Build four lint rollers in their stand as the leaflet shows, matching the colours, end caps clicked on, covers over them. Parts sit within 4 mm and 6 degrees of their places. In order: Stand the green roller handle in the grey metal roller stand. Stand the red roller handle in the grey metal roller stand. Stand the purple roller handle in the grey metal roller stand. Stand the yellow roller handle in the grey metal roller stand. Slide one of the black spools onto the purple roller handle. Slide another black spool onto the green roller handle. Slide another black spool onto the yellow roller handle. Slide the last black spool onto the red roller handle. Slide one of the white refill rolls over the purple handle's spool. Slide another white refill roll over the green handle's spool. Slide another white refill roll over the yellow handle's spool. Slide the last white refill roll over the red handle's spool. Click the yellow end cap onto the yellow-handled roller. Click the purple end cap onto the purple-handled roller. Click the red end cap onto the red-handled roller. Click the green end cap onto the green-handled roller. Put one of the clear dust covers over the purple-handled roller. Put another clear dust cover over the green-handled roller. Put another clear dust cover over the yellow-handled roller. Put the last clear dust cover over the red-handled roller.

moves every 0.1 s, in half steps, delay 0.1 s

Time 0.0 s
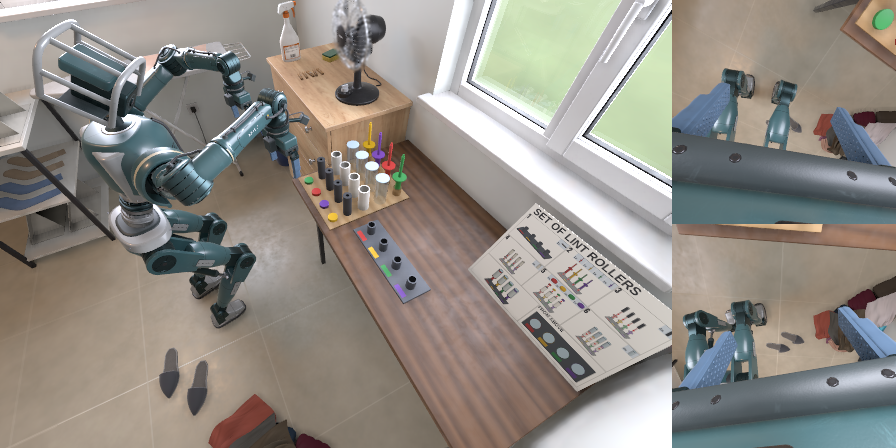C551 R455657436500600499569500427110e415614373 L408665511500600500568500427110e344620549

hold
R500496500 L500496500
R500488500e500488500 L500488500e500488500
R500478500e500476500 L500478500e500476500
R500470500e500468500 L500468500e500466500
R500460500e500462500 L500460500e500462500
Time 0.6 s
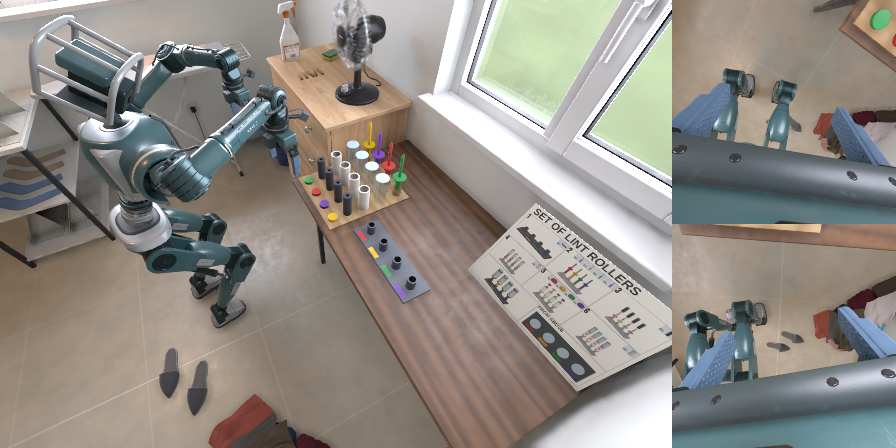C551 R455653436499600499569500427110e415611373 L408661511500600500568500427110e344617549

R500450500e499456502 L500450500e501456498
R500448500e499454502 L500450500e499456497
R500454500e499456502 L500454500e501458498
R500460500e500460500 L500460500e500460500
R500464500e501462498 L500464500e500460500
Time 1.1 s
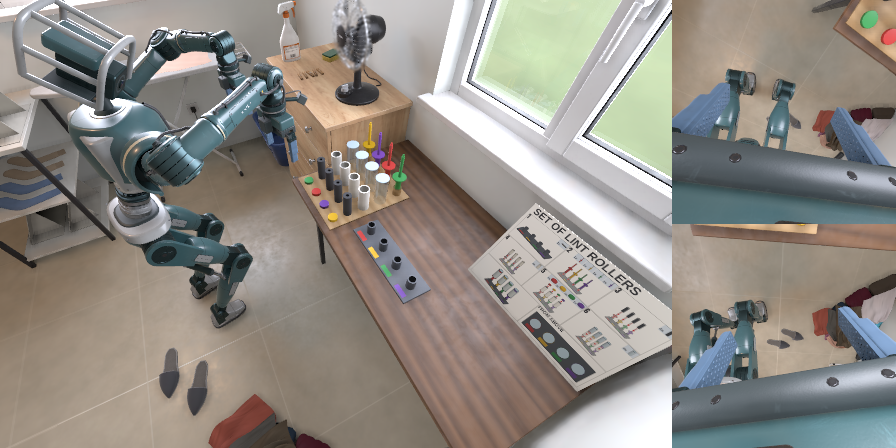C551 R455640436499600499569500427110e414599374 L408648511500600500568500427110e344606548

R500462500e500460500 L500462500e500460500
R500460500e500460500 L500460500e500460500
R500460500e500460500 L500460500e500460500
R500460500e500460500 L500460500e500460500
R500460500e500460500 L500460500e500460500
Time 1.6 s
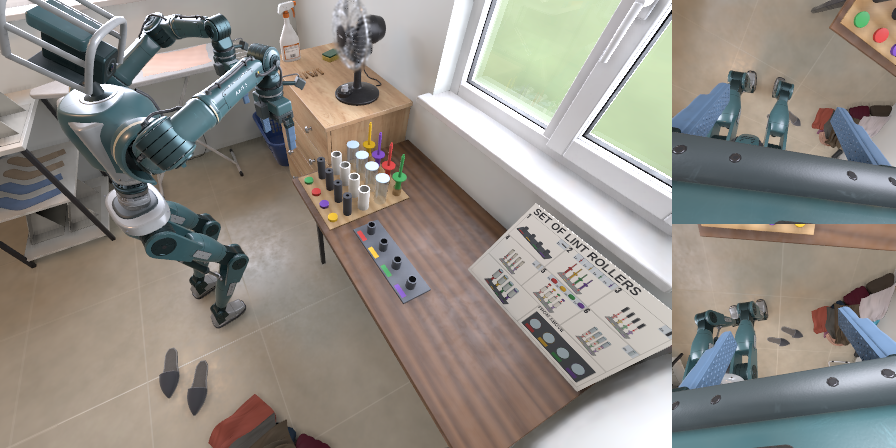C551 R455630436499600499569500427110e414588374 L408637511500600500568500427110e344595548

R500462500e500460500 L500462500e500460500
R500464500e500462500 L500462500e500462500
R500462500e500462500 L500462500e500462500
R500460500e500460500 L500460500e500462500
R500460500e500460500 L500460500e500462500
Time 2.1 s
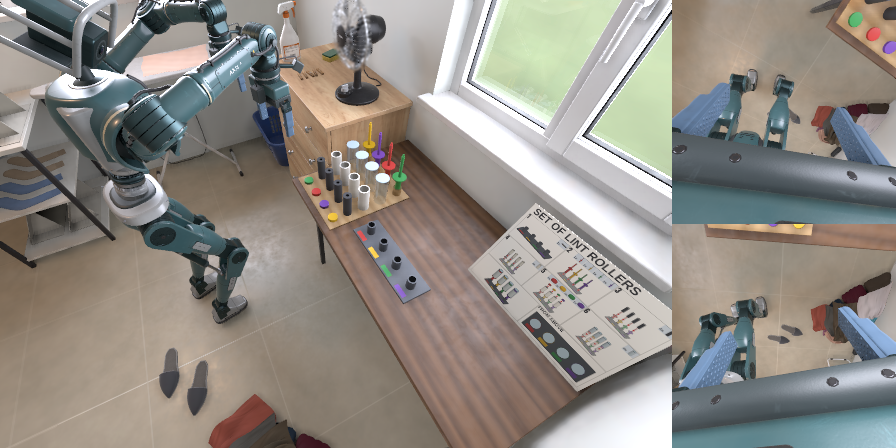C551 R455619436499600499569500427110e414577374 L408626511500600500568500427110e344584548

R500460500e500462500 L500462500e500462500
R500464500e501464498 L500464500e500462500
R500468500e501464498 L500466500e499462502
R500472500e502464497 L500472500e501464503
R500482500e501476498 L500482500e501476503
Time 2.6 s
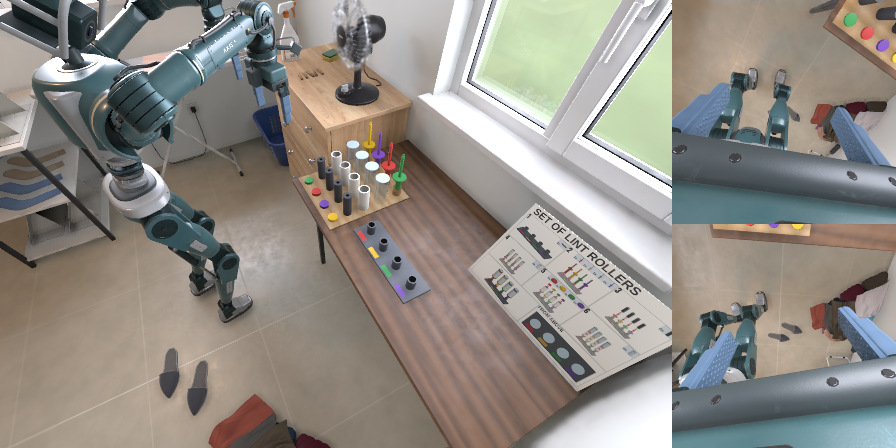C551 R455609436500600499569500427110e414567374 L408616511500600500568500427110e344573548

R500492500
R500498500
hold
hold
hold
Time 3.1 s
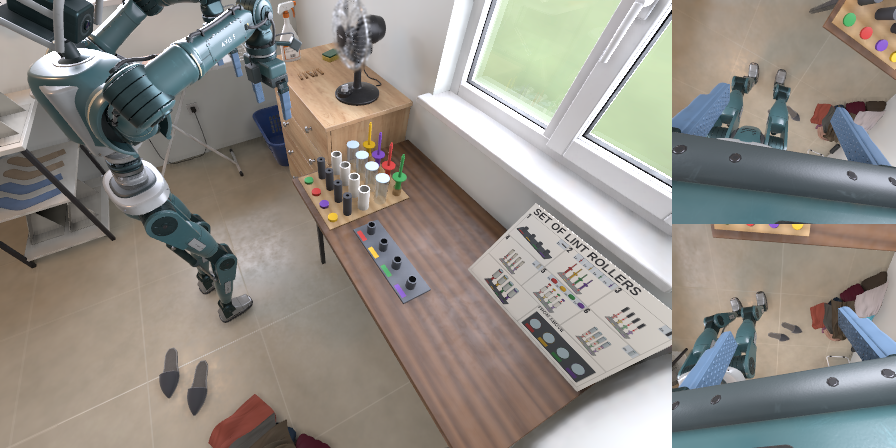C551 R455607436500600499569500427110e414564373 L408615511500600500568500427110e344570549

hold
B501498498
B503495494
B506492490
B508489486
B510486482
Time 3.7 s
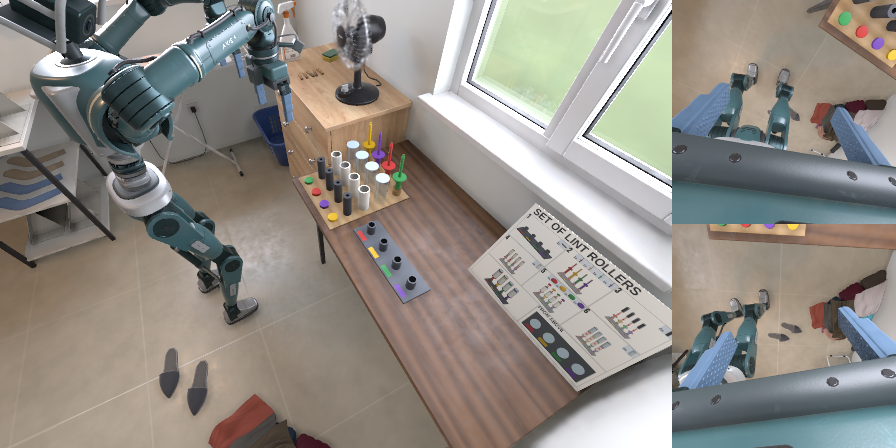C551 R458607432500600499567500426110e415564371 L412615508500600500566500425110e348570548

B513483478
B515480475
B516477472
B517474468
B519472465
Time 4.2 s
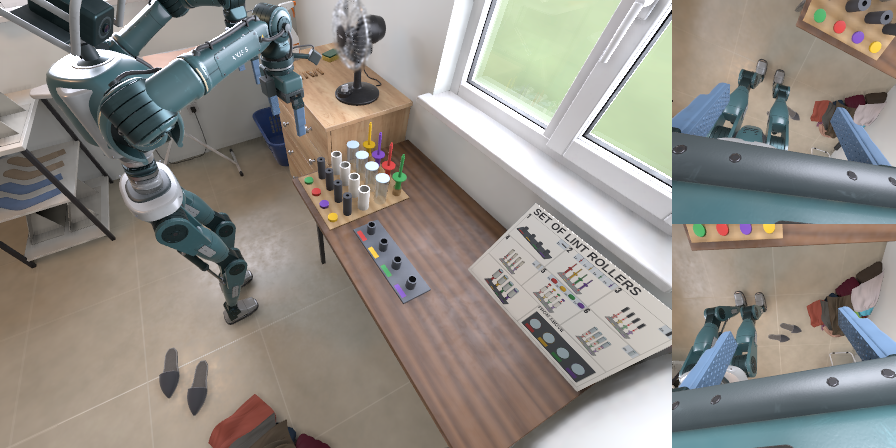C551 R468607416499600499560500420110e420564361 L430615496500600500559500419110e368570542

B521469462
B523467460
B524466457
B524464455
B524463454
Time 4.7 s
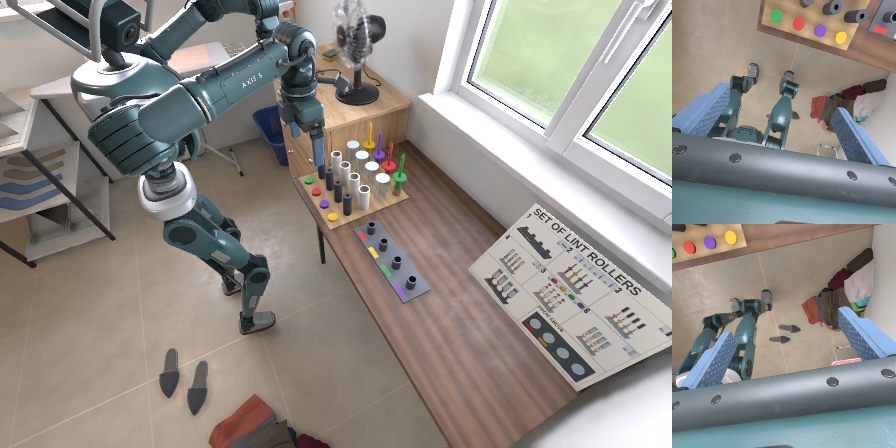C551 R482607388499600500547500412110e425564342 L456615474500600500546500411110e401570529

B526462453
B527461452
B527460452
B526459451
B526460451
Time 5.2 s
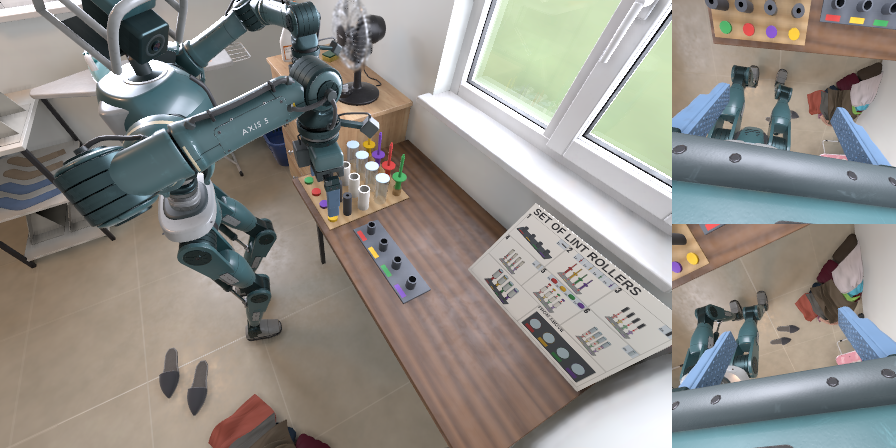C551 R492607353499600500530500405110e428564318 L482615441500600500529500404110e438570506

B526461451
B526461452
B526462453
B525464455
B524465456
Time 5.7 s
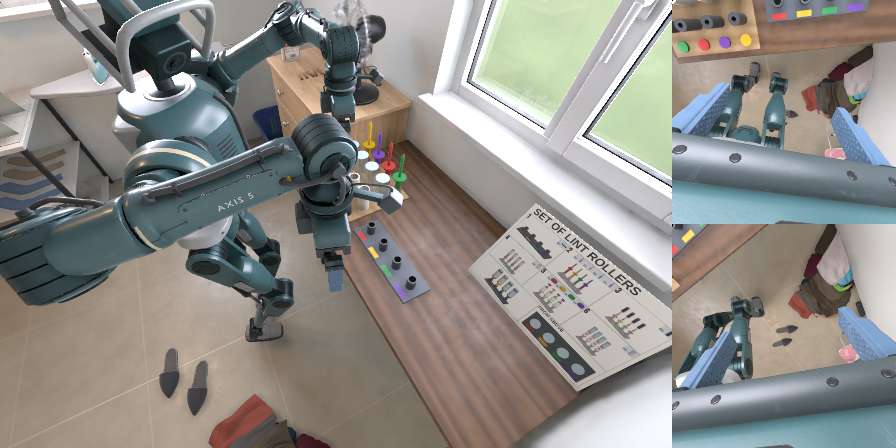C551 R495607316499600500512500401110e425564293 L502615404500600500511500401110e471570476

B522467459
B521468461
B520470464
B519473467
B517476470
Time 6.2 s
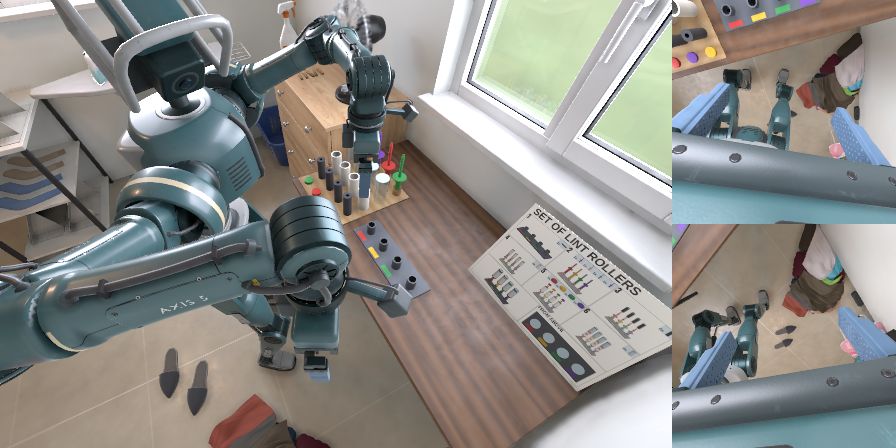C551 R493607286499600500497500400110e420564273 L513615372500600500495500400110e493570447

B515479473
B513482476
B511484480
B509487484
B507491489
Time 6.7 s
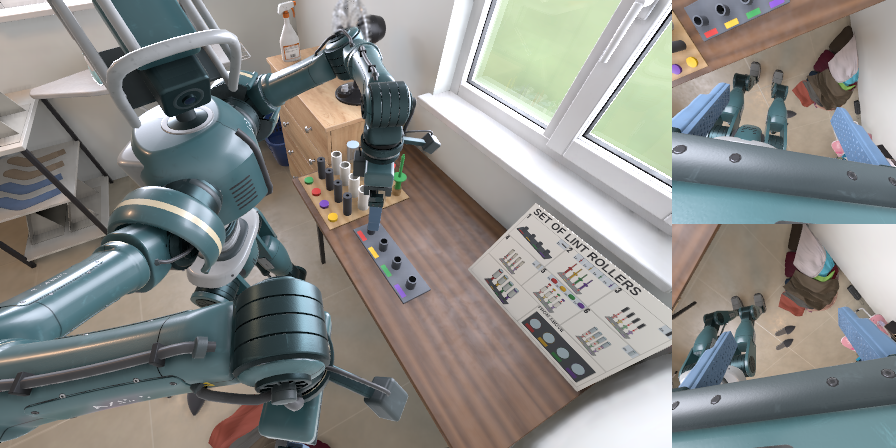C551 R489607268499600500487500401110e415564261 L517615352500600500486500401110e505570427

B505494492
hold
hold
hold
hold
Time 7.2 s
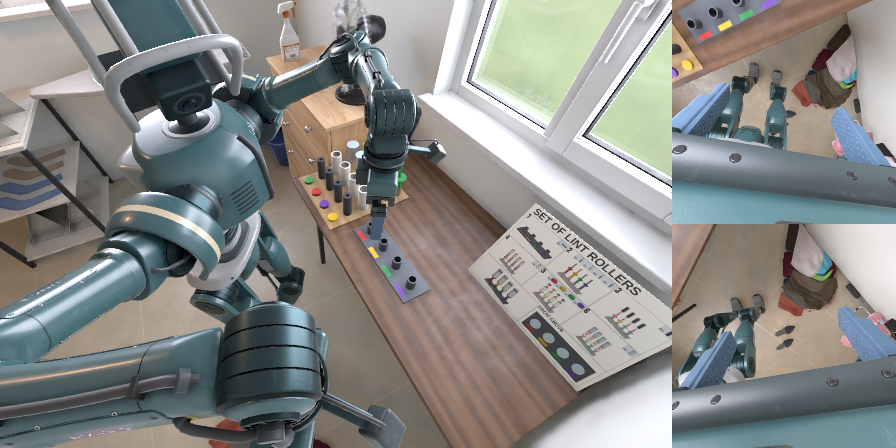C551 R488607264499600500486500401110e414564258 L518615348500600500484500401110e508570421

hold
L506500516
L512500536500498500460
L518510561500488500460
L523522579500478500460
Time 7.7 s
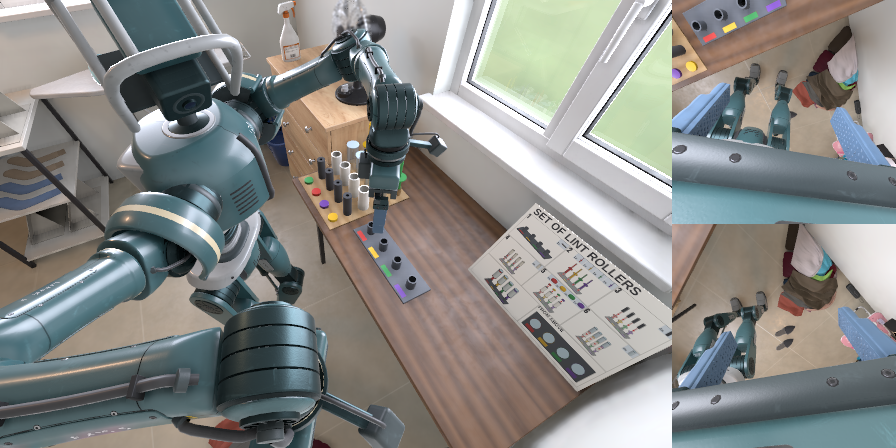C551 R488607264499600500486500401110e414564258 L520615353500600500486500401105e509570425

L529530588500474500460e507512590
L532536594500474500460e502512589
L530536595500474500460
L530538595502474501460
L531538593502474501466
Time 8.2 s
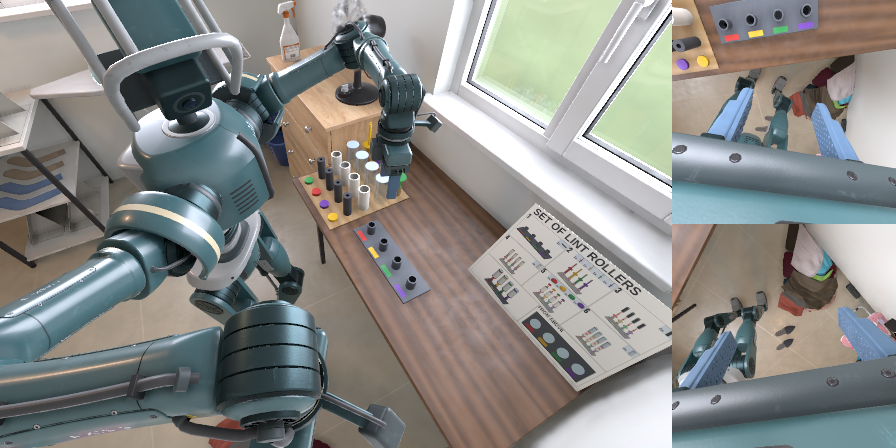C551 R488607264499600500485500401110e414563258 L527624378500600499511499401060e510574449

L531538593500474500500
L529536592500474500500e478522576
L530538595502472501500e474520571
L530538595503474499500e471522567
L528538594501474498500e469524563
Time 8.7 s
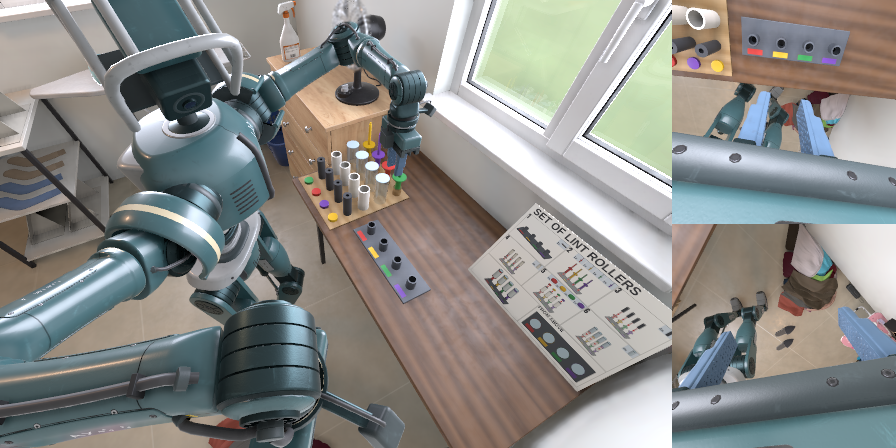C551 R488607264499600500486500401110e414564258 L536635404500600500536500407030e506581471

L530538595500474500500
L530538595500474500500
L530538595500474500500
L530538595502472501500
L530538595502472501500
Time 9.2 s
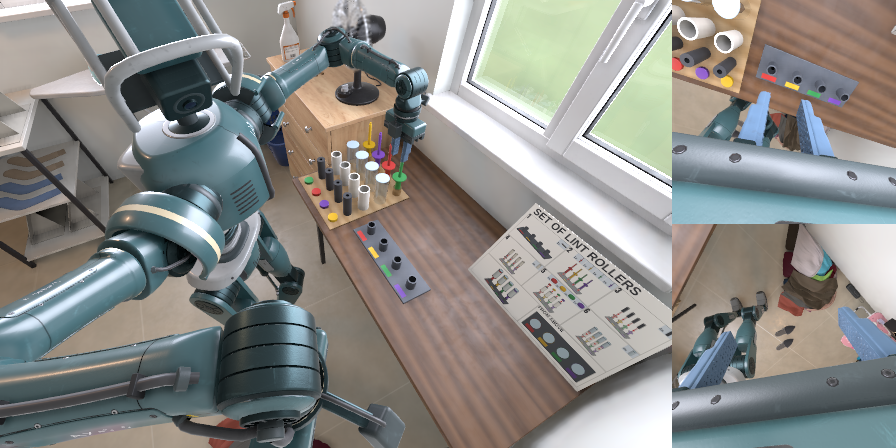C551 R488607264499600500486500401110e414564258 L544645430500600499558500418030e497589487

L529538592500474500500e470516533
L529538592501474498500
L529538592501474498500
L529544592500474500500
L528546589500474500500
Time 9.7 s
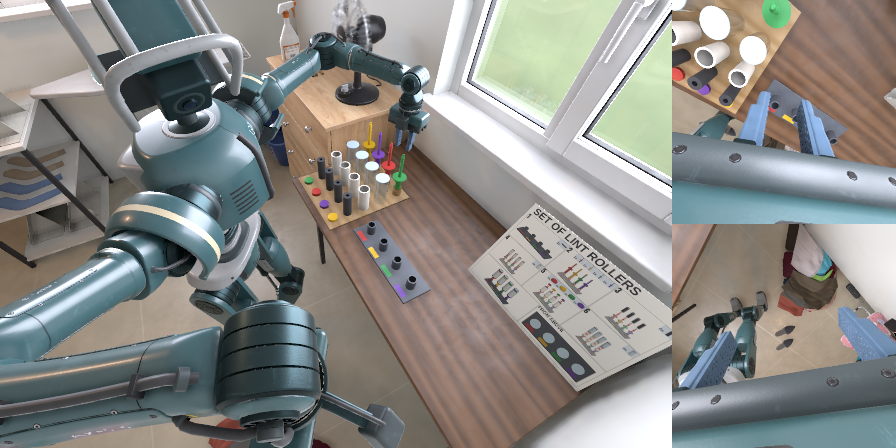C551 R488607264499600500485500401110e414564258 L552656456500600500576500435030e489595496

L526550583500474500500
L522554573500476500500
L515550550501486498500e503510499
L510542525501496498500
L505524508
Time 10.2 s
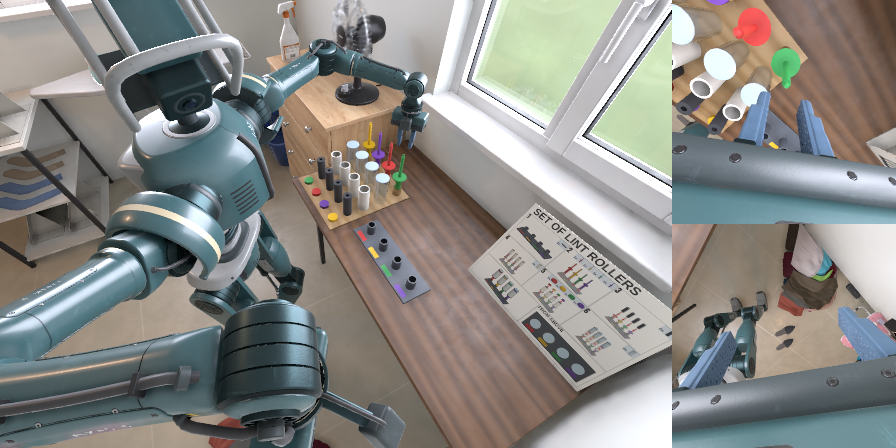C551 R488607264499600500486500401110e414564258 L558670475500600500587500451030e487600498

hold
L500500500
hold
L500504500
L501524498
L500546496
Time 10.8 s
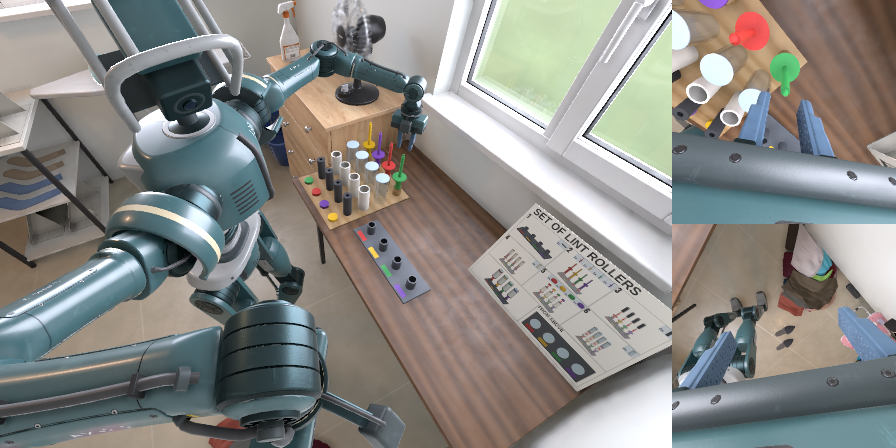C551 R488607264499600500486500401110e414564258 L558672475500600500587500451030e488601497

L502566497
L504574498
L501564498
L500546500
L500524500
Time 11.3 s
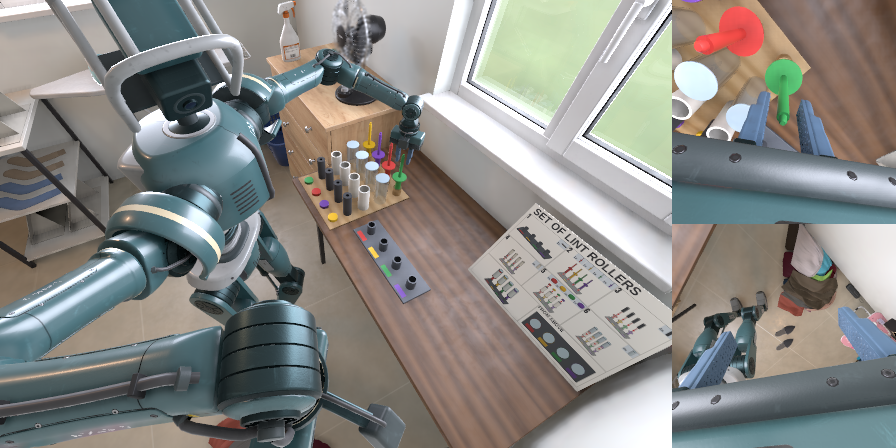C551 R488607264499600500486500401110e414564258 L558689475500600500587500451030e491607495

L500508500
hold
L500500500500498500470
hold
L500498500500500500500
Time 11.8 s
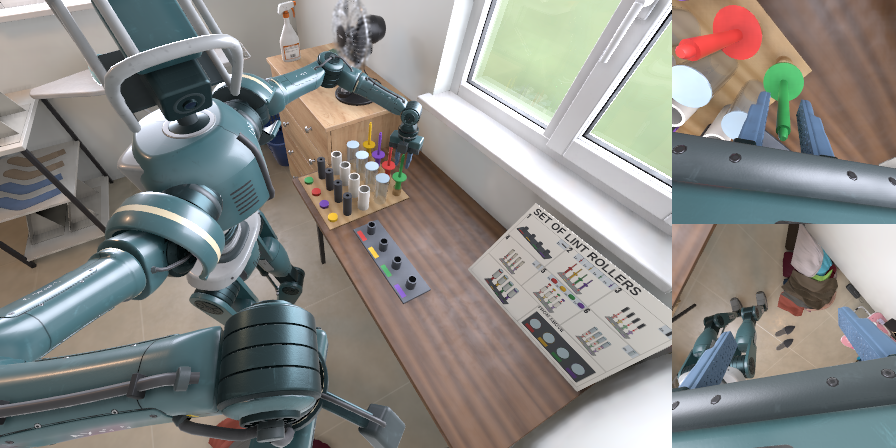C551 R488607264499600500486500401110e414564258 L558692475500600500587500451029e491608494

hold
hold
L500500500
hold
hold
L500472500e498482503
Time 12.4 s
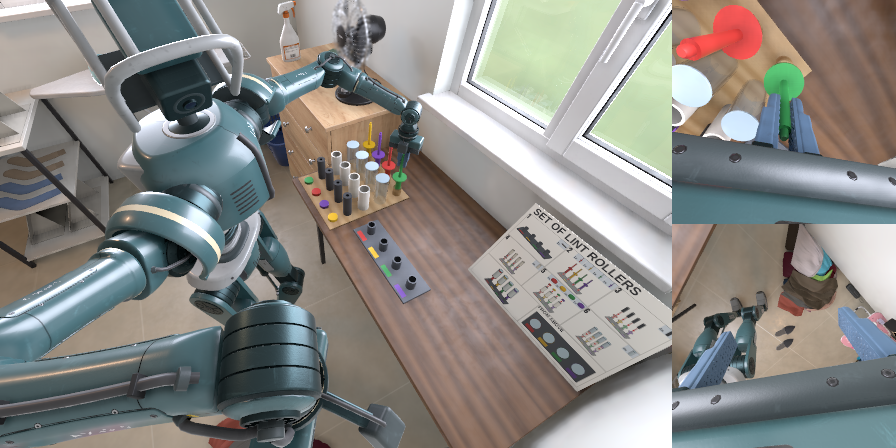C551 R488607264499600500486500401110e414564258 L558692475500600500587500451011e491608494

L500440500
L499418497
L498412492
L495424471
L492444445
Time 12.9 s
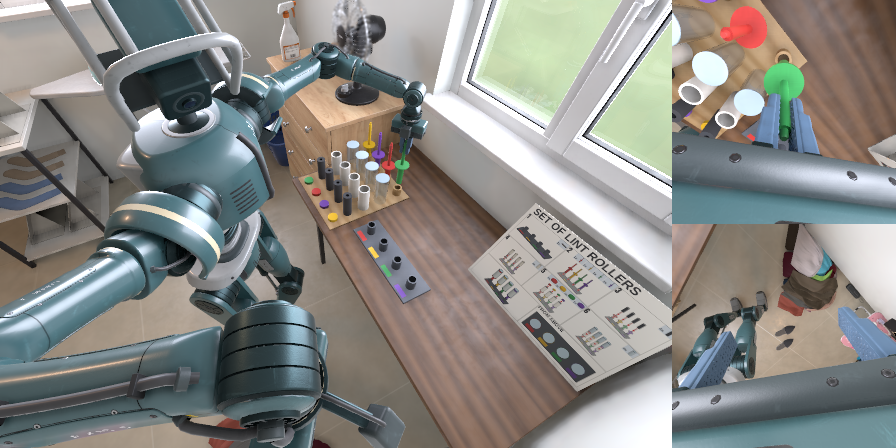C551 R488607264499600500485500401110e414563258 L558674473501600500587499452011e489602497

L490468420
L488488400e524484477
L485502393
L483506392
L485508393
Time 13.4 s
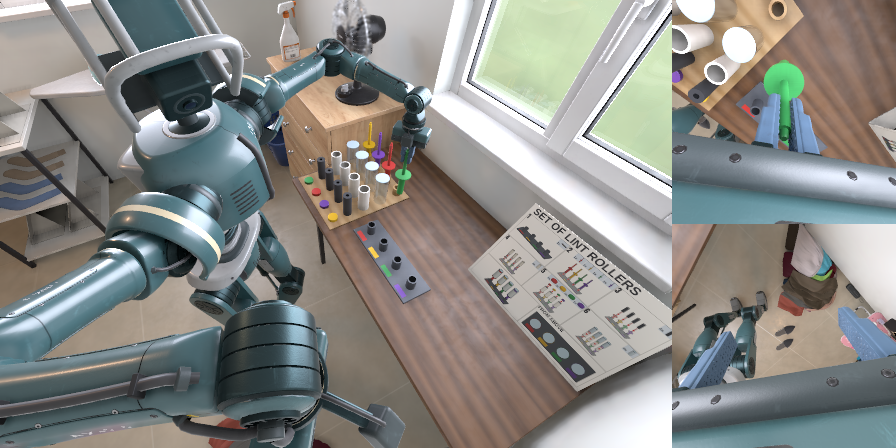C551 R488607264499600500486500401110e414564258 L554668449500600500587500451011e493598492

L485508393
L485508393e543496447
L485510393e542492441
L484510395
L485508393
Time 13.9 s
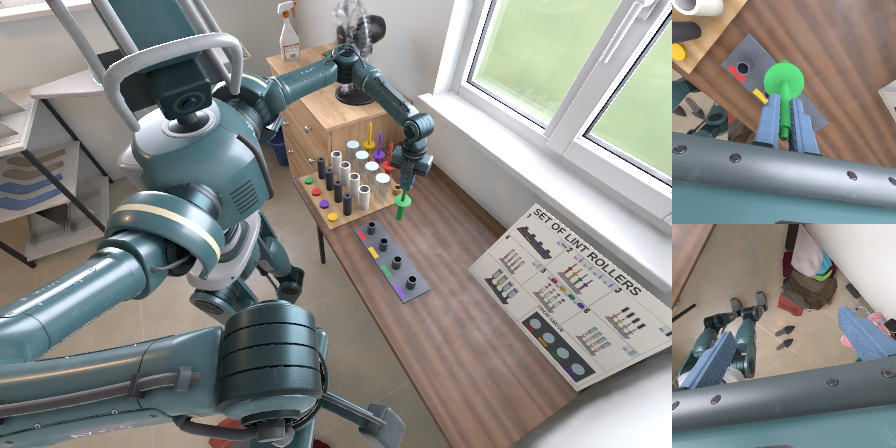C551 R488607264499600500485500401110e414563258 L550671419500600500587500451011e505598479

L487506394
L484508395
L485510405e527504427
L487512416e522500429
L492520445e513508454
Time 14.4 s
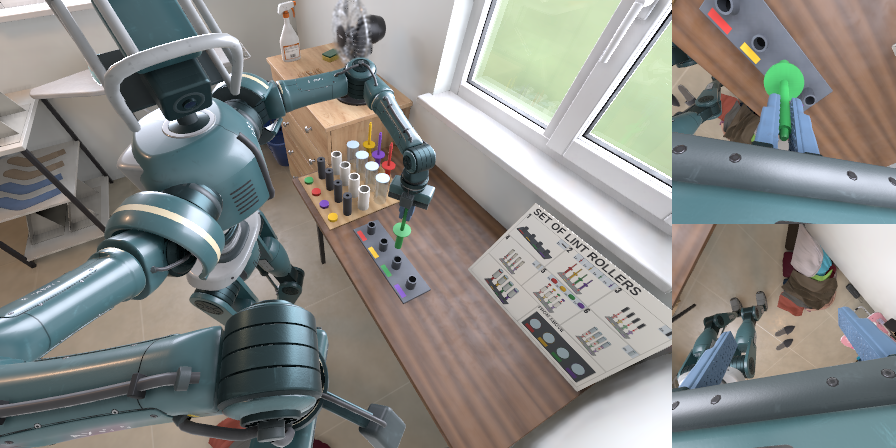C551 R488607264499600500485500401110e414563258 L546673391500600500587500451011e514599459

L497526472
L499518490
hold
hold
L503508502
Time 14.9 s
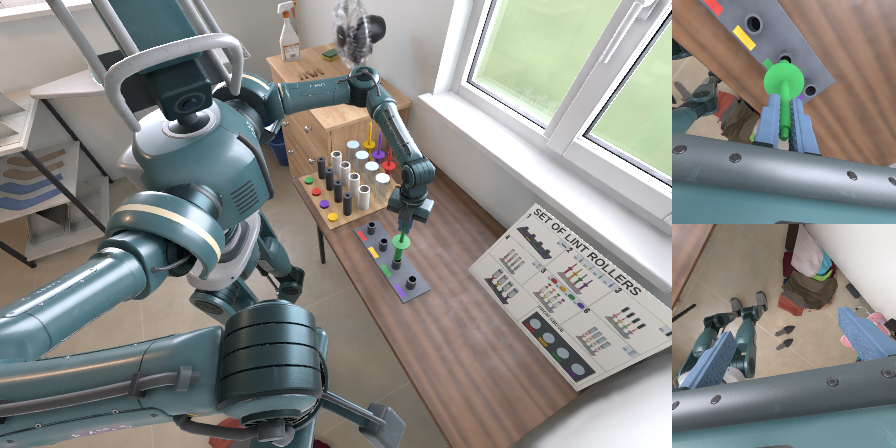C551 R488607264499600500485500401110e414564258 L545677385500600500587500452011e516601452

L506518506501500498500
L504520505
L502516501
L500516500
L500522500
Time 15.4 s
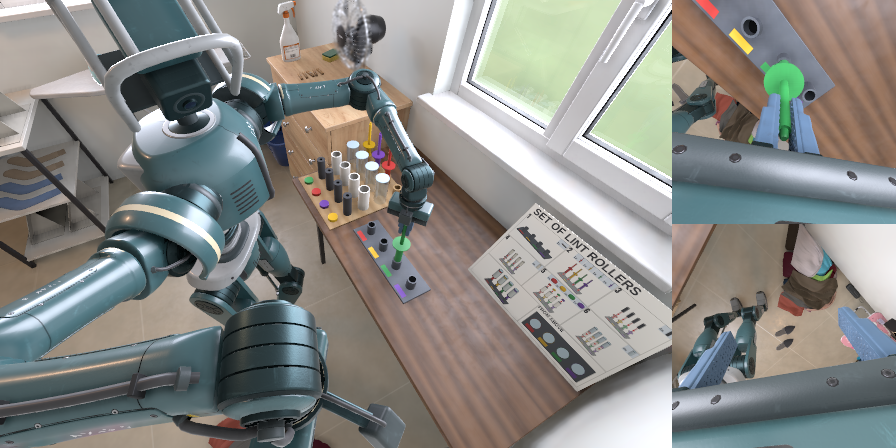C551 R488607264499600500486500401110e414564258 L546682386500600500587500451011e516603451

L500532500
L501538498
L500536500
L502532501500500500519
L502520501
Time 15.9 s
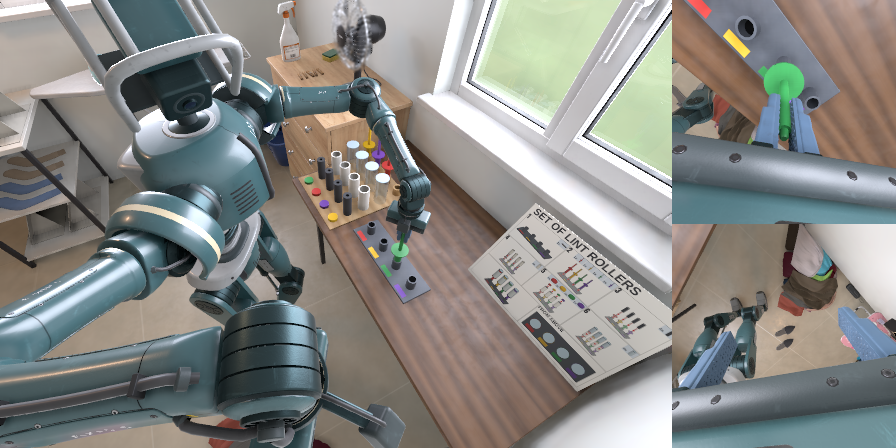C551 R488607264499600500486500401110e414564258 L546691386500600500587500451011e517608450

hold
hold
hold
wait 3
L500470500e501478503
L499440502e500462512
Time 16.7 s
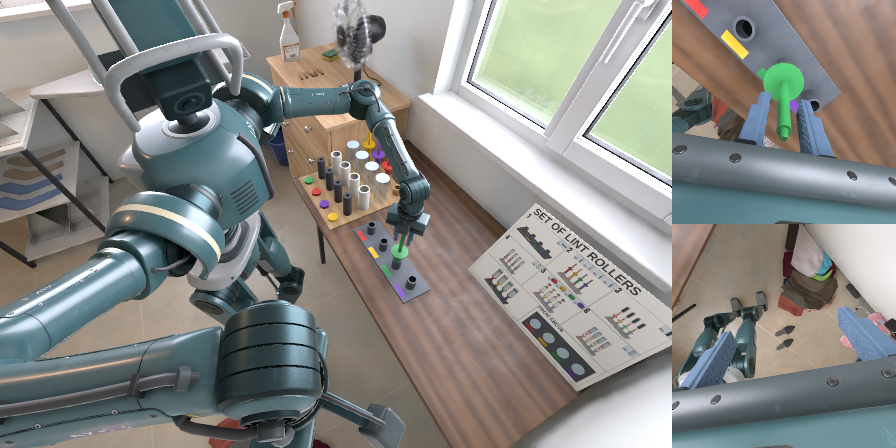C551 R488607264499600500486500401110e414564258 L546692386500600500587500451030e517610450

Re502500501 L500422514e496456526
L499420531e491460537
L502440553e484470554
L502470575e479478563
L505488593
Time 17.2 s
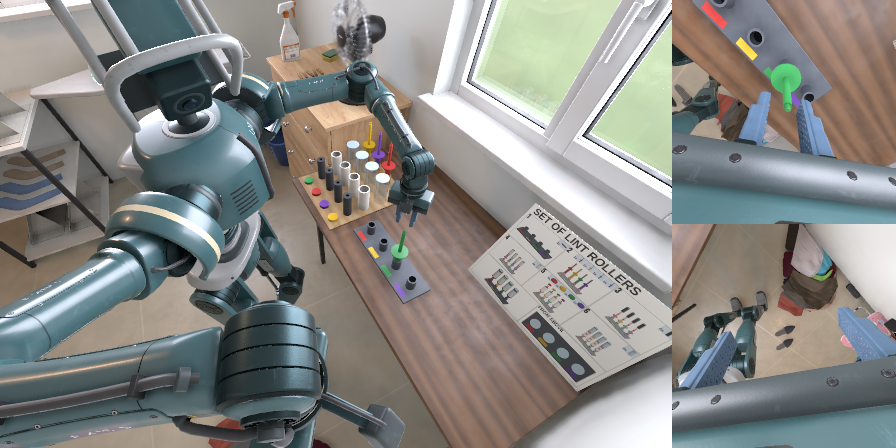C551 R488607264499600500486500401110e414563258 L546674393501600500587500452030e514599458

L503498604
L503500606
L503500606
L503500606e455500566
L503500606e450496563
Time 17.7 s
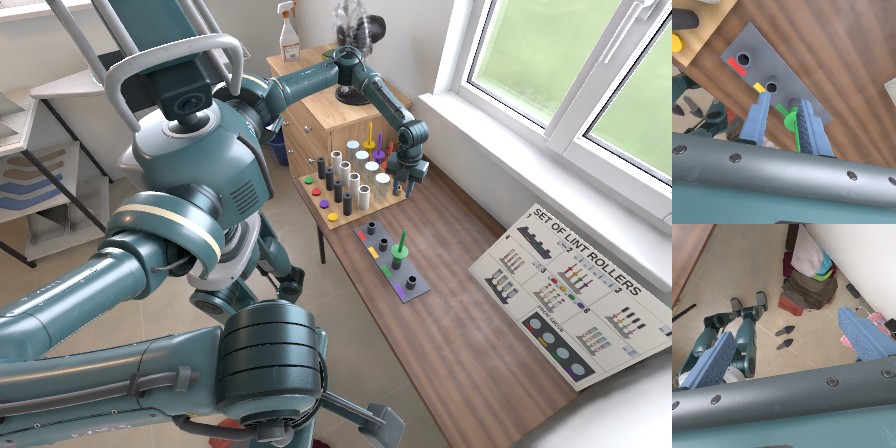C551 R488607264499600500486500401110e414564258 L547672420500600500587499451030e504599480

L503500606
L502500608
L505498608
L503500606
L503500606
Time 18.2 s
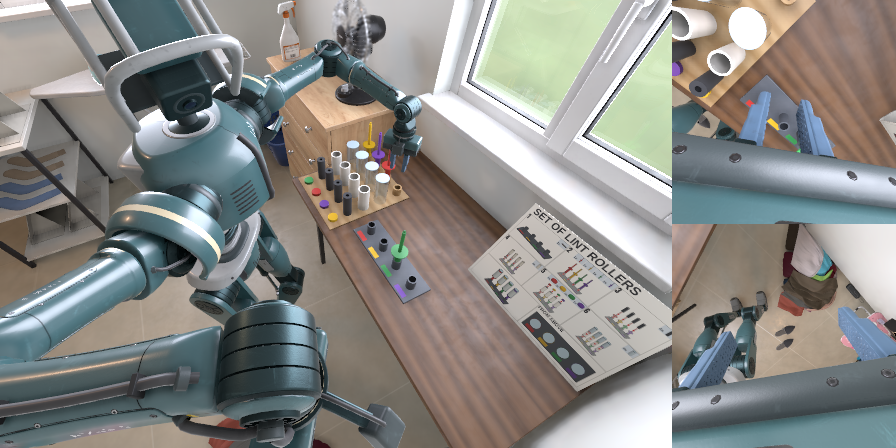C551 R488607264499600500486500401110e414564258 L548672450500600500587499451030e490600495

L503500606e457502530
L503500606e463500524
L503498604500500500500e468506520
L501502595e477504514
L502506582
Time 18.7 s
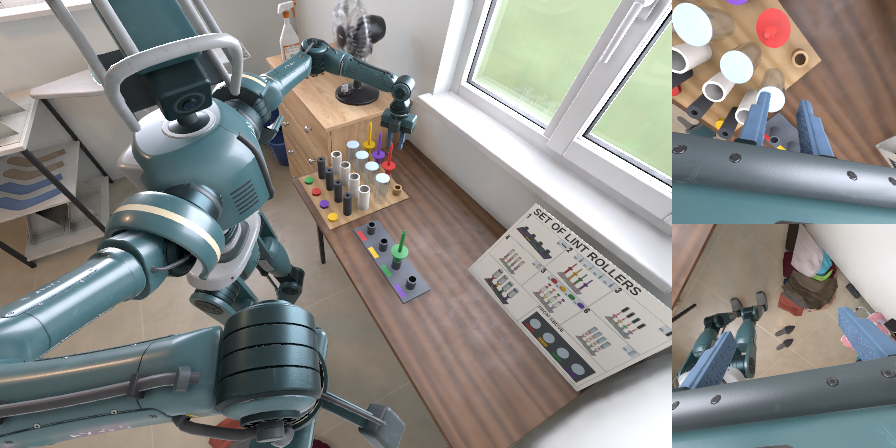C551 R488607264499600500485500401110e414564258 L549672479501600500587499451030e479602503

L503516554
L500524526
L499516509
L501506503
hold
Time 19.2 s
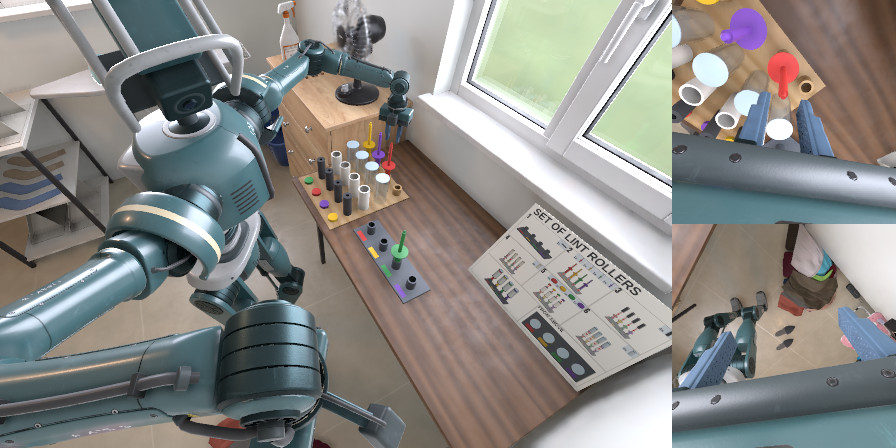C551 R488607264499600500486500401110e414564258 L550676492500600500587499451030e477603504

hold
L501518498
L499540497
L500554500
L500558500
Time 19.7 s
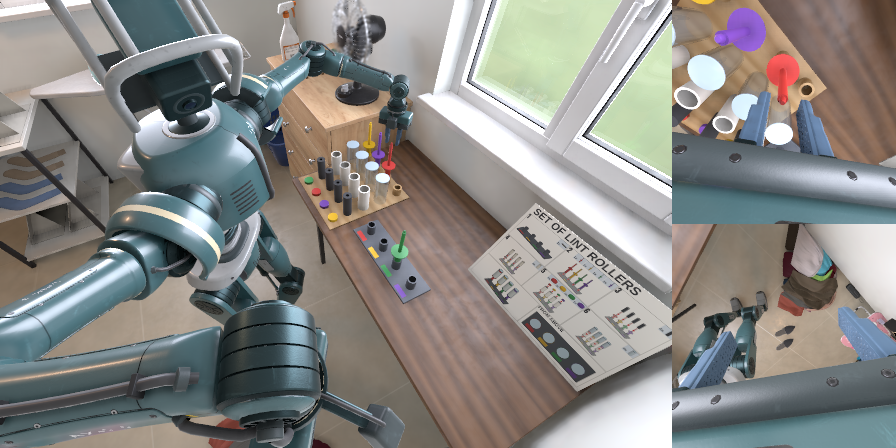C551 R488607264499600500485500401110e414564258 L550680492500600500587500451030e478604504

L500550500
L500538500
L500520500
hold
hold
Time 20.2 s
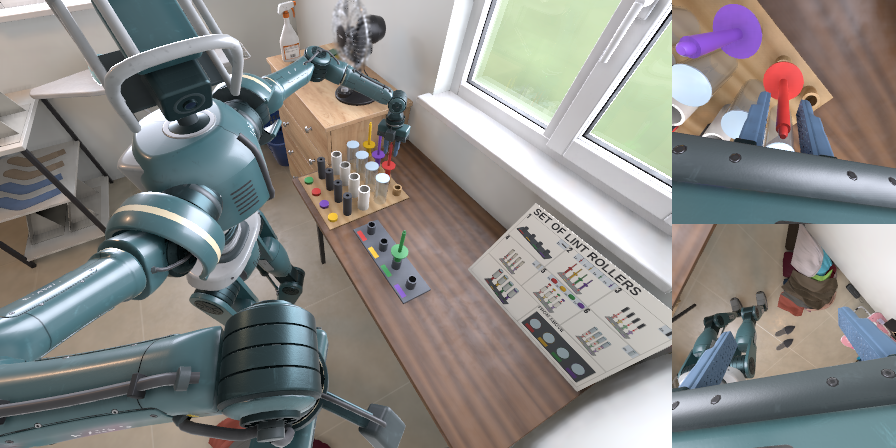C551 R488607264499600500486500401110e414564258 L549692492500600500587500451030e481607502

L500500500500500500470
hold
hold
hold
hold
hold
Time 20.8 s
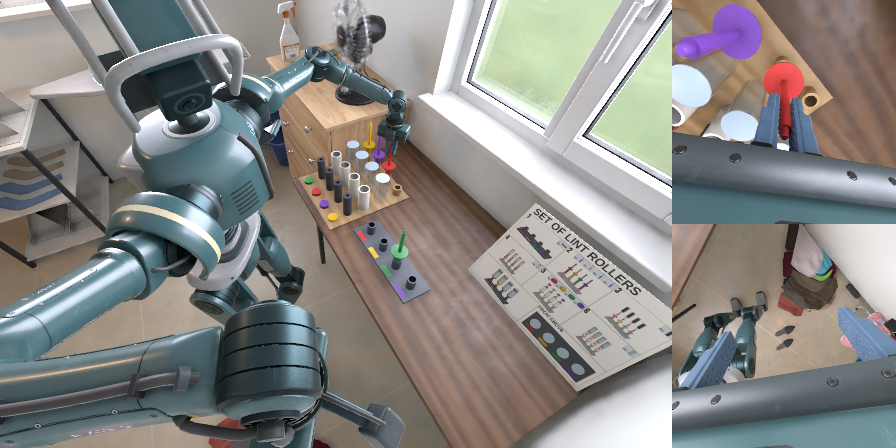C551 R488607264499600500486500401110e414564258 L549692492500600500587500451011e481607502

hold
hold
L500472500
L500444500
L499420497
L497408493e483474508
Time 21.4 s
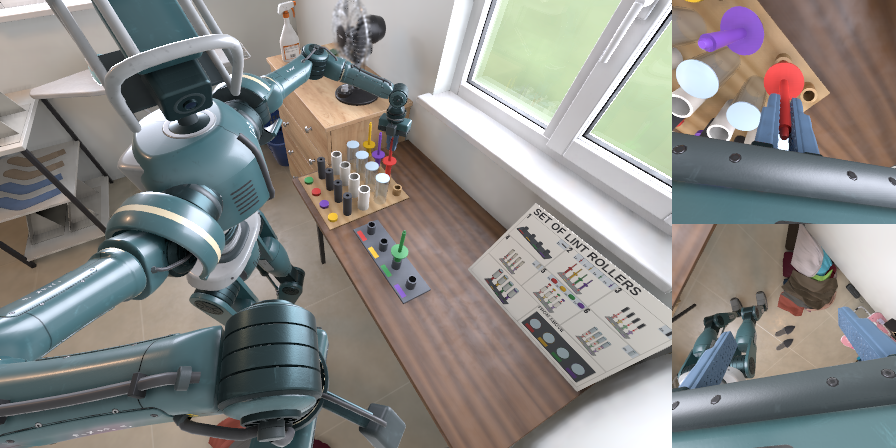C551 R488607264499600500486500401110e414564258 L549684492500600500587500451011e479606503

L492402483
L488408466499500502500
L482426446
L476444426
L472464413
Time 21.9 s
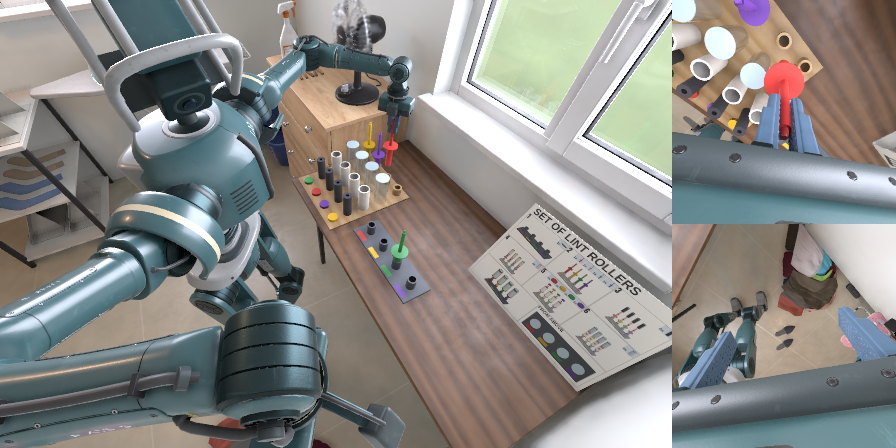C551 R488607264499600500485500401110e414563258 L546660483500600500587500451011e475600505

L472478406500500500500
L471488403e515486491
L470492402
L470496402500500500500
L470502402
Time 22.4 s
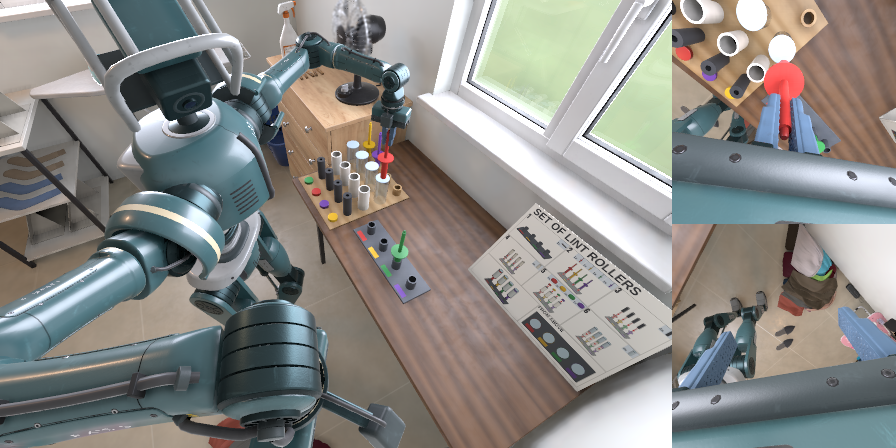C551 R488607264499600500485500401110e414563258 L538655457500600500587500451011e478597504

L471510403
L472518406e545490467
L473536412e543490466
L476552423
L483568442
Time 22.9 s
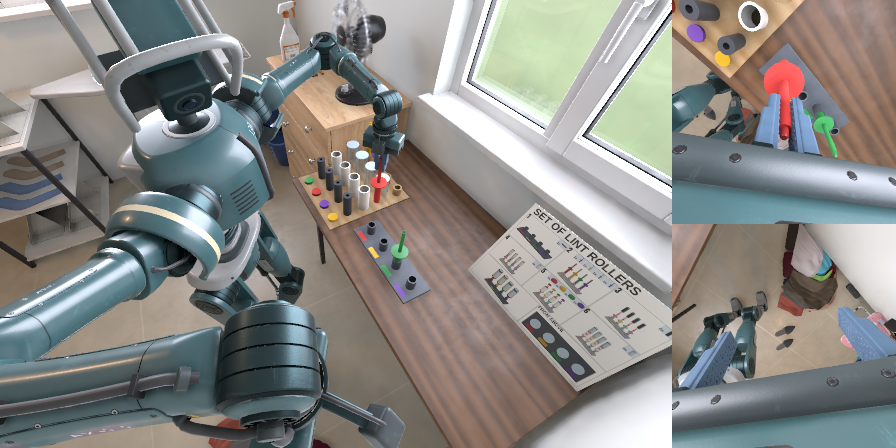C551 R488607264499600500486500401110e414564258 L530662431500600500587500452011e489595495

L490578460
L494570480
L497550493
L500526500
L500508500501500498500
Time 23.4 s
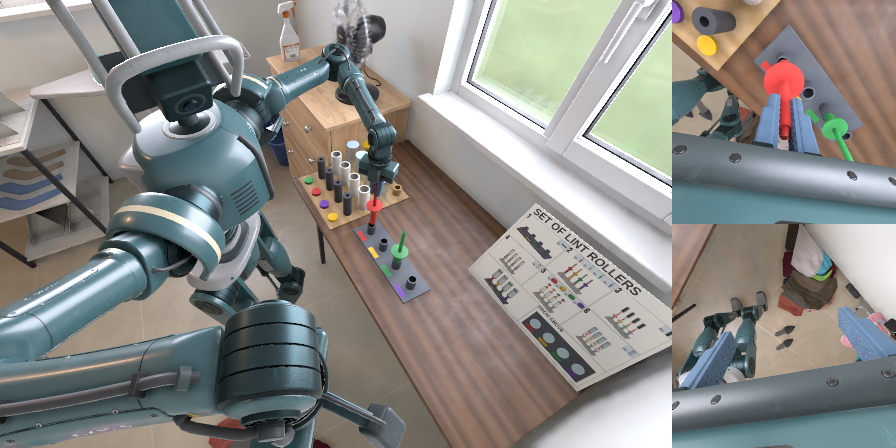C551 R488607264499600500486500401110e414564258 L527678424500600500587500451011e497601489

L500500500
hold
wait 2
L498504499
L496508500499500502500
L496512500
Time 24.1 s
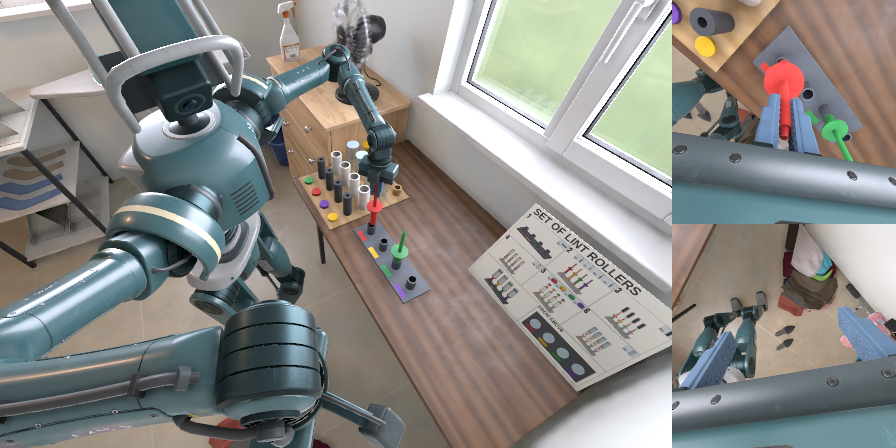C551 R488607264499600500486500401110e414564258 L527679424500600500587500452011e497601489

L500514500
L500516500
L500520500
L500530500
L500540500e508510491
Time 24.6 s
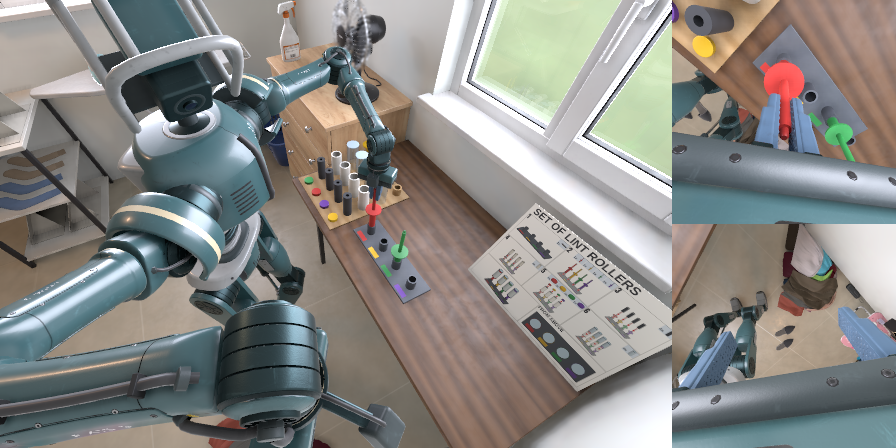C551 R488607264499600500486500401110e414564258 L527683424499600500587500451011e498603488

L500538500
L500532500498500499519
L500518500
hold
hold
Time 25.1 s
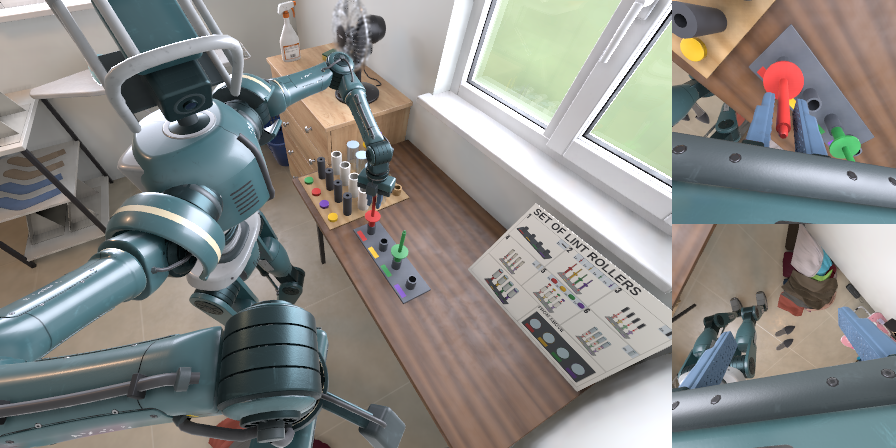C551 R488607264499600500485500401110e414564258 L527692424500600499587500451026e499606487

hold
hold
hold
L500474500
L501446503
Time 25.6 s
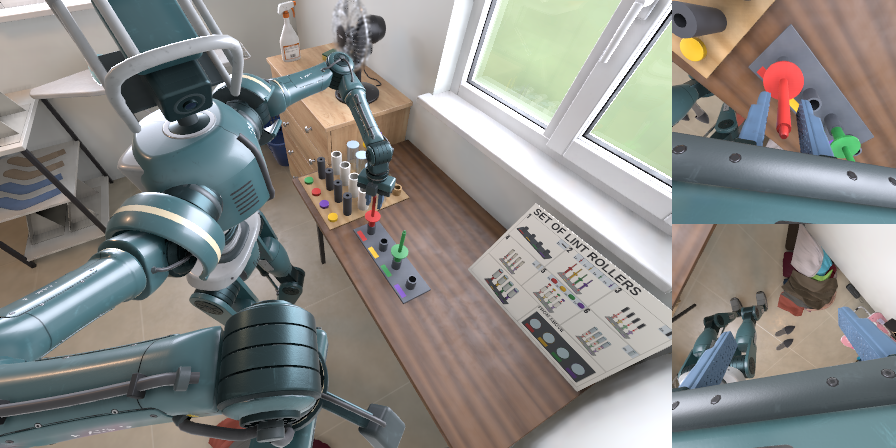C551 R488607264499600500486500401110e414564258 L527692424500600499587500451030e499606487

L502430515
L503428528
L506448546
L510472563e457488537
L512488581502500501500e451492540
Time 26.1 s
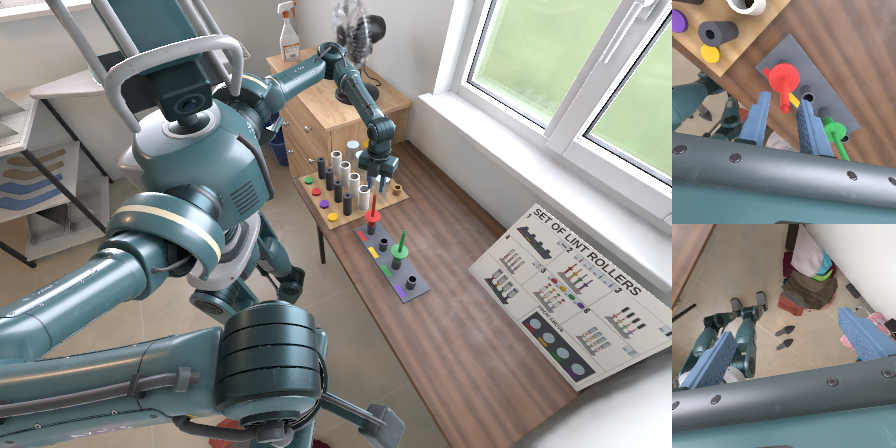C551 R488607264499600500486500401110e414564258 L528676430500600499587499451030e492601494

L515494595
L515498600
L515498602
L515498600
L515498600
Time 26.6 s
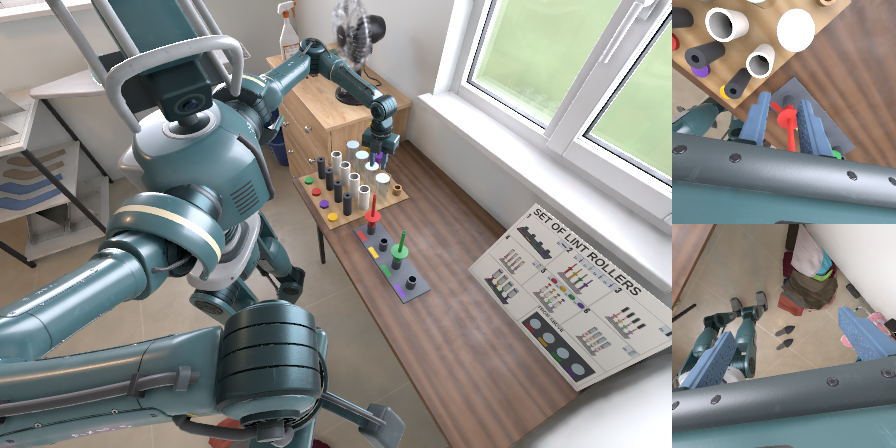C551 R488607264499600500486500401110e414564258 L532674455500600499587500451030e477602504

L515496600
L516496601
L515498600500500500500
L515498600
L516496598e489498502
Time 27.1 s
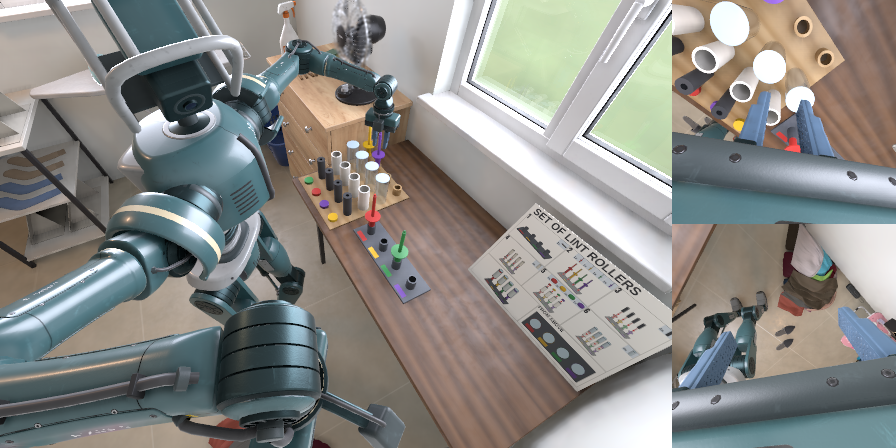C551 R488607264499600500486500401110e414564258 L536673483500600499587499451030e467604509

L514498597e496496500
L513500587500500500500e503498499
L511504571e509500496
L509516546e509500496
L505522522e509500496
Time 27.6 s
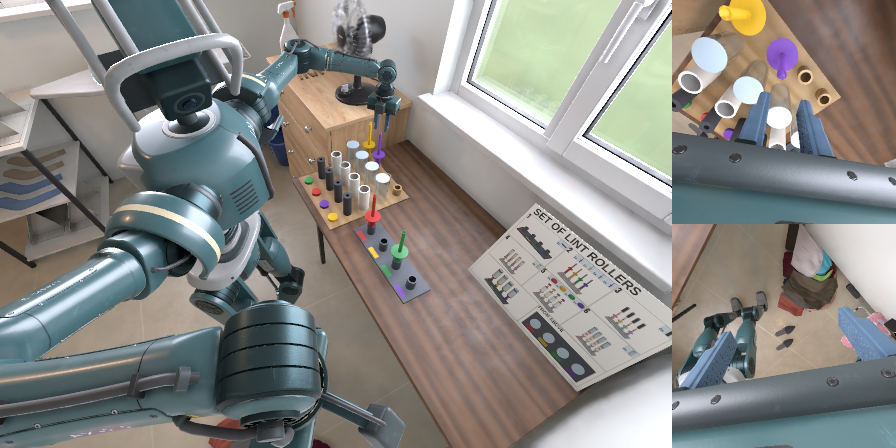C551 R488607264499600500485500401110e414564258 L540673507500600499587500451030e466604509

L502516508
hold
hold
hold
L500520500
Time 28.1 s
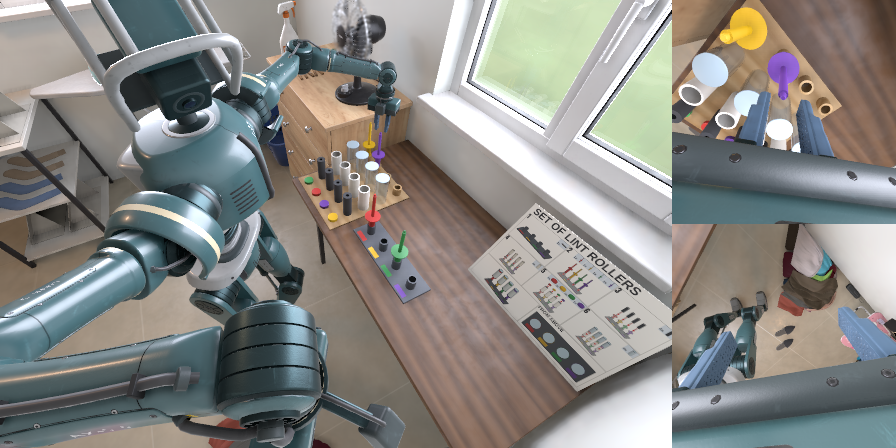C551 R488607264499600500485500401110e414563258 L541676510500600499587500451030e468604509

L500540500
L499554502
L502558501
L500552500
L500538500
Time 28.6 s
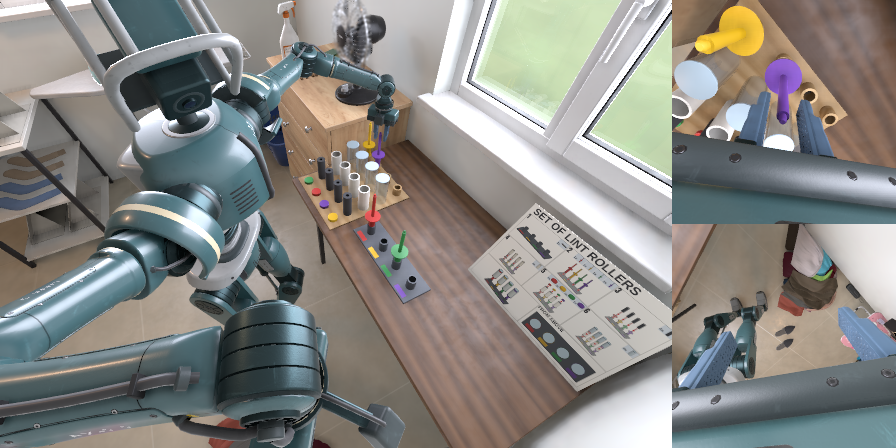C551 R488607264499600500486500401110e414563258 L541688510500600499587500451030e470606508

L500520500
hold
hold
L500500500500500500470
hold
hold
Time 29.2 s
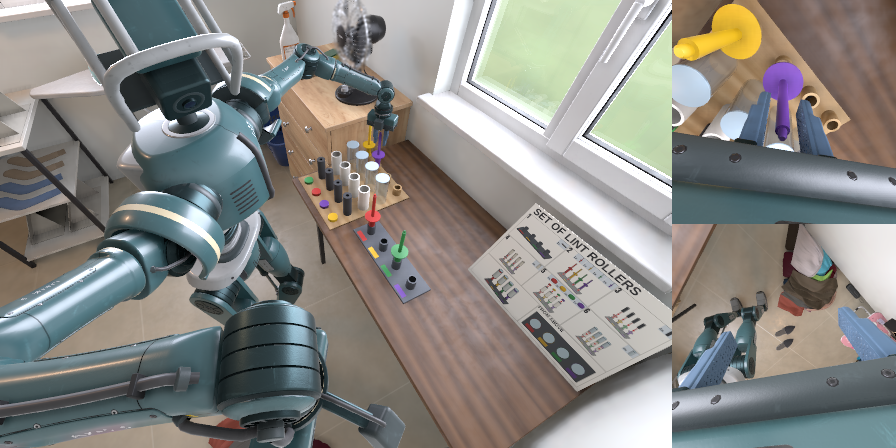C551 R488607264499600500486500401110e414563258 L541692510500600499587500451025e472607507

hold
hold
hold
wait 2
L500470500
L500440500
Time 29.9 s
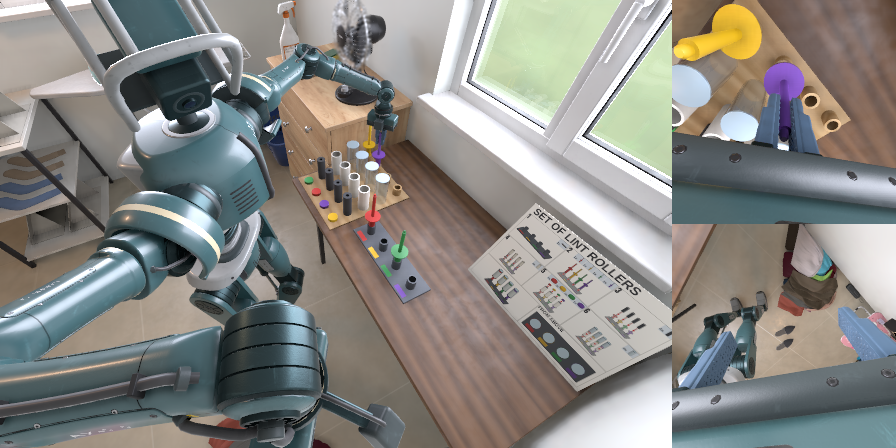C551 R488607264499600500486500401110e414563258 L541692510500600500587500451011e472607507

L499420497
L501414491
L508426469
L516446441
L524470418e527486487
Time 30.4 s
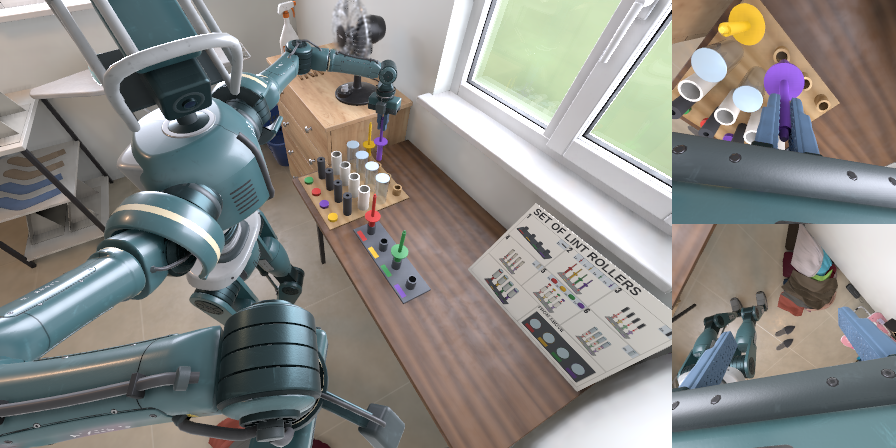C551 R488607264499600500485500401110e414563258 L541673507500600499587499451011e467604509

L528488404e540486483
L530498398e547488478
L529504395e551486473
L528506397e553490470
L528504397e556494464
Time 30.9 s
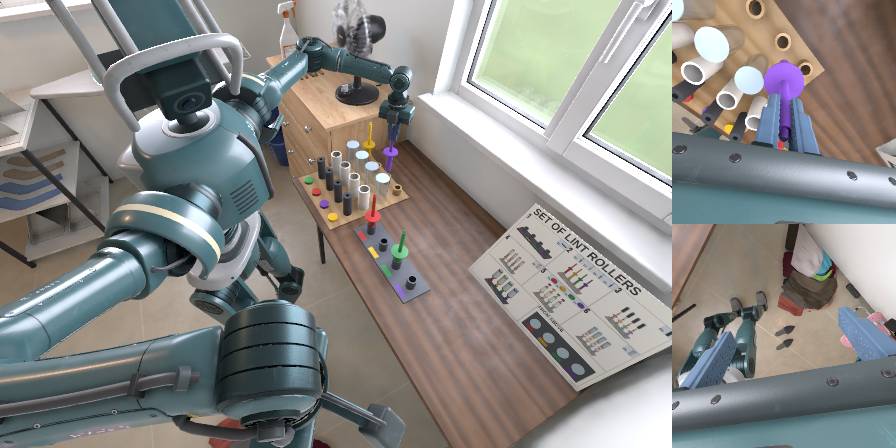C551 R488607264499600500486500401110e414563258 L549669481500600500587500451011e478600504

L528504397e556492460
L529506395
L530506398
L530504398
L527504398
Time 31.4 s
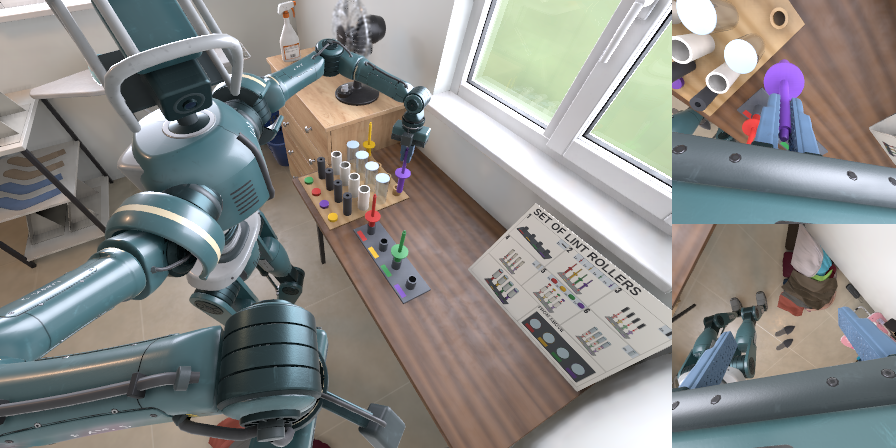C551 R488607264499600500486500401110e414564258 L556670453500600499587500451011e494599492

L526504396e552494433
L522504395
L516504396500500500500
L510506395
L507506393
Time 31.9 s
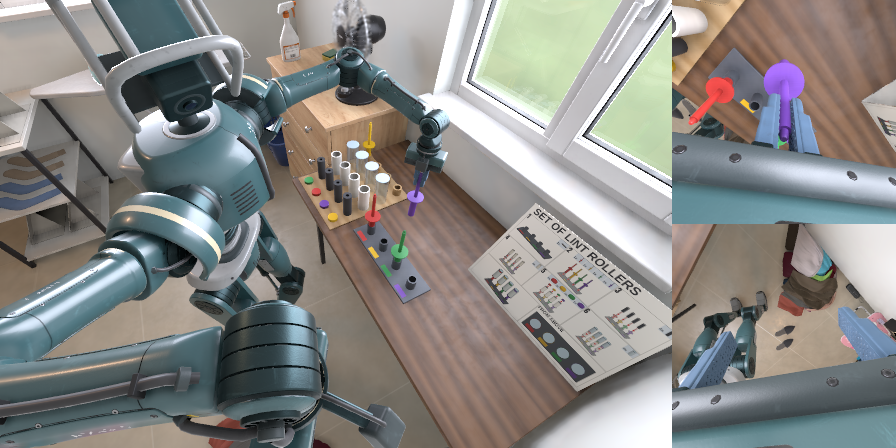C551 R488607264499600500486500401110e414564258 L563672424499600500587500452011e508599473

L500504393e530500424
L494504394e525498423
L487504394e521502423
L481506396
L477506398
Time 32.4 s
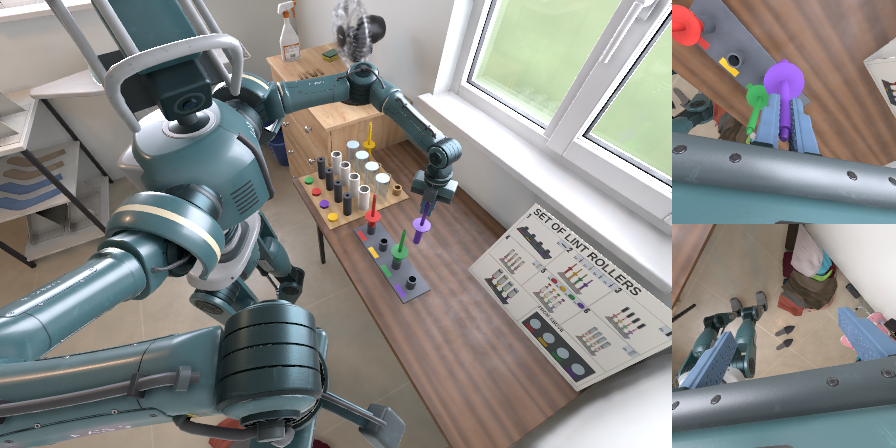C551 R488607264499600500485500401110e414564258 L562673395499600500587500451011e516600452

L472504399
L471506408
L475510420e499506438
L483520449499500502500e499506454
L492526476e498510477
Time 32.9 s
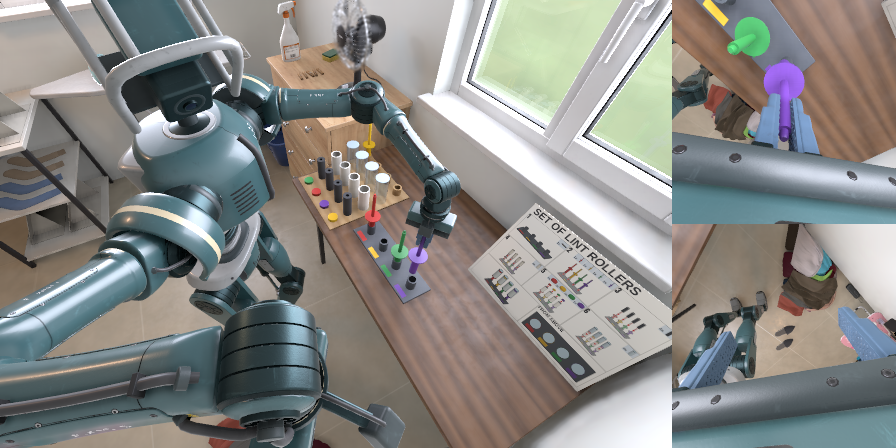C551 R488607264499600500486500401110e414564258 L555675369500600500587500451011e518603432

L498518492e500514493
hold
hold
L500498500
hold
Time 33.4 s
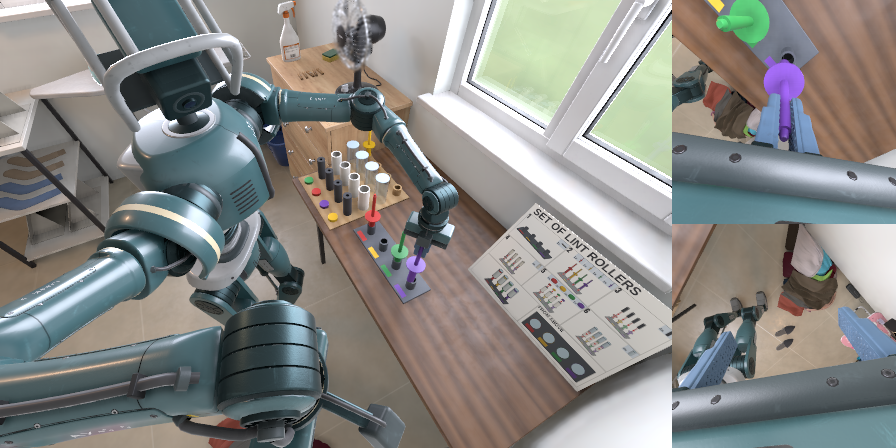C551 R488607264499600500485500401110e414563258 L554679365499600499587500452011e518605429

L504496505499500497500
L508494510500500496500
L507496507
hold
hold
hold
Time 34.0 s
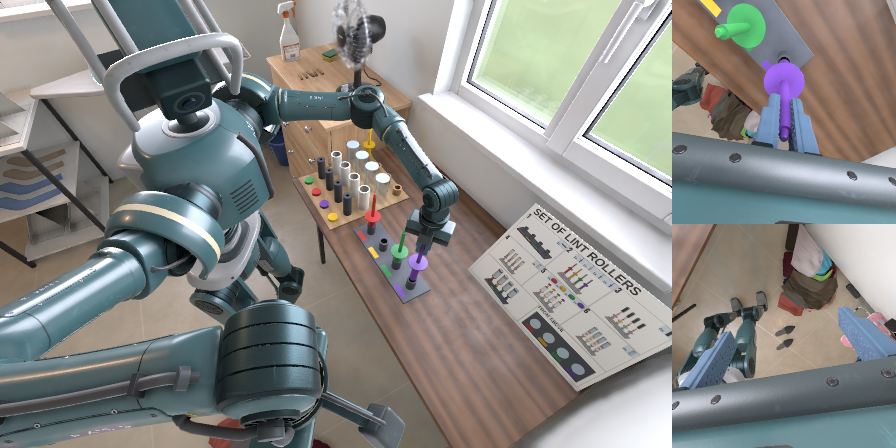C551 R488607264499600500486500401110e414563258 L555678367501600499588499452011e518604430

L501508503
L502516501
L502518501
L500516500
L500516500
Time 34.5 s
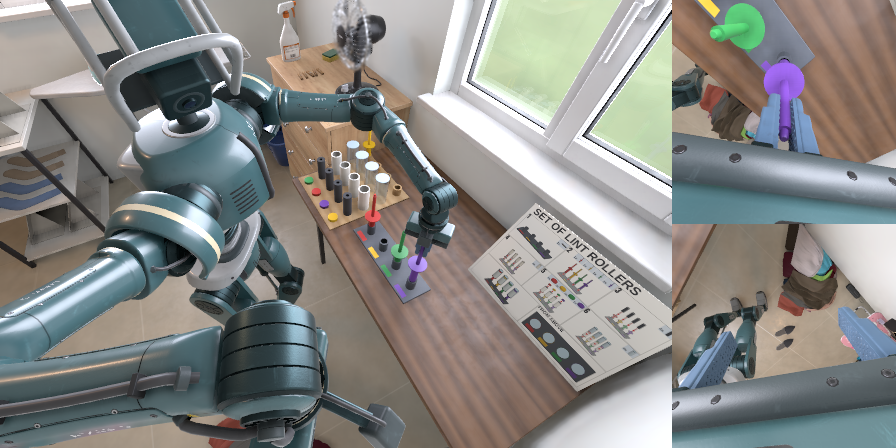C551 R488607264499600500486500401110e414563258 L555681367501600499587499451011e518606430

L500520500
L500530500
L500540500
L500540500
L502532501500500500519
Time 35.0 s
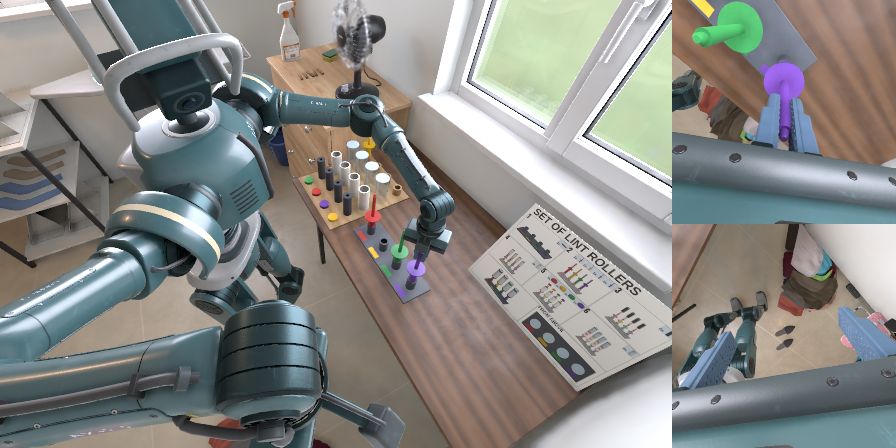C551 R488607264499600500486500401110e414563258 L555688367501600499587499451011e517610428

L500518500
hold
hold
hold
hold
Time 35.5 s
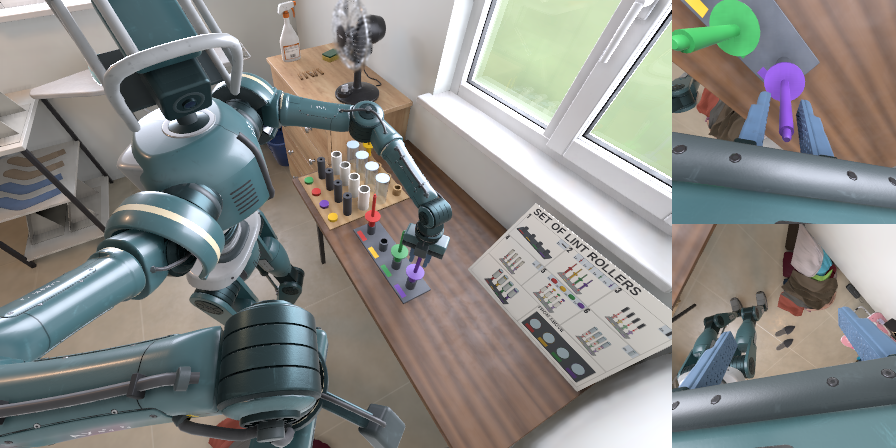C551 R488607264499600500486500401110e414563258 L555692367501600499587499451030e517613427

hold
hold
L500472500e502476504
L501442503
L500424507
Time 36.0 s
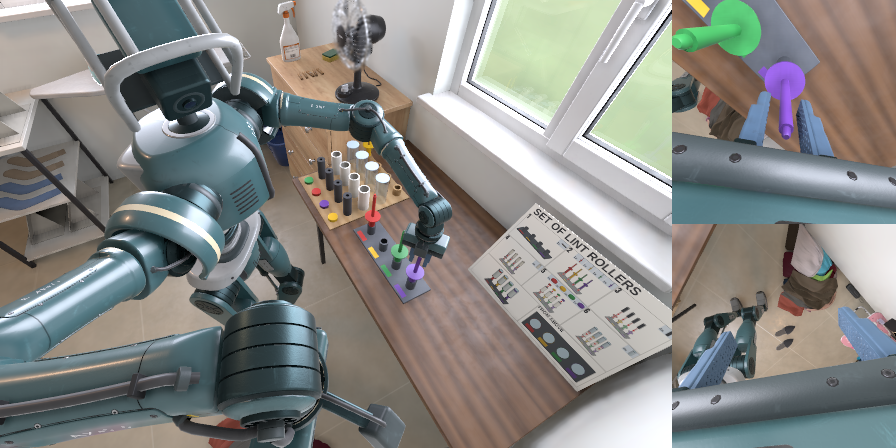C551 R488607264499600500485500401110e414564258 L555690367501600499587499451030e517611428

L498424518
L493436545
L488454575e497458579
L487474594
L488490601
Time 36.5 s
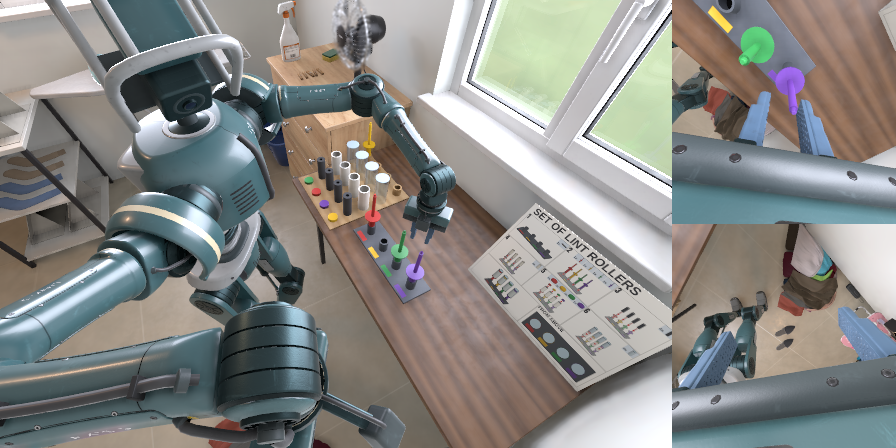C551 R488607264499600500486500401110e414564258 L554672377501600499587499452030e518599441

L487500606
L485502605
L484502606e466494590
L484502606e461488584
L484502606
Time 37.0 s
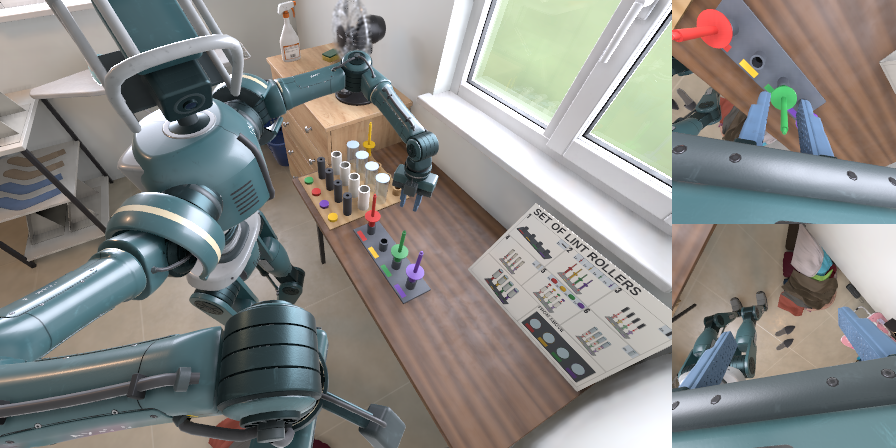C551 R488607264499600500486500401110e414564258 L550671405501600499587499452030e511597467

L485502605
L485500605
L484500604
L484502606
L484502606e441504555
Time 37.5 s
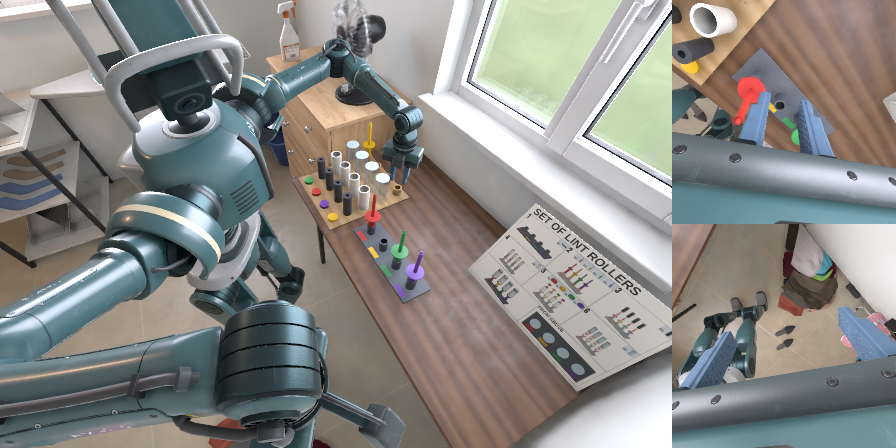C551 R488607264499600500486500401110e414564258 L546671434501600499587499452030e496597489

L485500605
L484500604
L483502605
L484502606
L485500605502500501500
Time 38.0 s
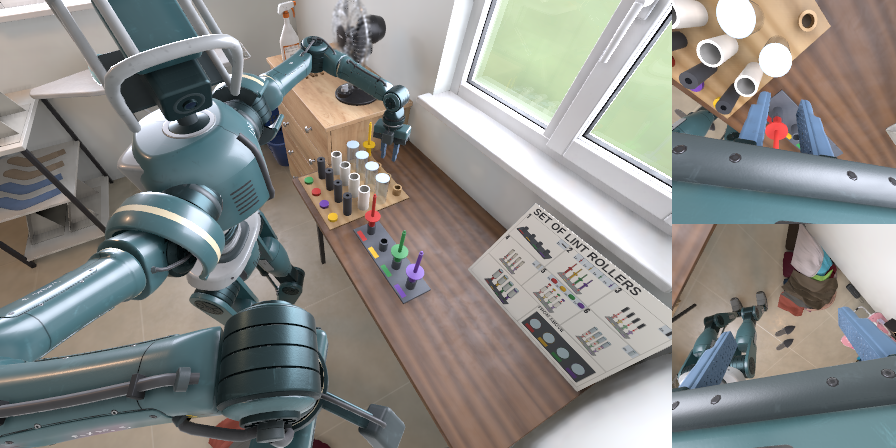C551 R488607264499600500486500401110e414564258 L541672463500600499587499451030e479600503

L484500604
L484502604
L484502604
L484502606
L484502606
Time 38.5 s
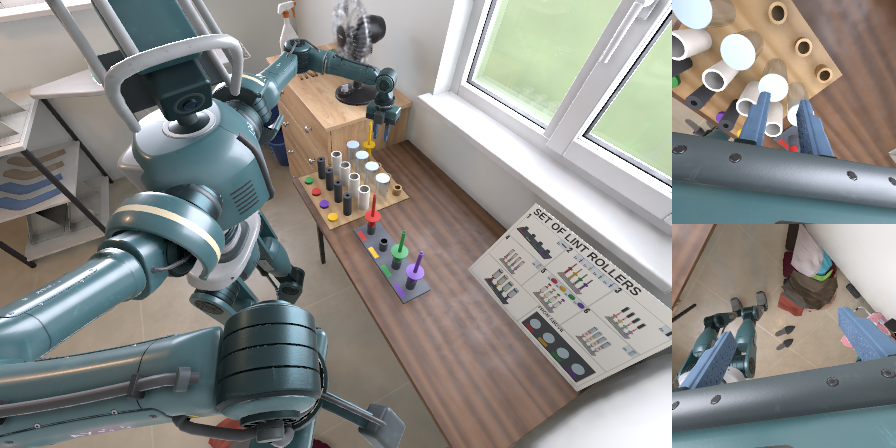C551 R488607264499600500486500401110e414564258 L537672492500600499587499451030e465604510

L484502604
L485500602500500500500
L486502593
L487508580
L494518551
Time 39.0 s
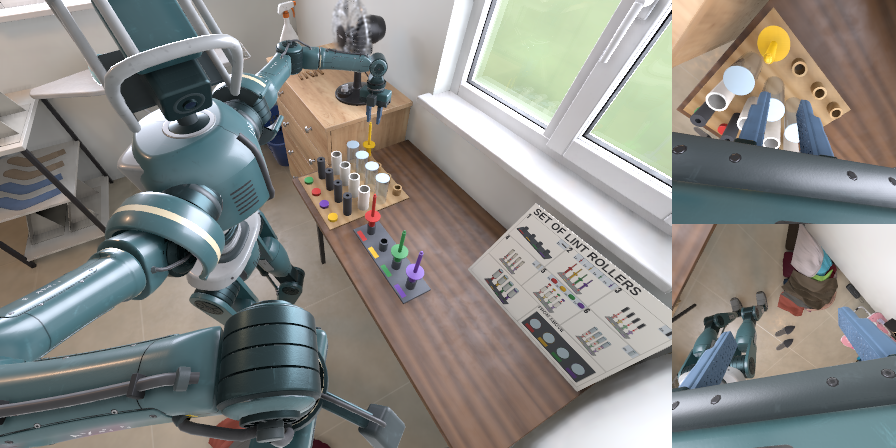C551 R488607264499600500486500401110e414564258 L533672521500600499587499451030e459605511

L498524525
L499516509
hold
hold
L500520500
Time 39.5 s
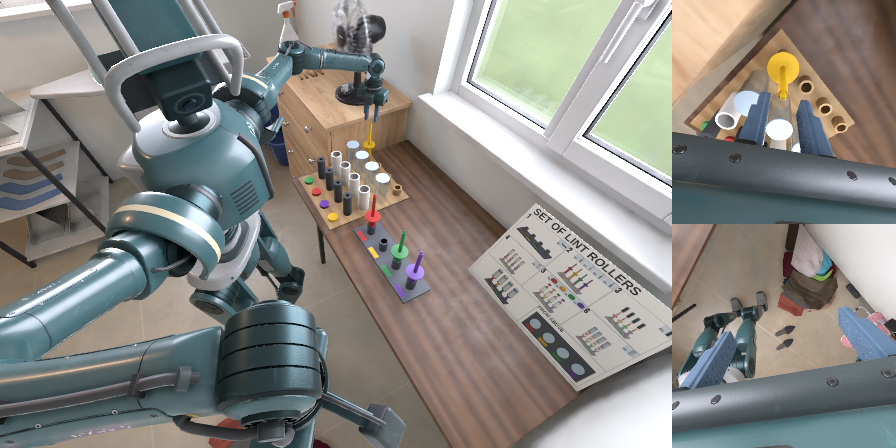C551 R488607264499600500486500401110e414564258 L532676528500600500587500451030e460606511

L500540500
L500554500
L502558501
L500550500
L500538500
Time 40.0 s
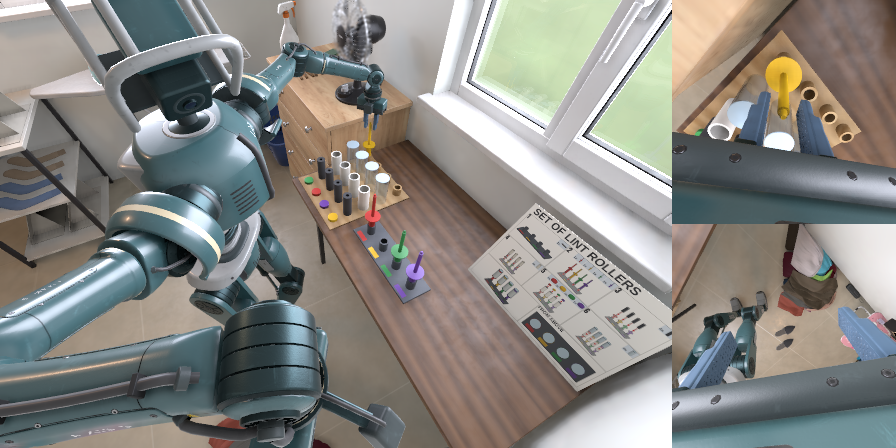C551 R488607264499600500486500401110e414564258 L532687528500600500587500451030e464607510

L500520500
hold
hold
L500500500500500500470
hold
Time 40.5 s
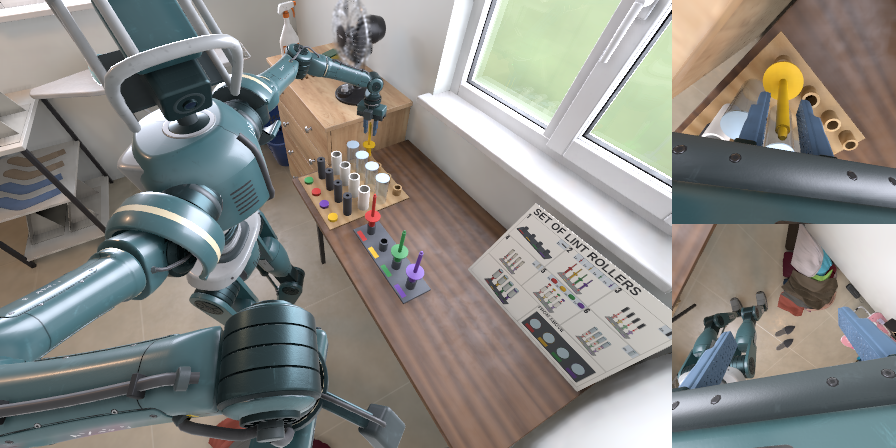C551 R488607264499600500486500401110e414564258 L532692528500600500587500451030e465608510

hold
hold
hold
hold
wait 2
L500470500
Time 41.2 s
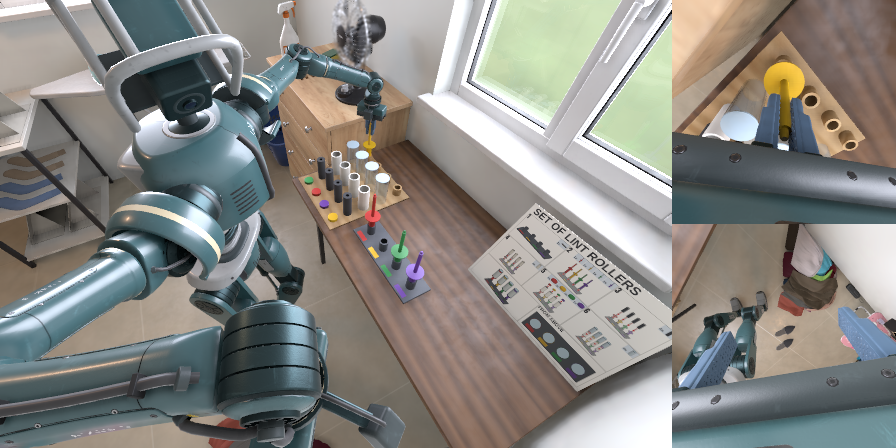C551 R488607264499600500486500401110e414564258 L532692528500600500587500451011e465608509

L500438500
L499416497
L502410489
L511426464
L524450437
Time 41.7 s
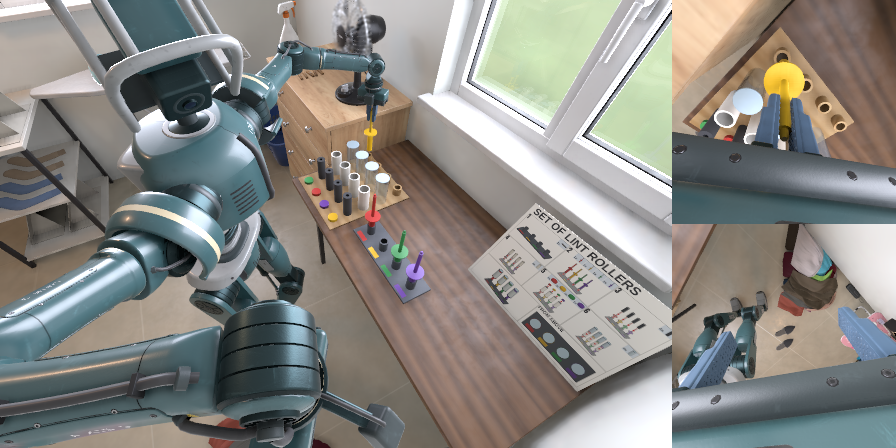C551 R488607264499600500486500401110e414564258 L533673526501600500587499451011e460606511

L533476414
L536494402
L537504398
Re500500500 L538506396500500500500e546488484
L536506395
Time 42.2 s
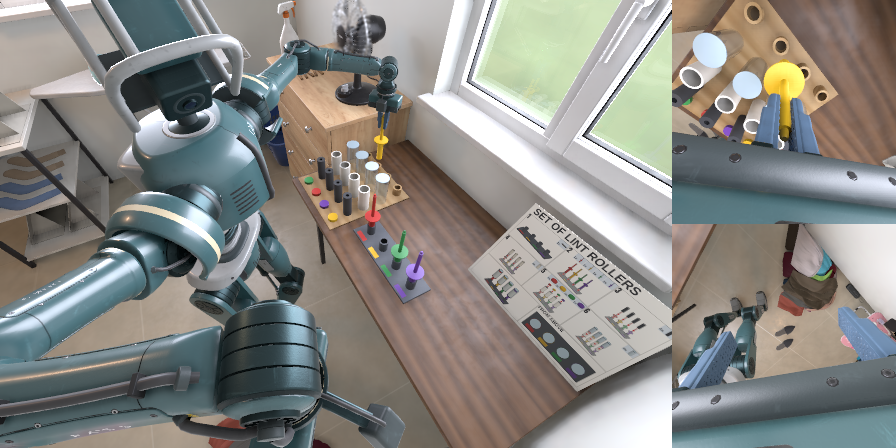C551 R488607264499600500486500401110e414564258 L542670501500600500587500451011e466605509

L538504396
L537508398
L535506397
L532504395
L524506392e556494460
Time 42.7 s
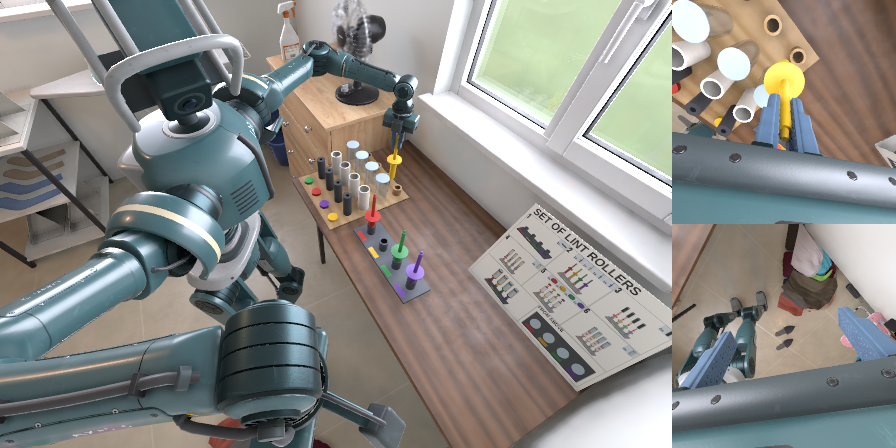C551 R488607264499600500486500401110e414564258 L551671472500600500587500452011e482603502

L514506393e553488458
L506506390
L496506391
L486506392
L475506394
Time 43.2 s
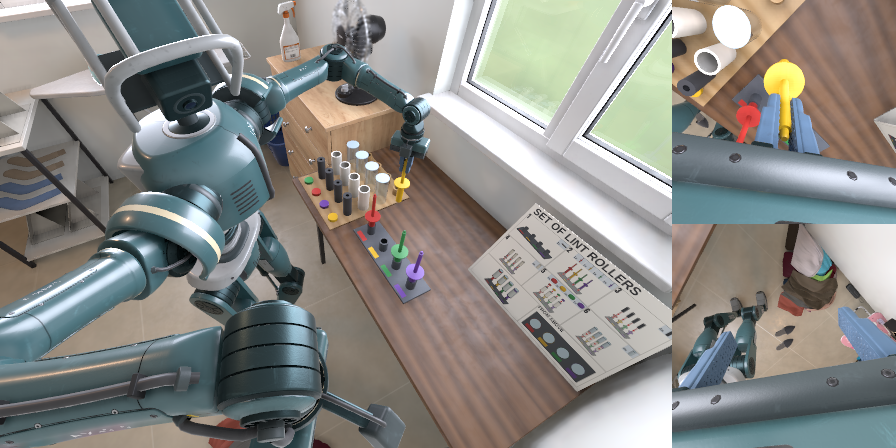C551 R488607264499600500486500401110e414564258 L553673442500600500587500452011e496601490

L469506397e532496461
L460506399e530492460
L455504403
L454508412
L459512424
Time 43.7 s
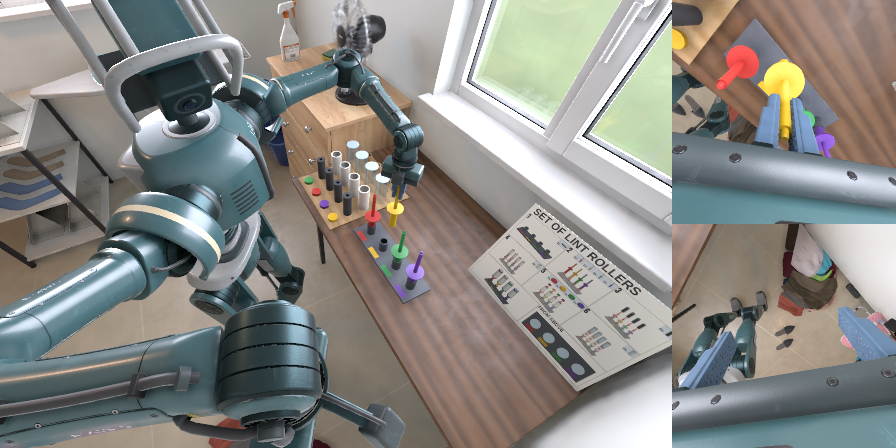C551 R488607264499600500486500401110e414564258 L543675414500600500587500451011e505601478

L471518448498500499500
L486524474
L494518491500500500500
L499506497
hold
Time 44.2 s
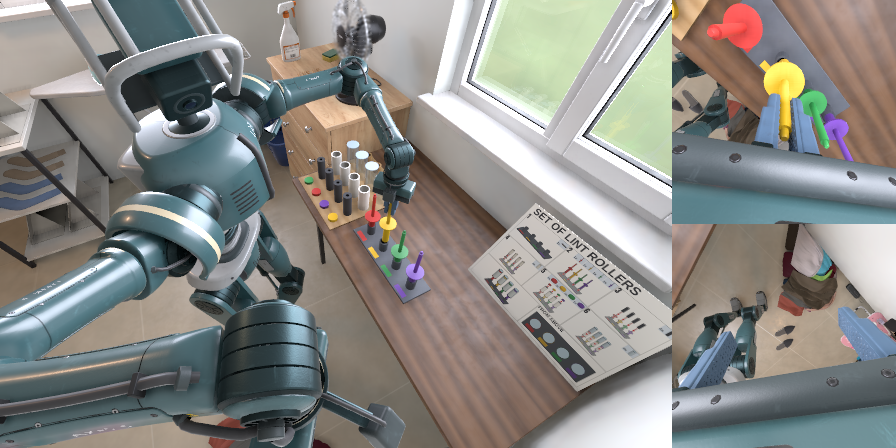C551 R488607264499600500486500401110e414564258 L537679404500600500587500451011e509603472

hold
L498502503
L495506504
L496512502
L500516500
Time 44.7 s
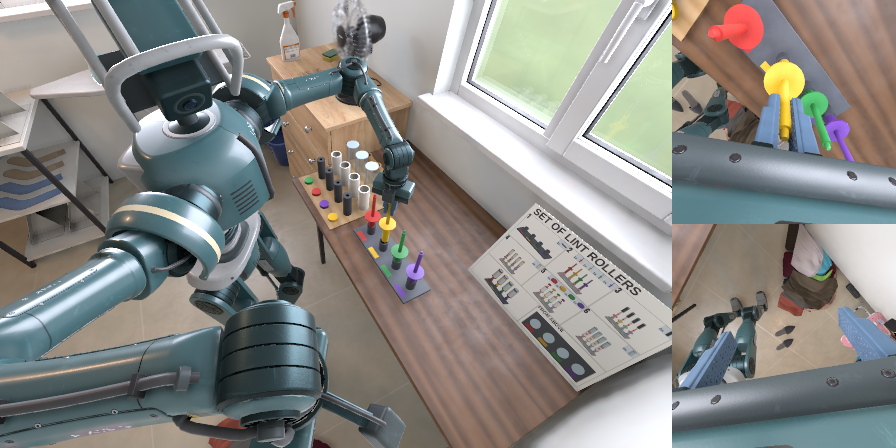C551 R488607264499600500486500401110e414564258 L536680405500600500587500451011e509604472

L500518500
L500522500
L502530501e502506497
L502538501
L502538501
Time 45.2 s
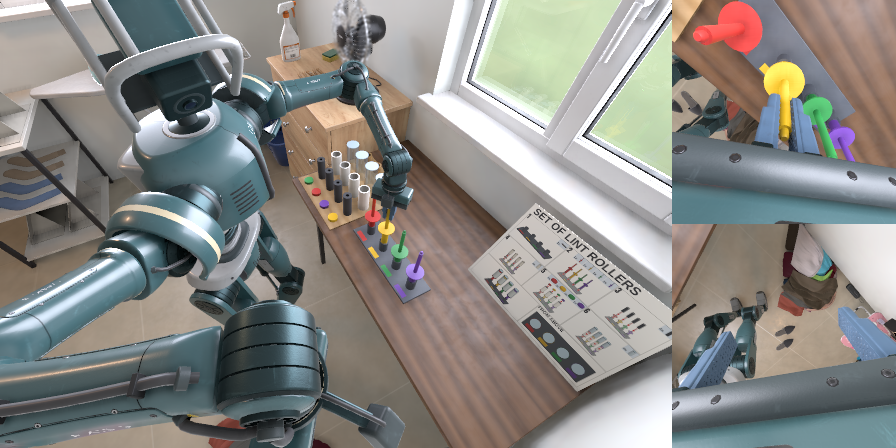C551 R488607264499600500486500401110e414564258 L536687405499600499587500451011e510606471

L500532500500500500519
L500518500
hold
L500500500
L500500500
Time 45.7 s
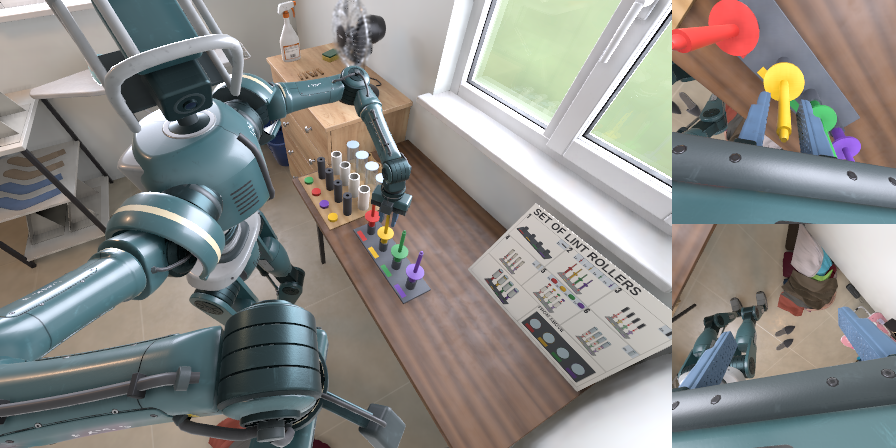C551 R488607264499600500486500401110e414564258 L536692405499600499587500451030e510609470

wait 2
L500474500
L499444502
L492426509
L485422519500500500520e482458531
L475440536e474462540
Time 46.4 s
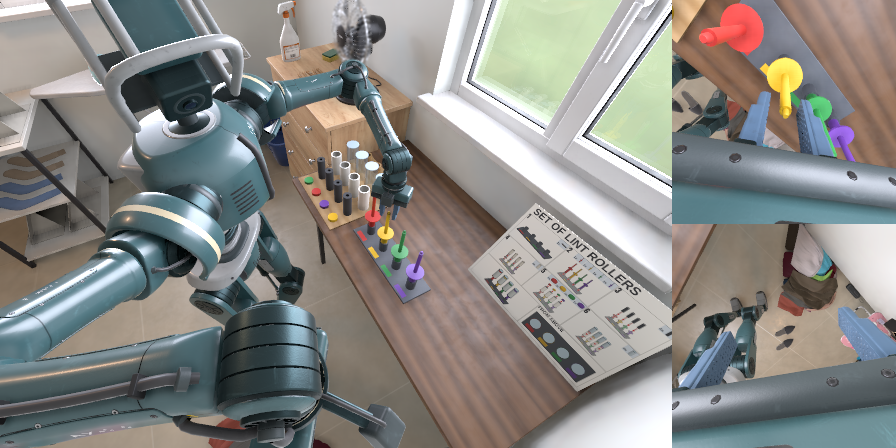C551 R488607264499600500486500401110e414564258 L536682406500600499587500451030e509605473

L464464553
L451486569
L445500579
L443510582
L443516582503500499500
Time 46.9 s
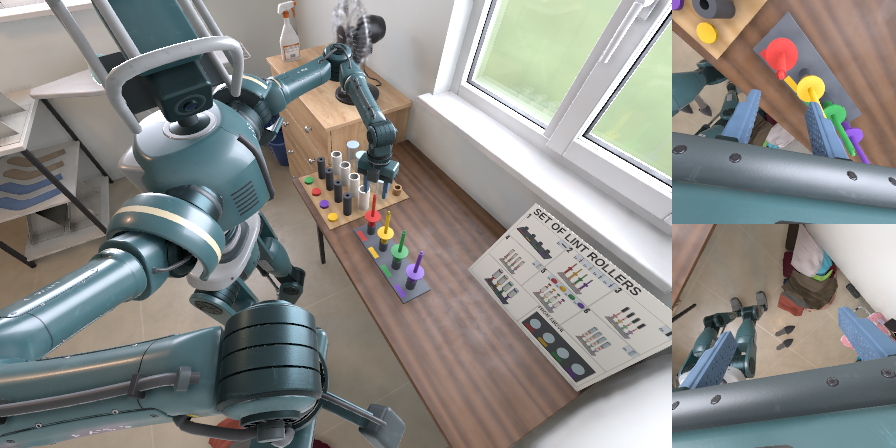C551 R488607264499600500486500401110e414564258 L525673421500600499587500451050e497600489

L444528580
L448538578
L453552570
L458566559e444514528
L469578544502500501500
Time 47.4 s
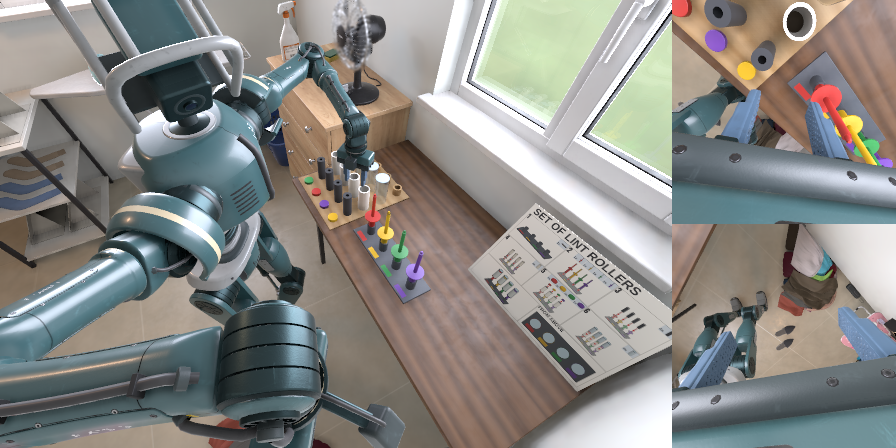C551 R488607264499600500486500401110e414564258 L510682442500600499587499451050e475606506

L482580529
L490570515
L497550505
L500526500
hold
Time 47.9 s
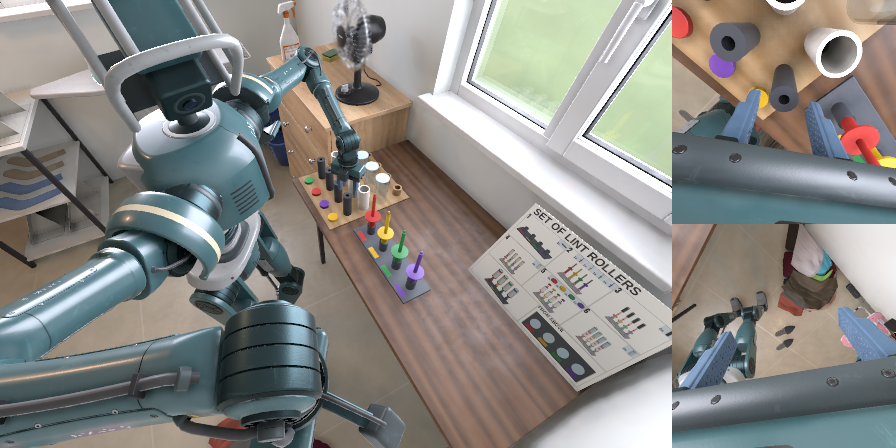C551 R488607264499600500485500401110e414564258 L505701449500600500587500451050e473609507

L500500500
hold
L500504500
L499526497
L499548494
L499554494
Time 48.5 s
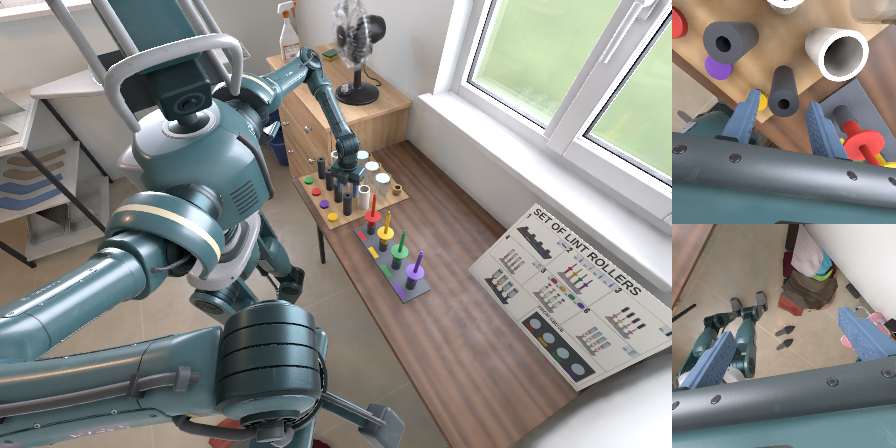C551 R488607264499600500486500401110e414564258 L505704449500600500587500452050e474610506

L499546497497500501500
L500526500
L500508500
hold
L500500500500500500460
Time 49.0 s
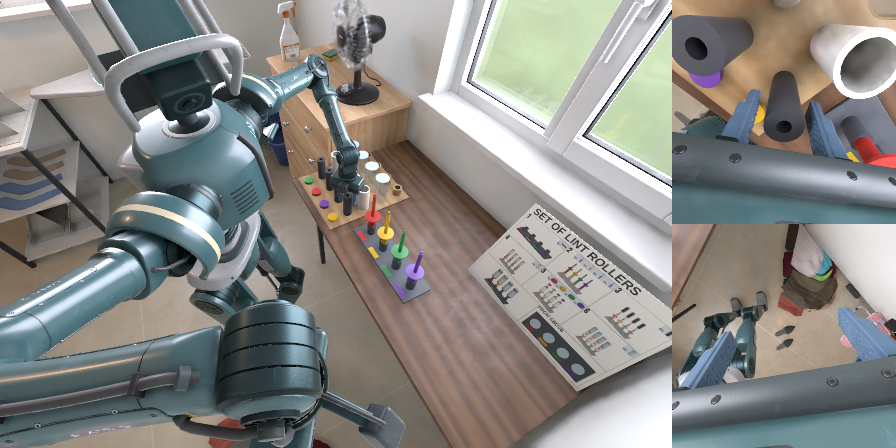C551 R488607264499600500486500401110e414564258 L504714448499600499587500451050e479614503

L500500500500500500460
L500500500500500500460
L500500500500500500462
hold
hold
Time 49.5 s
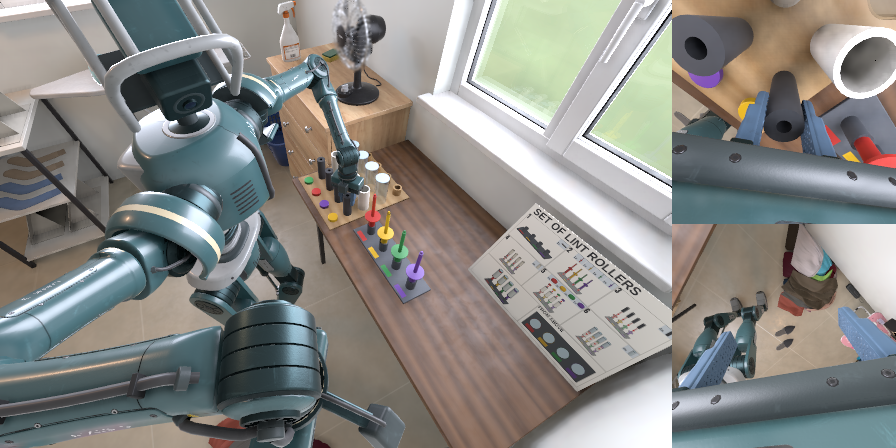C551 R488607264499600500486500401110e414564258 L504714448499600499587500451033e479614503

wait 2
L500472500
L501440498
L503418495
L504406490
L508400484
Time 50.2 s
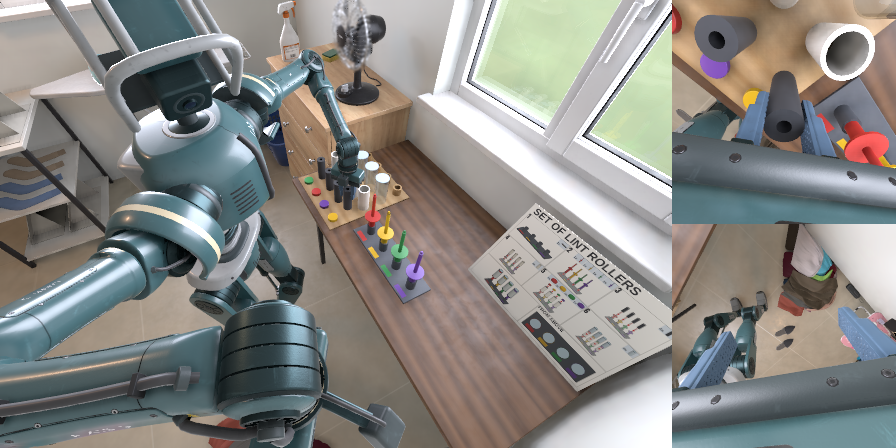C551 R488607264499600500486500401110e414564258 L505703448500600498587499451033e474610506

L514400478
L519402470
Re500500500 L523408460e533472485
L531416448
L537424438
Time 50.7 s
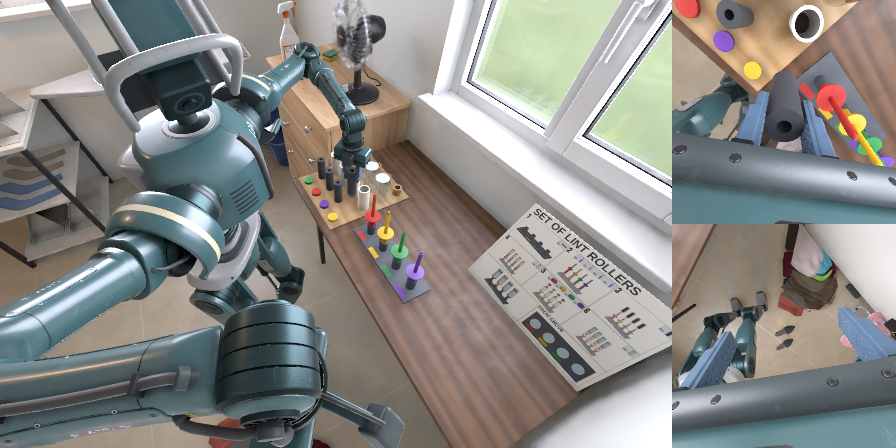C551 R488607264499600500486500401110e414564258 L509676441500600499587500451033e474604506

L542438430
L547450423498500499500
L550464418496500495500
L549476415495500492500e564476434
L549488415495500490500
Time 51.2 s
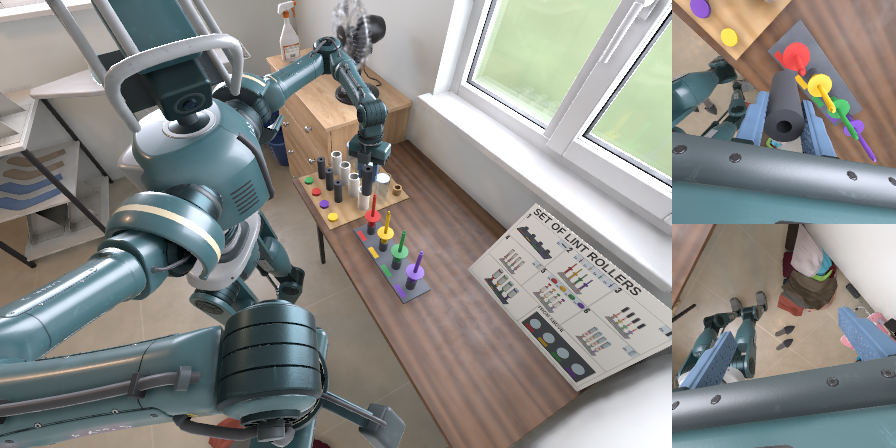C551 R488607264499600500486500401110e414563258 L521660421501600498587499451033e494597492

L549494415491500487500
L548498414490500486500
L548498417491500485500
L548498417492500483500
L547500416491500485500e531496437
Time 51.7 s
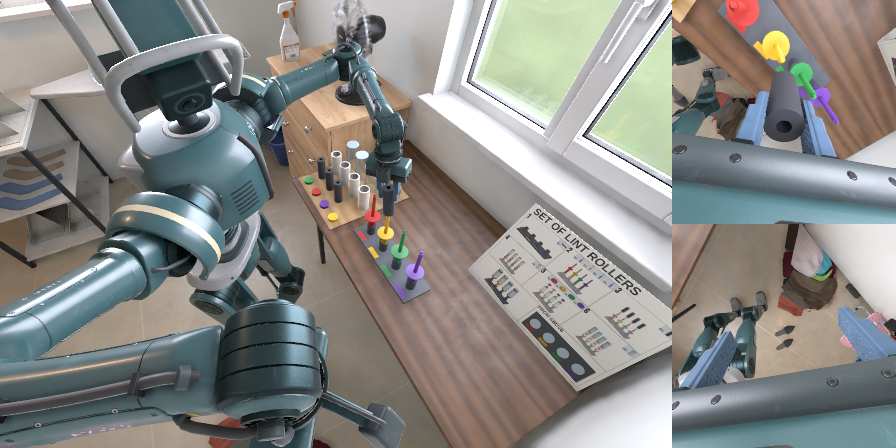C551 R488607264499600500486500401110e414564258 L535658398512599492587486452033e507595474

L549500415493500486500
L551498416494500487500
L546502425494500491500
L539506435494500494500
L526516460
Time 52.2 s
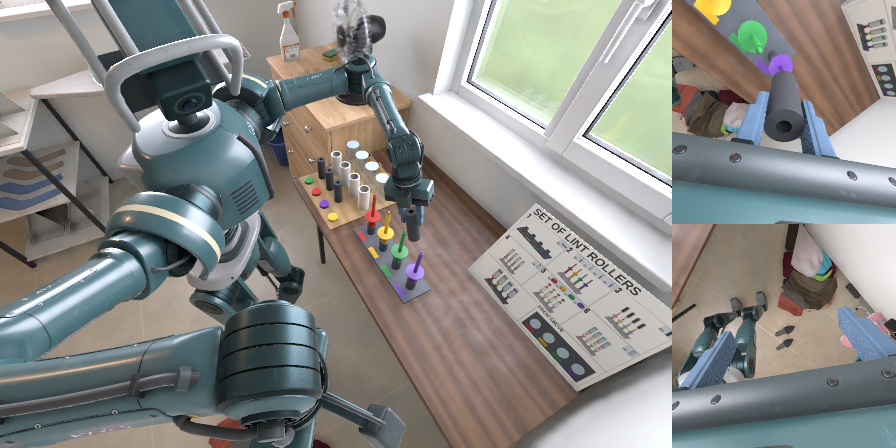C551 R488607264499600500485500401110e414564258 L548658375523596486584473453033e515595455

L515524481
L506518494
hold
hold
hold
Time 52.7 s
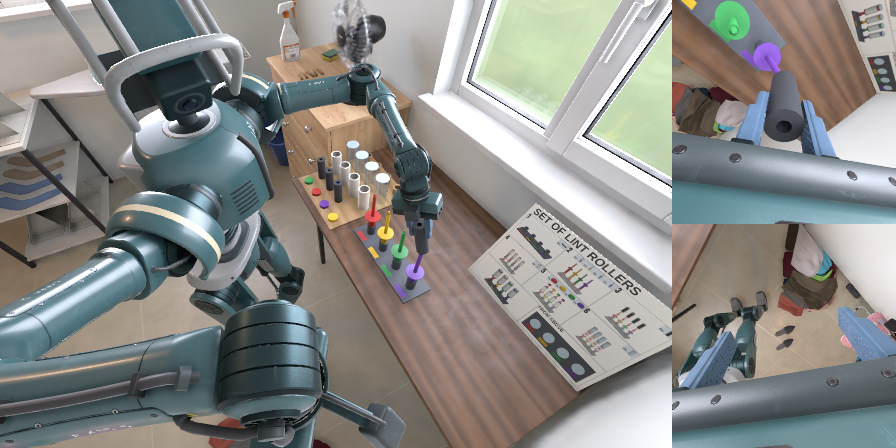C551 R488607264499600500486500401110e414564258 L551662369524596485584471454033e517598449

hold
L500508500503500499500
L500514500
L499518502
L501518503
L502518501
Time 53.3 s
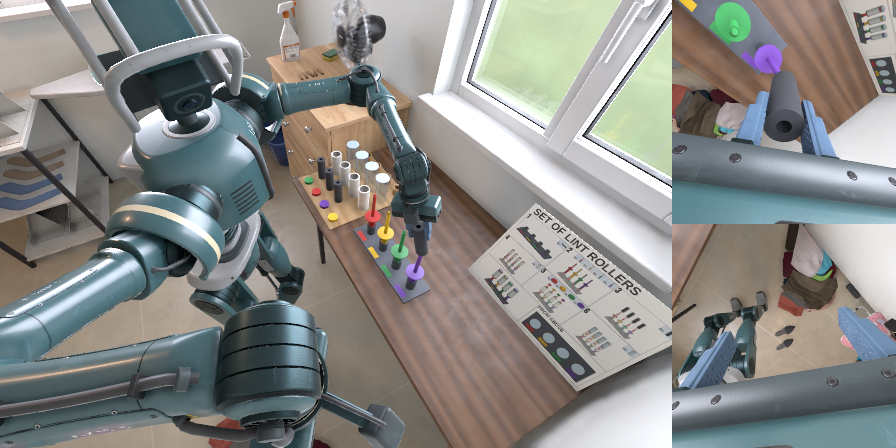C551 R488607264499600500485500401110e414564258 L551664369525596486584472453033e517599448

L503516499e500498496
L505510496505500508500e503500481
L510502495508500517500e505506465
L513502491512500522500e505506451
L513502491513500525500
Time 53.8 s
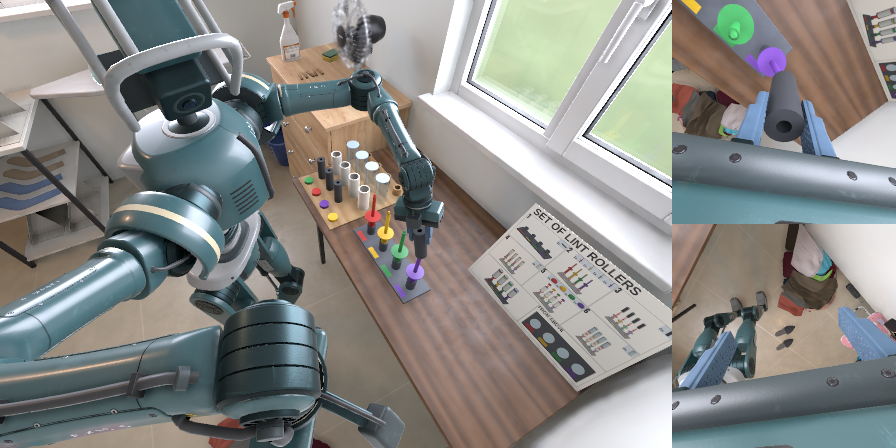C551 R488607264499600500485500401110e414563258 L553668369519598489585478453033e517601444

L510504492513500525500
L508506495510500521500
L504506498507502512500
hold
hold
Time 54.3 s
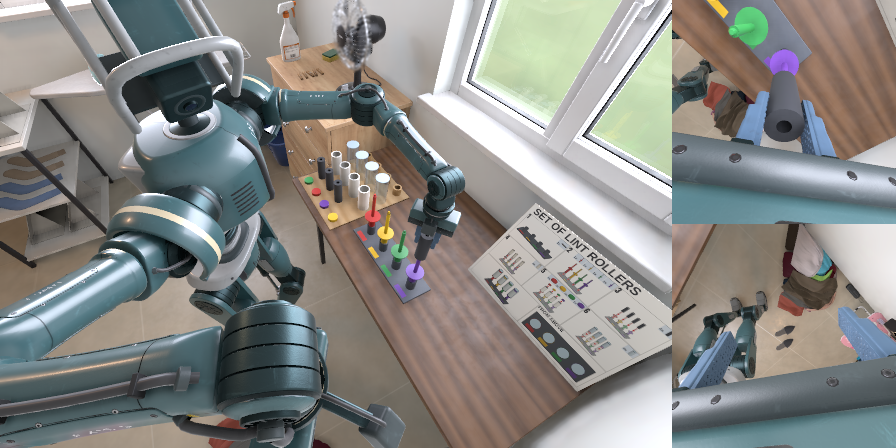C551 R488607264499600500486500401110e414564258 L556669367500600500587500451033e518603431

hold
L500518500
L500538500
L500556500
L502564501
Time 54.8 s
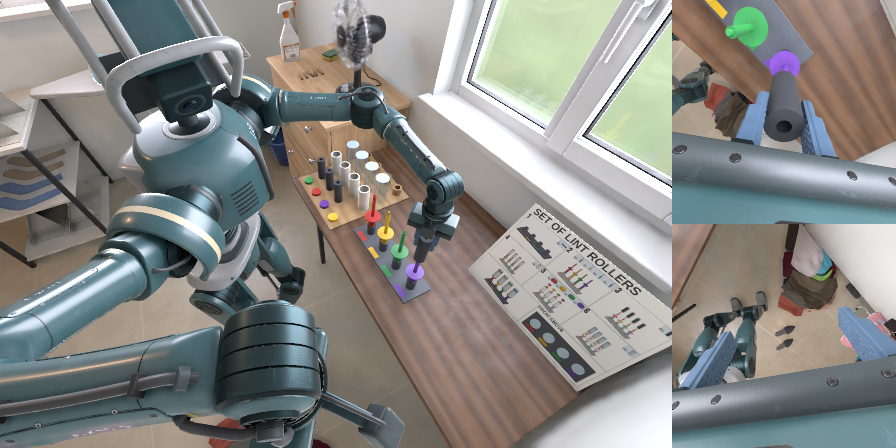C551 R488607264499600500486500401110e414564258 L555673367500600500587500451033e518606431

L502568501e499532487
L500562500e496528491
L498548499e497524493
L500534500500500500517e497518493
L502518501
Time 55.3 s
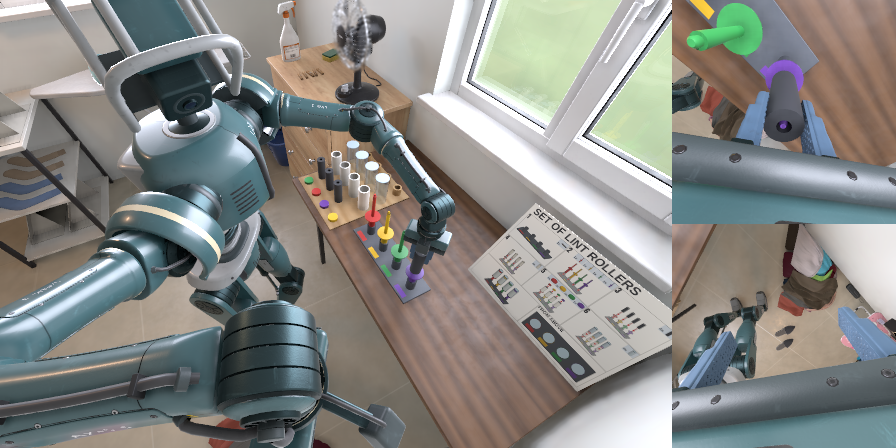C551 R488607264499600500485500401110e414564258 L555689367500600500587500451033e517614429

hold
hold
hold
hold
L500472500
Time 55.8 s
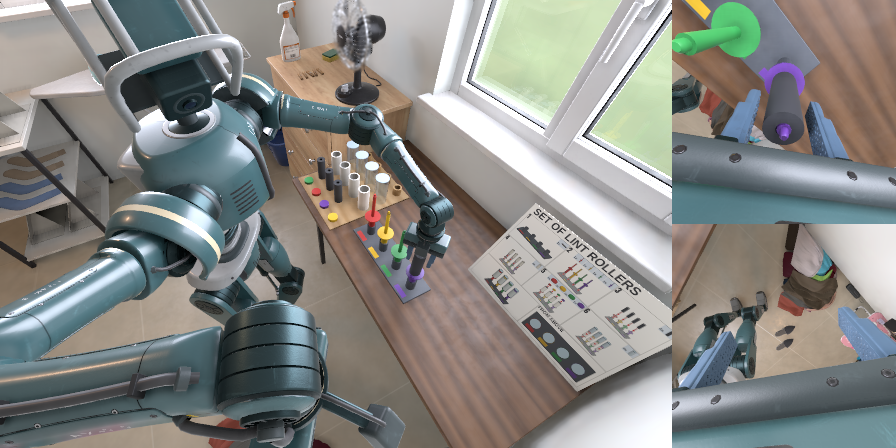C551 R488607264499600500485500401110e414564258 L556692367500600500587500451050e517615428

L500444500
L498432503
L491436511
L478450534
L465468558e501470577
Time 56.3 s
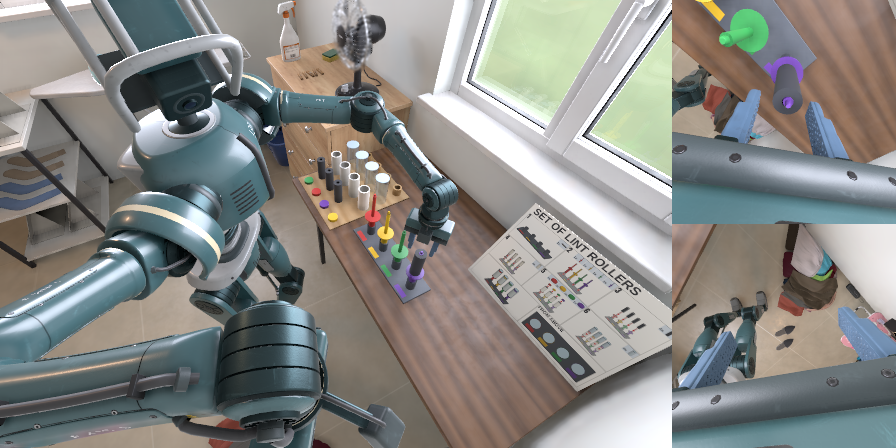C551 R488607264499600500485500401110e414564258 L554677369500600500587500451050e518608432

Re499498502 L456486576e493474593
L450498586500500500500e486486600
L447504590e479492600
L446504592e472490596
L447504590
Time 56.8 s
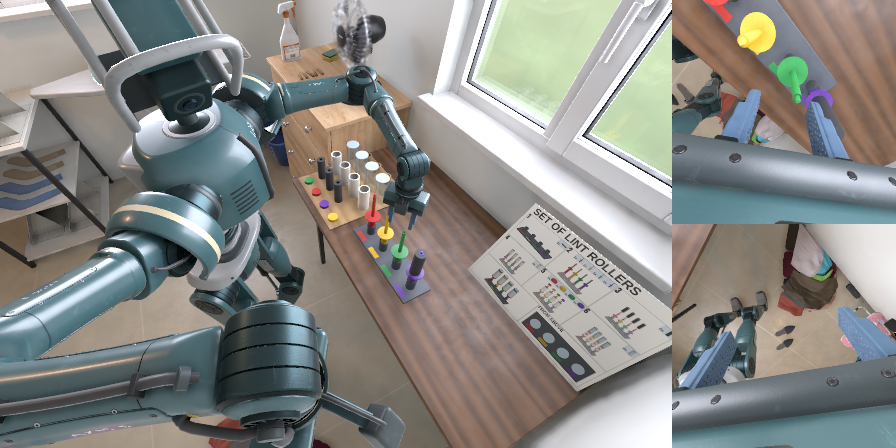C551 R488607264499600500486500401110e414563258 L541674391500600499587500451050e515603457

L447504590
L447504590
L446504592
L446504592
L447504590e428498582
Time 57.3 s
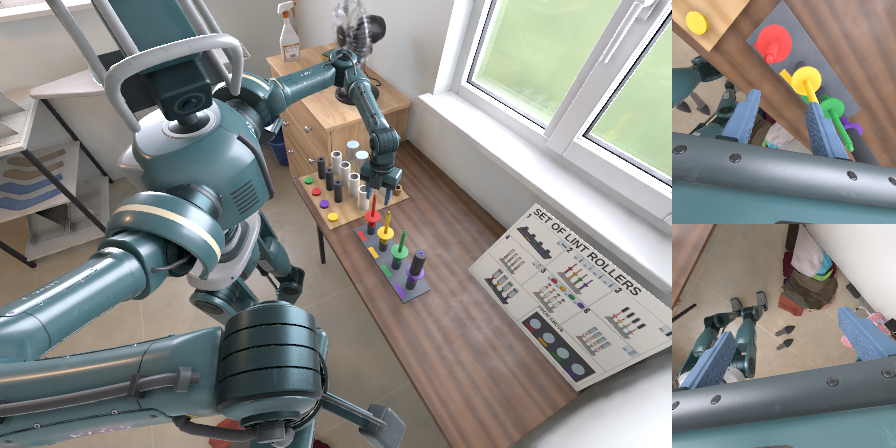C551 R488607264499600500485500401110e414563258 L526675416500600499587500451050e502602482

L445504590e419496579
L445504590
L446508589
L447512590
L447520590
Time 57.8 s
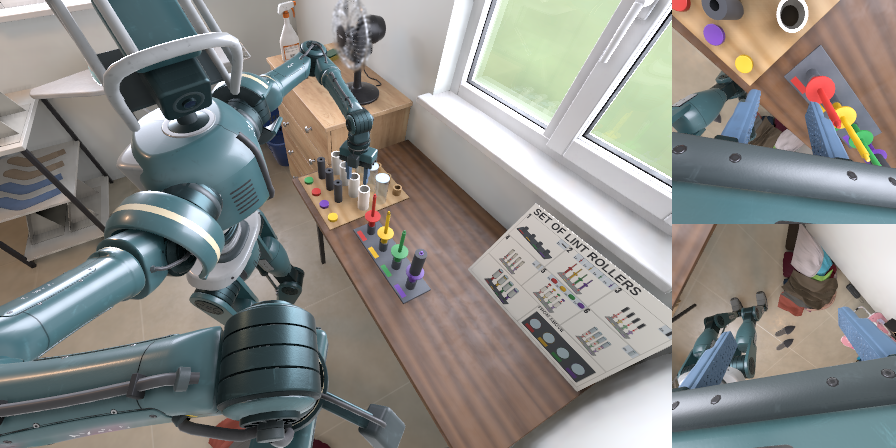C551 R488607264499600500485500401110e414563258 L511676440500600499587500451050e479603503

L448528585
L451542580
L455556574
L466570557e444508507
L477578540e479508503
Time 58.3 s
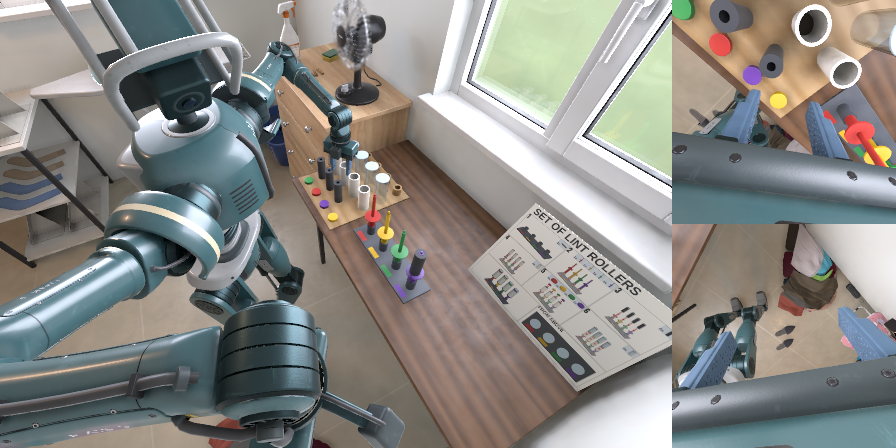C551 R488607264499600500485500401110e414563258 L498688462499600498587500451050e451607513

L490568522
L496552510
L499528502
hold
hold
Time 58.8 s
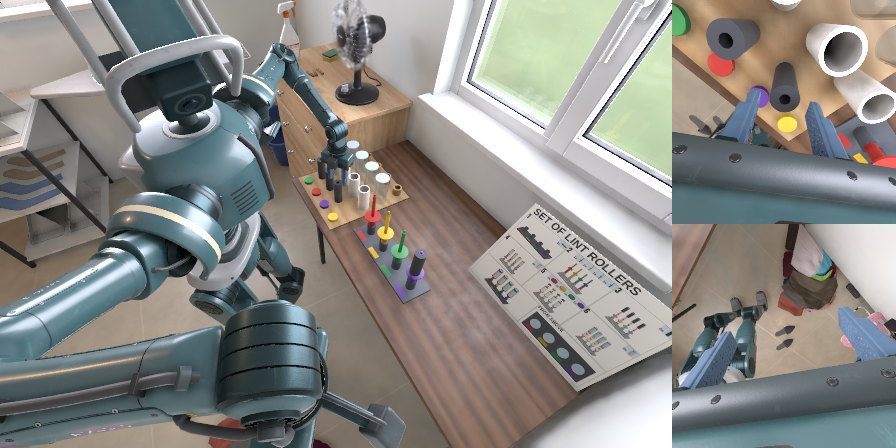C551 R488607264499600500486500401110e414563258 L496702466499600499587500451050e451608513

hold
L501526498
L502552497
L501558498
L500548500
L500528500
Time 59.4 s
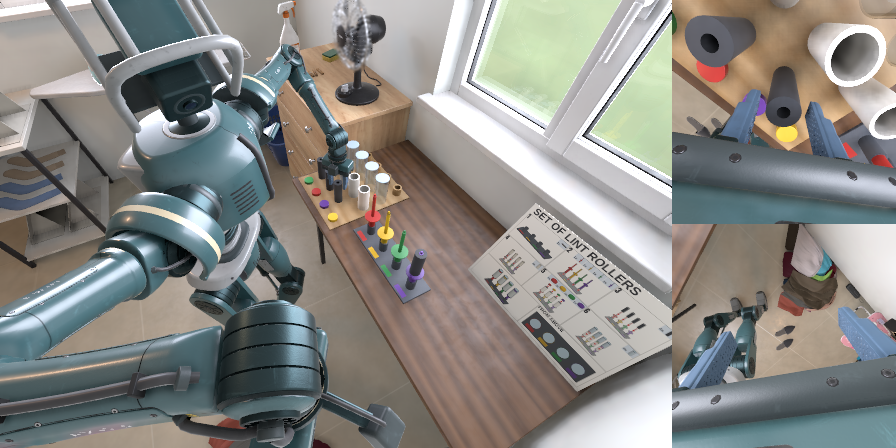C551 R488607264499600500485500401110e414563258 L496710466499600499587500451050e458609512

hold
hold
L500498500498500499460
L500500500498500499460
L500500500500500500460
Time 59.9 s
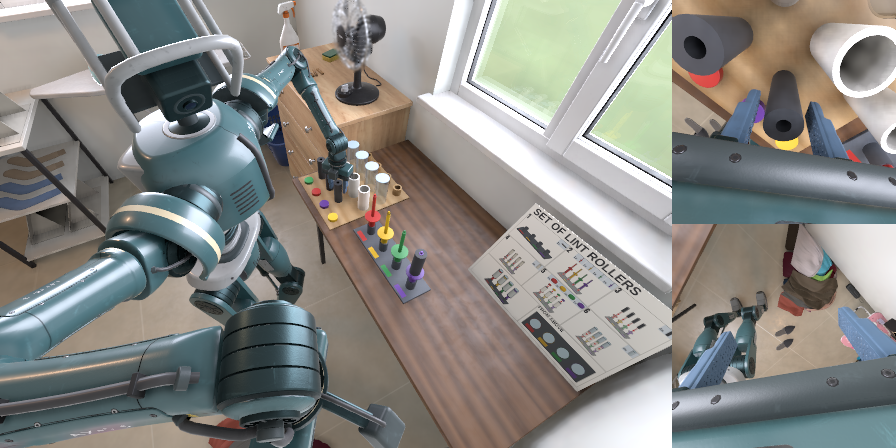C551 R488607264499600500485500401110e414563258 L496714466499600498587500451047e460610511

L500500500500500500462
hold
hold
hold
hold
L501470498
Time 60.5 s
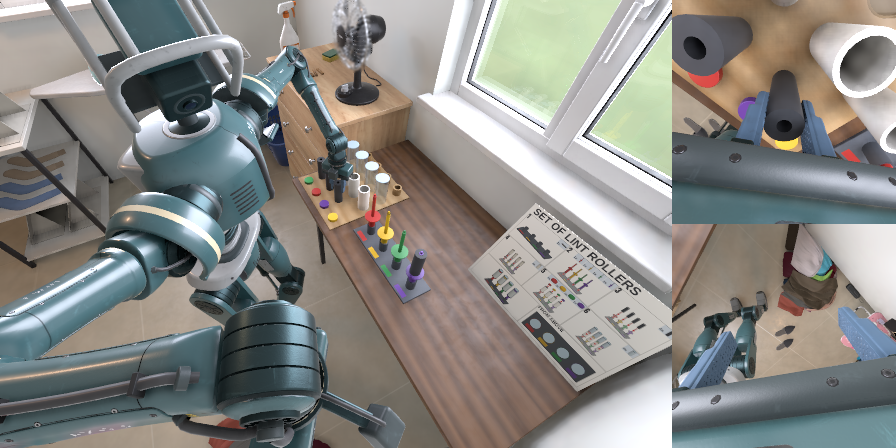C551 R488607264499600500485500401110e414563258 L496714466500600498587499451033e460610511

L501438498
L503412495
L506398487
L511394479
L518396471
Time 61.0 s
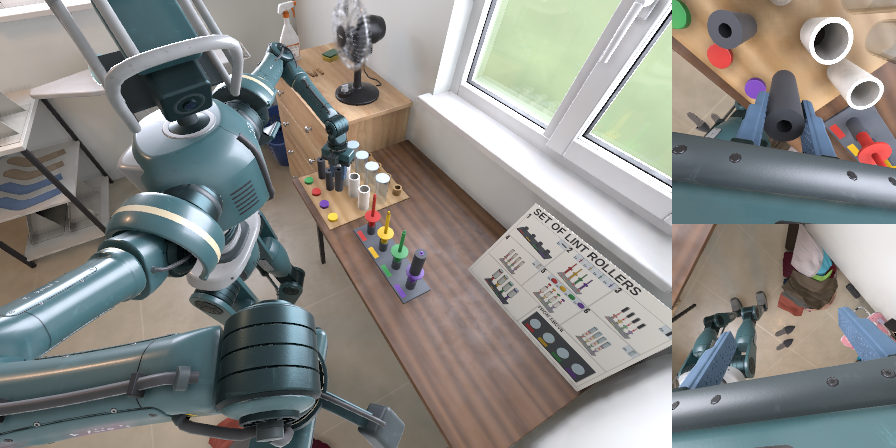C551 R488607264499600500485500401110e414563258 L497693464500600498587499451033e449607513

L524402458
L532410447
L541422436
L546432425
L550446418
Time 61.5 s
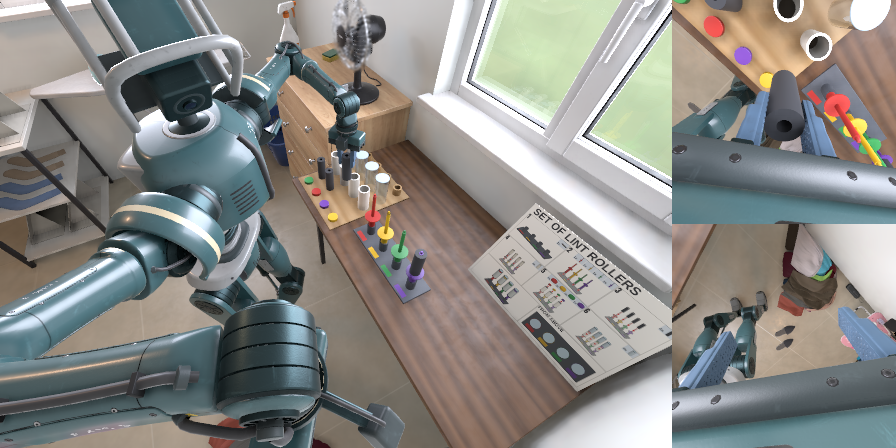C551 R488607264499600500485500401110e414563258 L506669450500600498587499451033e458606512

L553460413499500497500
L554474408495500492500
L553484410493500488500
L552490412491500485500e570488445
L550492411491500485500
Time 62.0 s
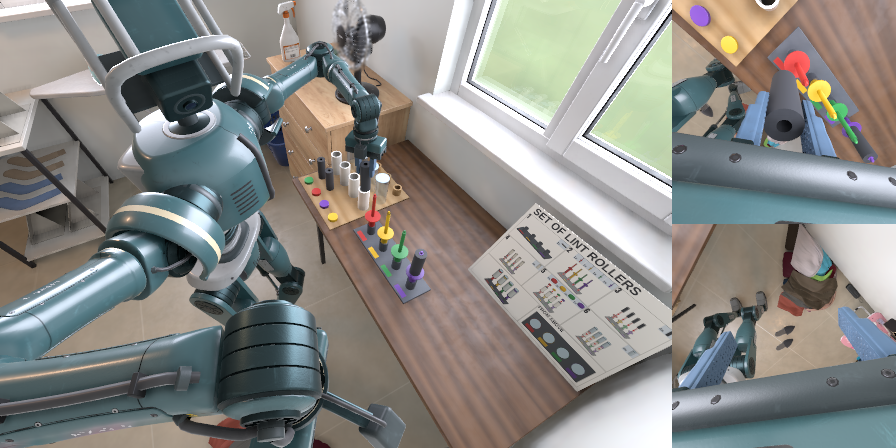C551 R488607264499600500485500401110e414563258 L520660426505600496587493451033e486602499

L550492411490500482500
L550494411490500482500
L550496411491500485500
L552494412493500486500
L548496417493500488500
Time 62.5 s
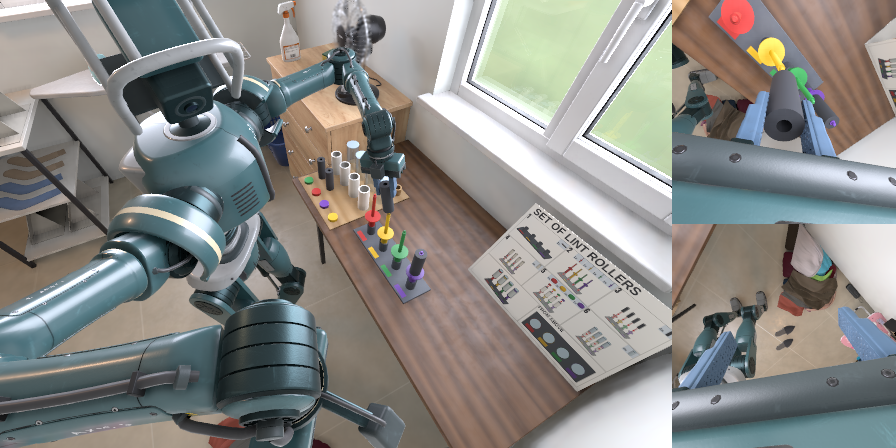C551 R488607264499600500486500401110e414564258 L534659402520597488585477452033e502601483

L542502430495500492500
L529514454
L517522477
L506516494498500499500e503504495
L500506500e500496500
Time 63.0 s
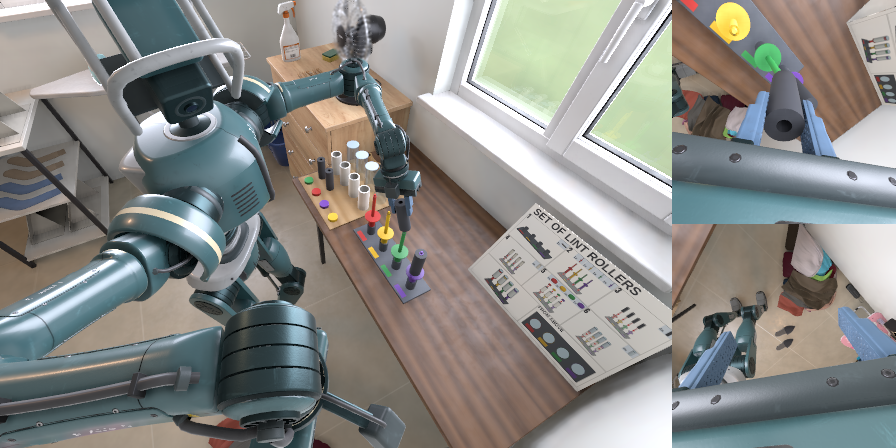C551 R488607264499600500486500401110e414564258 L542662388524596486584472453033e511603469

hold
hold
L500504500
L499512502
L499516502
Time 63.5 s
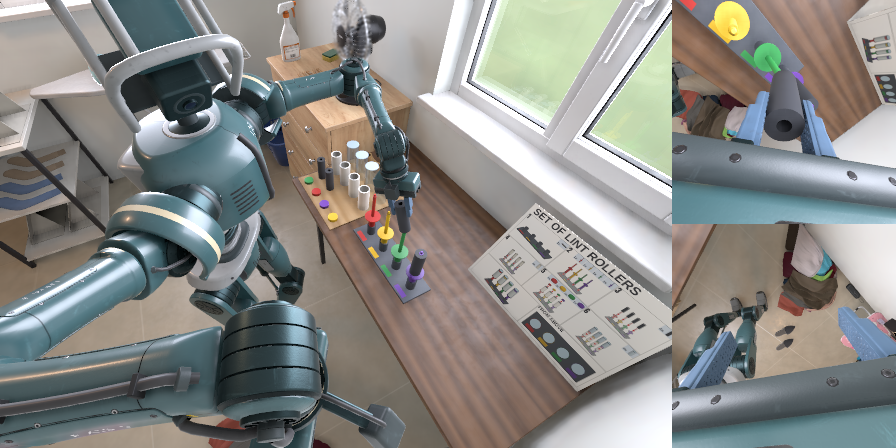C551 R488607264499600500485500401110e414563258 L542663388524596485584471453033e511602469

L500518500
L501518498
L501516498502500501500
L507510497505500508500
L510504495508500517500
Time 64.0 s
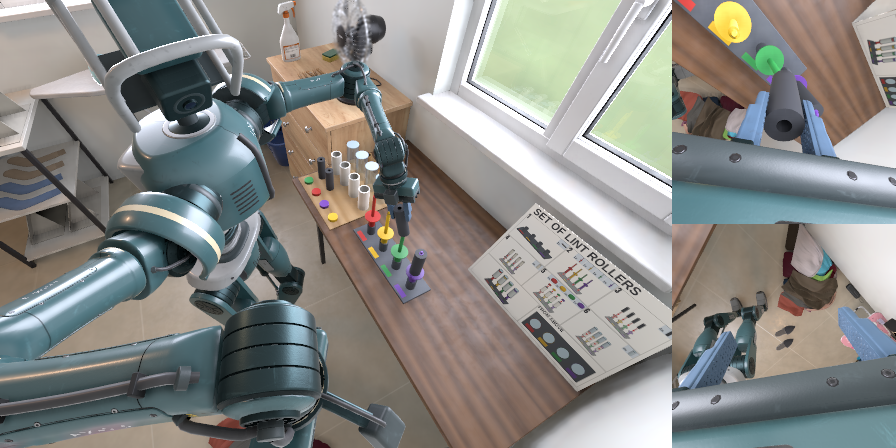C551 R488607264499600500485500401110e414563258 L542667388523596486584473453033e511605468

L513500491512500522500
L513502491514500523500
L512504493512500522500
L509506494510500521500
L505504496506500513500
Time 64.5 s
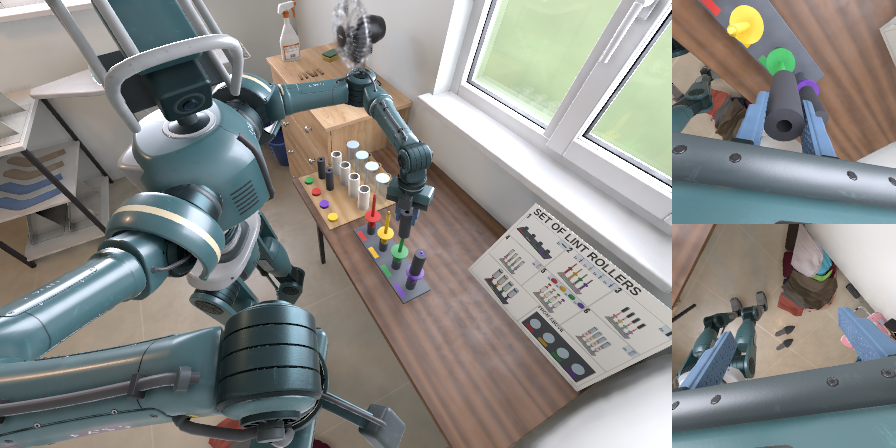C551 R488607264499600500485500401110e414563258 L546668386503600497587496451033e515605458

L501502498502500504500
hold
hold
L500518500
L500538500
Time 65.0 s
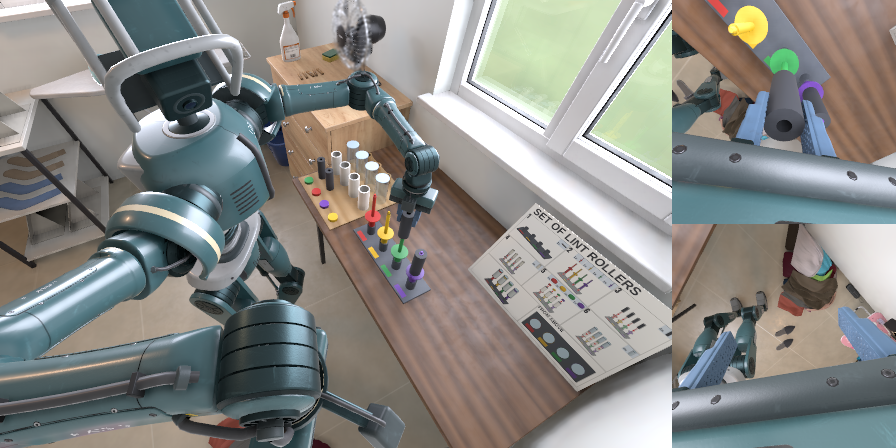C551 R488607264499600500486500401110e414563258 L546669386500600499587500451033e516605454

L500556500e500520496
L502564501
L502566501
L500562500
L500550500
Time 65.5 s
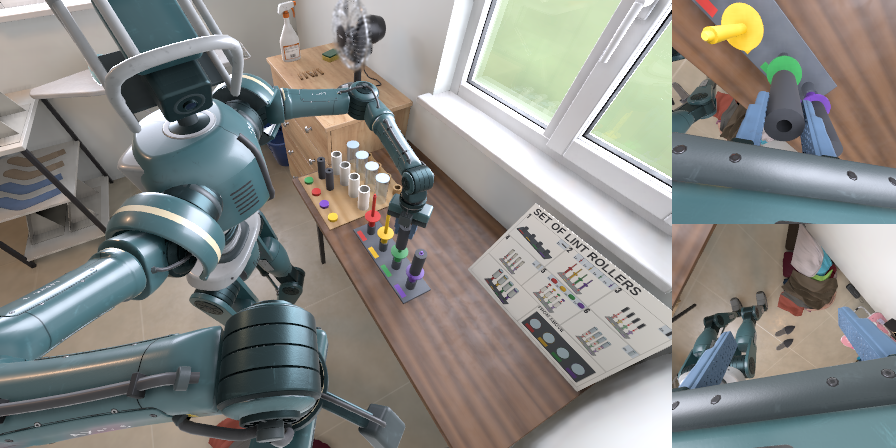C551 R488607264499600500486500401110e414563258 L546685386500600499587500451033e516612453

L500534500500500500517
L500518500
hold
hold
hold
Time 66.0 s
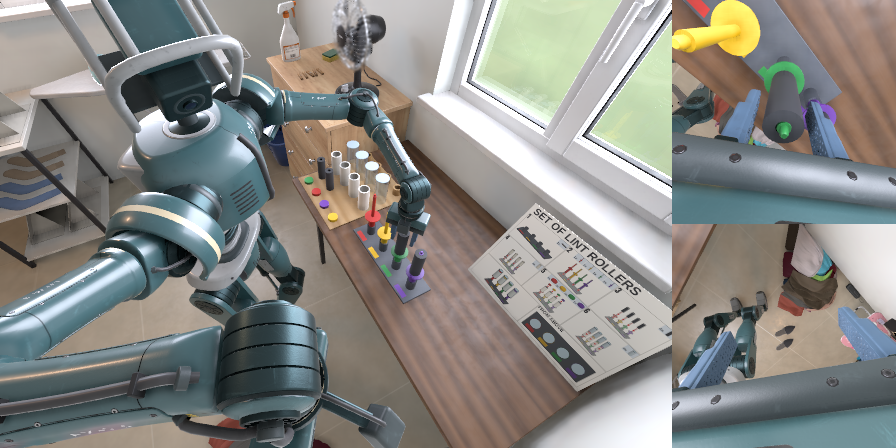C551 R488607264499600500485500401110e414563258 L546692386499600499587500451050e515617452

hold
L500468500
L499440502e503466507
L496430507e501460513
L489436517e497468524
L476454542e488476549
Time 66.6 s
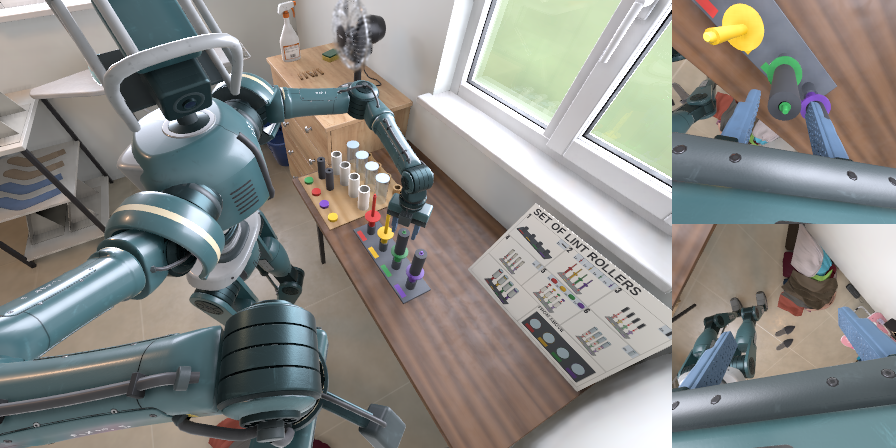C551 R488607264499600500485500401110e414563258 L546681386500600499587500451050e516611454

L461474568e476480575
Re500506500 L450492586500500500500
L446502592
L444506595e447498590
L444504595e439492589
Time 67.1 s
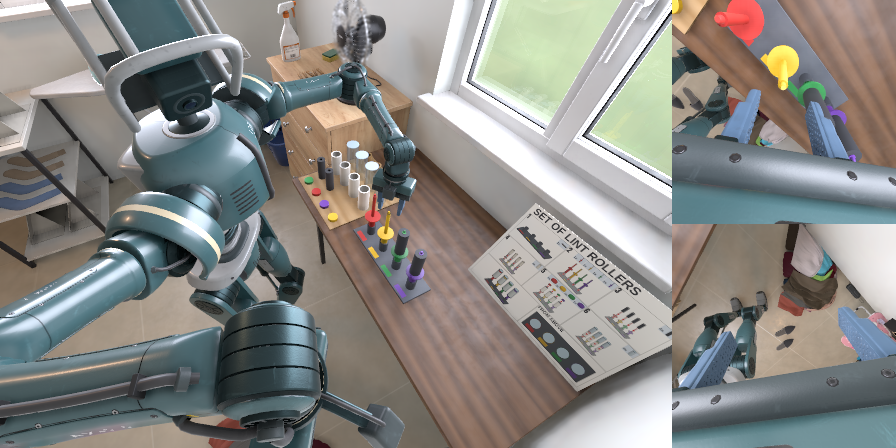C551 R488607264499600500486500401110e414564258 L534675405500600499587499451050e508607475

L443506597e431494586
L443506597
L444504595
L443504597
L441506595
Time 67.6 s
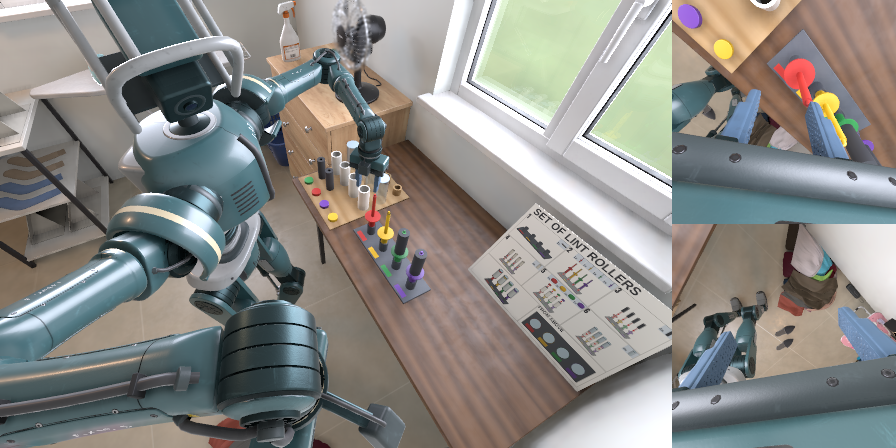C551 R488607264499600500486500401110e414564258 L519675431500600498587499451050e487606498

L443506594
L443508597
L443510597
L443516594
L444524592
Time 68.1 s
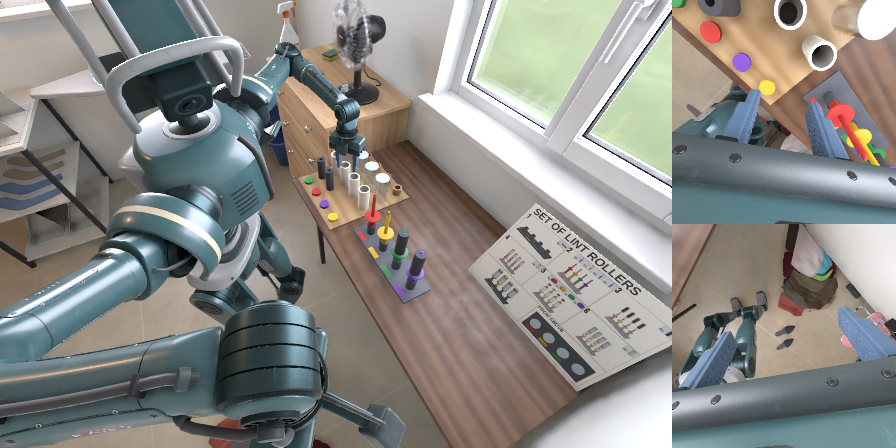C551 R488607264499600500486500401110e414564258 L503677457500600498587499451050e454607513

L447536590
L452548583
L460566567e451496495
L470578550
L483572530
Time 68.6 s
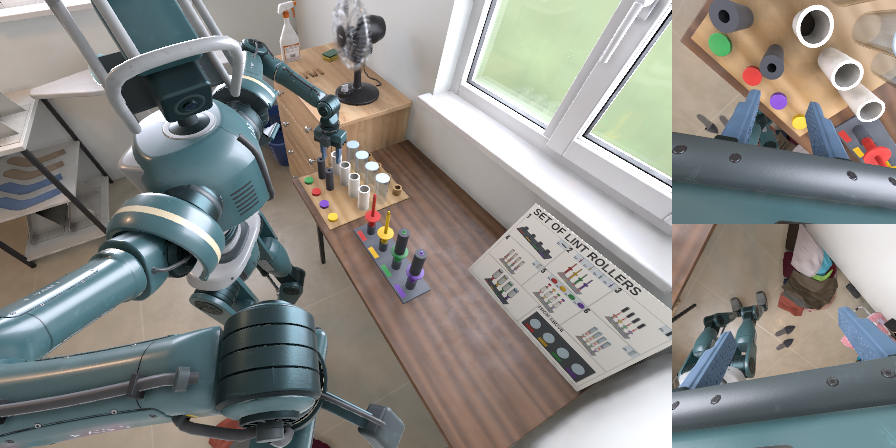C551 R488607264499600500486500401110e414564258 L489689480500600498587499451050e428604513

L494556513
L501530503
hold
hold
hold
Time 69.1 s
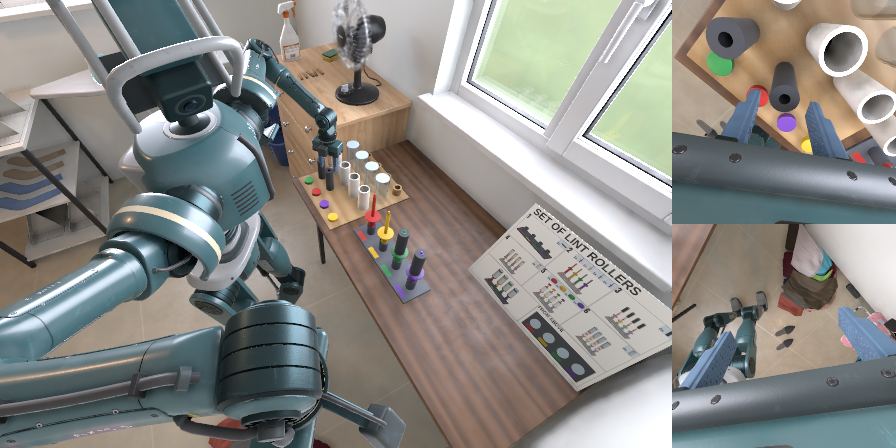C551 R488607264499600500486500401110e414564258 L487701484500600498587499452050e432604513

L500500500
L500504500
L501526498
L503550499
L502558501
L500550500
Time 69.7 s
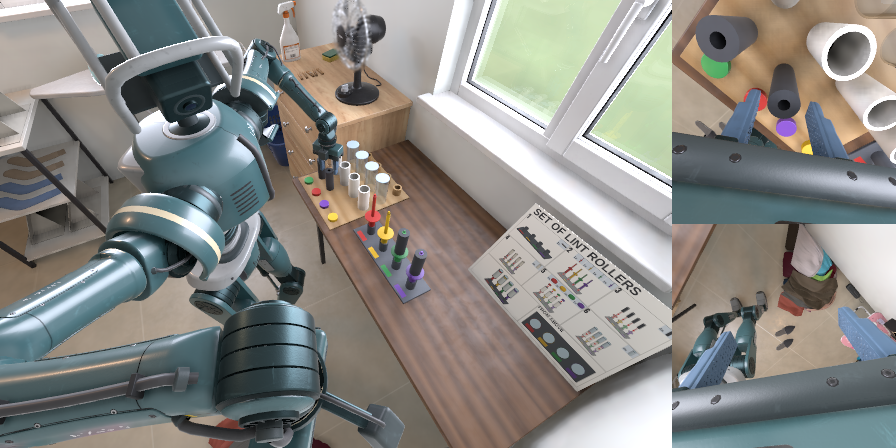C551 R488607264499600500486500401110e414564258 L487707484500600498587499452050e436605514

L498528499
hold
L500500500
L500500500501502498460
L500500500500502500460
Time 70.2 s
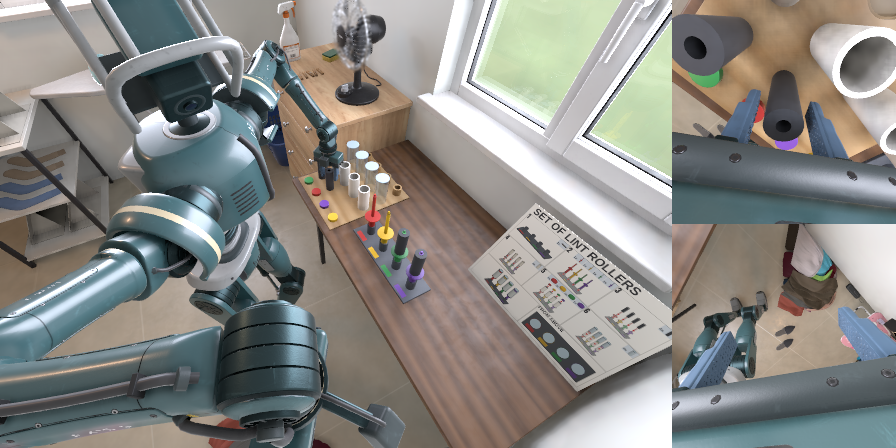C551 R488607264499600500486500401110e414564258 L487714484500600498588499452050e442606514

L500500500500500500460
L502500501500500500463
L500500500
hold
hold
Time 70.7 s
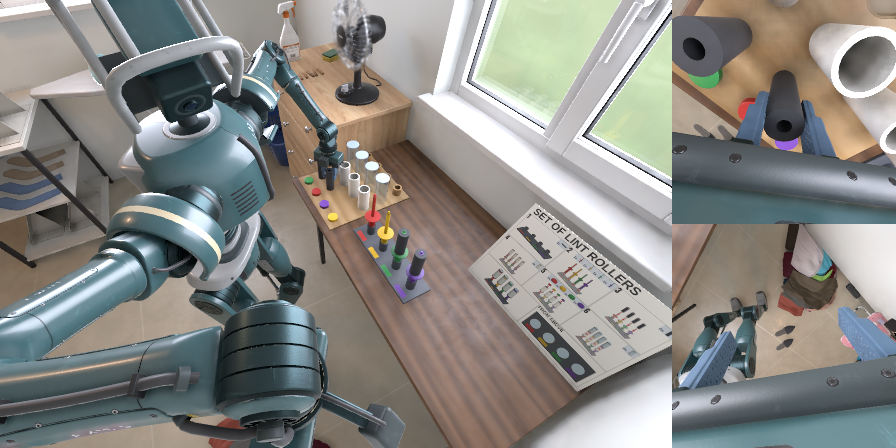C551 R488607264499600500486500401110e414564258 L487714484500600498587499451033e442606514

hold
L501470498
L501440498
L503416492
L507402485
L512398477
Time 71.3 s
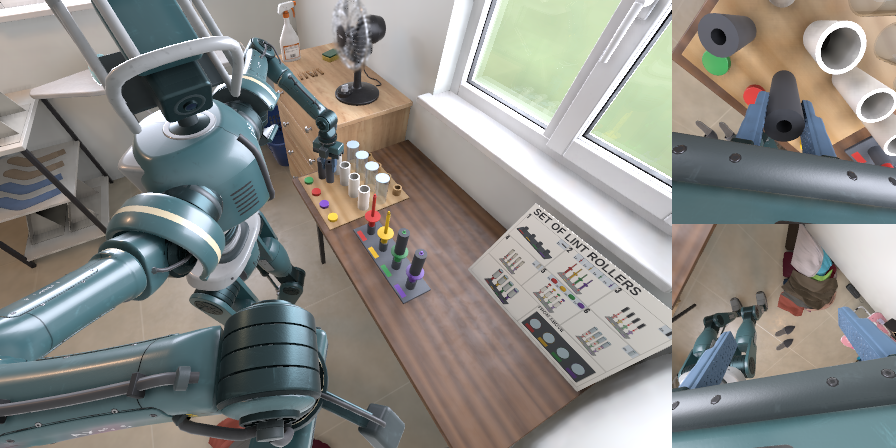C551 R488607264499600500486500401110e414564258 L488700482500600498587499451033e434604513

L519402467
L528406456
L534414446500498500500
L540426433
L545438426
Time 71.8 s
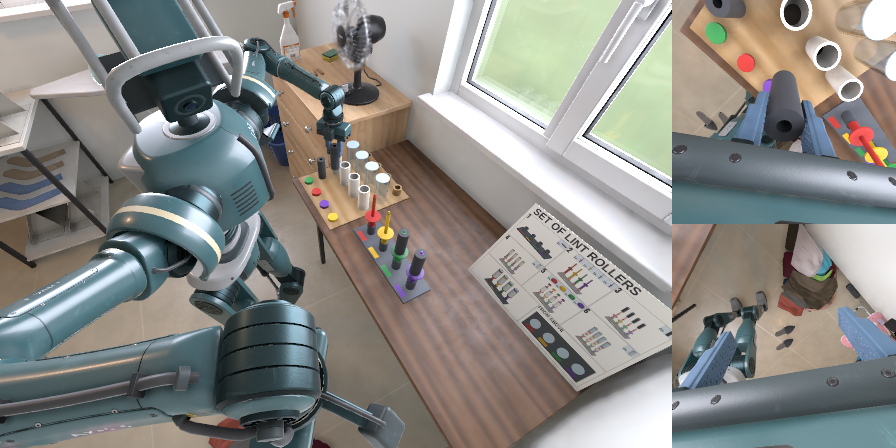C551 R488607264499600500486500401110e414564258 L495674471500600499587499451033e432604513

L549450420498500496500
L551462416495500492500
L552474412494500491500
L552482412493500488500e594498479
L550486414491500485500e584494476
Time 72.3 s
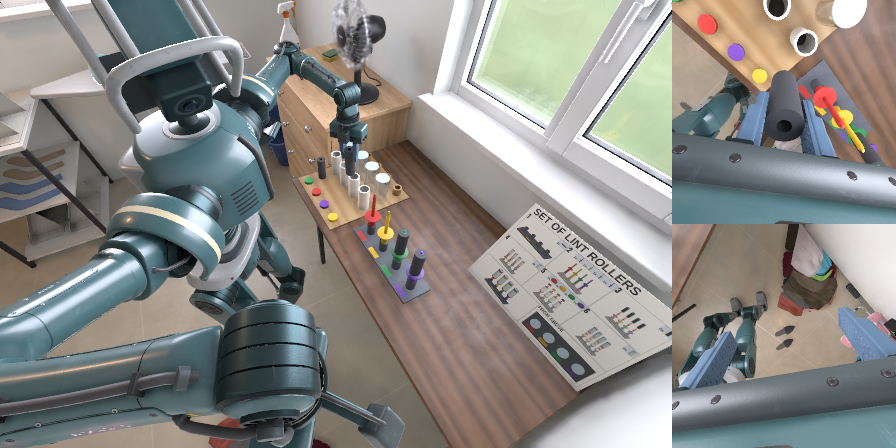C551 R488607264499600500486500401110e414564258 L508663449505600496587494452033e458606512

Re498498499 L549488412491500485500e579494470
L548490414491500485500e581498466
L550488414491500485500e576498459
L550488414493500486500e578498452
L550488414494500487500e577494442
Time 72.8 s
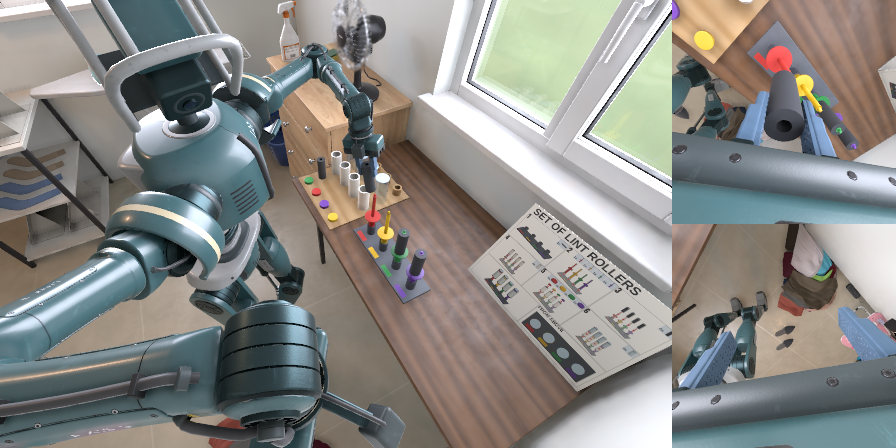C551 R488607264499600500486500401110e414563258 L522660425519598488585478453033e481605502

L546492420494500491500
L539498432496502495500
L525510457
L513520480499500497500
L504516493
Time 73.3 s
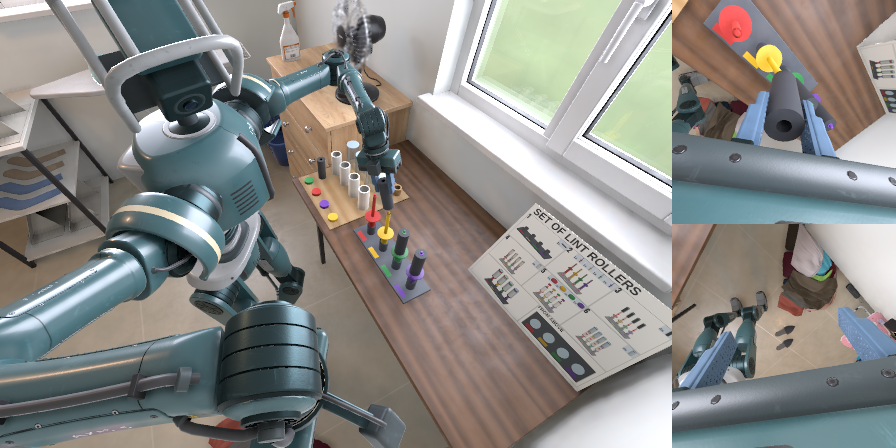C551 R488607264499600500486500401110e414564258 L532660408524596486584472453033e498605488

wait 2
L500500500
hold
L498506499
L498512499
L498516499
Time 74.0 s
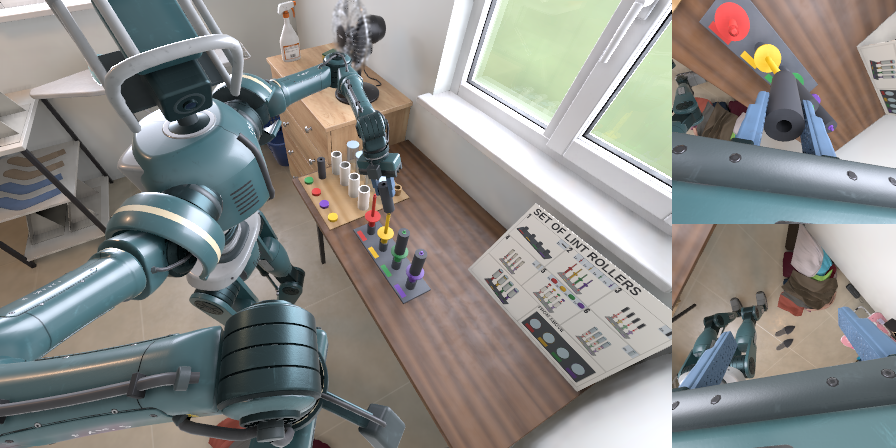C551 R488607264499600500486500401110e414564258 L532663407525596485584471453033e499606487

L500518500
L500518500
L503516499501500503500
L507510497504500509500
L512504493509500515500
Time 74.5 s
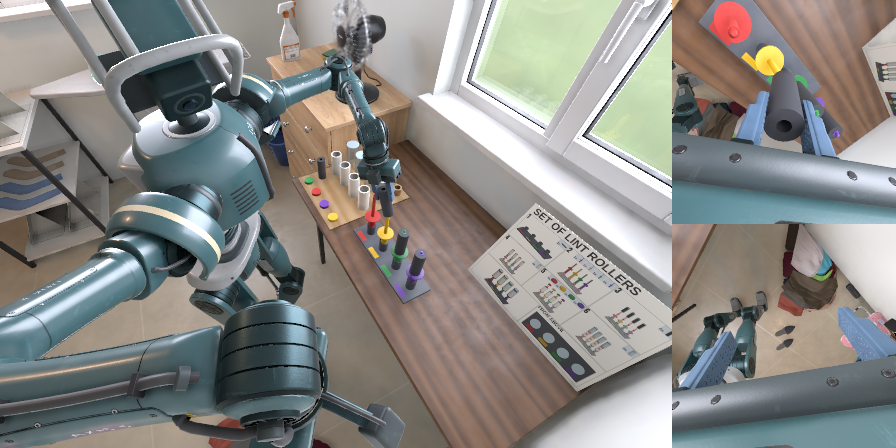C551 R488607264499600500486500401110e414564258 L532667407523596486584473453033e499608487

L513500491512500522500
L513500491513500525500
L510502492512500522500
L509506494511500519500
L505504496507500512500
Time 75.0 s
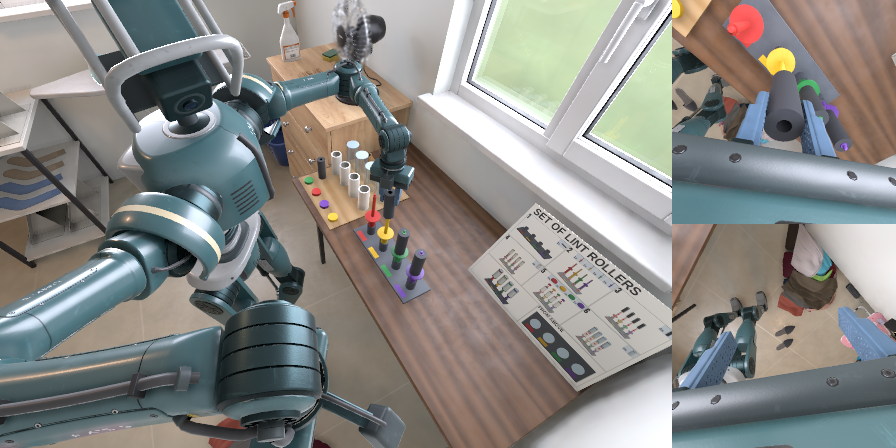C551 R488607264499600500486500401110e414564258 L536668405503600497587496451033e506607477

hold
L500500500500500500500
hold
L500504500
L500518500
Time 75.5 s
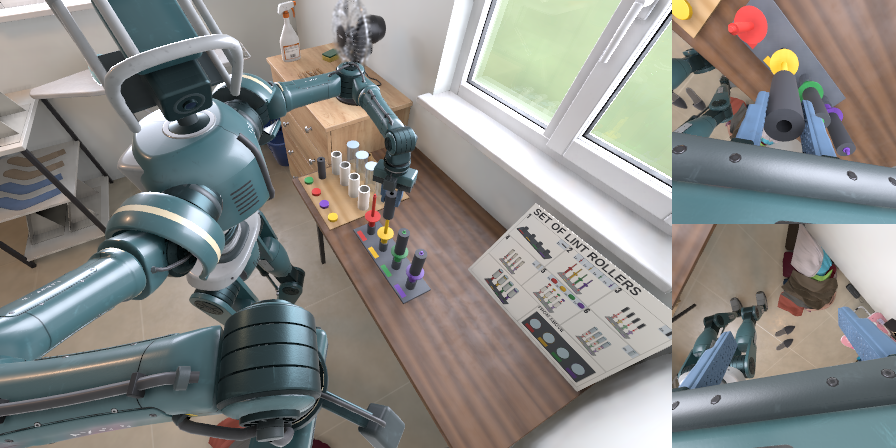C551 R488607264499600500486500401110e414564258 L536668404500600499587500451033e508607474

L500536500
L502554501e502520494
L502566501e502522494
L500568500e500524496
L500564500
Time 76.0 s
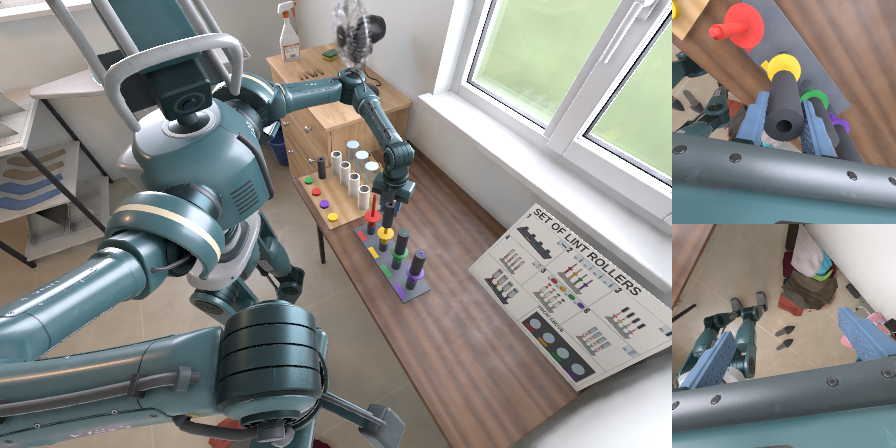C551 R488607264499600500485500401110e414563258 L536682405500600499587500451033e508612473

L500548500
L500534500500500500517
L500516500
hold
hold
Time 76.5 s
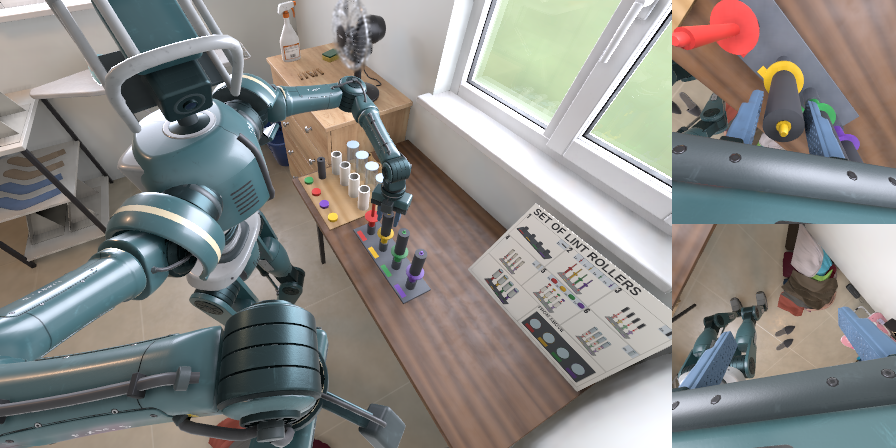C551 R488607264499600500486500401110e414564258 L536691404500600499587500451049e508617472

hold
L500500500
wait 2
L500470500
L499440502
L497430505
L489436517
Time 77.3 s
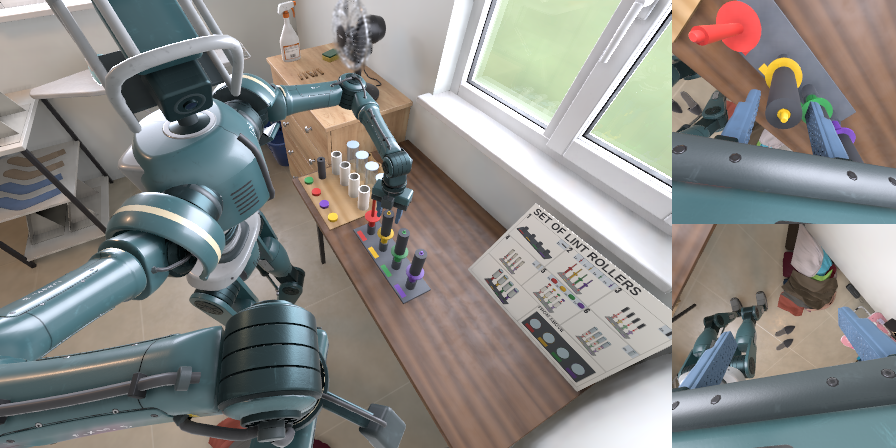C551 R488607264499600500486500401110e414564258 L536685405500600499587500451050e508614473

L475454543
L460474570e456480565
L451490585e439482580
L445498593
L444504595
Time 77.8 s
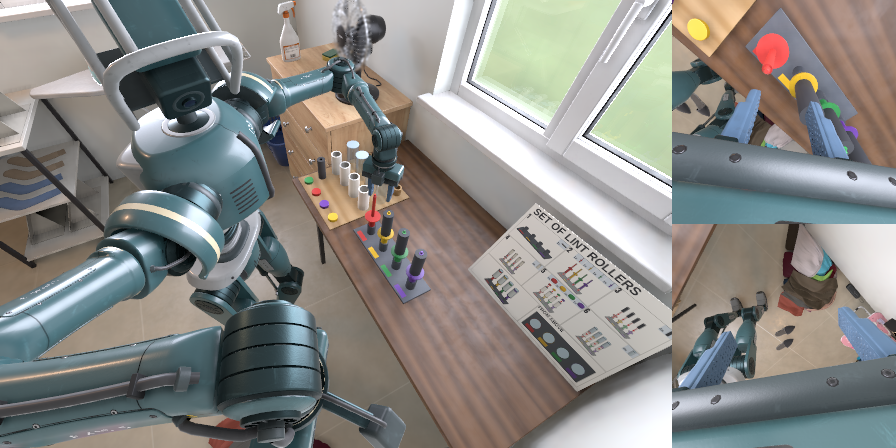C551 R488607264499600500485500401110e414563258 L528674419500600499587499451050e498608487

L444504595
L443504597
L443502597
L444502595
L444502595
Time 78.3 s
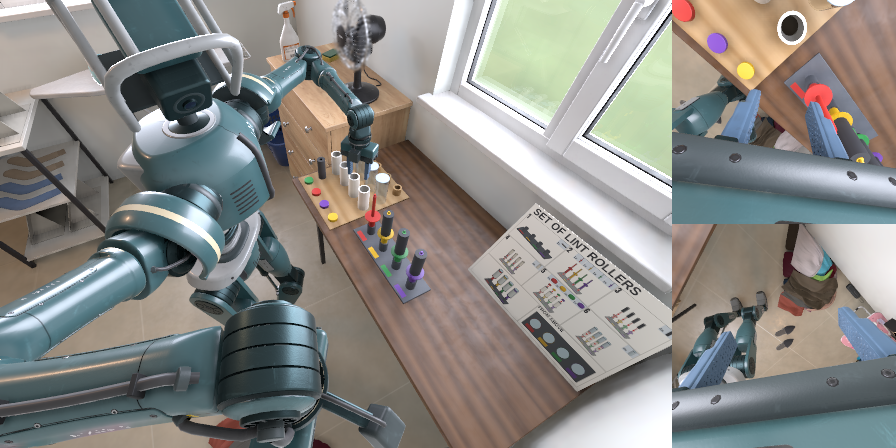C551 R488607264499600500486500401110e414563258 L512674445500600498587499451050e471607507

L444502595
L441504595
L441506595e375490506
L443510594e383494494
L445518593e395494485
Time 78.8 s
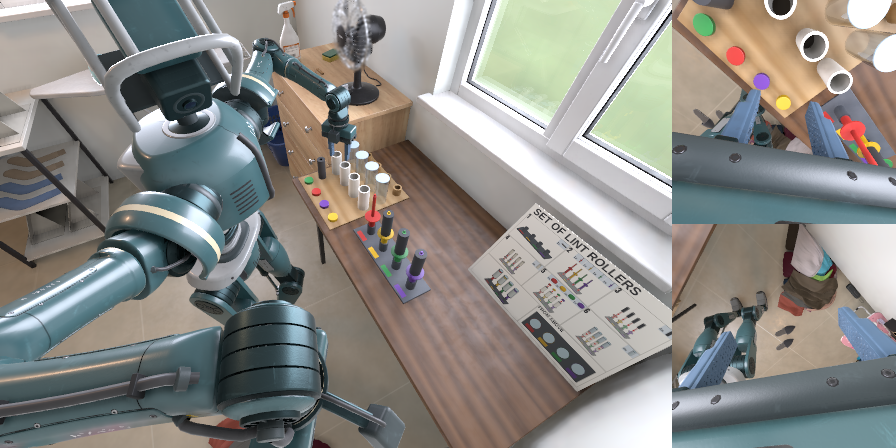C551 R488607264499600500485500401110e414563258 L497675471500600498587499451050e436604514

L445526593
L447538587
L452552579
L465570563e480496494
L474582545500500500500e503506502
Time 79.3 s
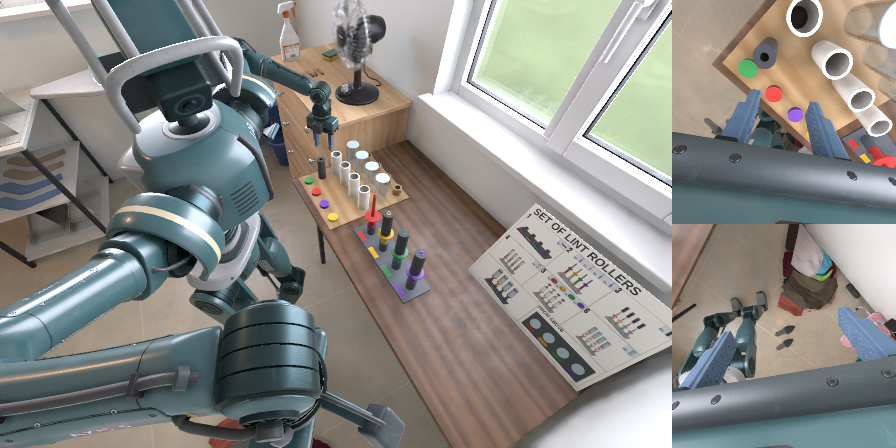C551 R488607264499600500486500401110e414564258 L483685495500600498587499451050e414601509

L487576525e519512507
L495556511
L499528502
L500508500
hold
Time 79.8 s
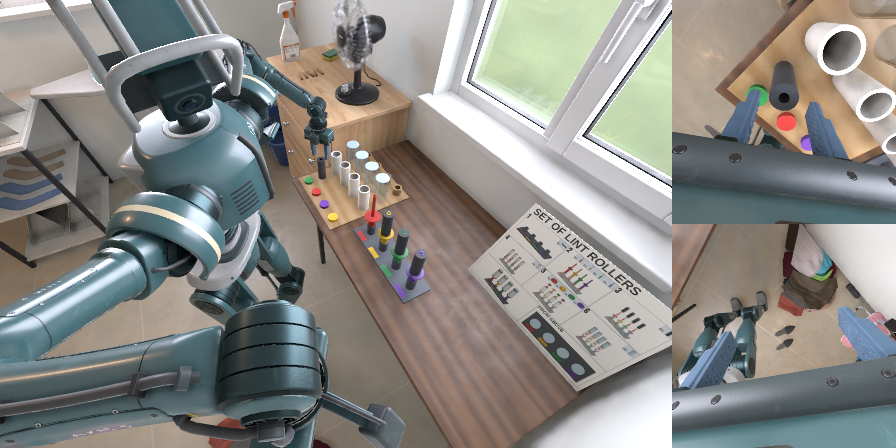C551 R488607264499600500485500401110e414564258 L479701502500600498587499451050e418603510

L500500500
L500504500
L500526500
L503550499
L502558501
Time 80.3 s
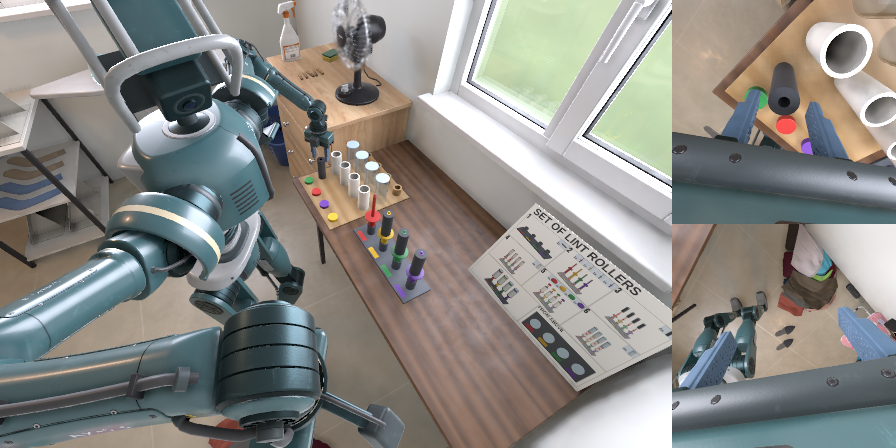C551 R488607264499600500486500401110e414564258 L479705501500600498587499451050e419603511

L502550501
L500528500
hold
hold
L500500500500500500460
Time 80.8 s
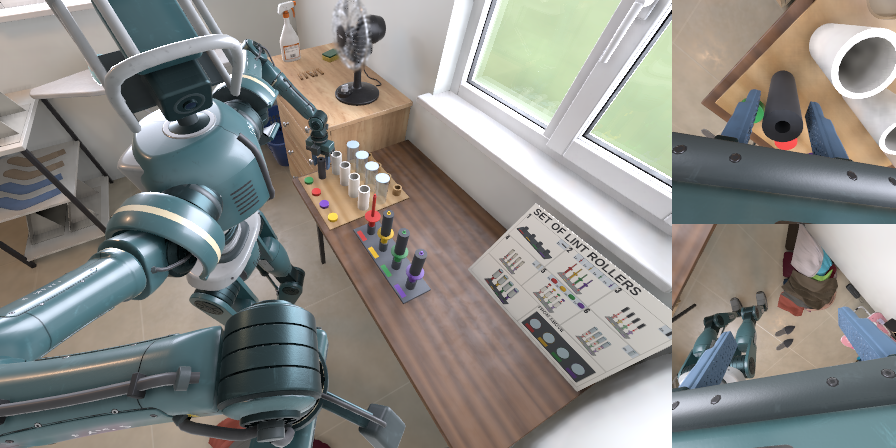C551 R488607264499600500486500401110e414564258 L479714502500600498587499451050e428605513

L500500500500500500460
L500500500500500500460
L500500500500500500463
hold
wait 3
L504474493
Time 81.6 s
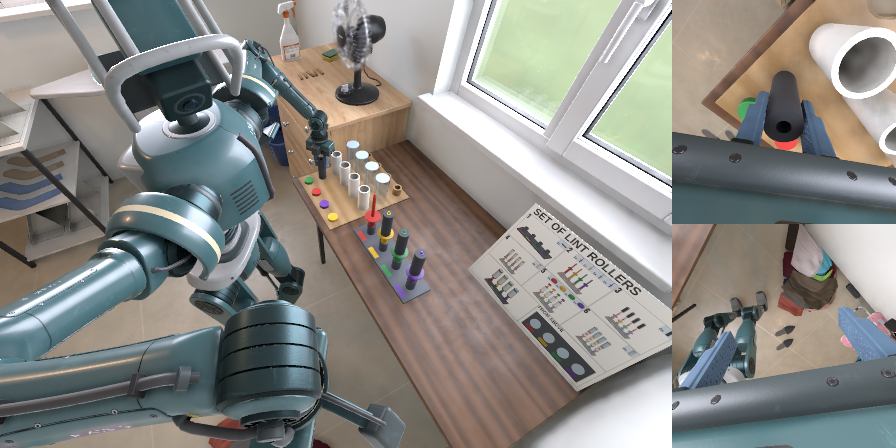C551 R488607264499600500486500401110e414564258 L479714502500600498587499451033e428605513

L508446484
L517430466
L531426448
L541430436502500501500
L545438429
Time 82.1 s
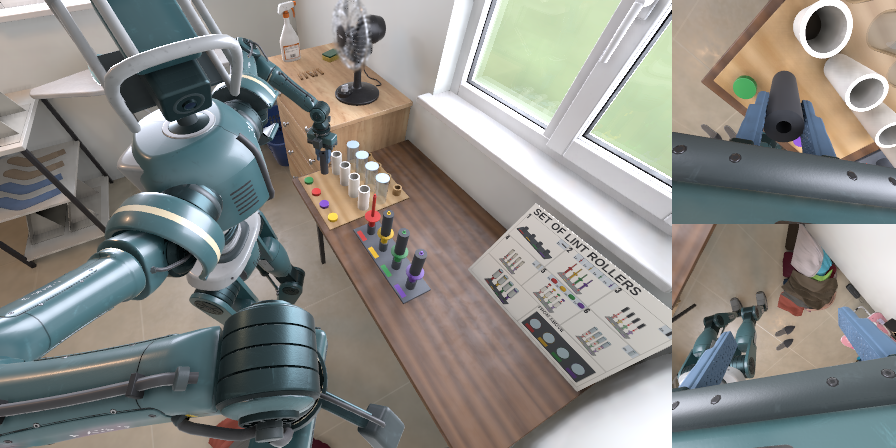C551 R488607264499600500485500401110e414564258 L483700494501600498587499451033e423603512

L547444426
L549448422498500499500
L549452420498500496500
L546454420497500493500
L543456421494500491500
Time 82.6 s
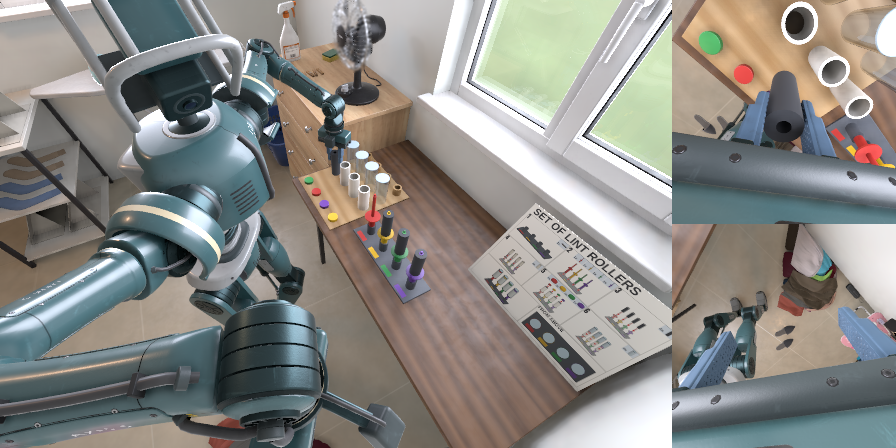C551 R488607264499600500486500401110e414564258 L496685474501600498587498451033e436605514

L543456421491500487500
L544456424493500486500
L543458425493500486500
L542458423491500485500
L542458423491500485500
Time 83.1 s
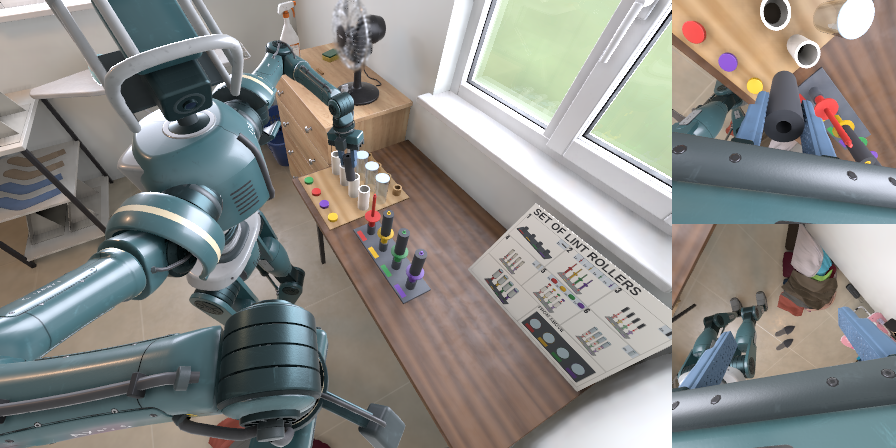C551 R488607264499600500486500401110e414564258 L508672453512599492587486452033e452606513

L545458422491502487500
Re498500499 L545460422493502488500e581486473
L541466429495500492500
L535476442496500495500
L523494460
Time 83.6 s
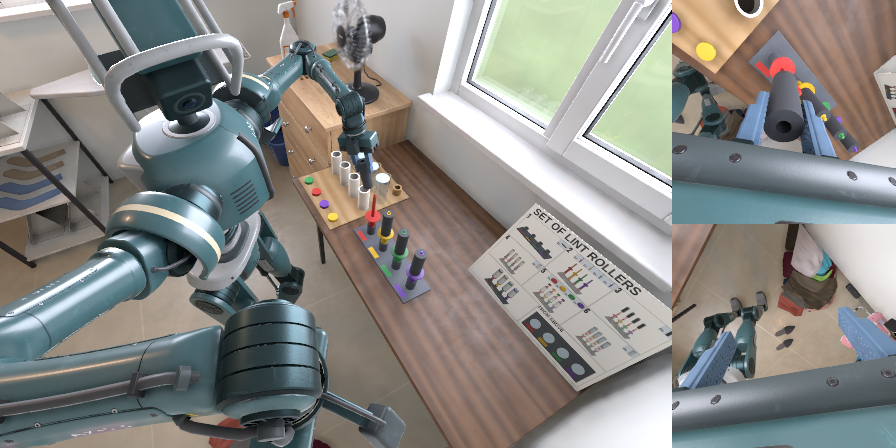C551 R488607264499600500485500401110e414563258 L519661432522596486584474453033e473604506

L513508480
L504508493
hold
hold
L500508500
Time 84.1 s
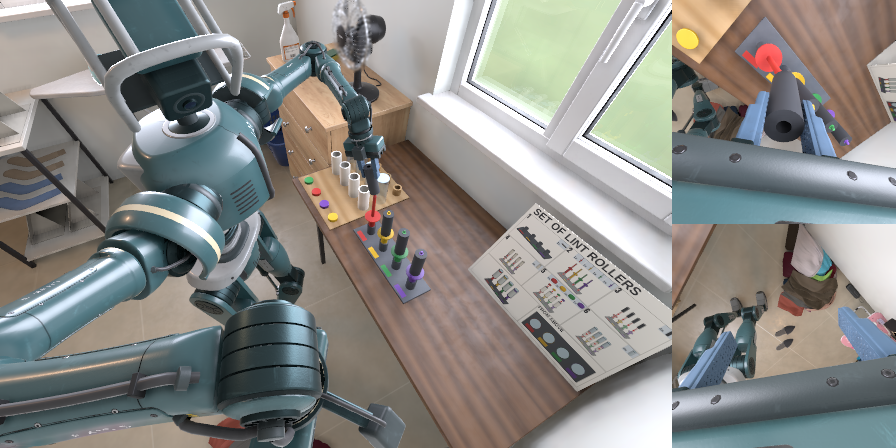C551 R488607264499600500486500401110e414563258 L523661426523596485584472453033e480603503

L500514500501500498500
L500516500
L501516498
L501518498
L502516501
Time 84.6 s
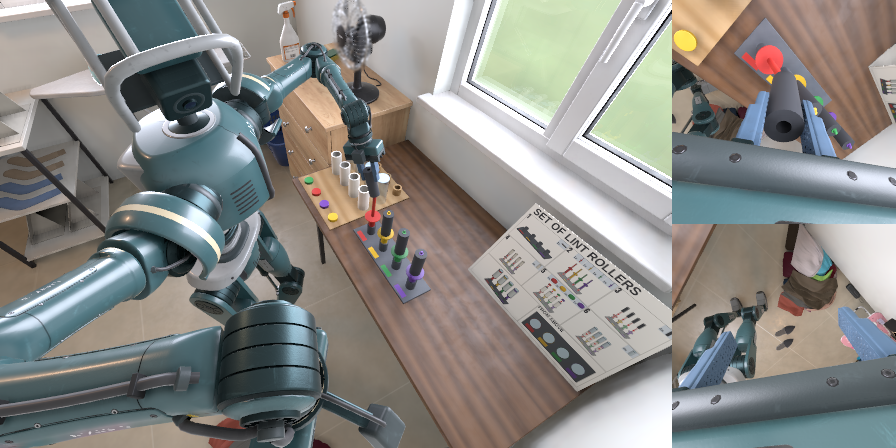C551 R488607264499600500486500401110e414563258 L523665426524596485584472453033e480604503

L506510499504500509500
L512502493508498517500
L514500490512500522500
Re500500500 L514502490514500523500e551486461
L512504493514500523500
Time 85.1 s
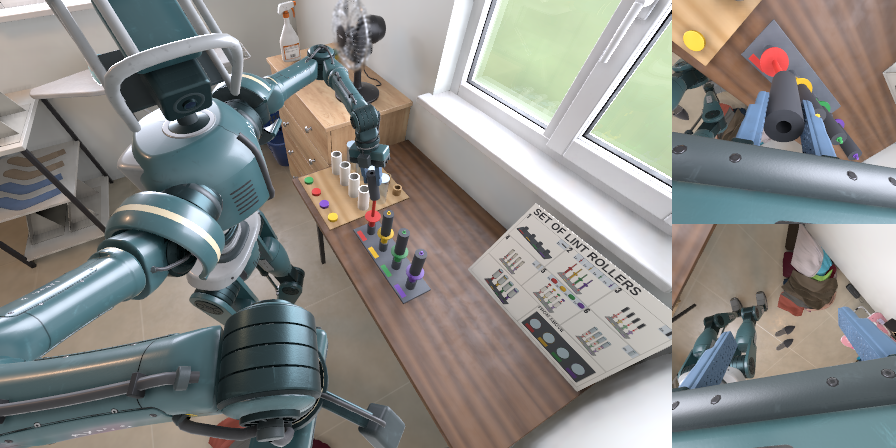C551 R488607264499600500485500401110e414563258 L525667425513599491586484452033e487604498

L509504494510500521500
L503504495506500513500
hold
hold
hold
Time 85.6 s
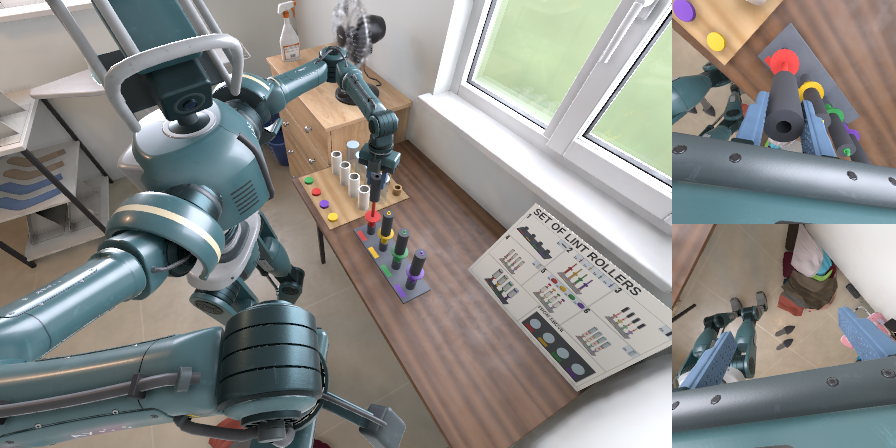C551 R488607264499600500486500401110e414563258 L527668423499600499587501451033e495603491

L502500501
L502502501
L500518500
L500538500
L500554500
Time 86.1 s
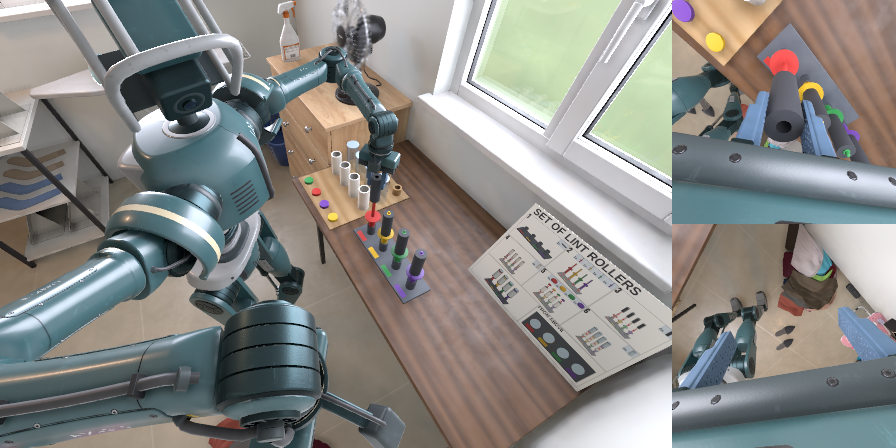C551 R488607264499600500486500401110e414563258 L527670424499600499587501451033e495604491

L502564501
L502566501
L500562500
L498550499
L500534500500500500517e504510493
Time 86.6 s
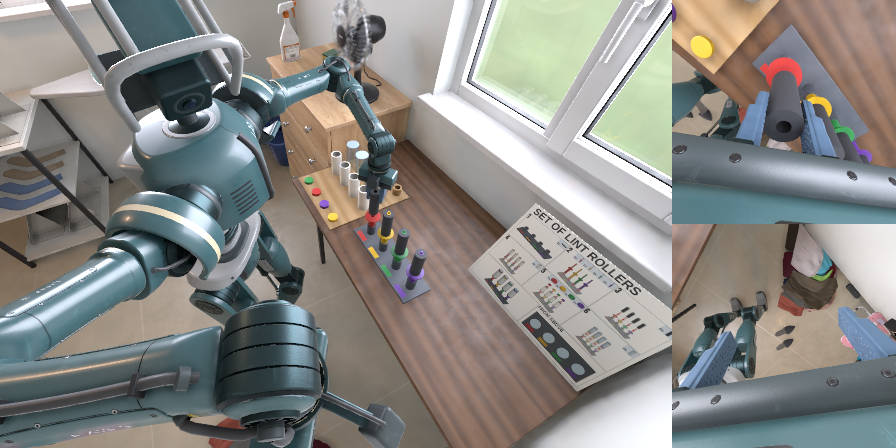C551 R488607264499600500486500401110e414563258 L527687424499600499587501451033e497610489

L502518501e505498496
L500506500e501500498
Le499500502
hold
hold
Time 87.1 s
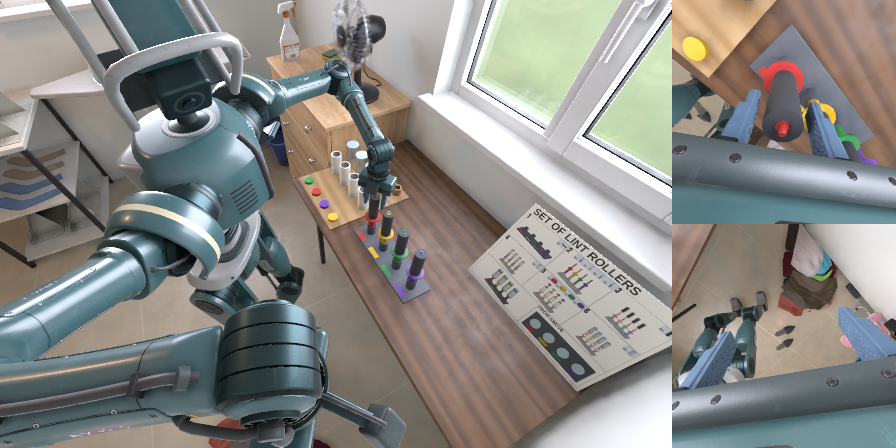C551 R488607264499600500485500401110e414563258 L527691424499600499587501451050e497611488

hold
hold
L500474500
L499448502
L496438510
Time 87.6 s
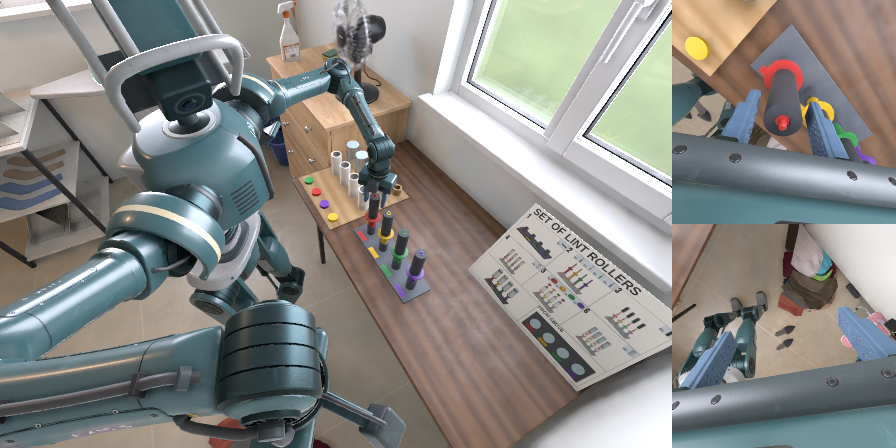C551 R488607264499600500486500401110e414564258 L527687424499600499587501451050e497611489

L495440523500500500508
L493460545
L487484568
L485508583501500498500
L486528586
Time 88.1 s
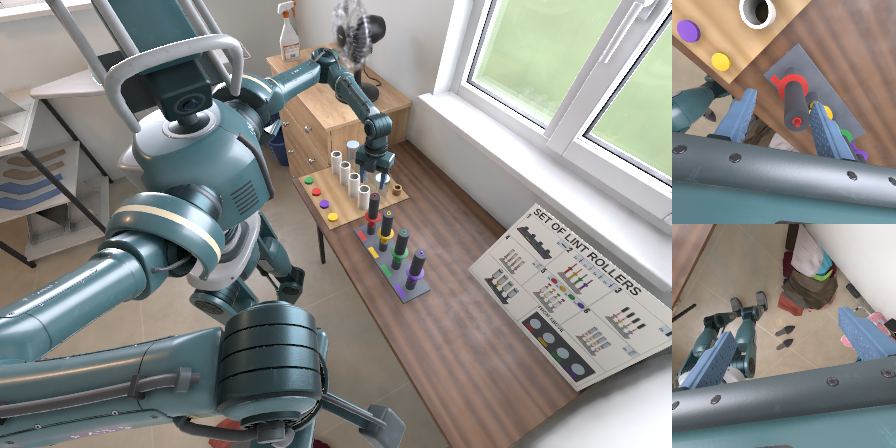C551 R488607264499600500486500401110e414564258 L525677436499600499587500451058e488606497

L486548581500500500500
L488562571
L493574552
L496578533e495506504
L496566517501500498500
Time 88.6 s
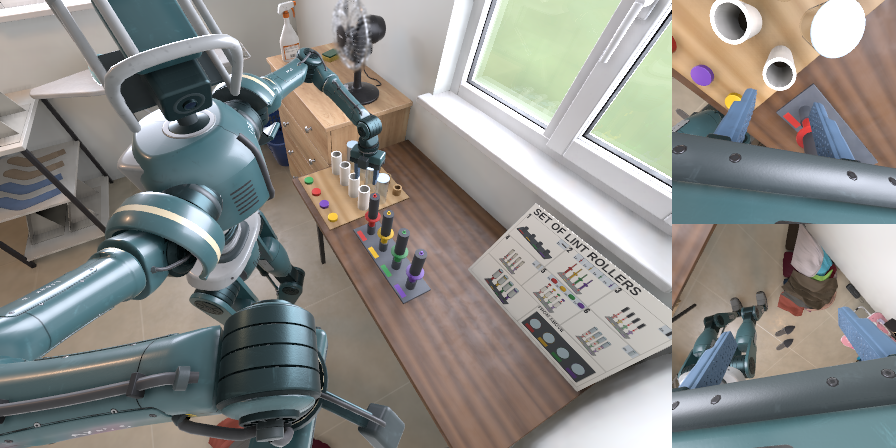C551 R488607264499600500485500401110e414564258 L522693454499600499587500451058e474609506

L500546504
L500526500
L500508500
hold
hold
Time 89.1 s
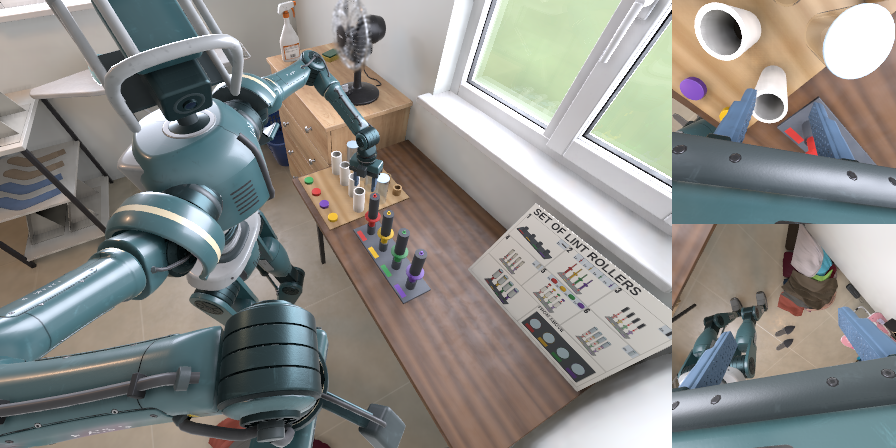C551 R488607264499600500486500401110e414564258 L521702455500600499587499451058e476611505

hold
hold
L497500498
L476500489
L454504480
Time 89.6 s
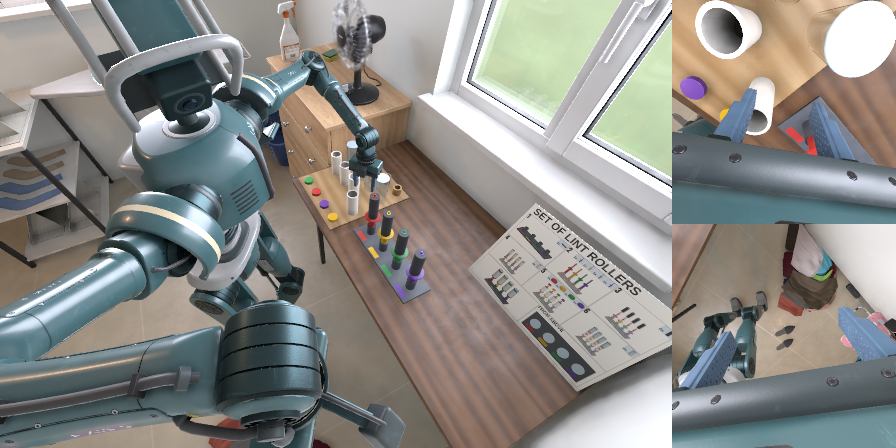C551 R488607264499600500486500401110e414564258 L520702455500600499587499451058e476611505

L448508477
L455514481
L474528488
L490542496
L500548500
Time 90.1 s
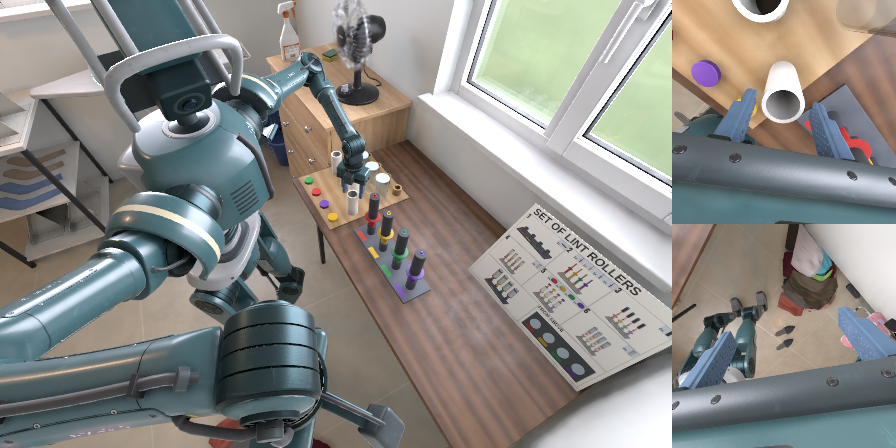C551 R488607264499600500485500401110e414564258 L510706450500600499587499451058e474613505

L500546500
L500530500
hold
hold
L500498500502500501497
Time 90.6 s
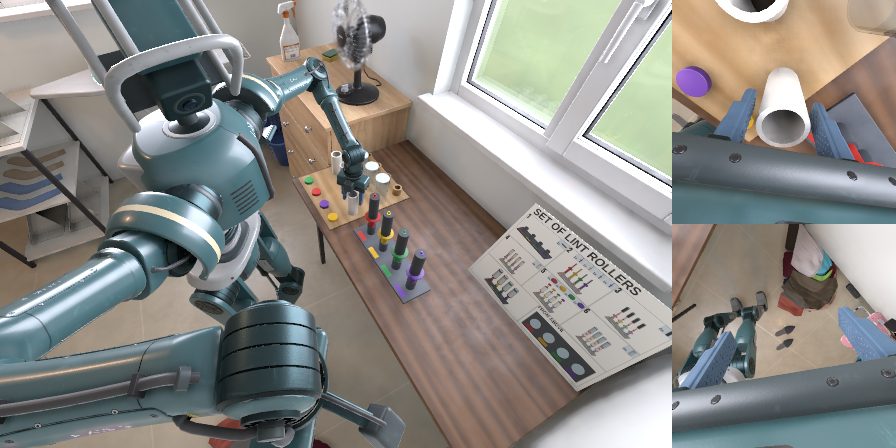C551 R488607264499600500486500401110e414564258 L510714450500600499587499451058e478616503

hold
L500500500500500500497
hold
L498500499499500502497
hold
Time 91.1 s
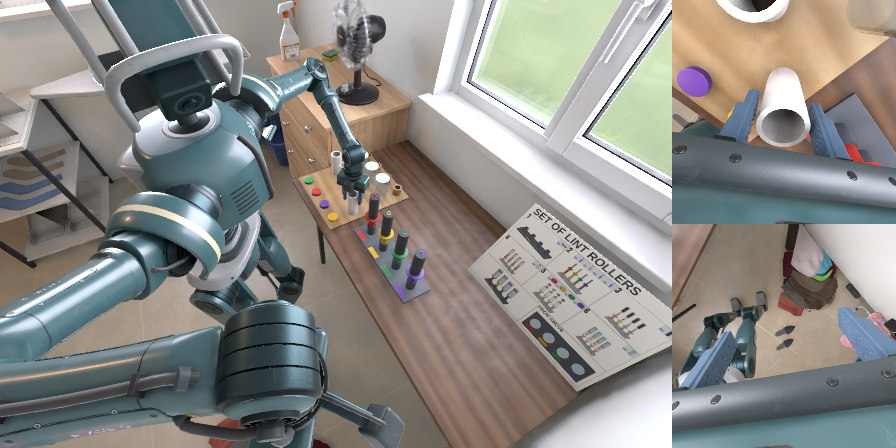C551 R488607264499600500486500401110e414564258 L510714450500600499587500451049e478616503

L502500501500500500497
L502500501
L500500500500500500497
hold
hold
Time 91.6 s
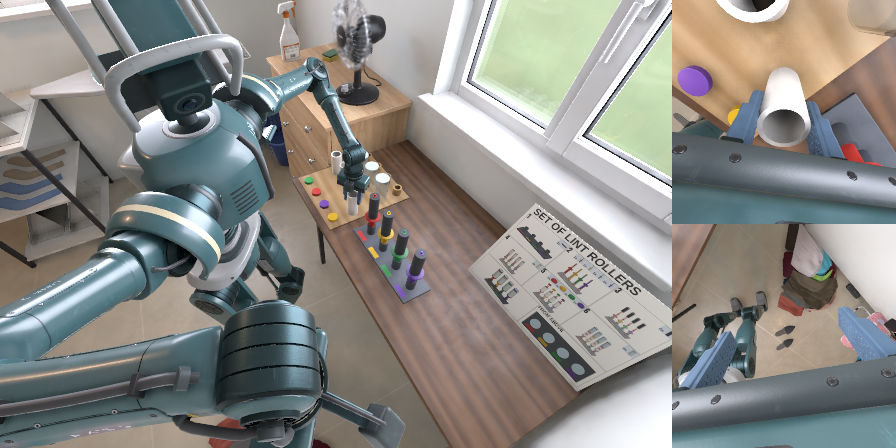C551 R488607264499600500486500401110e414564258 L510714450499600499587500451044e478616503

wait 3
L500472500
L500442500
L501418498
L503404495
L505398489
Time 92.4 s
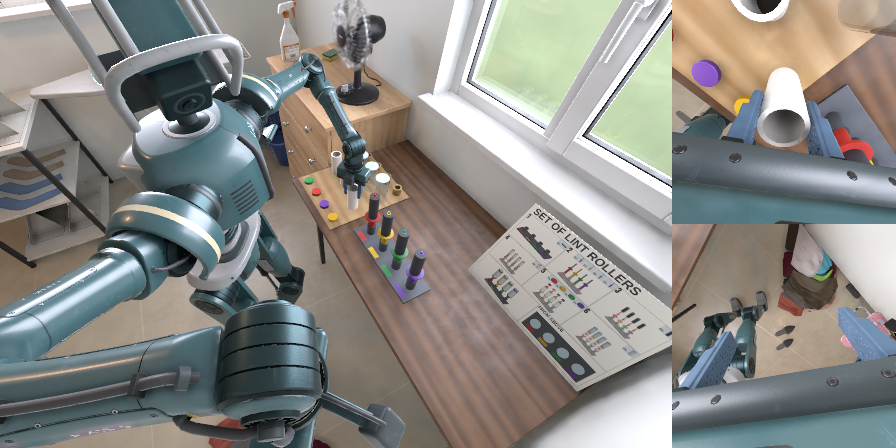C551 R488607264499600500486500401110e414564258 L510703450499600499587500451043e474612506

L507398481e494474506
L513400473e511474498
L519404462
L526414452
L532422439
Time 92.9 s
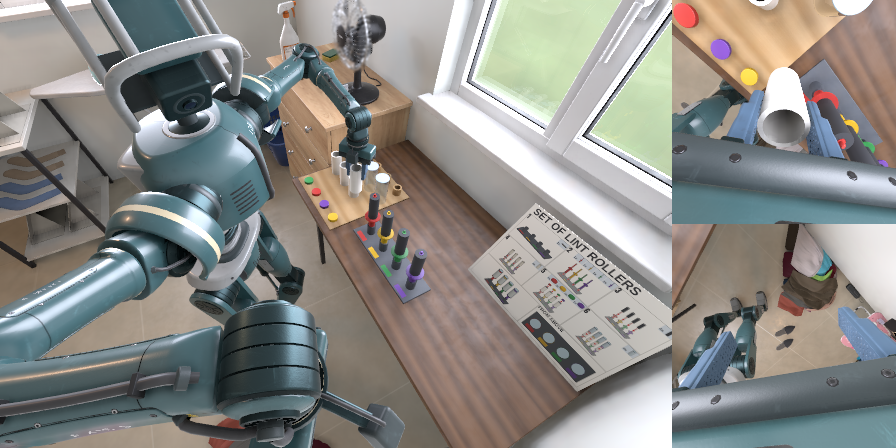C551 R488607264499600500485500401110e414564258 L513675444500600499587500451043e473606506

L538434429
L542446420498500499500
L544462416496500495500
L543476414495500492500e565482439
L543486411495500490500e560482436
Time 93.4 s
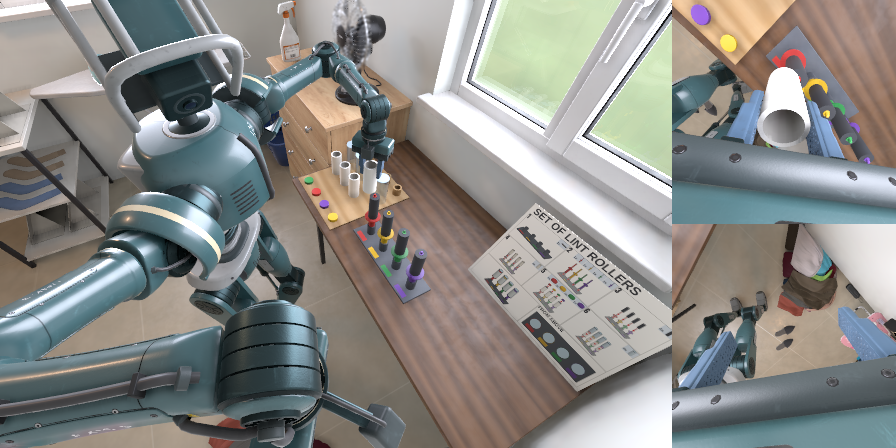C551 R488607264499600500485500401110e414564258 L524659424501600498587499451043e492601494

L543494411493500488500
L543498411491500487500
L543500411491500485500
L542502413491500485500
L542500413491500485500
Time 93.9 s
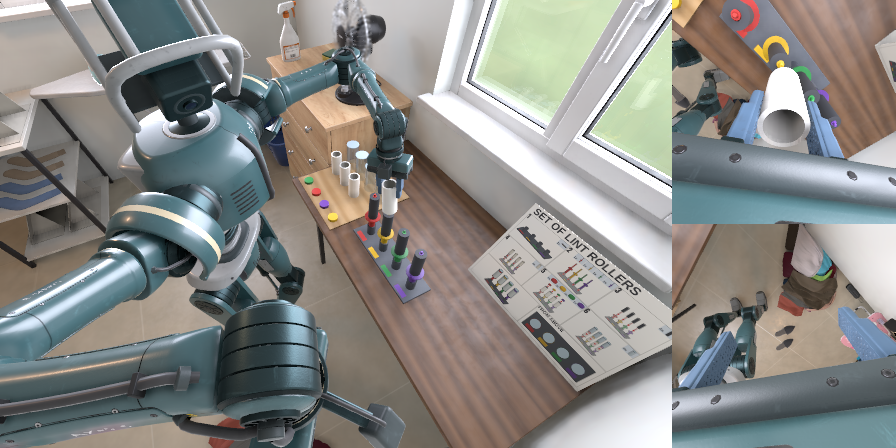C551 R488607264499600500486500401110e414564258 L535657400511599492587486452043e507599476

L544500412491500485500e530500434
L543502414491500487500e527496427
L541504422494500491500e522500431
L536508433497500493500e517508440
L524516456
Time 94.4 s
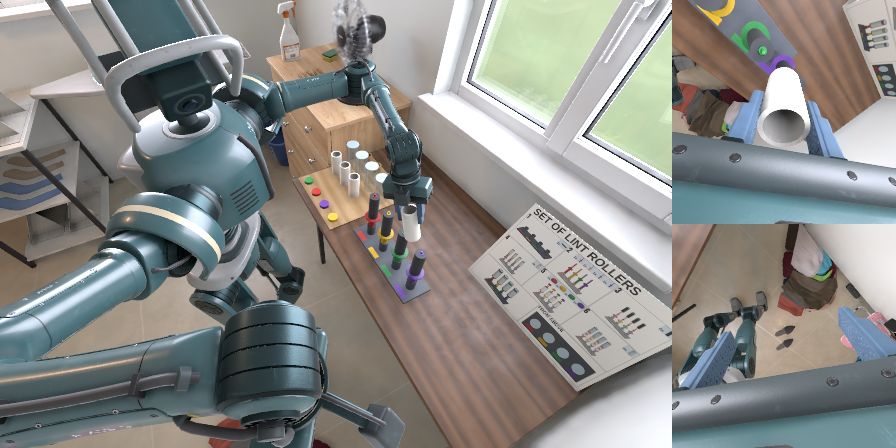C551 R488607264499600500486500401110e414564258 L547657376523596486584473453043e515599456

L513524480
L506518494
hold
hold
hold
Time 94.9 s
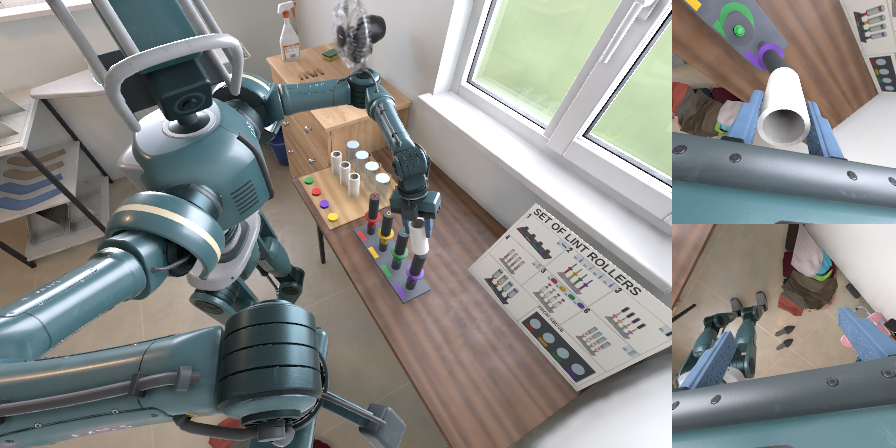C551 R488607264499600500486500401110e414563258 L550661370524596485584472453043e517601450

hold
L501510503
L501520503501500498500
L502526501
L501524498
L508518495
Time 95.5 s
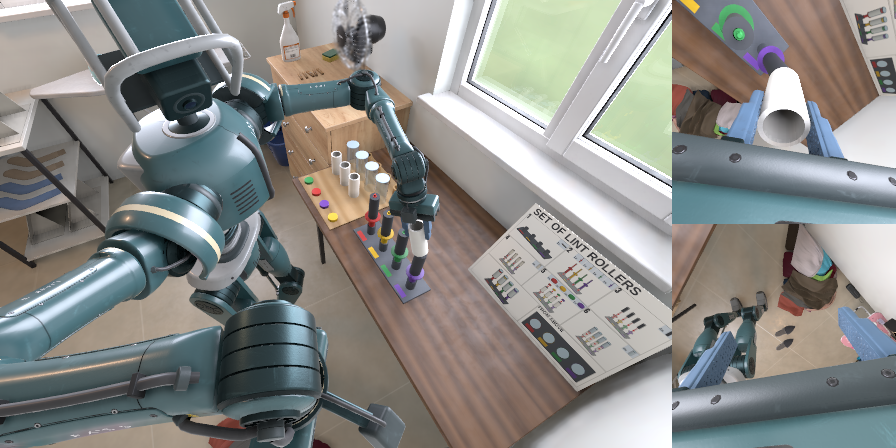C551 R488607264499600500486500401110e414563258 L550665370525596486584471453043e517603450

L515508491501500503500
L518502490507500514500
L518498490516500527500
L515500488517500532500
L511502490516500531500
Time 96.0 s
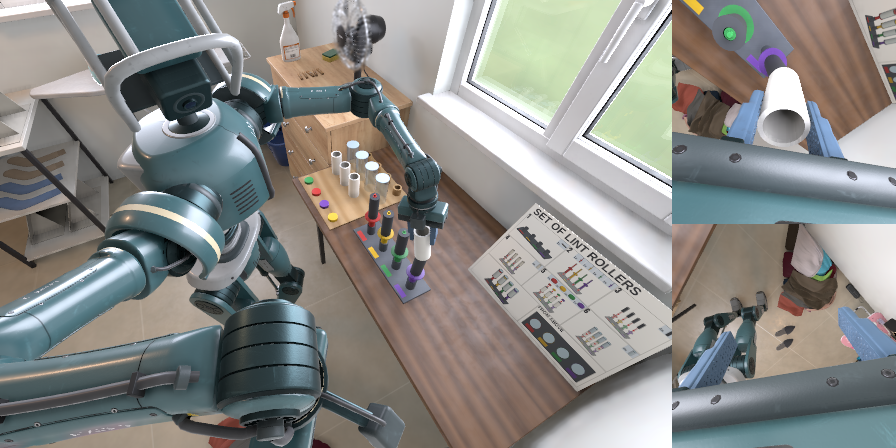C551 R488607264499600500485500401110e414563258 L554667368515599492586483452043e518605442

L504508498510500518500
L497510501503500507500
hold
hold
L500500500
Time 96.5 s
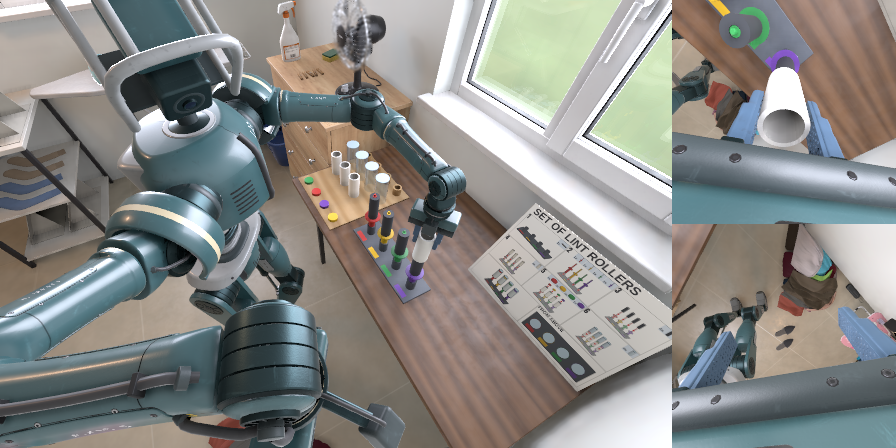C551 R488607264499600500486500401110e414563258 L555669367499600499587500452043e518607432

hold
L500504500
L500518500
L500536500
L500554500e499522494
L502564501e498526492
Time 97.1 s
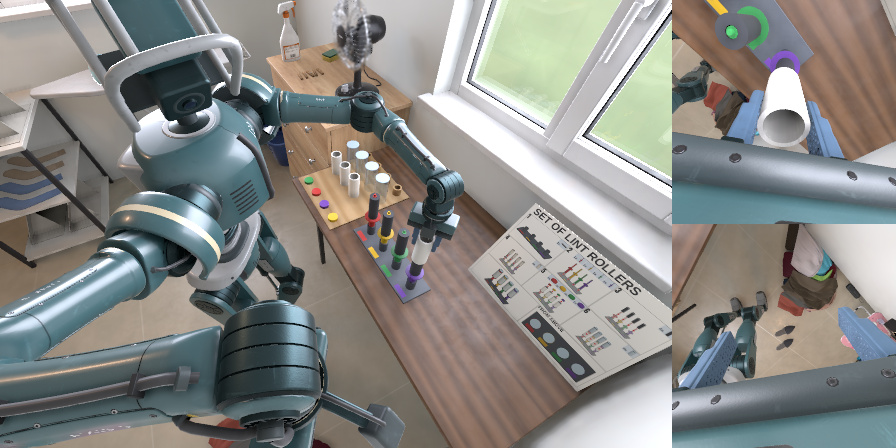C551 R488607264499600500486500401110e414563258 L555673367499600499587500452043e518609432

L502566501
L500562500
L500548500
L500534500501500498514
L500516500
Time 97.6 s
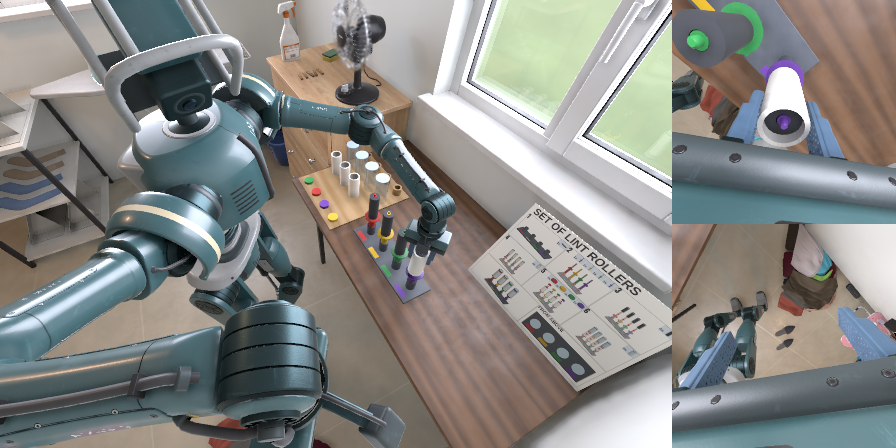C551 R488607264499600500486500401110e414564258 L556689367499600499587500451043e517617429

hold
L500500500
hold
hold
L500472500
L499444502
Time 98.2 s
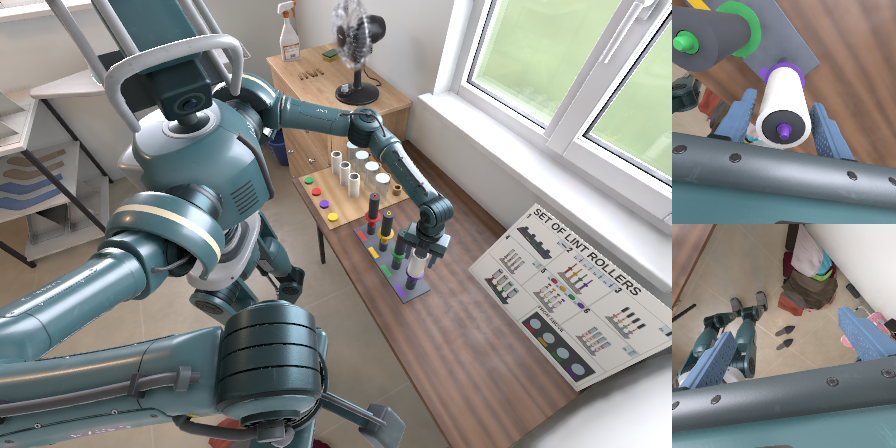C551 R488607264499600500485500401110e414564258 L555691367500600500587500451057e516618429

L500432504e505460518
L494436513e506460520
L485450538e504468550
L476468563
L468488584
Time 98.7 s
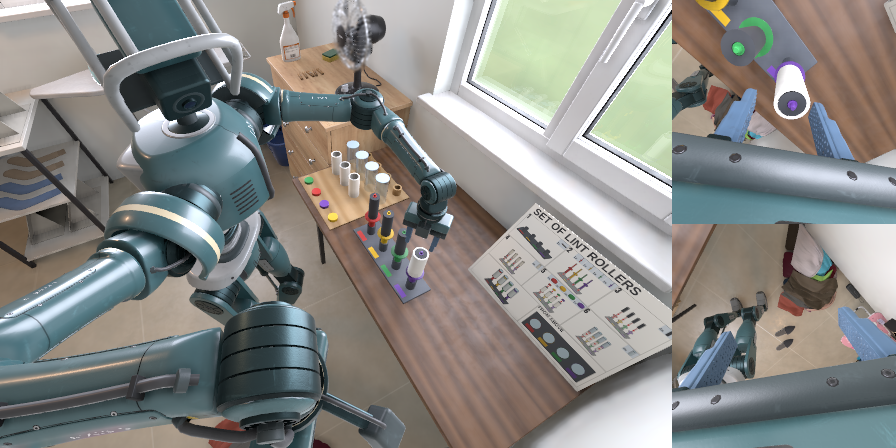C551 R488607264499600500485500401110e414563258 L553675373500600500588500452057e518609436

L465496592
L462502597
L461502598e471490598
L462504597500502500500
L462504597
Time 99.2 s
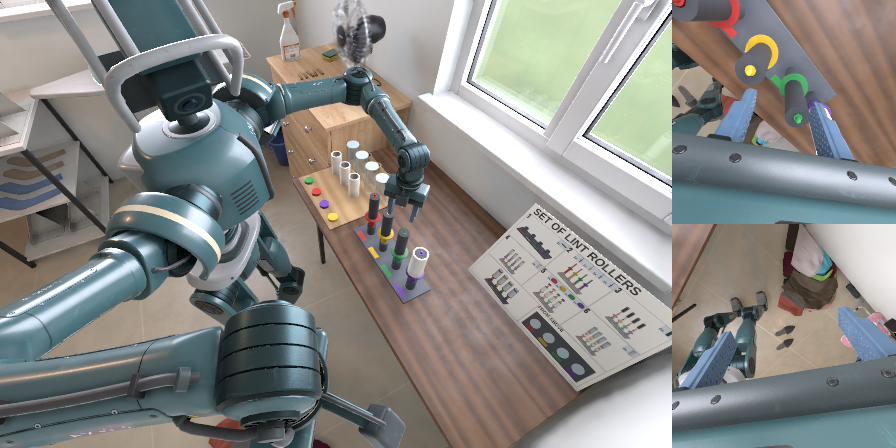C551 R488607264499600500486500401110e414564258 L543674399500600499587500452057e513607464

L461504598
L462502597
L462502597
L462504597e433492576
L461504598
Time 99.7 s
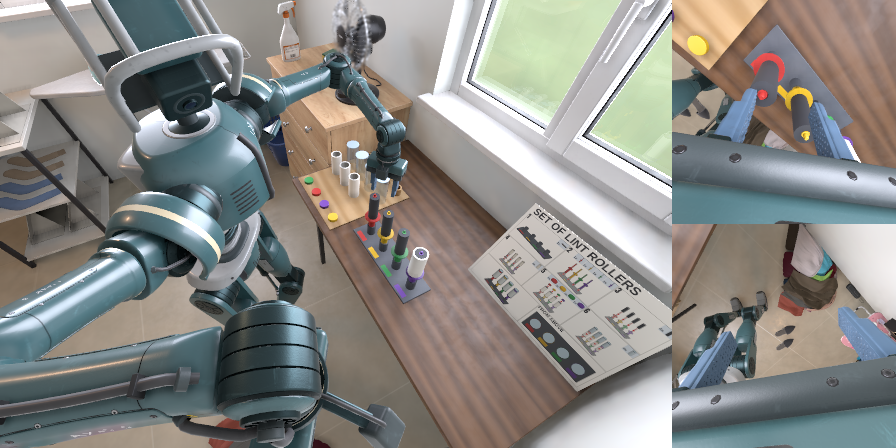C551 R488607264499600500485500401110e414564258 L532675425500600499587499451057e498606488

L461504598
L462508597
L463512595
L461520594
L462528592
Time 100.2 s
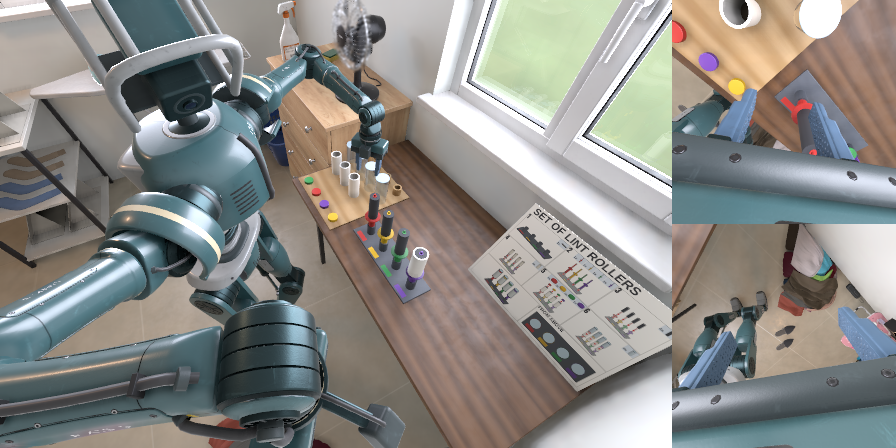C551 R488607264499600500486500401110e414564258 L522677452500600498587499451057e474606506

L466542587
L469556578
L476570560
L485578542
L493570522
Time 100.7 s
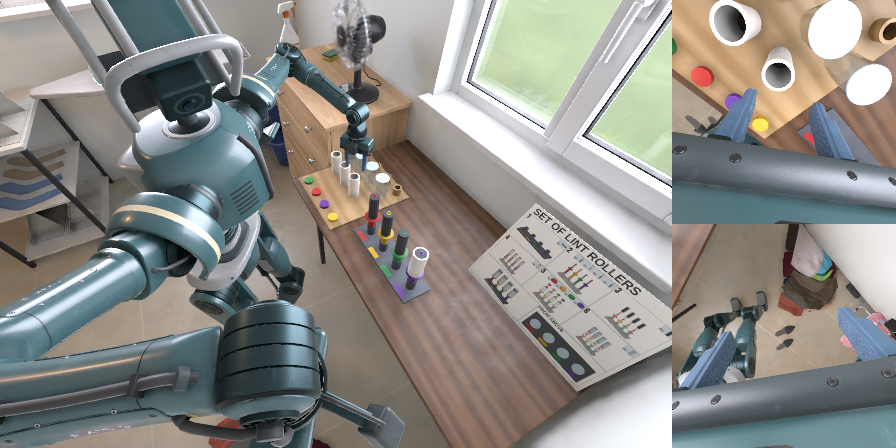C551 R488607264499600500485500401110e414564258 L513692472500600499587499451057e457607512

L497554508
L499528502
hold
hold
hold
hold
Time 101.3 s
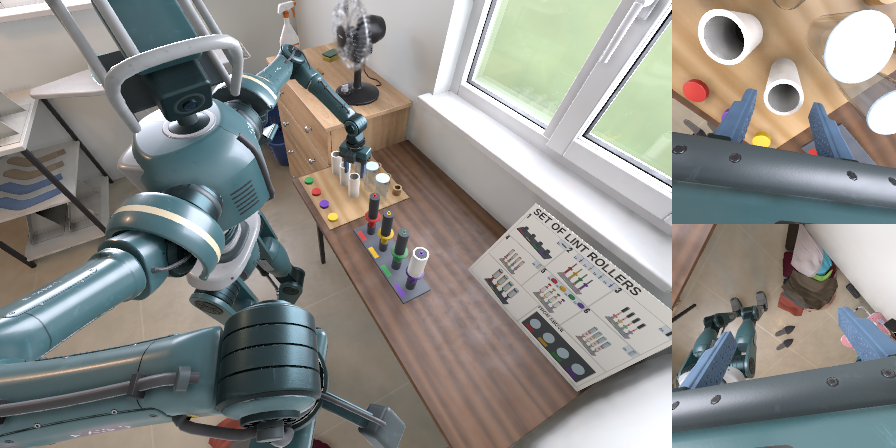C551 R488607264499600500486500401110e414564258 L513702474500600499587499451057e459609511

L500526500
L500554500
L500560500
L500548500
L500528500e520502494
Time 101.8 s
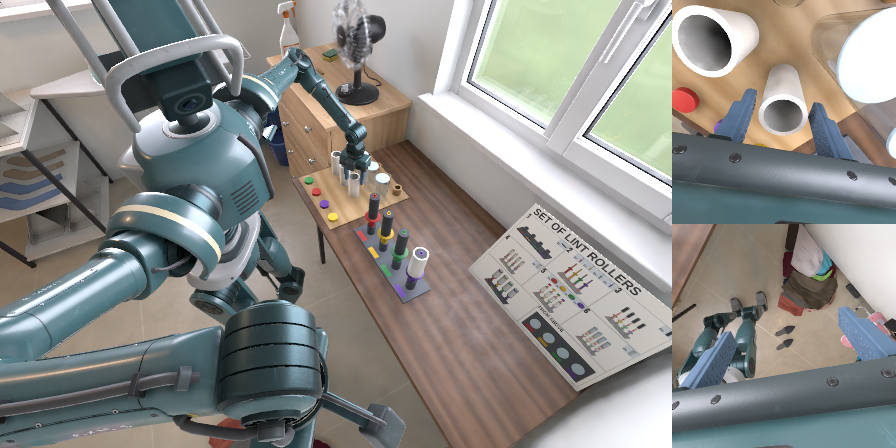C551 R488607264499600500486500401110e414564258 L513712474500600499587500451057e463611510

hold
hold
L498500499500500500497
hold
L500500500500500500497
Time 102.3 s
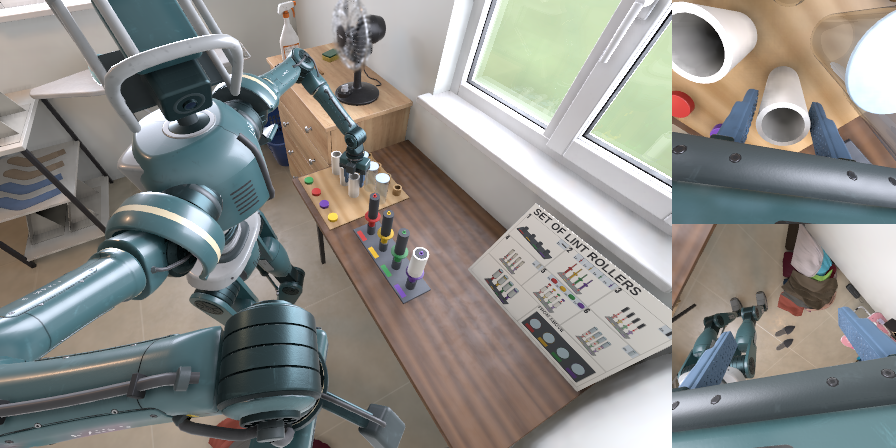C551 R488607264499600500485500401110e414564258 L512714474500600499587499451054e466611509

hold
L500500500500500500497
hold
L500500500500500500497
hold
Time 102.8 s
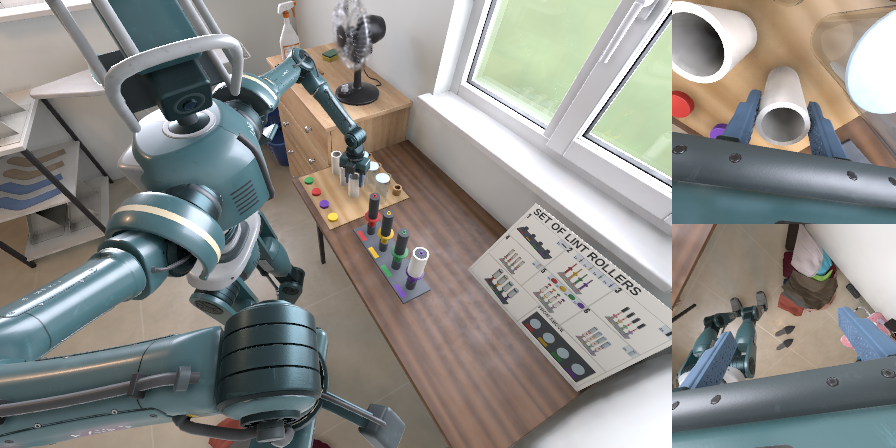C551 R488607264499600500486500401110e414564258 L512714474500600499587499451045e466611509

L500500500500500500497
hold
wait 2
L500472500
L501444498
L502420494
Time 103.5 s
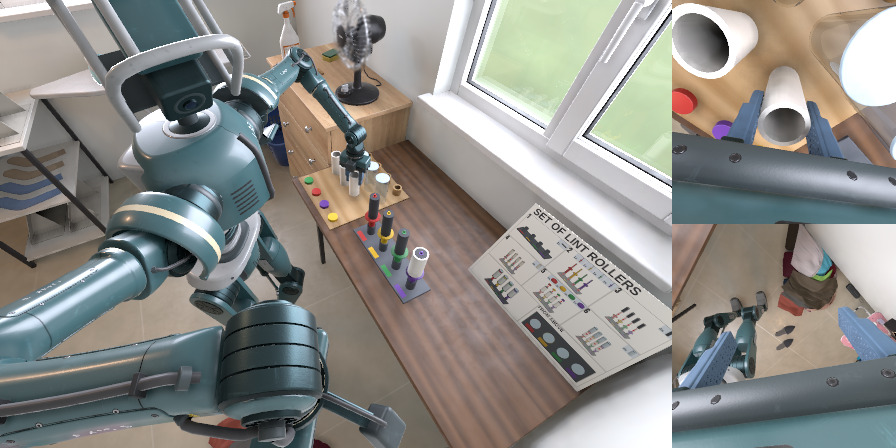C551 R488607264499600500486500401110e414564258 L513710474500600499587499451043e465610510

L502408489
L505402484
L508402477
L511406464
L515410455
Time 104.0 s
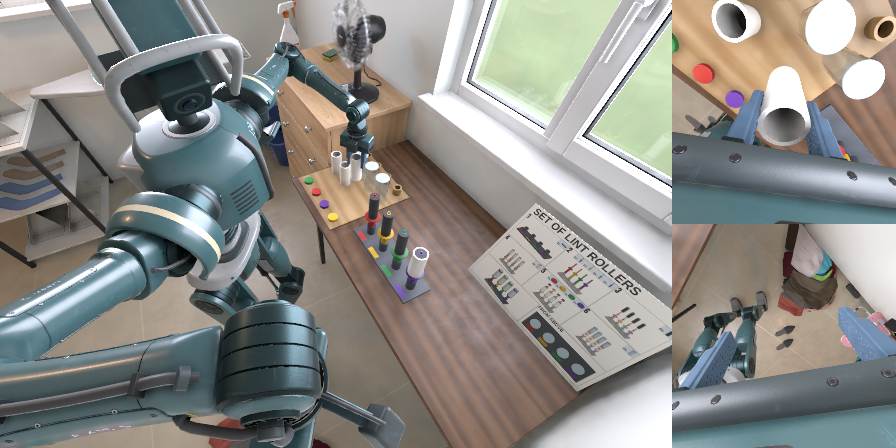C551 R488607264499600500486500401110e414564258 L514684469500600499587499451043e456607512

L521418445
L525426435
L527440425
Re500500500 L529452417498500499500e576482470
L531464411498500496500
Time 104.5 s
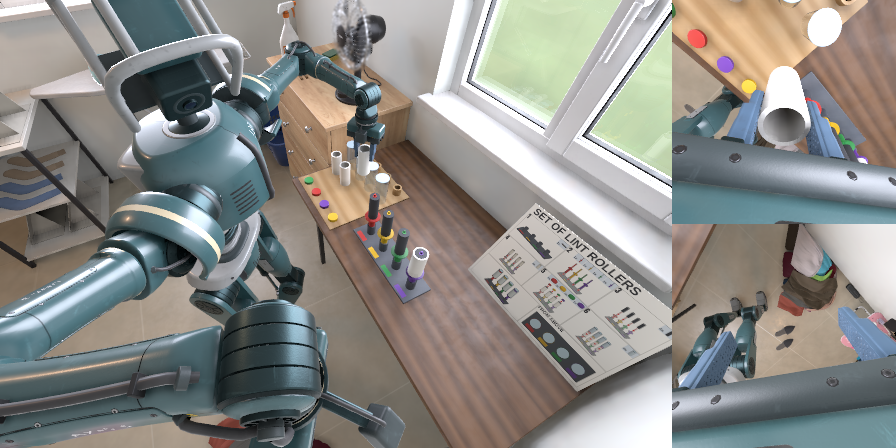C551 R488607264499600500485500401110e414564258 L520664452500600499587499451043e467605509

L529474410497500493500
L529484407494500491500
L529492407491500487500
L529494407491500485500
L528494408491500485500
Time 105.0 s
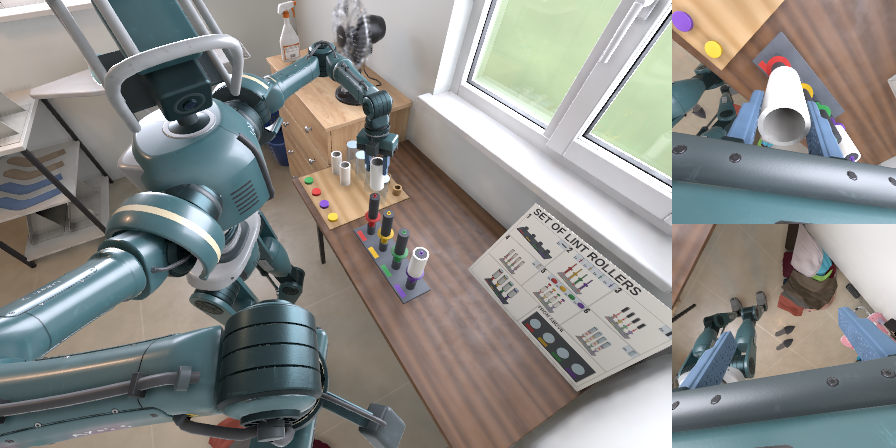C551 R488607264499600500486500401110e414563258 L528659427508599494587490451043e487602498

L528496408491500485500e553490446
L528496408491500485500
L528494408493500486500
L528494408493500488500
L526498419495500492500
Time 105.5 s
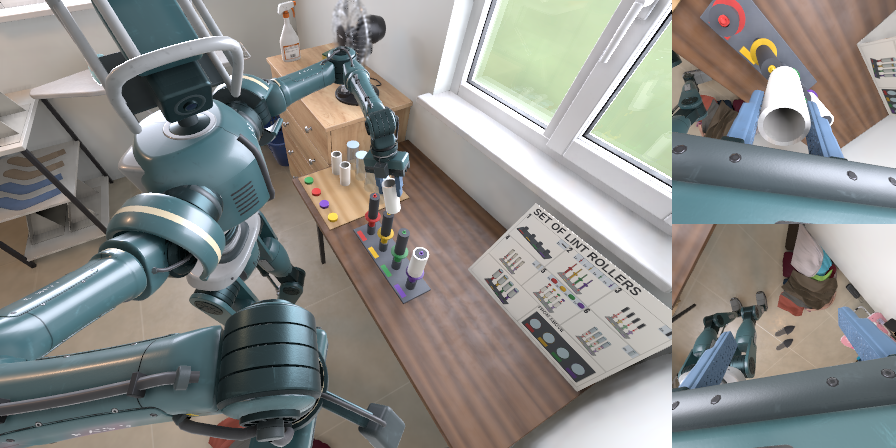C551 R488607264499600500486500401110e414564258 L536658401521597487584475453043e502600482

L522504431496500495500
L515514455
L508520479
L503516495
hold
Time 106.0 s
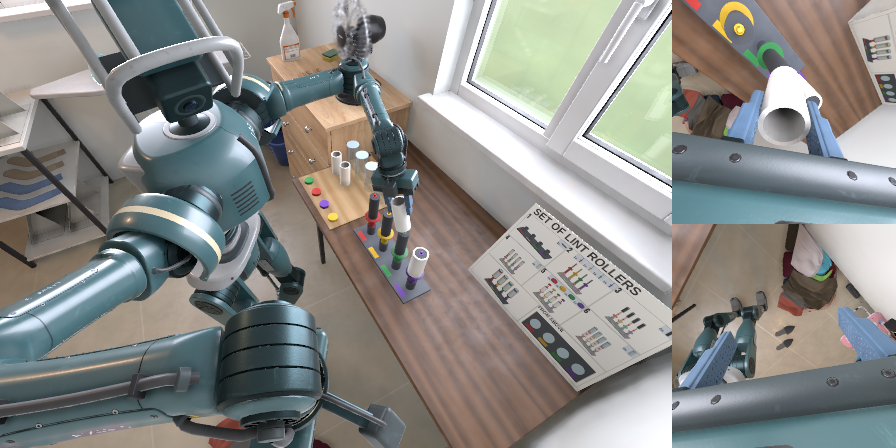C551 R488607264499600500486500401110e414564258 L540661388524596485584472453043e510602469

hold
hold
L499508502501500498500
L499518502
L500524500
L503524499
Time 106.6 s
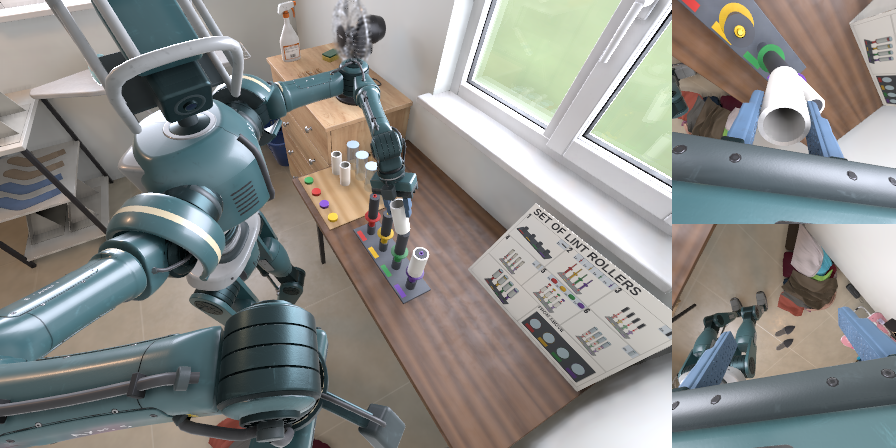C551 R488607264499600500486500401110e414564258 L540664388525596486584471453043e510603469

L509516496e503504495
L517508492501500503500e506496483
L519502489507500514500
L516500489514500526500
L516498489517500532500
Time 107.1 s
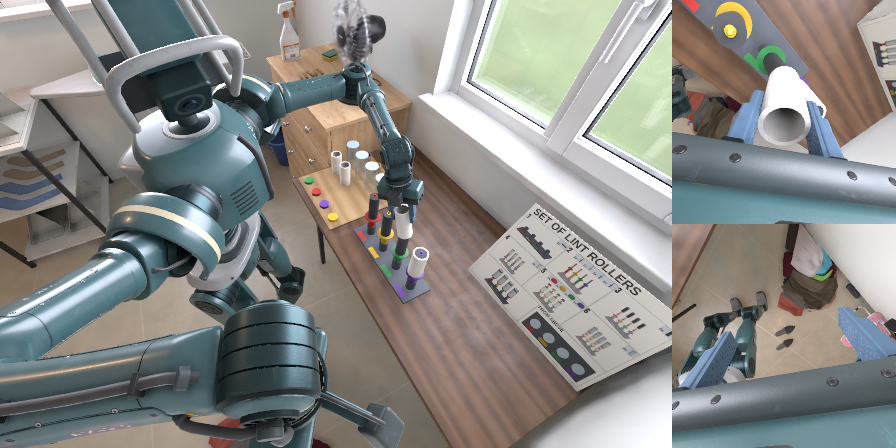C551 R488607264499600500486500401110e414564258 L544667387518598490585480452043e512604465

L513502491517500532500
L503506495510500518500
L497510501
L498506503500500500500
L499502502
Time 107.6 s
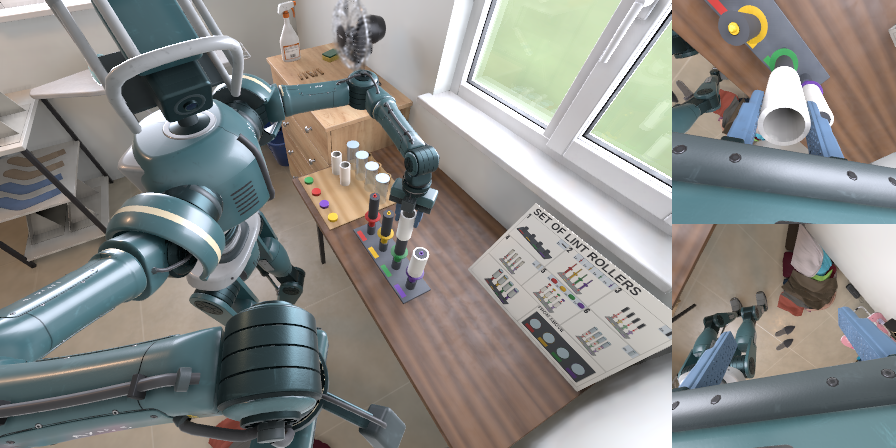C551 R488607264499600500486500401110e414564258 L546668385500600500587500451043e516605454

hold
hold
L500518500
L500538500
L500554500
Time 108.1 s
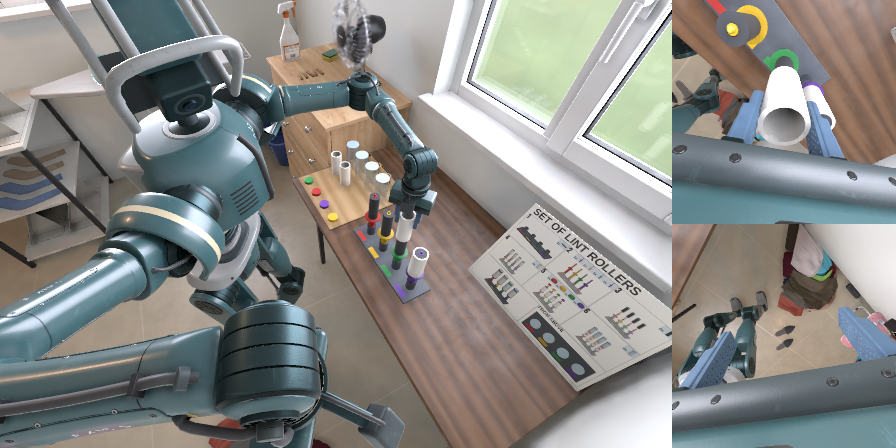C551 R488607264499600500486500401110e414564258 L546671385500600500587500451043e516606454

L500562500
L500566500e500524493
L500562500
L500550500
L500534500500500500515
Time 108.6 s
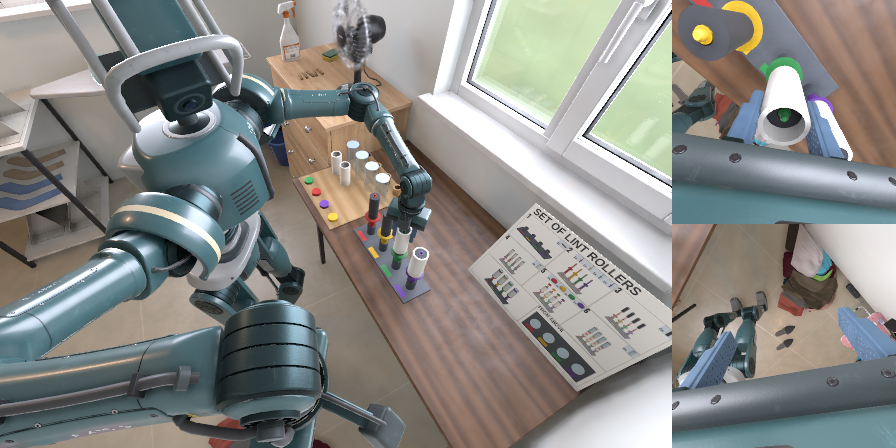C551 R488607264499600500485500401110e414564258 L545688385500600499587500451043e516613452

L502516501
hold
L500500500
hold
hold
L500470500
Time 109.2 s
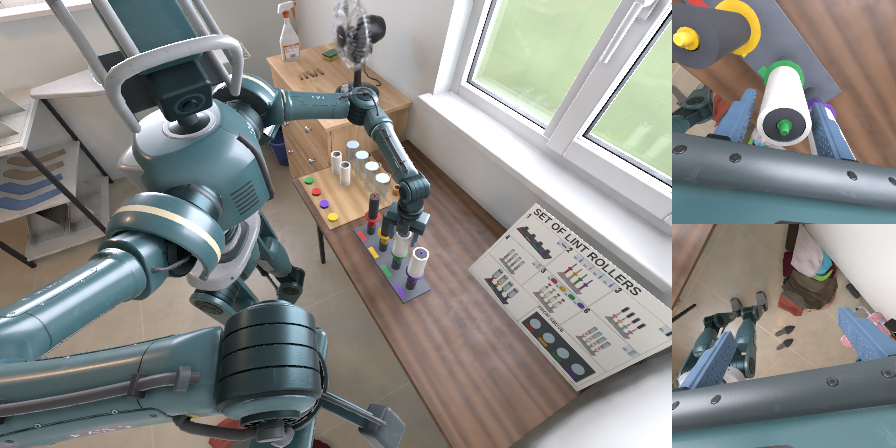C551 R488607264499600500486500401110e414564258 L546691386500600499587500451058e516616452

L499442502
L497428505
L494428517
L484444544e489464547
L474466571
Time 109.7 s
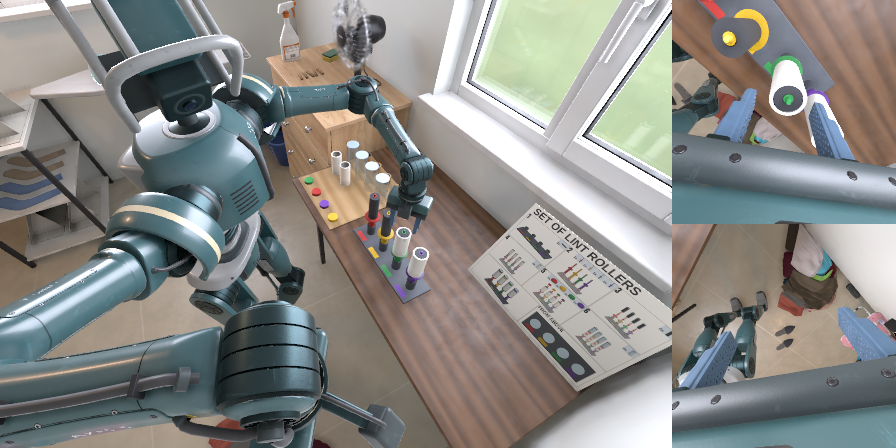C551 R488607264499600500485500401110e414564258 L544675388500600499587499451058e515609456

L465488589
L462504597
L463514600
L463518600
L463518600e437498581
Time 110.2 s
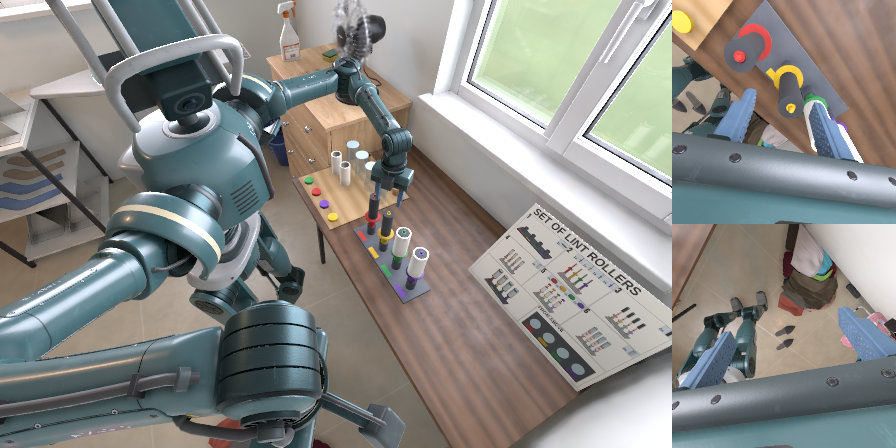C551 R488607264499600500486500401110e414564258 L535674414500600499587499451058e505606479

L461518598
L461516598
L460518600
L463518600
L461518598
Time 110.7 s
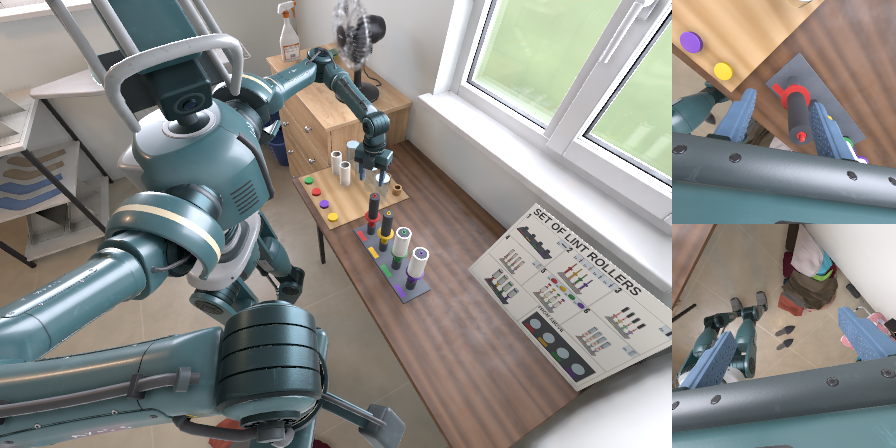C551 R488607264499600500485500401110e414564258 L524679441500600499587499451058e484607500

L461516598
L461518598
L461522598
L461524598
L462530597
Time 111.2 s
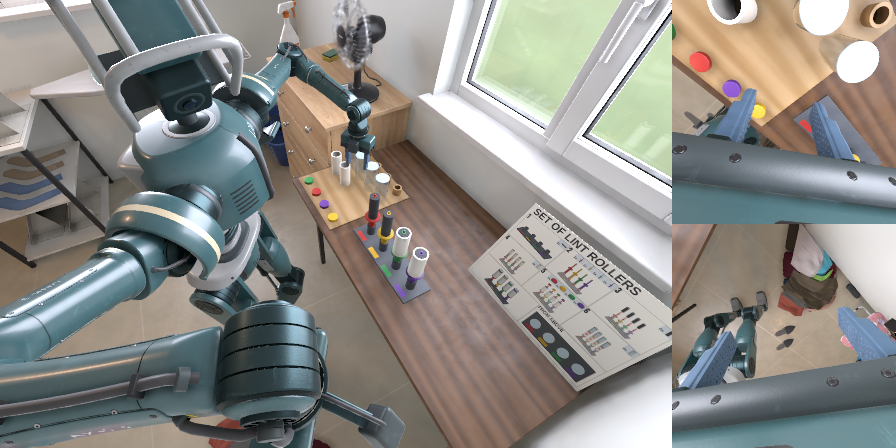C551 R488607264499600500485500401110e414564258 L513684468500600498587499451058e458607512

L464536593
L467546586e450500504
Re502504501 L471556572e468504501
L482556543
L493548522
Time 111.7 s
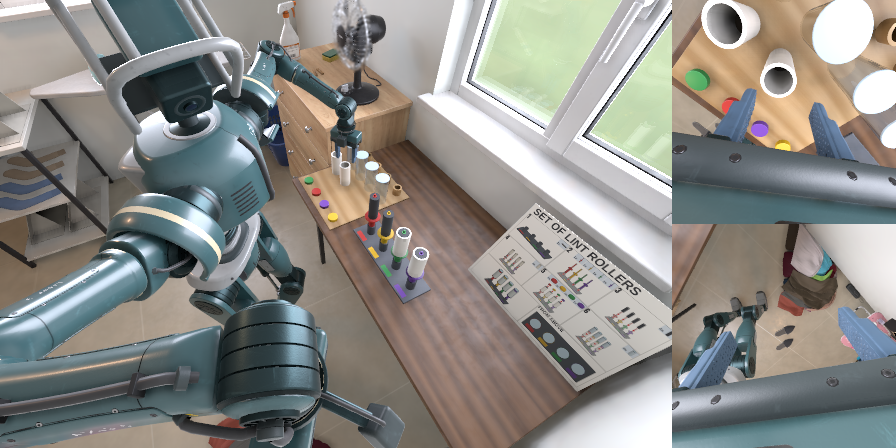C551 R488607264499600500486500401110e414564258 L504697490500600499587499451058e442606514

L498528506
L500508500
hold
L500500500
L500504500
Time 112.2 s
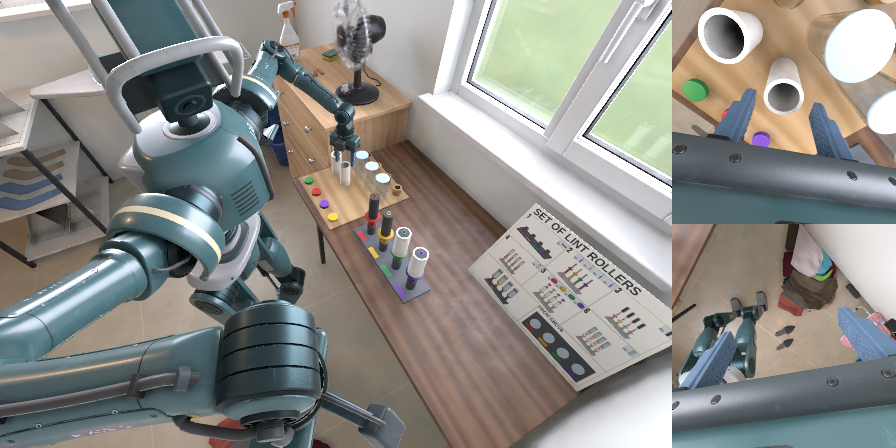C551 R488607264499600500486500401110e414564258 L504702492500600499587499451058e444606514

L500526500
L500550500
L502556501
L502548501
L500528500
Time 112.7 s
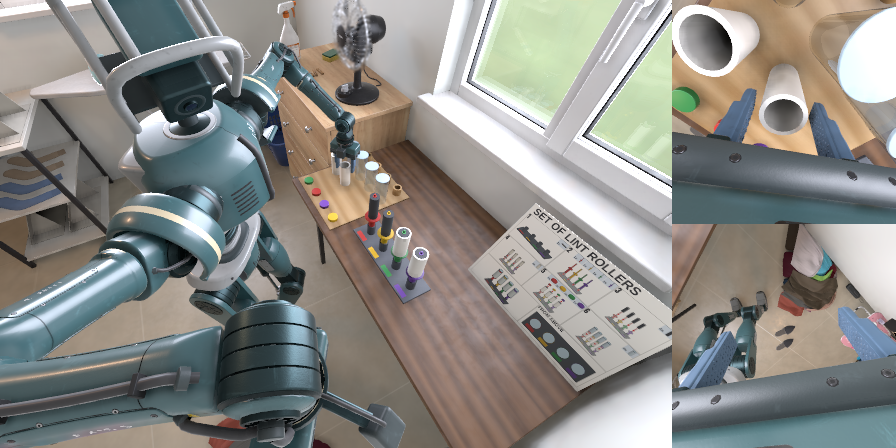C551 R488607264499600500486500401110e414564258 L504712492500600499587499451058e450607513

L498510499
hold
L501498498500500500497
L500498500500500500496
hold
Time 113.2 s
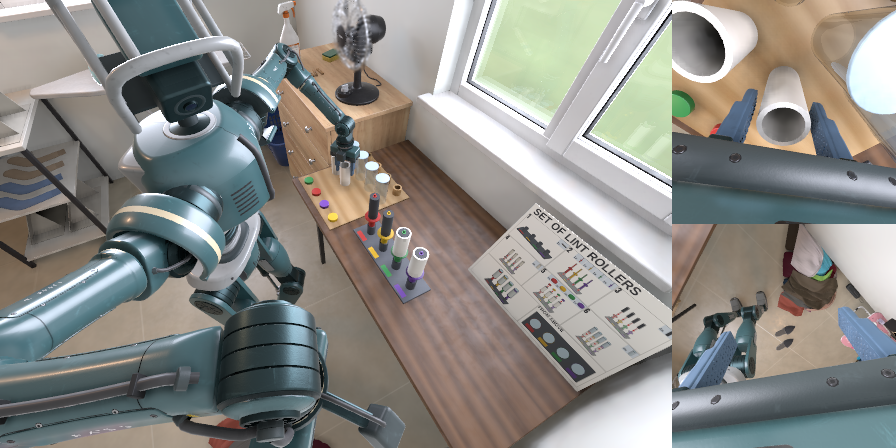C551 R488607264499600500486500401110e414564258 L504714492500600499587499451054e452608513

L500500500500500500497
hold
L500500500500500500497
hold
L500500500500500500497
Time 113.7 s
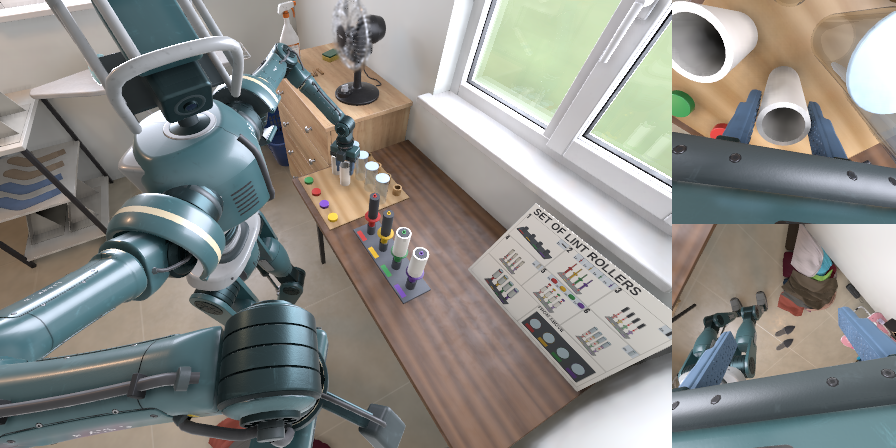C551 R488607264499600500486500401110e414564258 L504714492500600499587499451048e452608513

hold
L500500500500500500497
hold
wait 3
L501472498
L502440497
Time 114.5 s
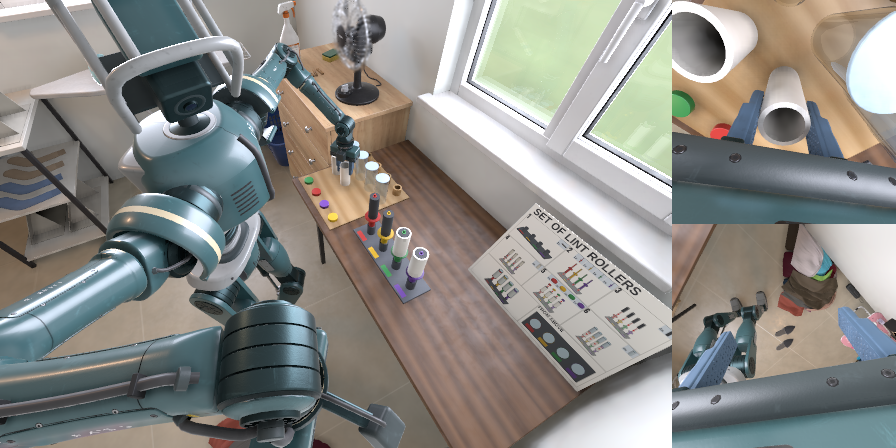C551 R488607264499600500486500401110e414564258 L504713492500600499587500451043e452608513

L503416492
L502402485
Re501500498 L506398475e461498501
L513400465e478504500
L517408451
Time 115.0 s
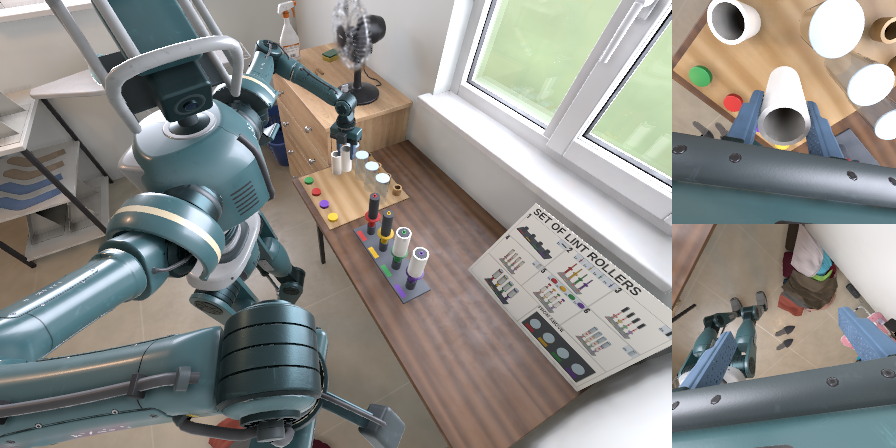C551 R488607264499600500485500401110e414564258 L505688487501600499587499451043e441605514

L520416439
L526426429
L529436421498500499500
L530450412498500496500
L530460408497500493500
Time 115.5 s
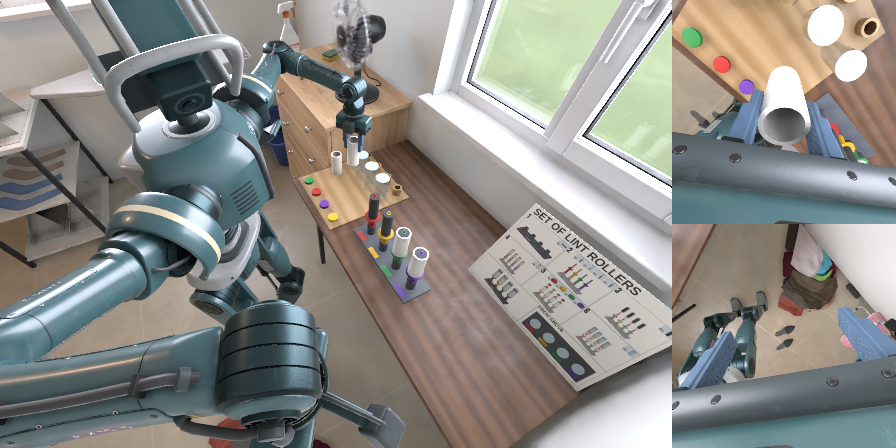C551 R488607264499600500486500401110e414564258 L512668469501600499587498451043e448606513

L531472403494500491500
L531482403493500488500
L528486404493500486500
Re498500499 L528488404491500485500e567490474
L528488404491500485500e571488467
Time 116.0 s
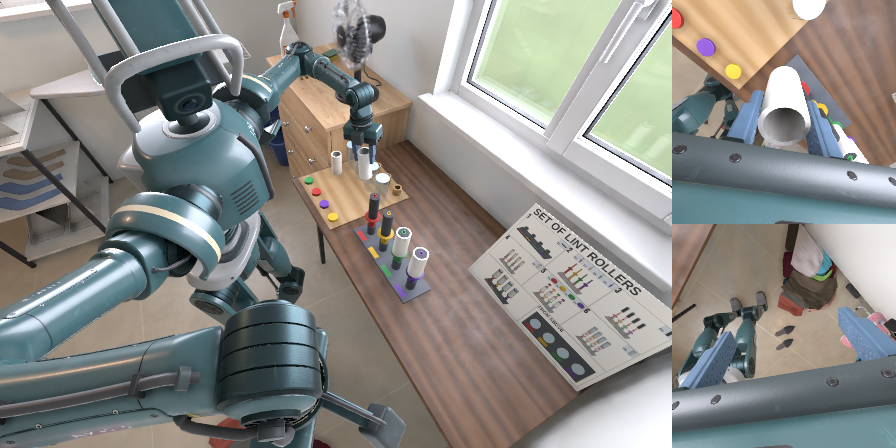C551 R488607264499600500486500401110e414564258 L520661442511599493587487452043e468605508

L530486405491500485500e570488461
L529488402491500487500e576492451
L531486403493500488500
L528490411494500491500
L524496425496502495500
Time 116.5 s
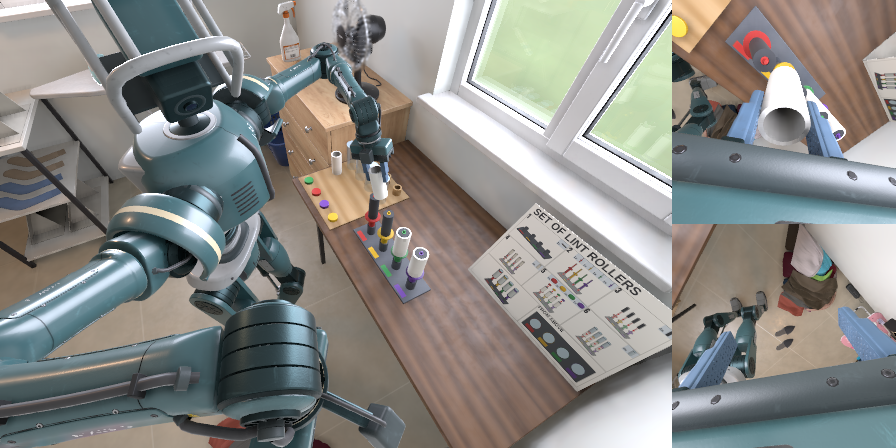C551 R488607264499600500486500401110e414564258 L528658416523596487584474453043e489602496

L517510451498500496500
L508520477
L503516492
hold
hold
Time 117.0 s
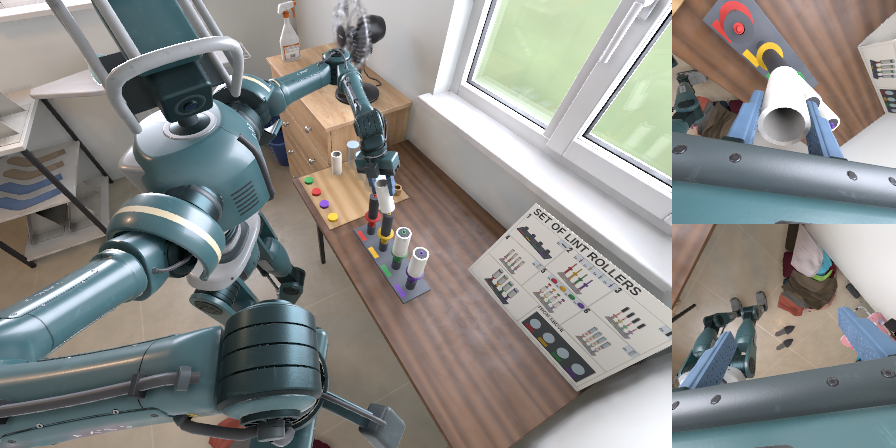C551 R488607264499600500486500401110e414564258 L531661407525596485584471454043e498604488

hold
L501510503
L500522504
L500526504
L501524498
L509516494
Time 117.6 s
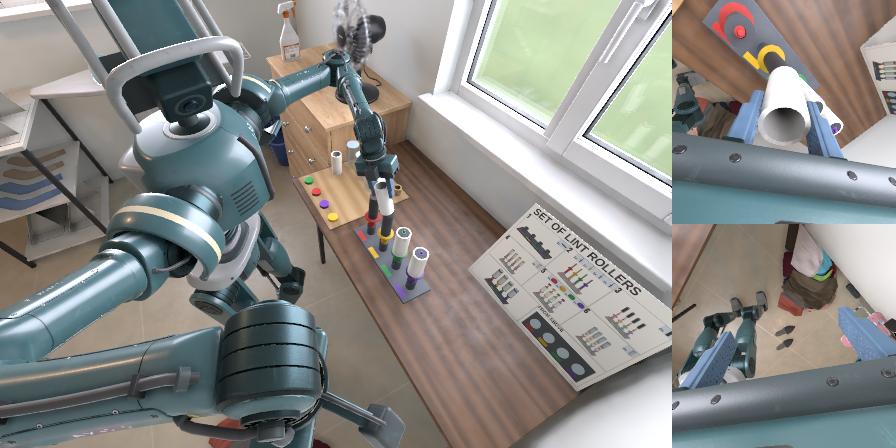C551 R488607264499600500486500401110e414564258 L531664408525596485584471454043e498605488

L515510491502500504500
L518504490509500515500
L518498490514500526500
L516498489517502532500
L513502491517500532500
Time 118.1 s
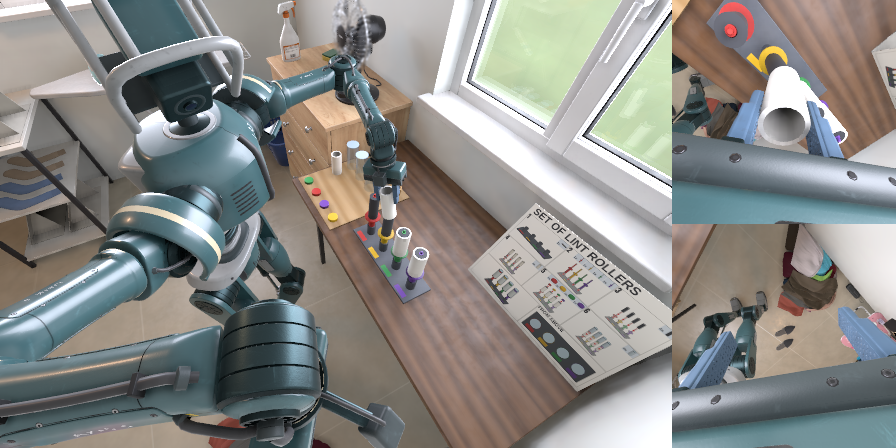C551 R488607264499600500486500401110e414564258 L535667405514599491586483452043e503606481

L505506496510500518500
L497508501e504498493
L496506502e500496500
hold
hold
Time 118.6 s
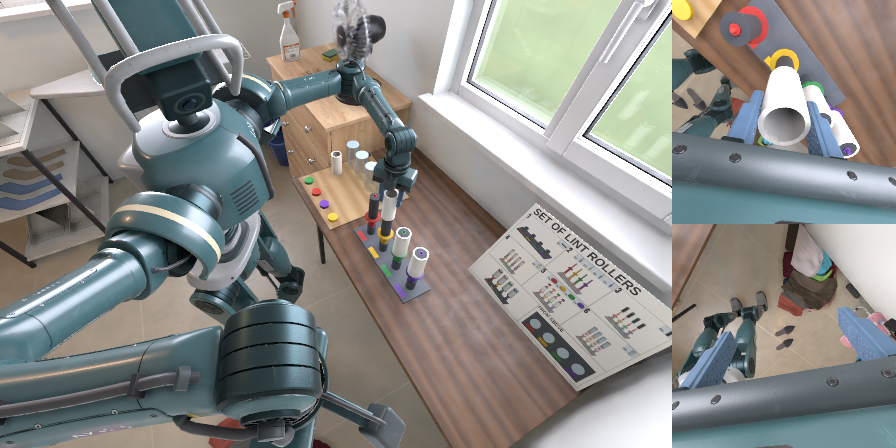C551 R488607264499600500485500401110e414564258 L536668405500600500587500451043e508605474

hold
L500518500
L500538500
L500556500
L502564501
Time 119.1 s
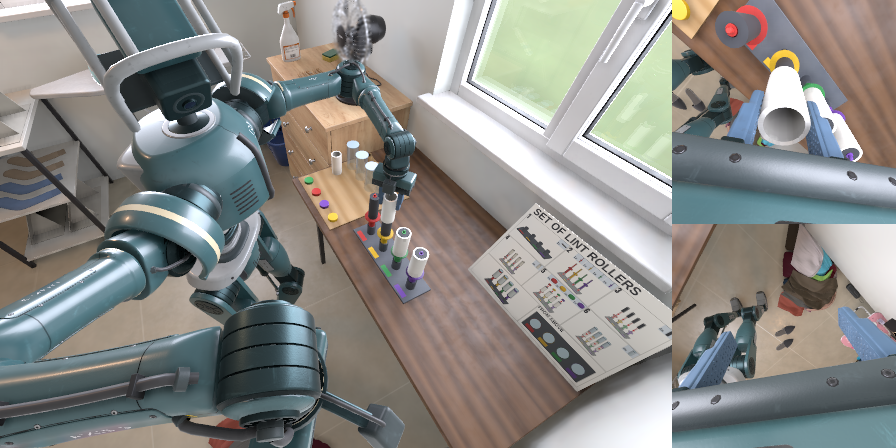C551 R488607264499600500486500401110e414564258 L536673405500600500587500451043e508607474

L500566500
L500560500
L500548500e503514492
L500534500500500500515e504510490
L501514498
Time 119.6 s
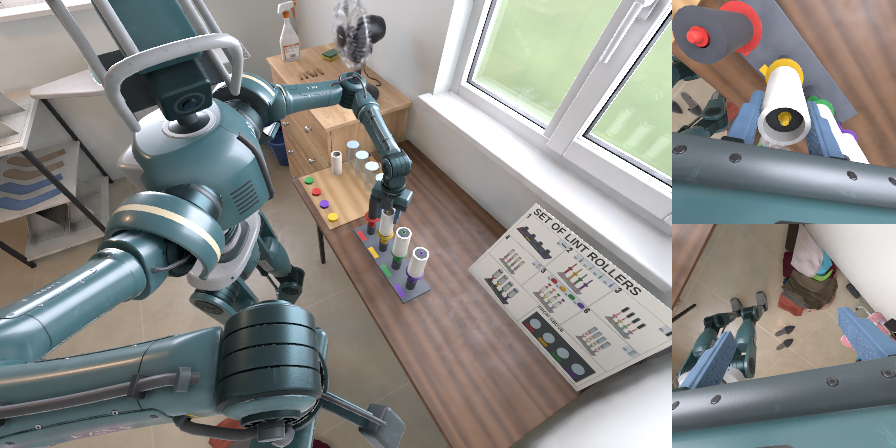C551 R488607264499600500486500401110e414564258 L536689405500600500587500451043e509614472

L500504500
hold
hold
hold
L500474500
L499446502
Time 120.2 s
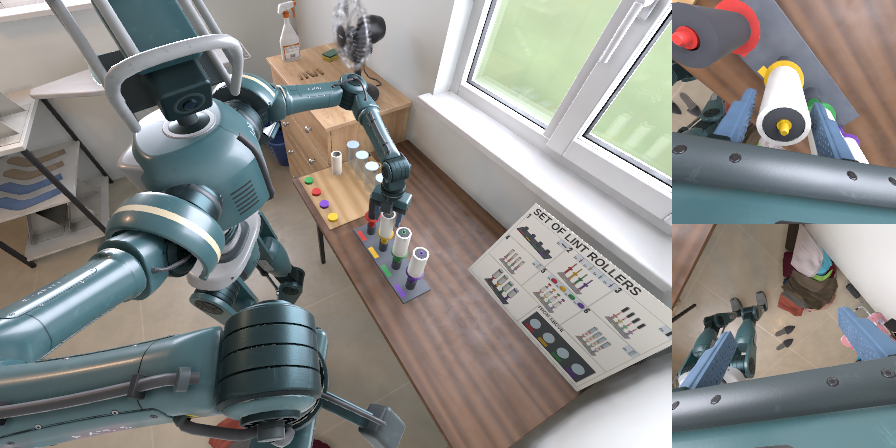C551 R488607264499600500486500401110e414564258 L536691404500600499587500451058e509615472

L498432503
L495436511
L486454536
L476472560e466482554
L469490582e449484572
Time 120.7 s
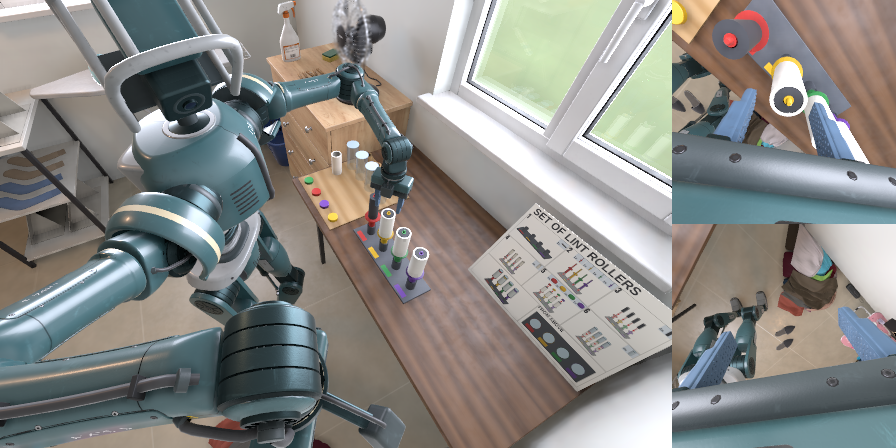C551 R488607264499600500486500401110e414564258 L535676408500600499587500451058e506609477

L465502592
L463508595
L464508598
L461510598
L462508597
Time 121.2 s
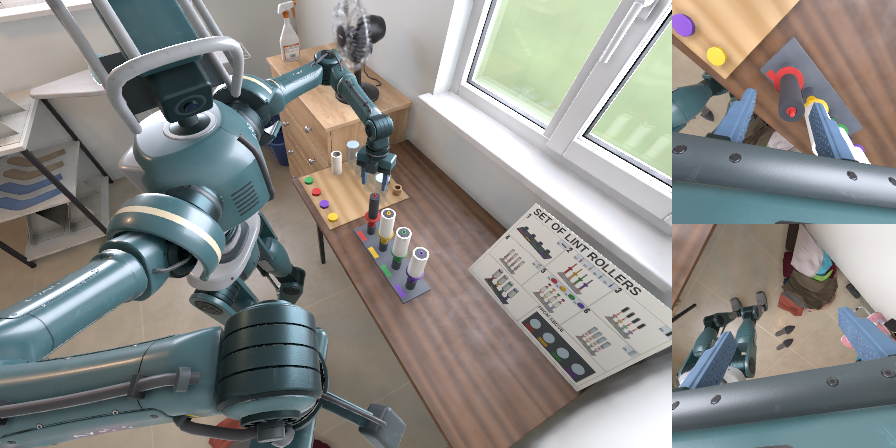C551 R488607264499600500486500401110e414564258 L525676433500600499587500451058e488607497

L463508595
L461508594
L462508597
L462506597
L462506597
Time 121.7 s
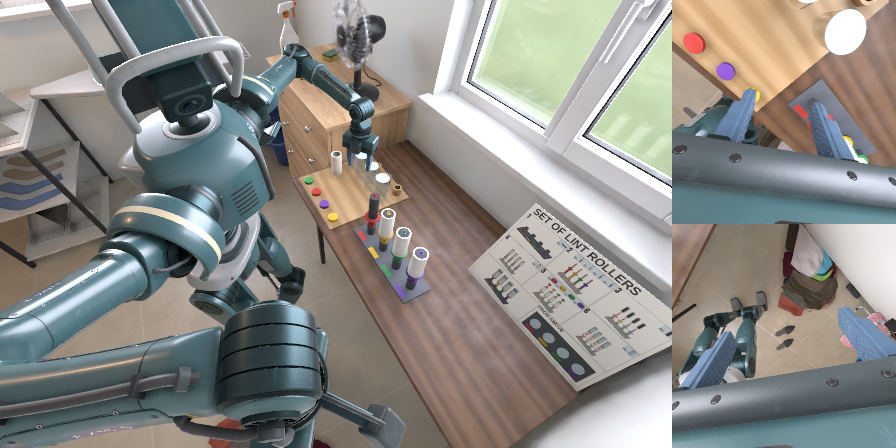C551 R488607264499600500486500401110e414564258 L515678459500600499587499451058e461607511

L462508597
L463508595
L461508594
L461508594e427496499
L461512594e436500497
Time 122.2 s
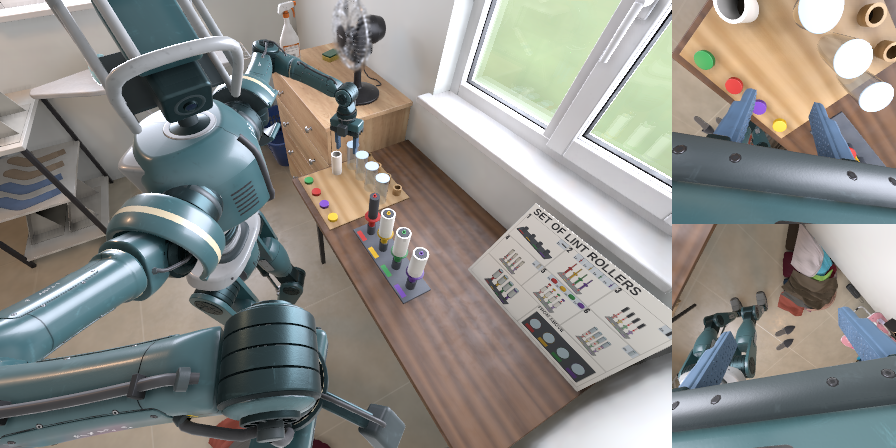C551 R488607264499600500486500401110e414564258 L504680486500600499587499451058e437605514

L466526587500500500500e454500494
L470546576e473498497
L479566555e497498501
L487578535e520502506
L494572517e527502506
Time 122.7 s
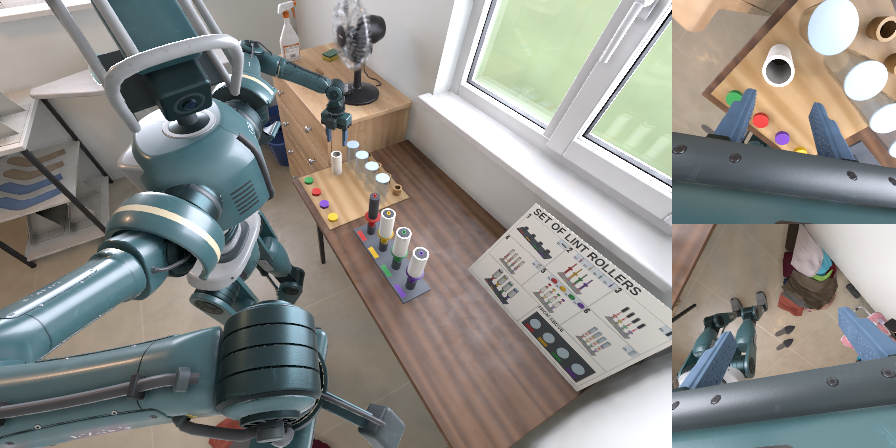C551 R488607264499600500485500401110e414564258 L496690507500600498587499451058e427605513

L498552506e526502504
L502526501e515502502
L500508500e504500500
Le500500500
hold
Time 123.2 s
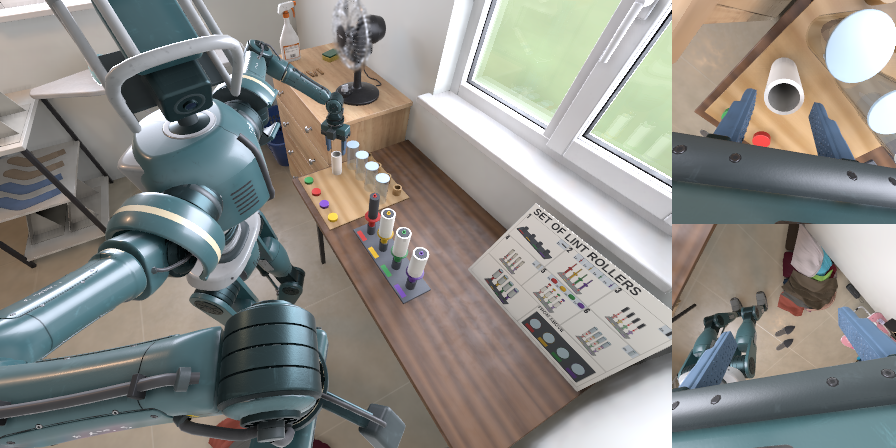C551 R488607264499600500486500401110e414564258 L495702510500600499587499451058e432605513

L500504500
L502526501
L502550501
L502556501
L500548500
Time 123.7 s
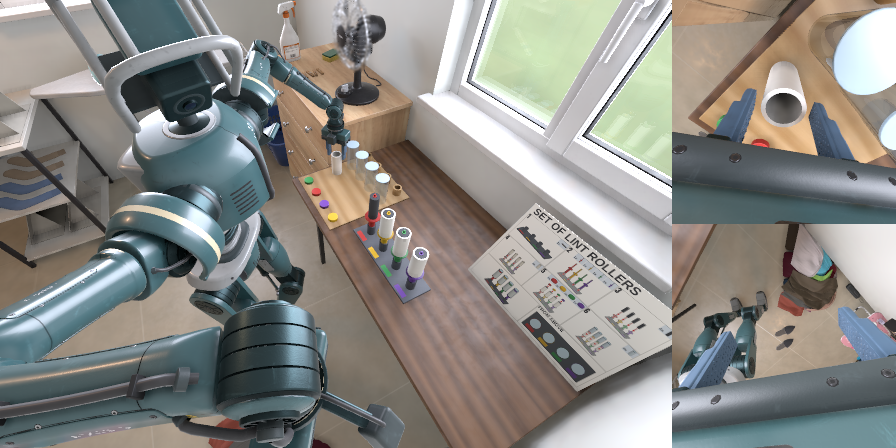C551 R488607264499600500486500401110e414564258 L495709510500600499587499451058e436606514

L500528500
hold
hold
L500500500500500500497
L500500500500500500496
hold
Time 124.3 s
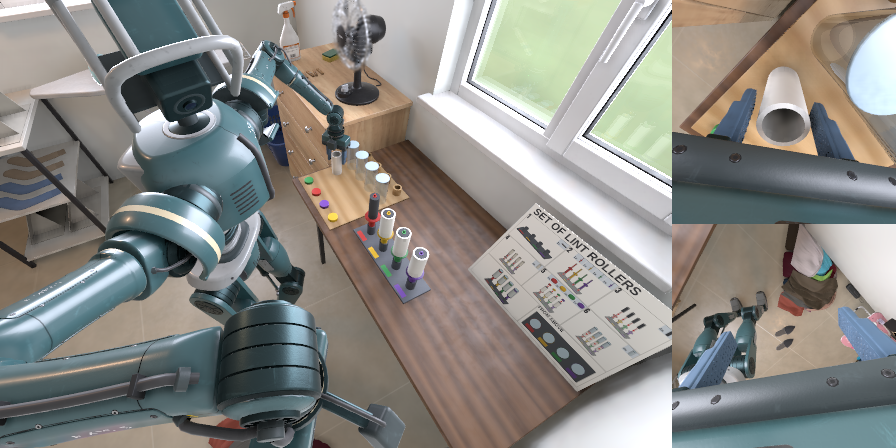C551 R488607264499600500486500401110e414564258 L495714510500600499587499451058e441606514

L498500499500500500497
hold
L500500500500500500497
hold
L500500500500500500497
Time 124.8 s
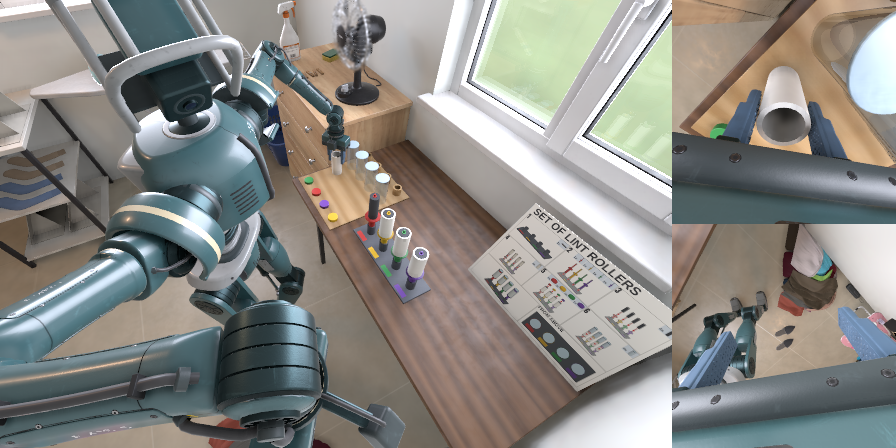C551 R488607264499600500486500401110e414564258 L495714510500600499587499451048e441606514

hold
L500500500500500500497
hold
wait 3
L503474492
L507446481
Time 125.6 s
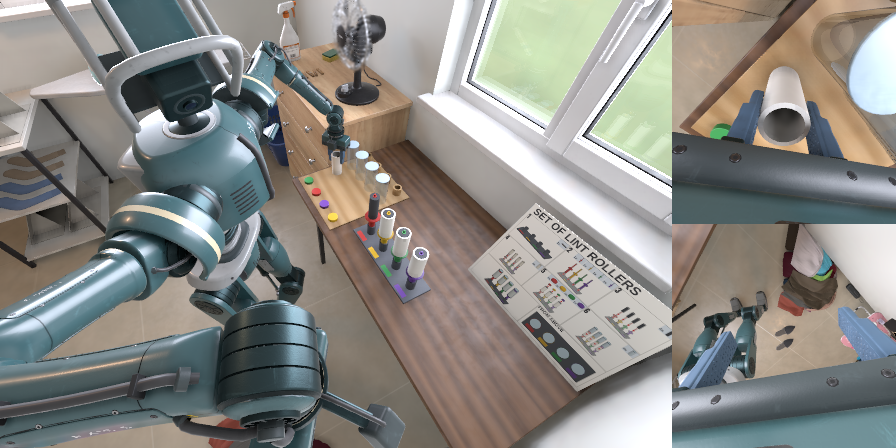C551 R488607264499600500486500401110e414564258 L495714510500600499587499451043e441606514

L514432459
L523430439
L528436426
L528444418
L530448415500500500500
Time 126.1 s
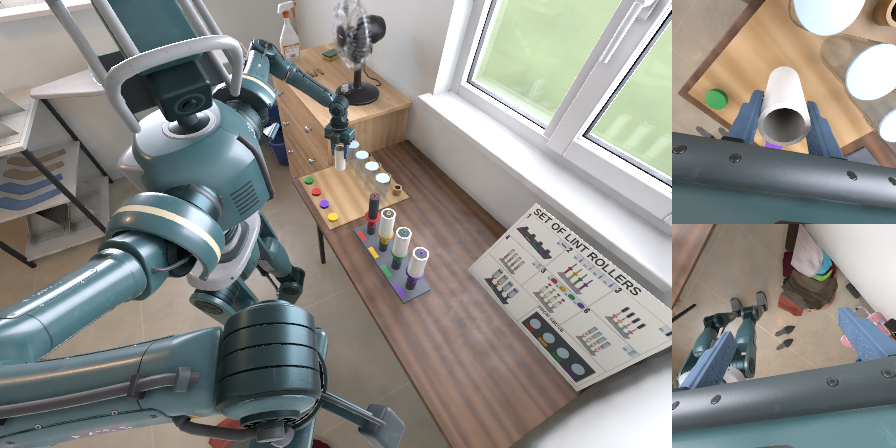C551 R488607264499600500486500401110e414564258 L500697497500600499587499451043e436605514

L530450412
L529452414498500496500
L528452416495500492500
L526452415494500491500
L525454416493500488500
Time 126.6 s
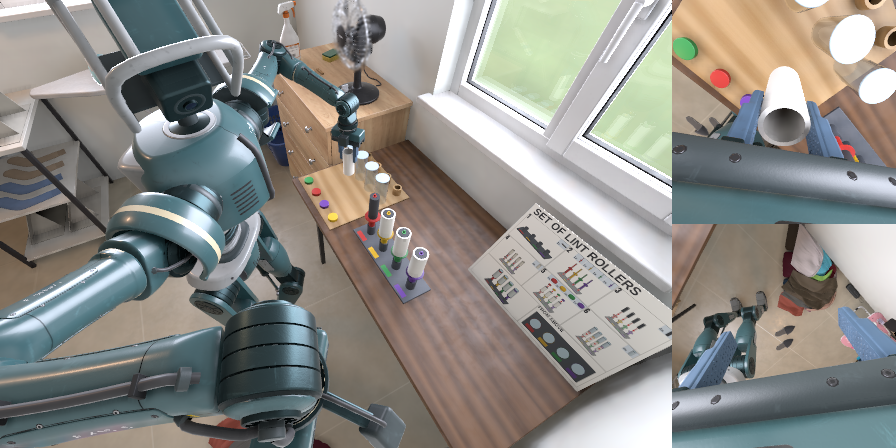C551 R488607264499600500486500401110e414564258 L508683473503600498587496451043e445606514

L525454416493500486500
L523452415491500485500
L523452415491500485500
L524454418493500486500
L525454416491502487500e564490482
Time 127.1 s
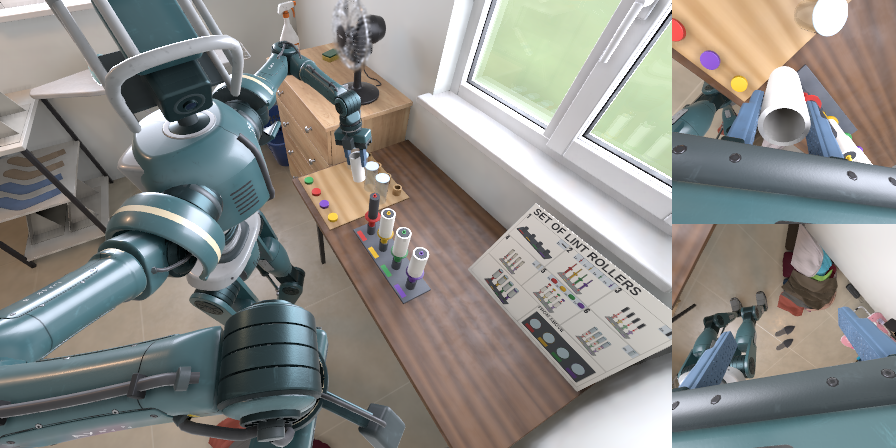C551 R488607264499600500486500401110e414564258 L514670450516598491586482452043e457606512

Re498494499 L525456416492502490500e572484477
L525464423495500492500e572484470
L521474437497500493500
L514490456
L508506477
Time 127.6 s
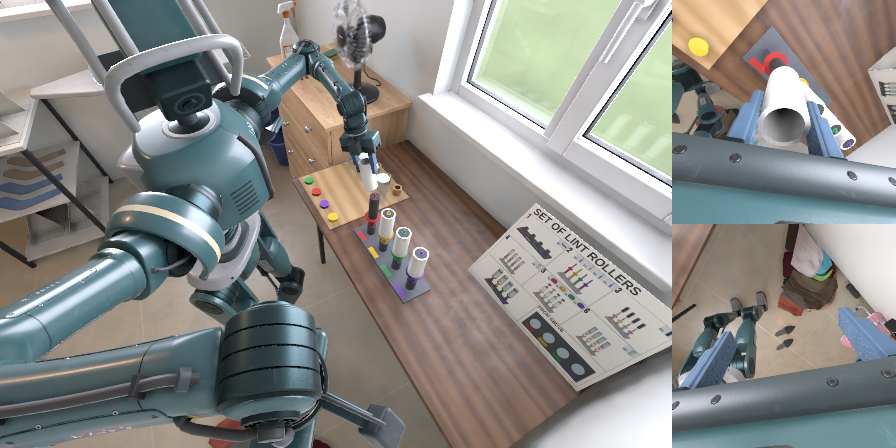C551 R488607264499600500486500401110e414564258 L520660429524596486584472453043e476603505

L504510490
hold
hold
hold
L498510503
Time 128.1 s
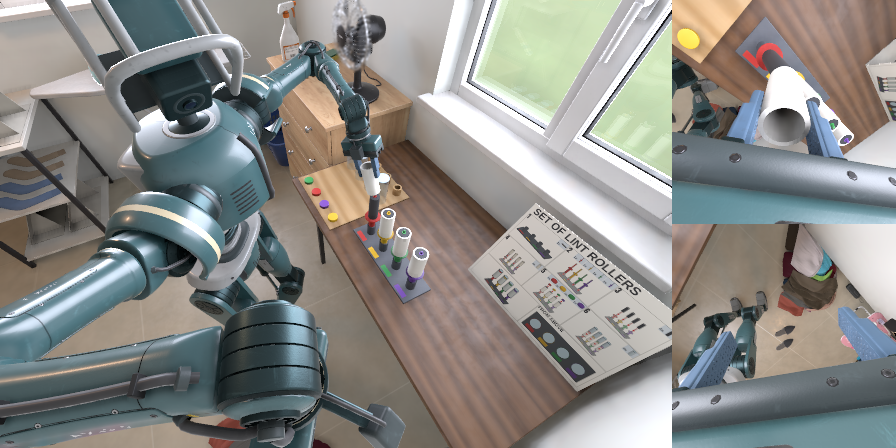C551 R488607264499600500486500401110e414564258 L521661426525596485583471453043e479603503

L498522503
L501526503
L503524499
L509516496
L515508491501500503500
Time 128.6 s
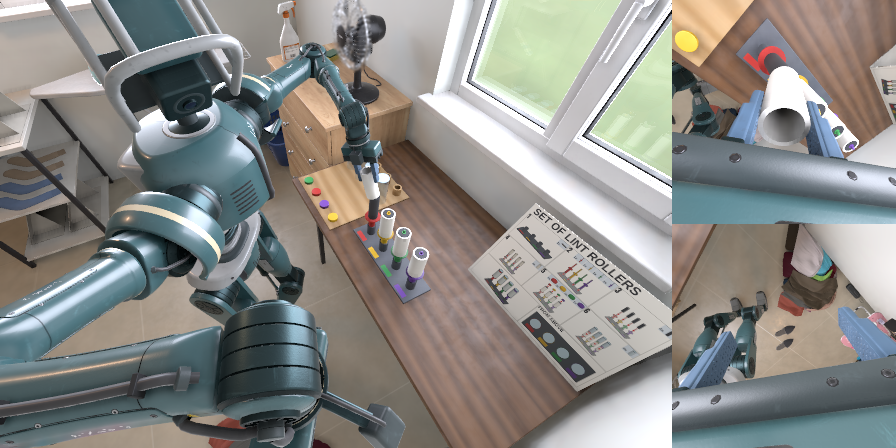C551 R488607264499600500486500401110e414564258 L522666426525596485583471453043e479605503

L519502489507500514500
L519498489514500526500
L516498489517500532500
L514500490516500531500
L506506494510500518500e533494471
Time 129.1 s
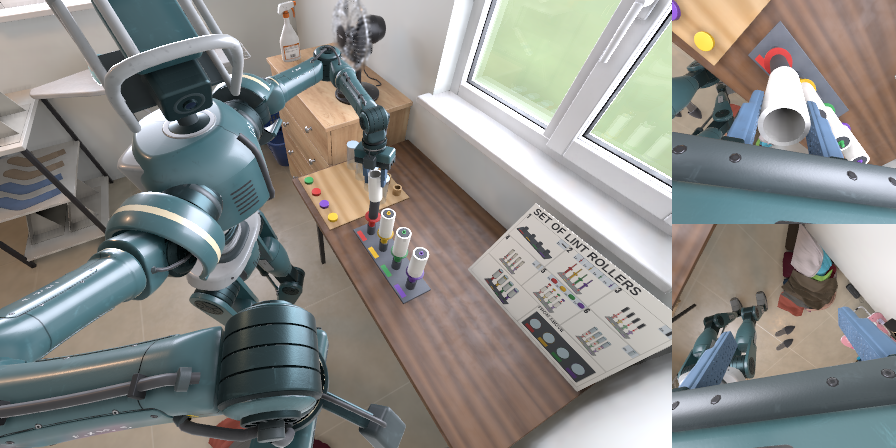C551 R488607264499600500485500401110e414564258 L527667424505600496587494451043e491604495

L497510501504500505500e508494491
L495508504
hold
hold
hold
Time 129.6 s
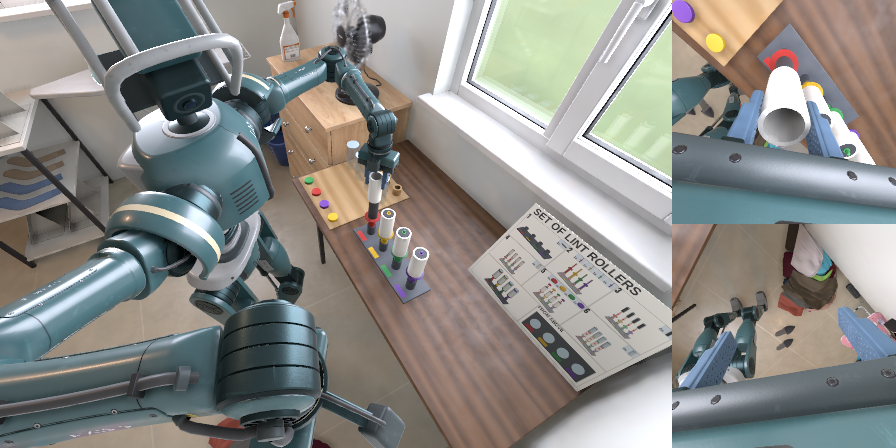C551 R488607264499600500486500401110e414564258 L527668424500600499587500451043e495603491

L500518500
L500540500
L500556500
L501564498
L500566500
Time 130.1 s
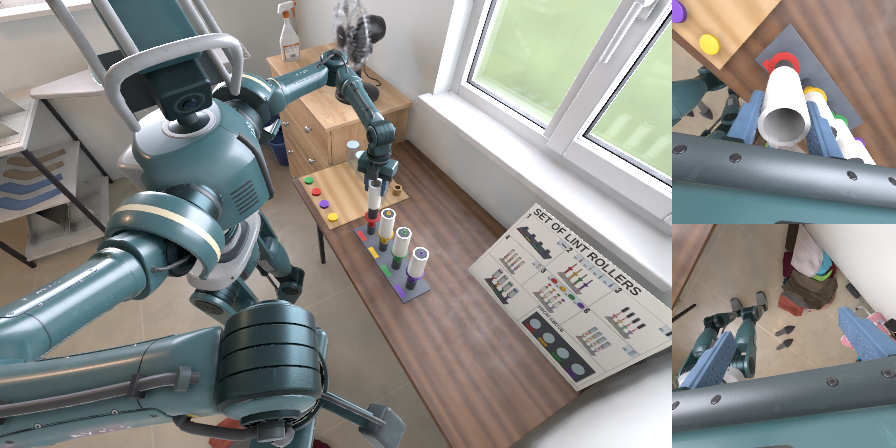C551 R488607264499600500486500401110e414564258 L527678424500600499587500451043e495606491

L500560500
L500548500
L500534500500500500515
L500516500
L500504500
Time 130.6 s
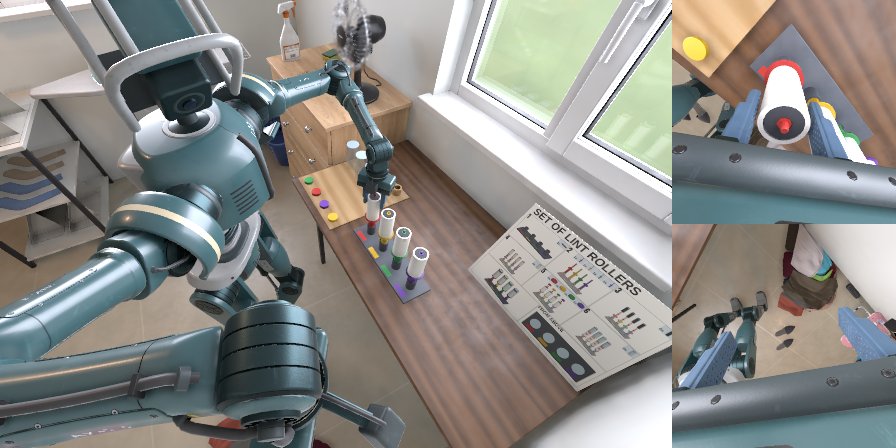C551 R488607264499600500486500401110e414564258 L526691423500600499587500451054e497612489

hold
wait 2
L500474500e500480504
L499446502e496474507
L496434502e490476512
L490436505e489472514
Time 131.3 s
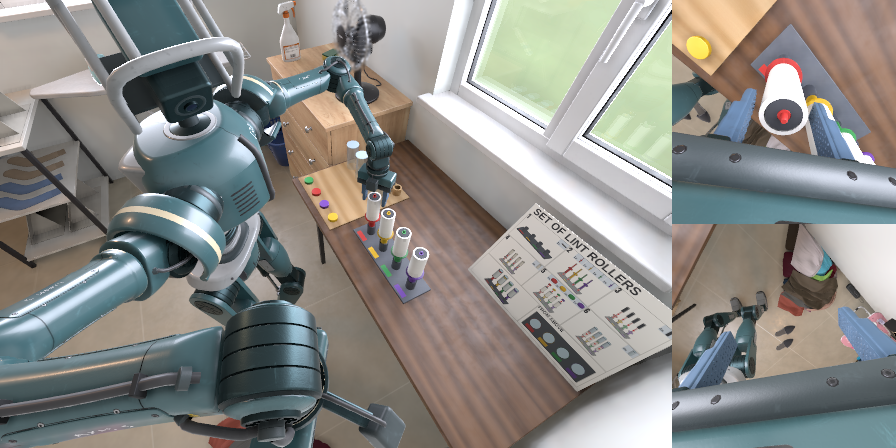C551 R488607264499600500486500401110e414564258 L527685424500600499587500451058e496609490

L469452516e475480524
L445470527
L425488535
L415502541
L415510541
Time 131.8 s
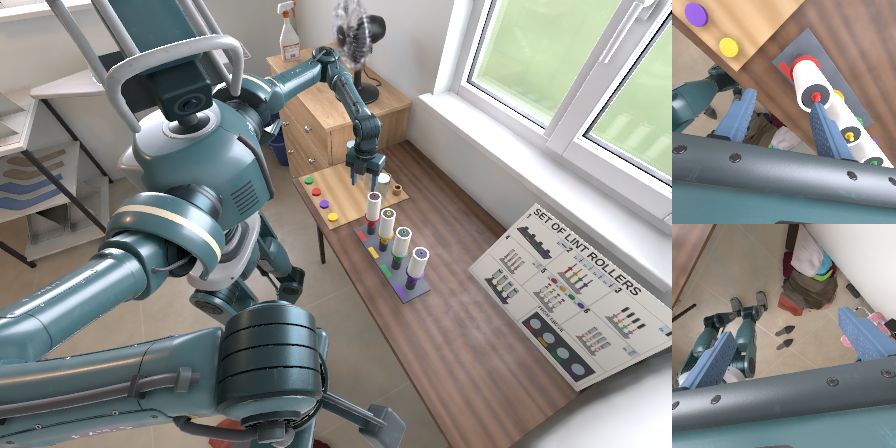C551 R488607264499600500486500401110e414564258 L515674429500600499587499451058e487605498

L421518538501500498500
L434542534
L445566527
L461584520
L474594514
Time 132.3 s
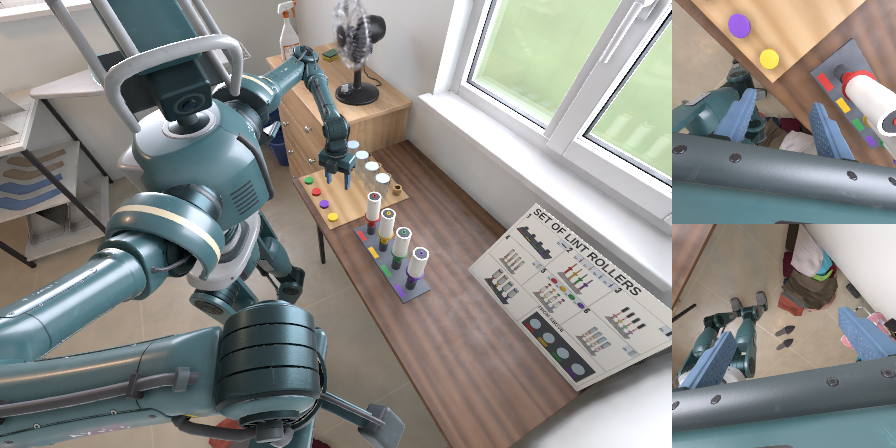C551 R488607264499600500486500401110e414564258 L495683438501600499587499451058e471609507

L483598508e522522488
L488600504e533526481
L495594504e533532478
L496590502e531536477
L497572501
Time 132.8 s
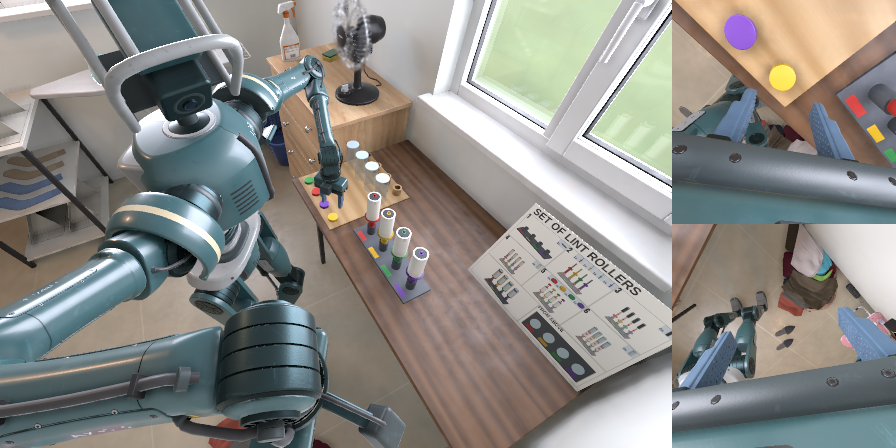C551 R488607264499600500485500401110e414564258 L490710441500600499587499451058e476616504

L500550500
L500526500
hold
hold
hold
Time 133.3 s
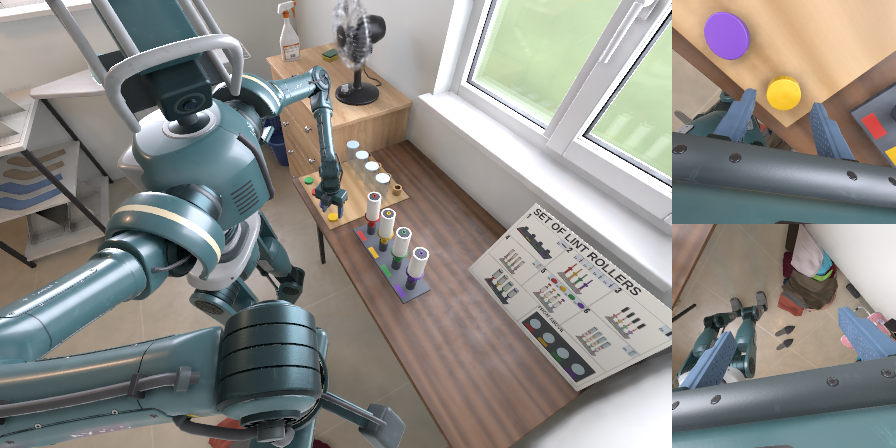C551 R488607264499600500486500401110e414564258 L490722441500600499587499451058e480621501

hold
L502518501
L500534500
L498534499
L500526500
L502514501
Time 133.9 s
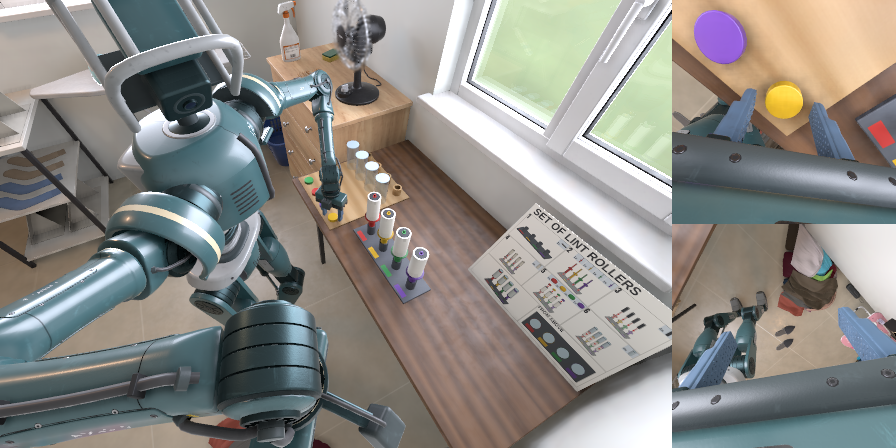C551 R488607264499600500486500401110e414564258 L489727441500600499587499451058e481624499

hold
hold
L500500500500500500460
L500500500500500500460
L500500500500500500460
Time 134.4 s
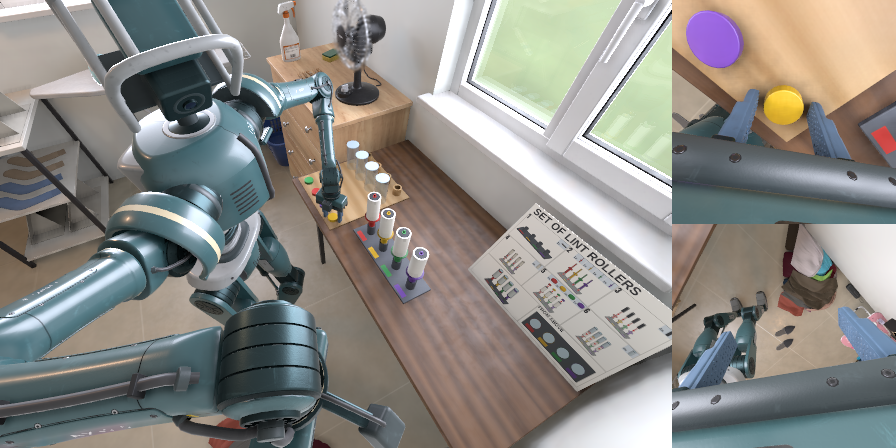C551 R488607264499600500486500401110e414564258 L490729441500600499587499451048e482625499

L498500499500500500460
L498500499500500500490
L500500500500500500490
L500500500500500500490
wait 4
L502474501
L502444501
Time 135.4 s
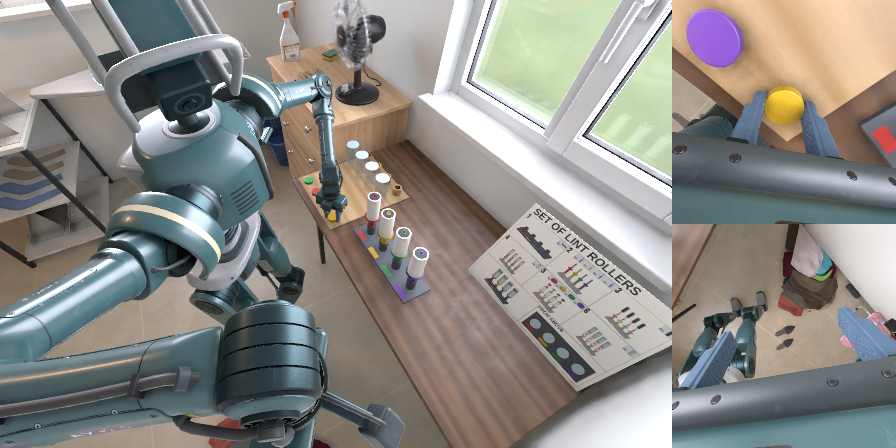C551 R488607264499600500486500401110e414564258 L489729441500600499587499451038e482625499

L504420498
L507408493
L512402489
L518402483
L527406477
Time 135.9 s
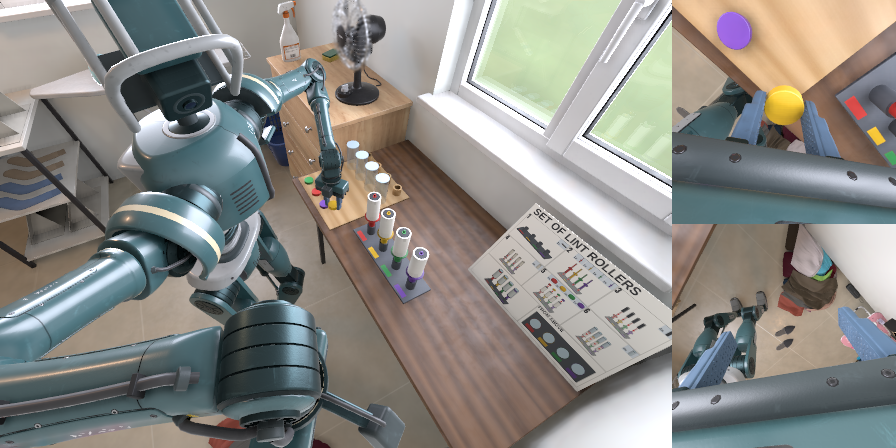C551 R488607264499600500486500401110e414564258 L491707440501600499587499451038e475616504

L535410470e520472494
L545418462e541472481
L555428455e554478471
L564442448
L572456444499500502500
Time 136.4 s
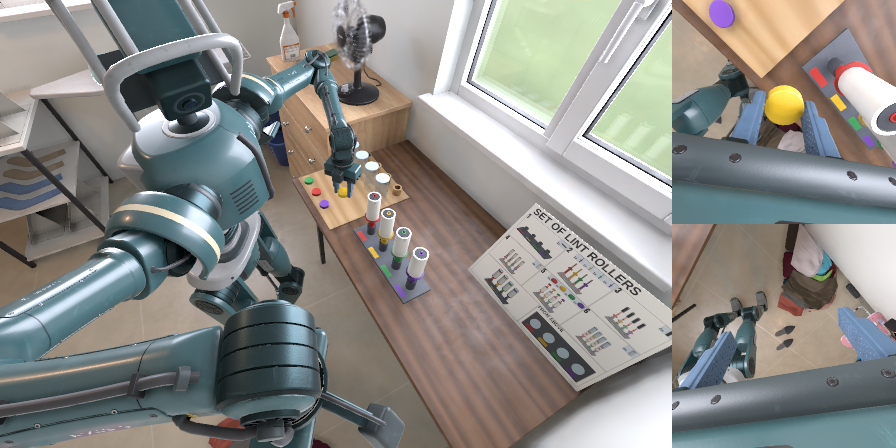C551 R488607264499600500485500401110e414564258 L502684431501600499587499451038e482609501

L575468439
L578478438
L579482436
L576484440
L568488446498500499500
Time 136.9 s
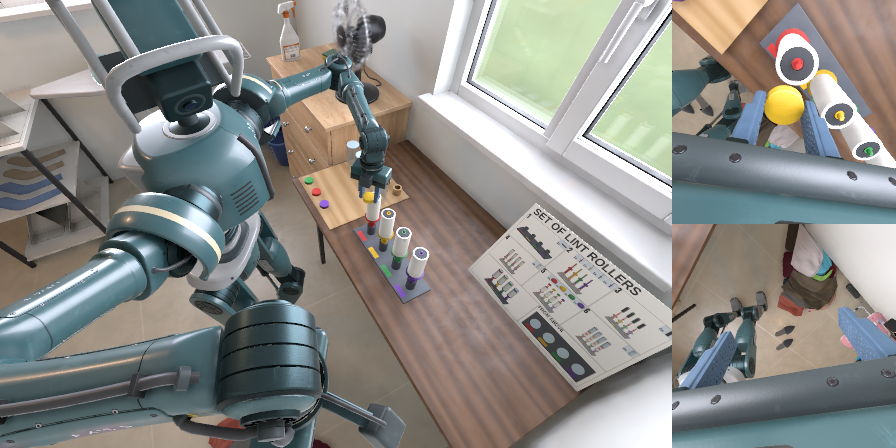C551 R488607264499600500486500401110e414564258 L523675414499600499587500451038e500607485

L554496456e533496448
L535510470e520496468
Re502504501 L519520486e509506482
L507514497
hold
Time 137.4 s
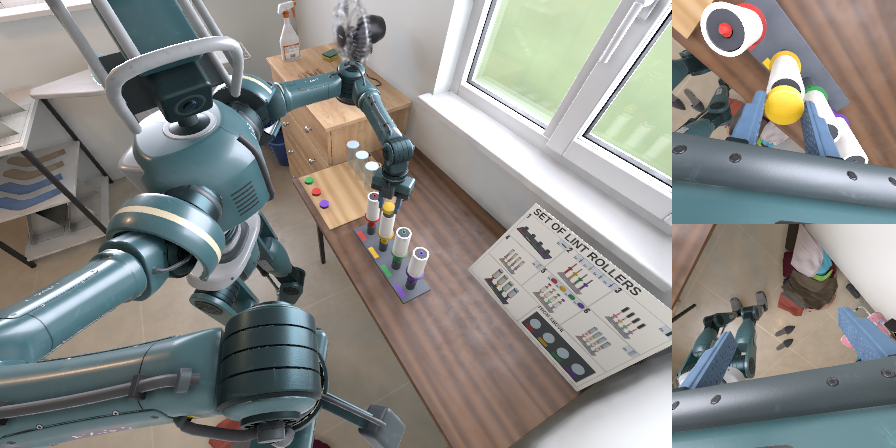C551 R488607264499600500486500401110e414564258 L536676404500600499587500451038e508607474

hold
hold
L499504502
L501508503
L501512503
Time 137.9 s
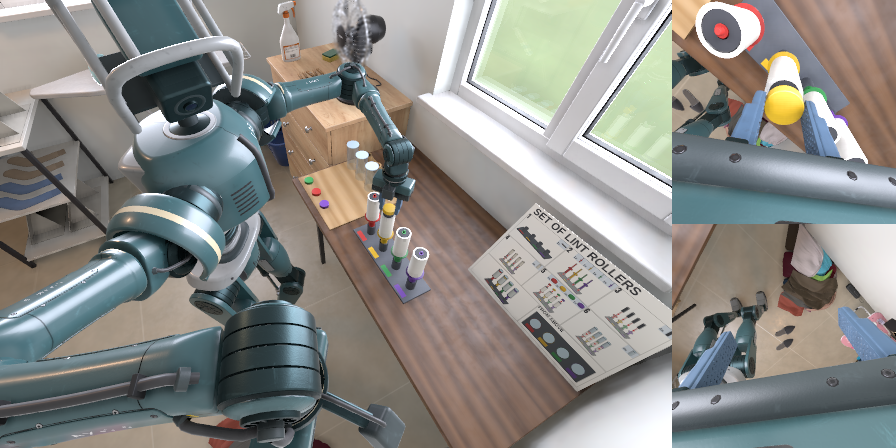C551 R488607264499600500486500401110e414564258 L536677404500600499587499451038e508608474

L500514500
L500516500
L500518500
L500518500
L499520502
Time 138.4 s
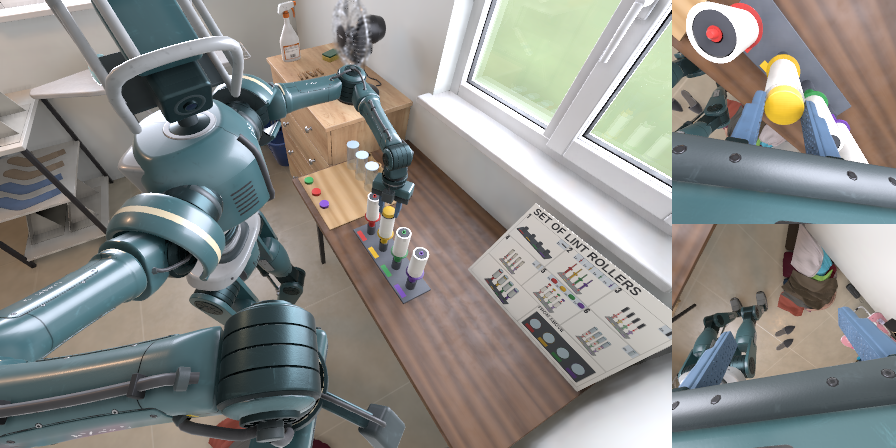C551 R488607264499600500486500401110e414564258 L536681405501600499587499451038e508610473

L499520502
L499518502
L499510502
L498502503
L499494502
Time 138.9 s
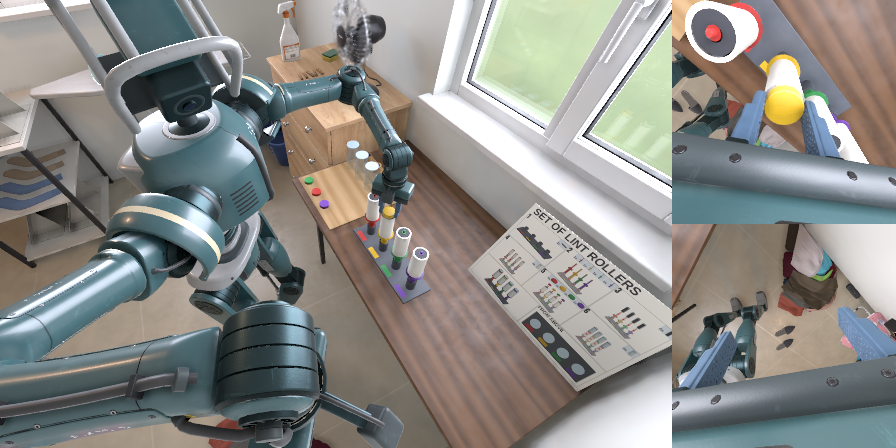C551 R488607264499600500486500401110e414564258 L536681405500600499587499451038e508610473

L499490502
L498490499
L498494499
hold
hold
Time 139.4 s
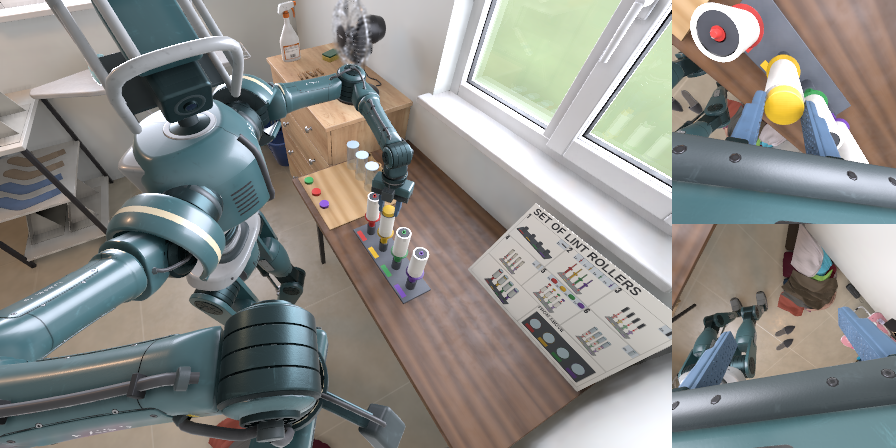C551 R488607264499600500486500401110e414564258 L536679405501600499587499451038e508609474

L500506500
L500512500499500502517
L500510500
hold
hold
hold
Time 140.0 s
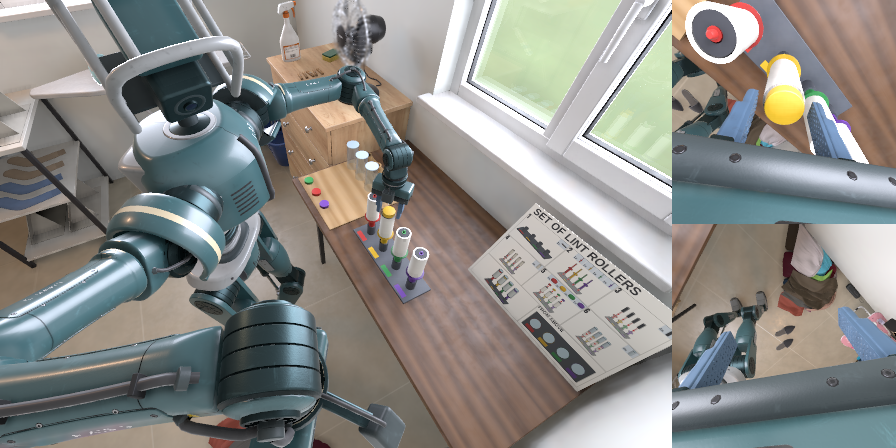C551 R488607264499600500486500401110e414564258 L536681405500600498587499451055e508610474

hold
L495476504
L488452511
L473452528e480470535
L455466545
L441486559
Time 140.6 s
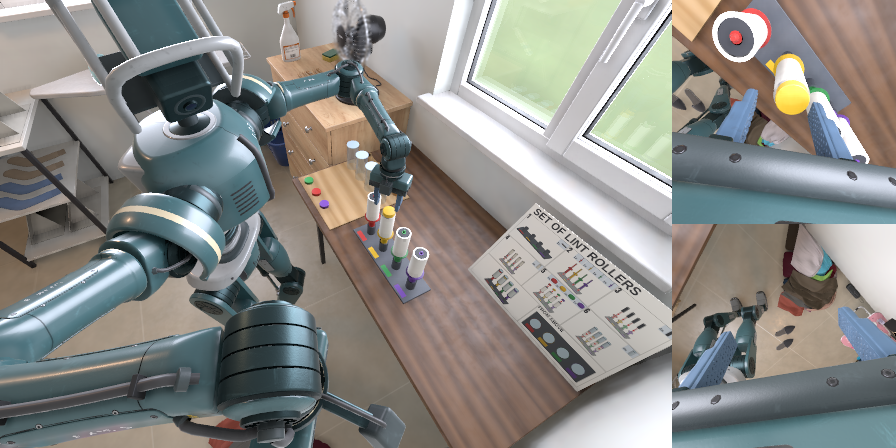C551 R488607264499600500486500401110e414564258 L533673408500600498587499451055e506606478

L434506567503500499500
L431520570
L433526568
L431528567
L431530567
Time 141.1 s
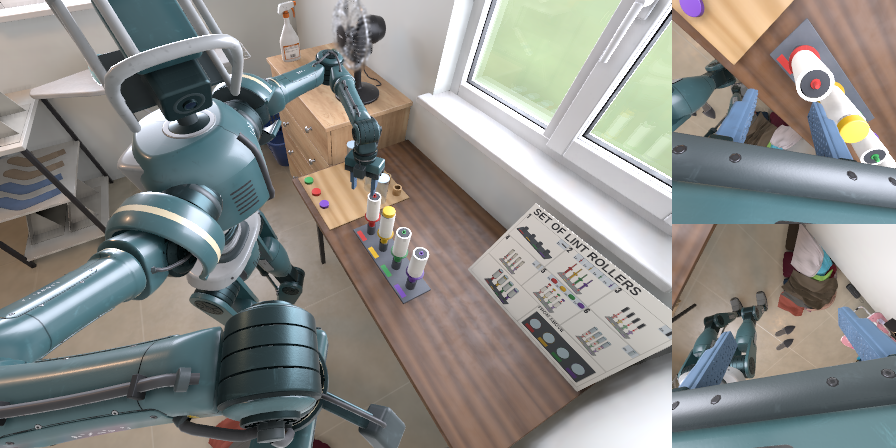C551 R488607264499600500486500401110e414564258 L515675425500600499587499451055e490607496

L431534570
L434538567
L436544563
L440550561
L443560556
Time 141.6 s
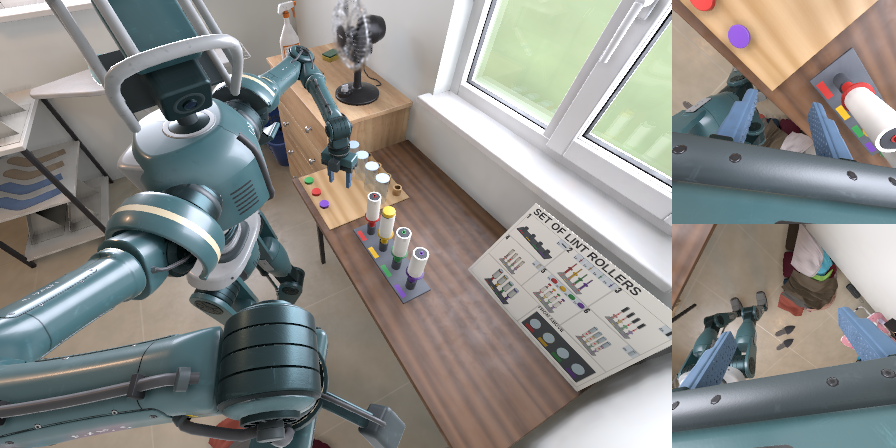C551 R488607264499600500486500401110e414564258 L496685444500600498587499451055e465609510

L448568552503500499500
L458578544
L466584535
L477588525
L485586516
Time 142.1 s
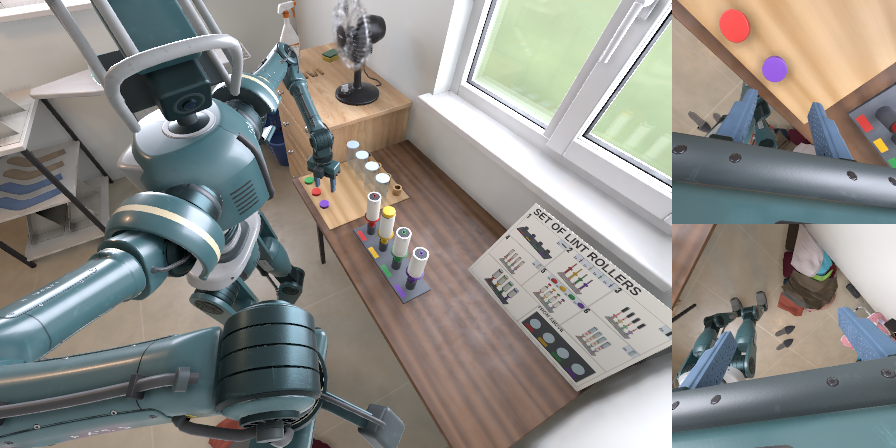C551 R488607264499600500485500401110e414564258 L483704456501600499587499451055e453608513

L493572507
L499550502
L500526500
hold
hold
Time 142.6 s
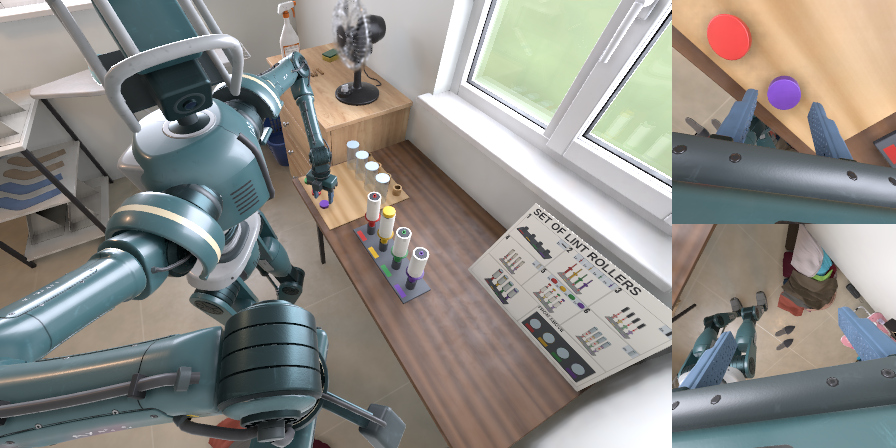C551 R488607264499600500486500401110e414564258 L481721459500600499587499451055e462614510

hold
hold
L500518500
L501536498
L501538498
L500530500
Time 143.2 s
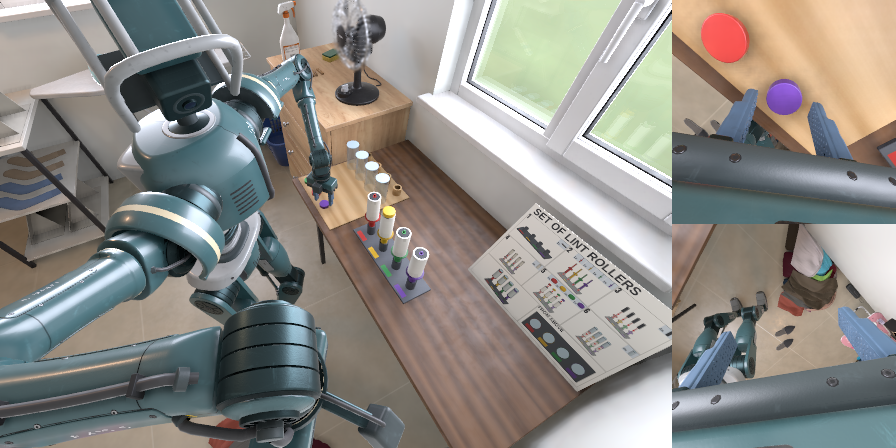C551 R488607264499600500486500401110e414564258 L481725459500600499587499451055e464616509

L498516499
hold
L500500500
L500500500498500499460
L500500500498500499460
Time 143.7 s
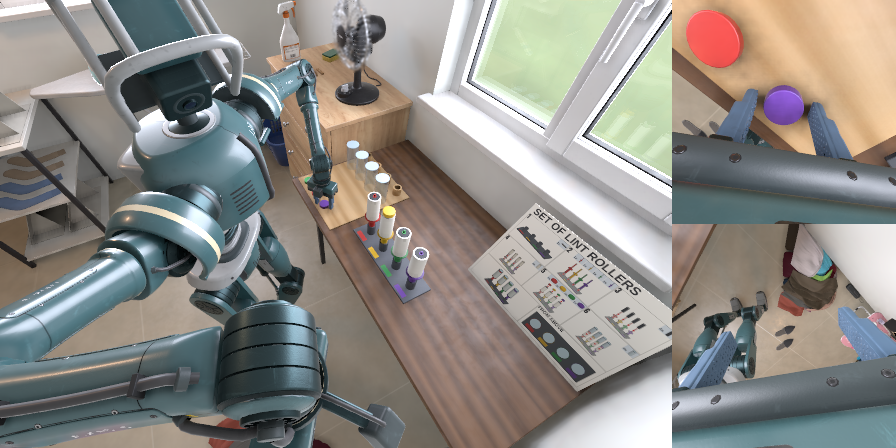C551 R488607264499600500486500401110e414564258 L481729458500600499587499451055e467618508

L500500500500500500460
L500500500500500500460
L500500500500500500490
L500500500500500500490
L500500500500500500490
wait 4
L500472500
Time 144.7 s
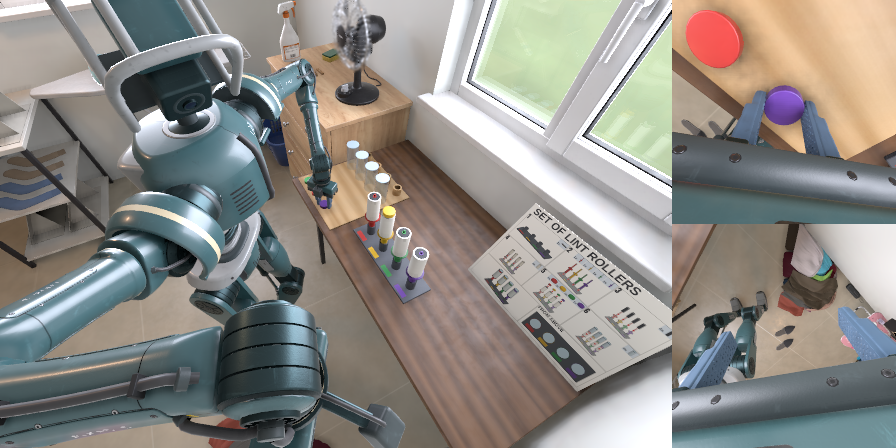C551 R488607264499600500486500401110e414564258 L481729459501600499587499451038e467618508

L501442498
L502420497
L505406492502500501500
L511400486
L515400481
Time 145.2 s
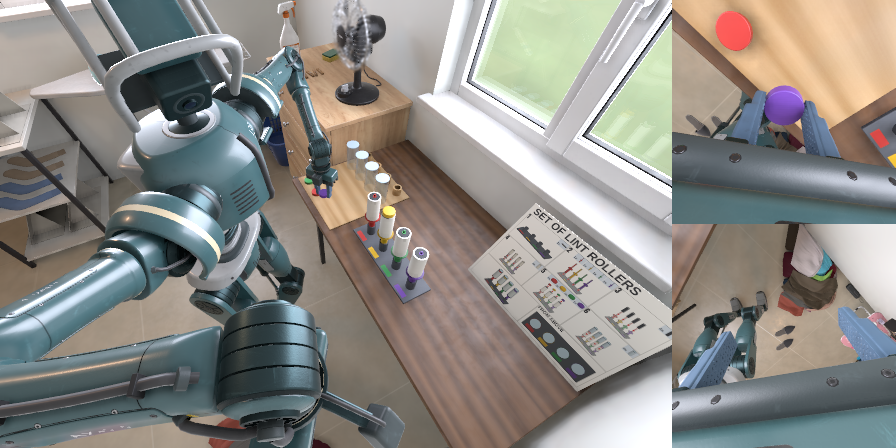C551 R488607264499600500486500401110e414564258 L482709457501600499587499451038e457610512

L520404472
L528408463
L542416453499500502500
L548426443
L552438433e591508477
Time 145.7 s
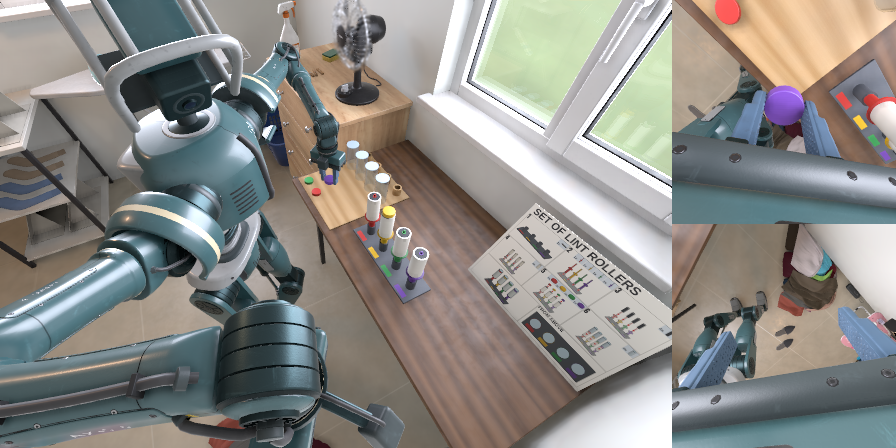C551 R488607264499600500486500401110e414564258 L490685448500600499587499451038e455607512

L556450427e608500465
L562464421
L563476419
L564488418498500499500
L564494418
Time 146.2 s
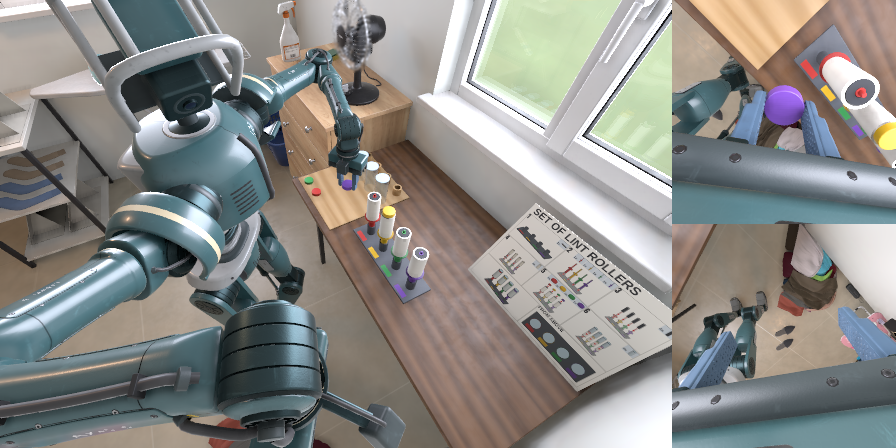C551 R488607264499600500486500401110e414564258 L506674427500600500587500451038e483608501

L564498418
L564498418
L566498419
L566498419498500499500e555496417
L563498419
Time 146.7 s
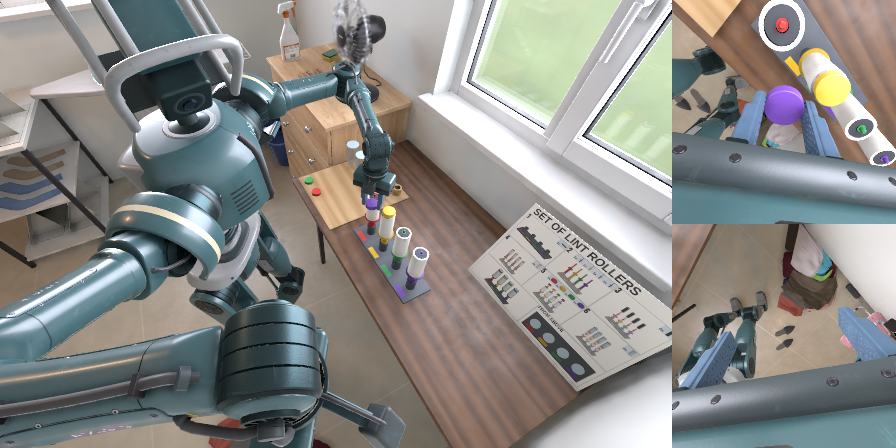C551 R488607264499600500486500401110e414564258 L524674405500600500587500451038e504610480

L563498419
L563500419
L565500420
L566498419498500499500
L565500420
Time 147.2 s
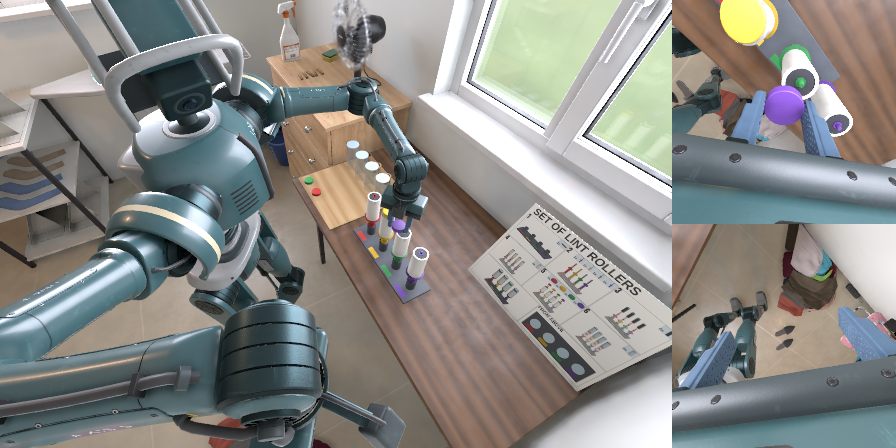C551 R488607264499600500486500401110e414564258 L542673382500600499587500451038e515610455

L557502430500500500500
L549506441
L534516462498500499500
L518524483
L507518497
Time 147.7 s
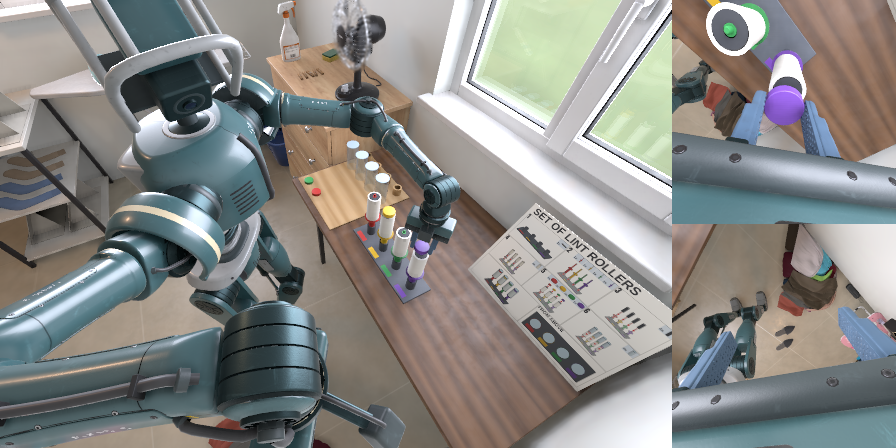C551 R488607264499600500486500401110e414564258 L555675366500600499587500452038e518612432

hold
L502502501
hold
hold
L501500503
L501504503
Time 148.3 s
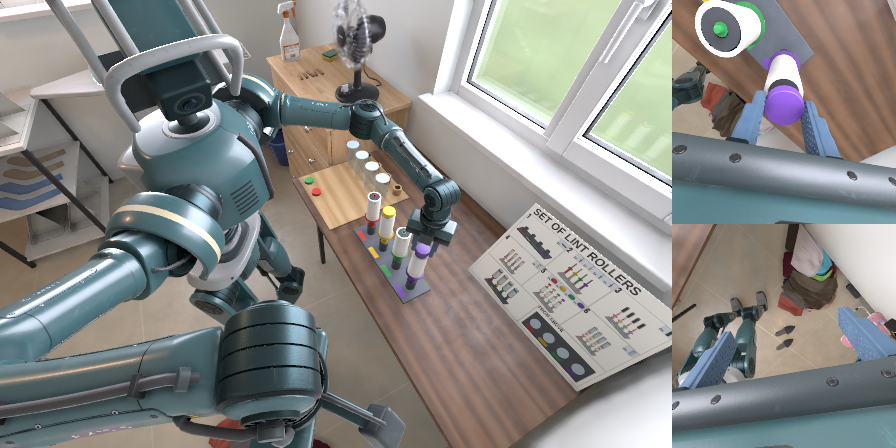C551 R488607264499600500486500401110e414564258 L555677366500600499587499451038e517614431

L501508503
L501514503
L500516500e500502496
L500518500e500500496
L500518500
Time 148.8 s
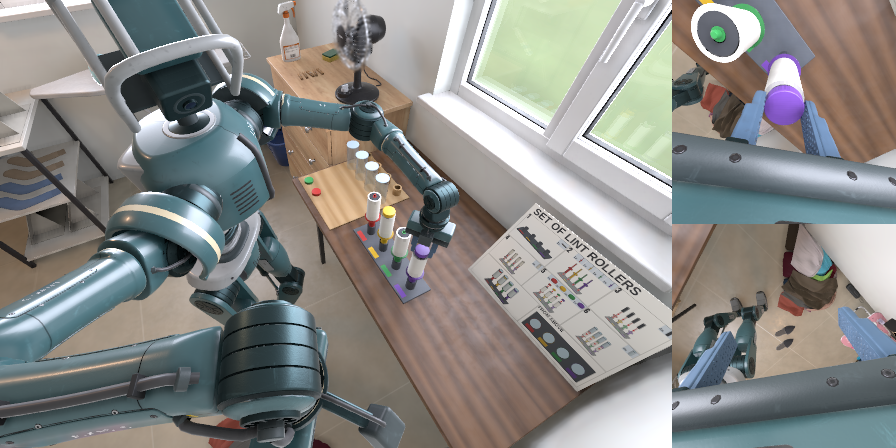C551 R488607264499600500486500401110e414564258 L555680367500600499587499451038e517614431

L500518500
L499518502
hold
L499508502
L499500502
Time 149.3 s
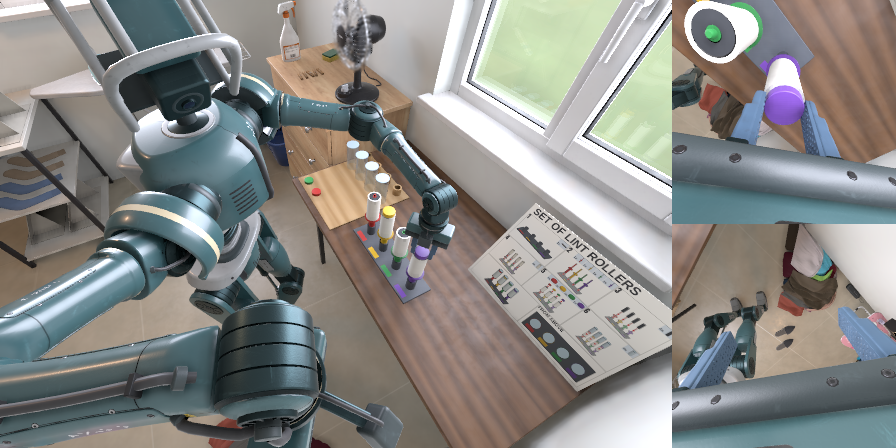C551 R488607264499600500485500401110e414564258 L556681366501600499587498451038e517614431

L499492502
L497486501
hold
hold
hold
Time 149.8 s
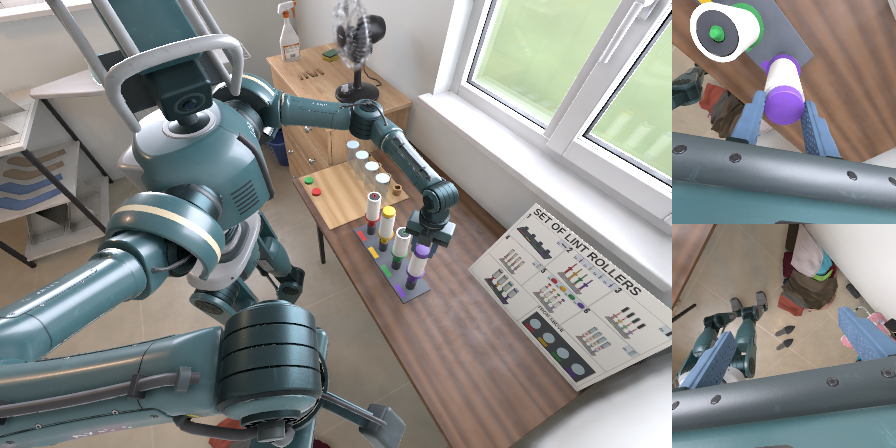C551 R488607264499600500486500401110e414564258 L556679367501600499587498451038e517614432

L500506500
L500512500502500501517
hold
hold
hold
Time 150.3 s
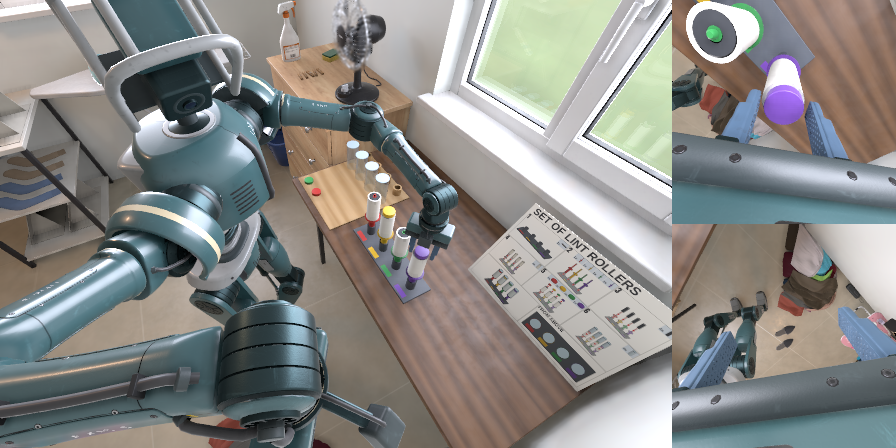C551 R488607264499600500486500401110e414564258 L556681367501600499587499451054e517615431

L500502500
hold
hold
hold
L494472506
L488444516
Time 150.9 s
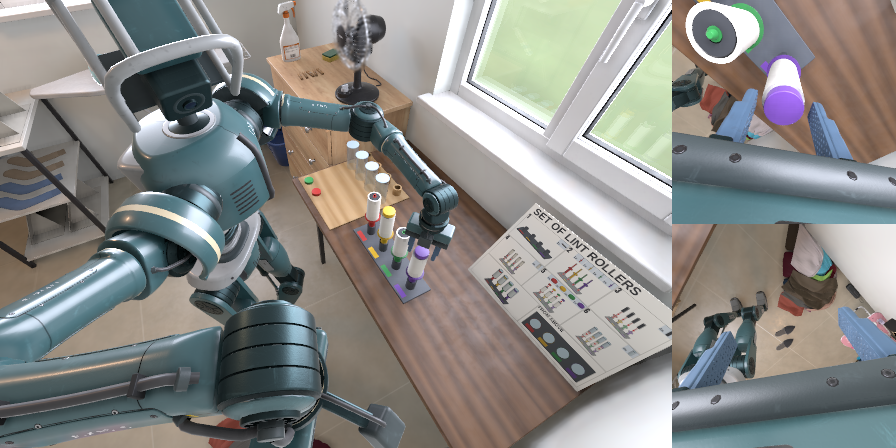C551 R488607264499600500486500401110e414564258 L556681367501600499587499451055e517615431

L474440538
L457456560
L444480576500500500500e491484596
L439500584e483488601
L435512587500500500500
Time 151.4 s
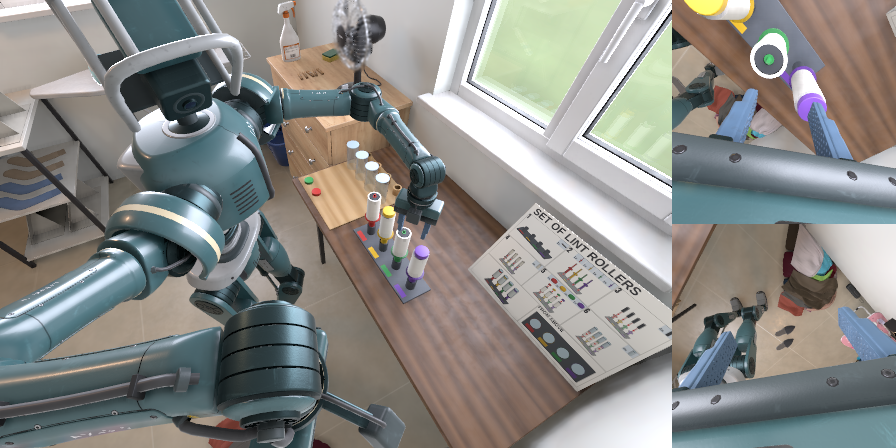C551 R488607264499600500486500401110e414563258 L546669379501600499587499451055e517608449

L434516588
L434516588
L434518588502500501500
L434518588
L434518588
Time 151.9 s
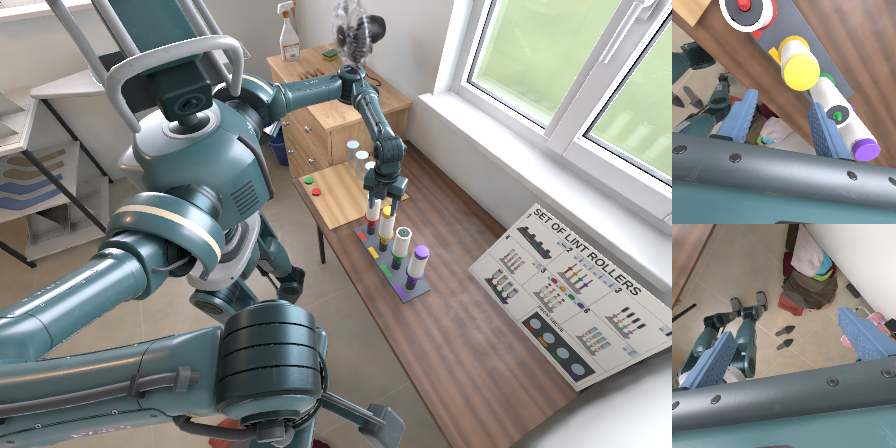C551 R488607264499600500486500401110e414564258 L528673403501600499587498451055e507609475

L434518588
L434518588e423492579
L434516588e414490576
L434516588
L434516588502500501500
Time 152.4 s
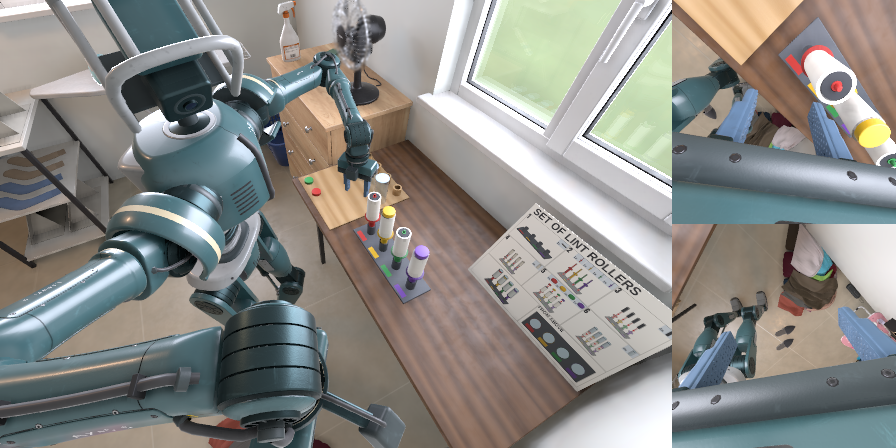C551 R488607264499600500486500401110e414564258 L510677427501600499587498451055e487609498

L434516588
L433518586
L433524586
L436532585
L439538584502500501500
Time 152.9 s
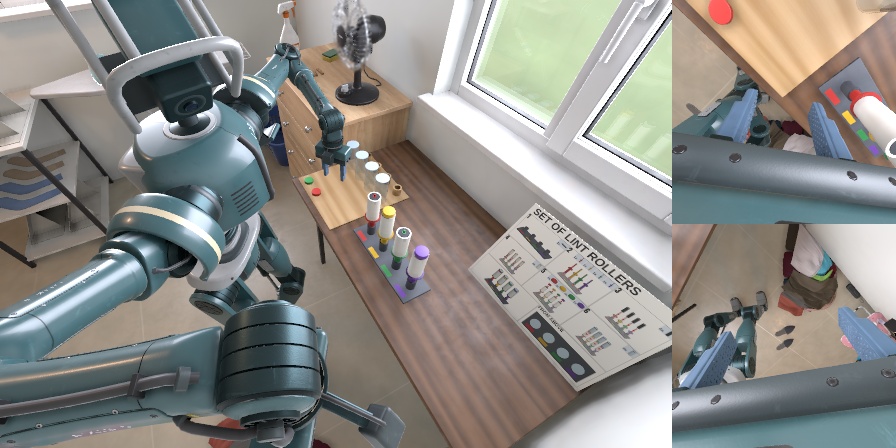C551 R488607264499600500486500401110e414564258 L492682451501600498587498451055e452607513

L441550578
L445562572502500501500
L454576561
L466586550
L475594536
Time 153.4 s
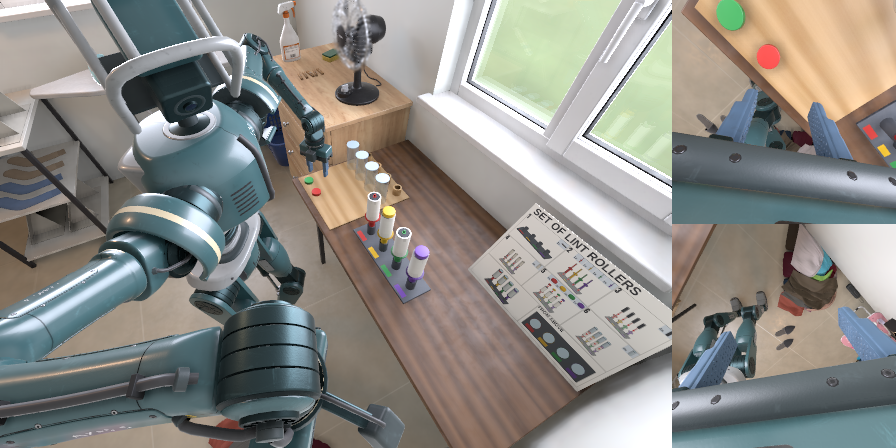C551 R488607264499600500486500401110e414564258 L476697471501600499587499452055e429600513

L485594524e569518506
L492580512e576522503
L498558503e560524498
L500530500e533516500
hold
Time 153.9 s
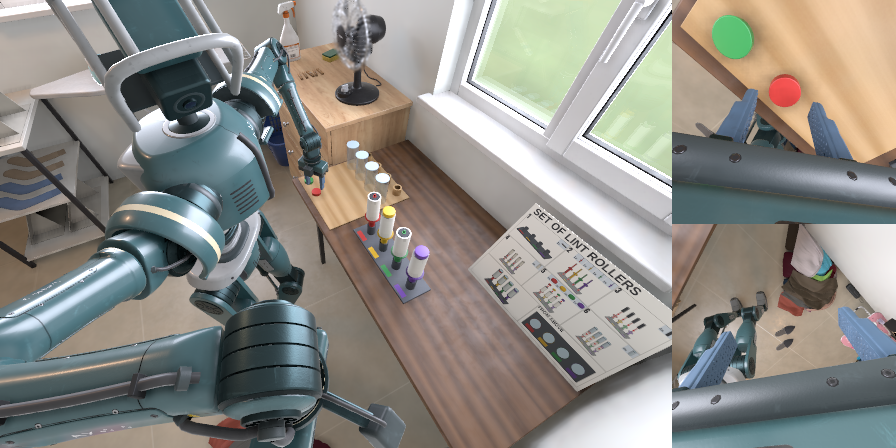C551 R488607264499600500485500401110e414564258 L472720477500600499587499451055e445605514

hold
L500500500500502500500
hold
L500500500500500500500
L500502500
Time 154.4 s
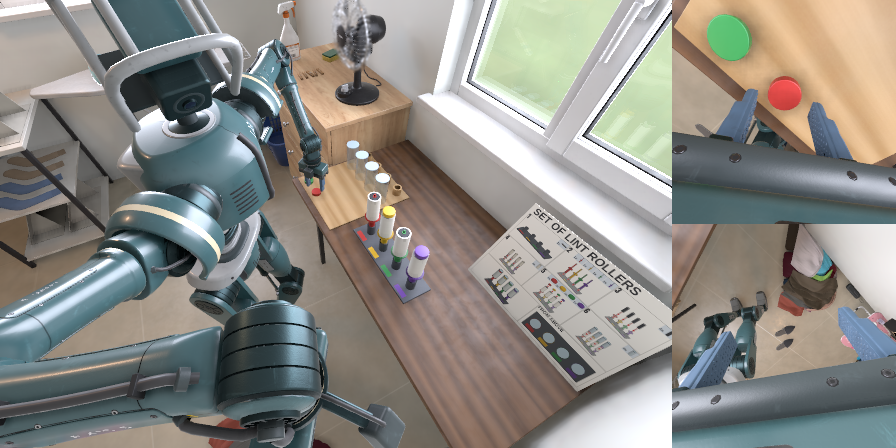C551 R488607264499600500486500401110e414564258 L472721476500600499587499451055e446605513

L503518499
L503536499
L501538498
L501530498
L501516498
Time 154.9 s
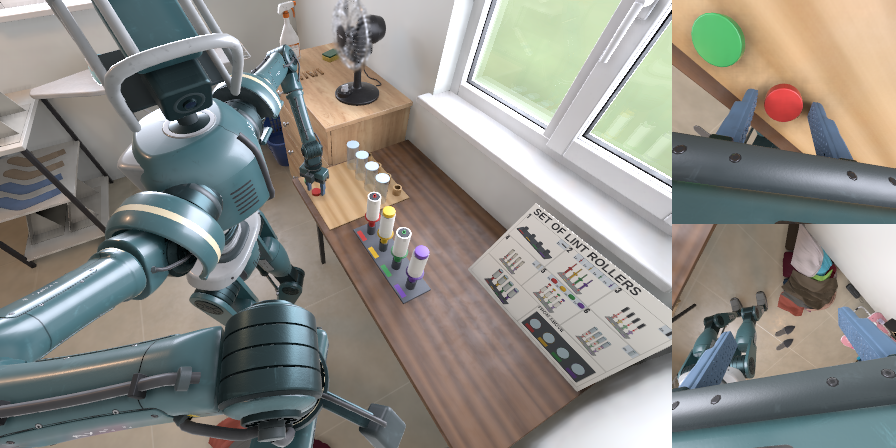C551 R488607264499600500486500401110e414564258 L472728476500600499587499451055e452609513

hold
hold
L500500500500500500460
L500500500500500500460
L500500500501500498460
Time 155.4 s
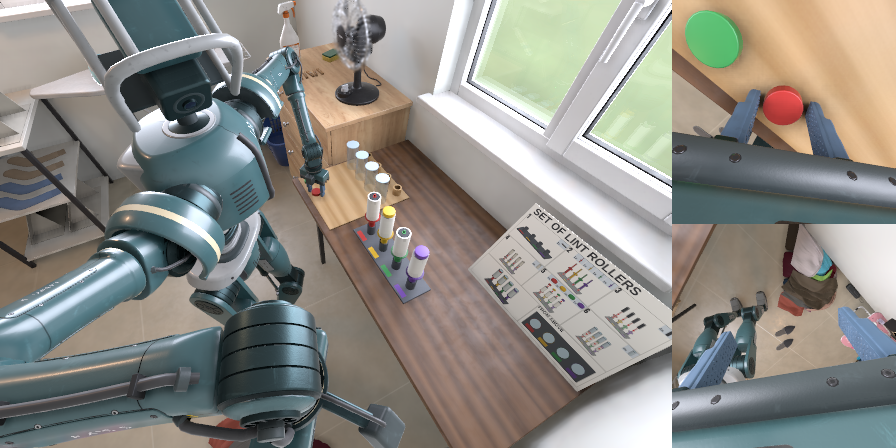C551 R488607264499600500486500401110e414564258 L472729476500600499587500451046e454610512

L500500500501500498460
L500502500500500500490
L500502500500500500490
L500502500500500500490
hold
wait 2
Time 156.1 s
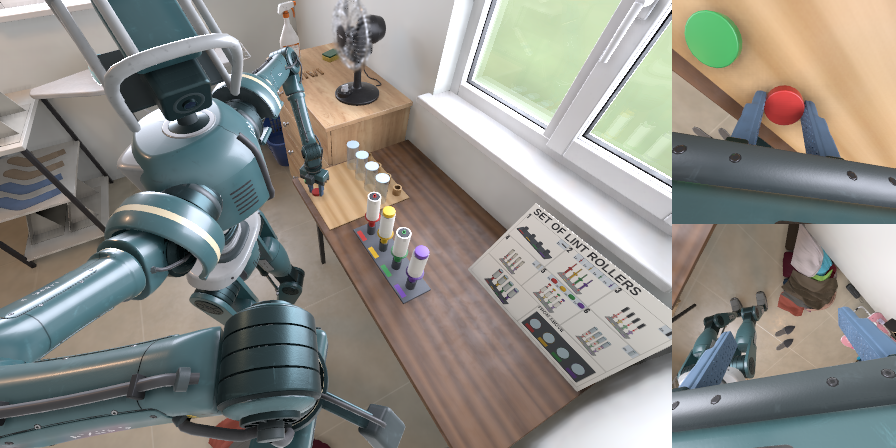C551 R488607264499600500486500401110e414564258 L472729476500600499587499451038e455610512

hold
L500474500
L501446498
L507424493
L513410487
L520406480499500502500
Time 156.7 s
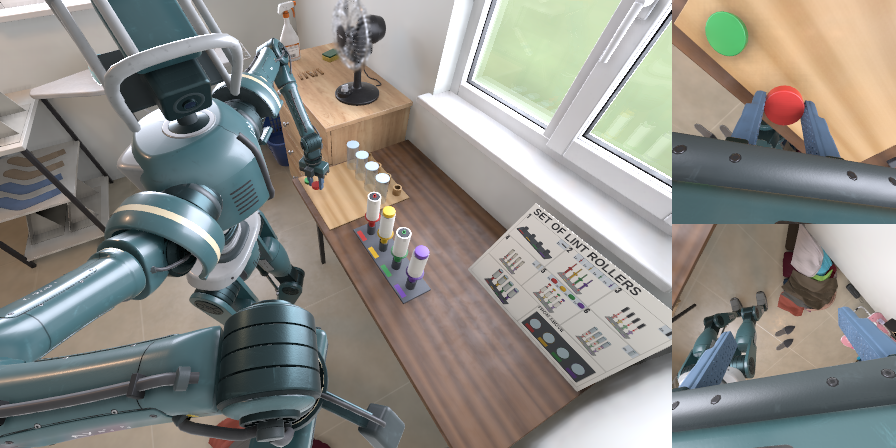C551 R488607264499600500486500401110e414564258 L474716475501600499587499451038e445605514

L528410471
L539416461
L546424454
L553432446
L559442441
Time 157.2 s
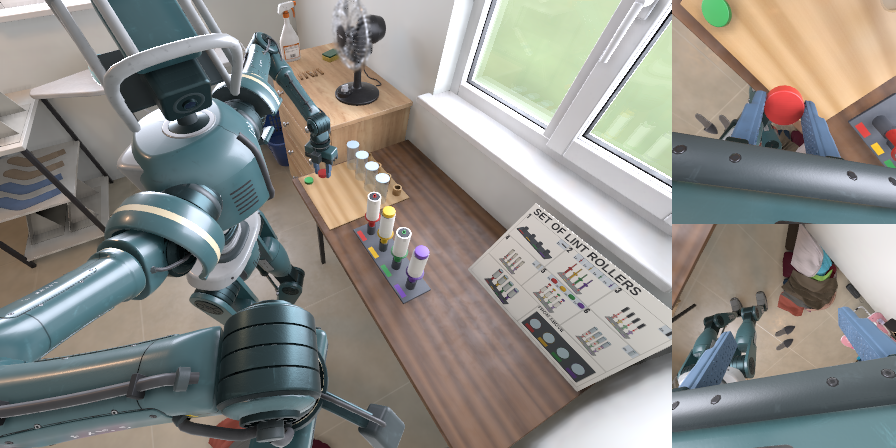C551 R488607264499600500486500401110e414564258 L484693465500600499587499451038e438600514

L564452437
L569458433
L567466432499498497500
L569472430
L571476429
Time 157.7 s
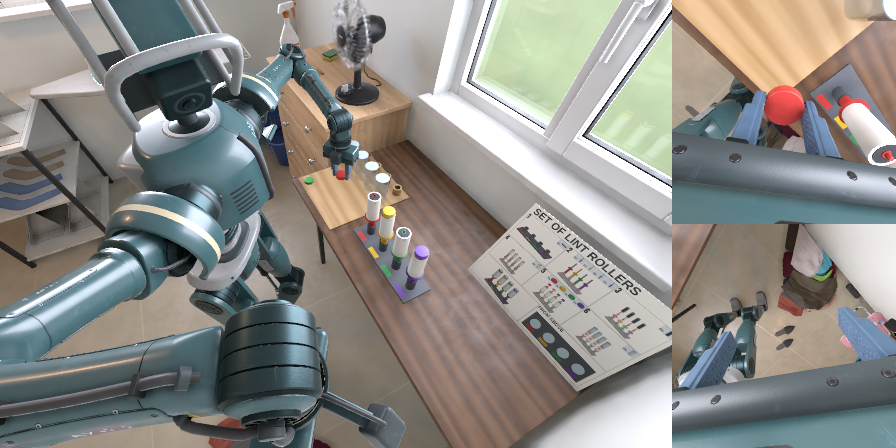C551 R488607264499600500486500401110e414564258 L501681448501600500587499452038e460608511

L570478431
L570478431
L567480432
L560484439
L548492450
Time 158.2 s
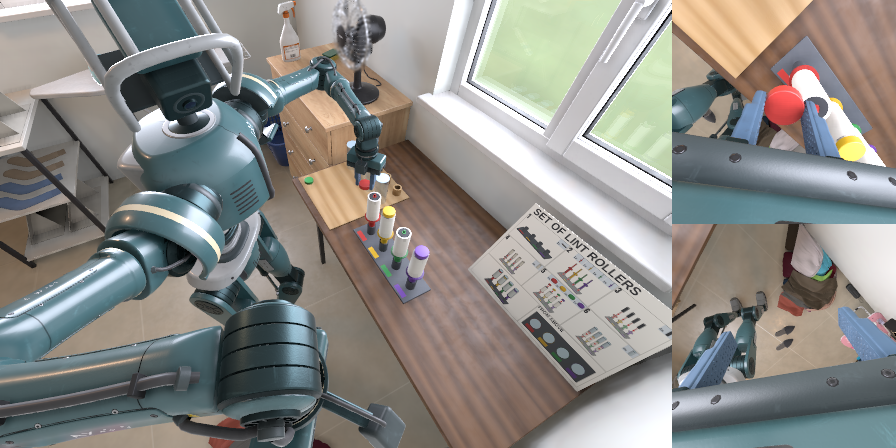C551 R488607264499600500486500401110e414564258 L520675429501600500587499451038e486613498

L532504468e533500471
L518512483
L506510494
hold
hold
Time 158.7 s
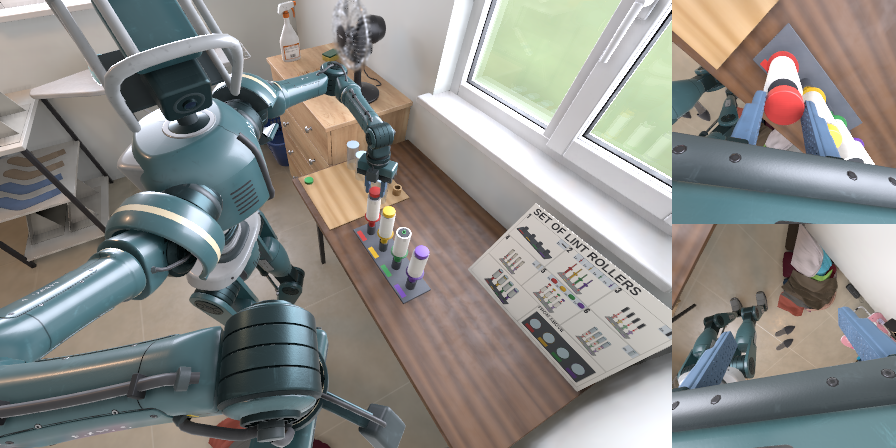C551 R488607264499600500486500401110e414564258 L527677423501600500587499451038e495614491

hold
L501502503499500502500
L502504504
L502508504499500502500
L502514501
L500518500
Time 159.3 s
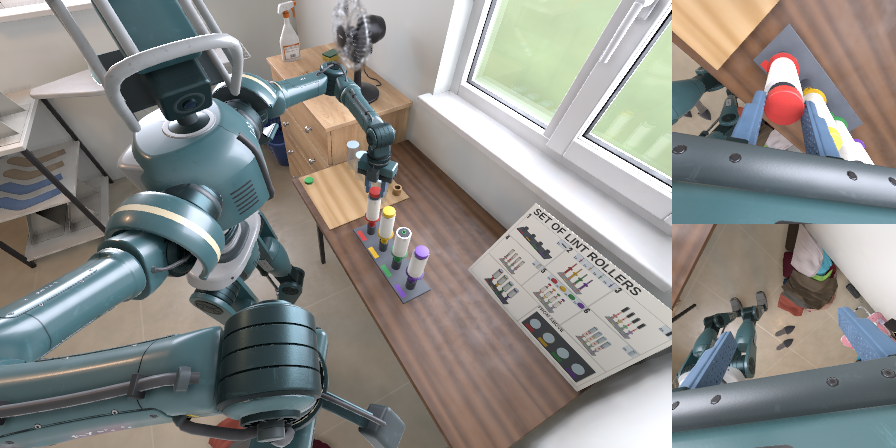C551 R488607264499600500486500401110e414564258 L527678423500600499587499451038e494614491

L498518499
L498518499
L500516500
L499516502
hold
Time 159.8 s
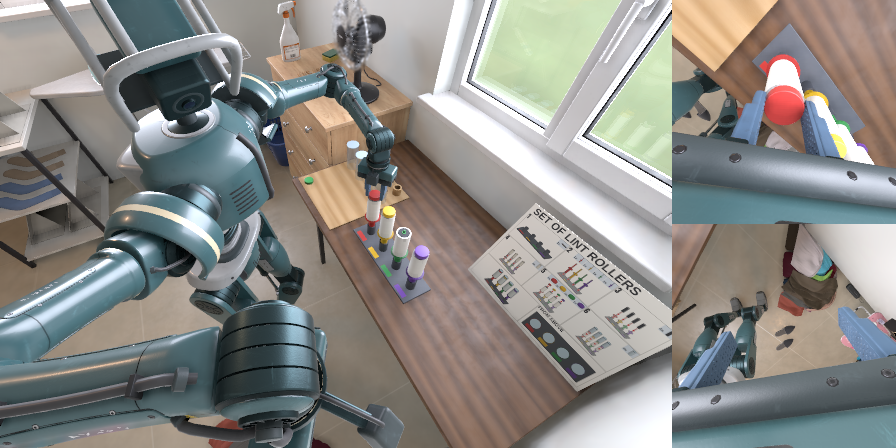C551 R488607264499600500486500401110e414564258 L527681423500600499587499451038e494616491

L501506503
L499498502
L500490500
L501486498
L500488500
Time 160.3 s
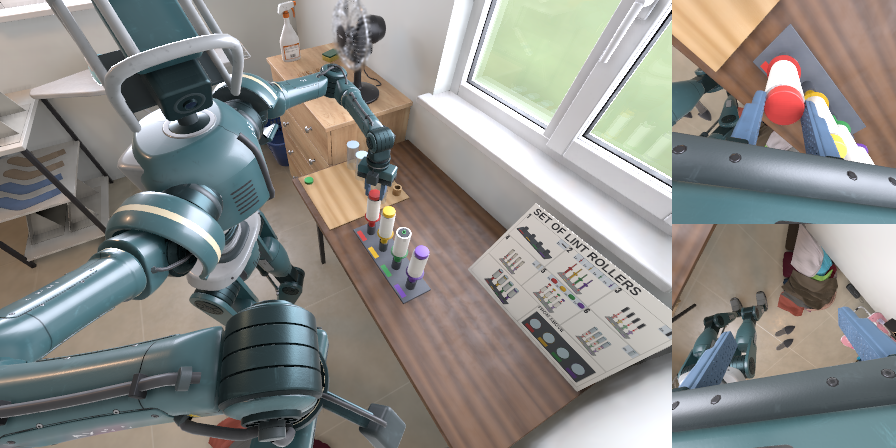C551 R488607264499600500486500401110e414564258 L527680423500600499587500451038e494615491

hold
hold
hold
L501506498
L501512498500500500517
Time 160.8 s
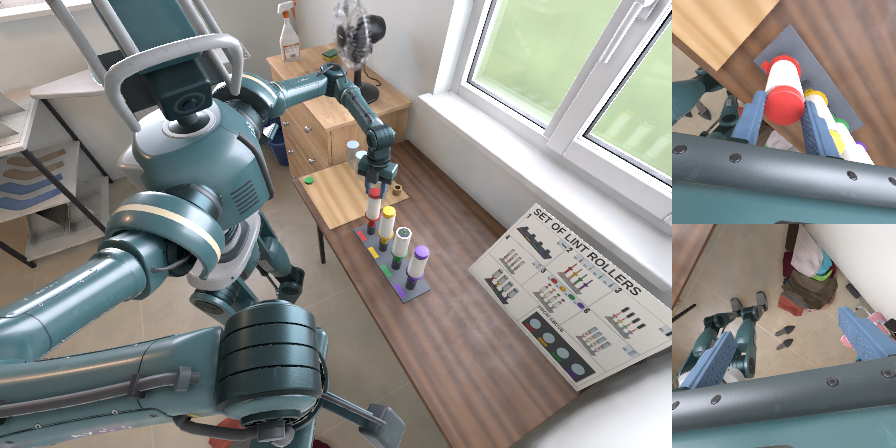C551 R488607264499600500486500401110e414564258 L527679423500600499587500451038e494615491

L500510500
hold
hold
hold
hold
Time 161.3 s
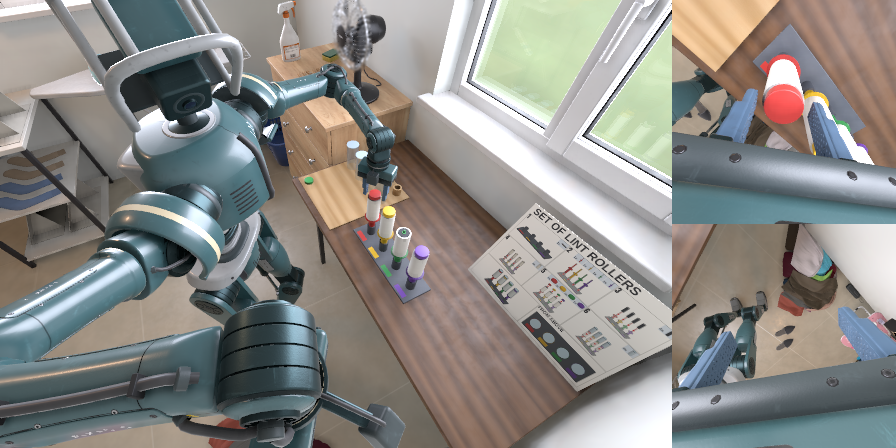C551 R488607264499600500486500401110e414564258 L527681423500600499587500451055e494616491

L495476504
L487454513
L473456530
L457472549
L446496563
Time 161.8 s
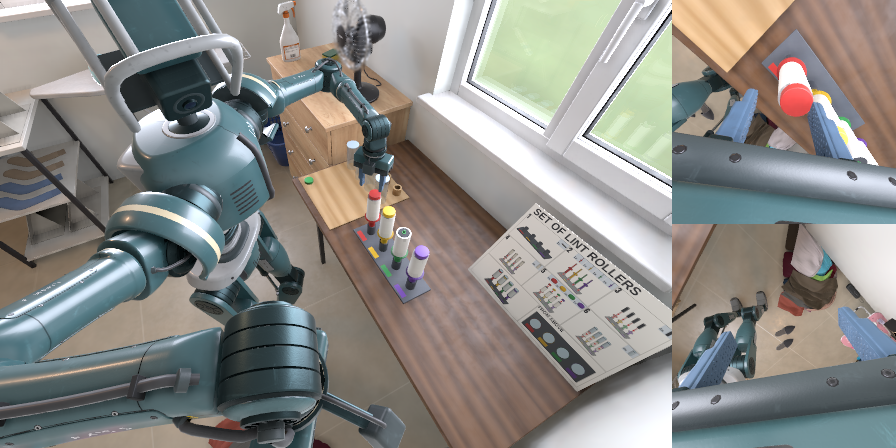C551 R488607264499600500486500401110e414564258 L523673428500600499587499451055e491613495

L438516572
L434528574
L435534572
L438536572
L438536572
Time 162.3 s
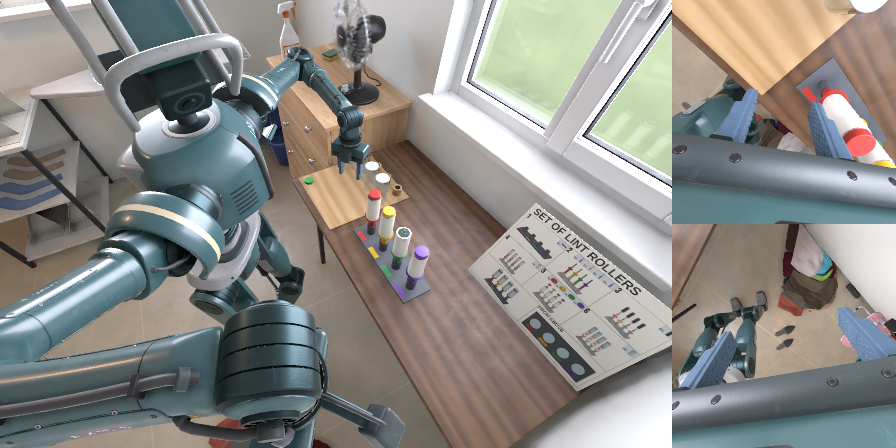C551 R488607264499600500486500401110e414564258 L505678447500600499587499451055e467609509

L436536571
L435536572e404474512
L437534573502502501500e404470505
L438534572
L435536572
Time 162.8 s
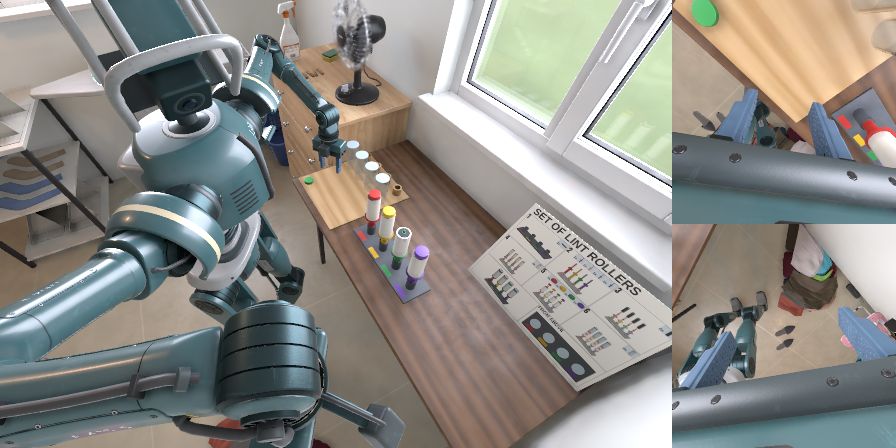C551 R488607264499600500486500401110e414564258 L488688467500600499587499451055e440602514

L438536572
L439538570
L440544568e458476488
L444556562e478492493
L452568553
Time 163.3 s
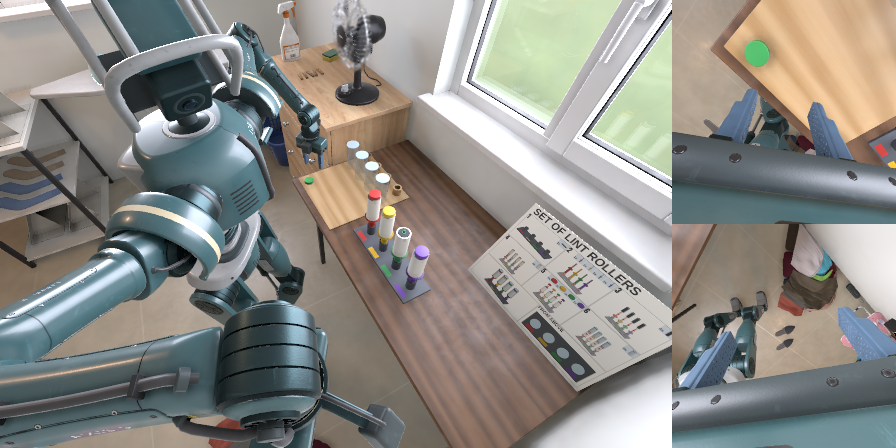C551 R488607264499600500486500401110e414564258 L471699486501600499587499451055e423592511

L464578541
L477580528
L490568515
L497550505e547524508
L500526500e533512504
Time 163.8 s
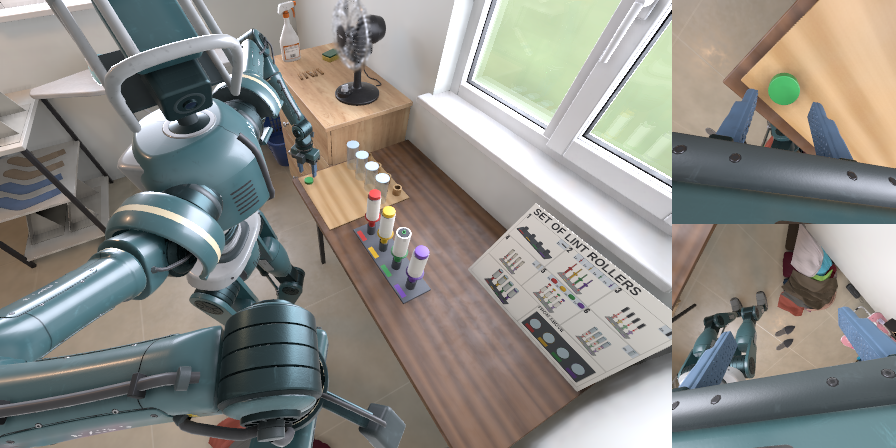C551 R488607264499600500486500401110e414564258 L464719494500600499587499451055e431597513

L500508500
L500500500
hold
L500502500
L503518499
L503534499e541518503
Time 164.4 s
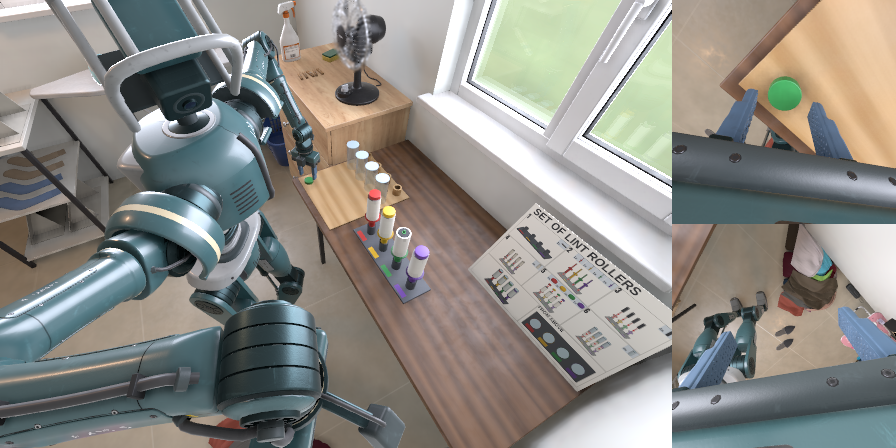C551 R488607264499600500486500401110e414564258 L464721494500600499587499451055e435599513

L503536499e547520501
L501530498
L501516498
hold
hold
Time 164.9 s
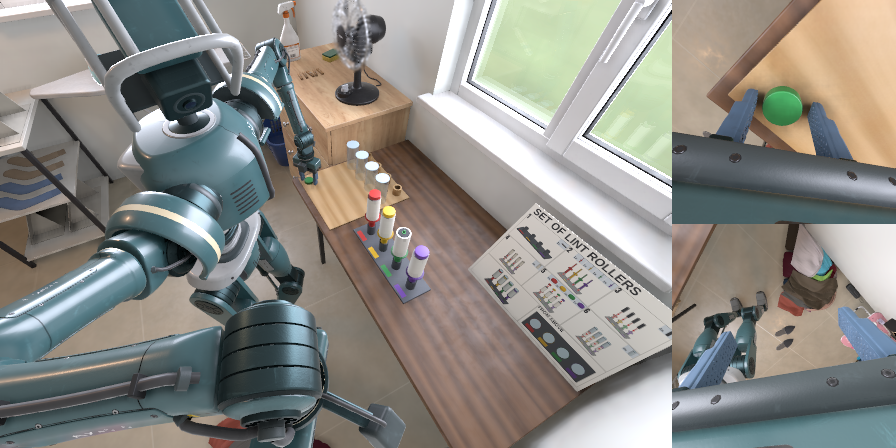C551 R488607264499600500486500401110e414564258 L464729494500600499587499451055e444604514

L500500500500500500460
L500500500500500500460
L500500500500500500460
L500500500500500500460
L500500500500500500490
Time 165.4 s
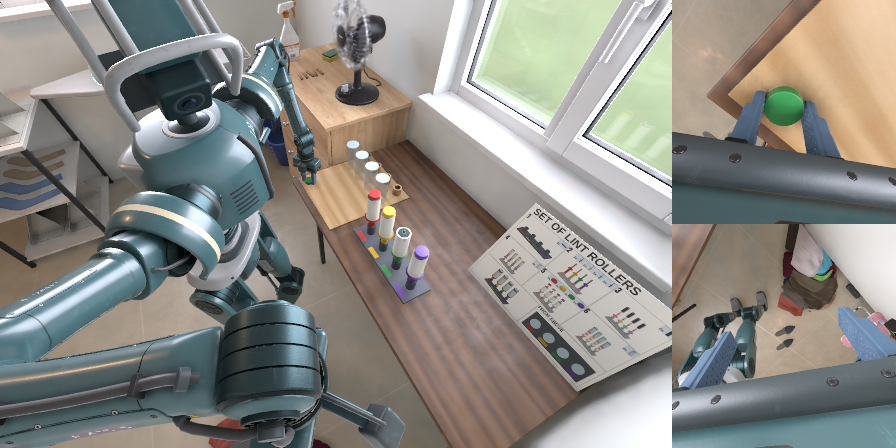C551 R488607264499600500486500401110e414564258 L464729494500600499587499451039e444604514

L500500500500500500490
L500500500500500500490
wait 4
Re502500501 L500472500e481478500
L501440498e459456497
L500416496
L504402490
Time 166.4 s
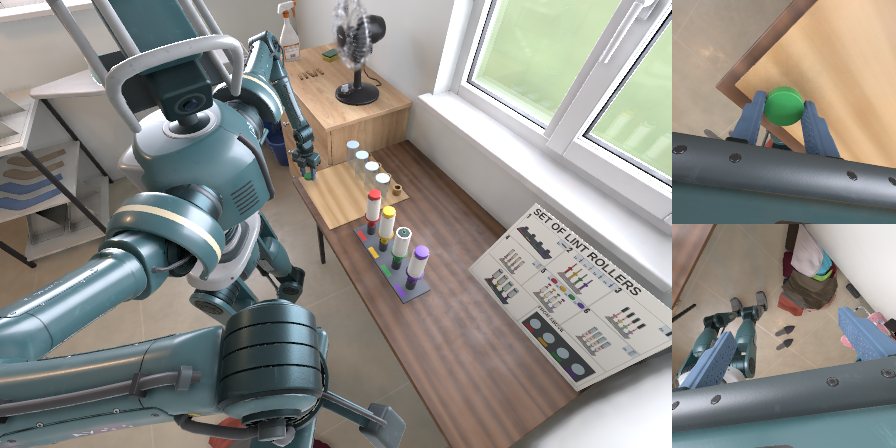C551 R488607264499600500486500401110e414564258 L464720494500600499587499451038e440599513

L511396483
L515396476
L523400467
L529406459
L538416448e478486490
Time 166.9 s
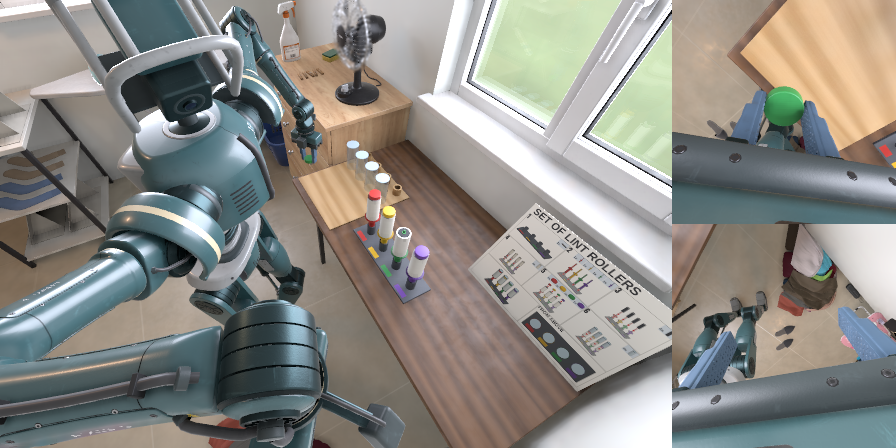C551 R488607264499600500486500401110e414564258 L469692488501600499587499451038e424581508

L547426437e493508503
L554440430
L561456423
L567472417
L566484412
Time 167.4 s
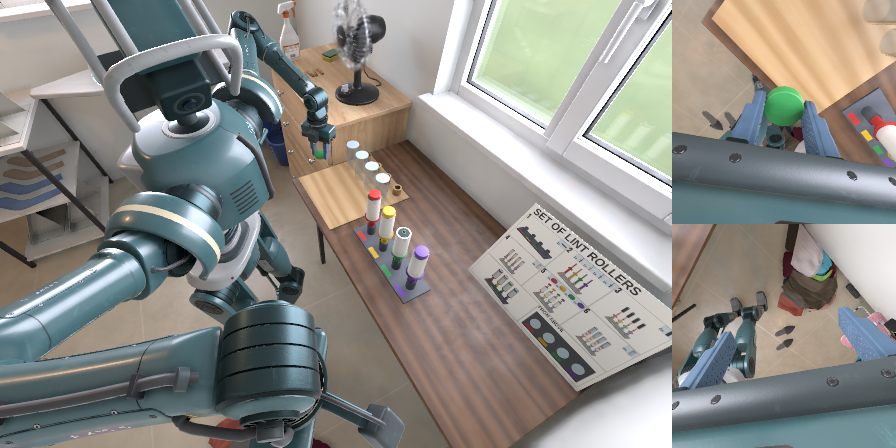C551 R488607264499600500485500401110e414564258 L483676470500600499587500451038e427584510

L564490411498498499500
L566494412
L565498413
L565498413
L565498413
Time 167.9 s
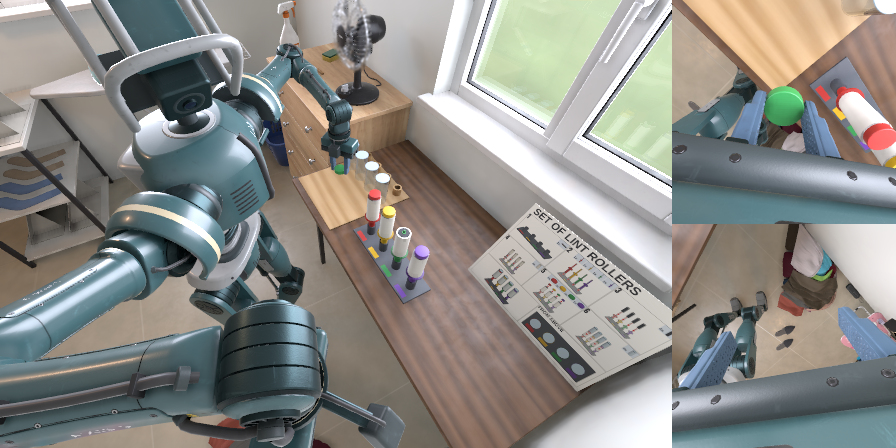C551 R488607264499600500486500401110e414564258 L500674446500600499587500451038e459608511

L565498413e609558441
L566498412e604538434
L565498413498500499500
L563498412
L562498414
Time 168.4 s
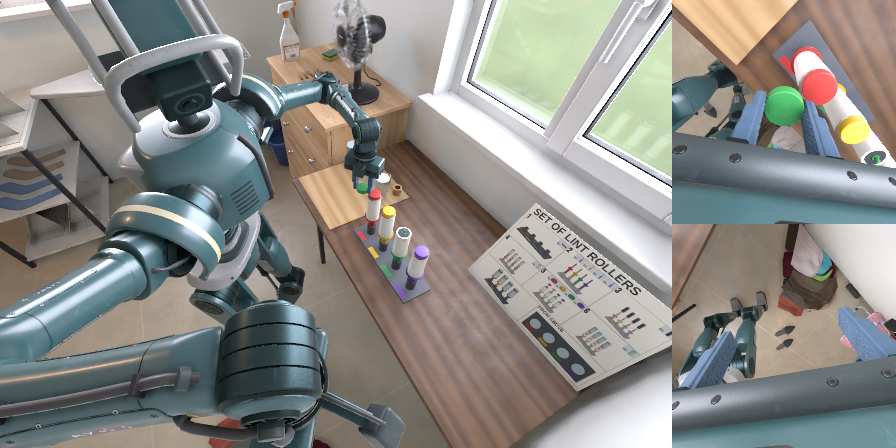C551 R488607264499600500486500401110e414564258 L518673422500600499587500451038e489623494

L564498415
L564498415
L564498415
L563498417499500502500
L558500421
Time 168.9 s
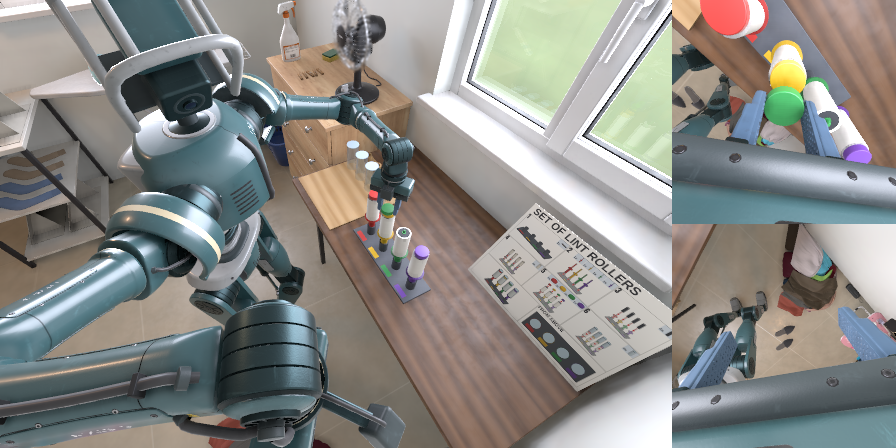C551 R488607264499600500486500401110e414564258 L536673398499600499587500451038e506628470

L550506432
L532516457
L517524480
L506518494
hold
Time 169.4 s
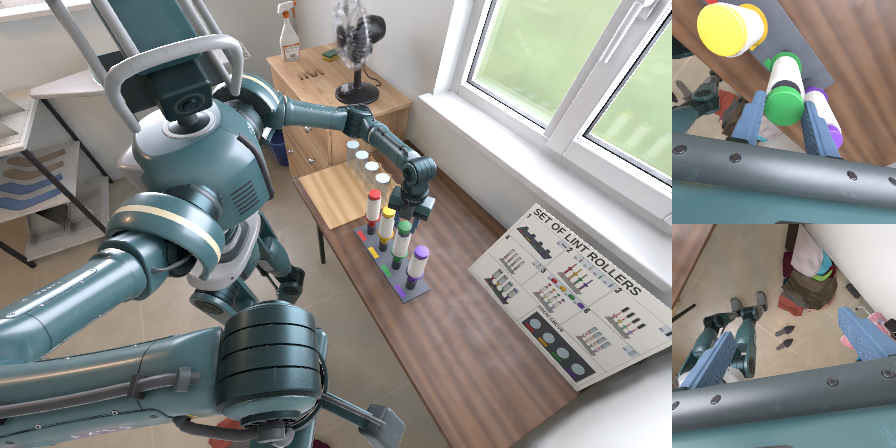C551 R488607264499600500486500401110e414564258 L546676385499600499587500452038e512628453

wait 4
L501500503
hold
hold
hold
L501502498
L504506498499500497500
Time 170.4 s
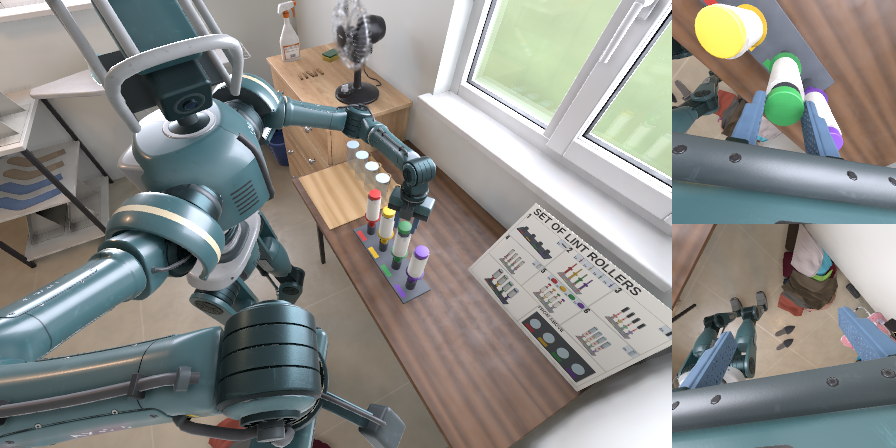C551 R488607264499600500486500401110e414564258 L546677386499600499587500451038e512629453

L503510499
L500514500
L500516500
L500518500
L500518500e500500500
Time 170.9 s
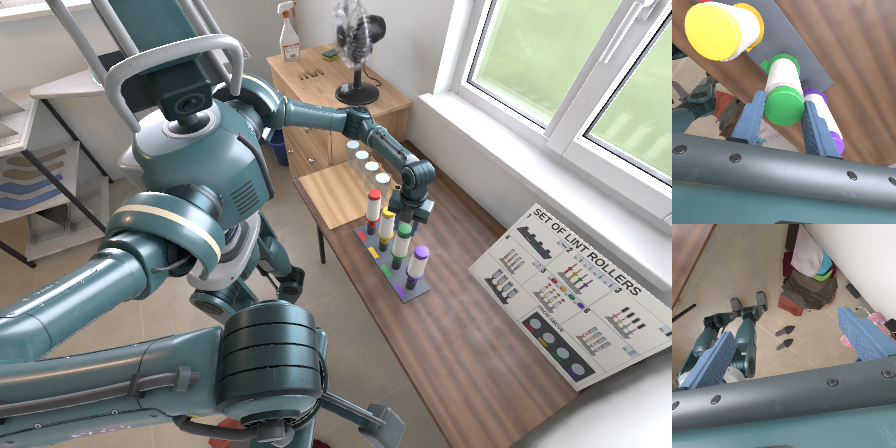C551 R488607264499600500486500401110e414564258 L546679385501600499587499451038e512630453

L500516500
L499518502
L499514502
L499508502
L499498502
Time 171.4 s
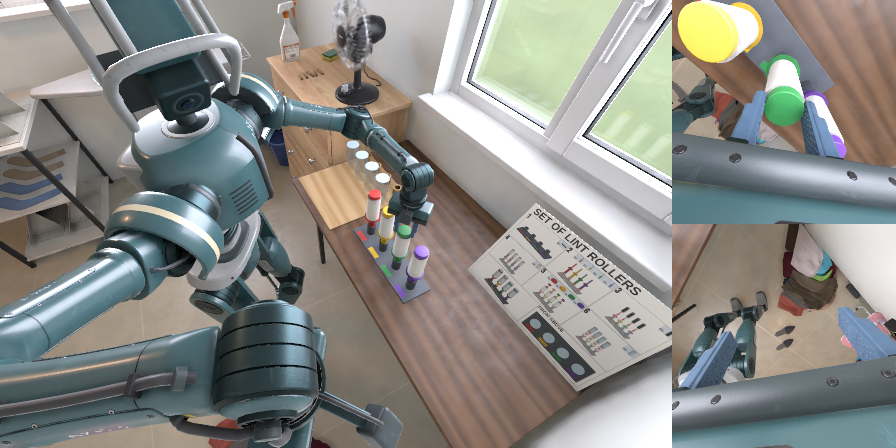C551 R488607264499600500485500401110e414564258 L546681385501600499587499451038e512630453

L500492500
L501486498
L499488497
hold
L500498500
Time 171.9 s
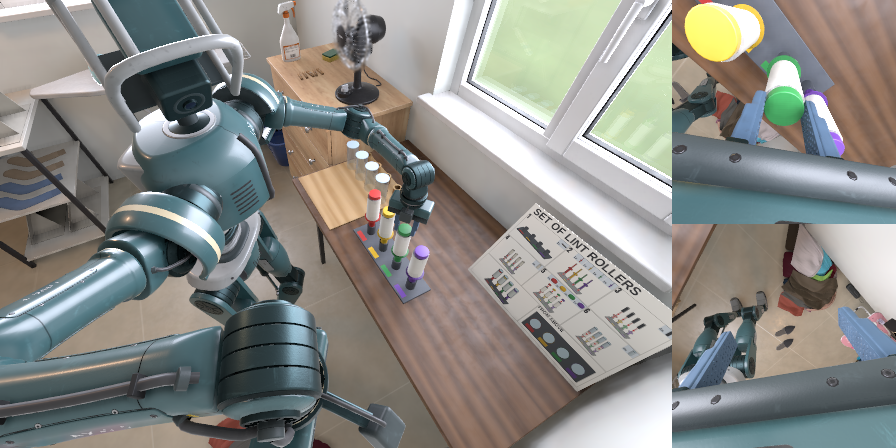C551 R488607264499600500486500401110e414564258 L546679385500600499587499451038e512629453

hold
hold
hold
L501506498
L501512498500500500517
L500510500
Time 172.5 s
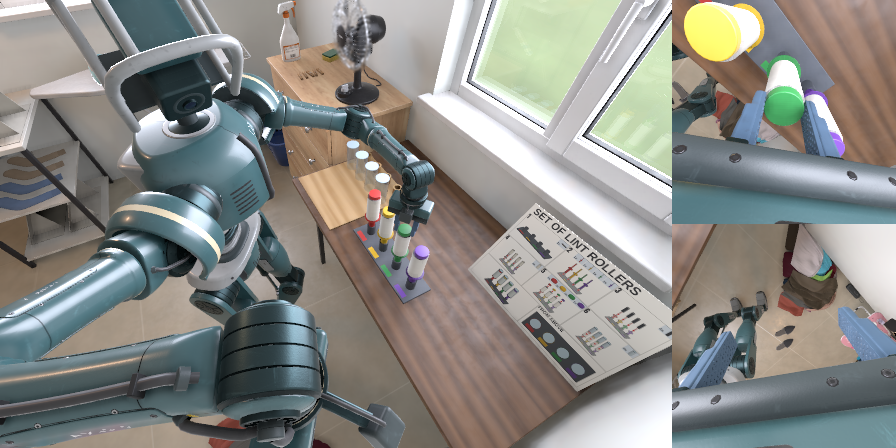C551 R488607264499600500486500401110e414564258 L546680385500600499587499451038e512629453

hold
hold
hold
hold
L498476511
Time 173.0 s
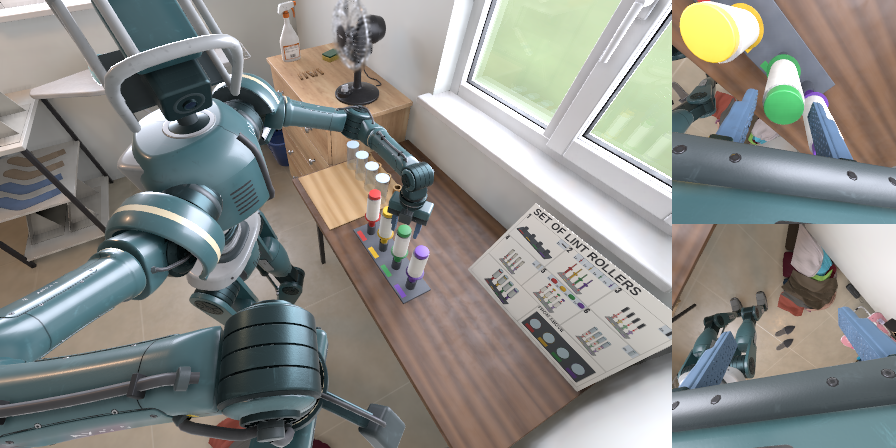C551 R488607264499600500486500401110e414564258 L546681385501600499587499451055e512630453

L497456527500500500514
L497456557
L494468584
L491484599
L489500602e461488587
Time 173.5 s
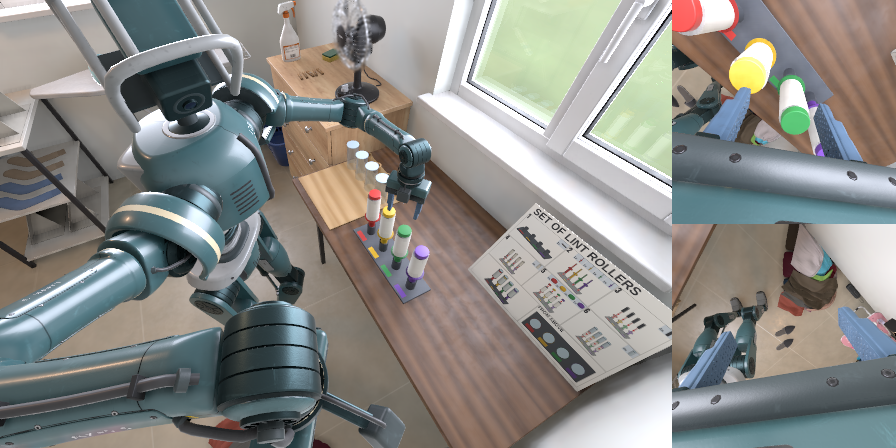C551 R488607264499600500486500401110e414564258 L545672400501600499587499451069e510627464

L489508602
L492512606
L491518603
L491520603
L491524603
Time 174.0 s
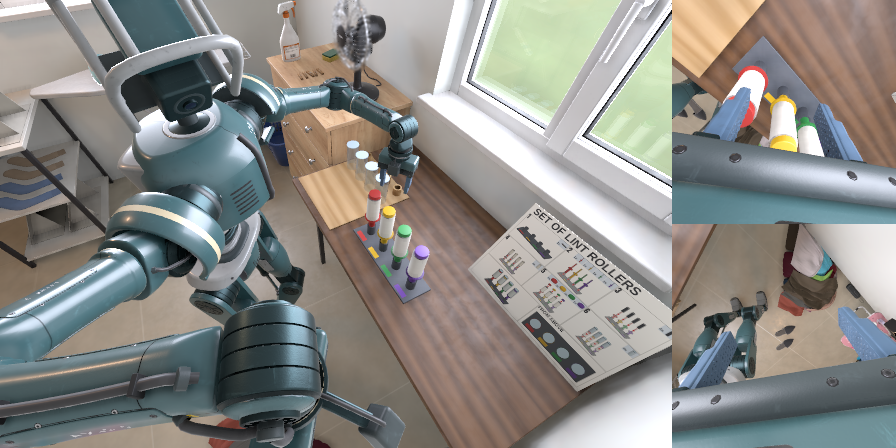C551 R488607264499600500486500401110e414564258 L542675428500600498587499451069e497624486

L490526601
L490532598
L492540594
L493552586e457488530
L494560572e468492520
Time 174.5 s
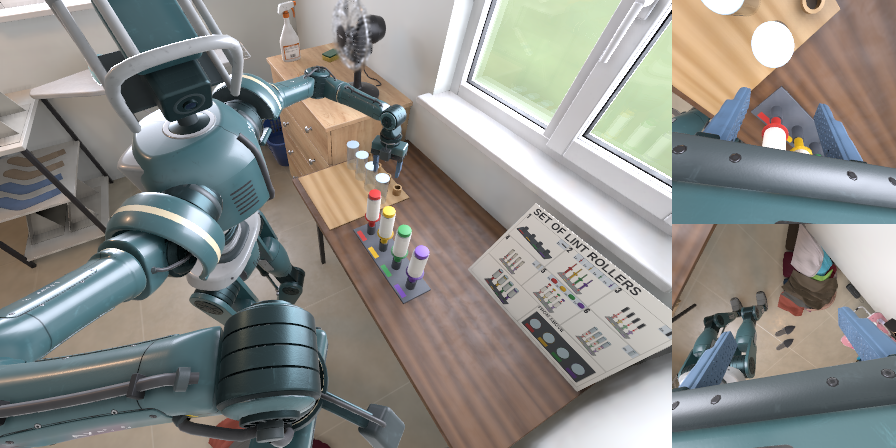C551 R488607264499600500486500401110e414564258 L540684456500600498587499451069e481621500

L495556544
L498548518
L500528504
hold
hold
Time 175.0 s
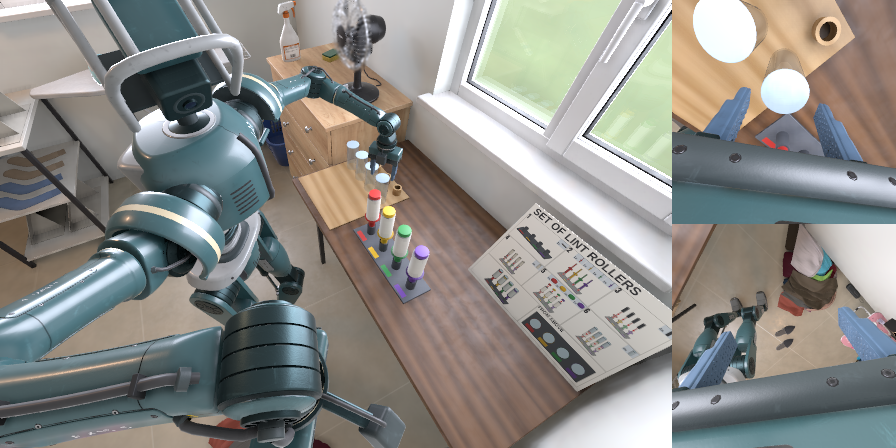C551 R488607264499600500486500401110e414564258 L539696464500600499587499451069e477622503

hold
L500500500
L501506503
L505518508
L506532506
L503544502
L500546500
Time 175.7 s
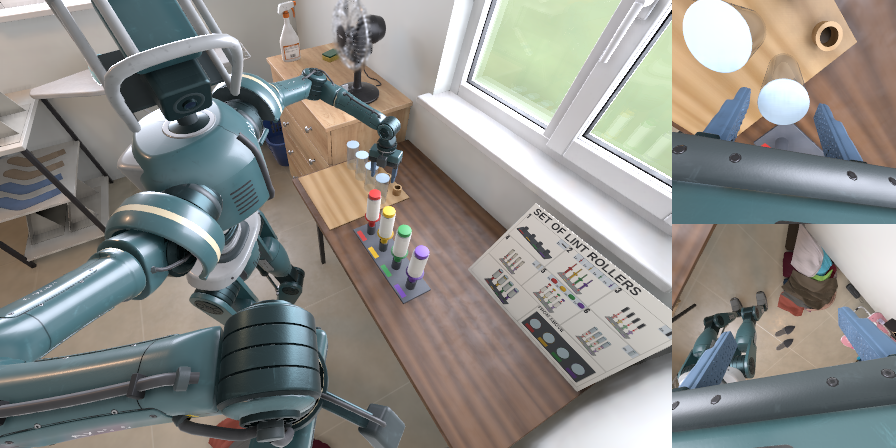C551 R488607264499600500486500401110e414564258 L540701465500600499587499451069e477623502

L500540500
L500526500
L500512500
hold
hold
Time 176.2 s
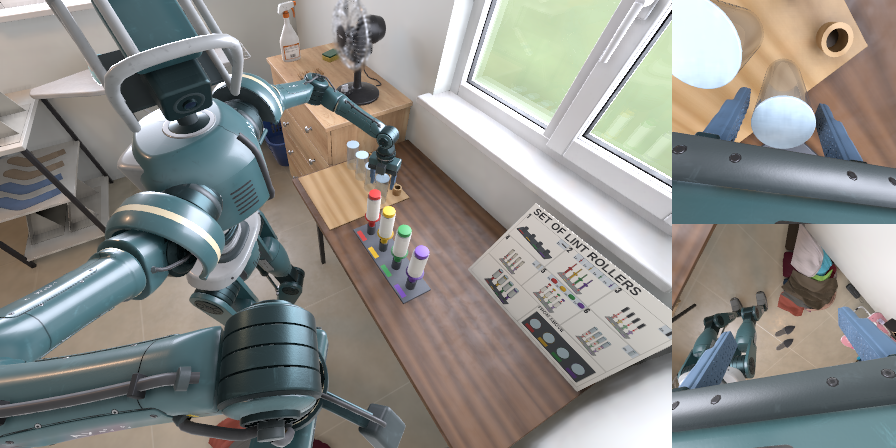C551 R488607264499600500486500401110e414564258 L540708465500600499587499452069e478627500

L500500500502500501460
L500500500502500501460
L500500500500500500460
L500500500500500500460
L500500500500500500490
L500500500500500500490
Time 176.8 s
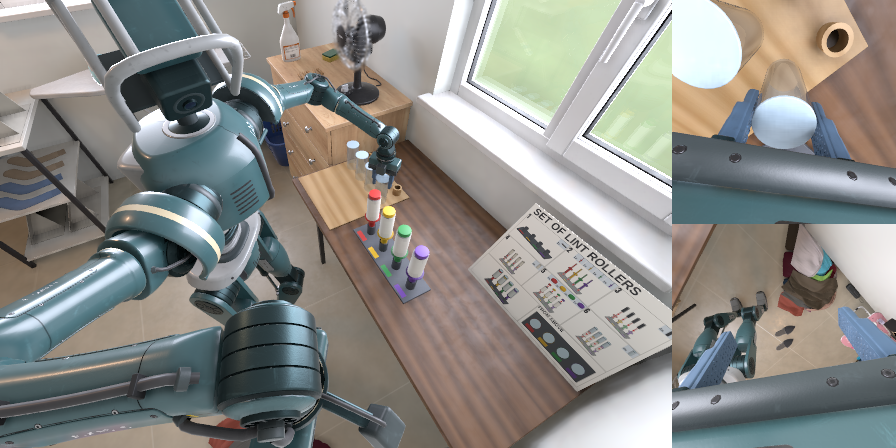C551 R488607264499600500486500401110e414564258 L540708465500600499587500451053e478627500

L500500500500500500490
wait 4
L500472500
L499440497
L500416493
L502402489
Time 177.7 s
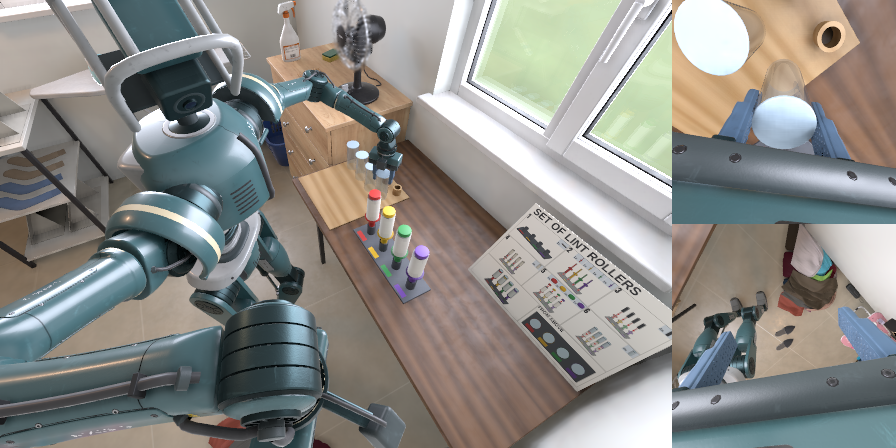C551 R488607264499600500486500401110e414564258 L540700465500600499587500451053e478625501

L503398481
L504398472e513474499
L507402459e521478492
L509408449
L510418435
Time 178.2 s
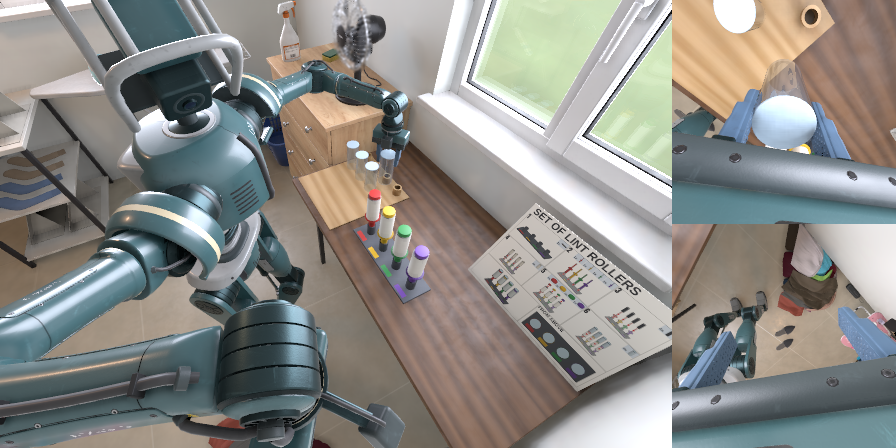C551 R488607264499600500486500401110e414564258 L541672457500600499587499452053e479617502

L512428425
L514442414
L514456407
L516470401498500499500
L518480398e559498433
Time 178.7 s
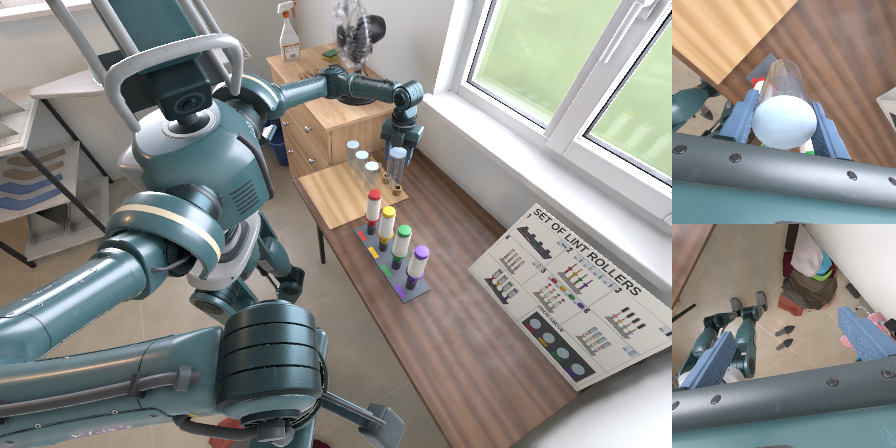C551 R488607264499600500486500401110e414564258 L545656434500600500587500451053e494617491

L517488395e556486431
L517492395e553476427
L517494395
L517494395
L517494395
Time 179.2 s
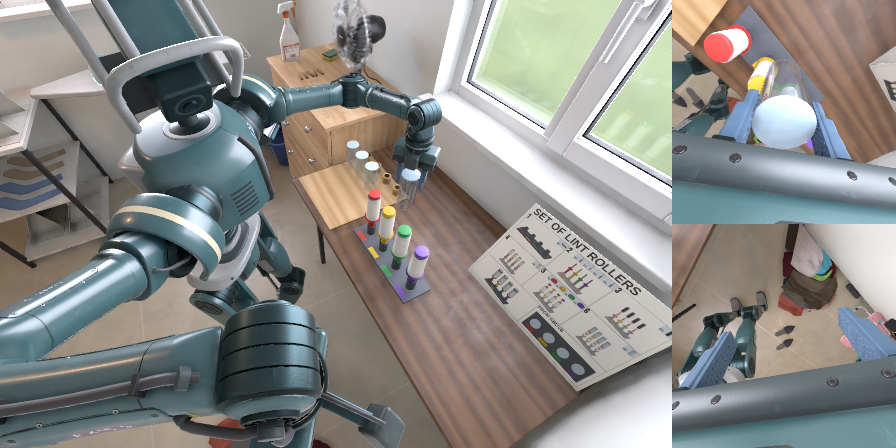C551 R488607264499600500486500401110e414564258 L549653405500600499587500452053e509614470

L517494395
L516494396
L515496398
L514498407
L513502420e503484424
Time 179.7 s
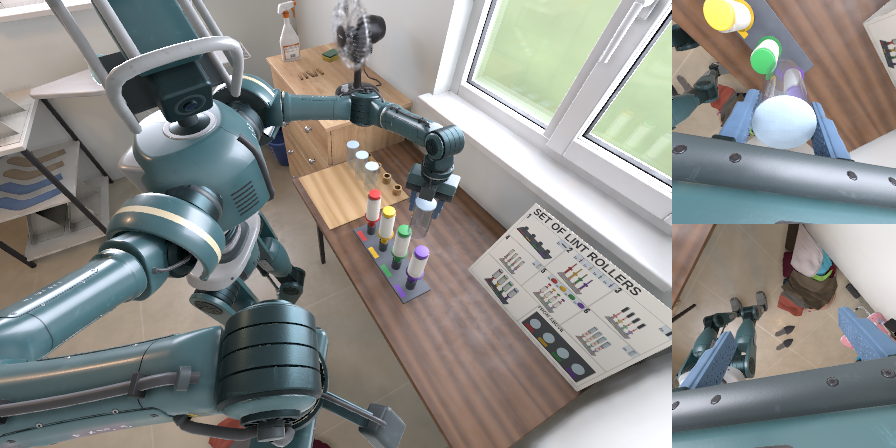C551 R488607264499600500486500401110e414564258 L554651377500600500587500452053e517612444

L510514447
L504522474
L503516492
L501506498499502502500
hold
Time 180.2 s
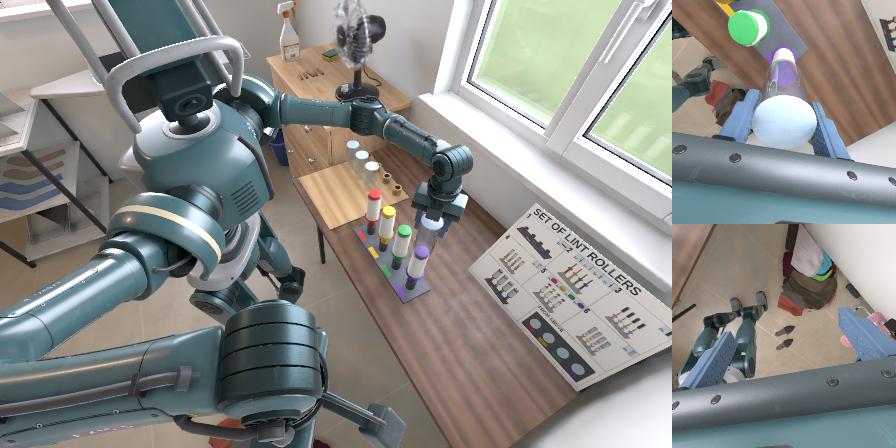C551 R488607264499600500486500401110e414564258 L556655367501600499587499451053e518611431

L499500502500500500500
hold
hold
L501504498
L504508498
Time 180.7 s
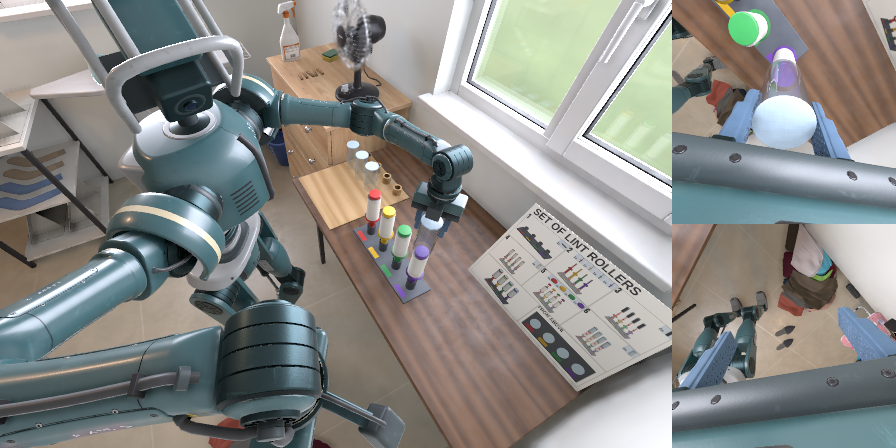C551 R488607264499600500486500401110e414564258 L556655367501600499587499451053e518611431

L503512499
L500516500
L500518500
L500518500
L500518500
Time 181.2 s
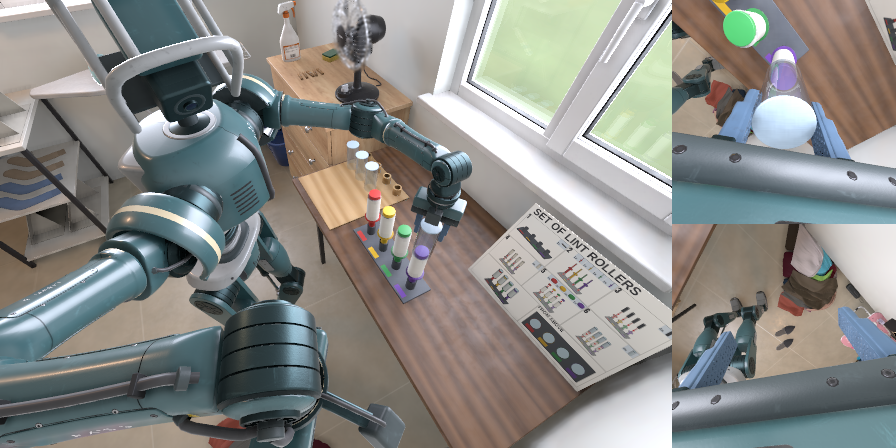C551 R488607264499600500486500401110e414564258 L556659367501600499587499451053e517613431

L500518500
L502528501
L500542500
L500556500
L500564500
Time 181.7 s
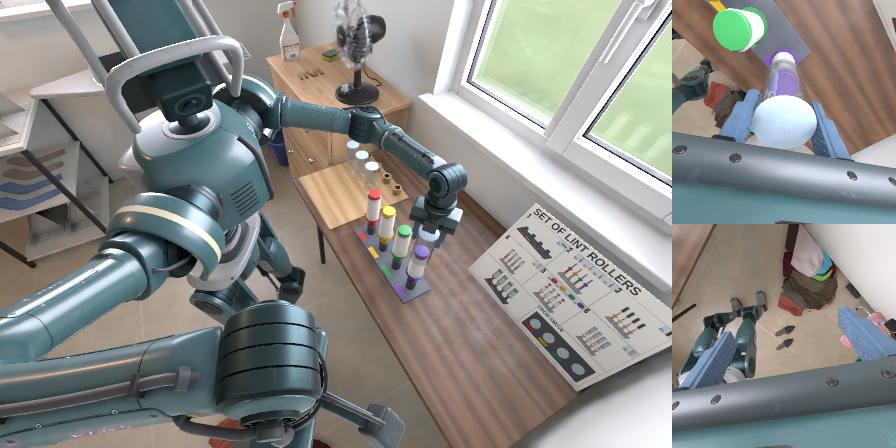C551 R488607264499600500486500401110e414564258 L556668367500600499587499451053e517617431

L500568500
L500564500
L500550500
L500536500500500500517e497508498
L500518500e498500499
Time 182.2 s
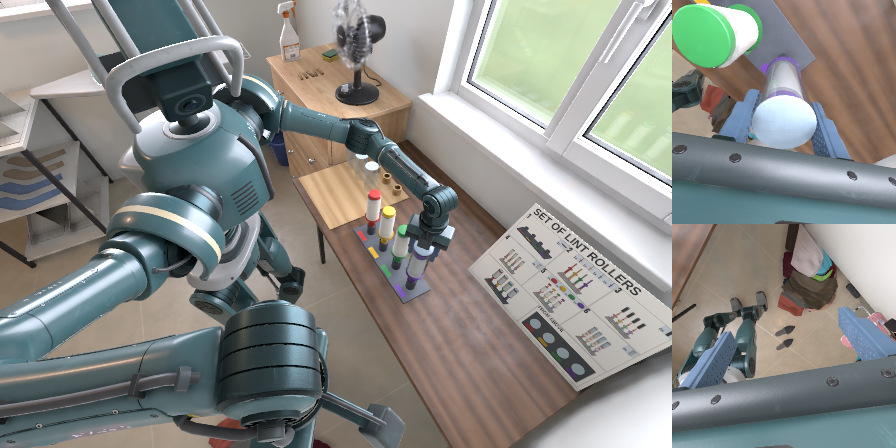C551 R488607264499600500486500401110e414564258 L556684367500600499587499451053e515626430

L500504500
hold
hold
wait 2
L500472500
L500444500
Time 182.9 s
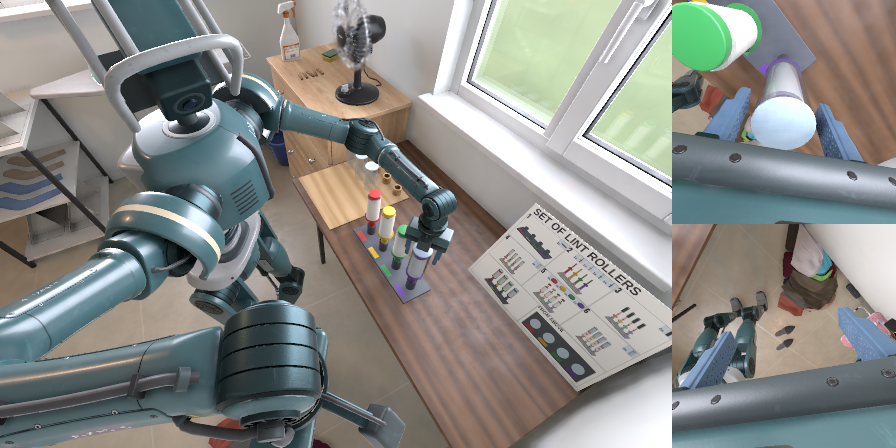C551 R488607264499600500486500401110e414564258 L556685367500600499587499451070e515626430

L500434504
L498438515
L492454538
L486474562
L484494585e493500588
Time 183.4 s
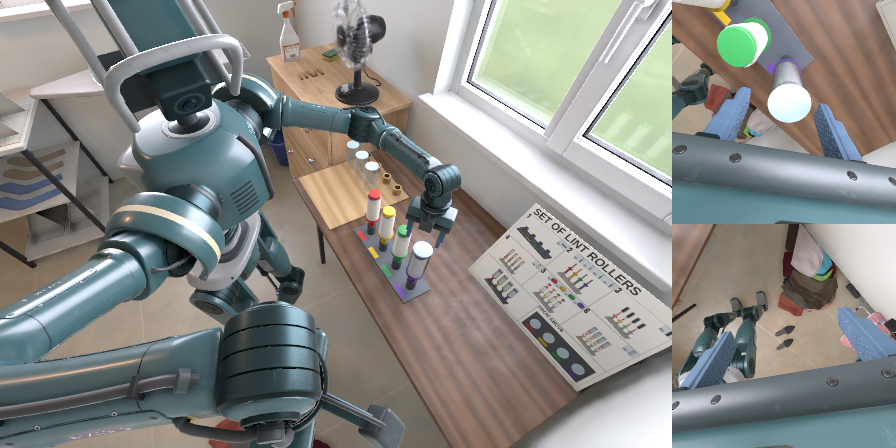C551 R488607264499600500486500401110e414564258 L555669372501600499587499451070e516620436

L481506597500500500500
L479510600
L479510600
L478512602
L478512602
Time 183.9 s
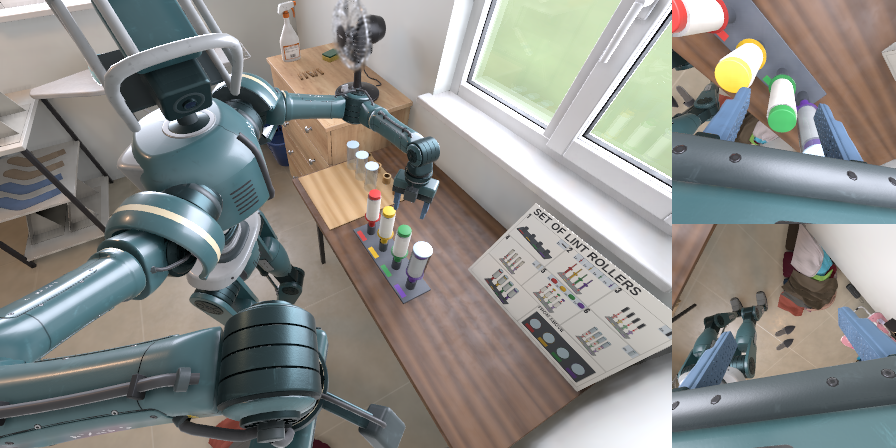C551 R488607264499600500485500401110e414564258 L549671399501600499587499451070e512622462

L479510600e456494584
L480510601e450490582
L479512600e448488574
L479512600
L479510600
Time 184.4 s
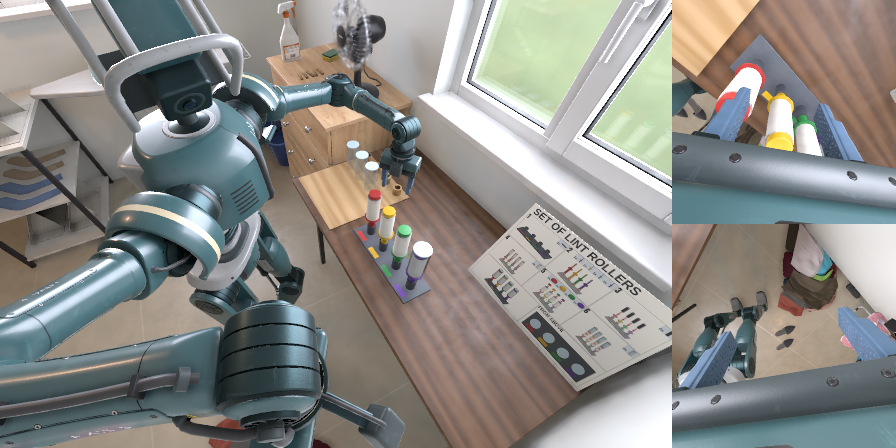C551 R488607264499600500486500401110e414564258 L543674427500600499587499451070e498620485

L479510600
L479512600
L478514602
L477516599
L478520598
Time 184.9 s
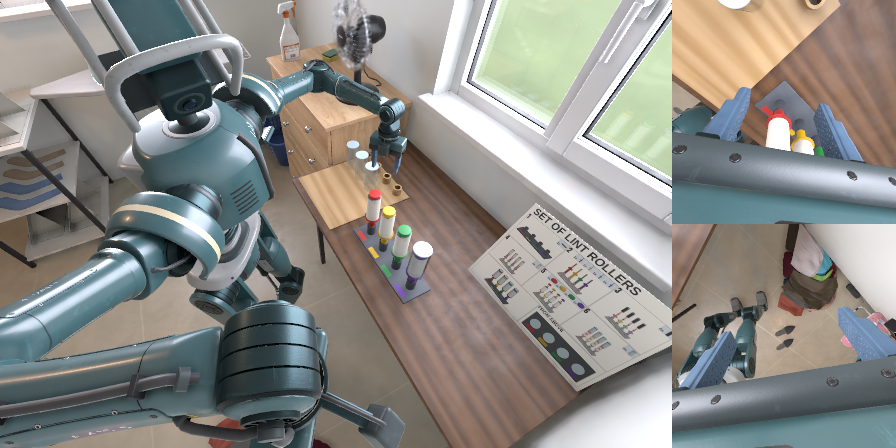C551 R488607264499600500486500401110e414564258 L537677455500600499587499451070e481617501

L479528596
L481536592
L482548584
L486558567
L491558540
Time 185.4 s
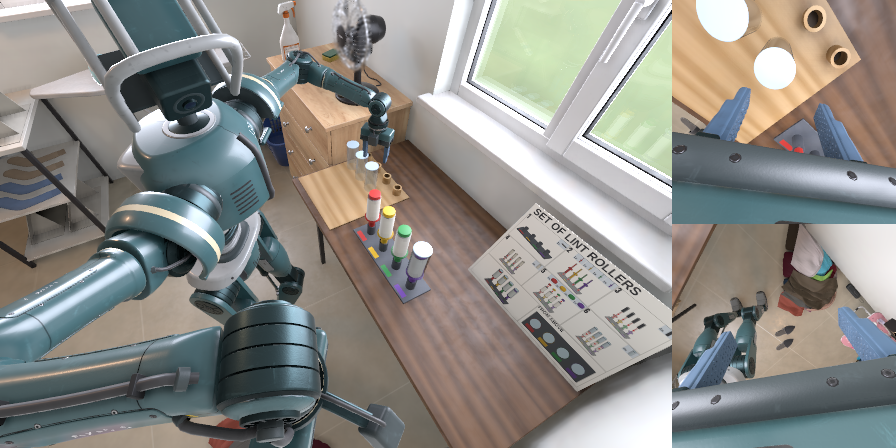C551 R488607264499600500486500401110e414564258 L532688479500600499587499451070e466612509

L496548517
L500526504
L500508500
hold
hold
L500500500
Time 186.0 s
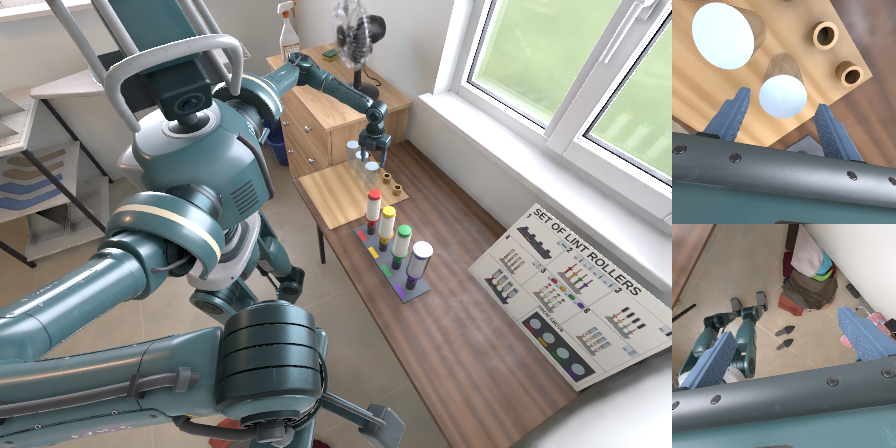C551 R488607264499600500486500401110e414564258 L531696483500600499587499451070e466614509

hold
L500514500
L498540499
L498556499
L499554502
L500540500
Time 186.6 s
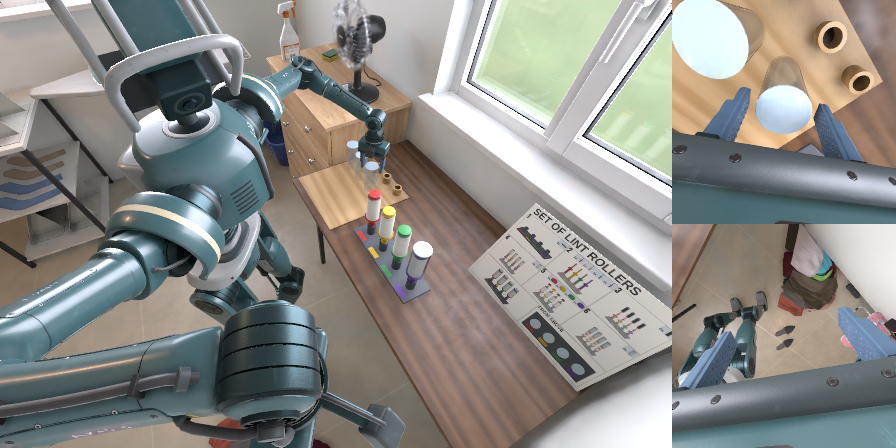C551 R488607264499600500486500401110e414564258 L531705483500600499587499451070e467616508

L500518500
hold
hold
L500500500500500500460
L500500500500500500460
L500500500500500500460
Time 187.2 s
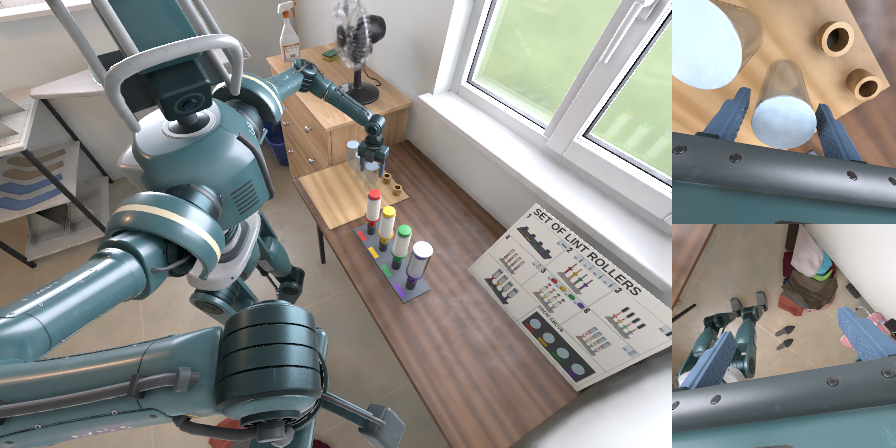C551 R488607264499600500486500401110e414564258 L531709483500600499587499451068e468618507

L500500500500500500460
L500500500500500500490
L500500500500500500490
L500500500500500500490
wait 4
L500472500
L501440498
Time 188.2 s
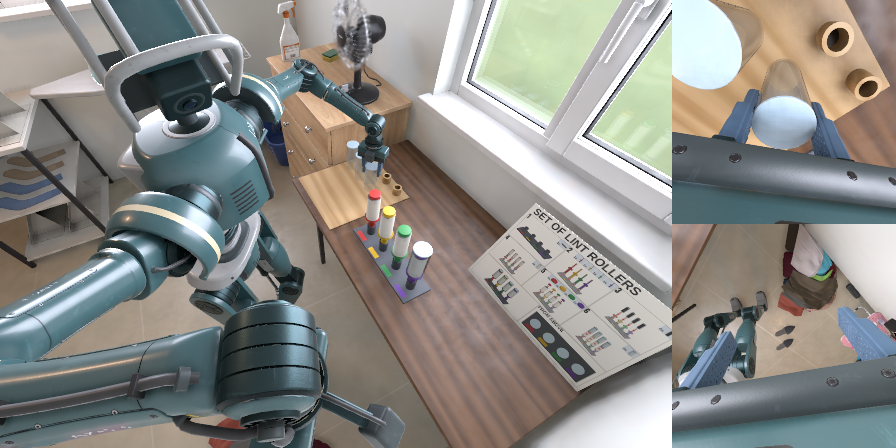C551 R488607264499600500486500401110e414564258 L531709483500600499587499451053e468618507

L502416494
L501404487
L501398479
L504400472
L506402461
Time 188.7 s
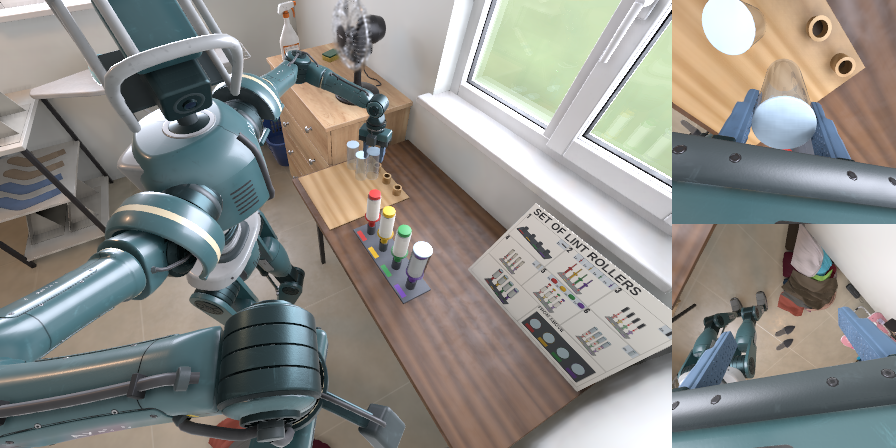C551 R488607264499600500486500401110e414564258 L531686480500600499587499451053e464612510

L508408450e519490496
L509418437
L511428427
L513444416
L516456408
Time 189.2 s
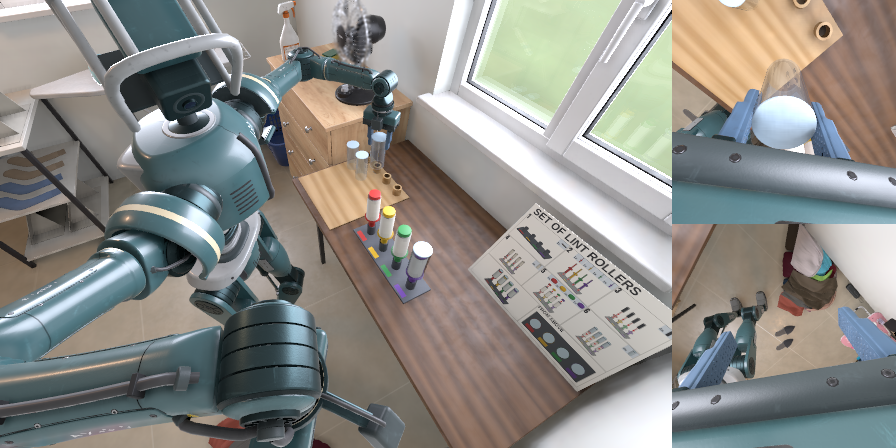C551 R488607264499600500485500401110e414564258 L533662465500600499587499451053e471610507

L516468401
L516478396e574506450
L519488396e573504445
L519492396
L516494396
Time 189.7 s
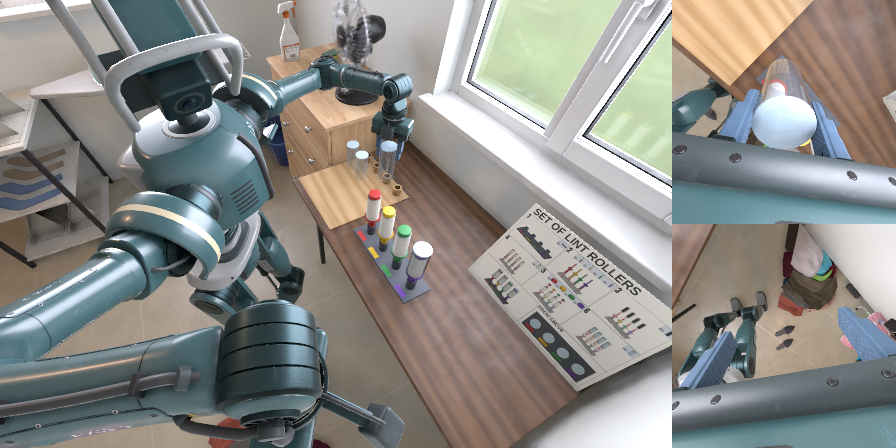C551 R488607264499600500486500401110e414564258 L538654438500600499587500451053e490613495

L516494396
L517494395
L517494395
L515494395e547484419
L515494395e541468422
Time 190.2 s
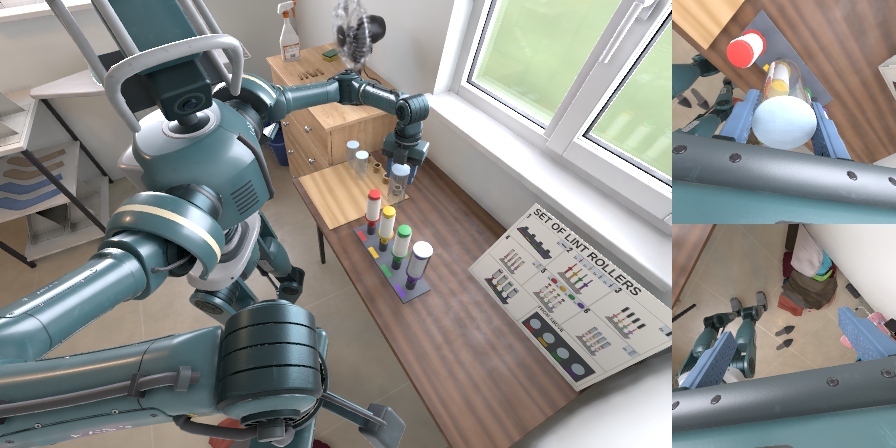C551 R488607264499600500486500401110e414564258 L543652409500600499587500451053e508614474

L514496407
L512502422
L509514449
L506522475
L503516492
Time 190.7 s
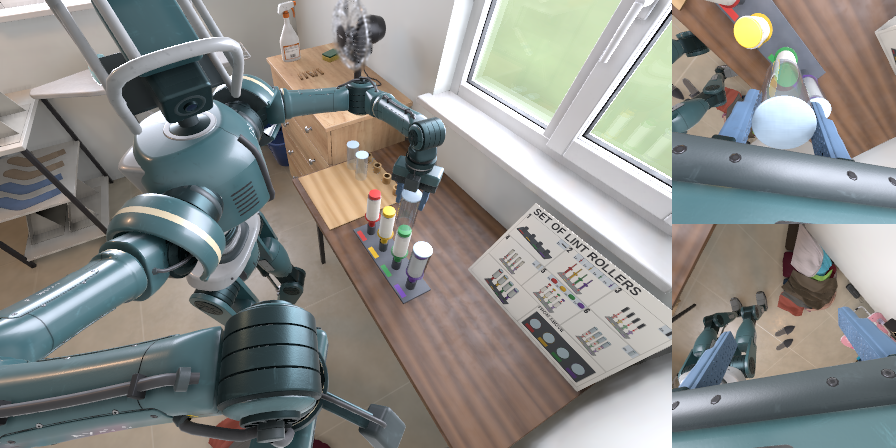C551 R488607264499600500486500401110e414564258 L546653386500600500587500451053e516611454

hold
hold
hold
L499504502
L501510503
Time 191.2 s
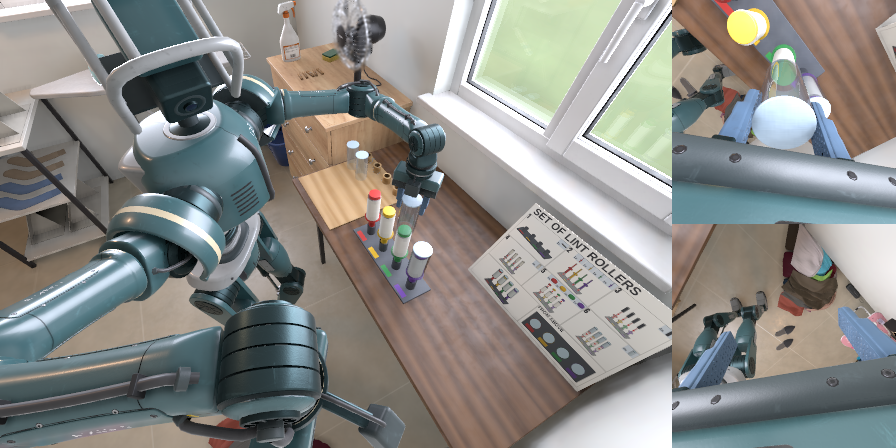C551 R488607264499600500486500401110e414564258 L546655385500600499587499451053e516612454

L501514503
L500518500
L500518500
L500518500
L500516500
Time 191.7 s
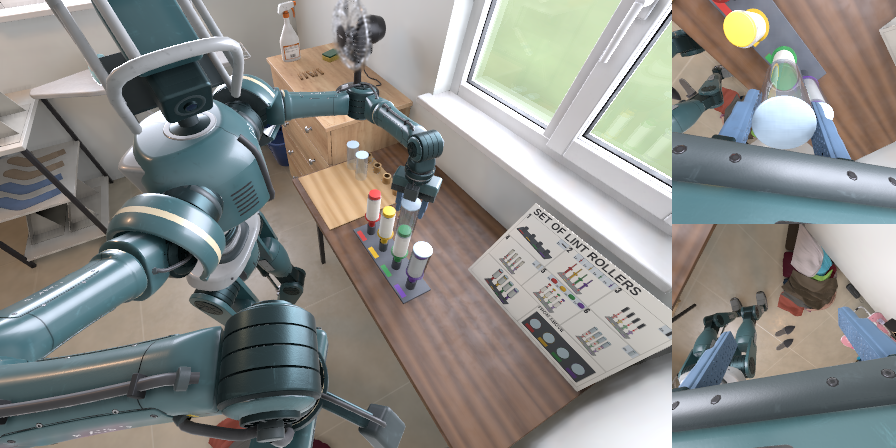C551 R488607264499600500486500401110e414564258 L546659386500600499587499451053e515614454

L500518500
L500528500
L500542500
L502556501
L502566501
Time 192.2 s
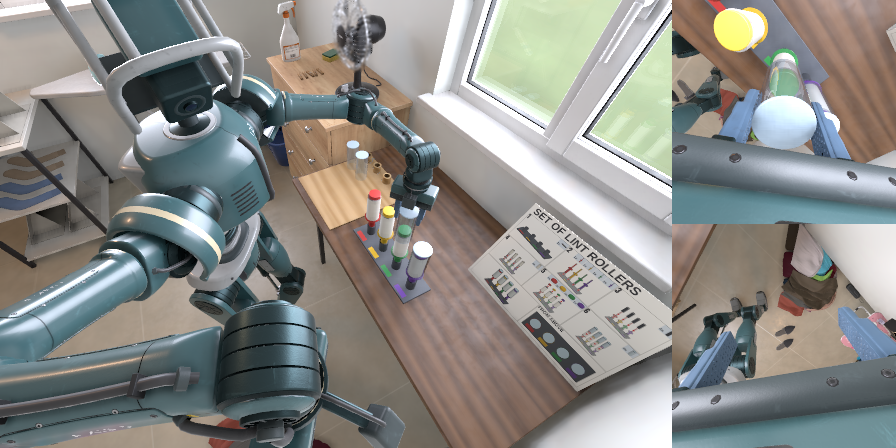C551 R488607264499600500486500401110e414564258 L546668386500600499587499451053e515617454

L500568500e494526498
L501564498e495520497
L500550500
L500536500501500498517
L500518500
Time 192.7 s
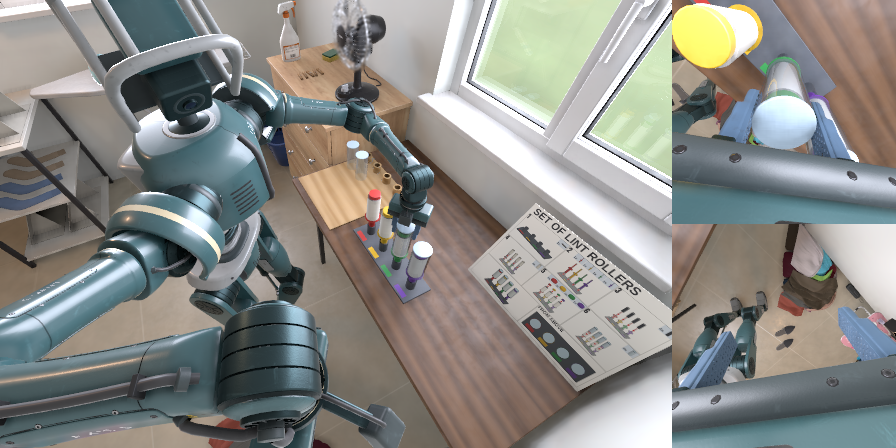C551 R488607264499600500485500401110e414564258 L546684386500600499587499451053e513624454

hold
L500500500
hold
hold
L500470500
L499440502
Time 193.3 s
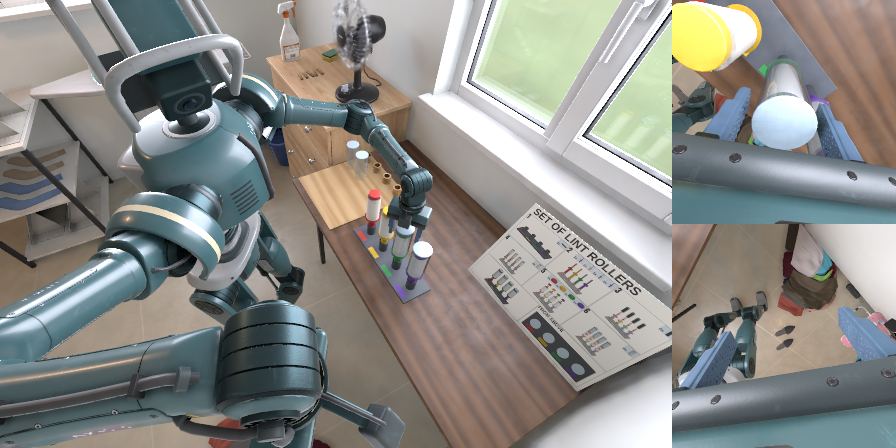C551 R488607264499600500486500401110e414564258 L546685386501600499587499451070e513625454

L498428506
L496432517
L490452546
L486474574
L480498594e466492587
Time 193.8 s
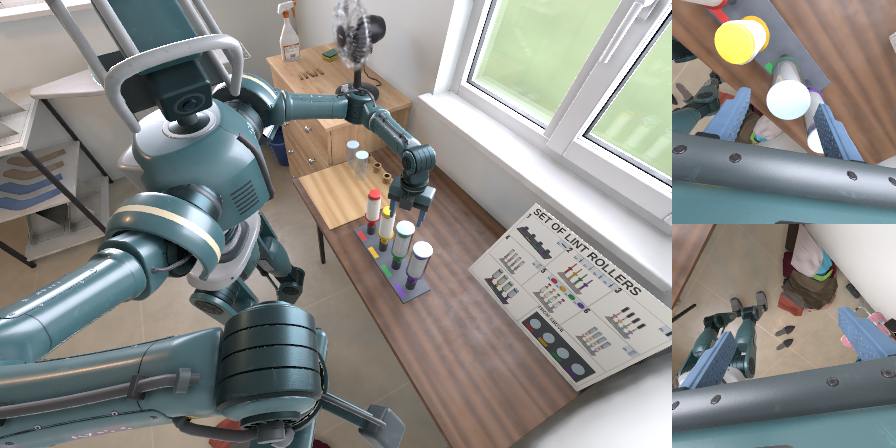C551 R488607264499600500485500401110e414564258 L545669391501600499587499451070e513619459

L478512602
L478518605
L478520605
L478518605
L479518608
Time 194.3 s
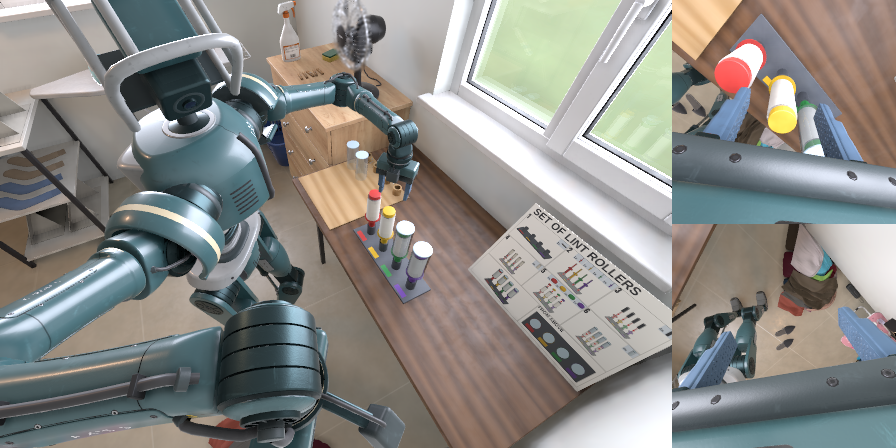C551 R488607264499600500485500401110e414564258 L539672418501600499587499451070e500618483

L478518605
L478520605
L478518605
L478518605
L478518605
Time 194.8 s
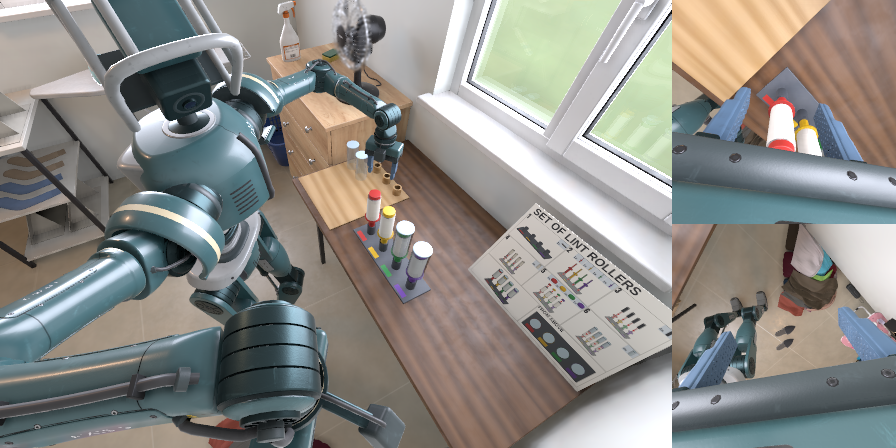C551 R488607264499600500485500401110e414564258 L533677447500600499587499451070e481615502

L478518605
L477520604
L477522604
L478526605
L479530600
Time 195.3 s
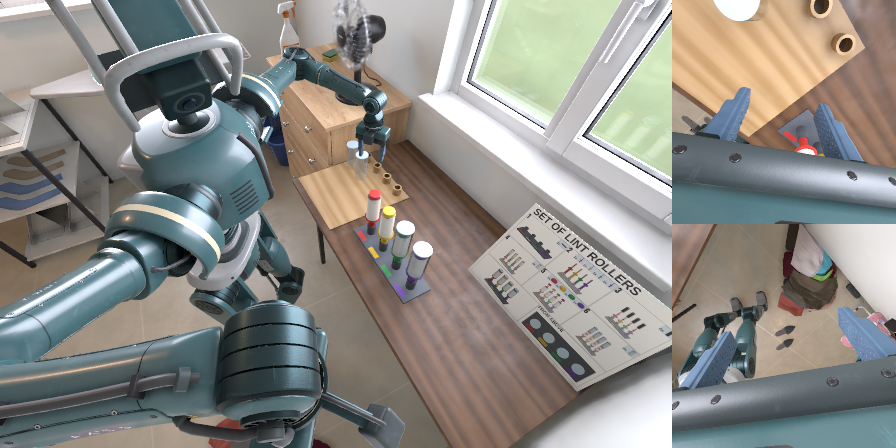C551 R488607264499600500486500401110e414564258 L527682476500600499587499451070e462609510

L480536594
L482544584
L488546556
L495542530
L498526511
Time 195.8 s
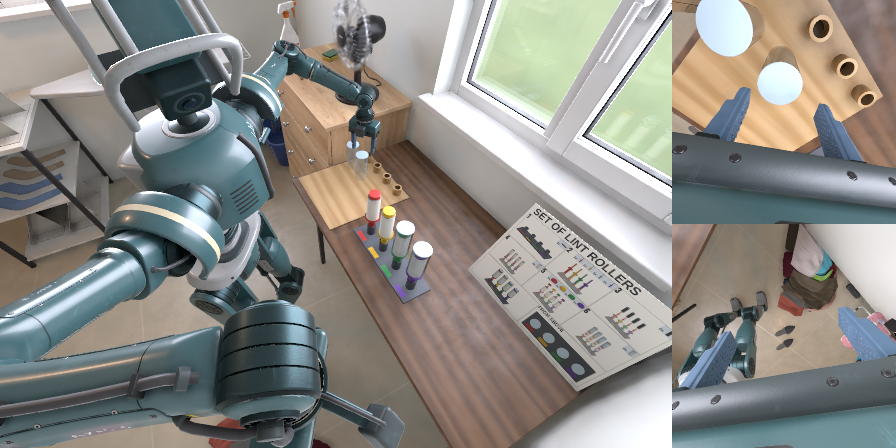C551 R488607264499600500486500401110e414564258 L522693500501600499587499451070e455606512

L499508502
hold
L500500500
L500504500
L501526498
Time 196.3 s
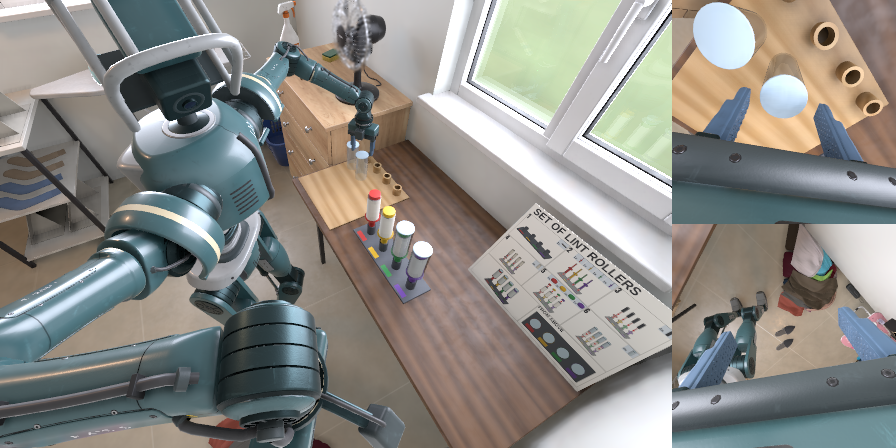C551 R488607264499600500486500401110e414564258 L522696501501600499587499451070e456607512

L499550497
L498558499
L499550502
L502528501500500500500
hold
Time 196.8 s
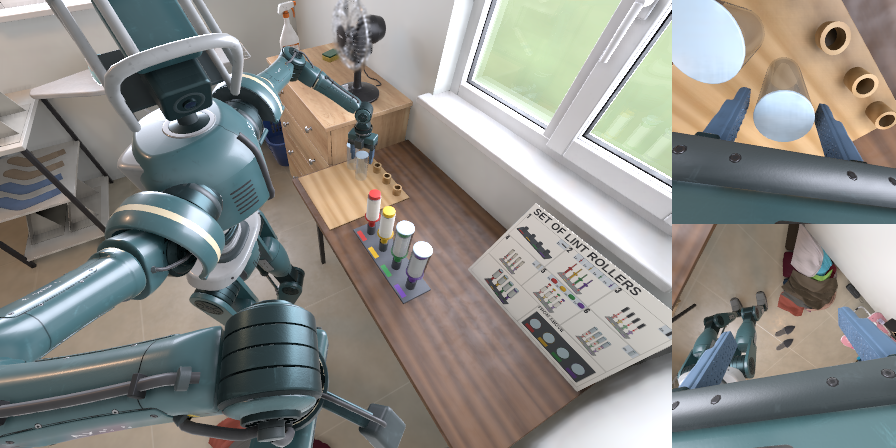C551 R488607264499600500486500401110e414564258 L522708501500600499587499451070e460611511

L500498500
L500498500500500500460
L500500500500500500460
L500500500500500500460
L500500500500500500460
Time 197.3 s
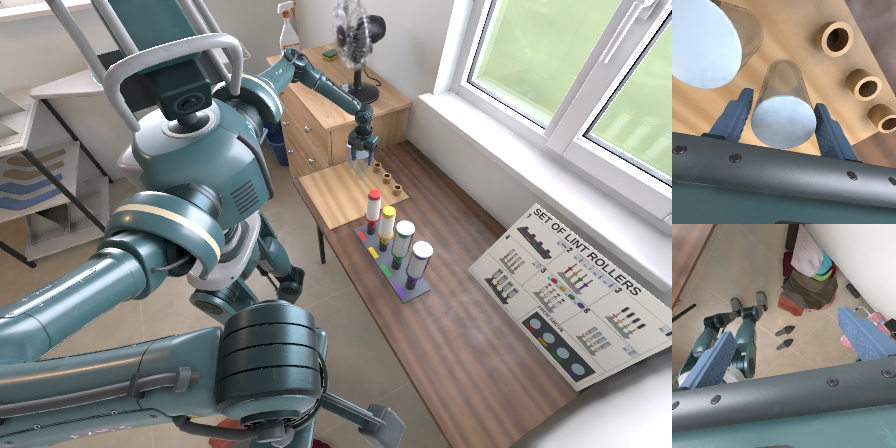C551 R488607264499600500486500401110e414564258 L522709501500600499587499451059e460611511

L500500500500500500490
L500500500500500500490
L500500500500500500490
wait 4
L500472500
L499442497
L500418493
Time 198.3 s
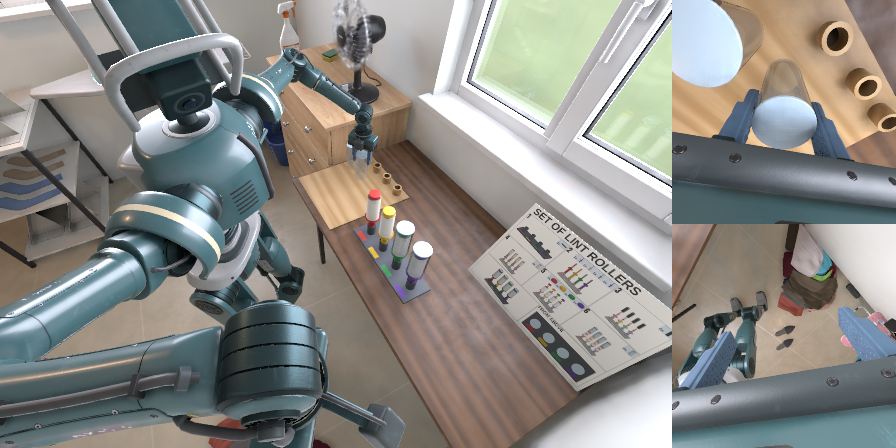C551 R488607264499600500486500401110e414564258 L522706501500600499587499451053e459610511

L501404487
L503400481
L504402472
L504406460e491496504
L506412449e502502501
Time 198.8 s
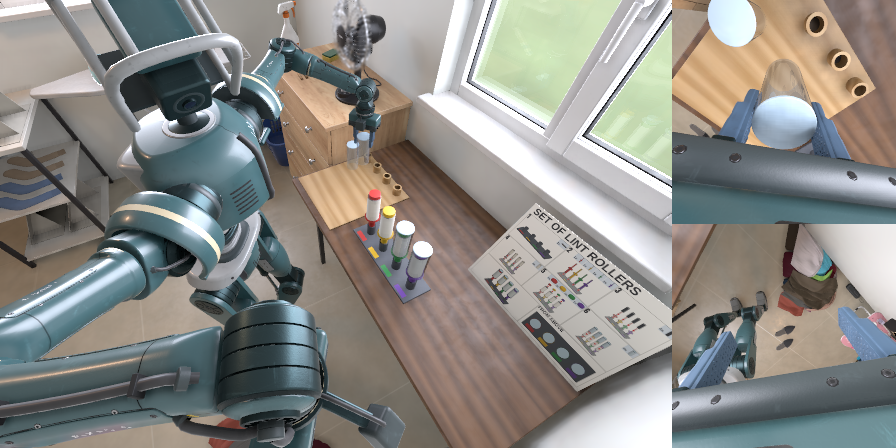C551 R488607264499600500486500401110e414564258 L523681496501600499587499451053e452603513

L509420437e517506499
L512432425
L513446416
L515456410
L515468403e566514483
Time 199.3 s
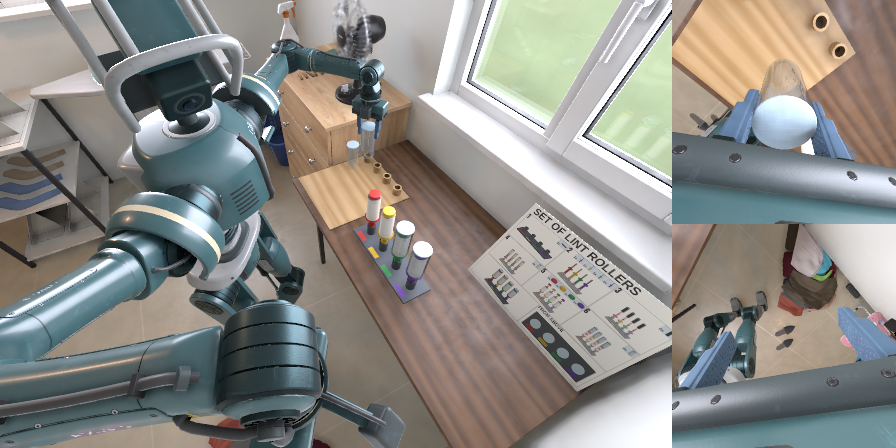C551 R488607264499600500486500401110e414564258 L525660478500600499587499451053e458605512

L516478401e569510478
L516486396
L516492396
L518492398
L517492399
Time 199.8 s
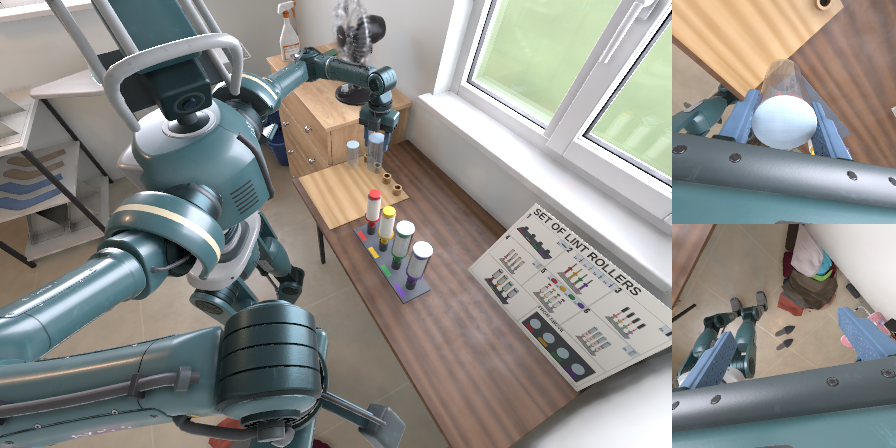C551 R488607264499600500485500401110e414564258 L529654450500600499587500451053e477610504

L515492398
L515492398e572500439
L515494398498500499500e567500432
L515492398e562502428
L513496409
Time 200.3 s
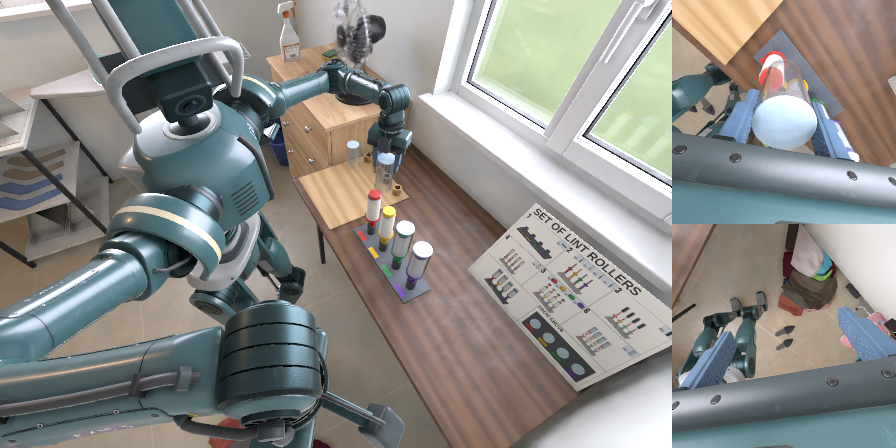C551 R488607264499600500486500401110e414564258 L534652422500600499587500451053e498612487

L511502424
L508512450
L503522476
L501516491
hold
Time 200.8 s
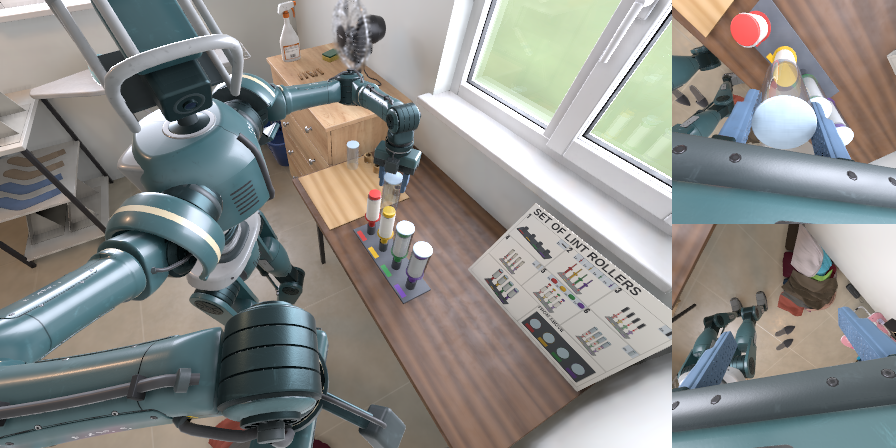C551 R488607264499600500486500401110e414564258 L536654405500600499587499451053e508613474

hold
hold
L502504501
L504508500
L504514500
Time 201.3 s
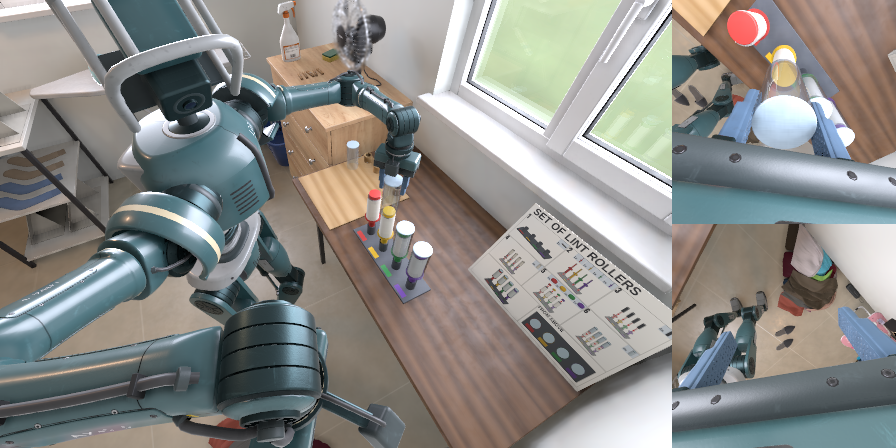C551 R488607264499600500486500401110e414564258 L536656405500600499587499451053e508614474

L500518500
L499518502
L500516500
L500516500
L500520500
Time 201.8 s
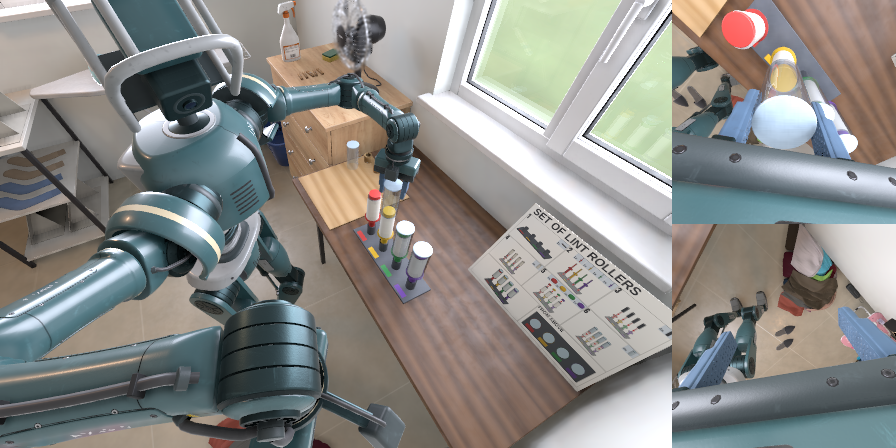C551 R488607264499600500486500401110e414564258 L537660405500600499587499451053e507616474

L500530500
L500540500
L502554501
L500566500
L500570500
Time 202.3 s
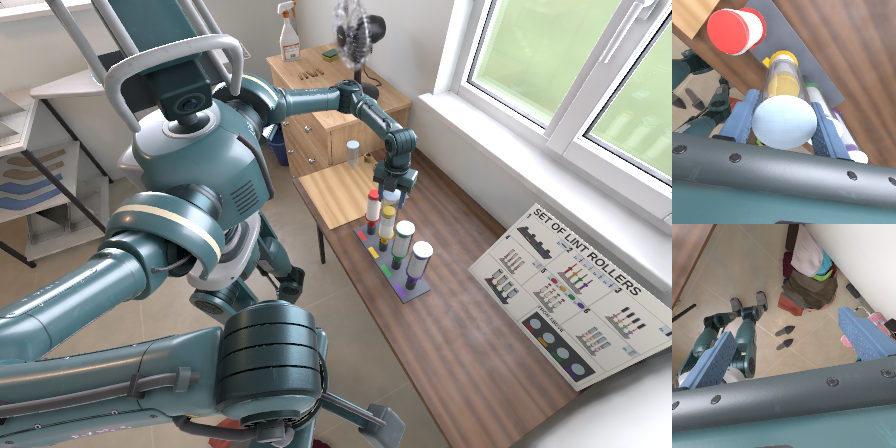C551 R488607264499600500486500401110e414564258 L537671405500600499587499451053e506620474

L501564498
L500552500e497514498
L500536500501500498517
L502516501
L500504500
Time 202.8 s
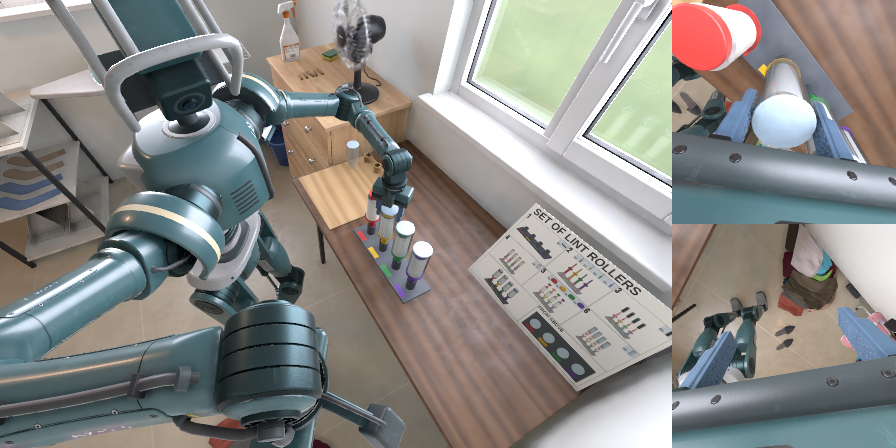C551 R488607264499600500485500401110e414564258 L537685405501600499587499451061e505626474

hold
hold
hold
L500472500
L499442502
L498428506
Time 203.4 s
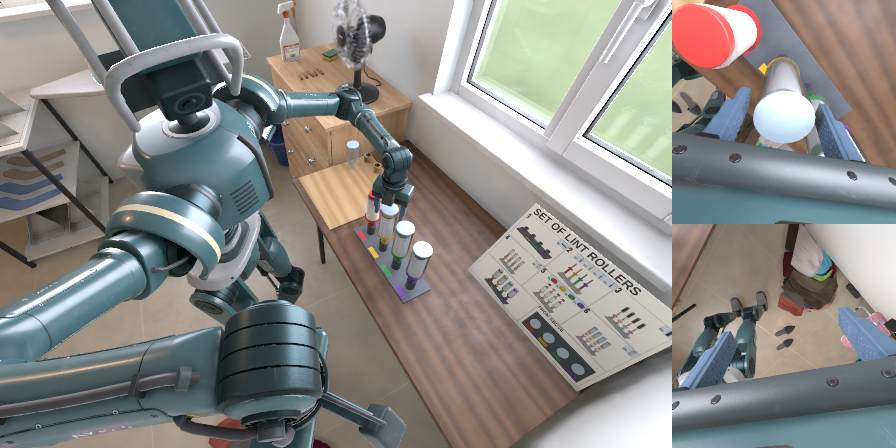C551 R488607264499600500486500401110e414564258 L537681405501600499587499451070e505626474

L496432517
L491450544
L484476573
L481498592
L478512602
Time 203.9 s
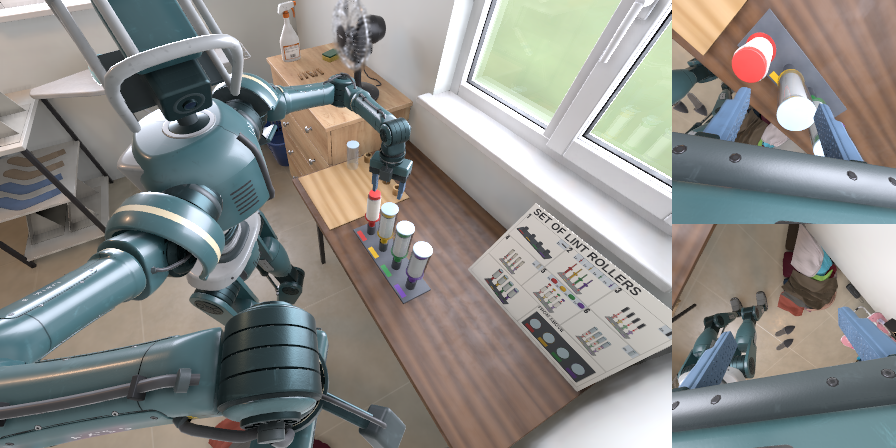C551 R488607264499600500486500401110e414564258 L534668417501600499587499451070e501619482

L478516605e426484576
L478518605e424478568
L478520605
L479520603
L479518603
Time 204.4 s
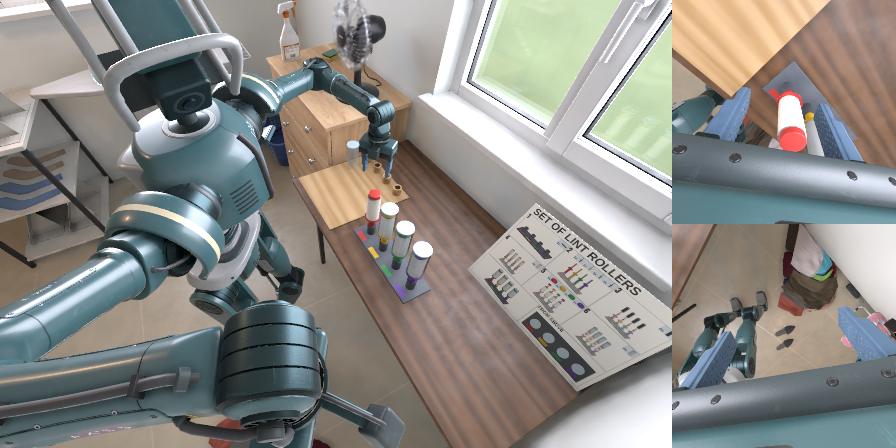C551 R488607264499600500485500401110e414564258 L528673446501600499587499451070e481615502

L477516604
L477518604
L479518603
L479518603
L478518605
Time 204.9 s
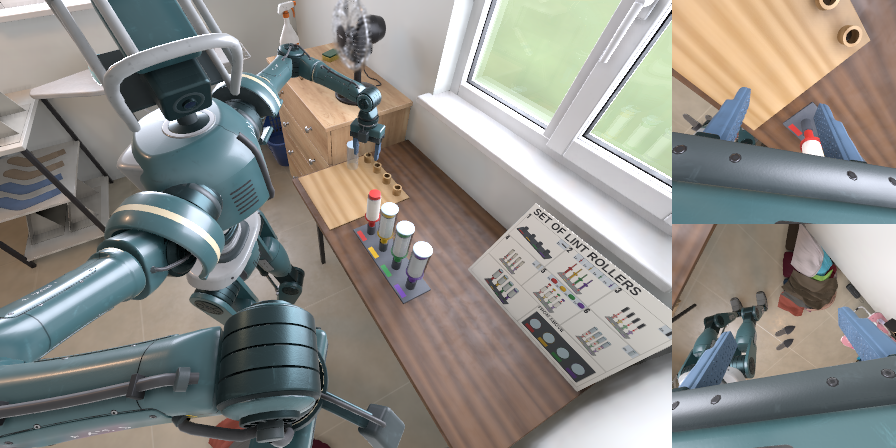C551 R488607264499600500486500401110e414564258 L522678474501600499587498451070e460608511

L478520602501500503500
L478522602
L479524603500500500500
L479528600e473496504
L480536594e486500500
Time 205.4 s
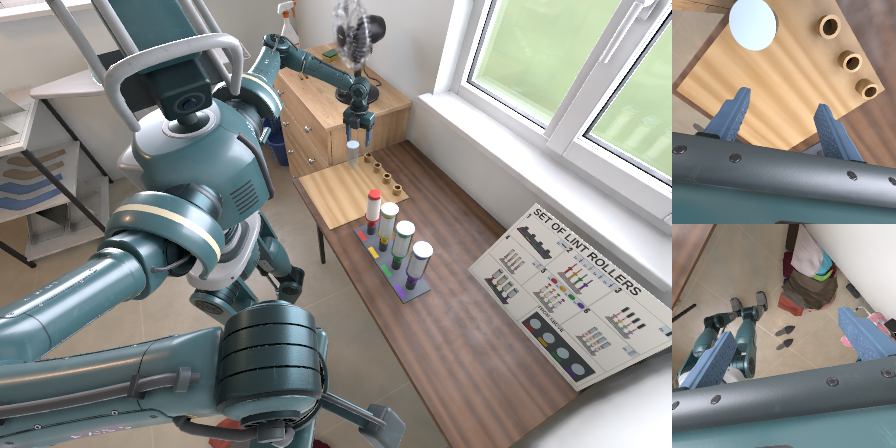C551 R488607264499600500486500401110e414564258 L516684503500600499587499451070e448601513

L485542583e500500500
L488546556e510504499
L494544527e512510500
L496526510
L500508500
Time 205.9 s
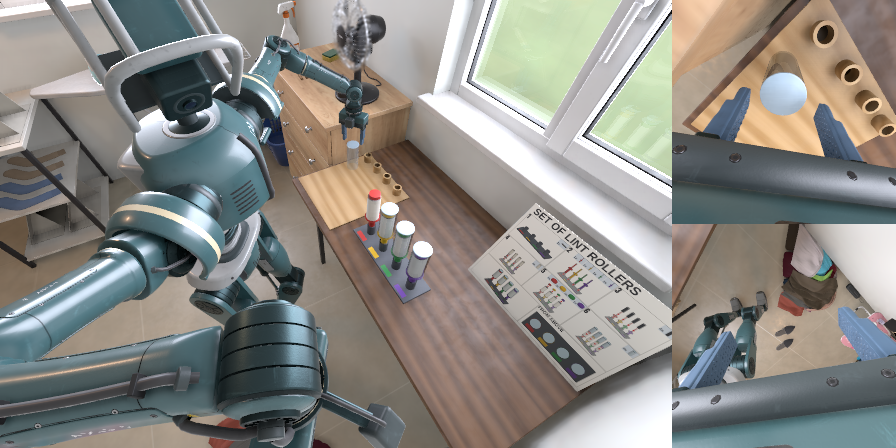C551 R488607264499600500486500401110e414564258 L513696519500600499587499451070e448603513

L500500500
hold
L502504501
L500526500
L500550500
L500556500
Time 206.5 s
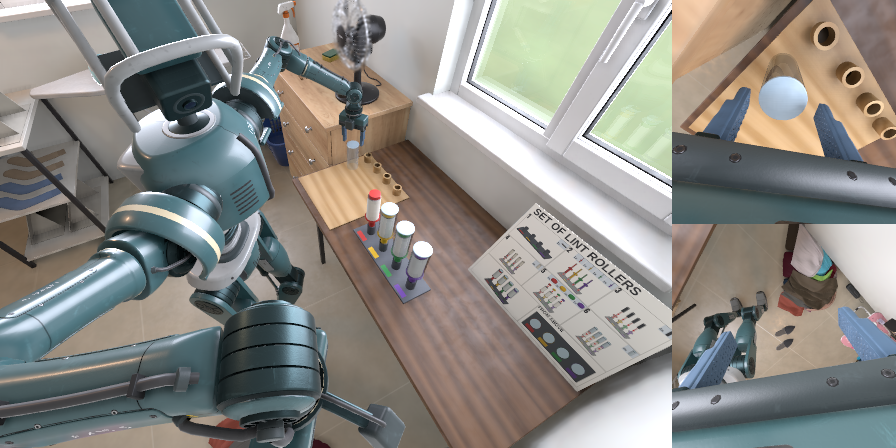C551 R488607264499600500486500401110e414564258 L513698519501600499587499451070e450604513

L500550500
L498530499
hold
hold
L500498500500500500460
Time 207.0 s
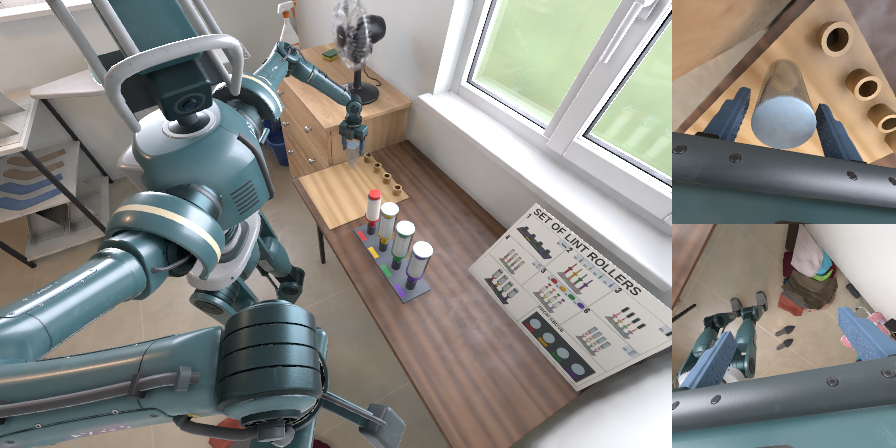C551 R488607264499600500486500401110e414564258 L513709519500600499587499451070e454607512

L500500500500500500460
L500500500500500500460
L500500500500500500460
L500500500500500500490
L500500500500500500490
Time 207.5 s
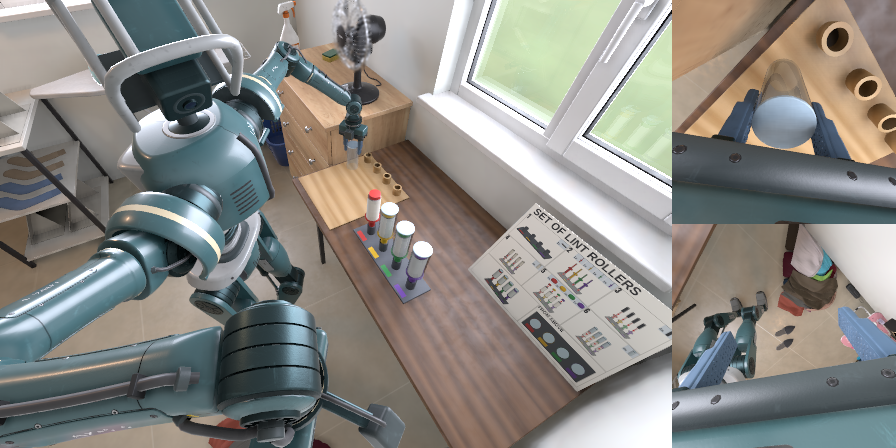C551 R488607264499600500486500401110e414564258 L513709519500600499587499451053e454607512

L500500500500500500490
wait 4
L501470498
L500440496
L501416487
L503404476
L504400464
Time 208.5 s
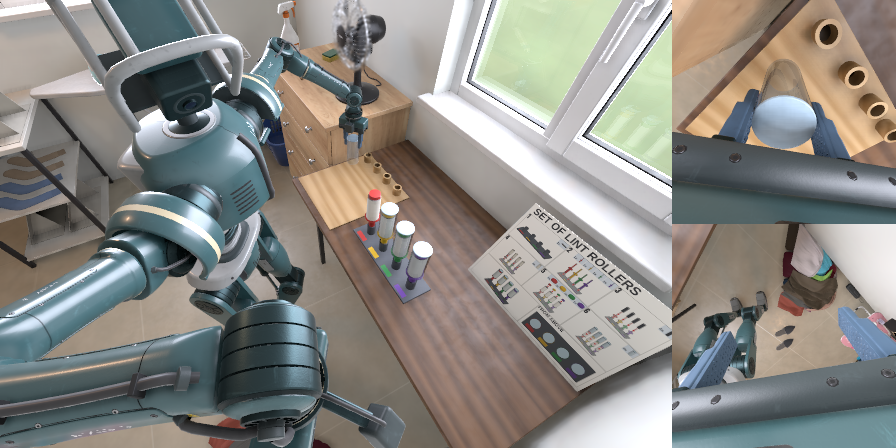C551 R488607264499600500486500401110e414564258 L513697518501600499587499451053e449603513

L507406452
L509416437
L510426425
L513436416
L513448409
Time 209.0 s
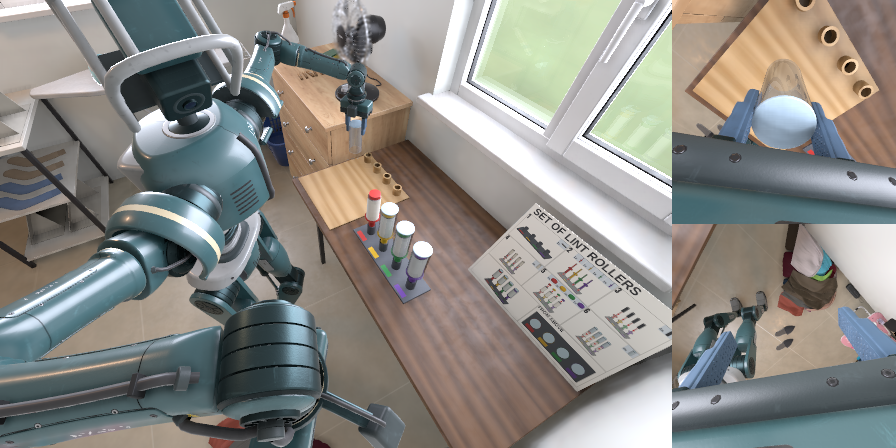C551 R488607264499600500486500401110e414564258 L515672503501600499587499451053e443599513

L515460403
L515468398
L515474398
L516478396
L517478395
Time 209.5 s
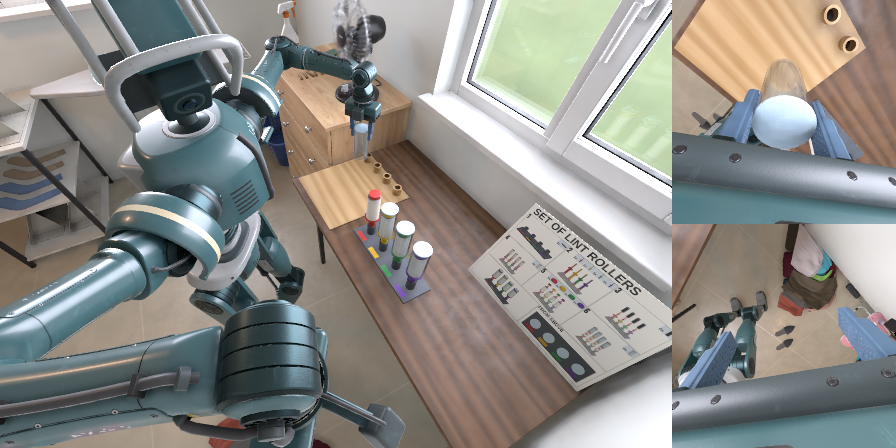C551 R488607264499600500486500401110e414564258 L519661476500600499587499451053e453603513

L516480396e582528476
L515480395e583520470
L516478396
L517478395
L516480396
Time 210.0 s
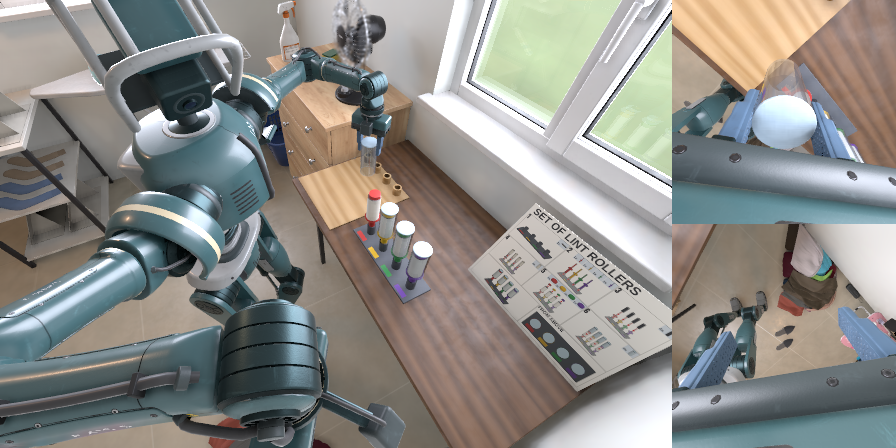C551 R488607264499600500486500401110e414564258 L523655447500600499587499451053e476610505

L513484409
L511492424
L508508450
L504518474
L501514491
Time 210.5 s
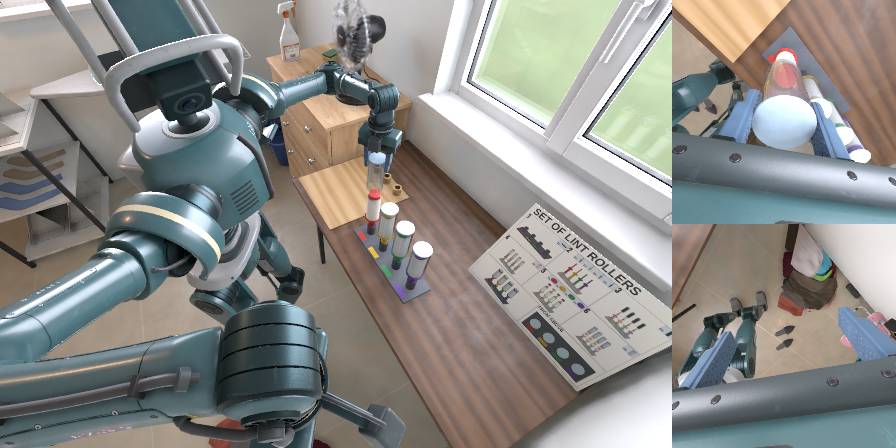C551 R488607264499600500486500401110e414564258 L527653425500600499587500451053e494614491

hold
L500500500
hold
L500502500
L500506500
L502510501
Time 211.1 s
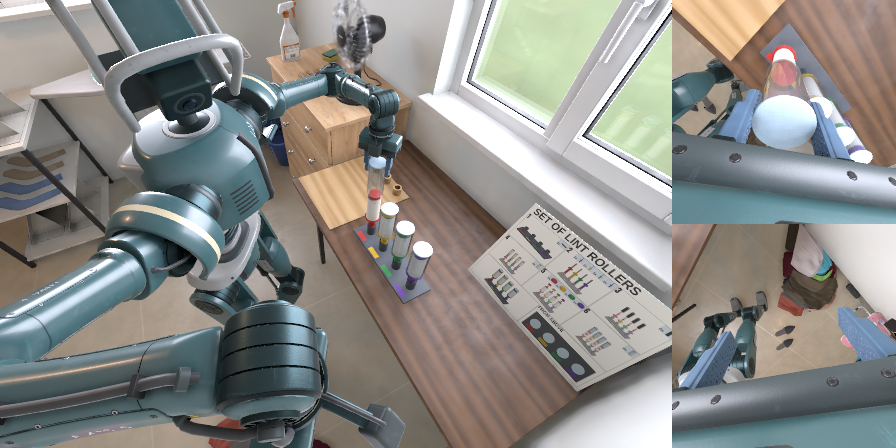C551 R488607264499600500486500401110e414564258 L527655424500600499587499451053e495615490

L503514499
L502518501
L500518500
L500516500
L500516500
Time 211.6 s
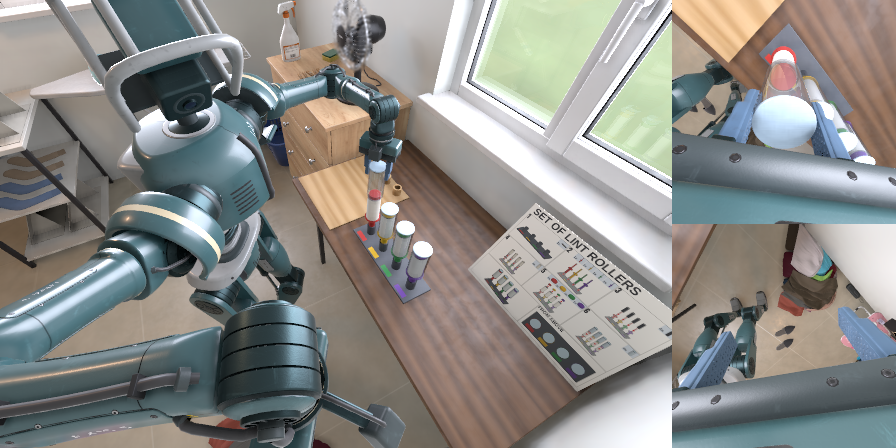C551 R488607264499600500486500401110e414564258 L527659424500600499587500451053e494617491

L500520500
L500530500
L500540500
L502554501e494514501
L502566501e494514501
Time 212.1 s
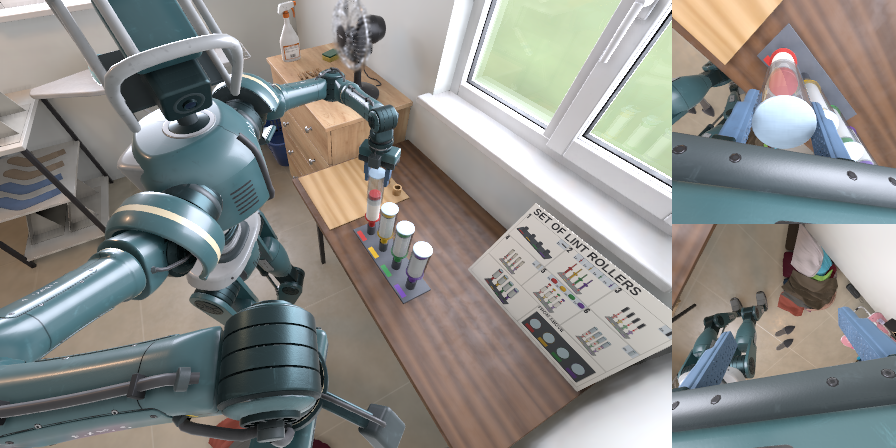C551 R488607264499600500486500401110e414564258 L527666423500600499587500451053e493619491

L500568500
L500564500
L500550500
L500536500500500500517
L500518500
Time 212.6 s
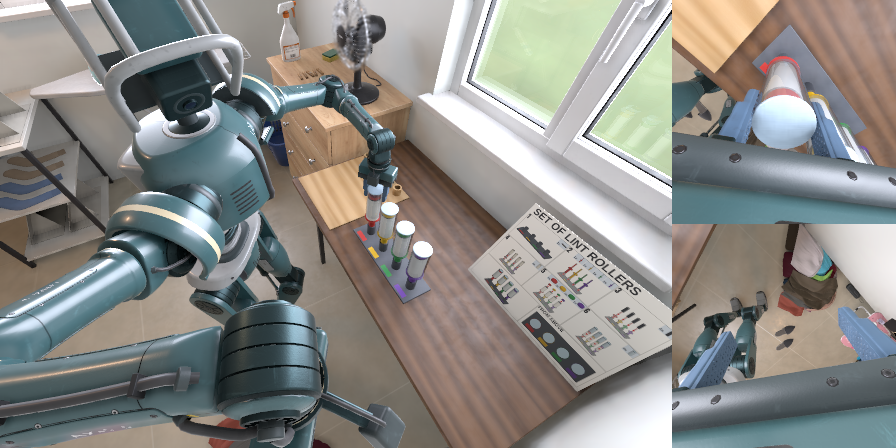C551 R488607264499600500486500401110e414564258 L527683424500600499587500451053e492624491

hold
hold
hold
hold
L500476500
L500450500
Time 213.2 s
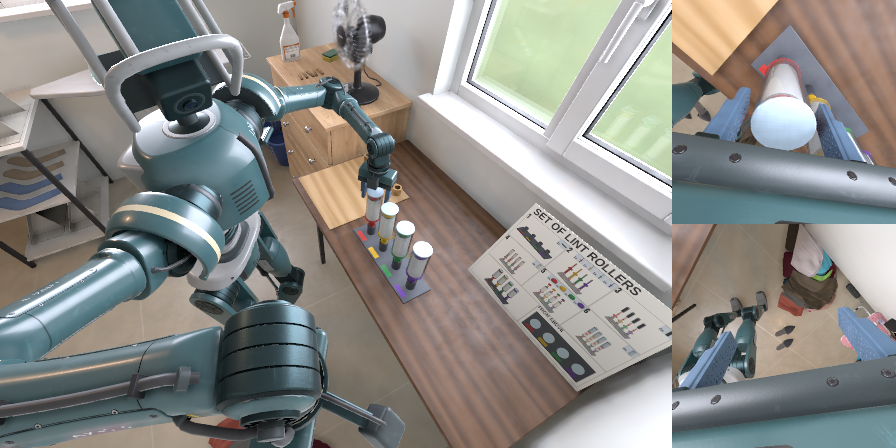C551 R488607264499600500486500401110e414564258 L527685424500600499587500451070e492625490

L498428499
L497416498
L484418492
L468428484
L450448475
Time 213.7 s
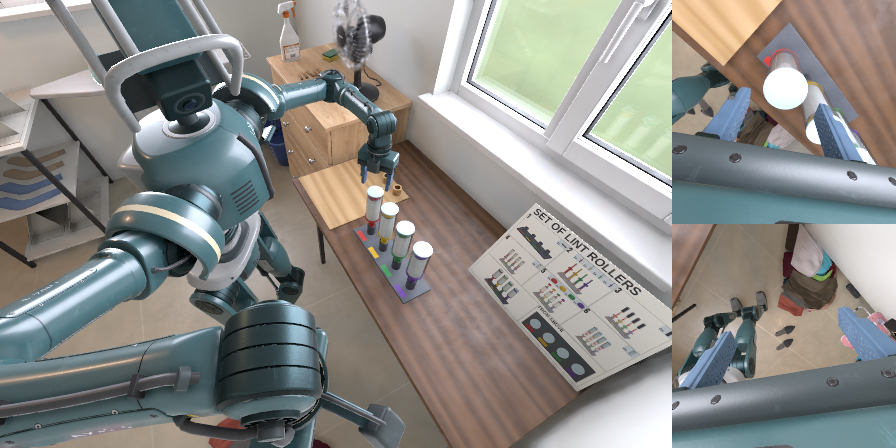C551 R488607264499600500486500401110e414564258 L526667423500600499587499451070e493619491

L440470471e510490492
L447484476500500500500e508490495
L461494480
L479498489
hold
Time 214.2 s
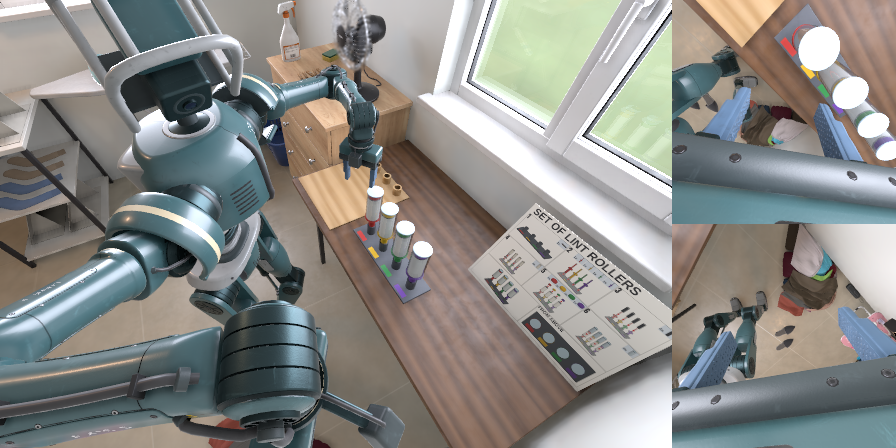C551 R488607264499600500486500401110e414564258 L512658416500600499587499451070e496617489

hold
hold
hold
hold
hold
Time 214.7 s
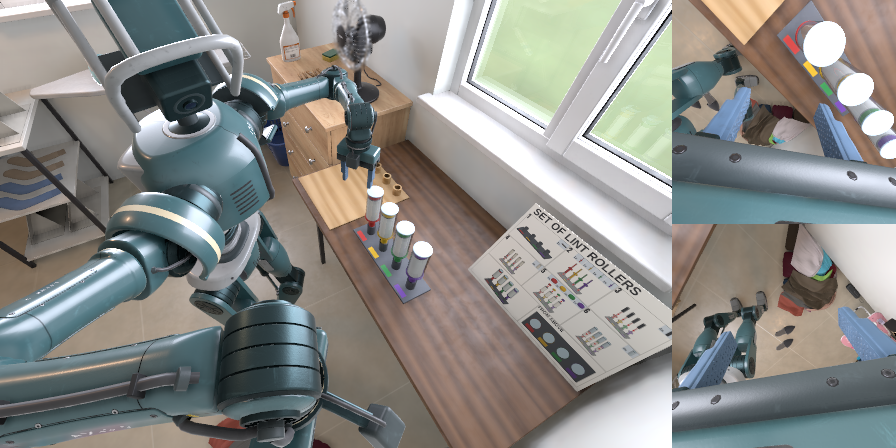C551 R488607264499600500486500401110e414564258 L511658416500600499587500451070e496617489

hold
hold
hold
hold
hold
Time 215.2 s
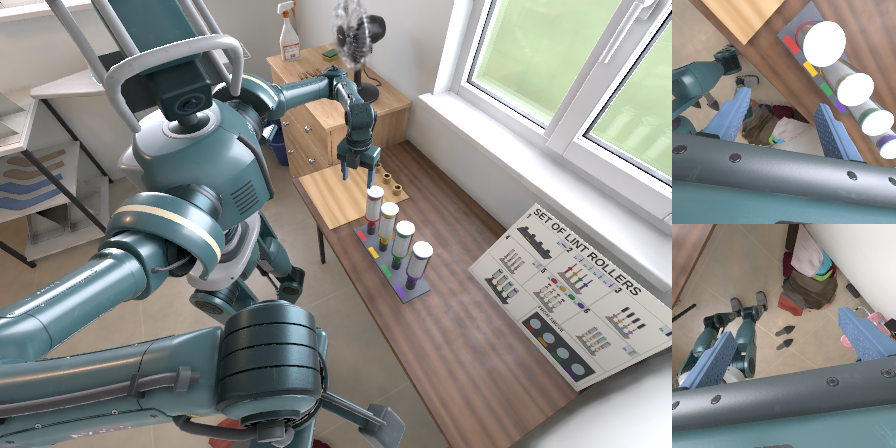C551 R488607264499600500486500401110e414564258 L511658416500600499587500451070e496617489

done
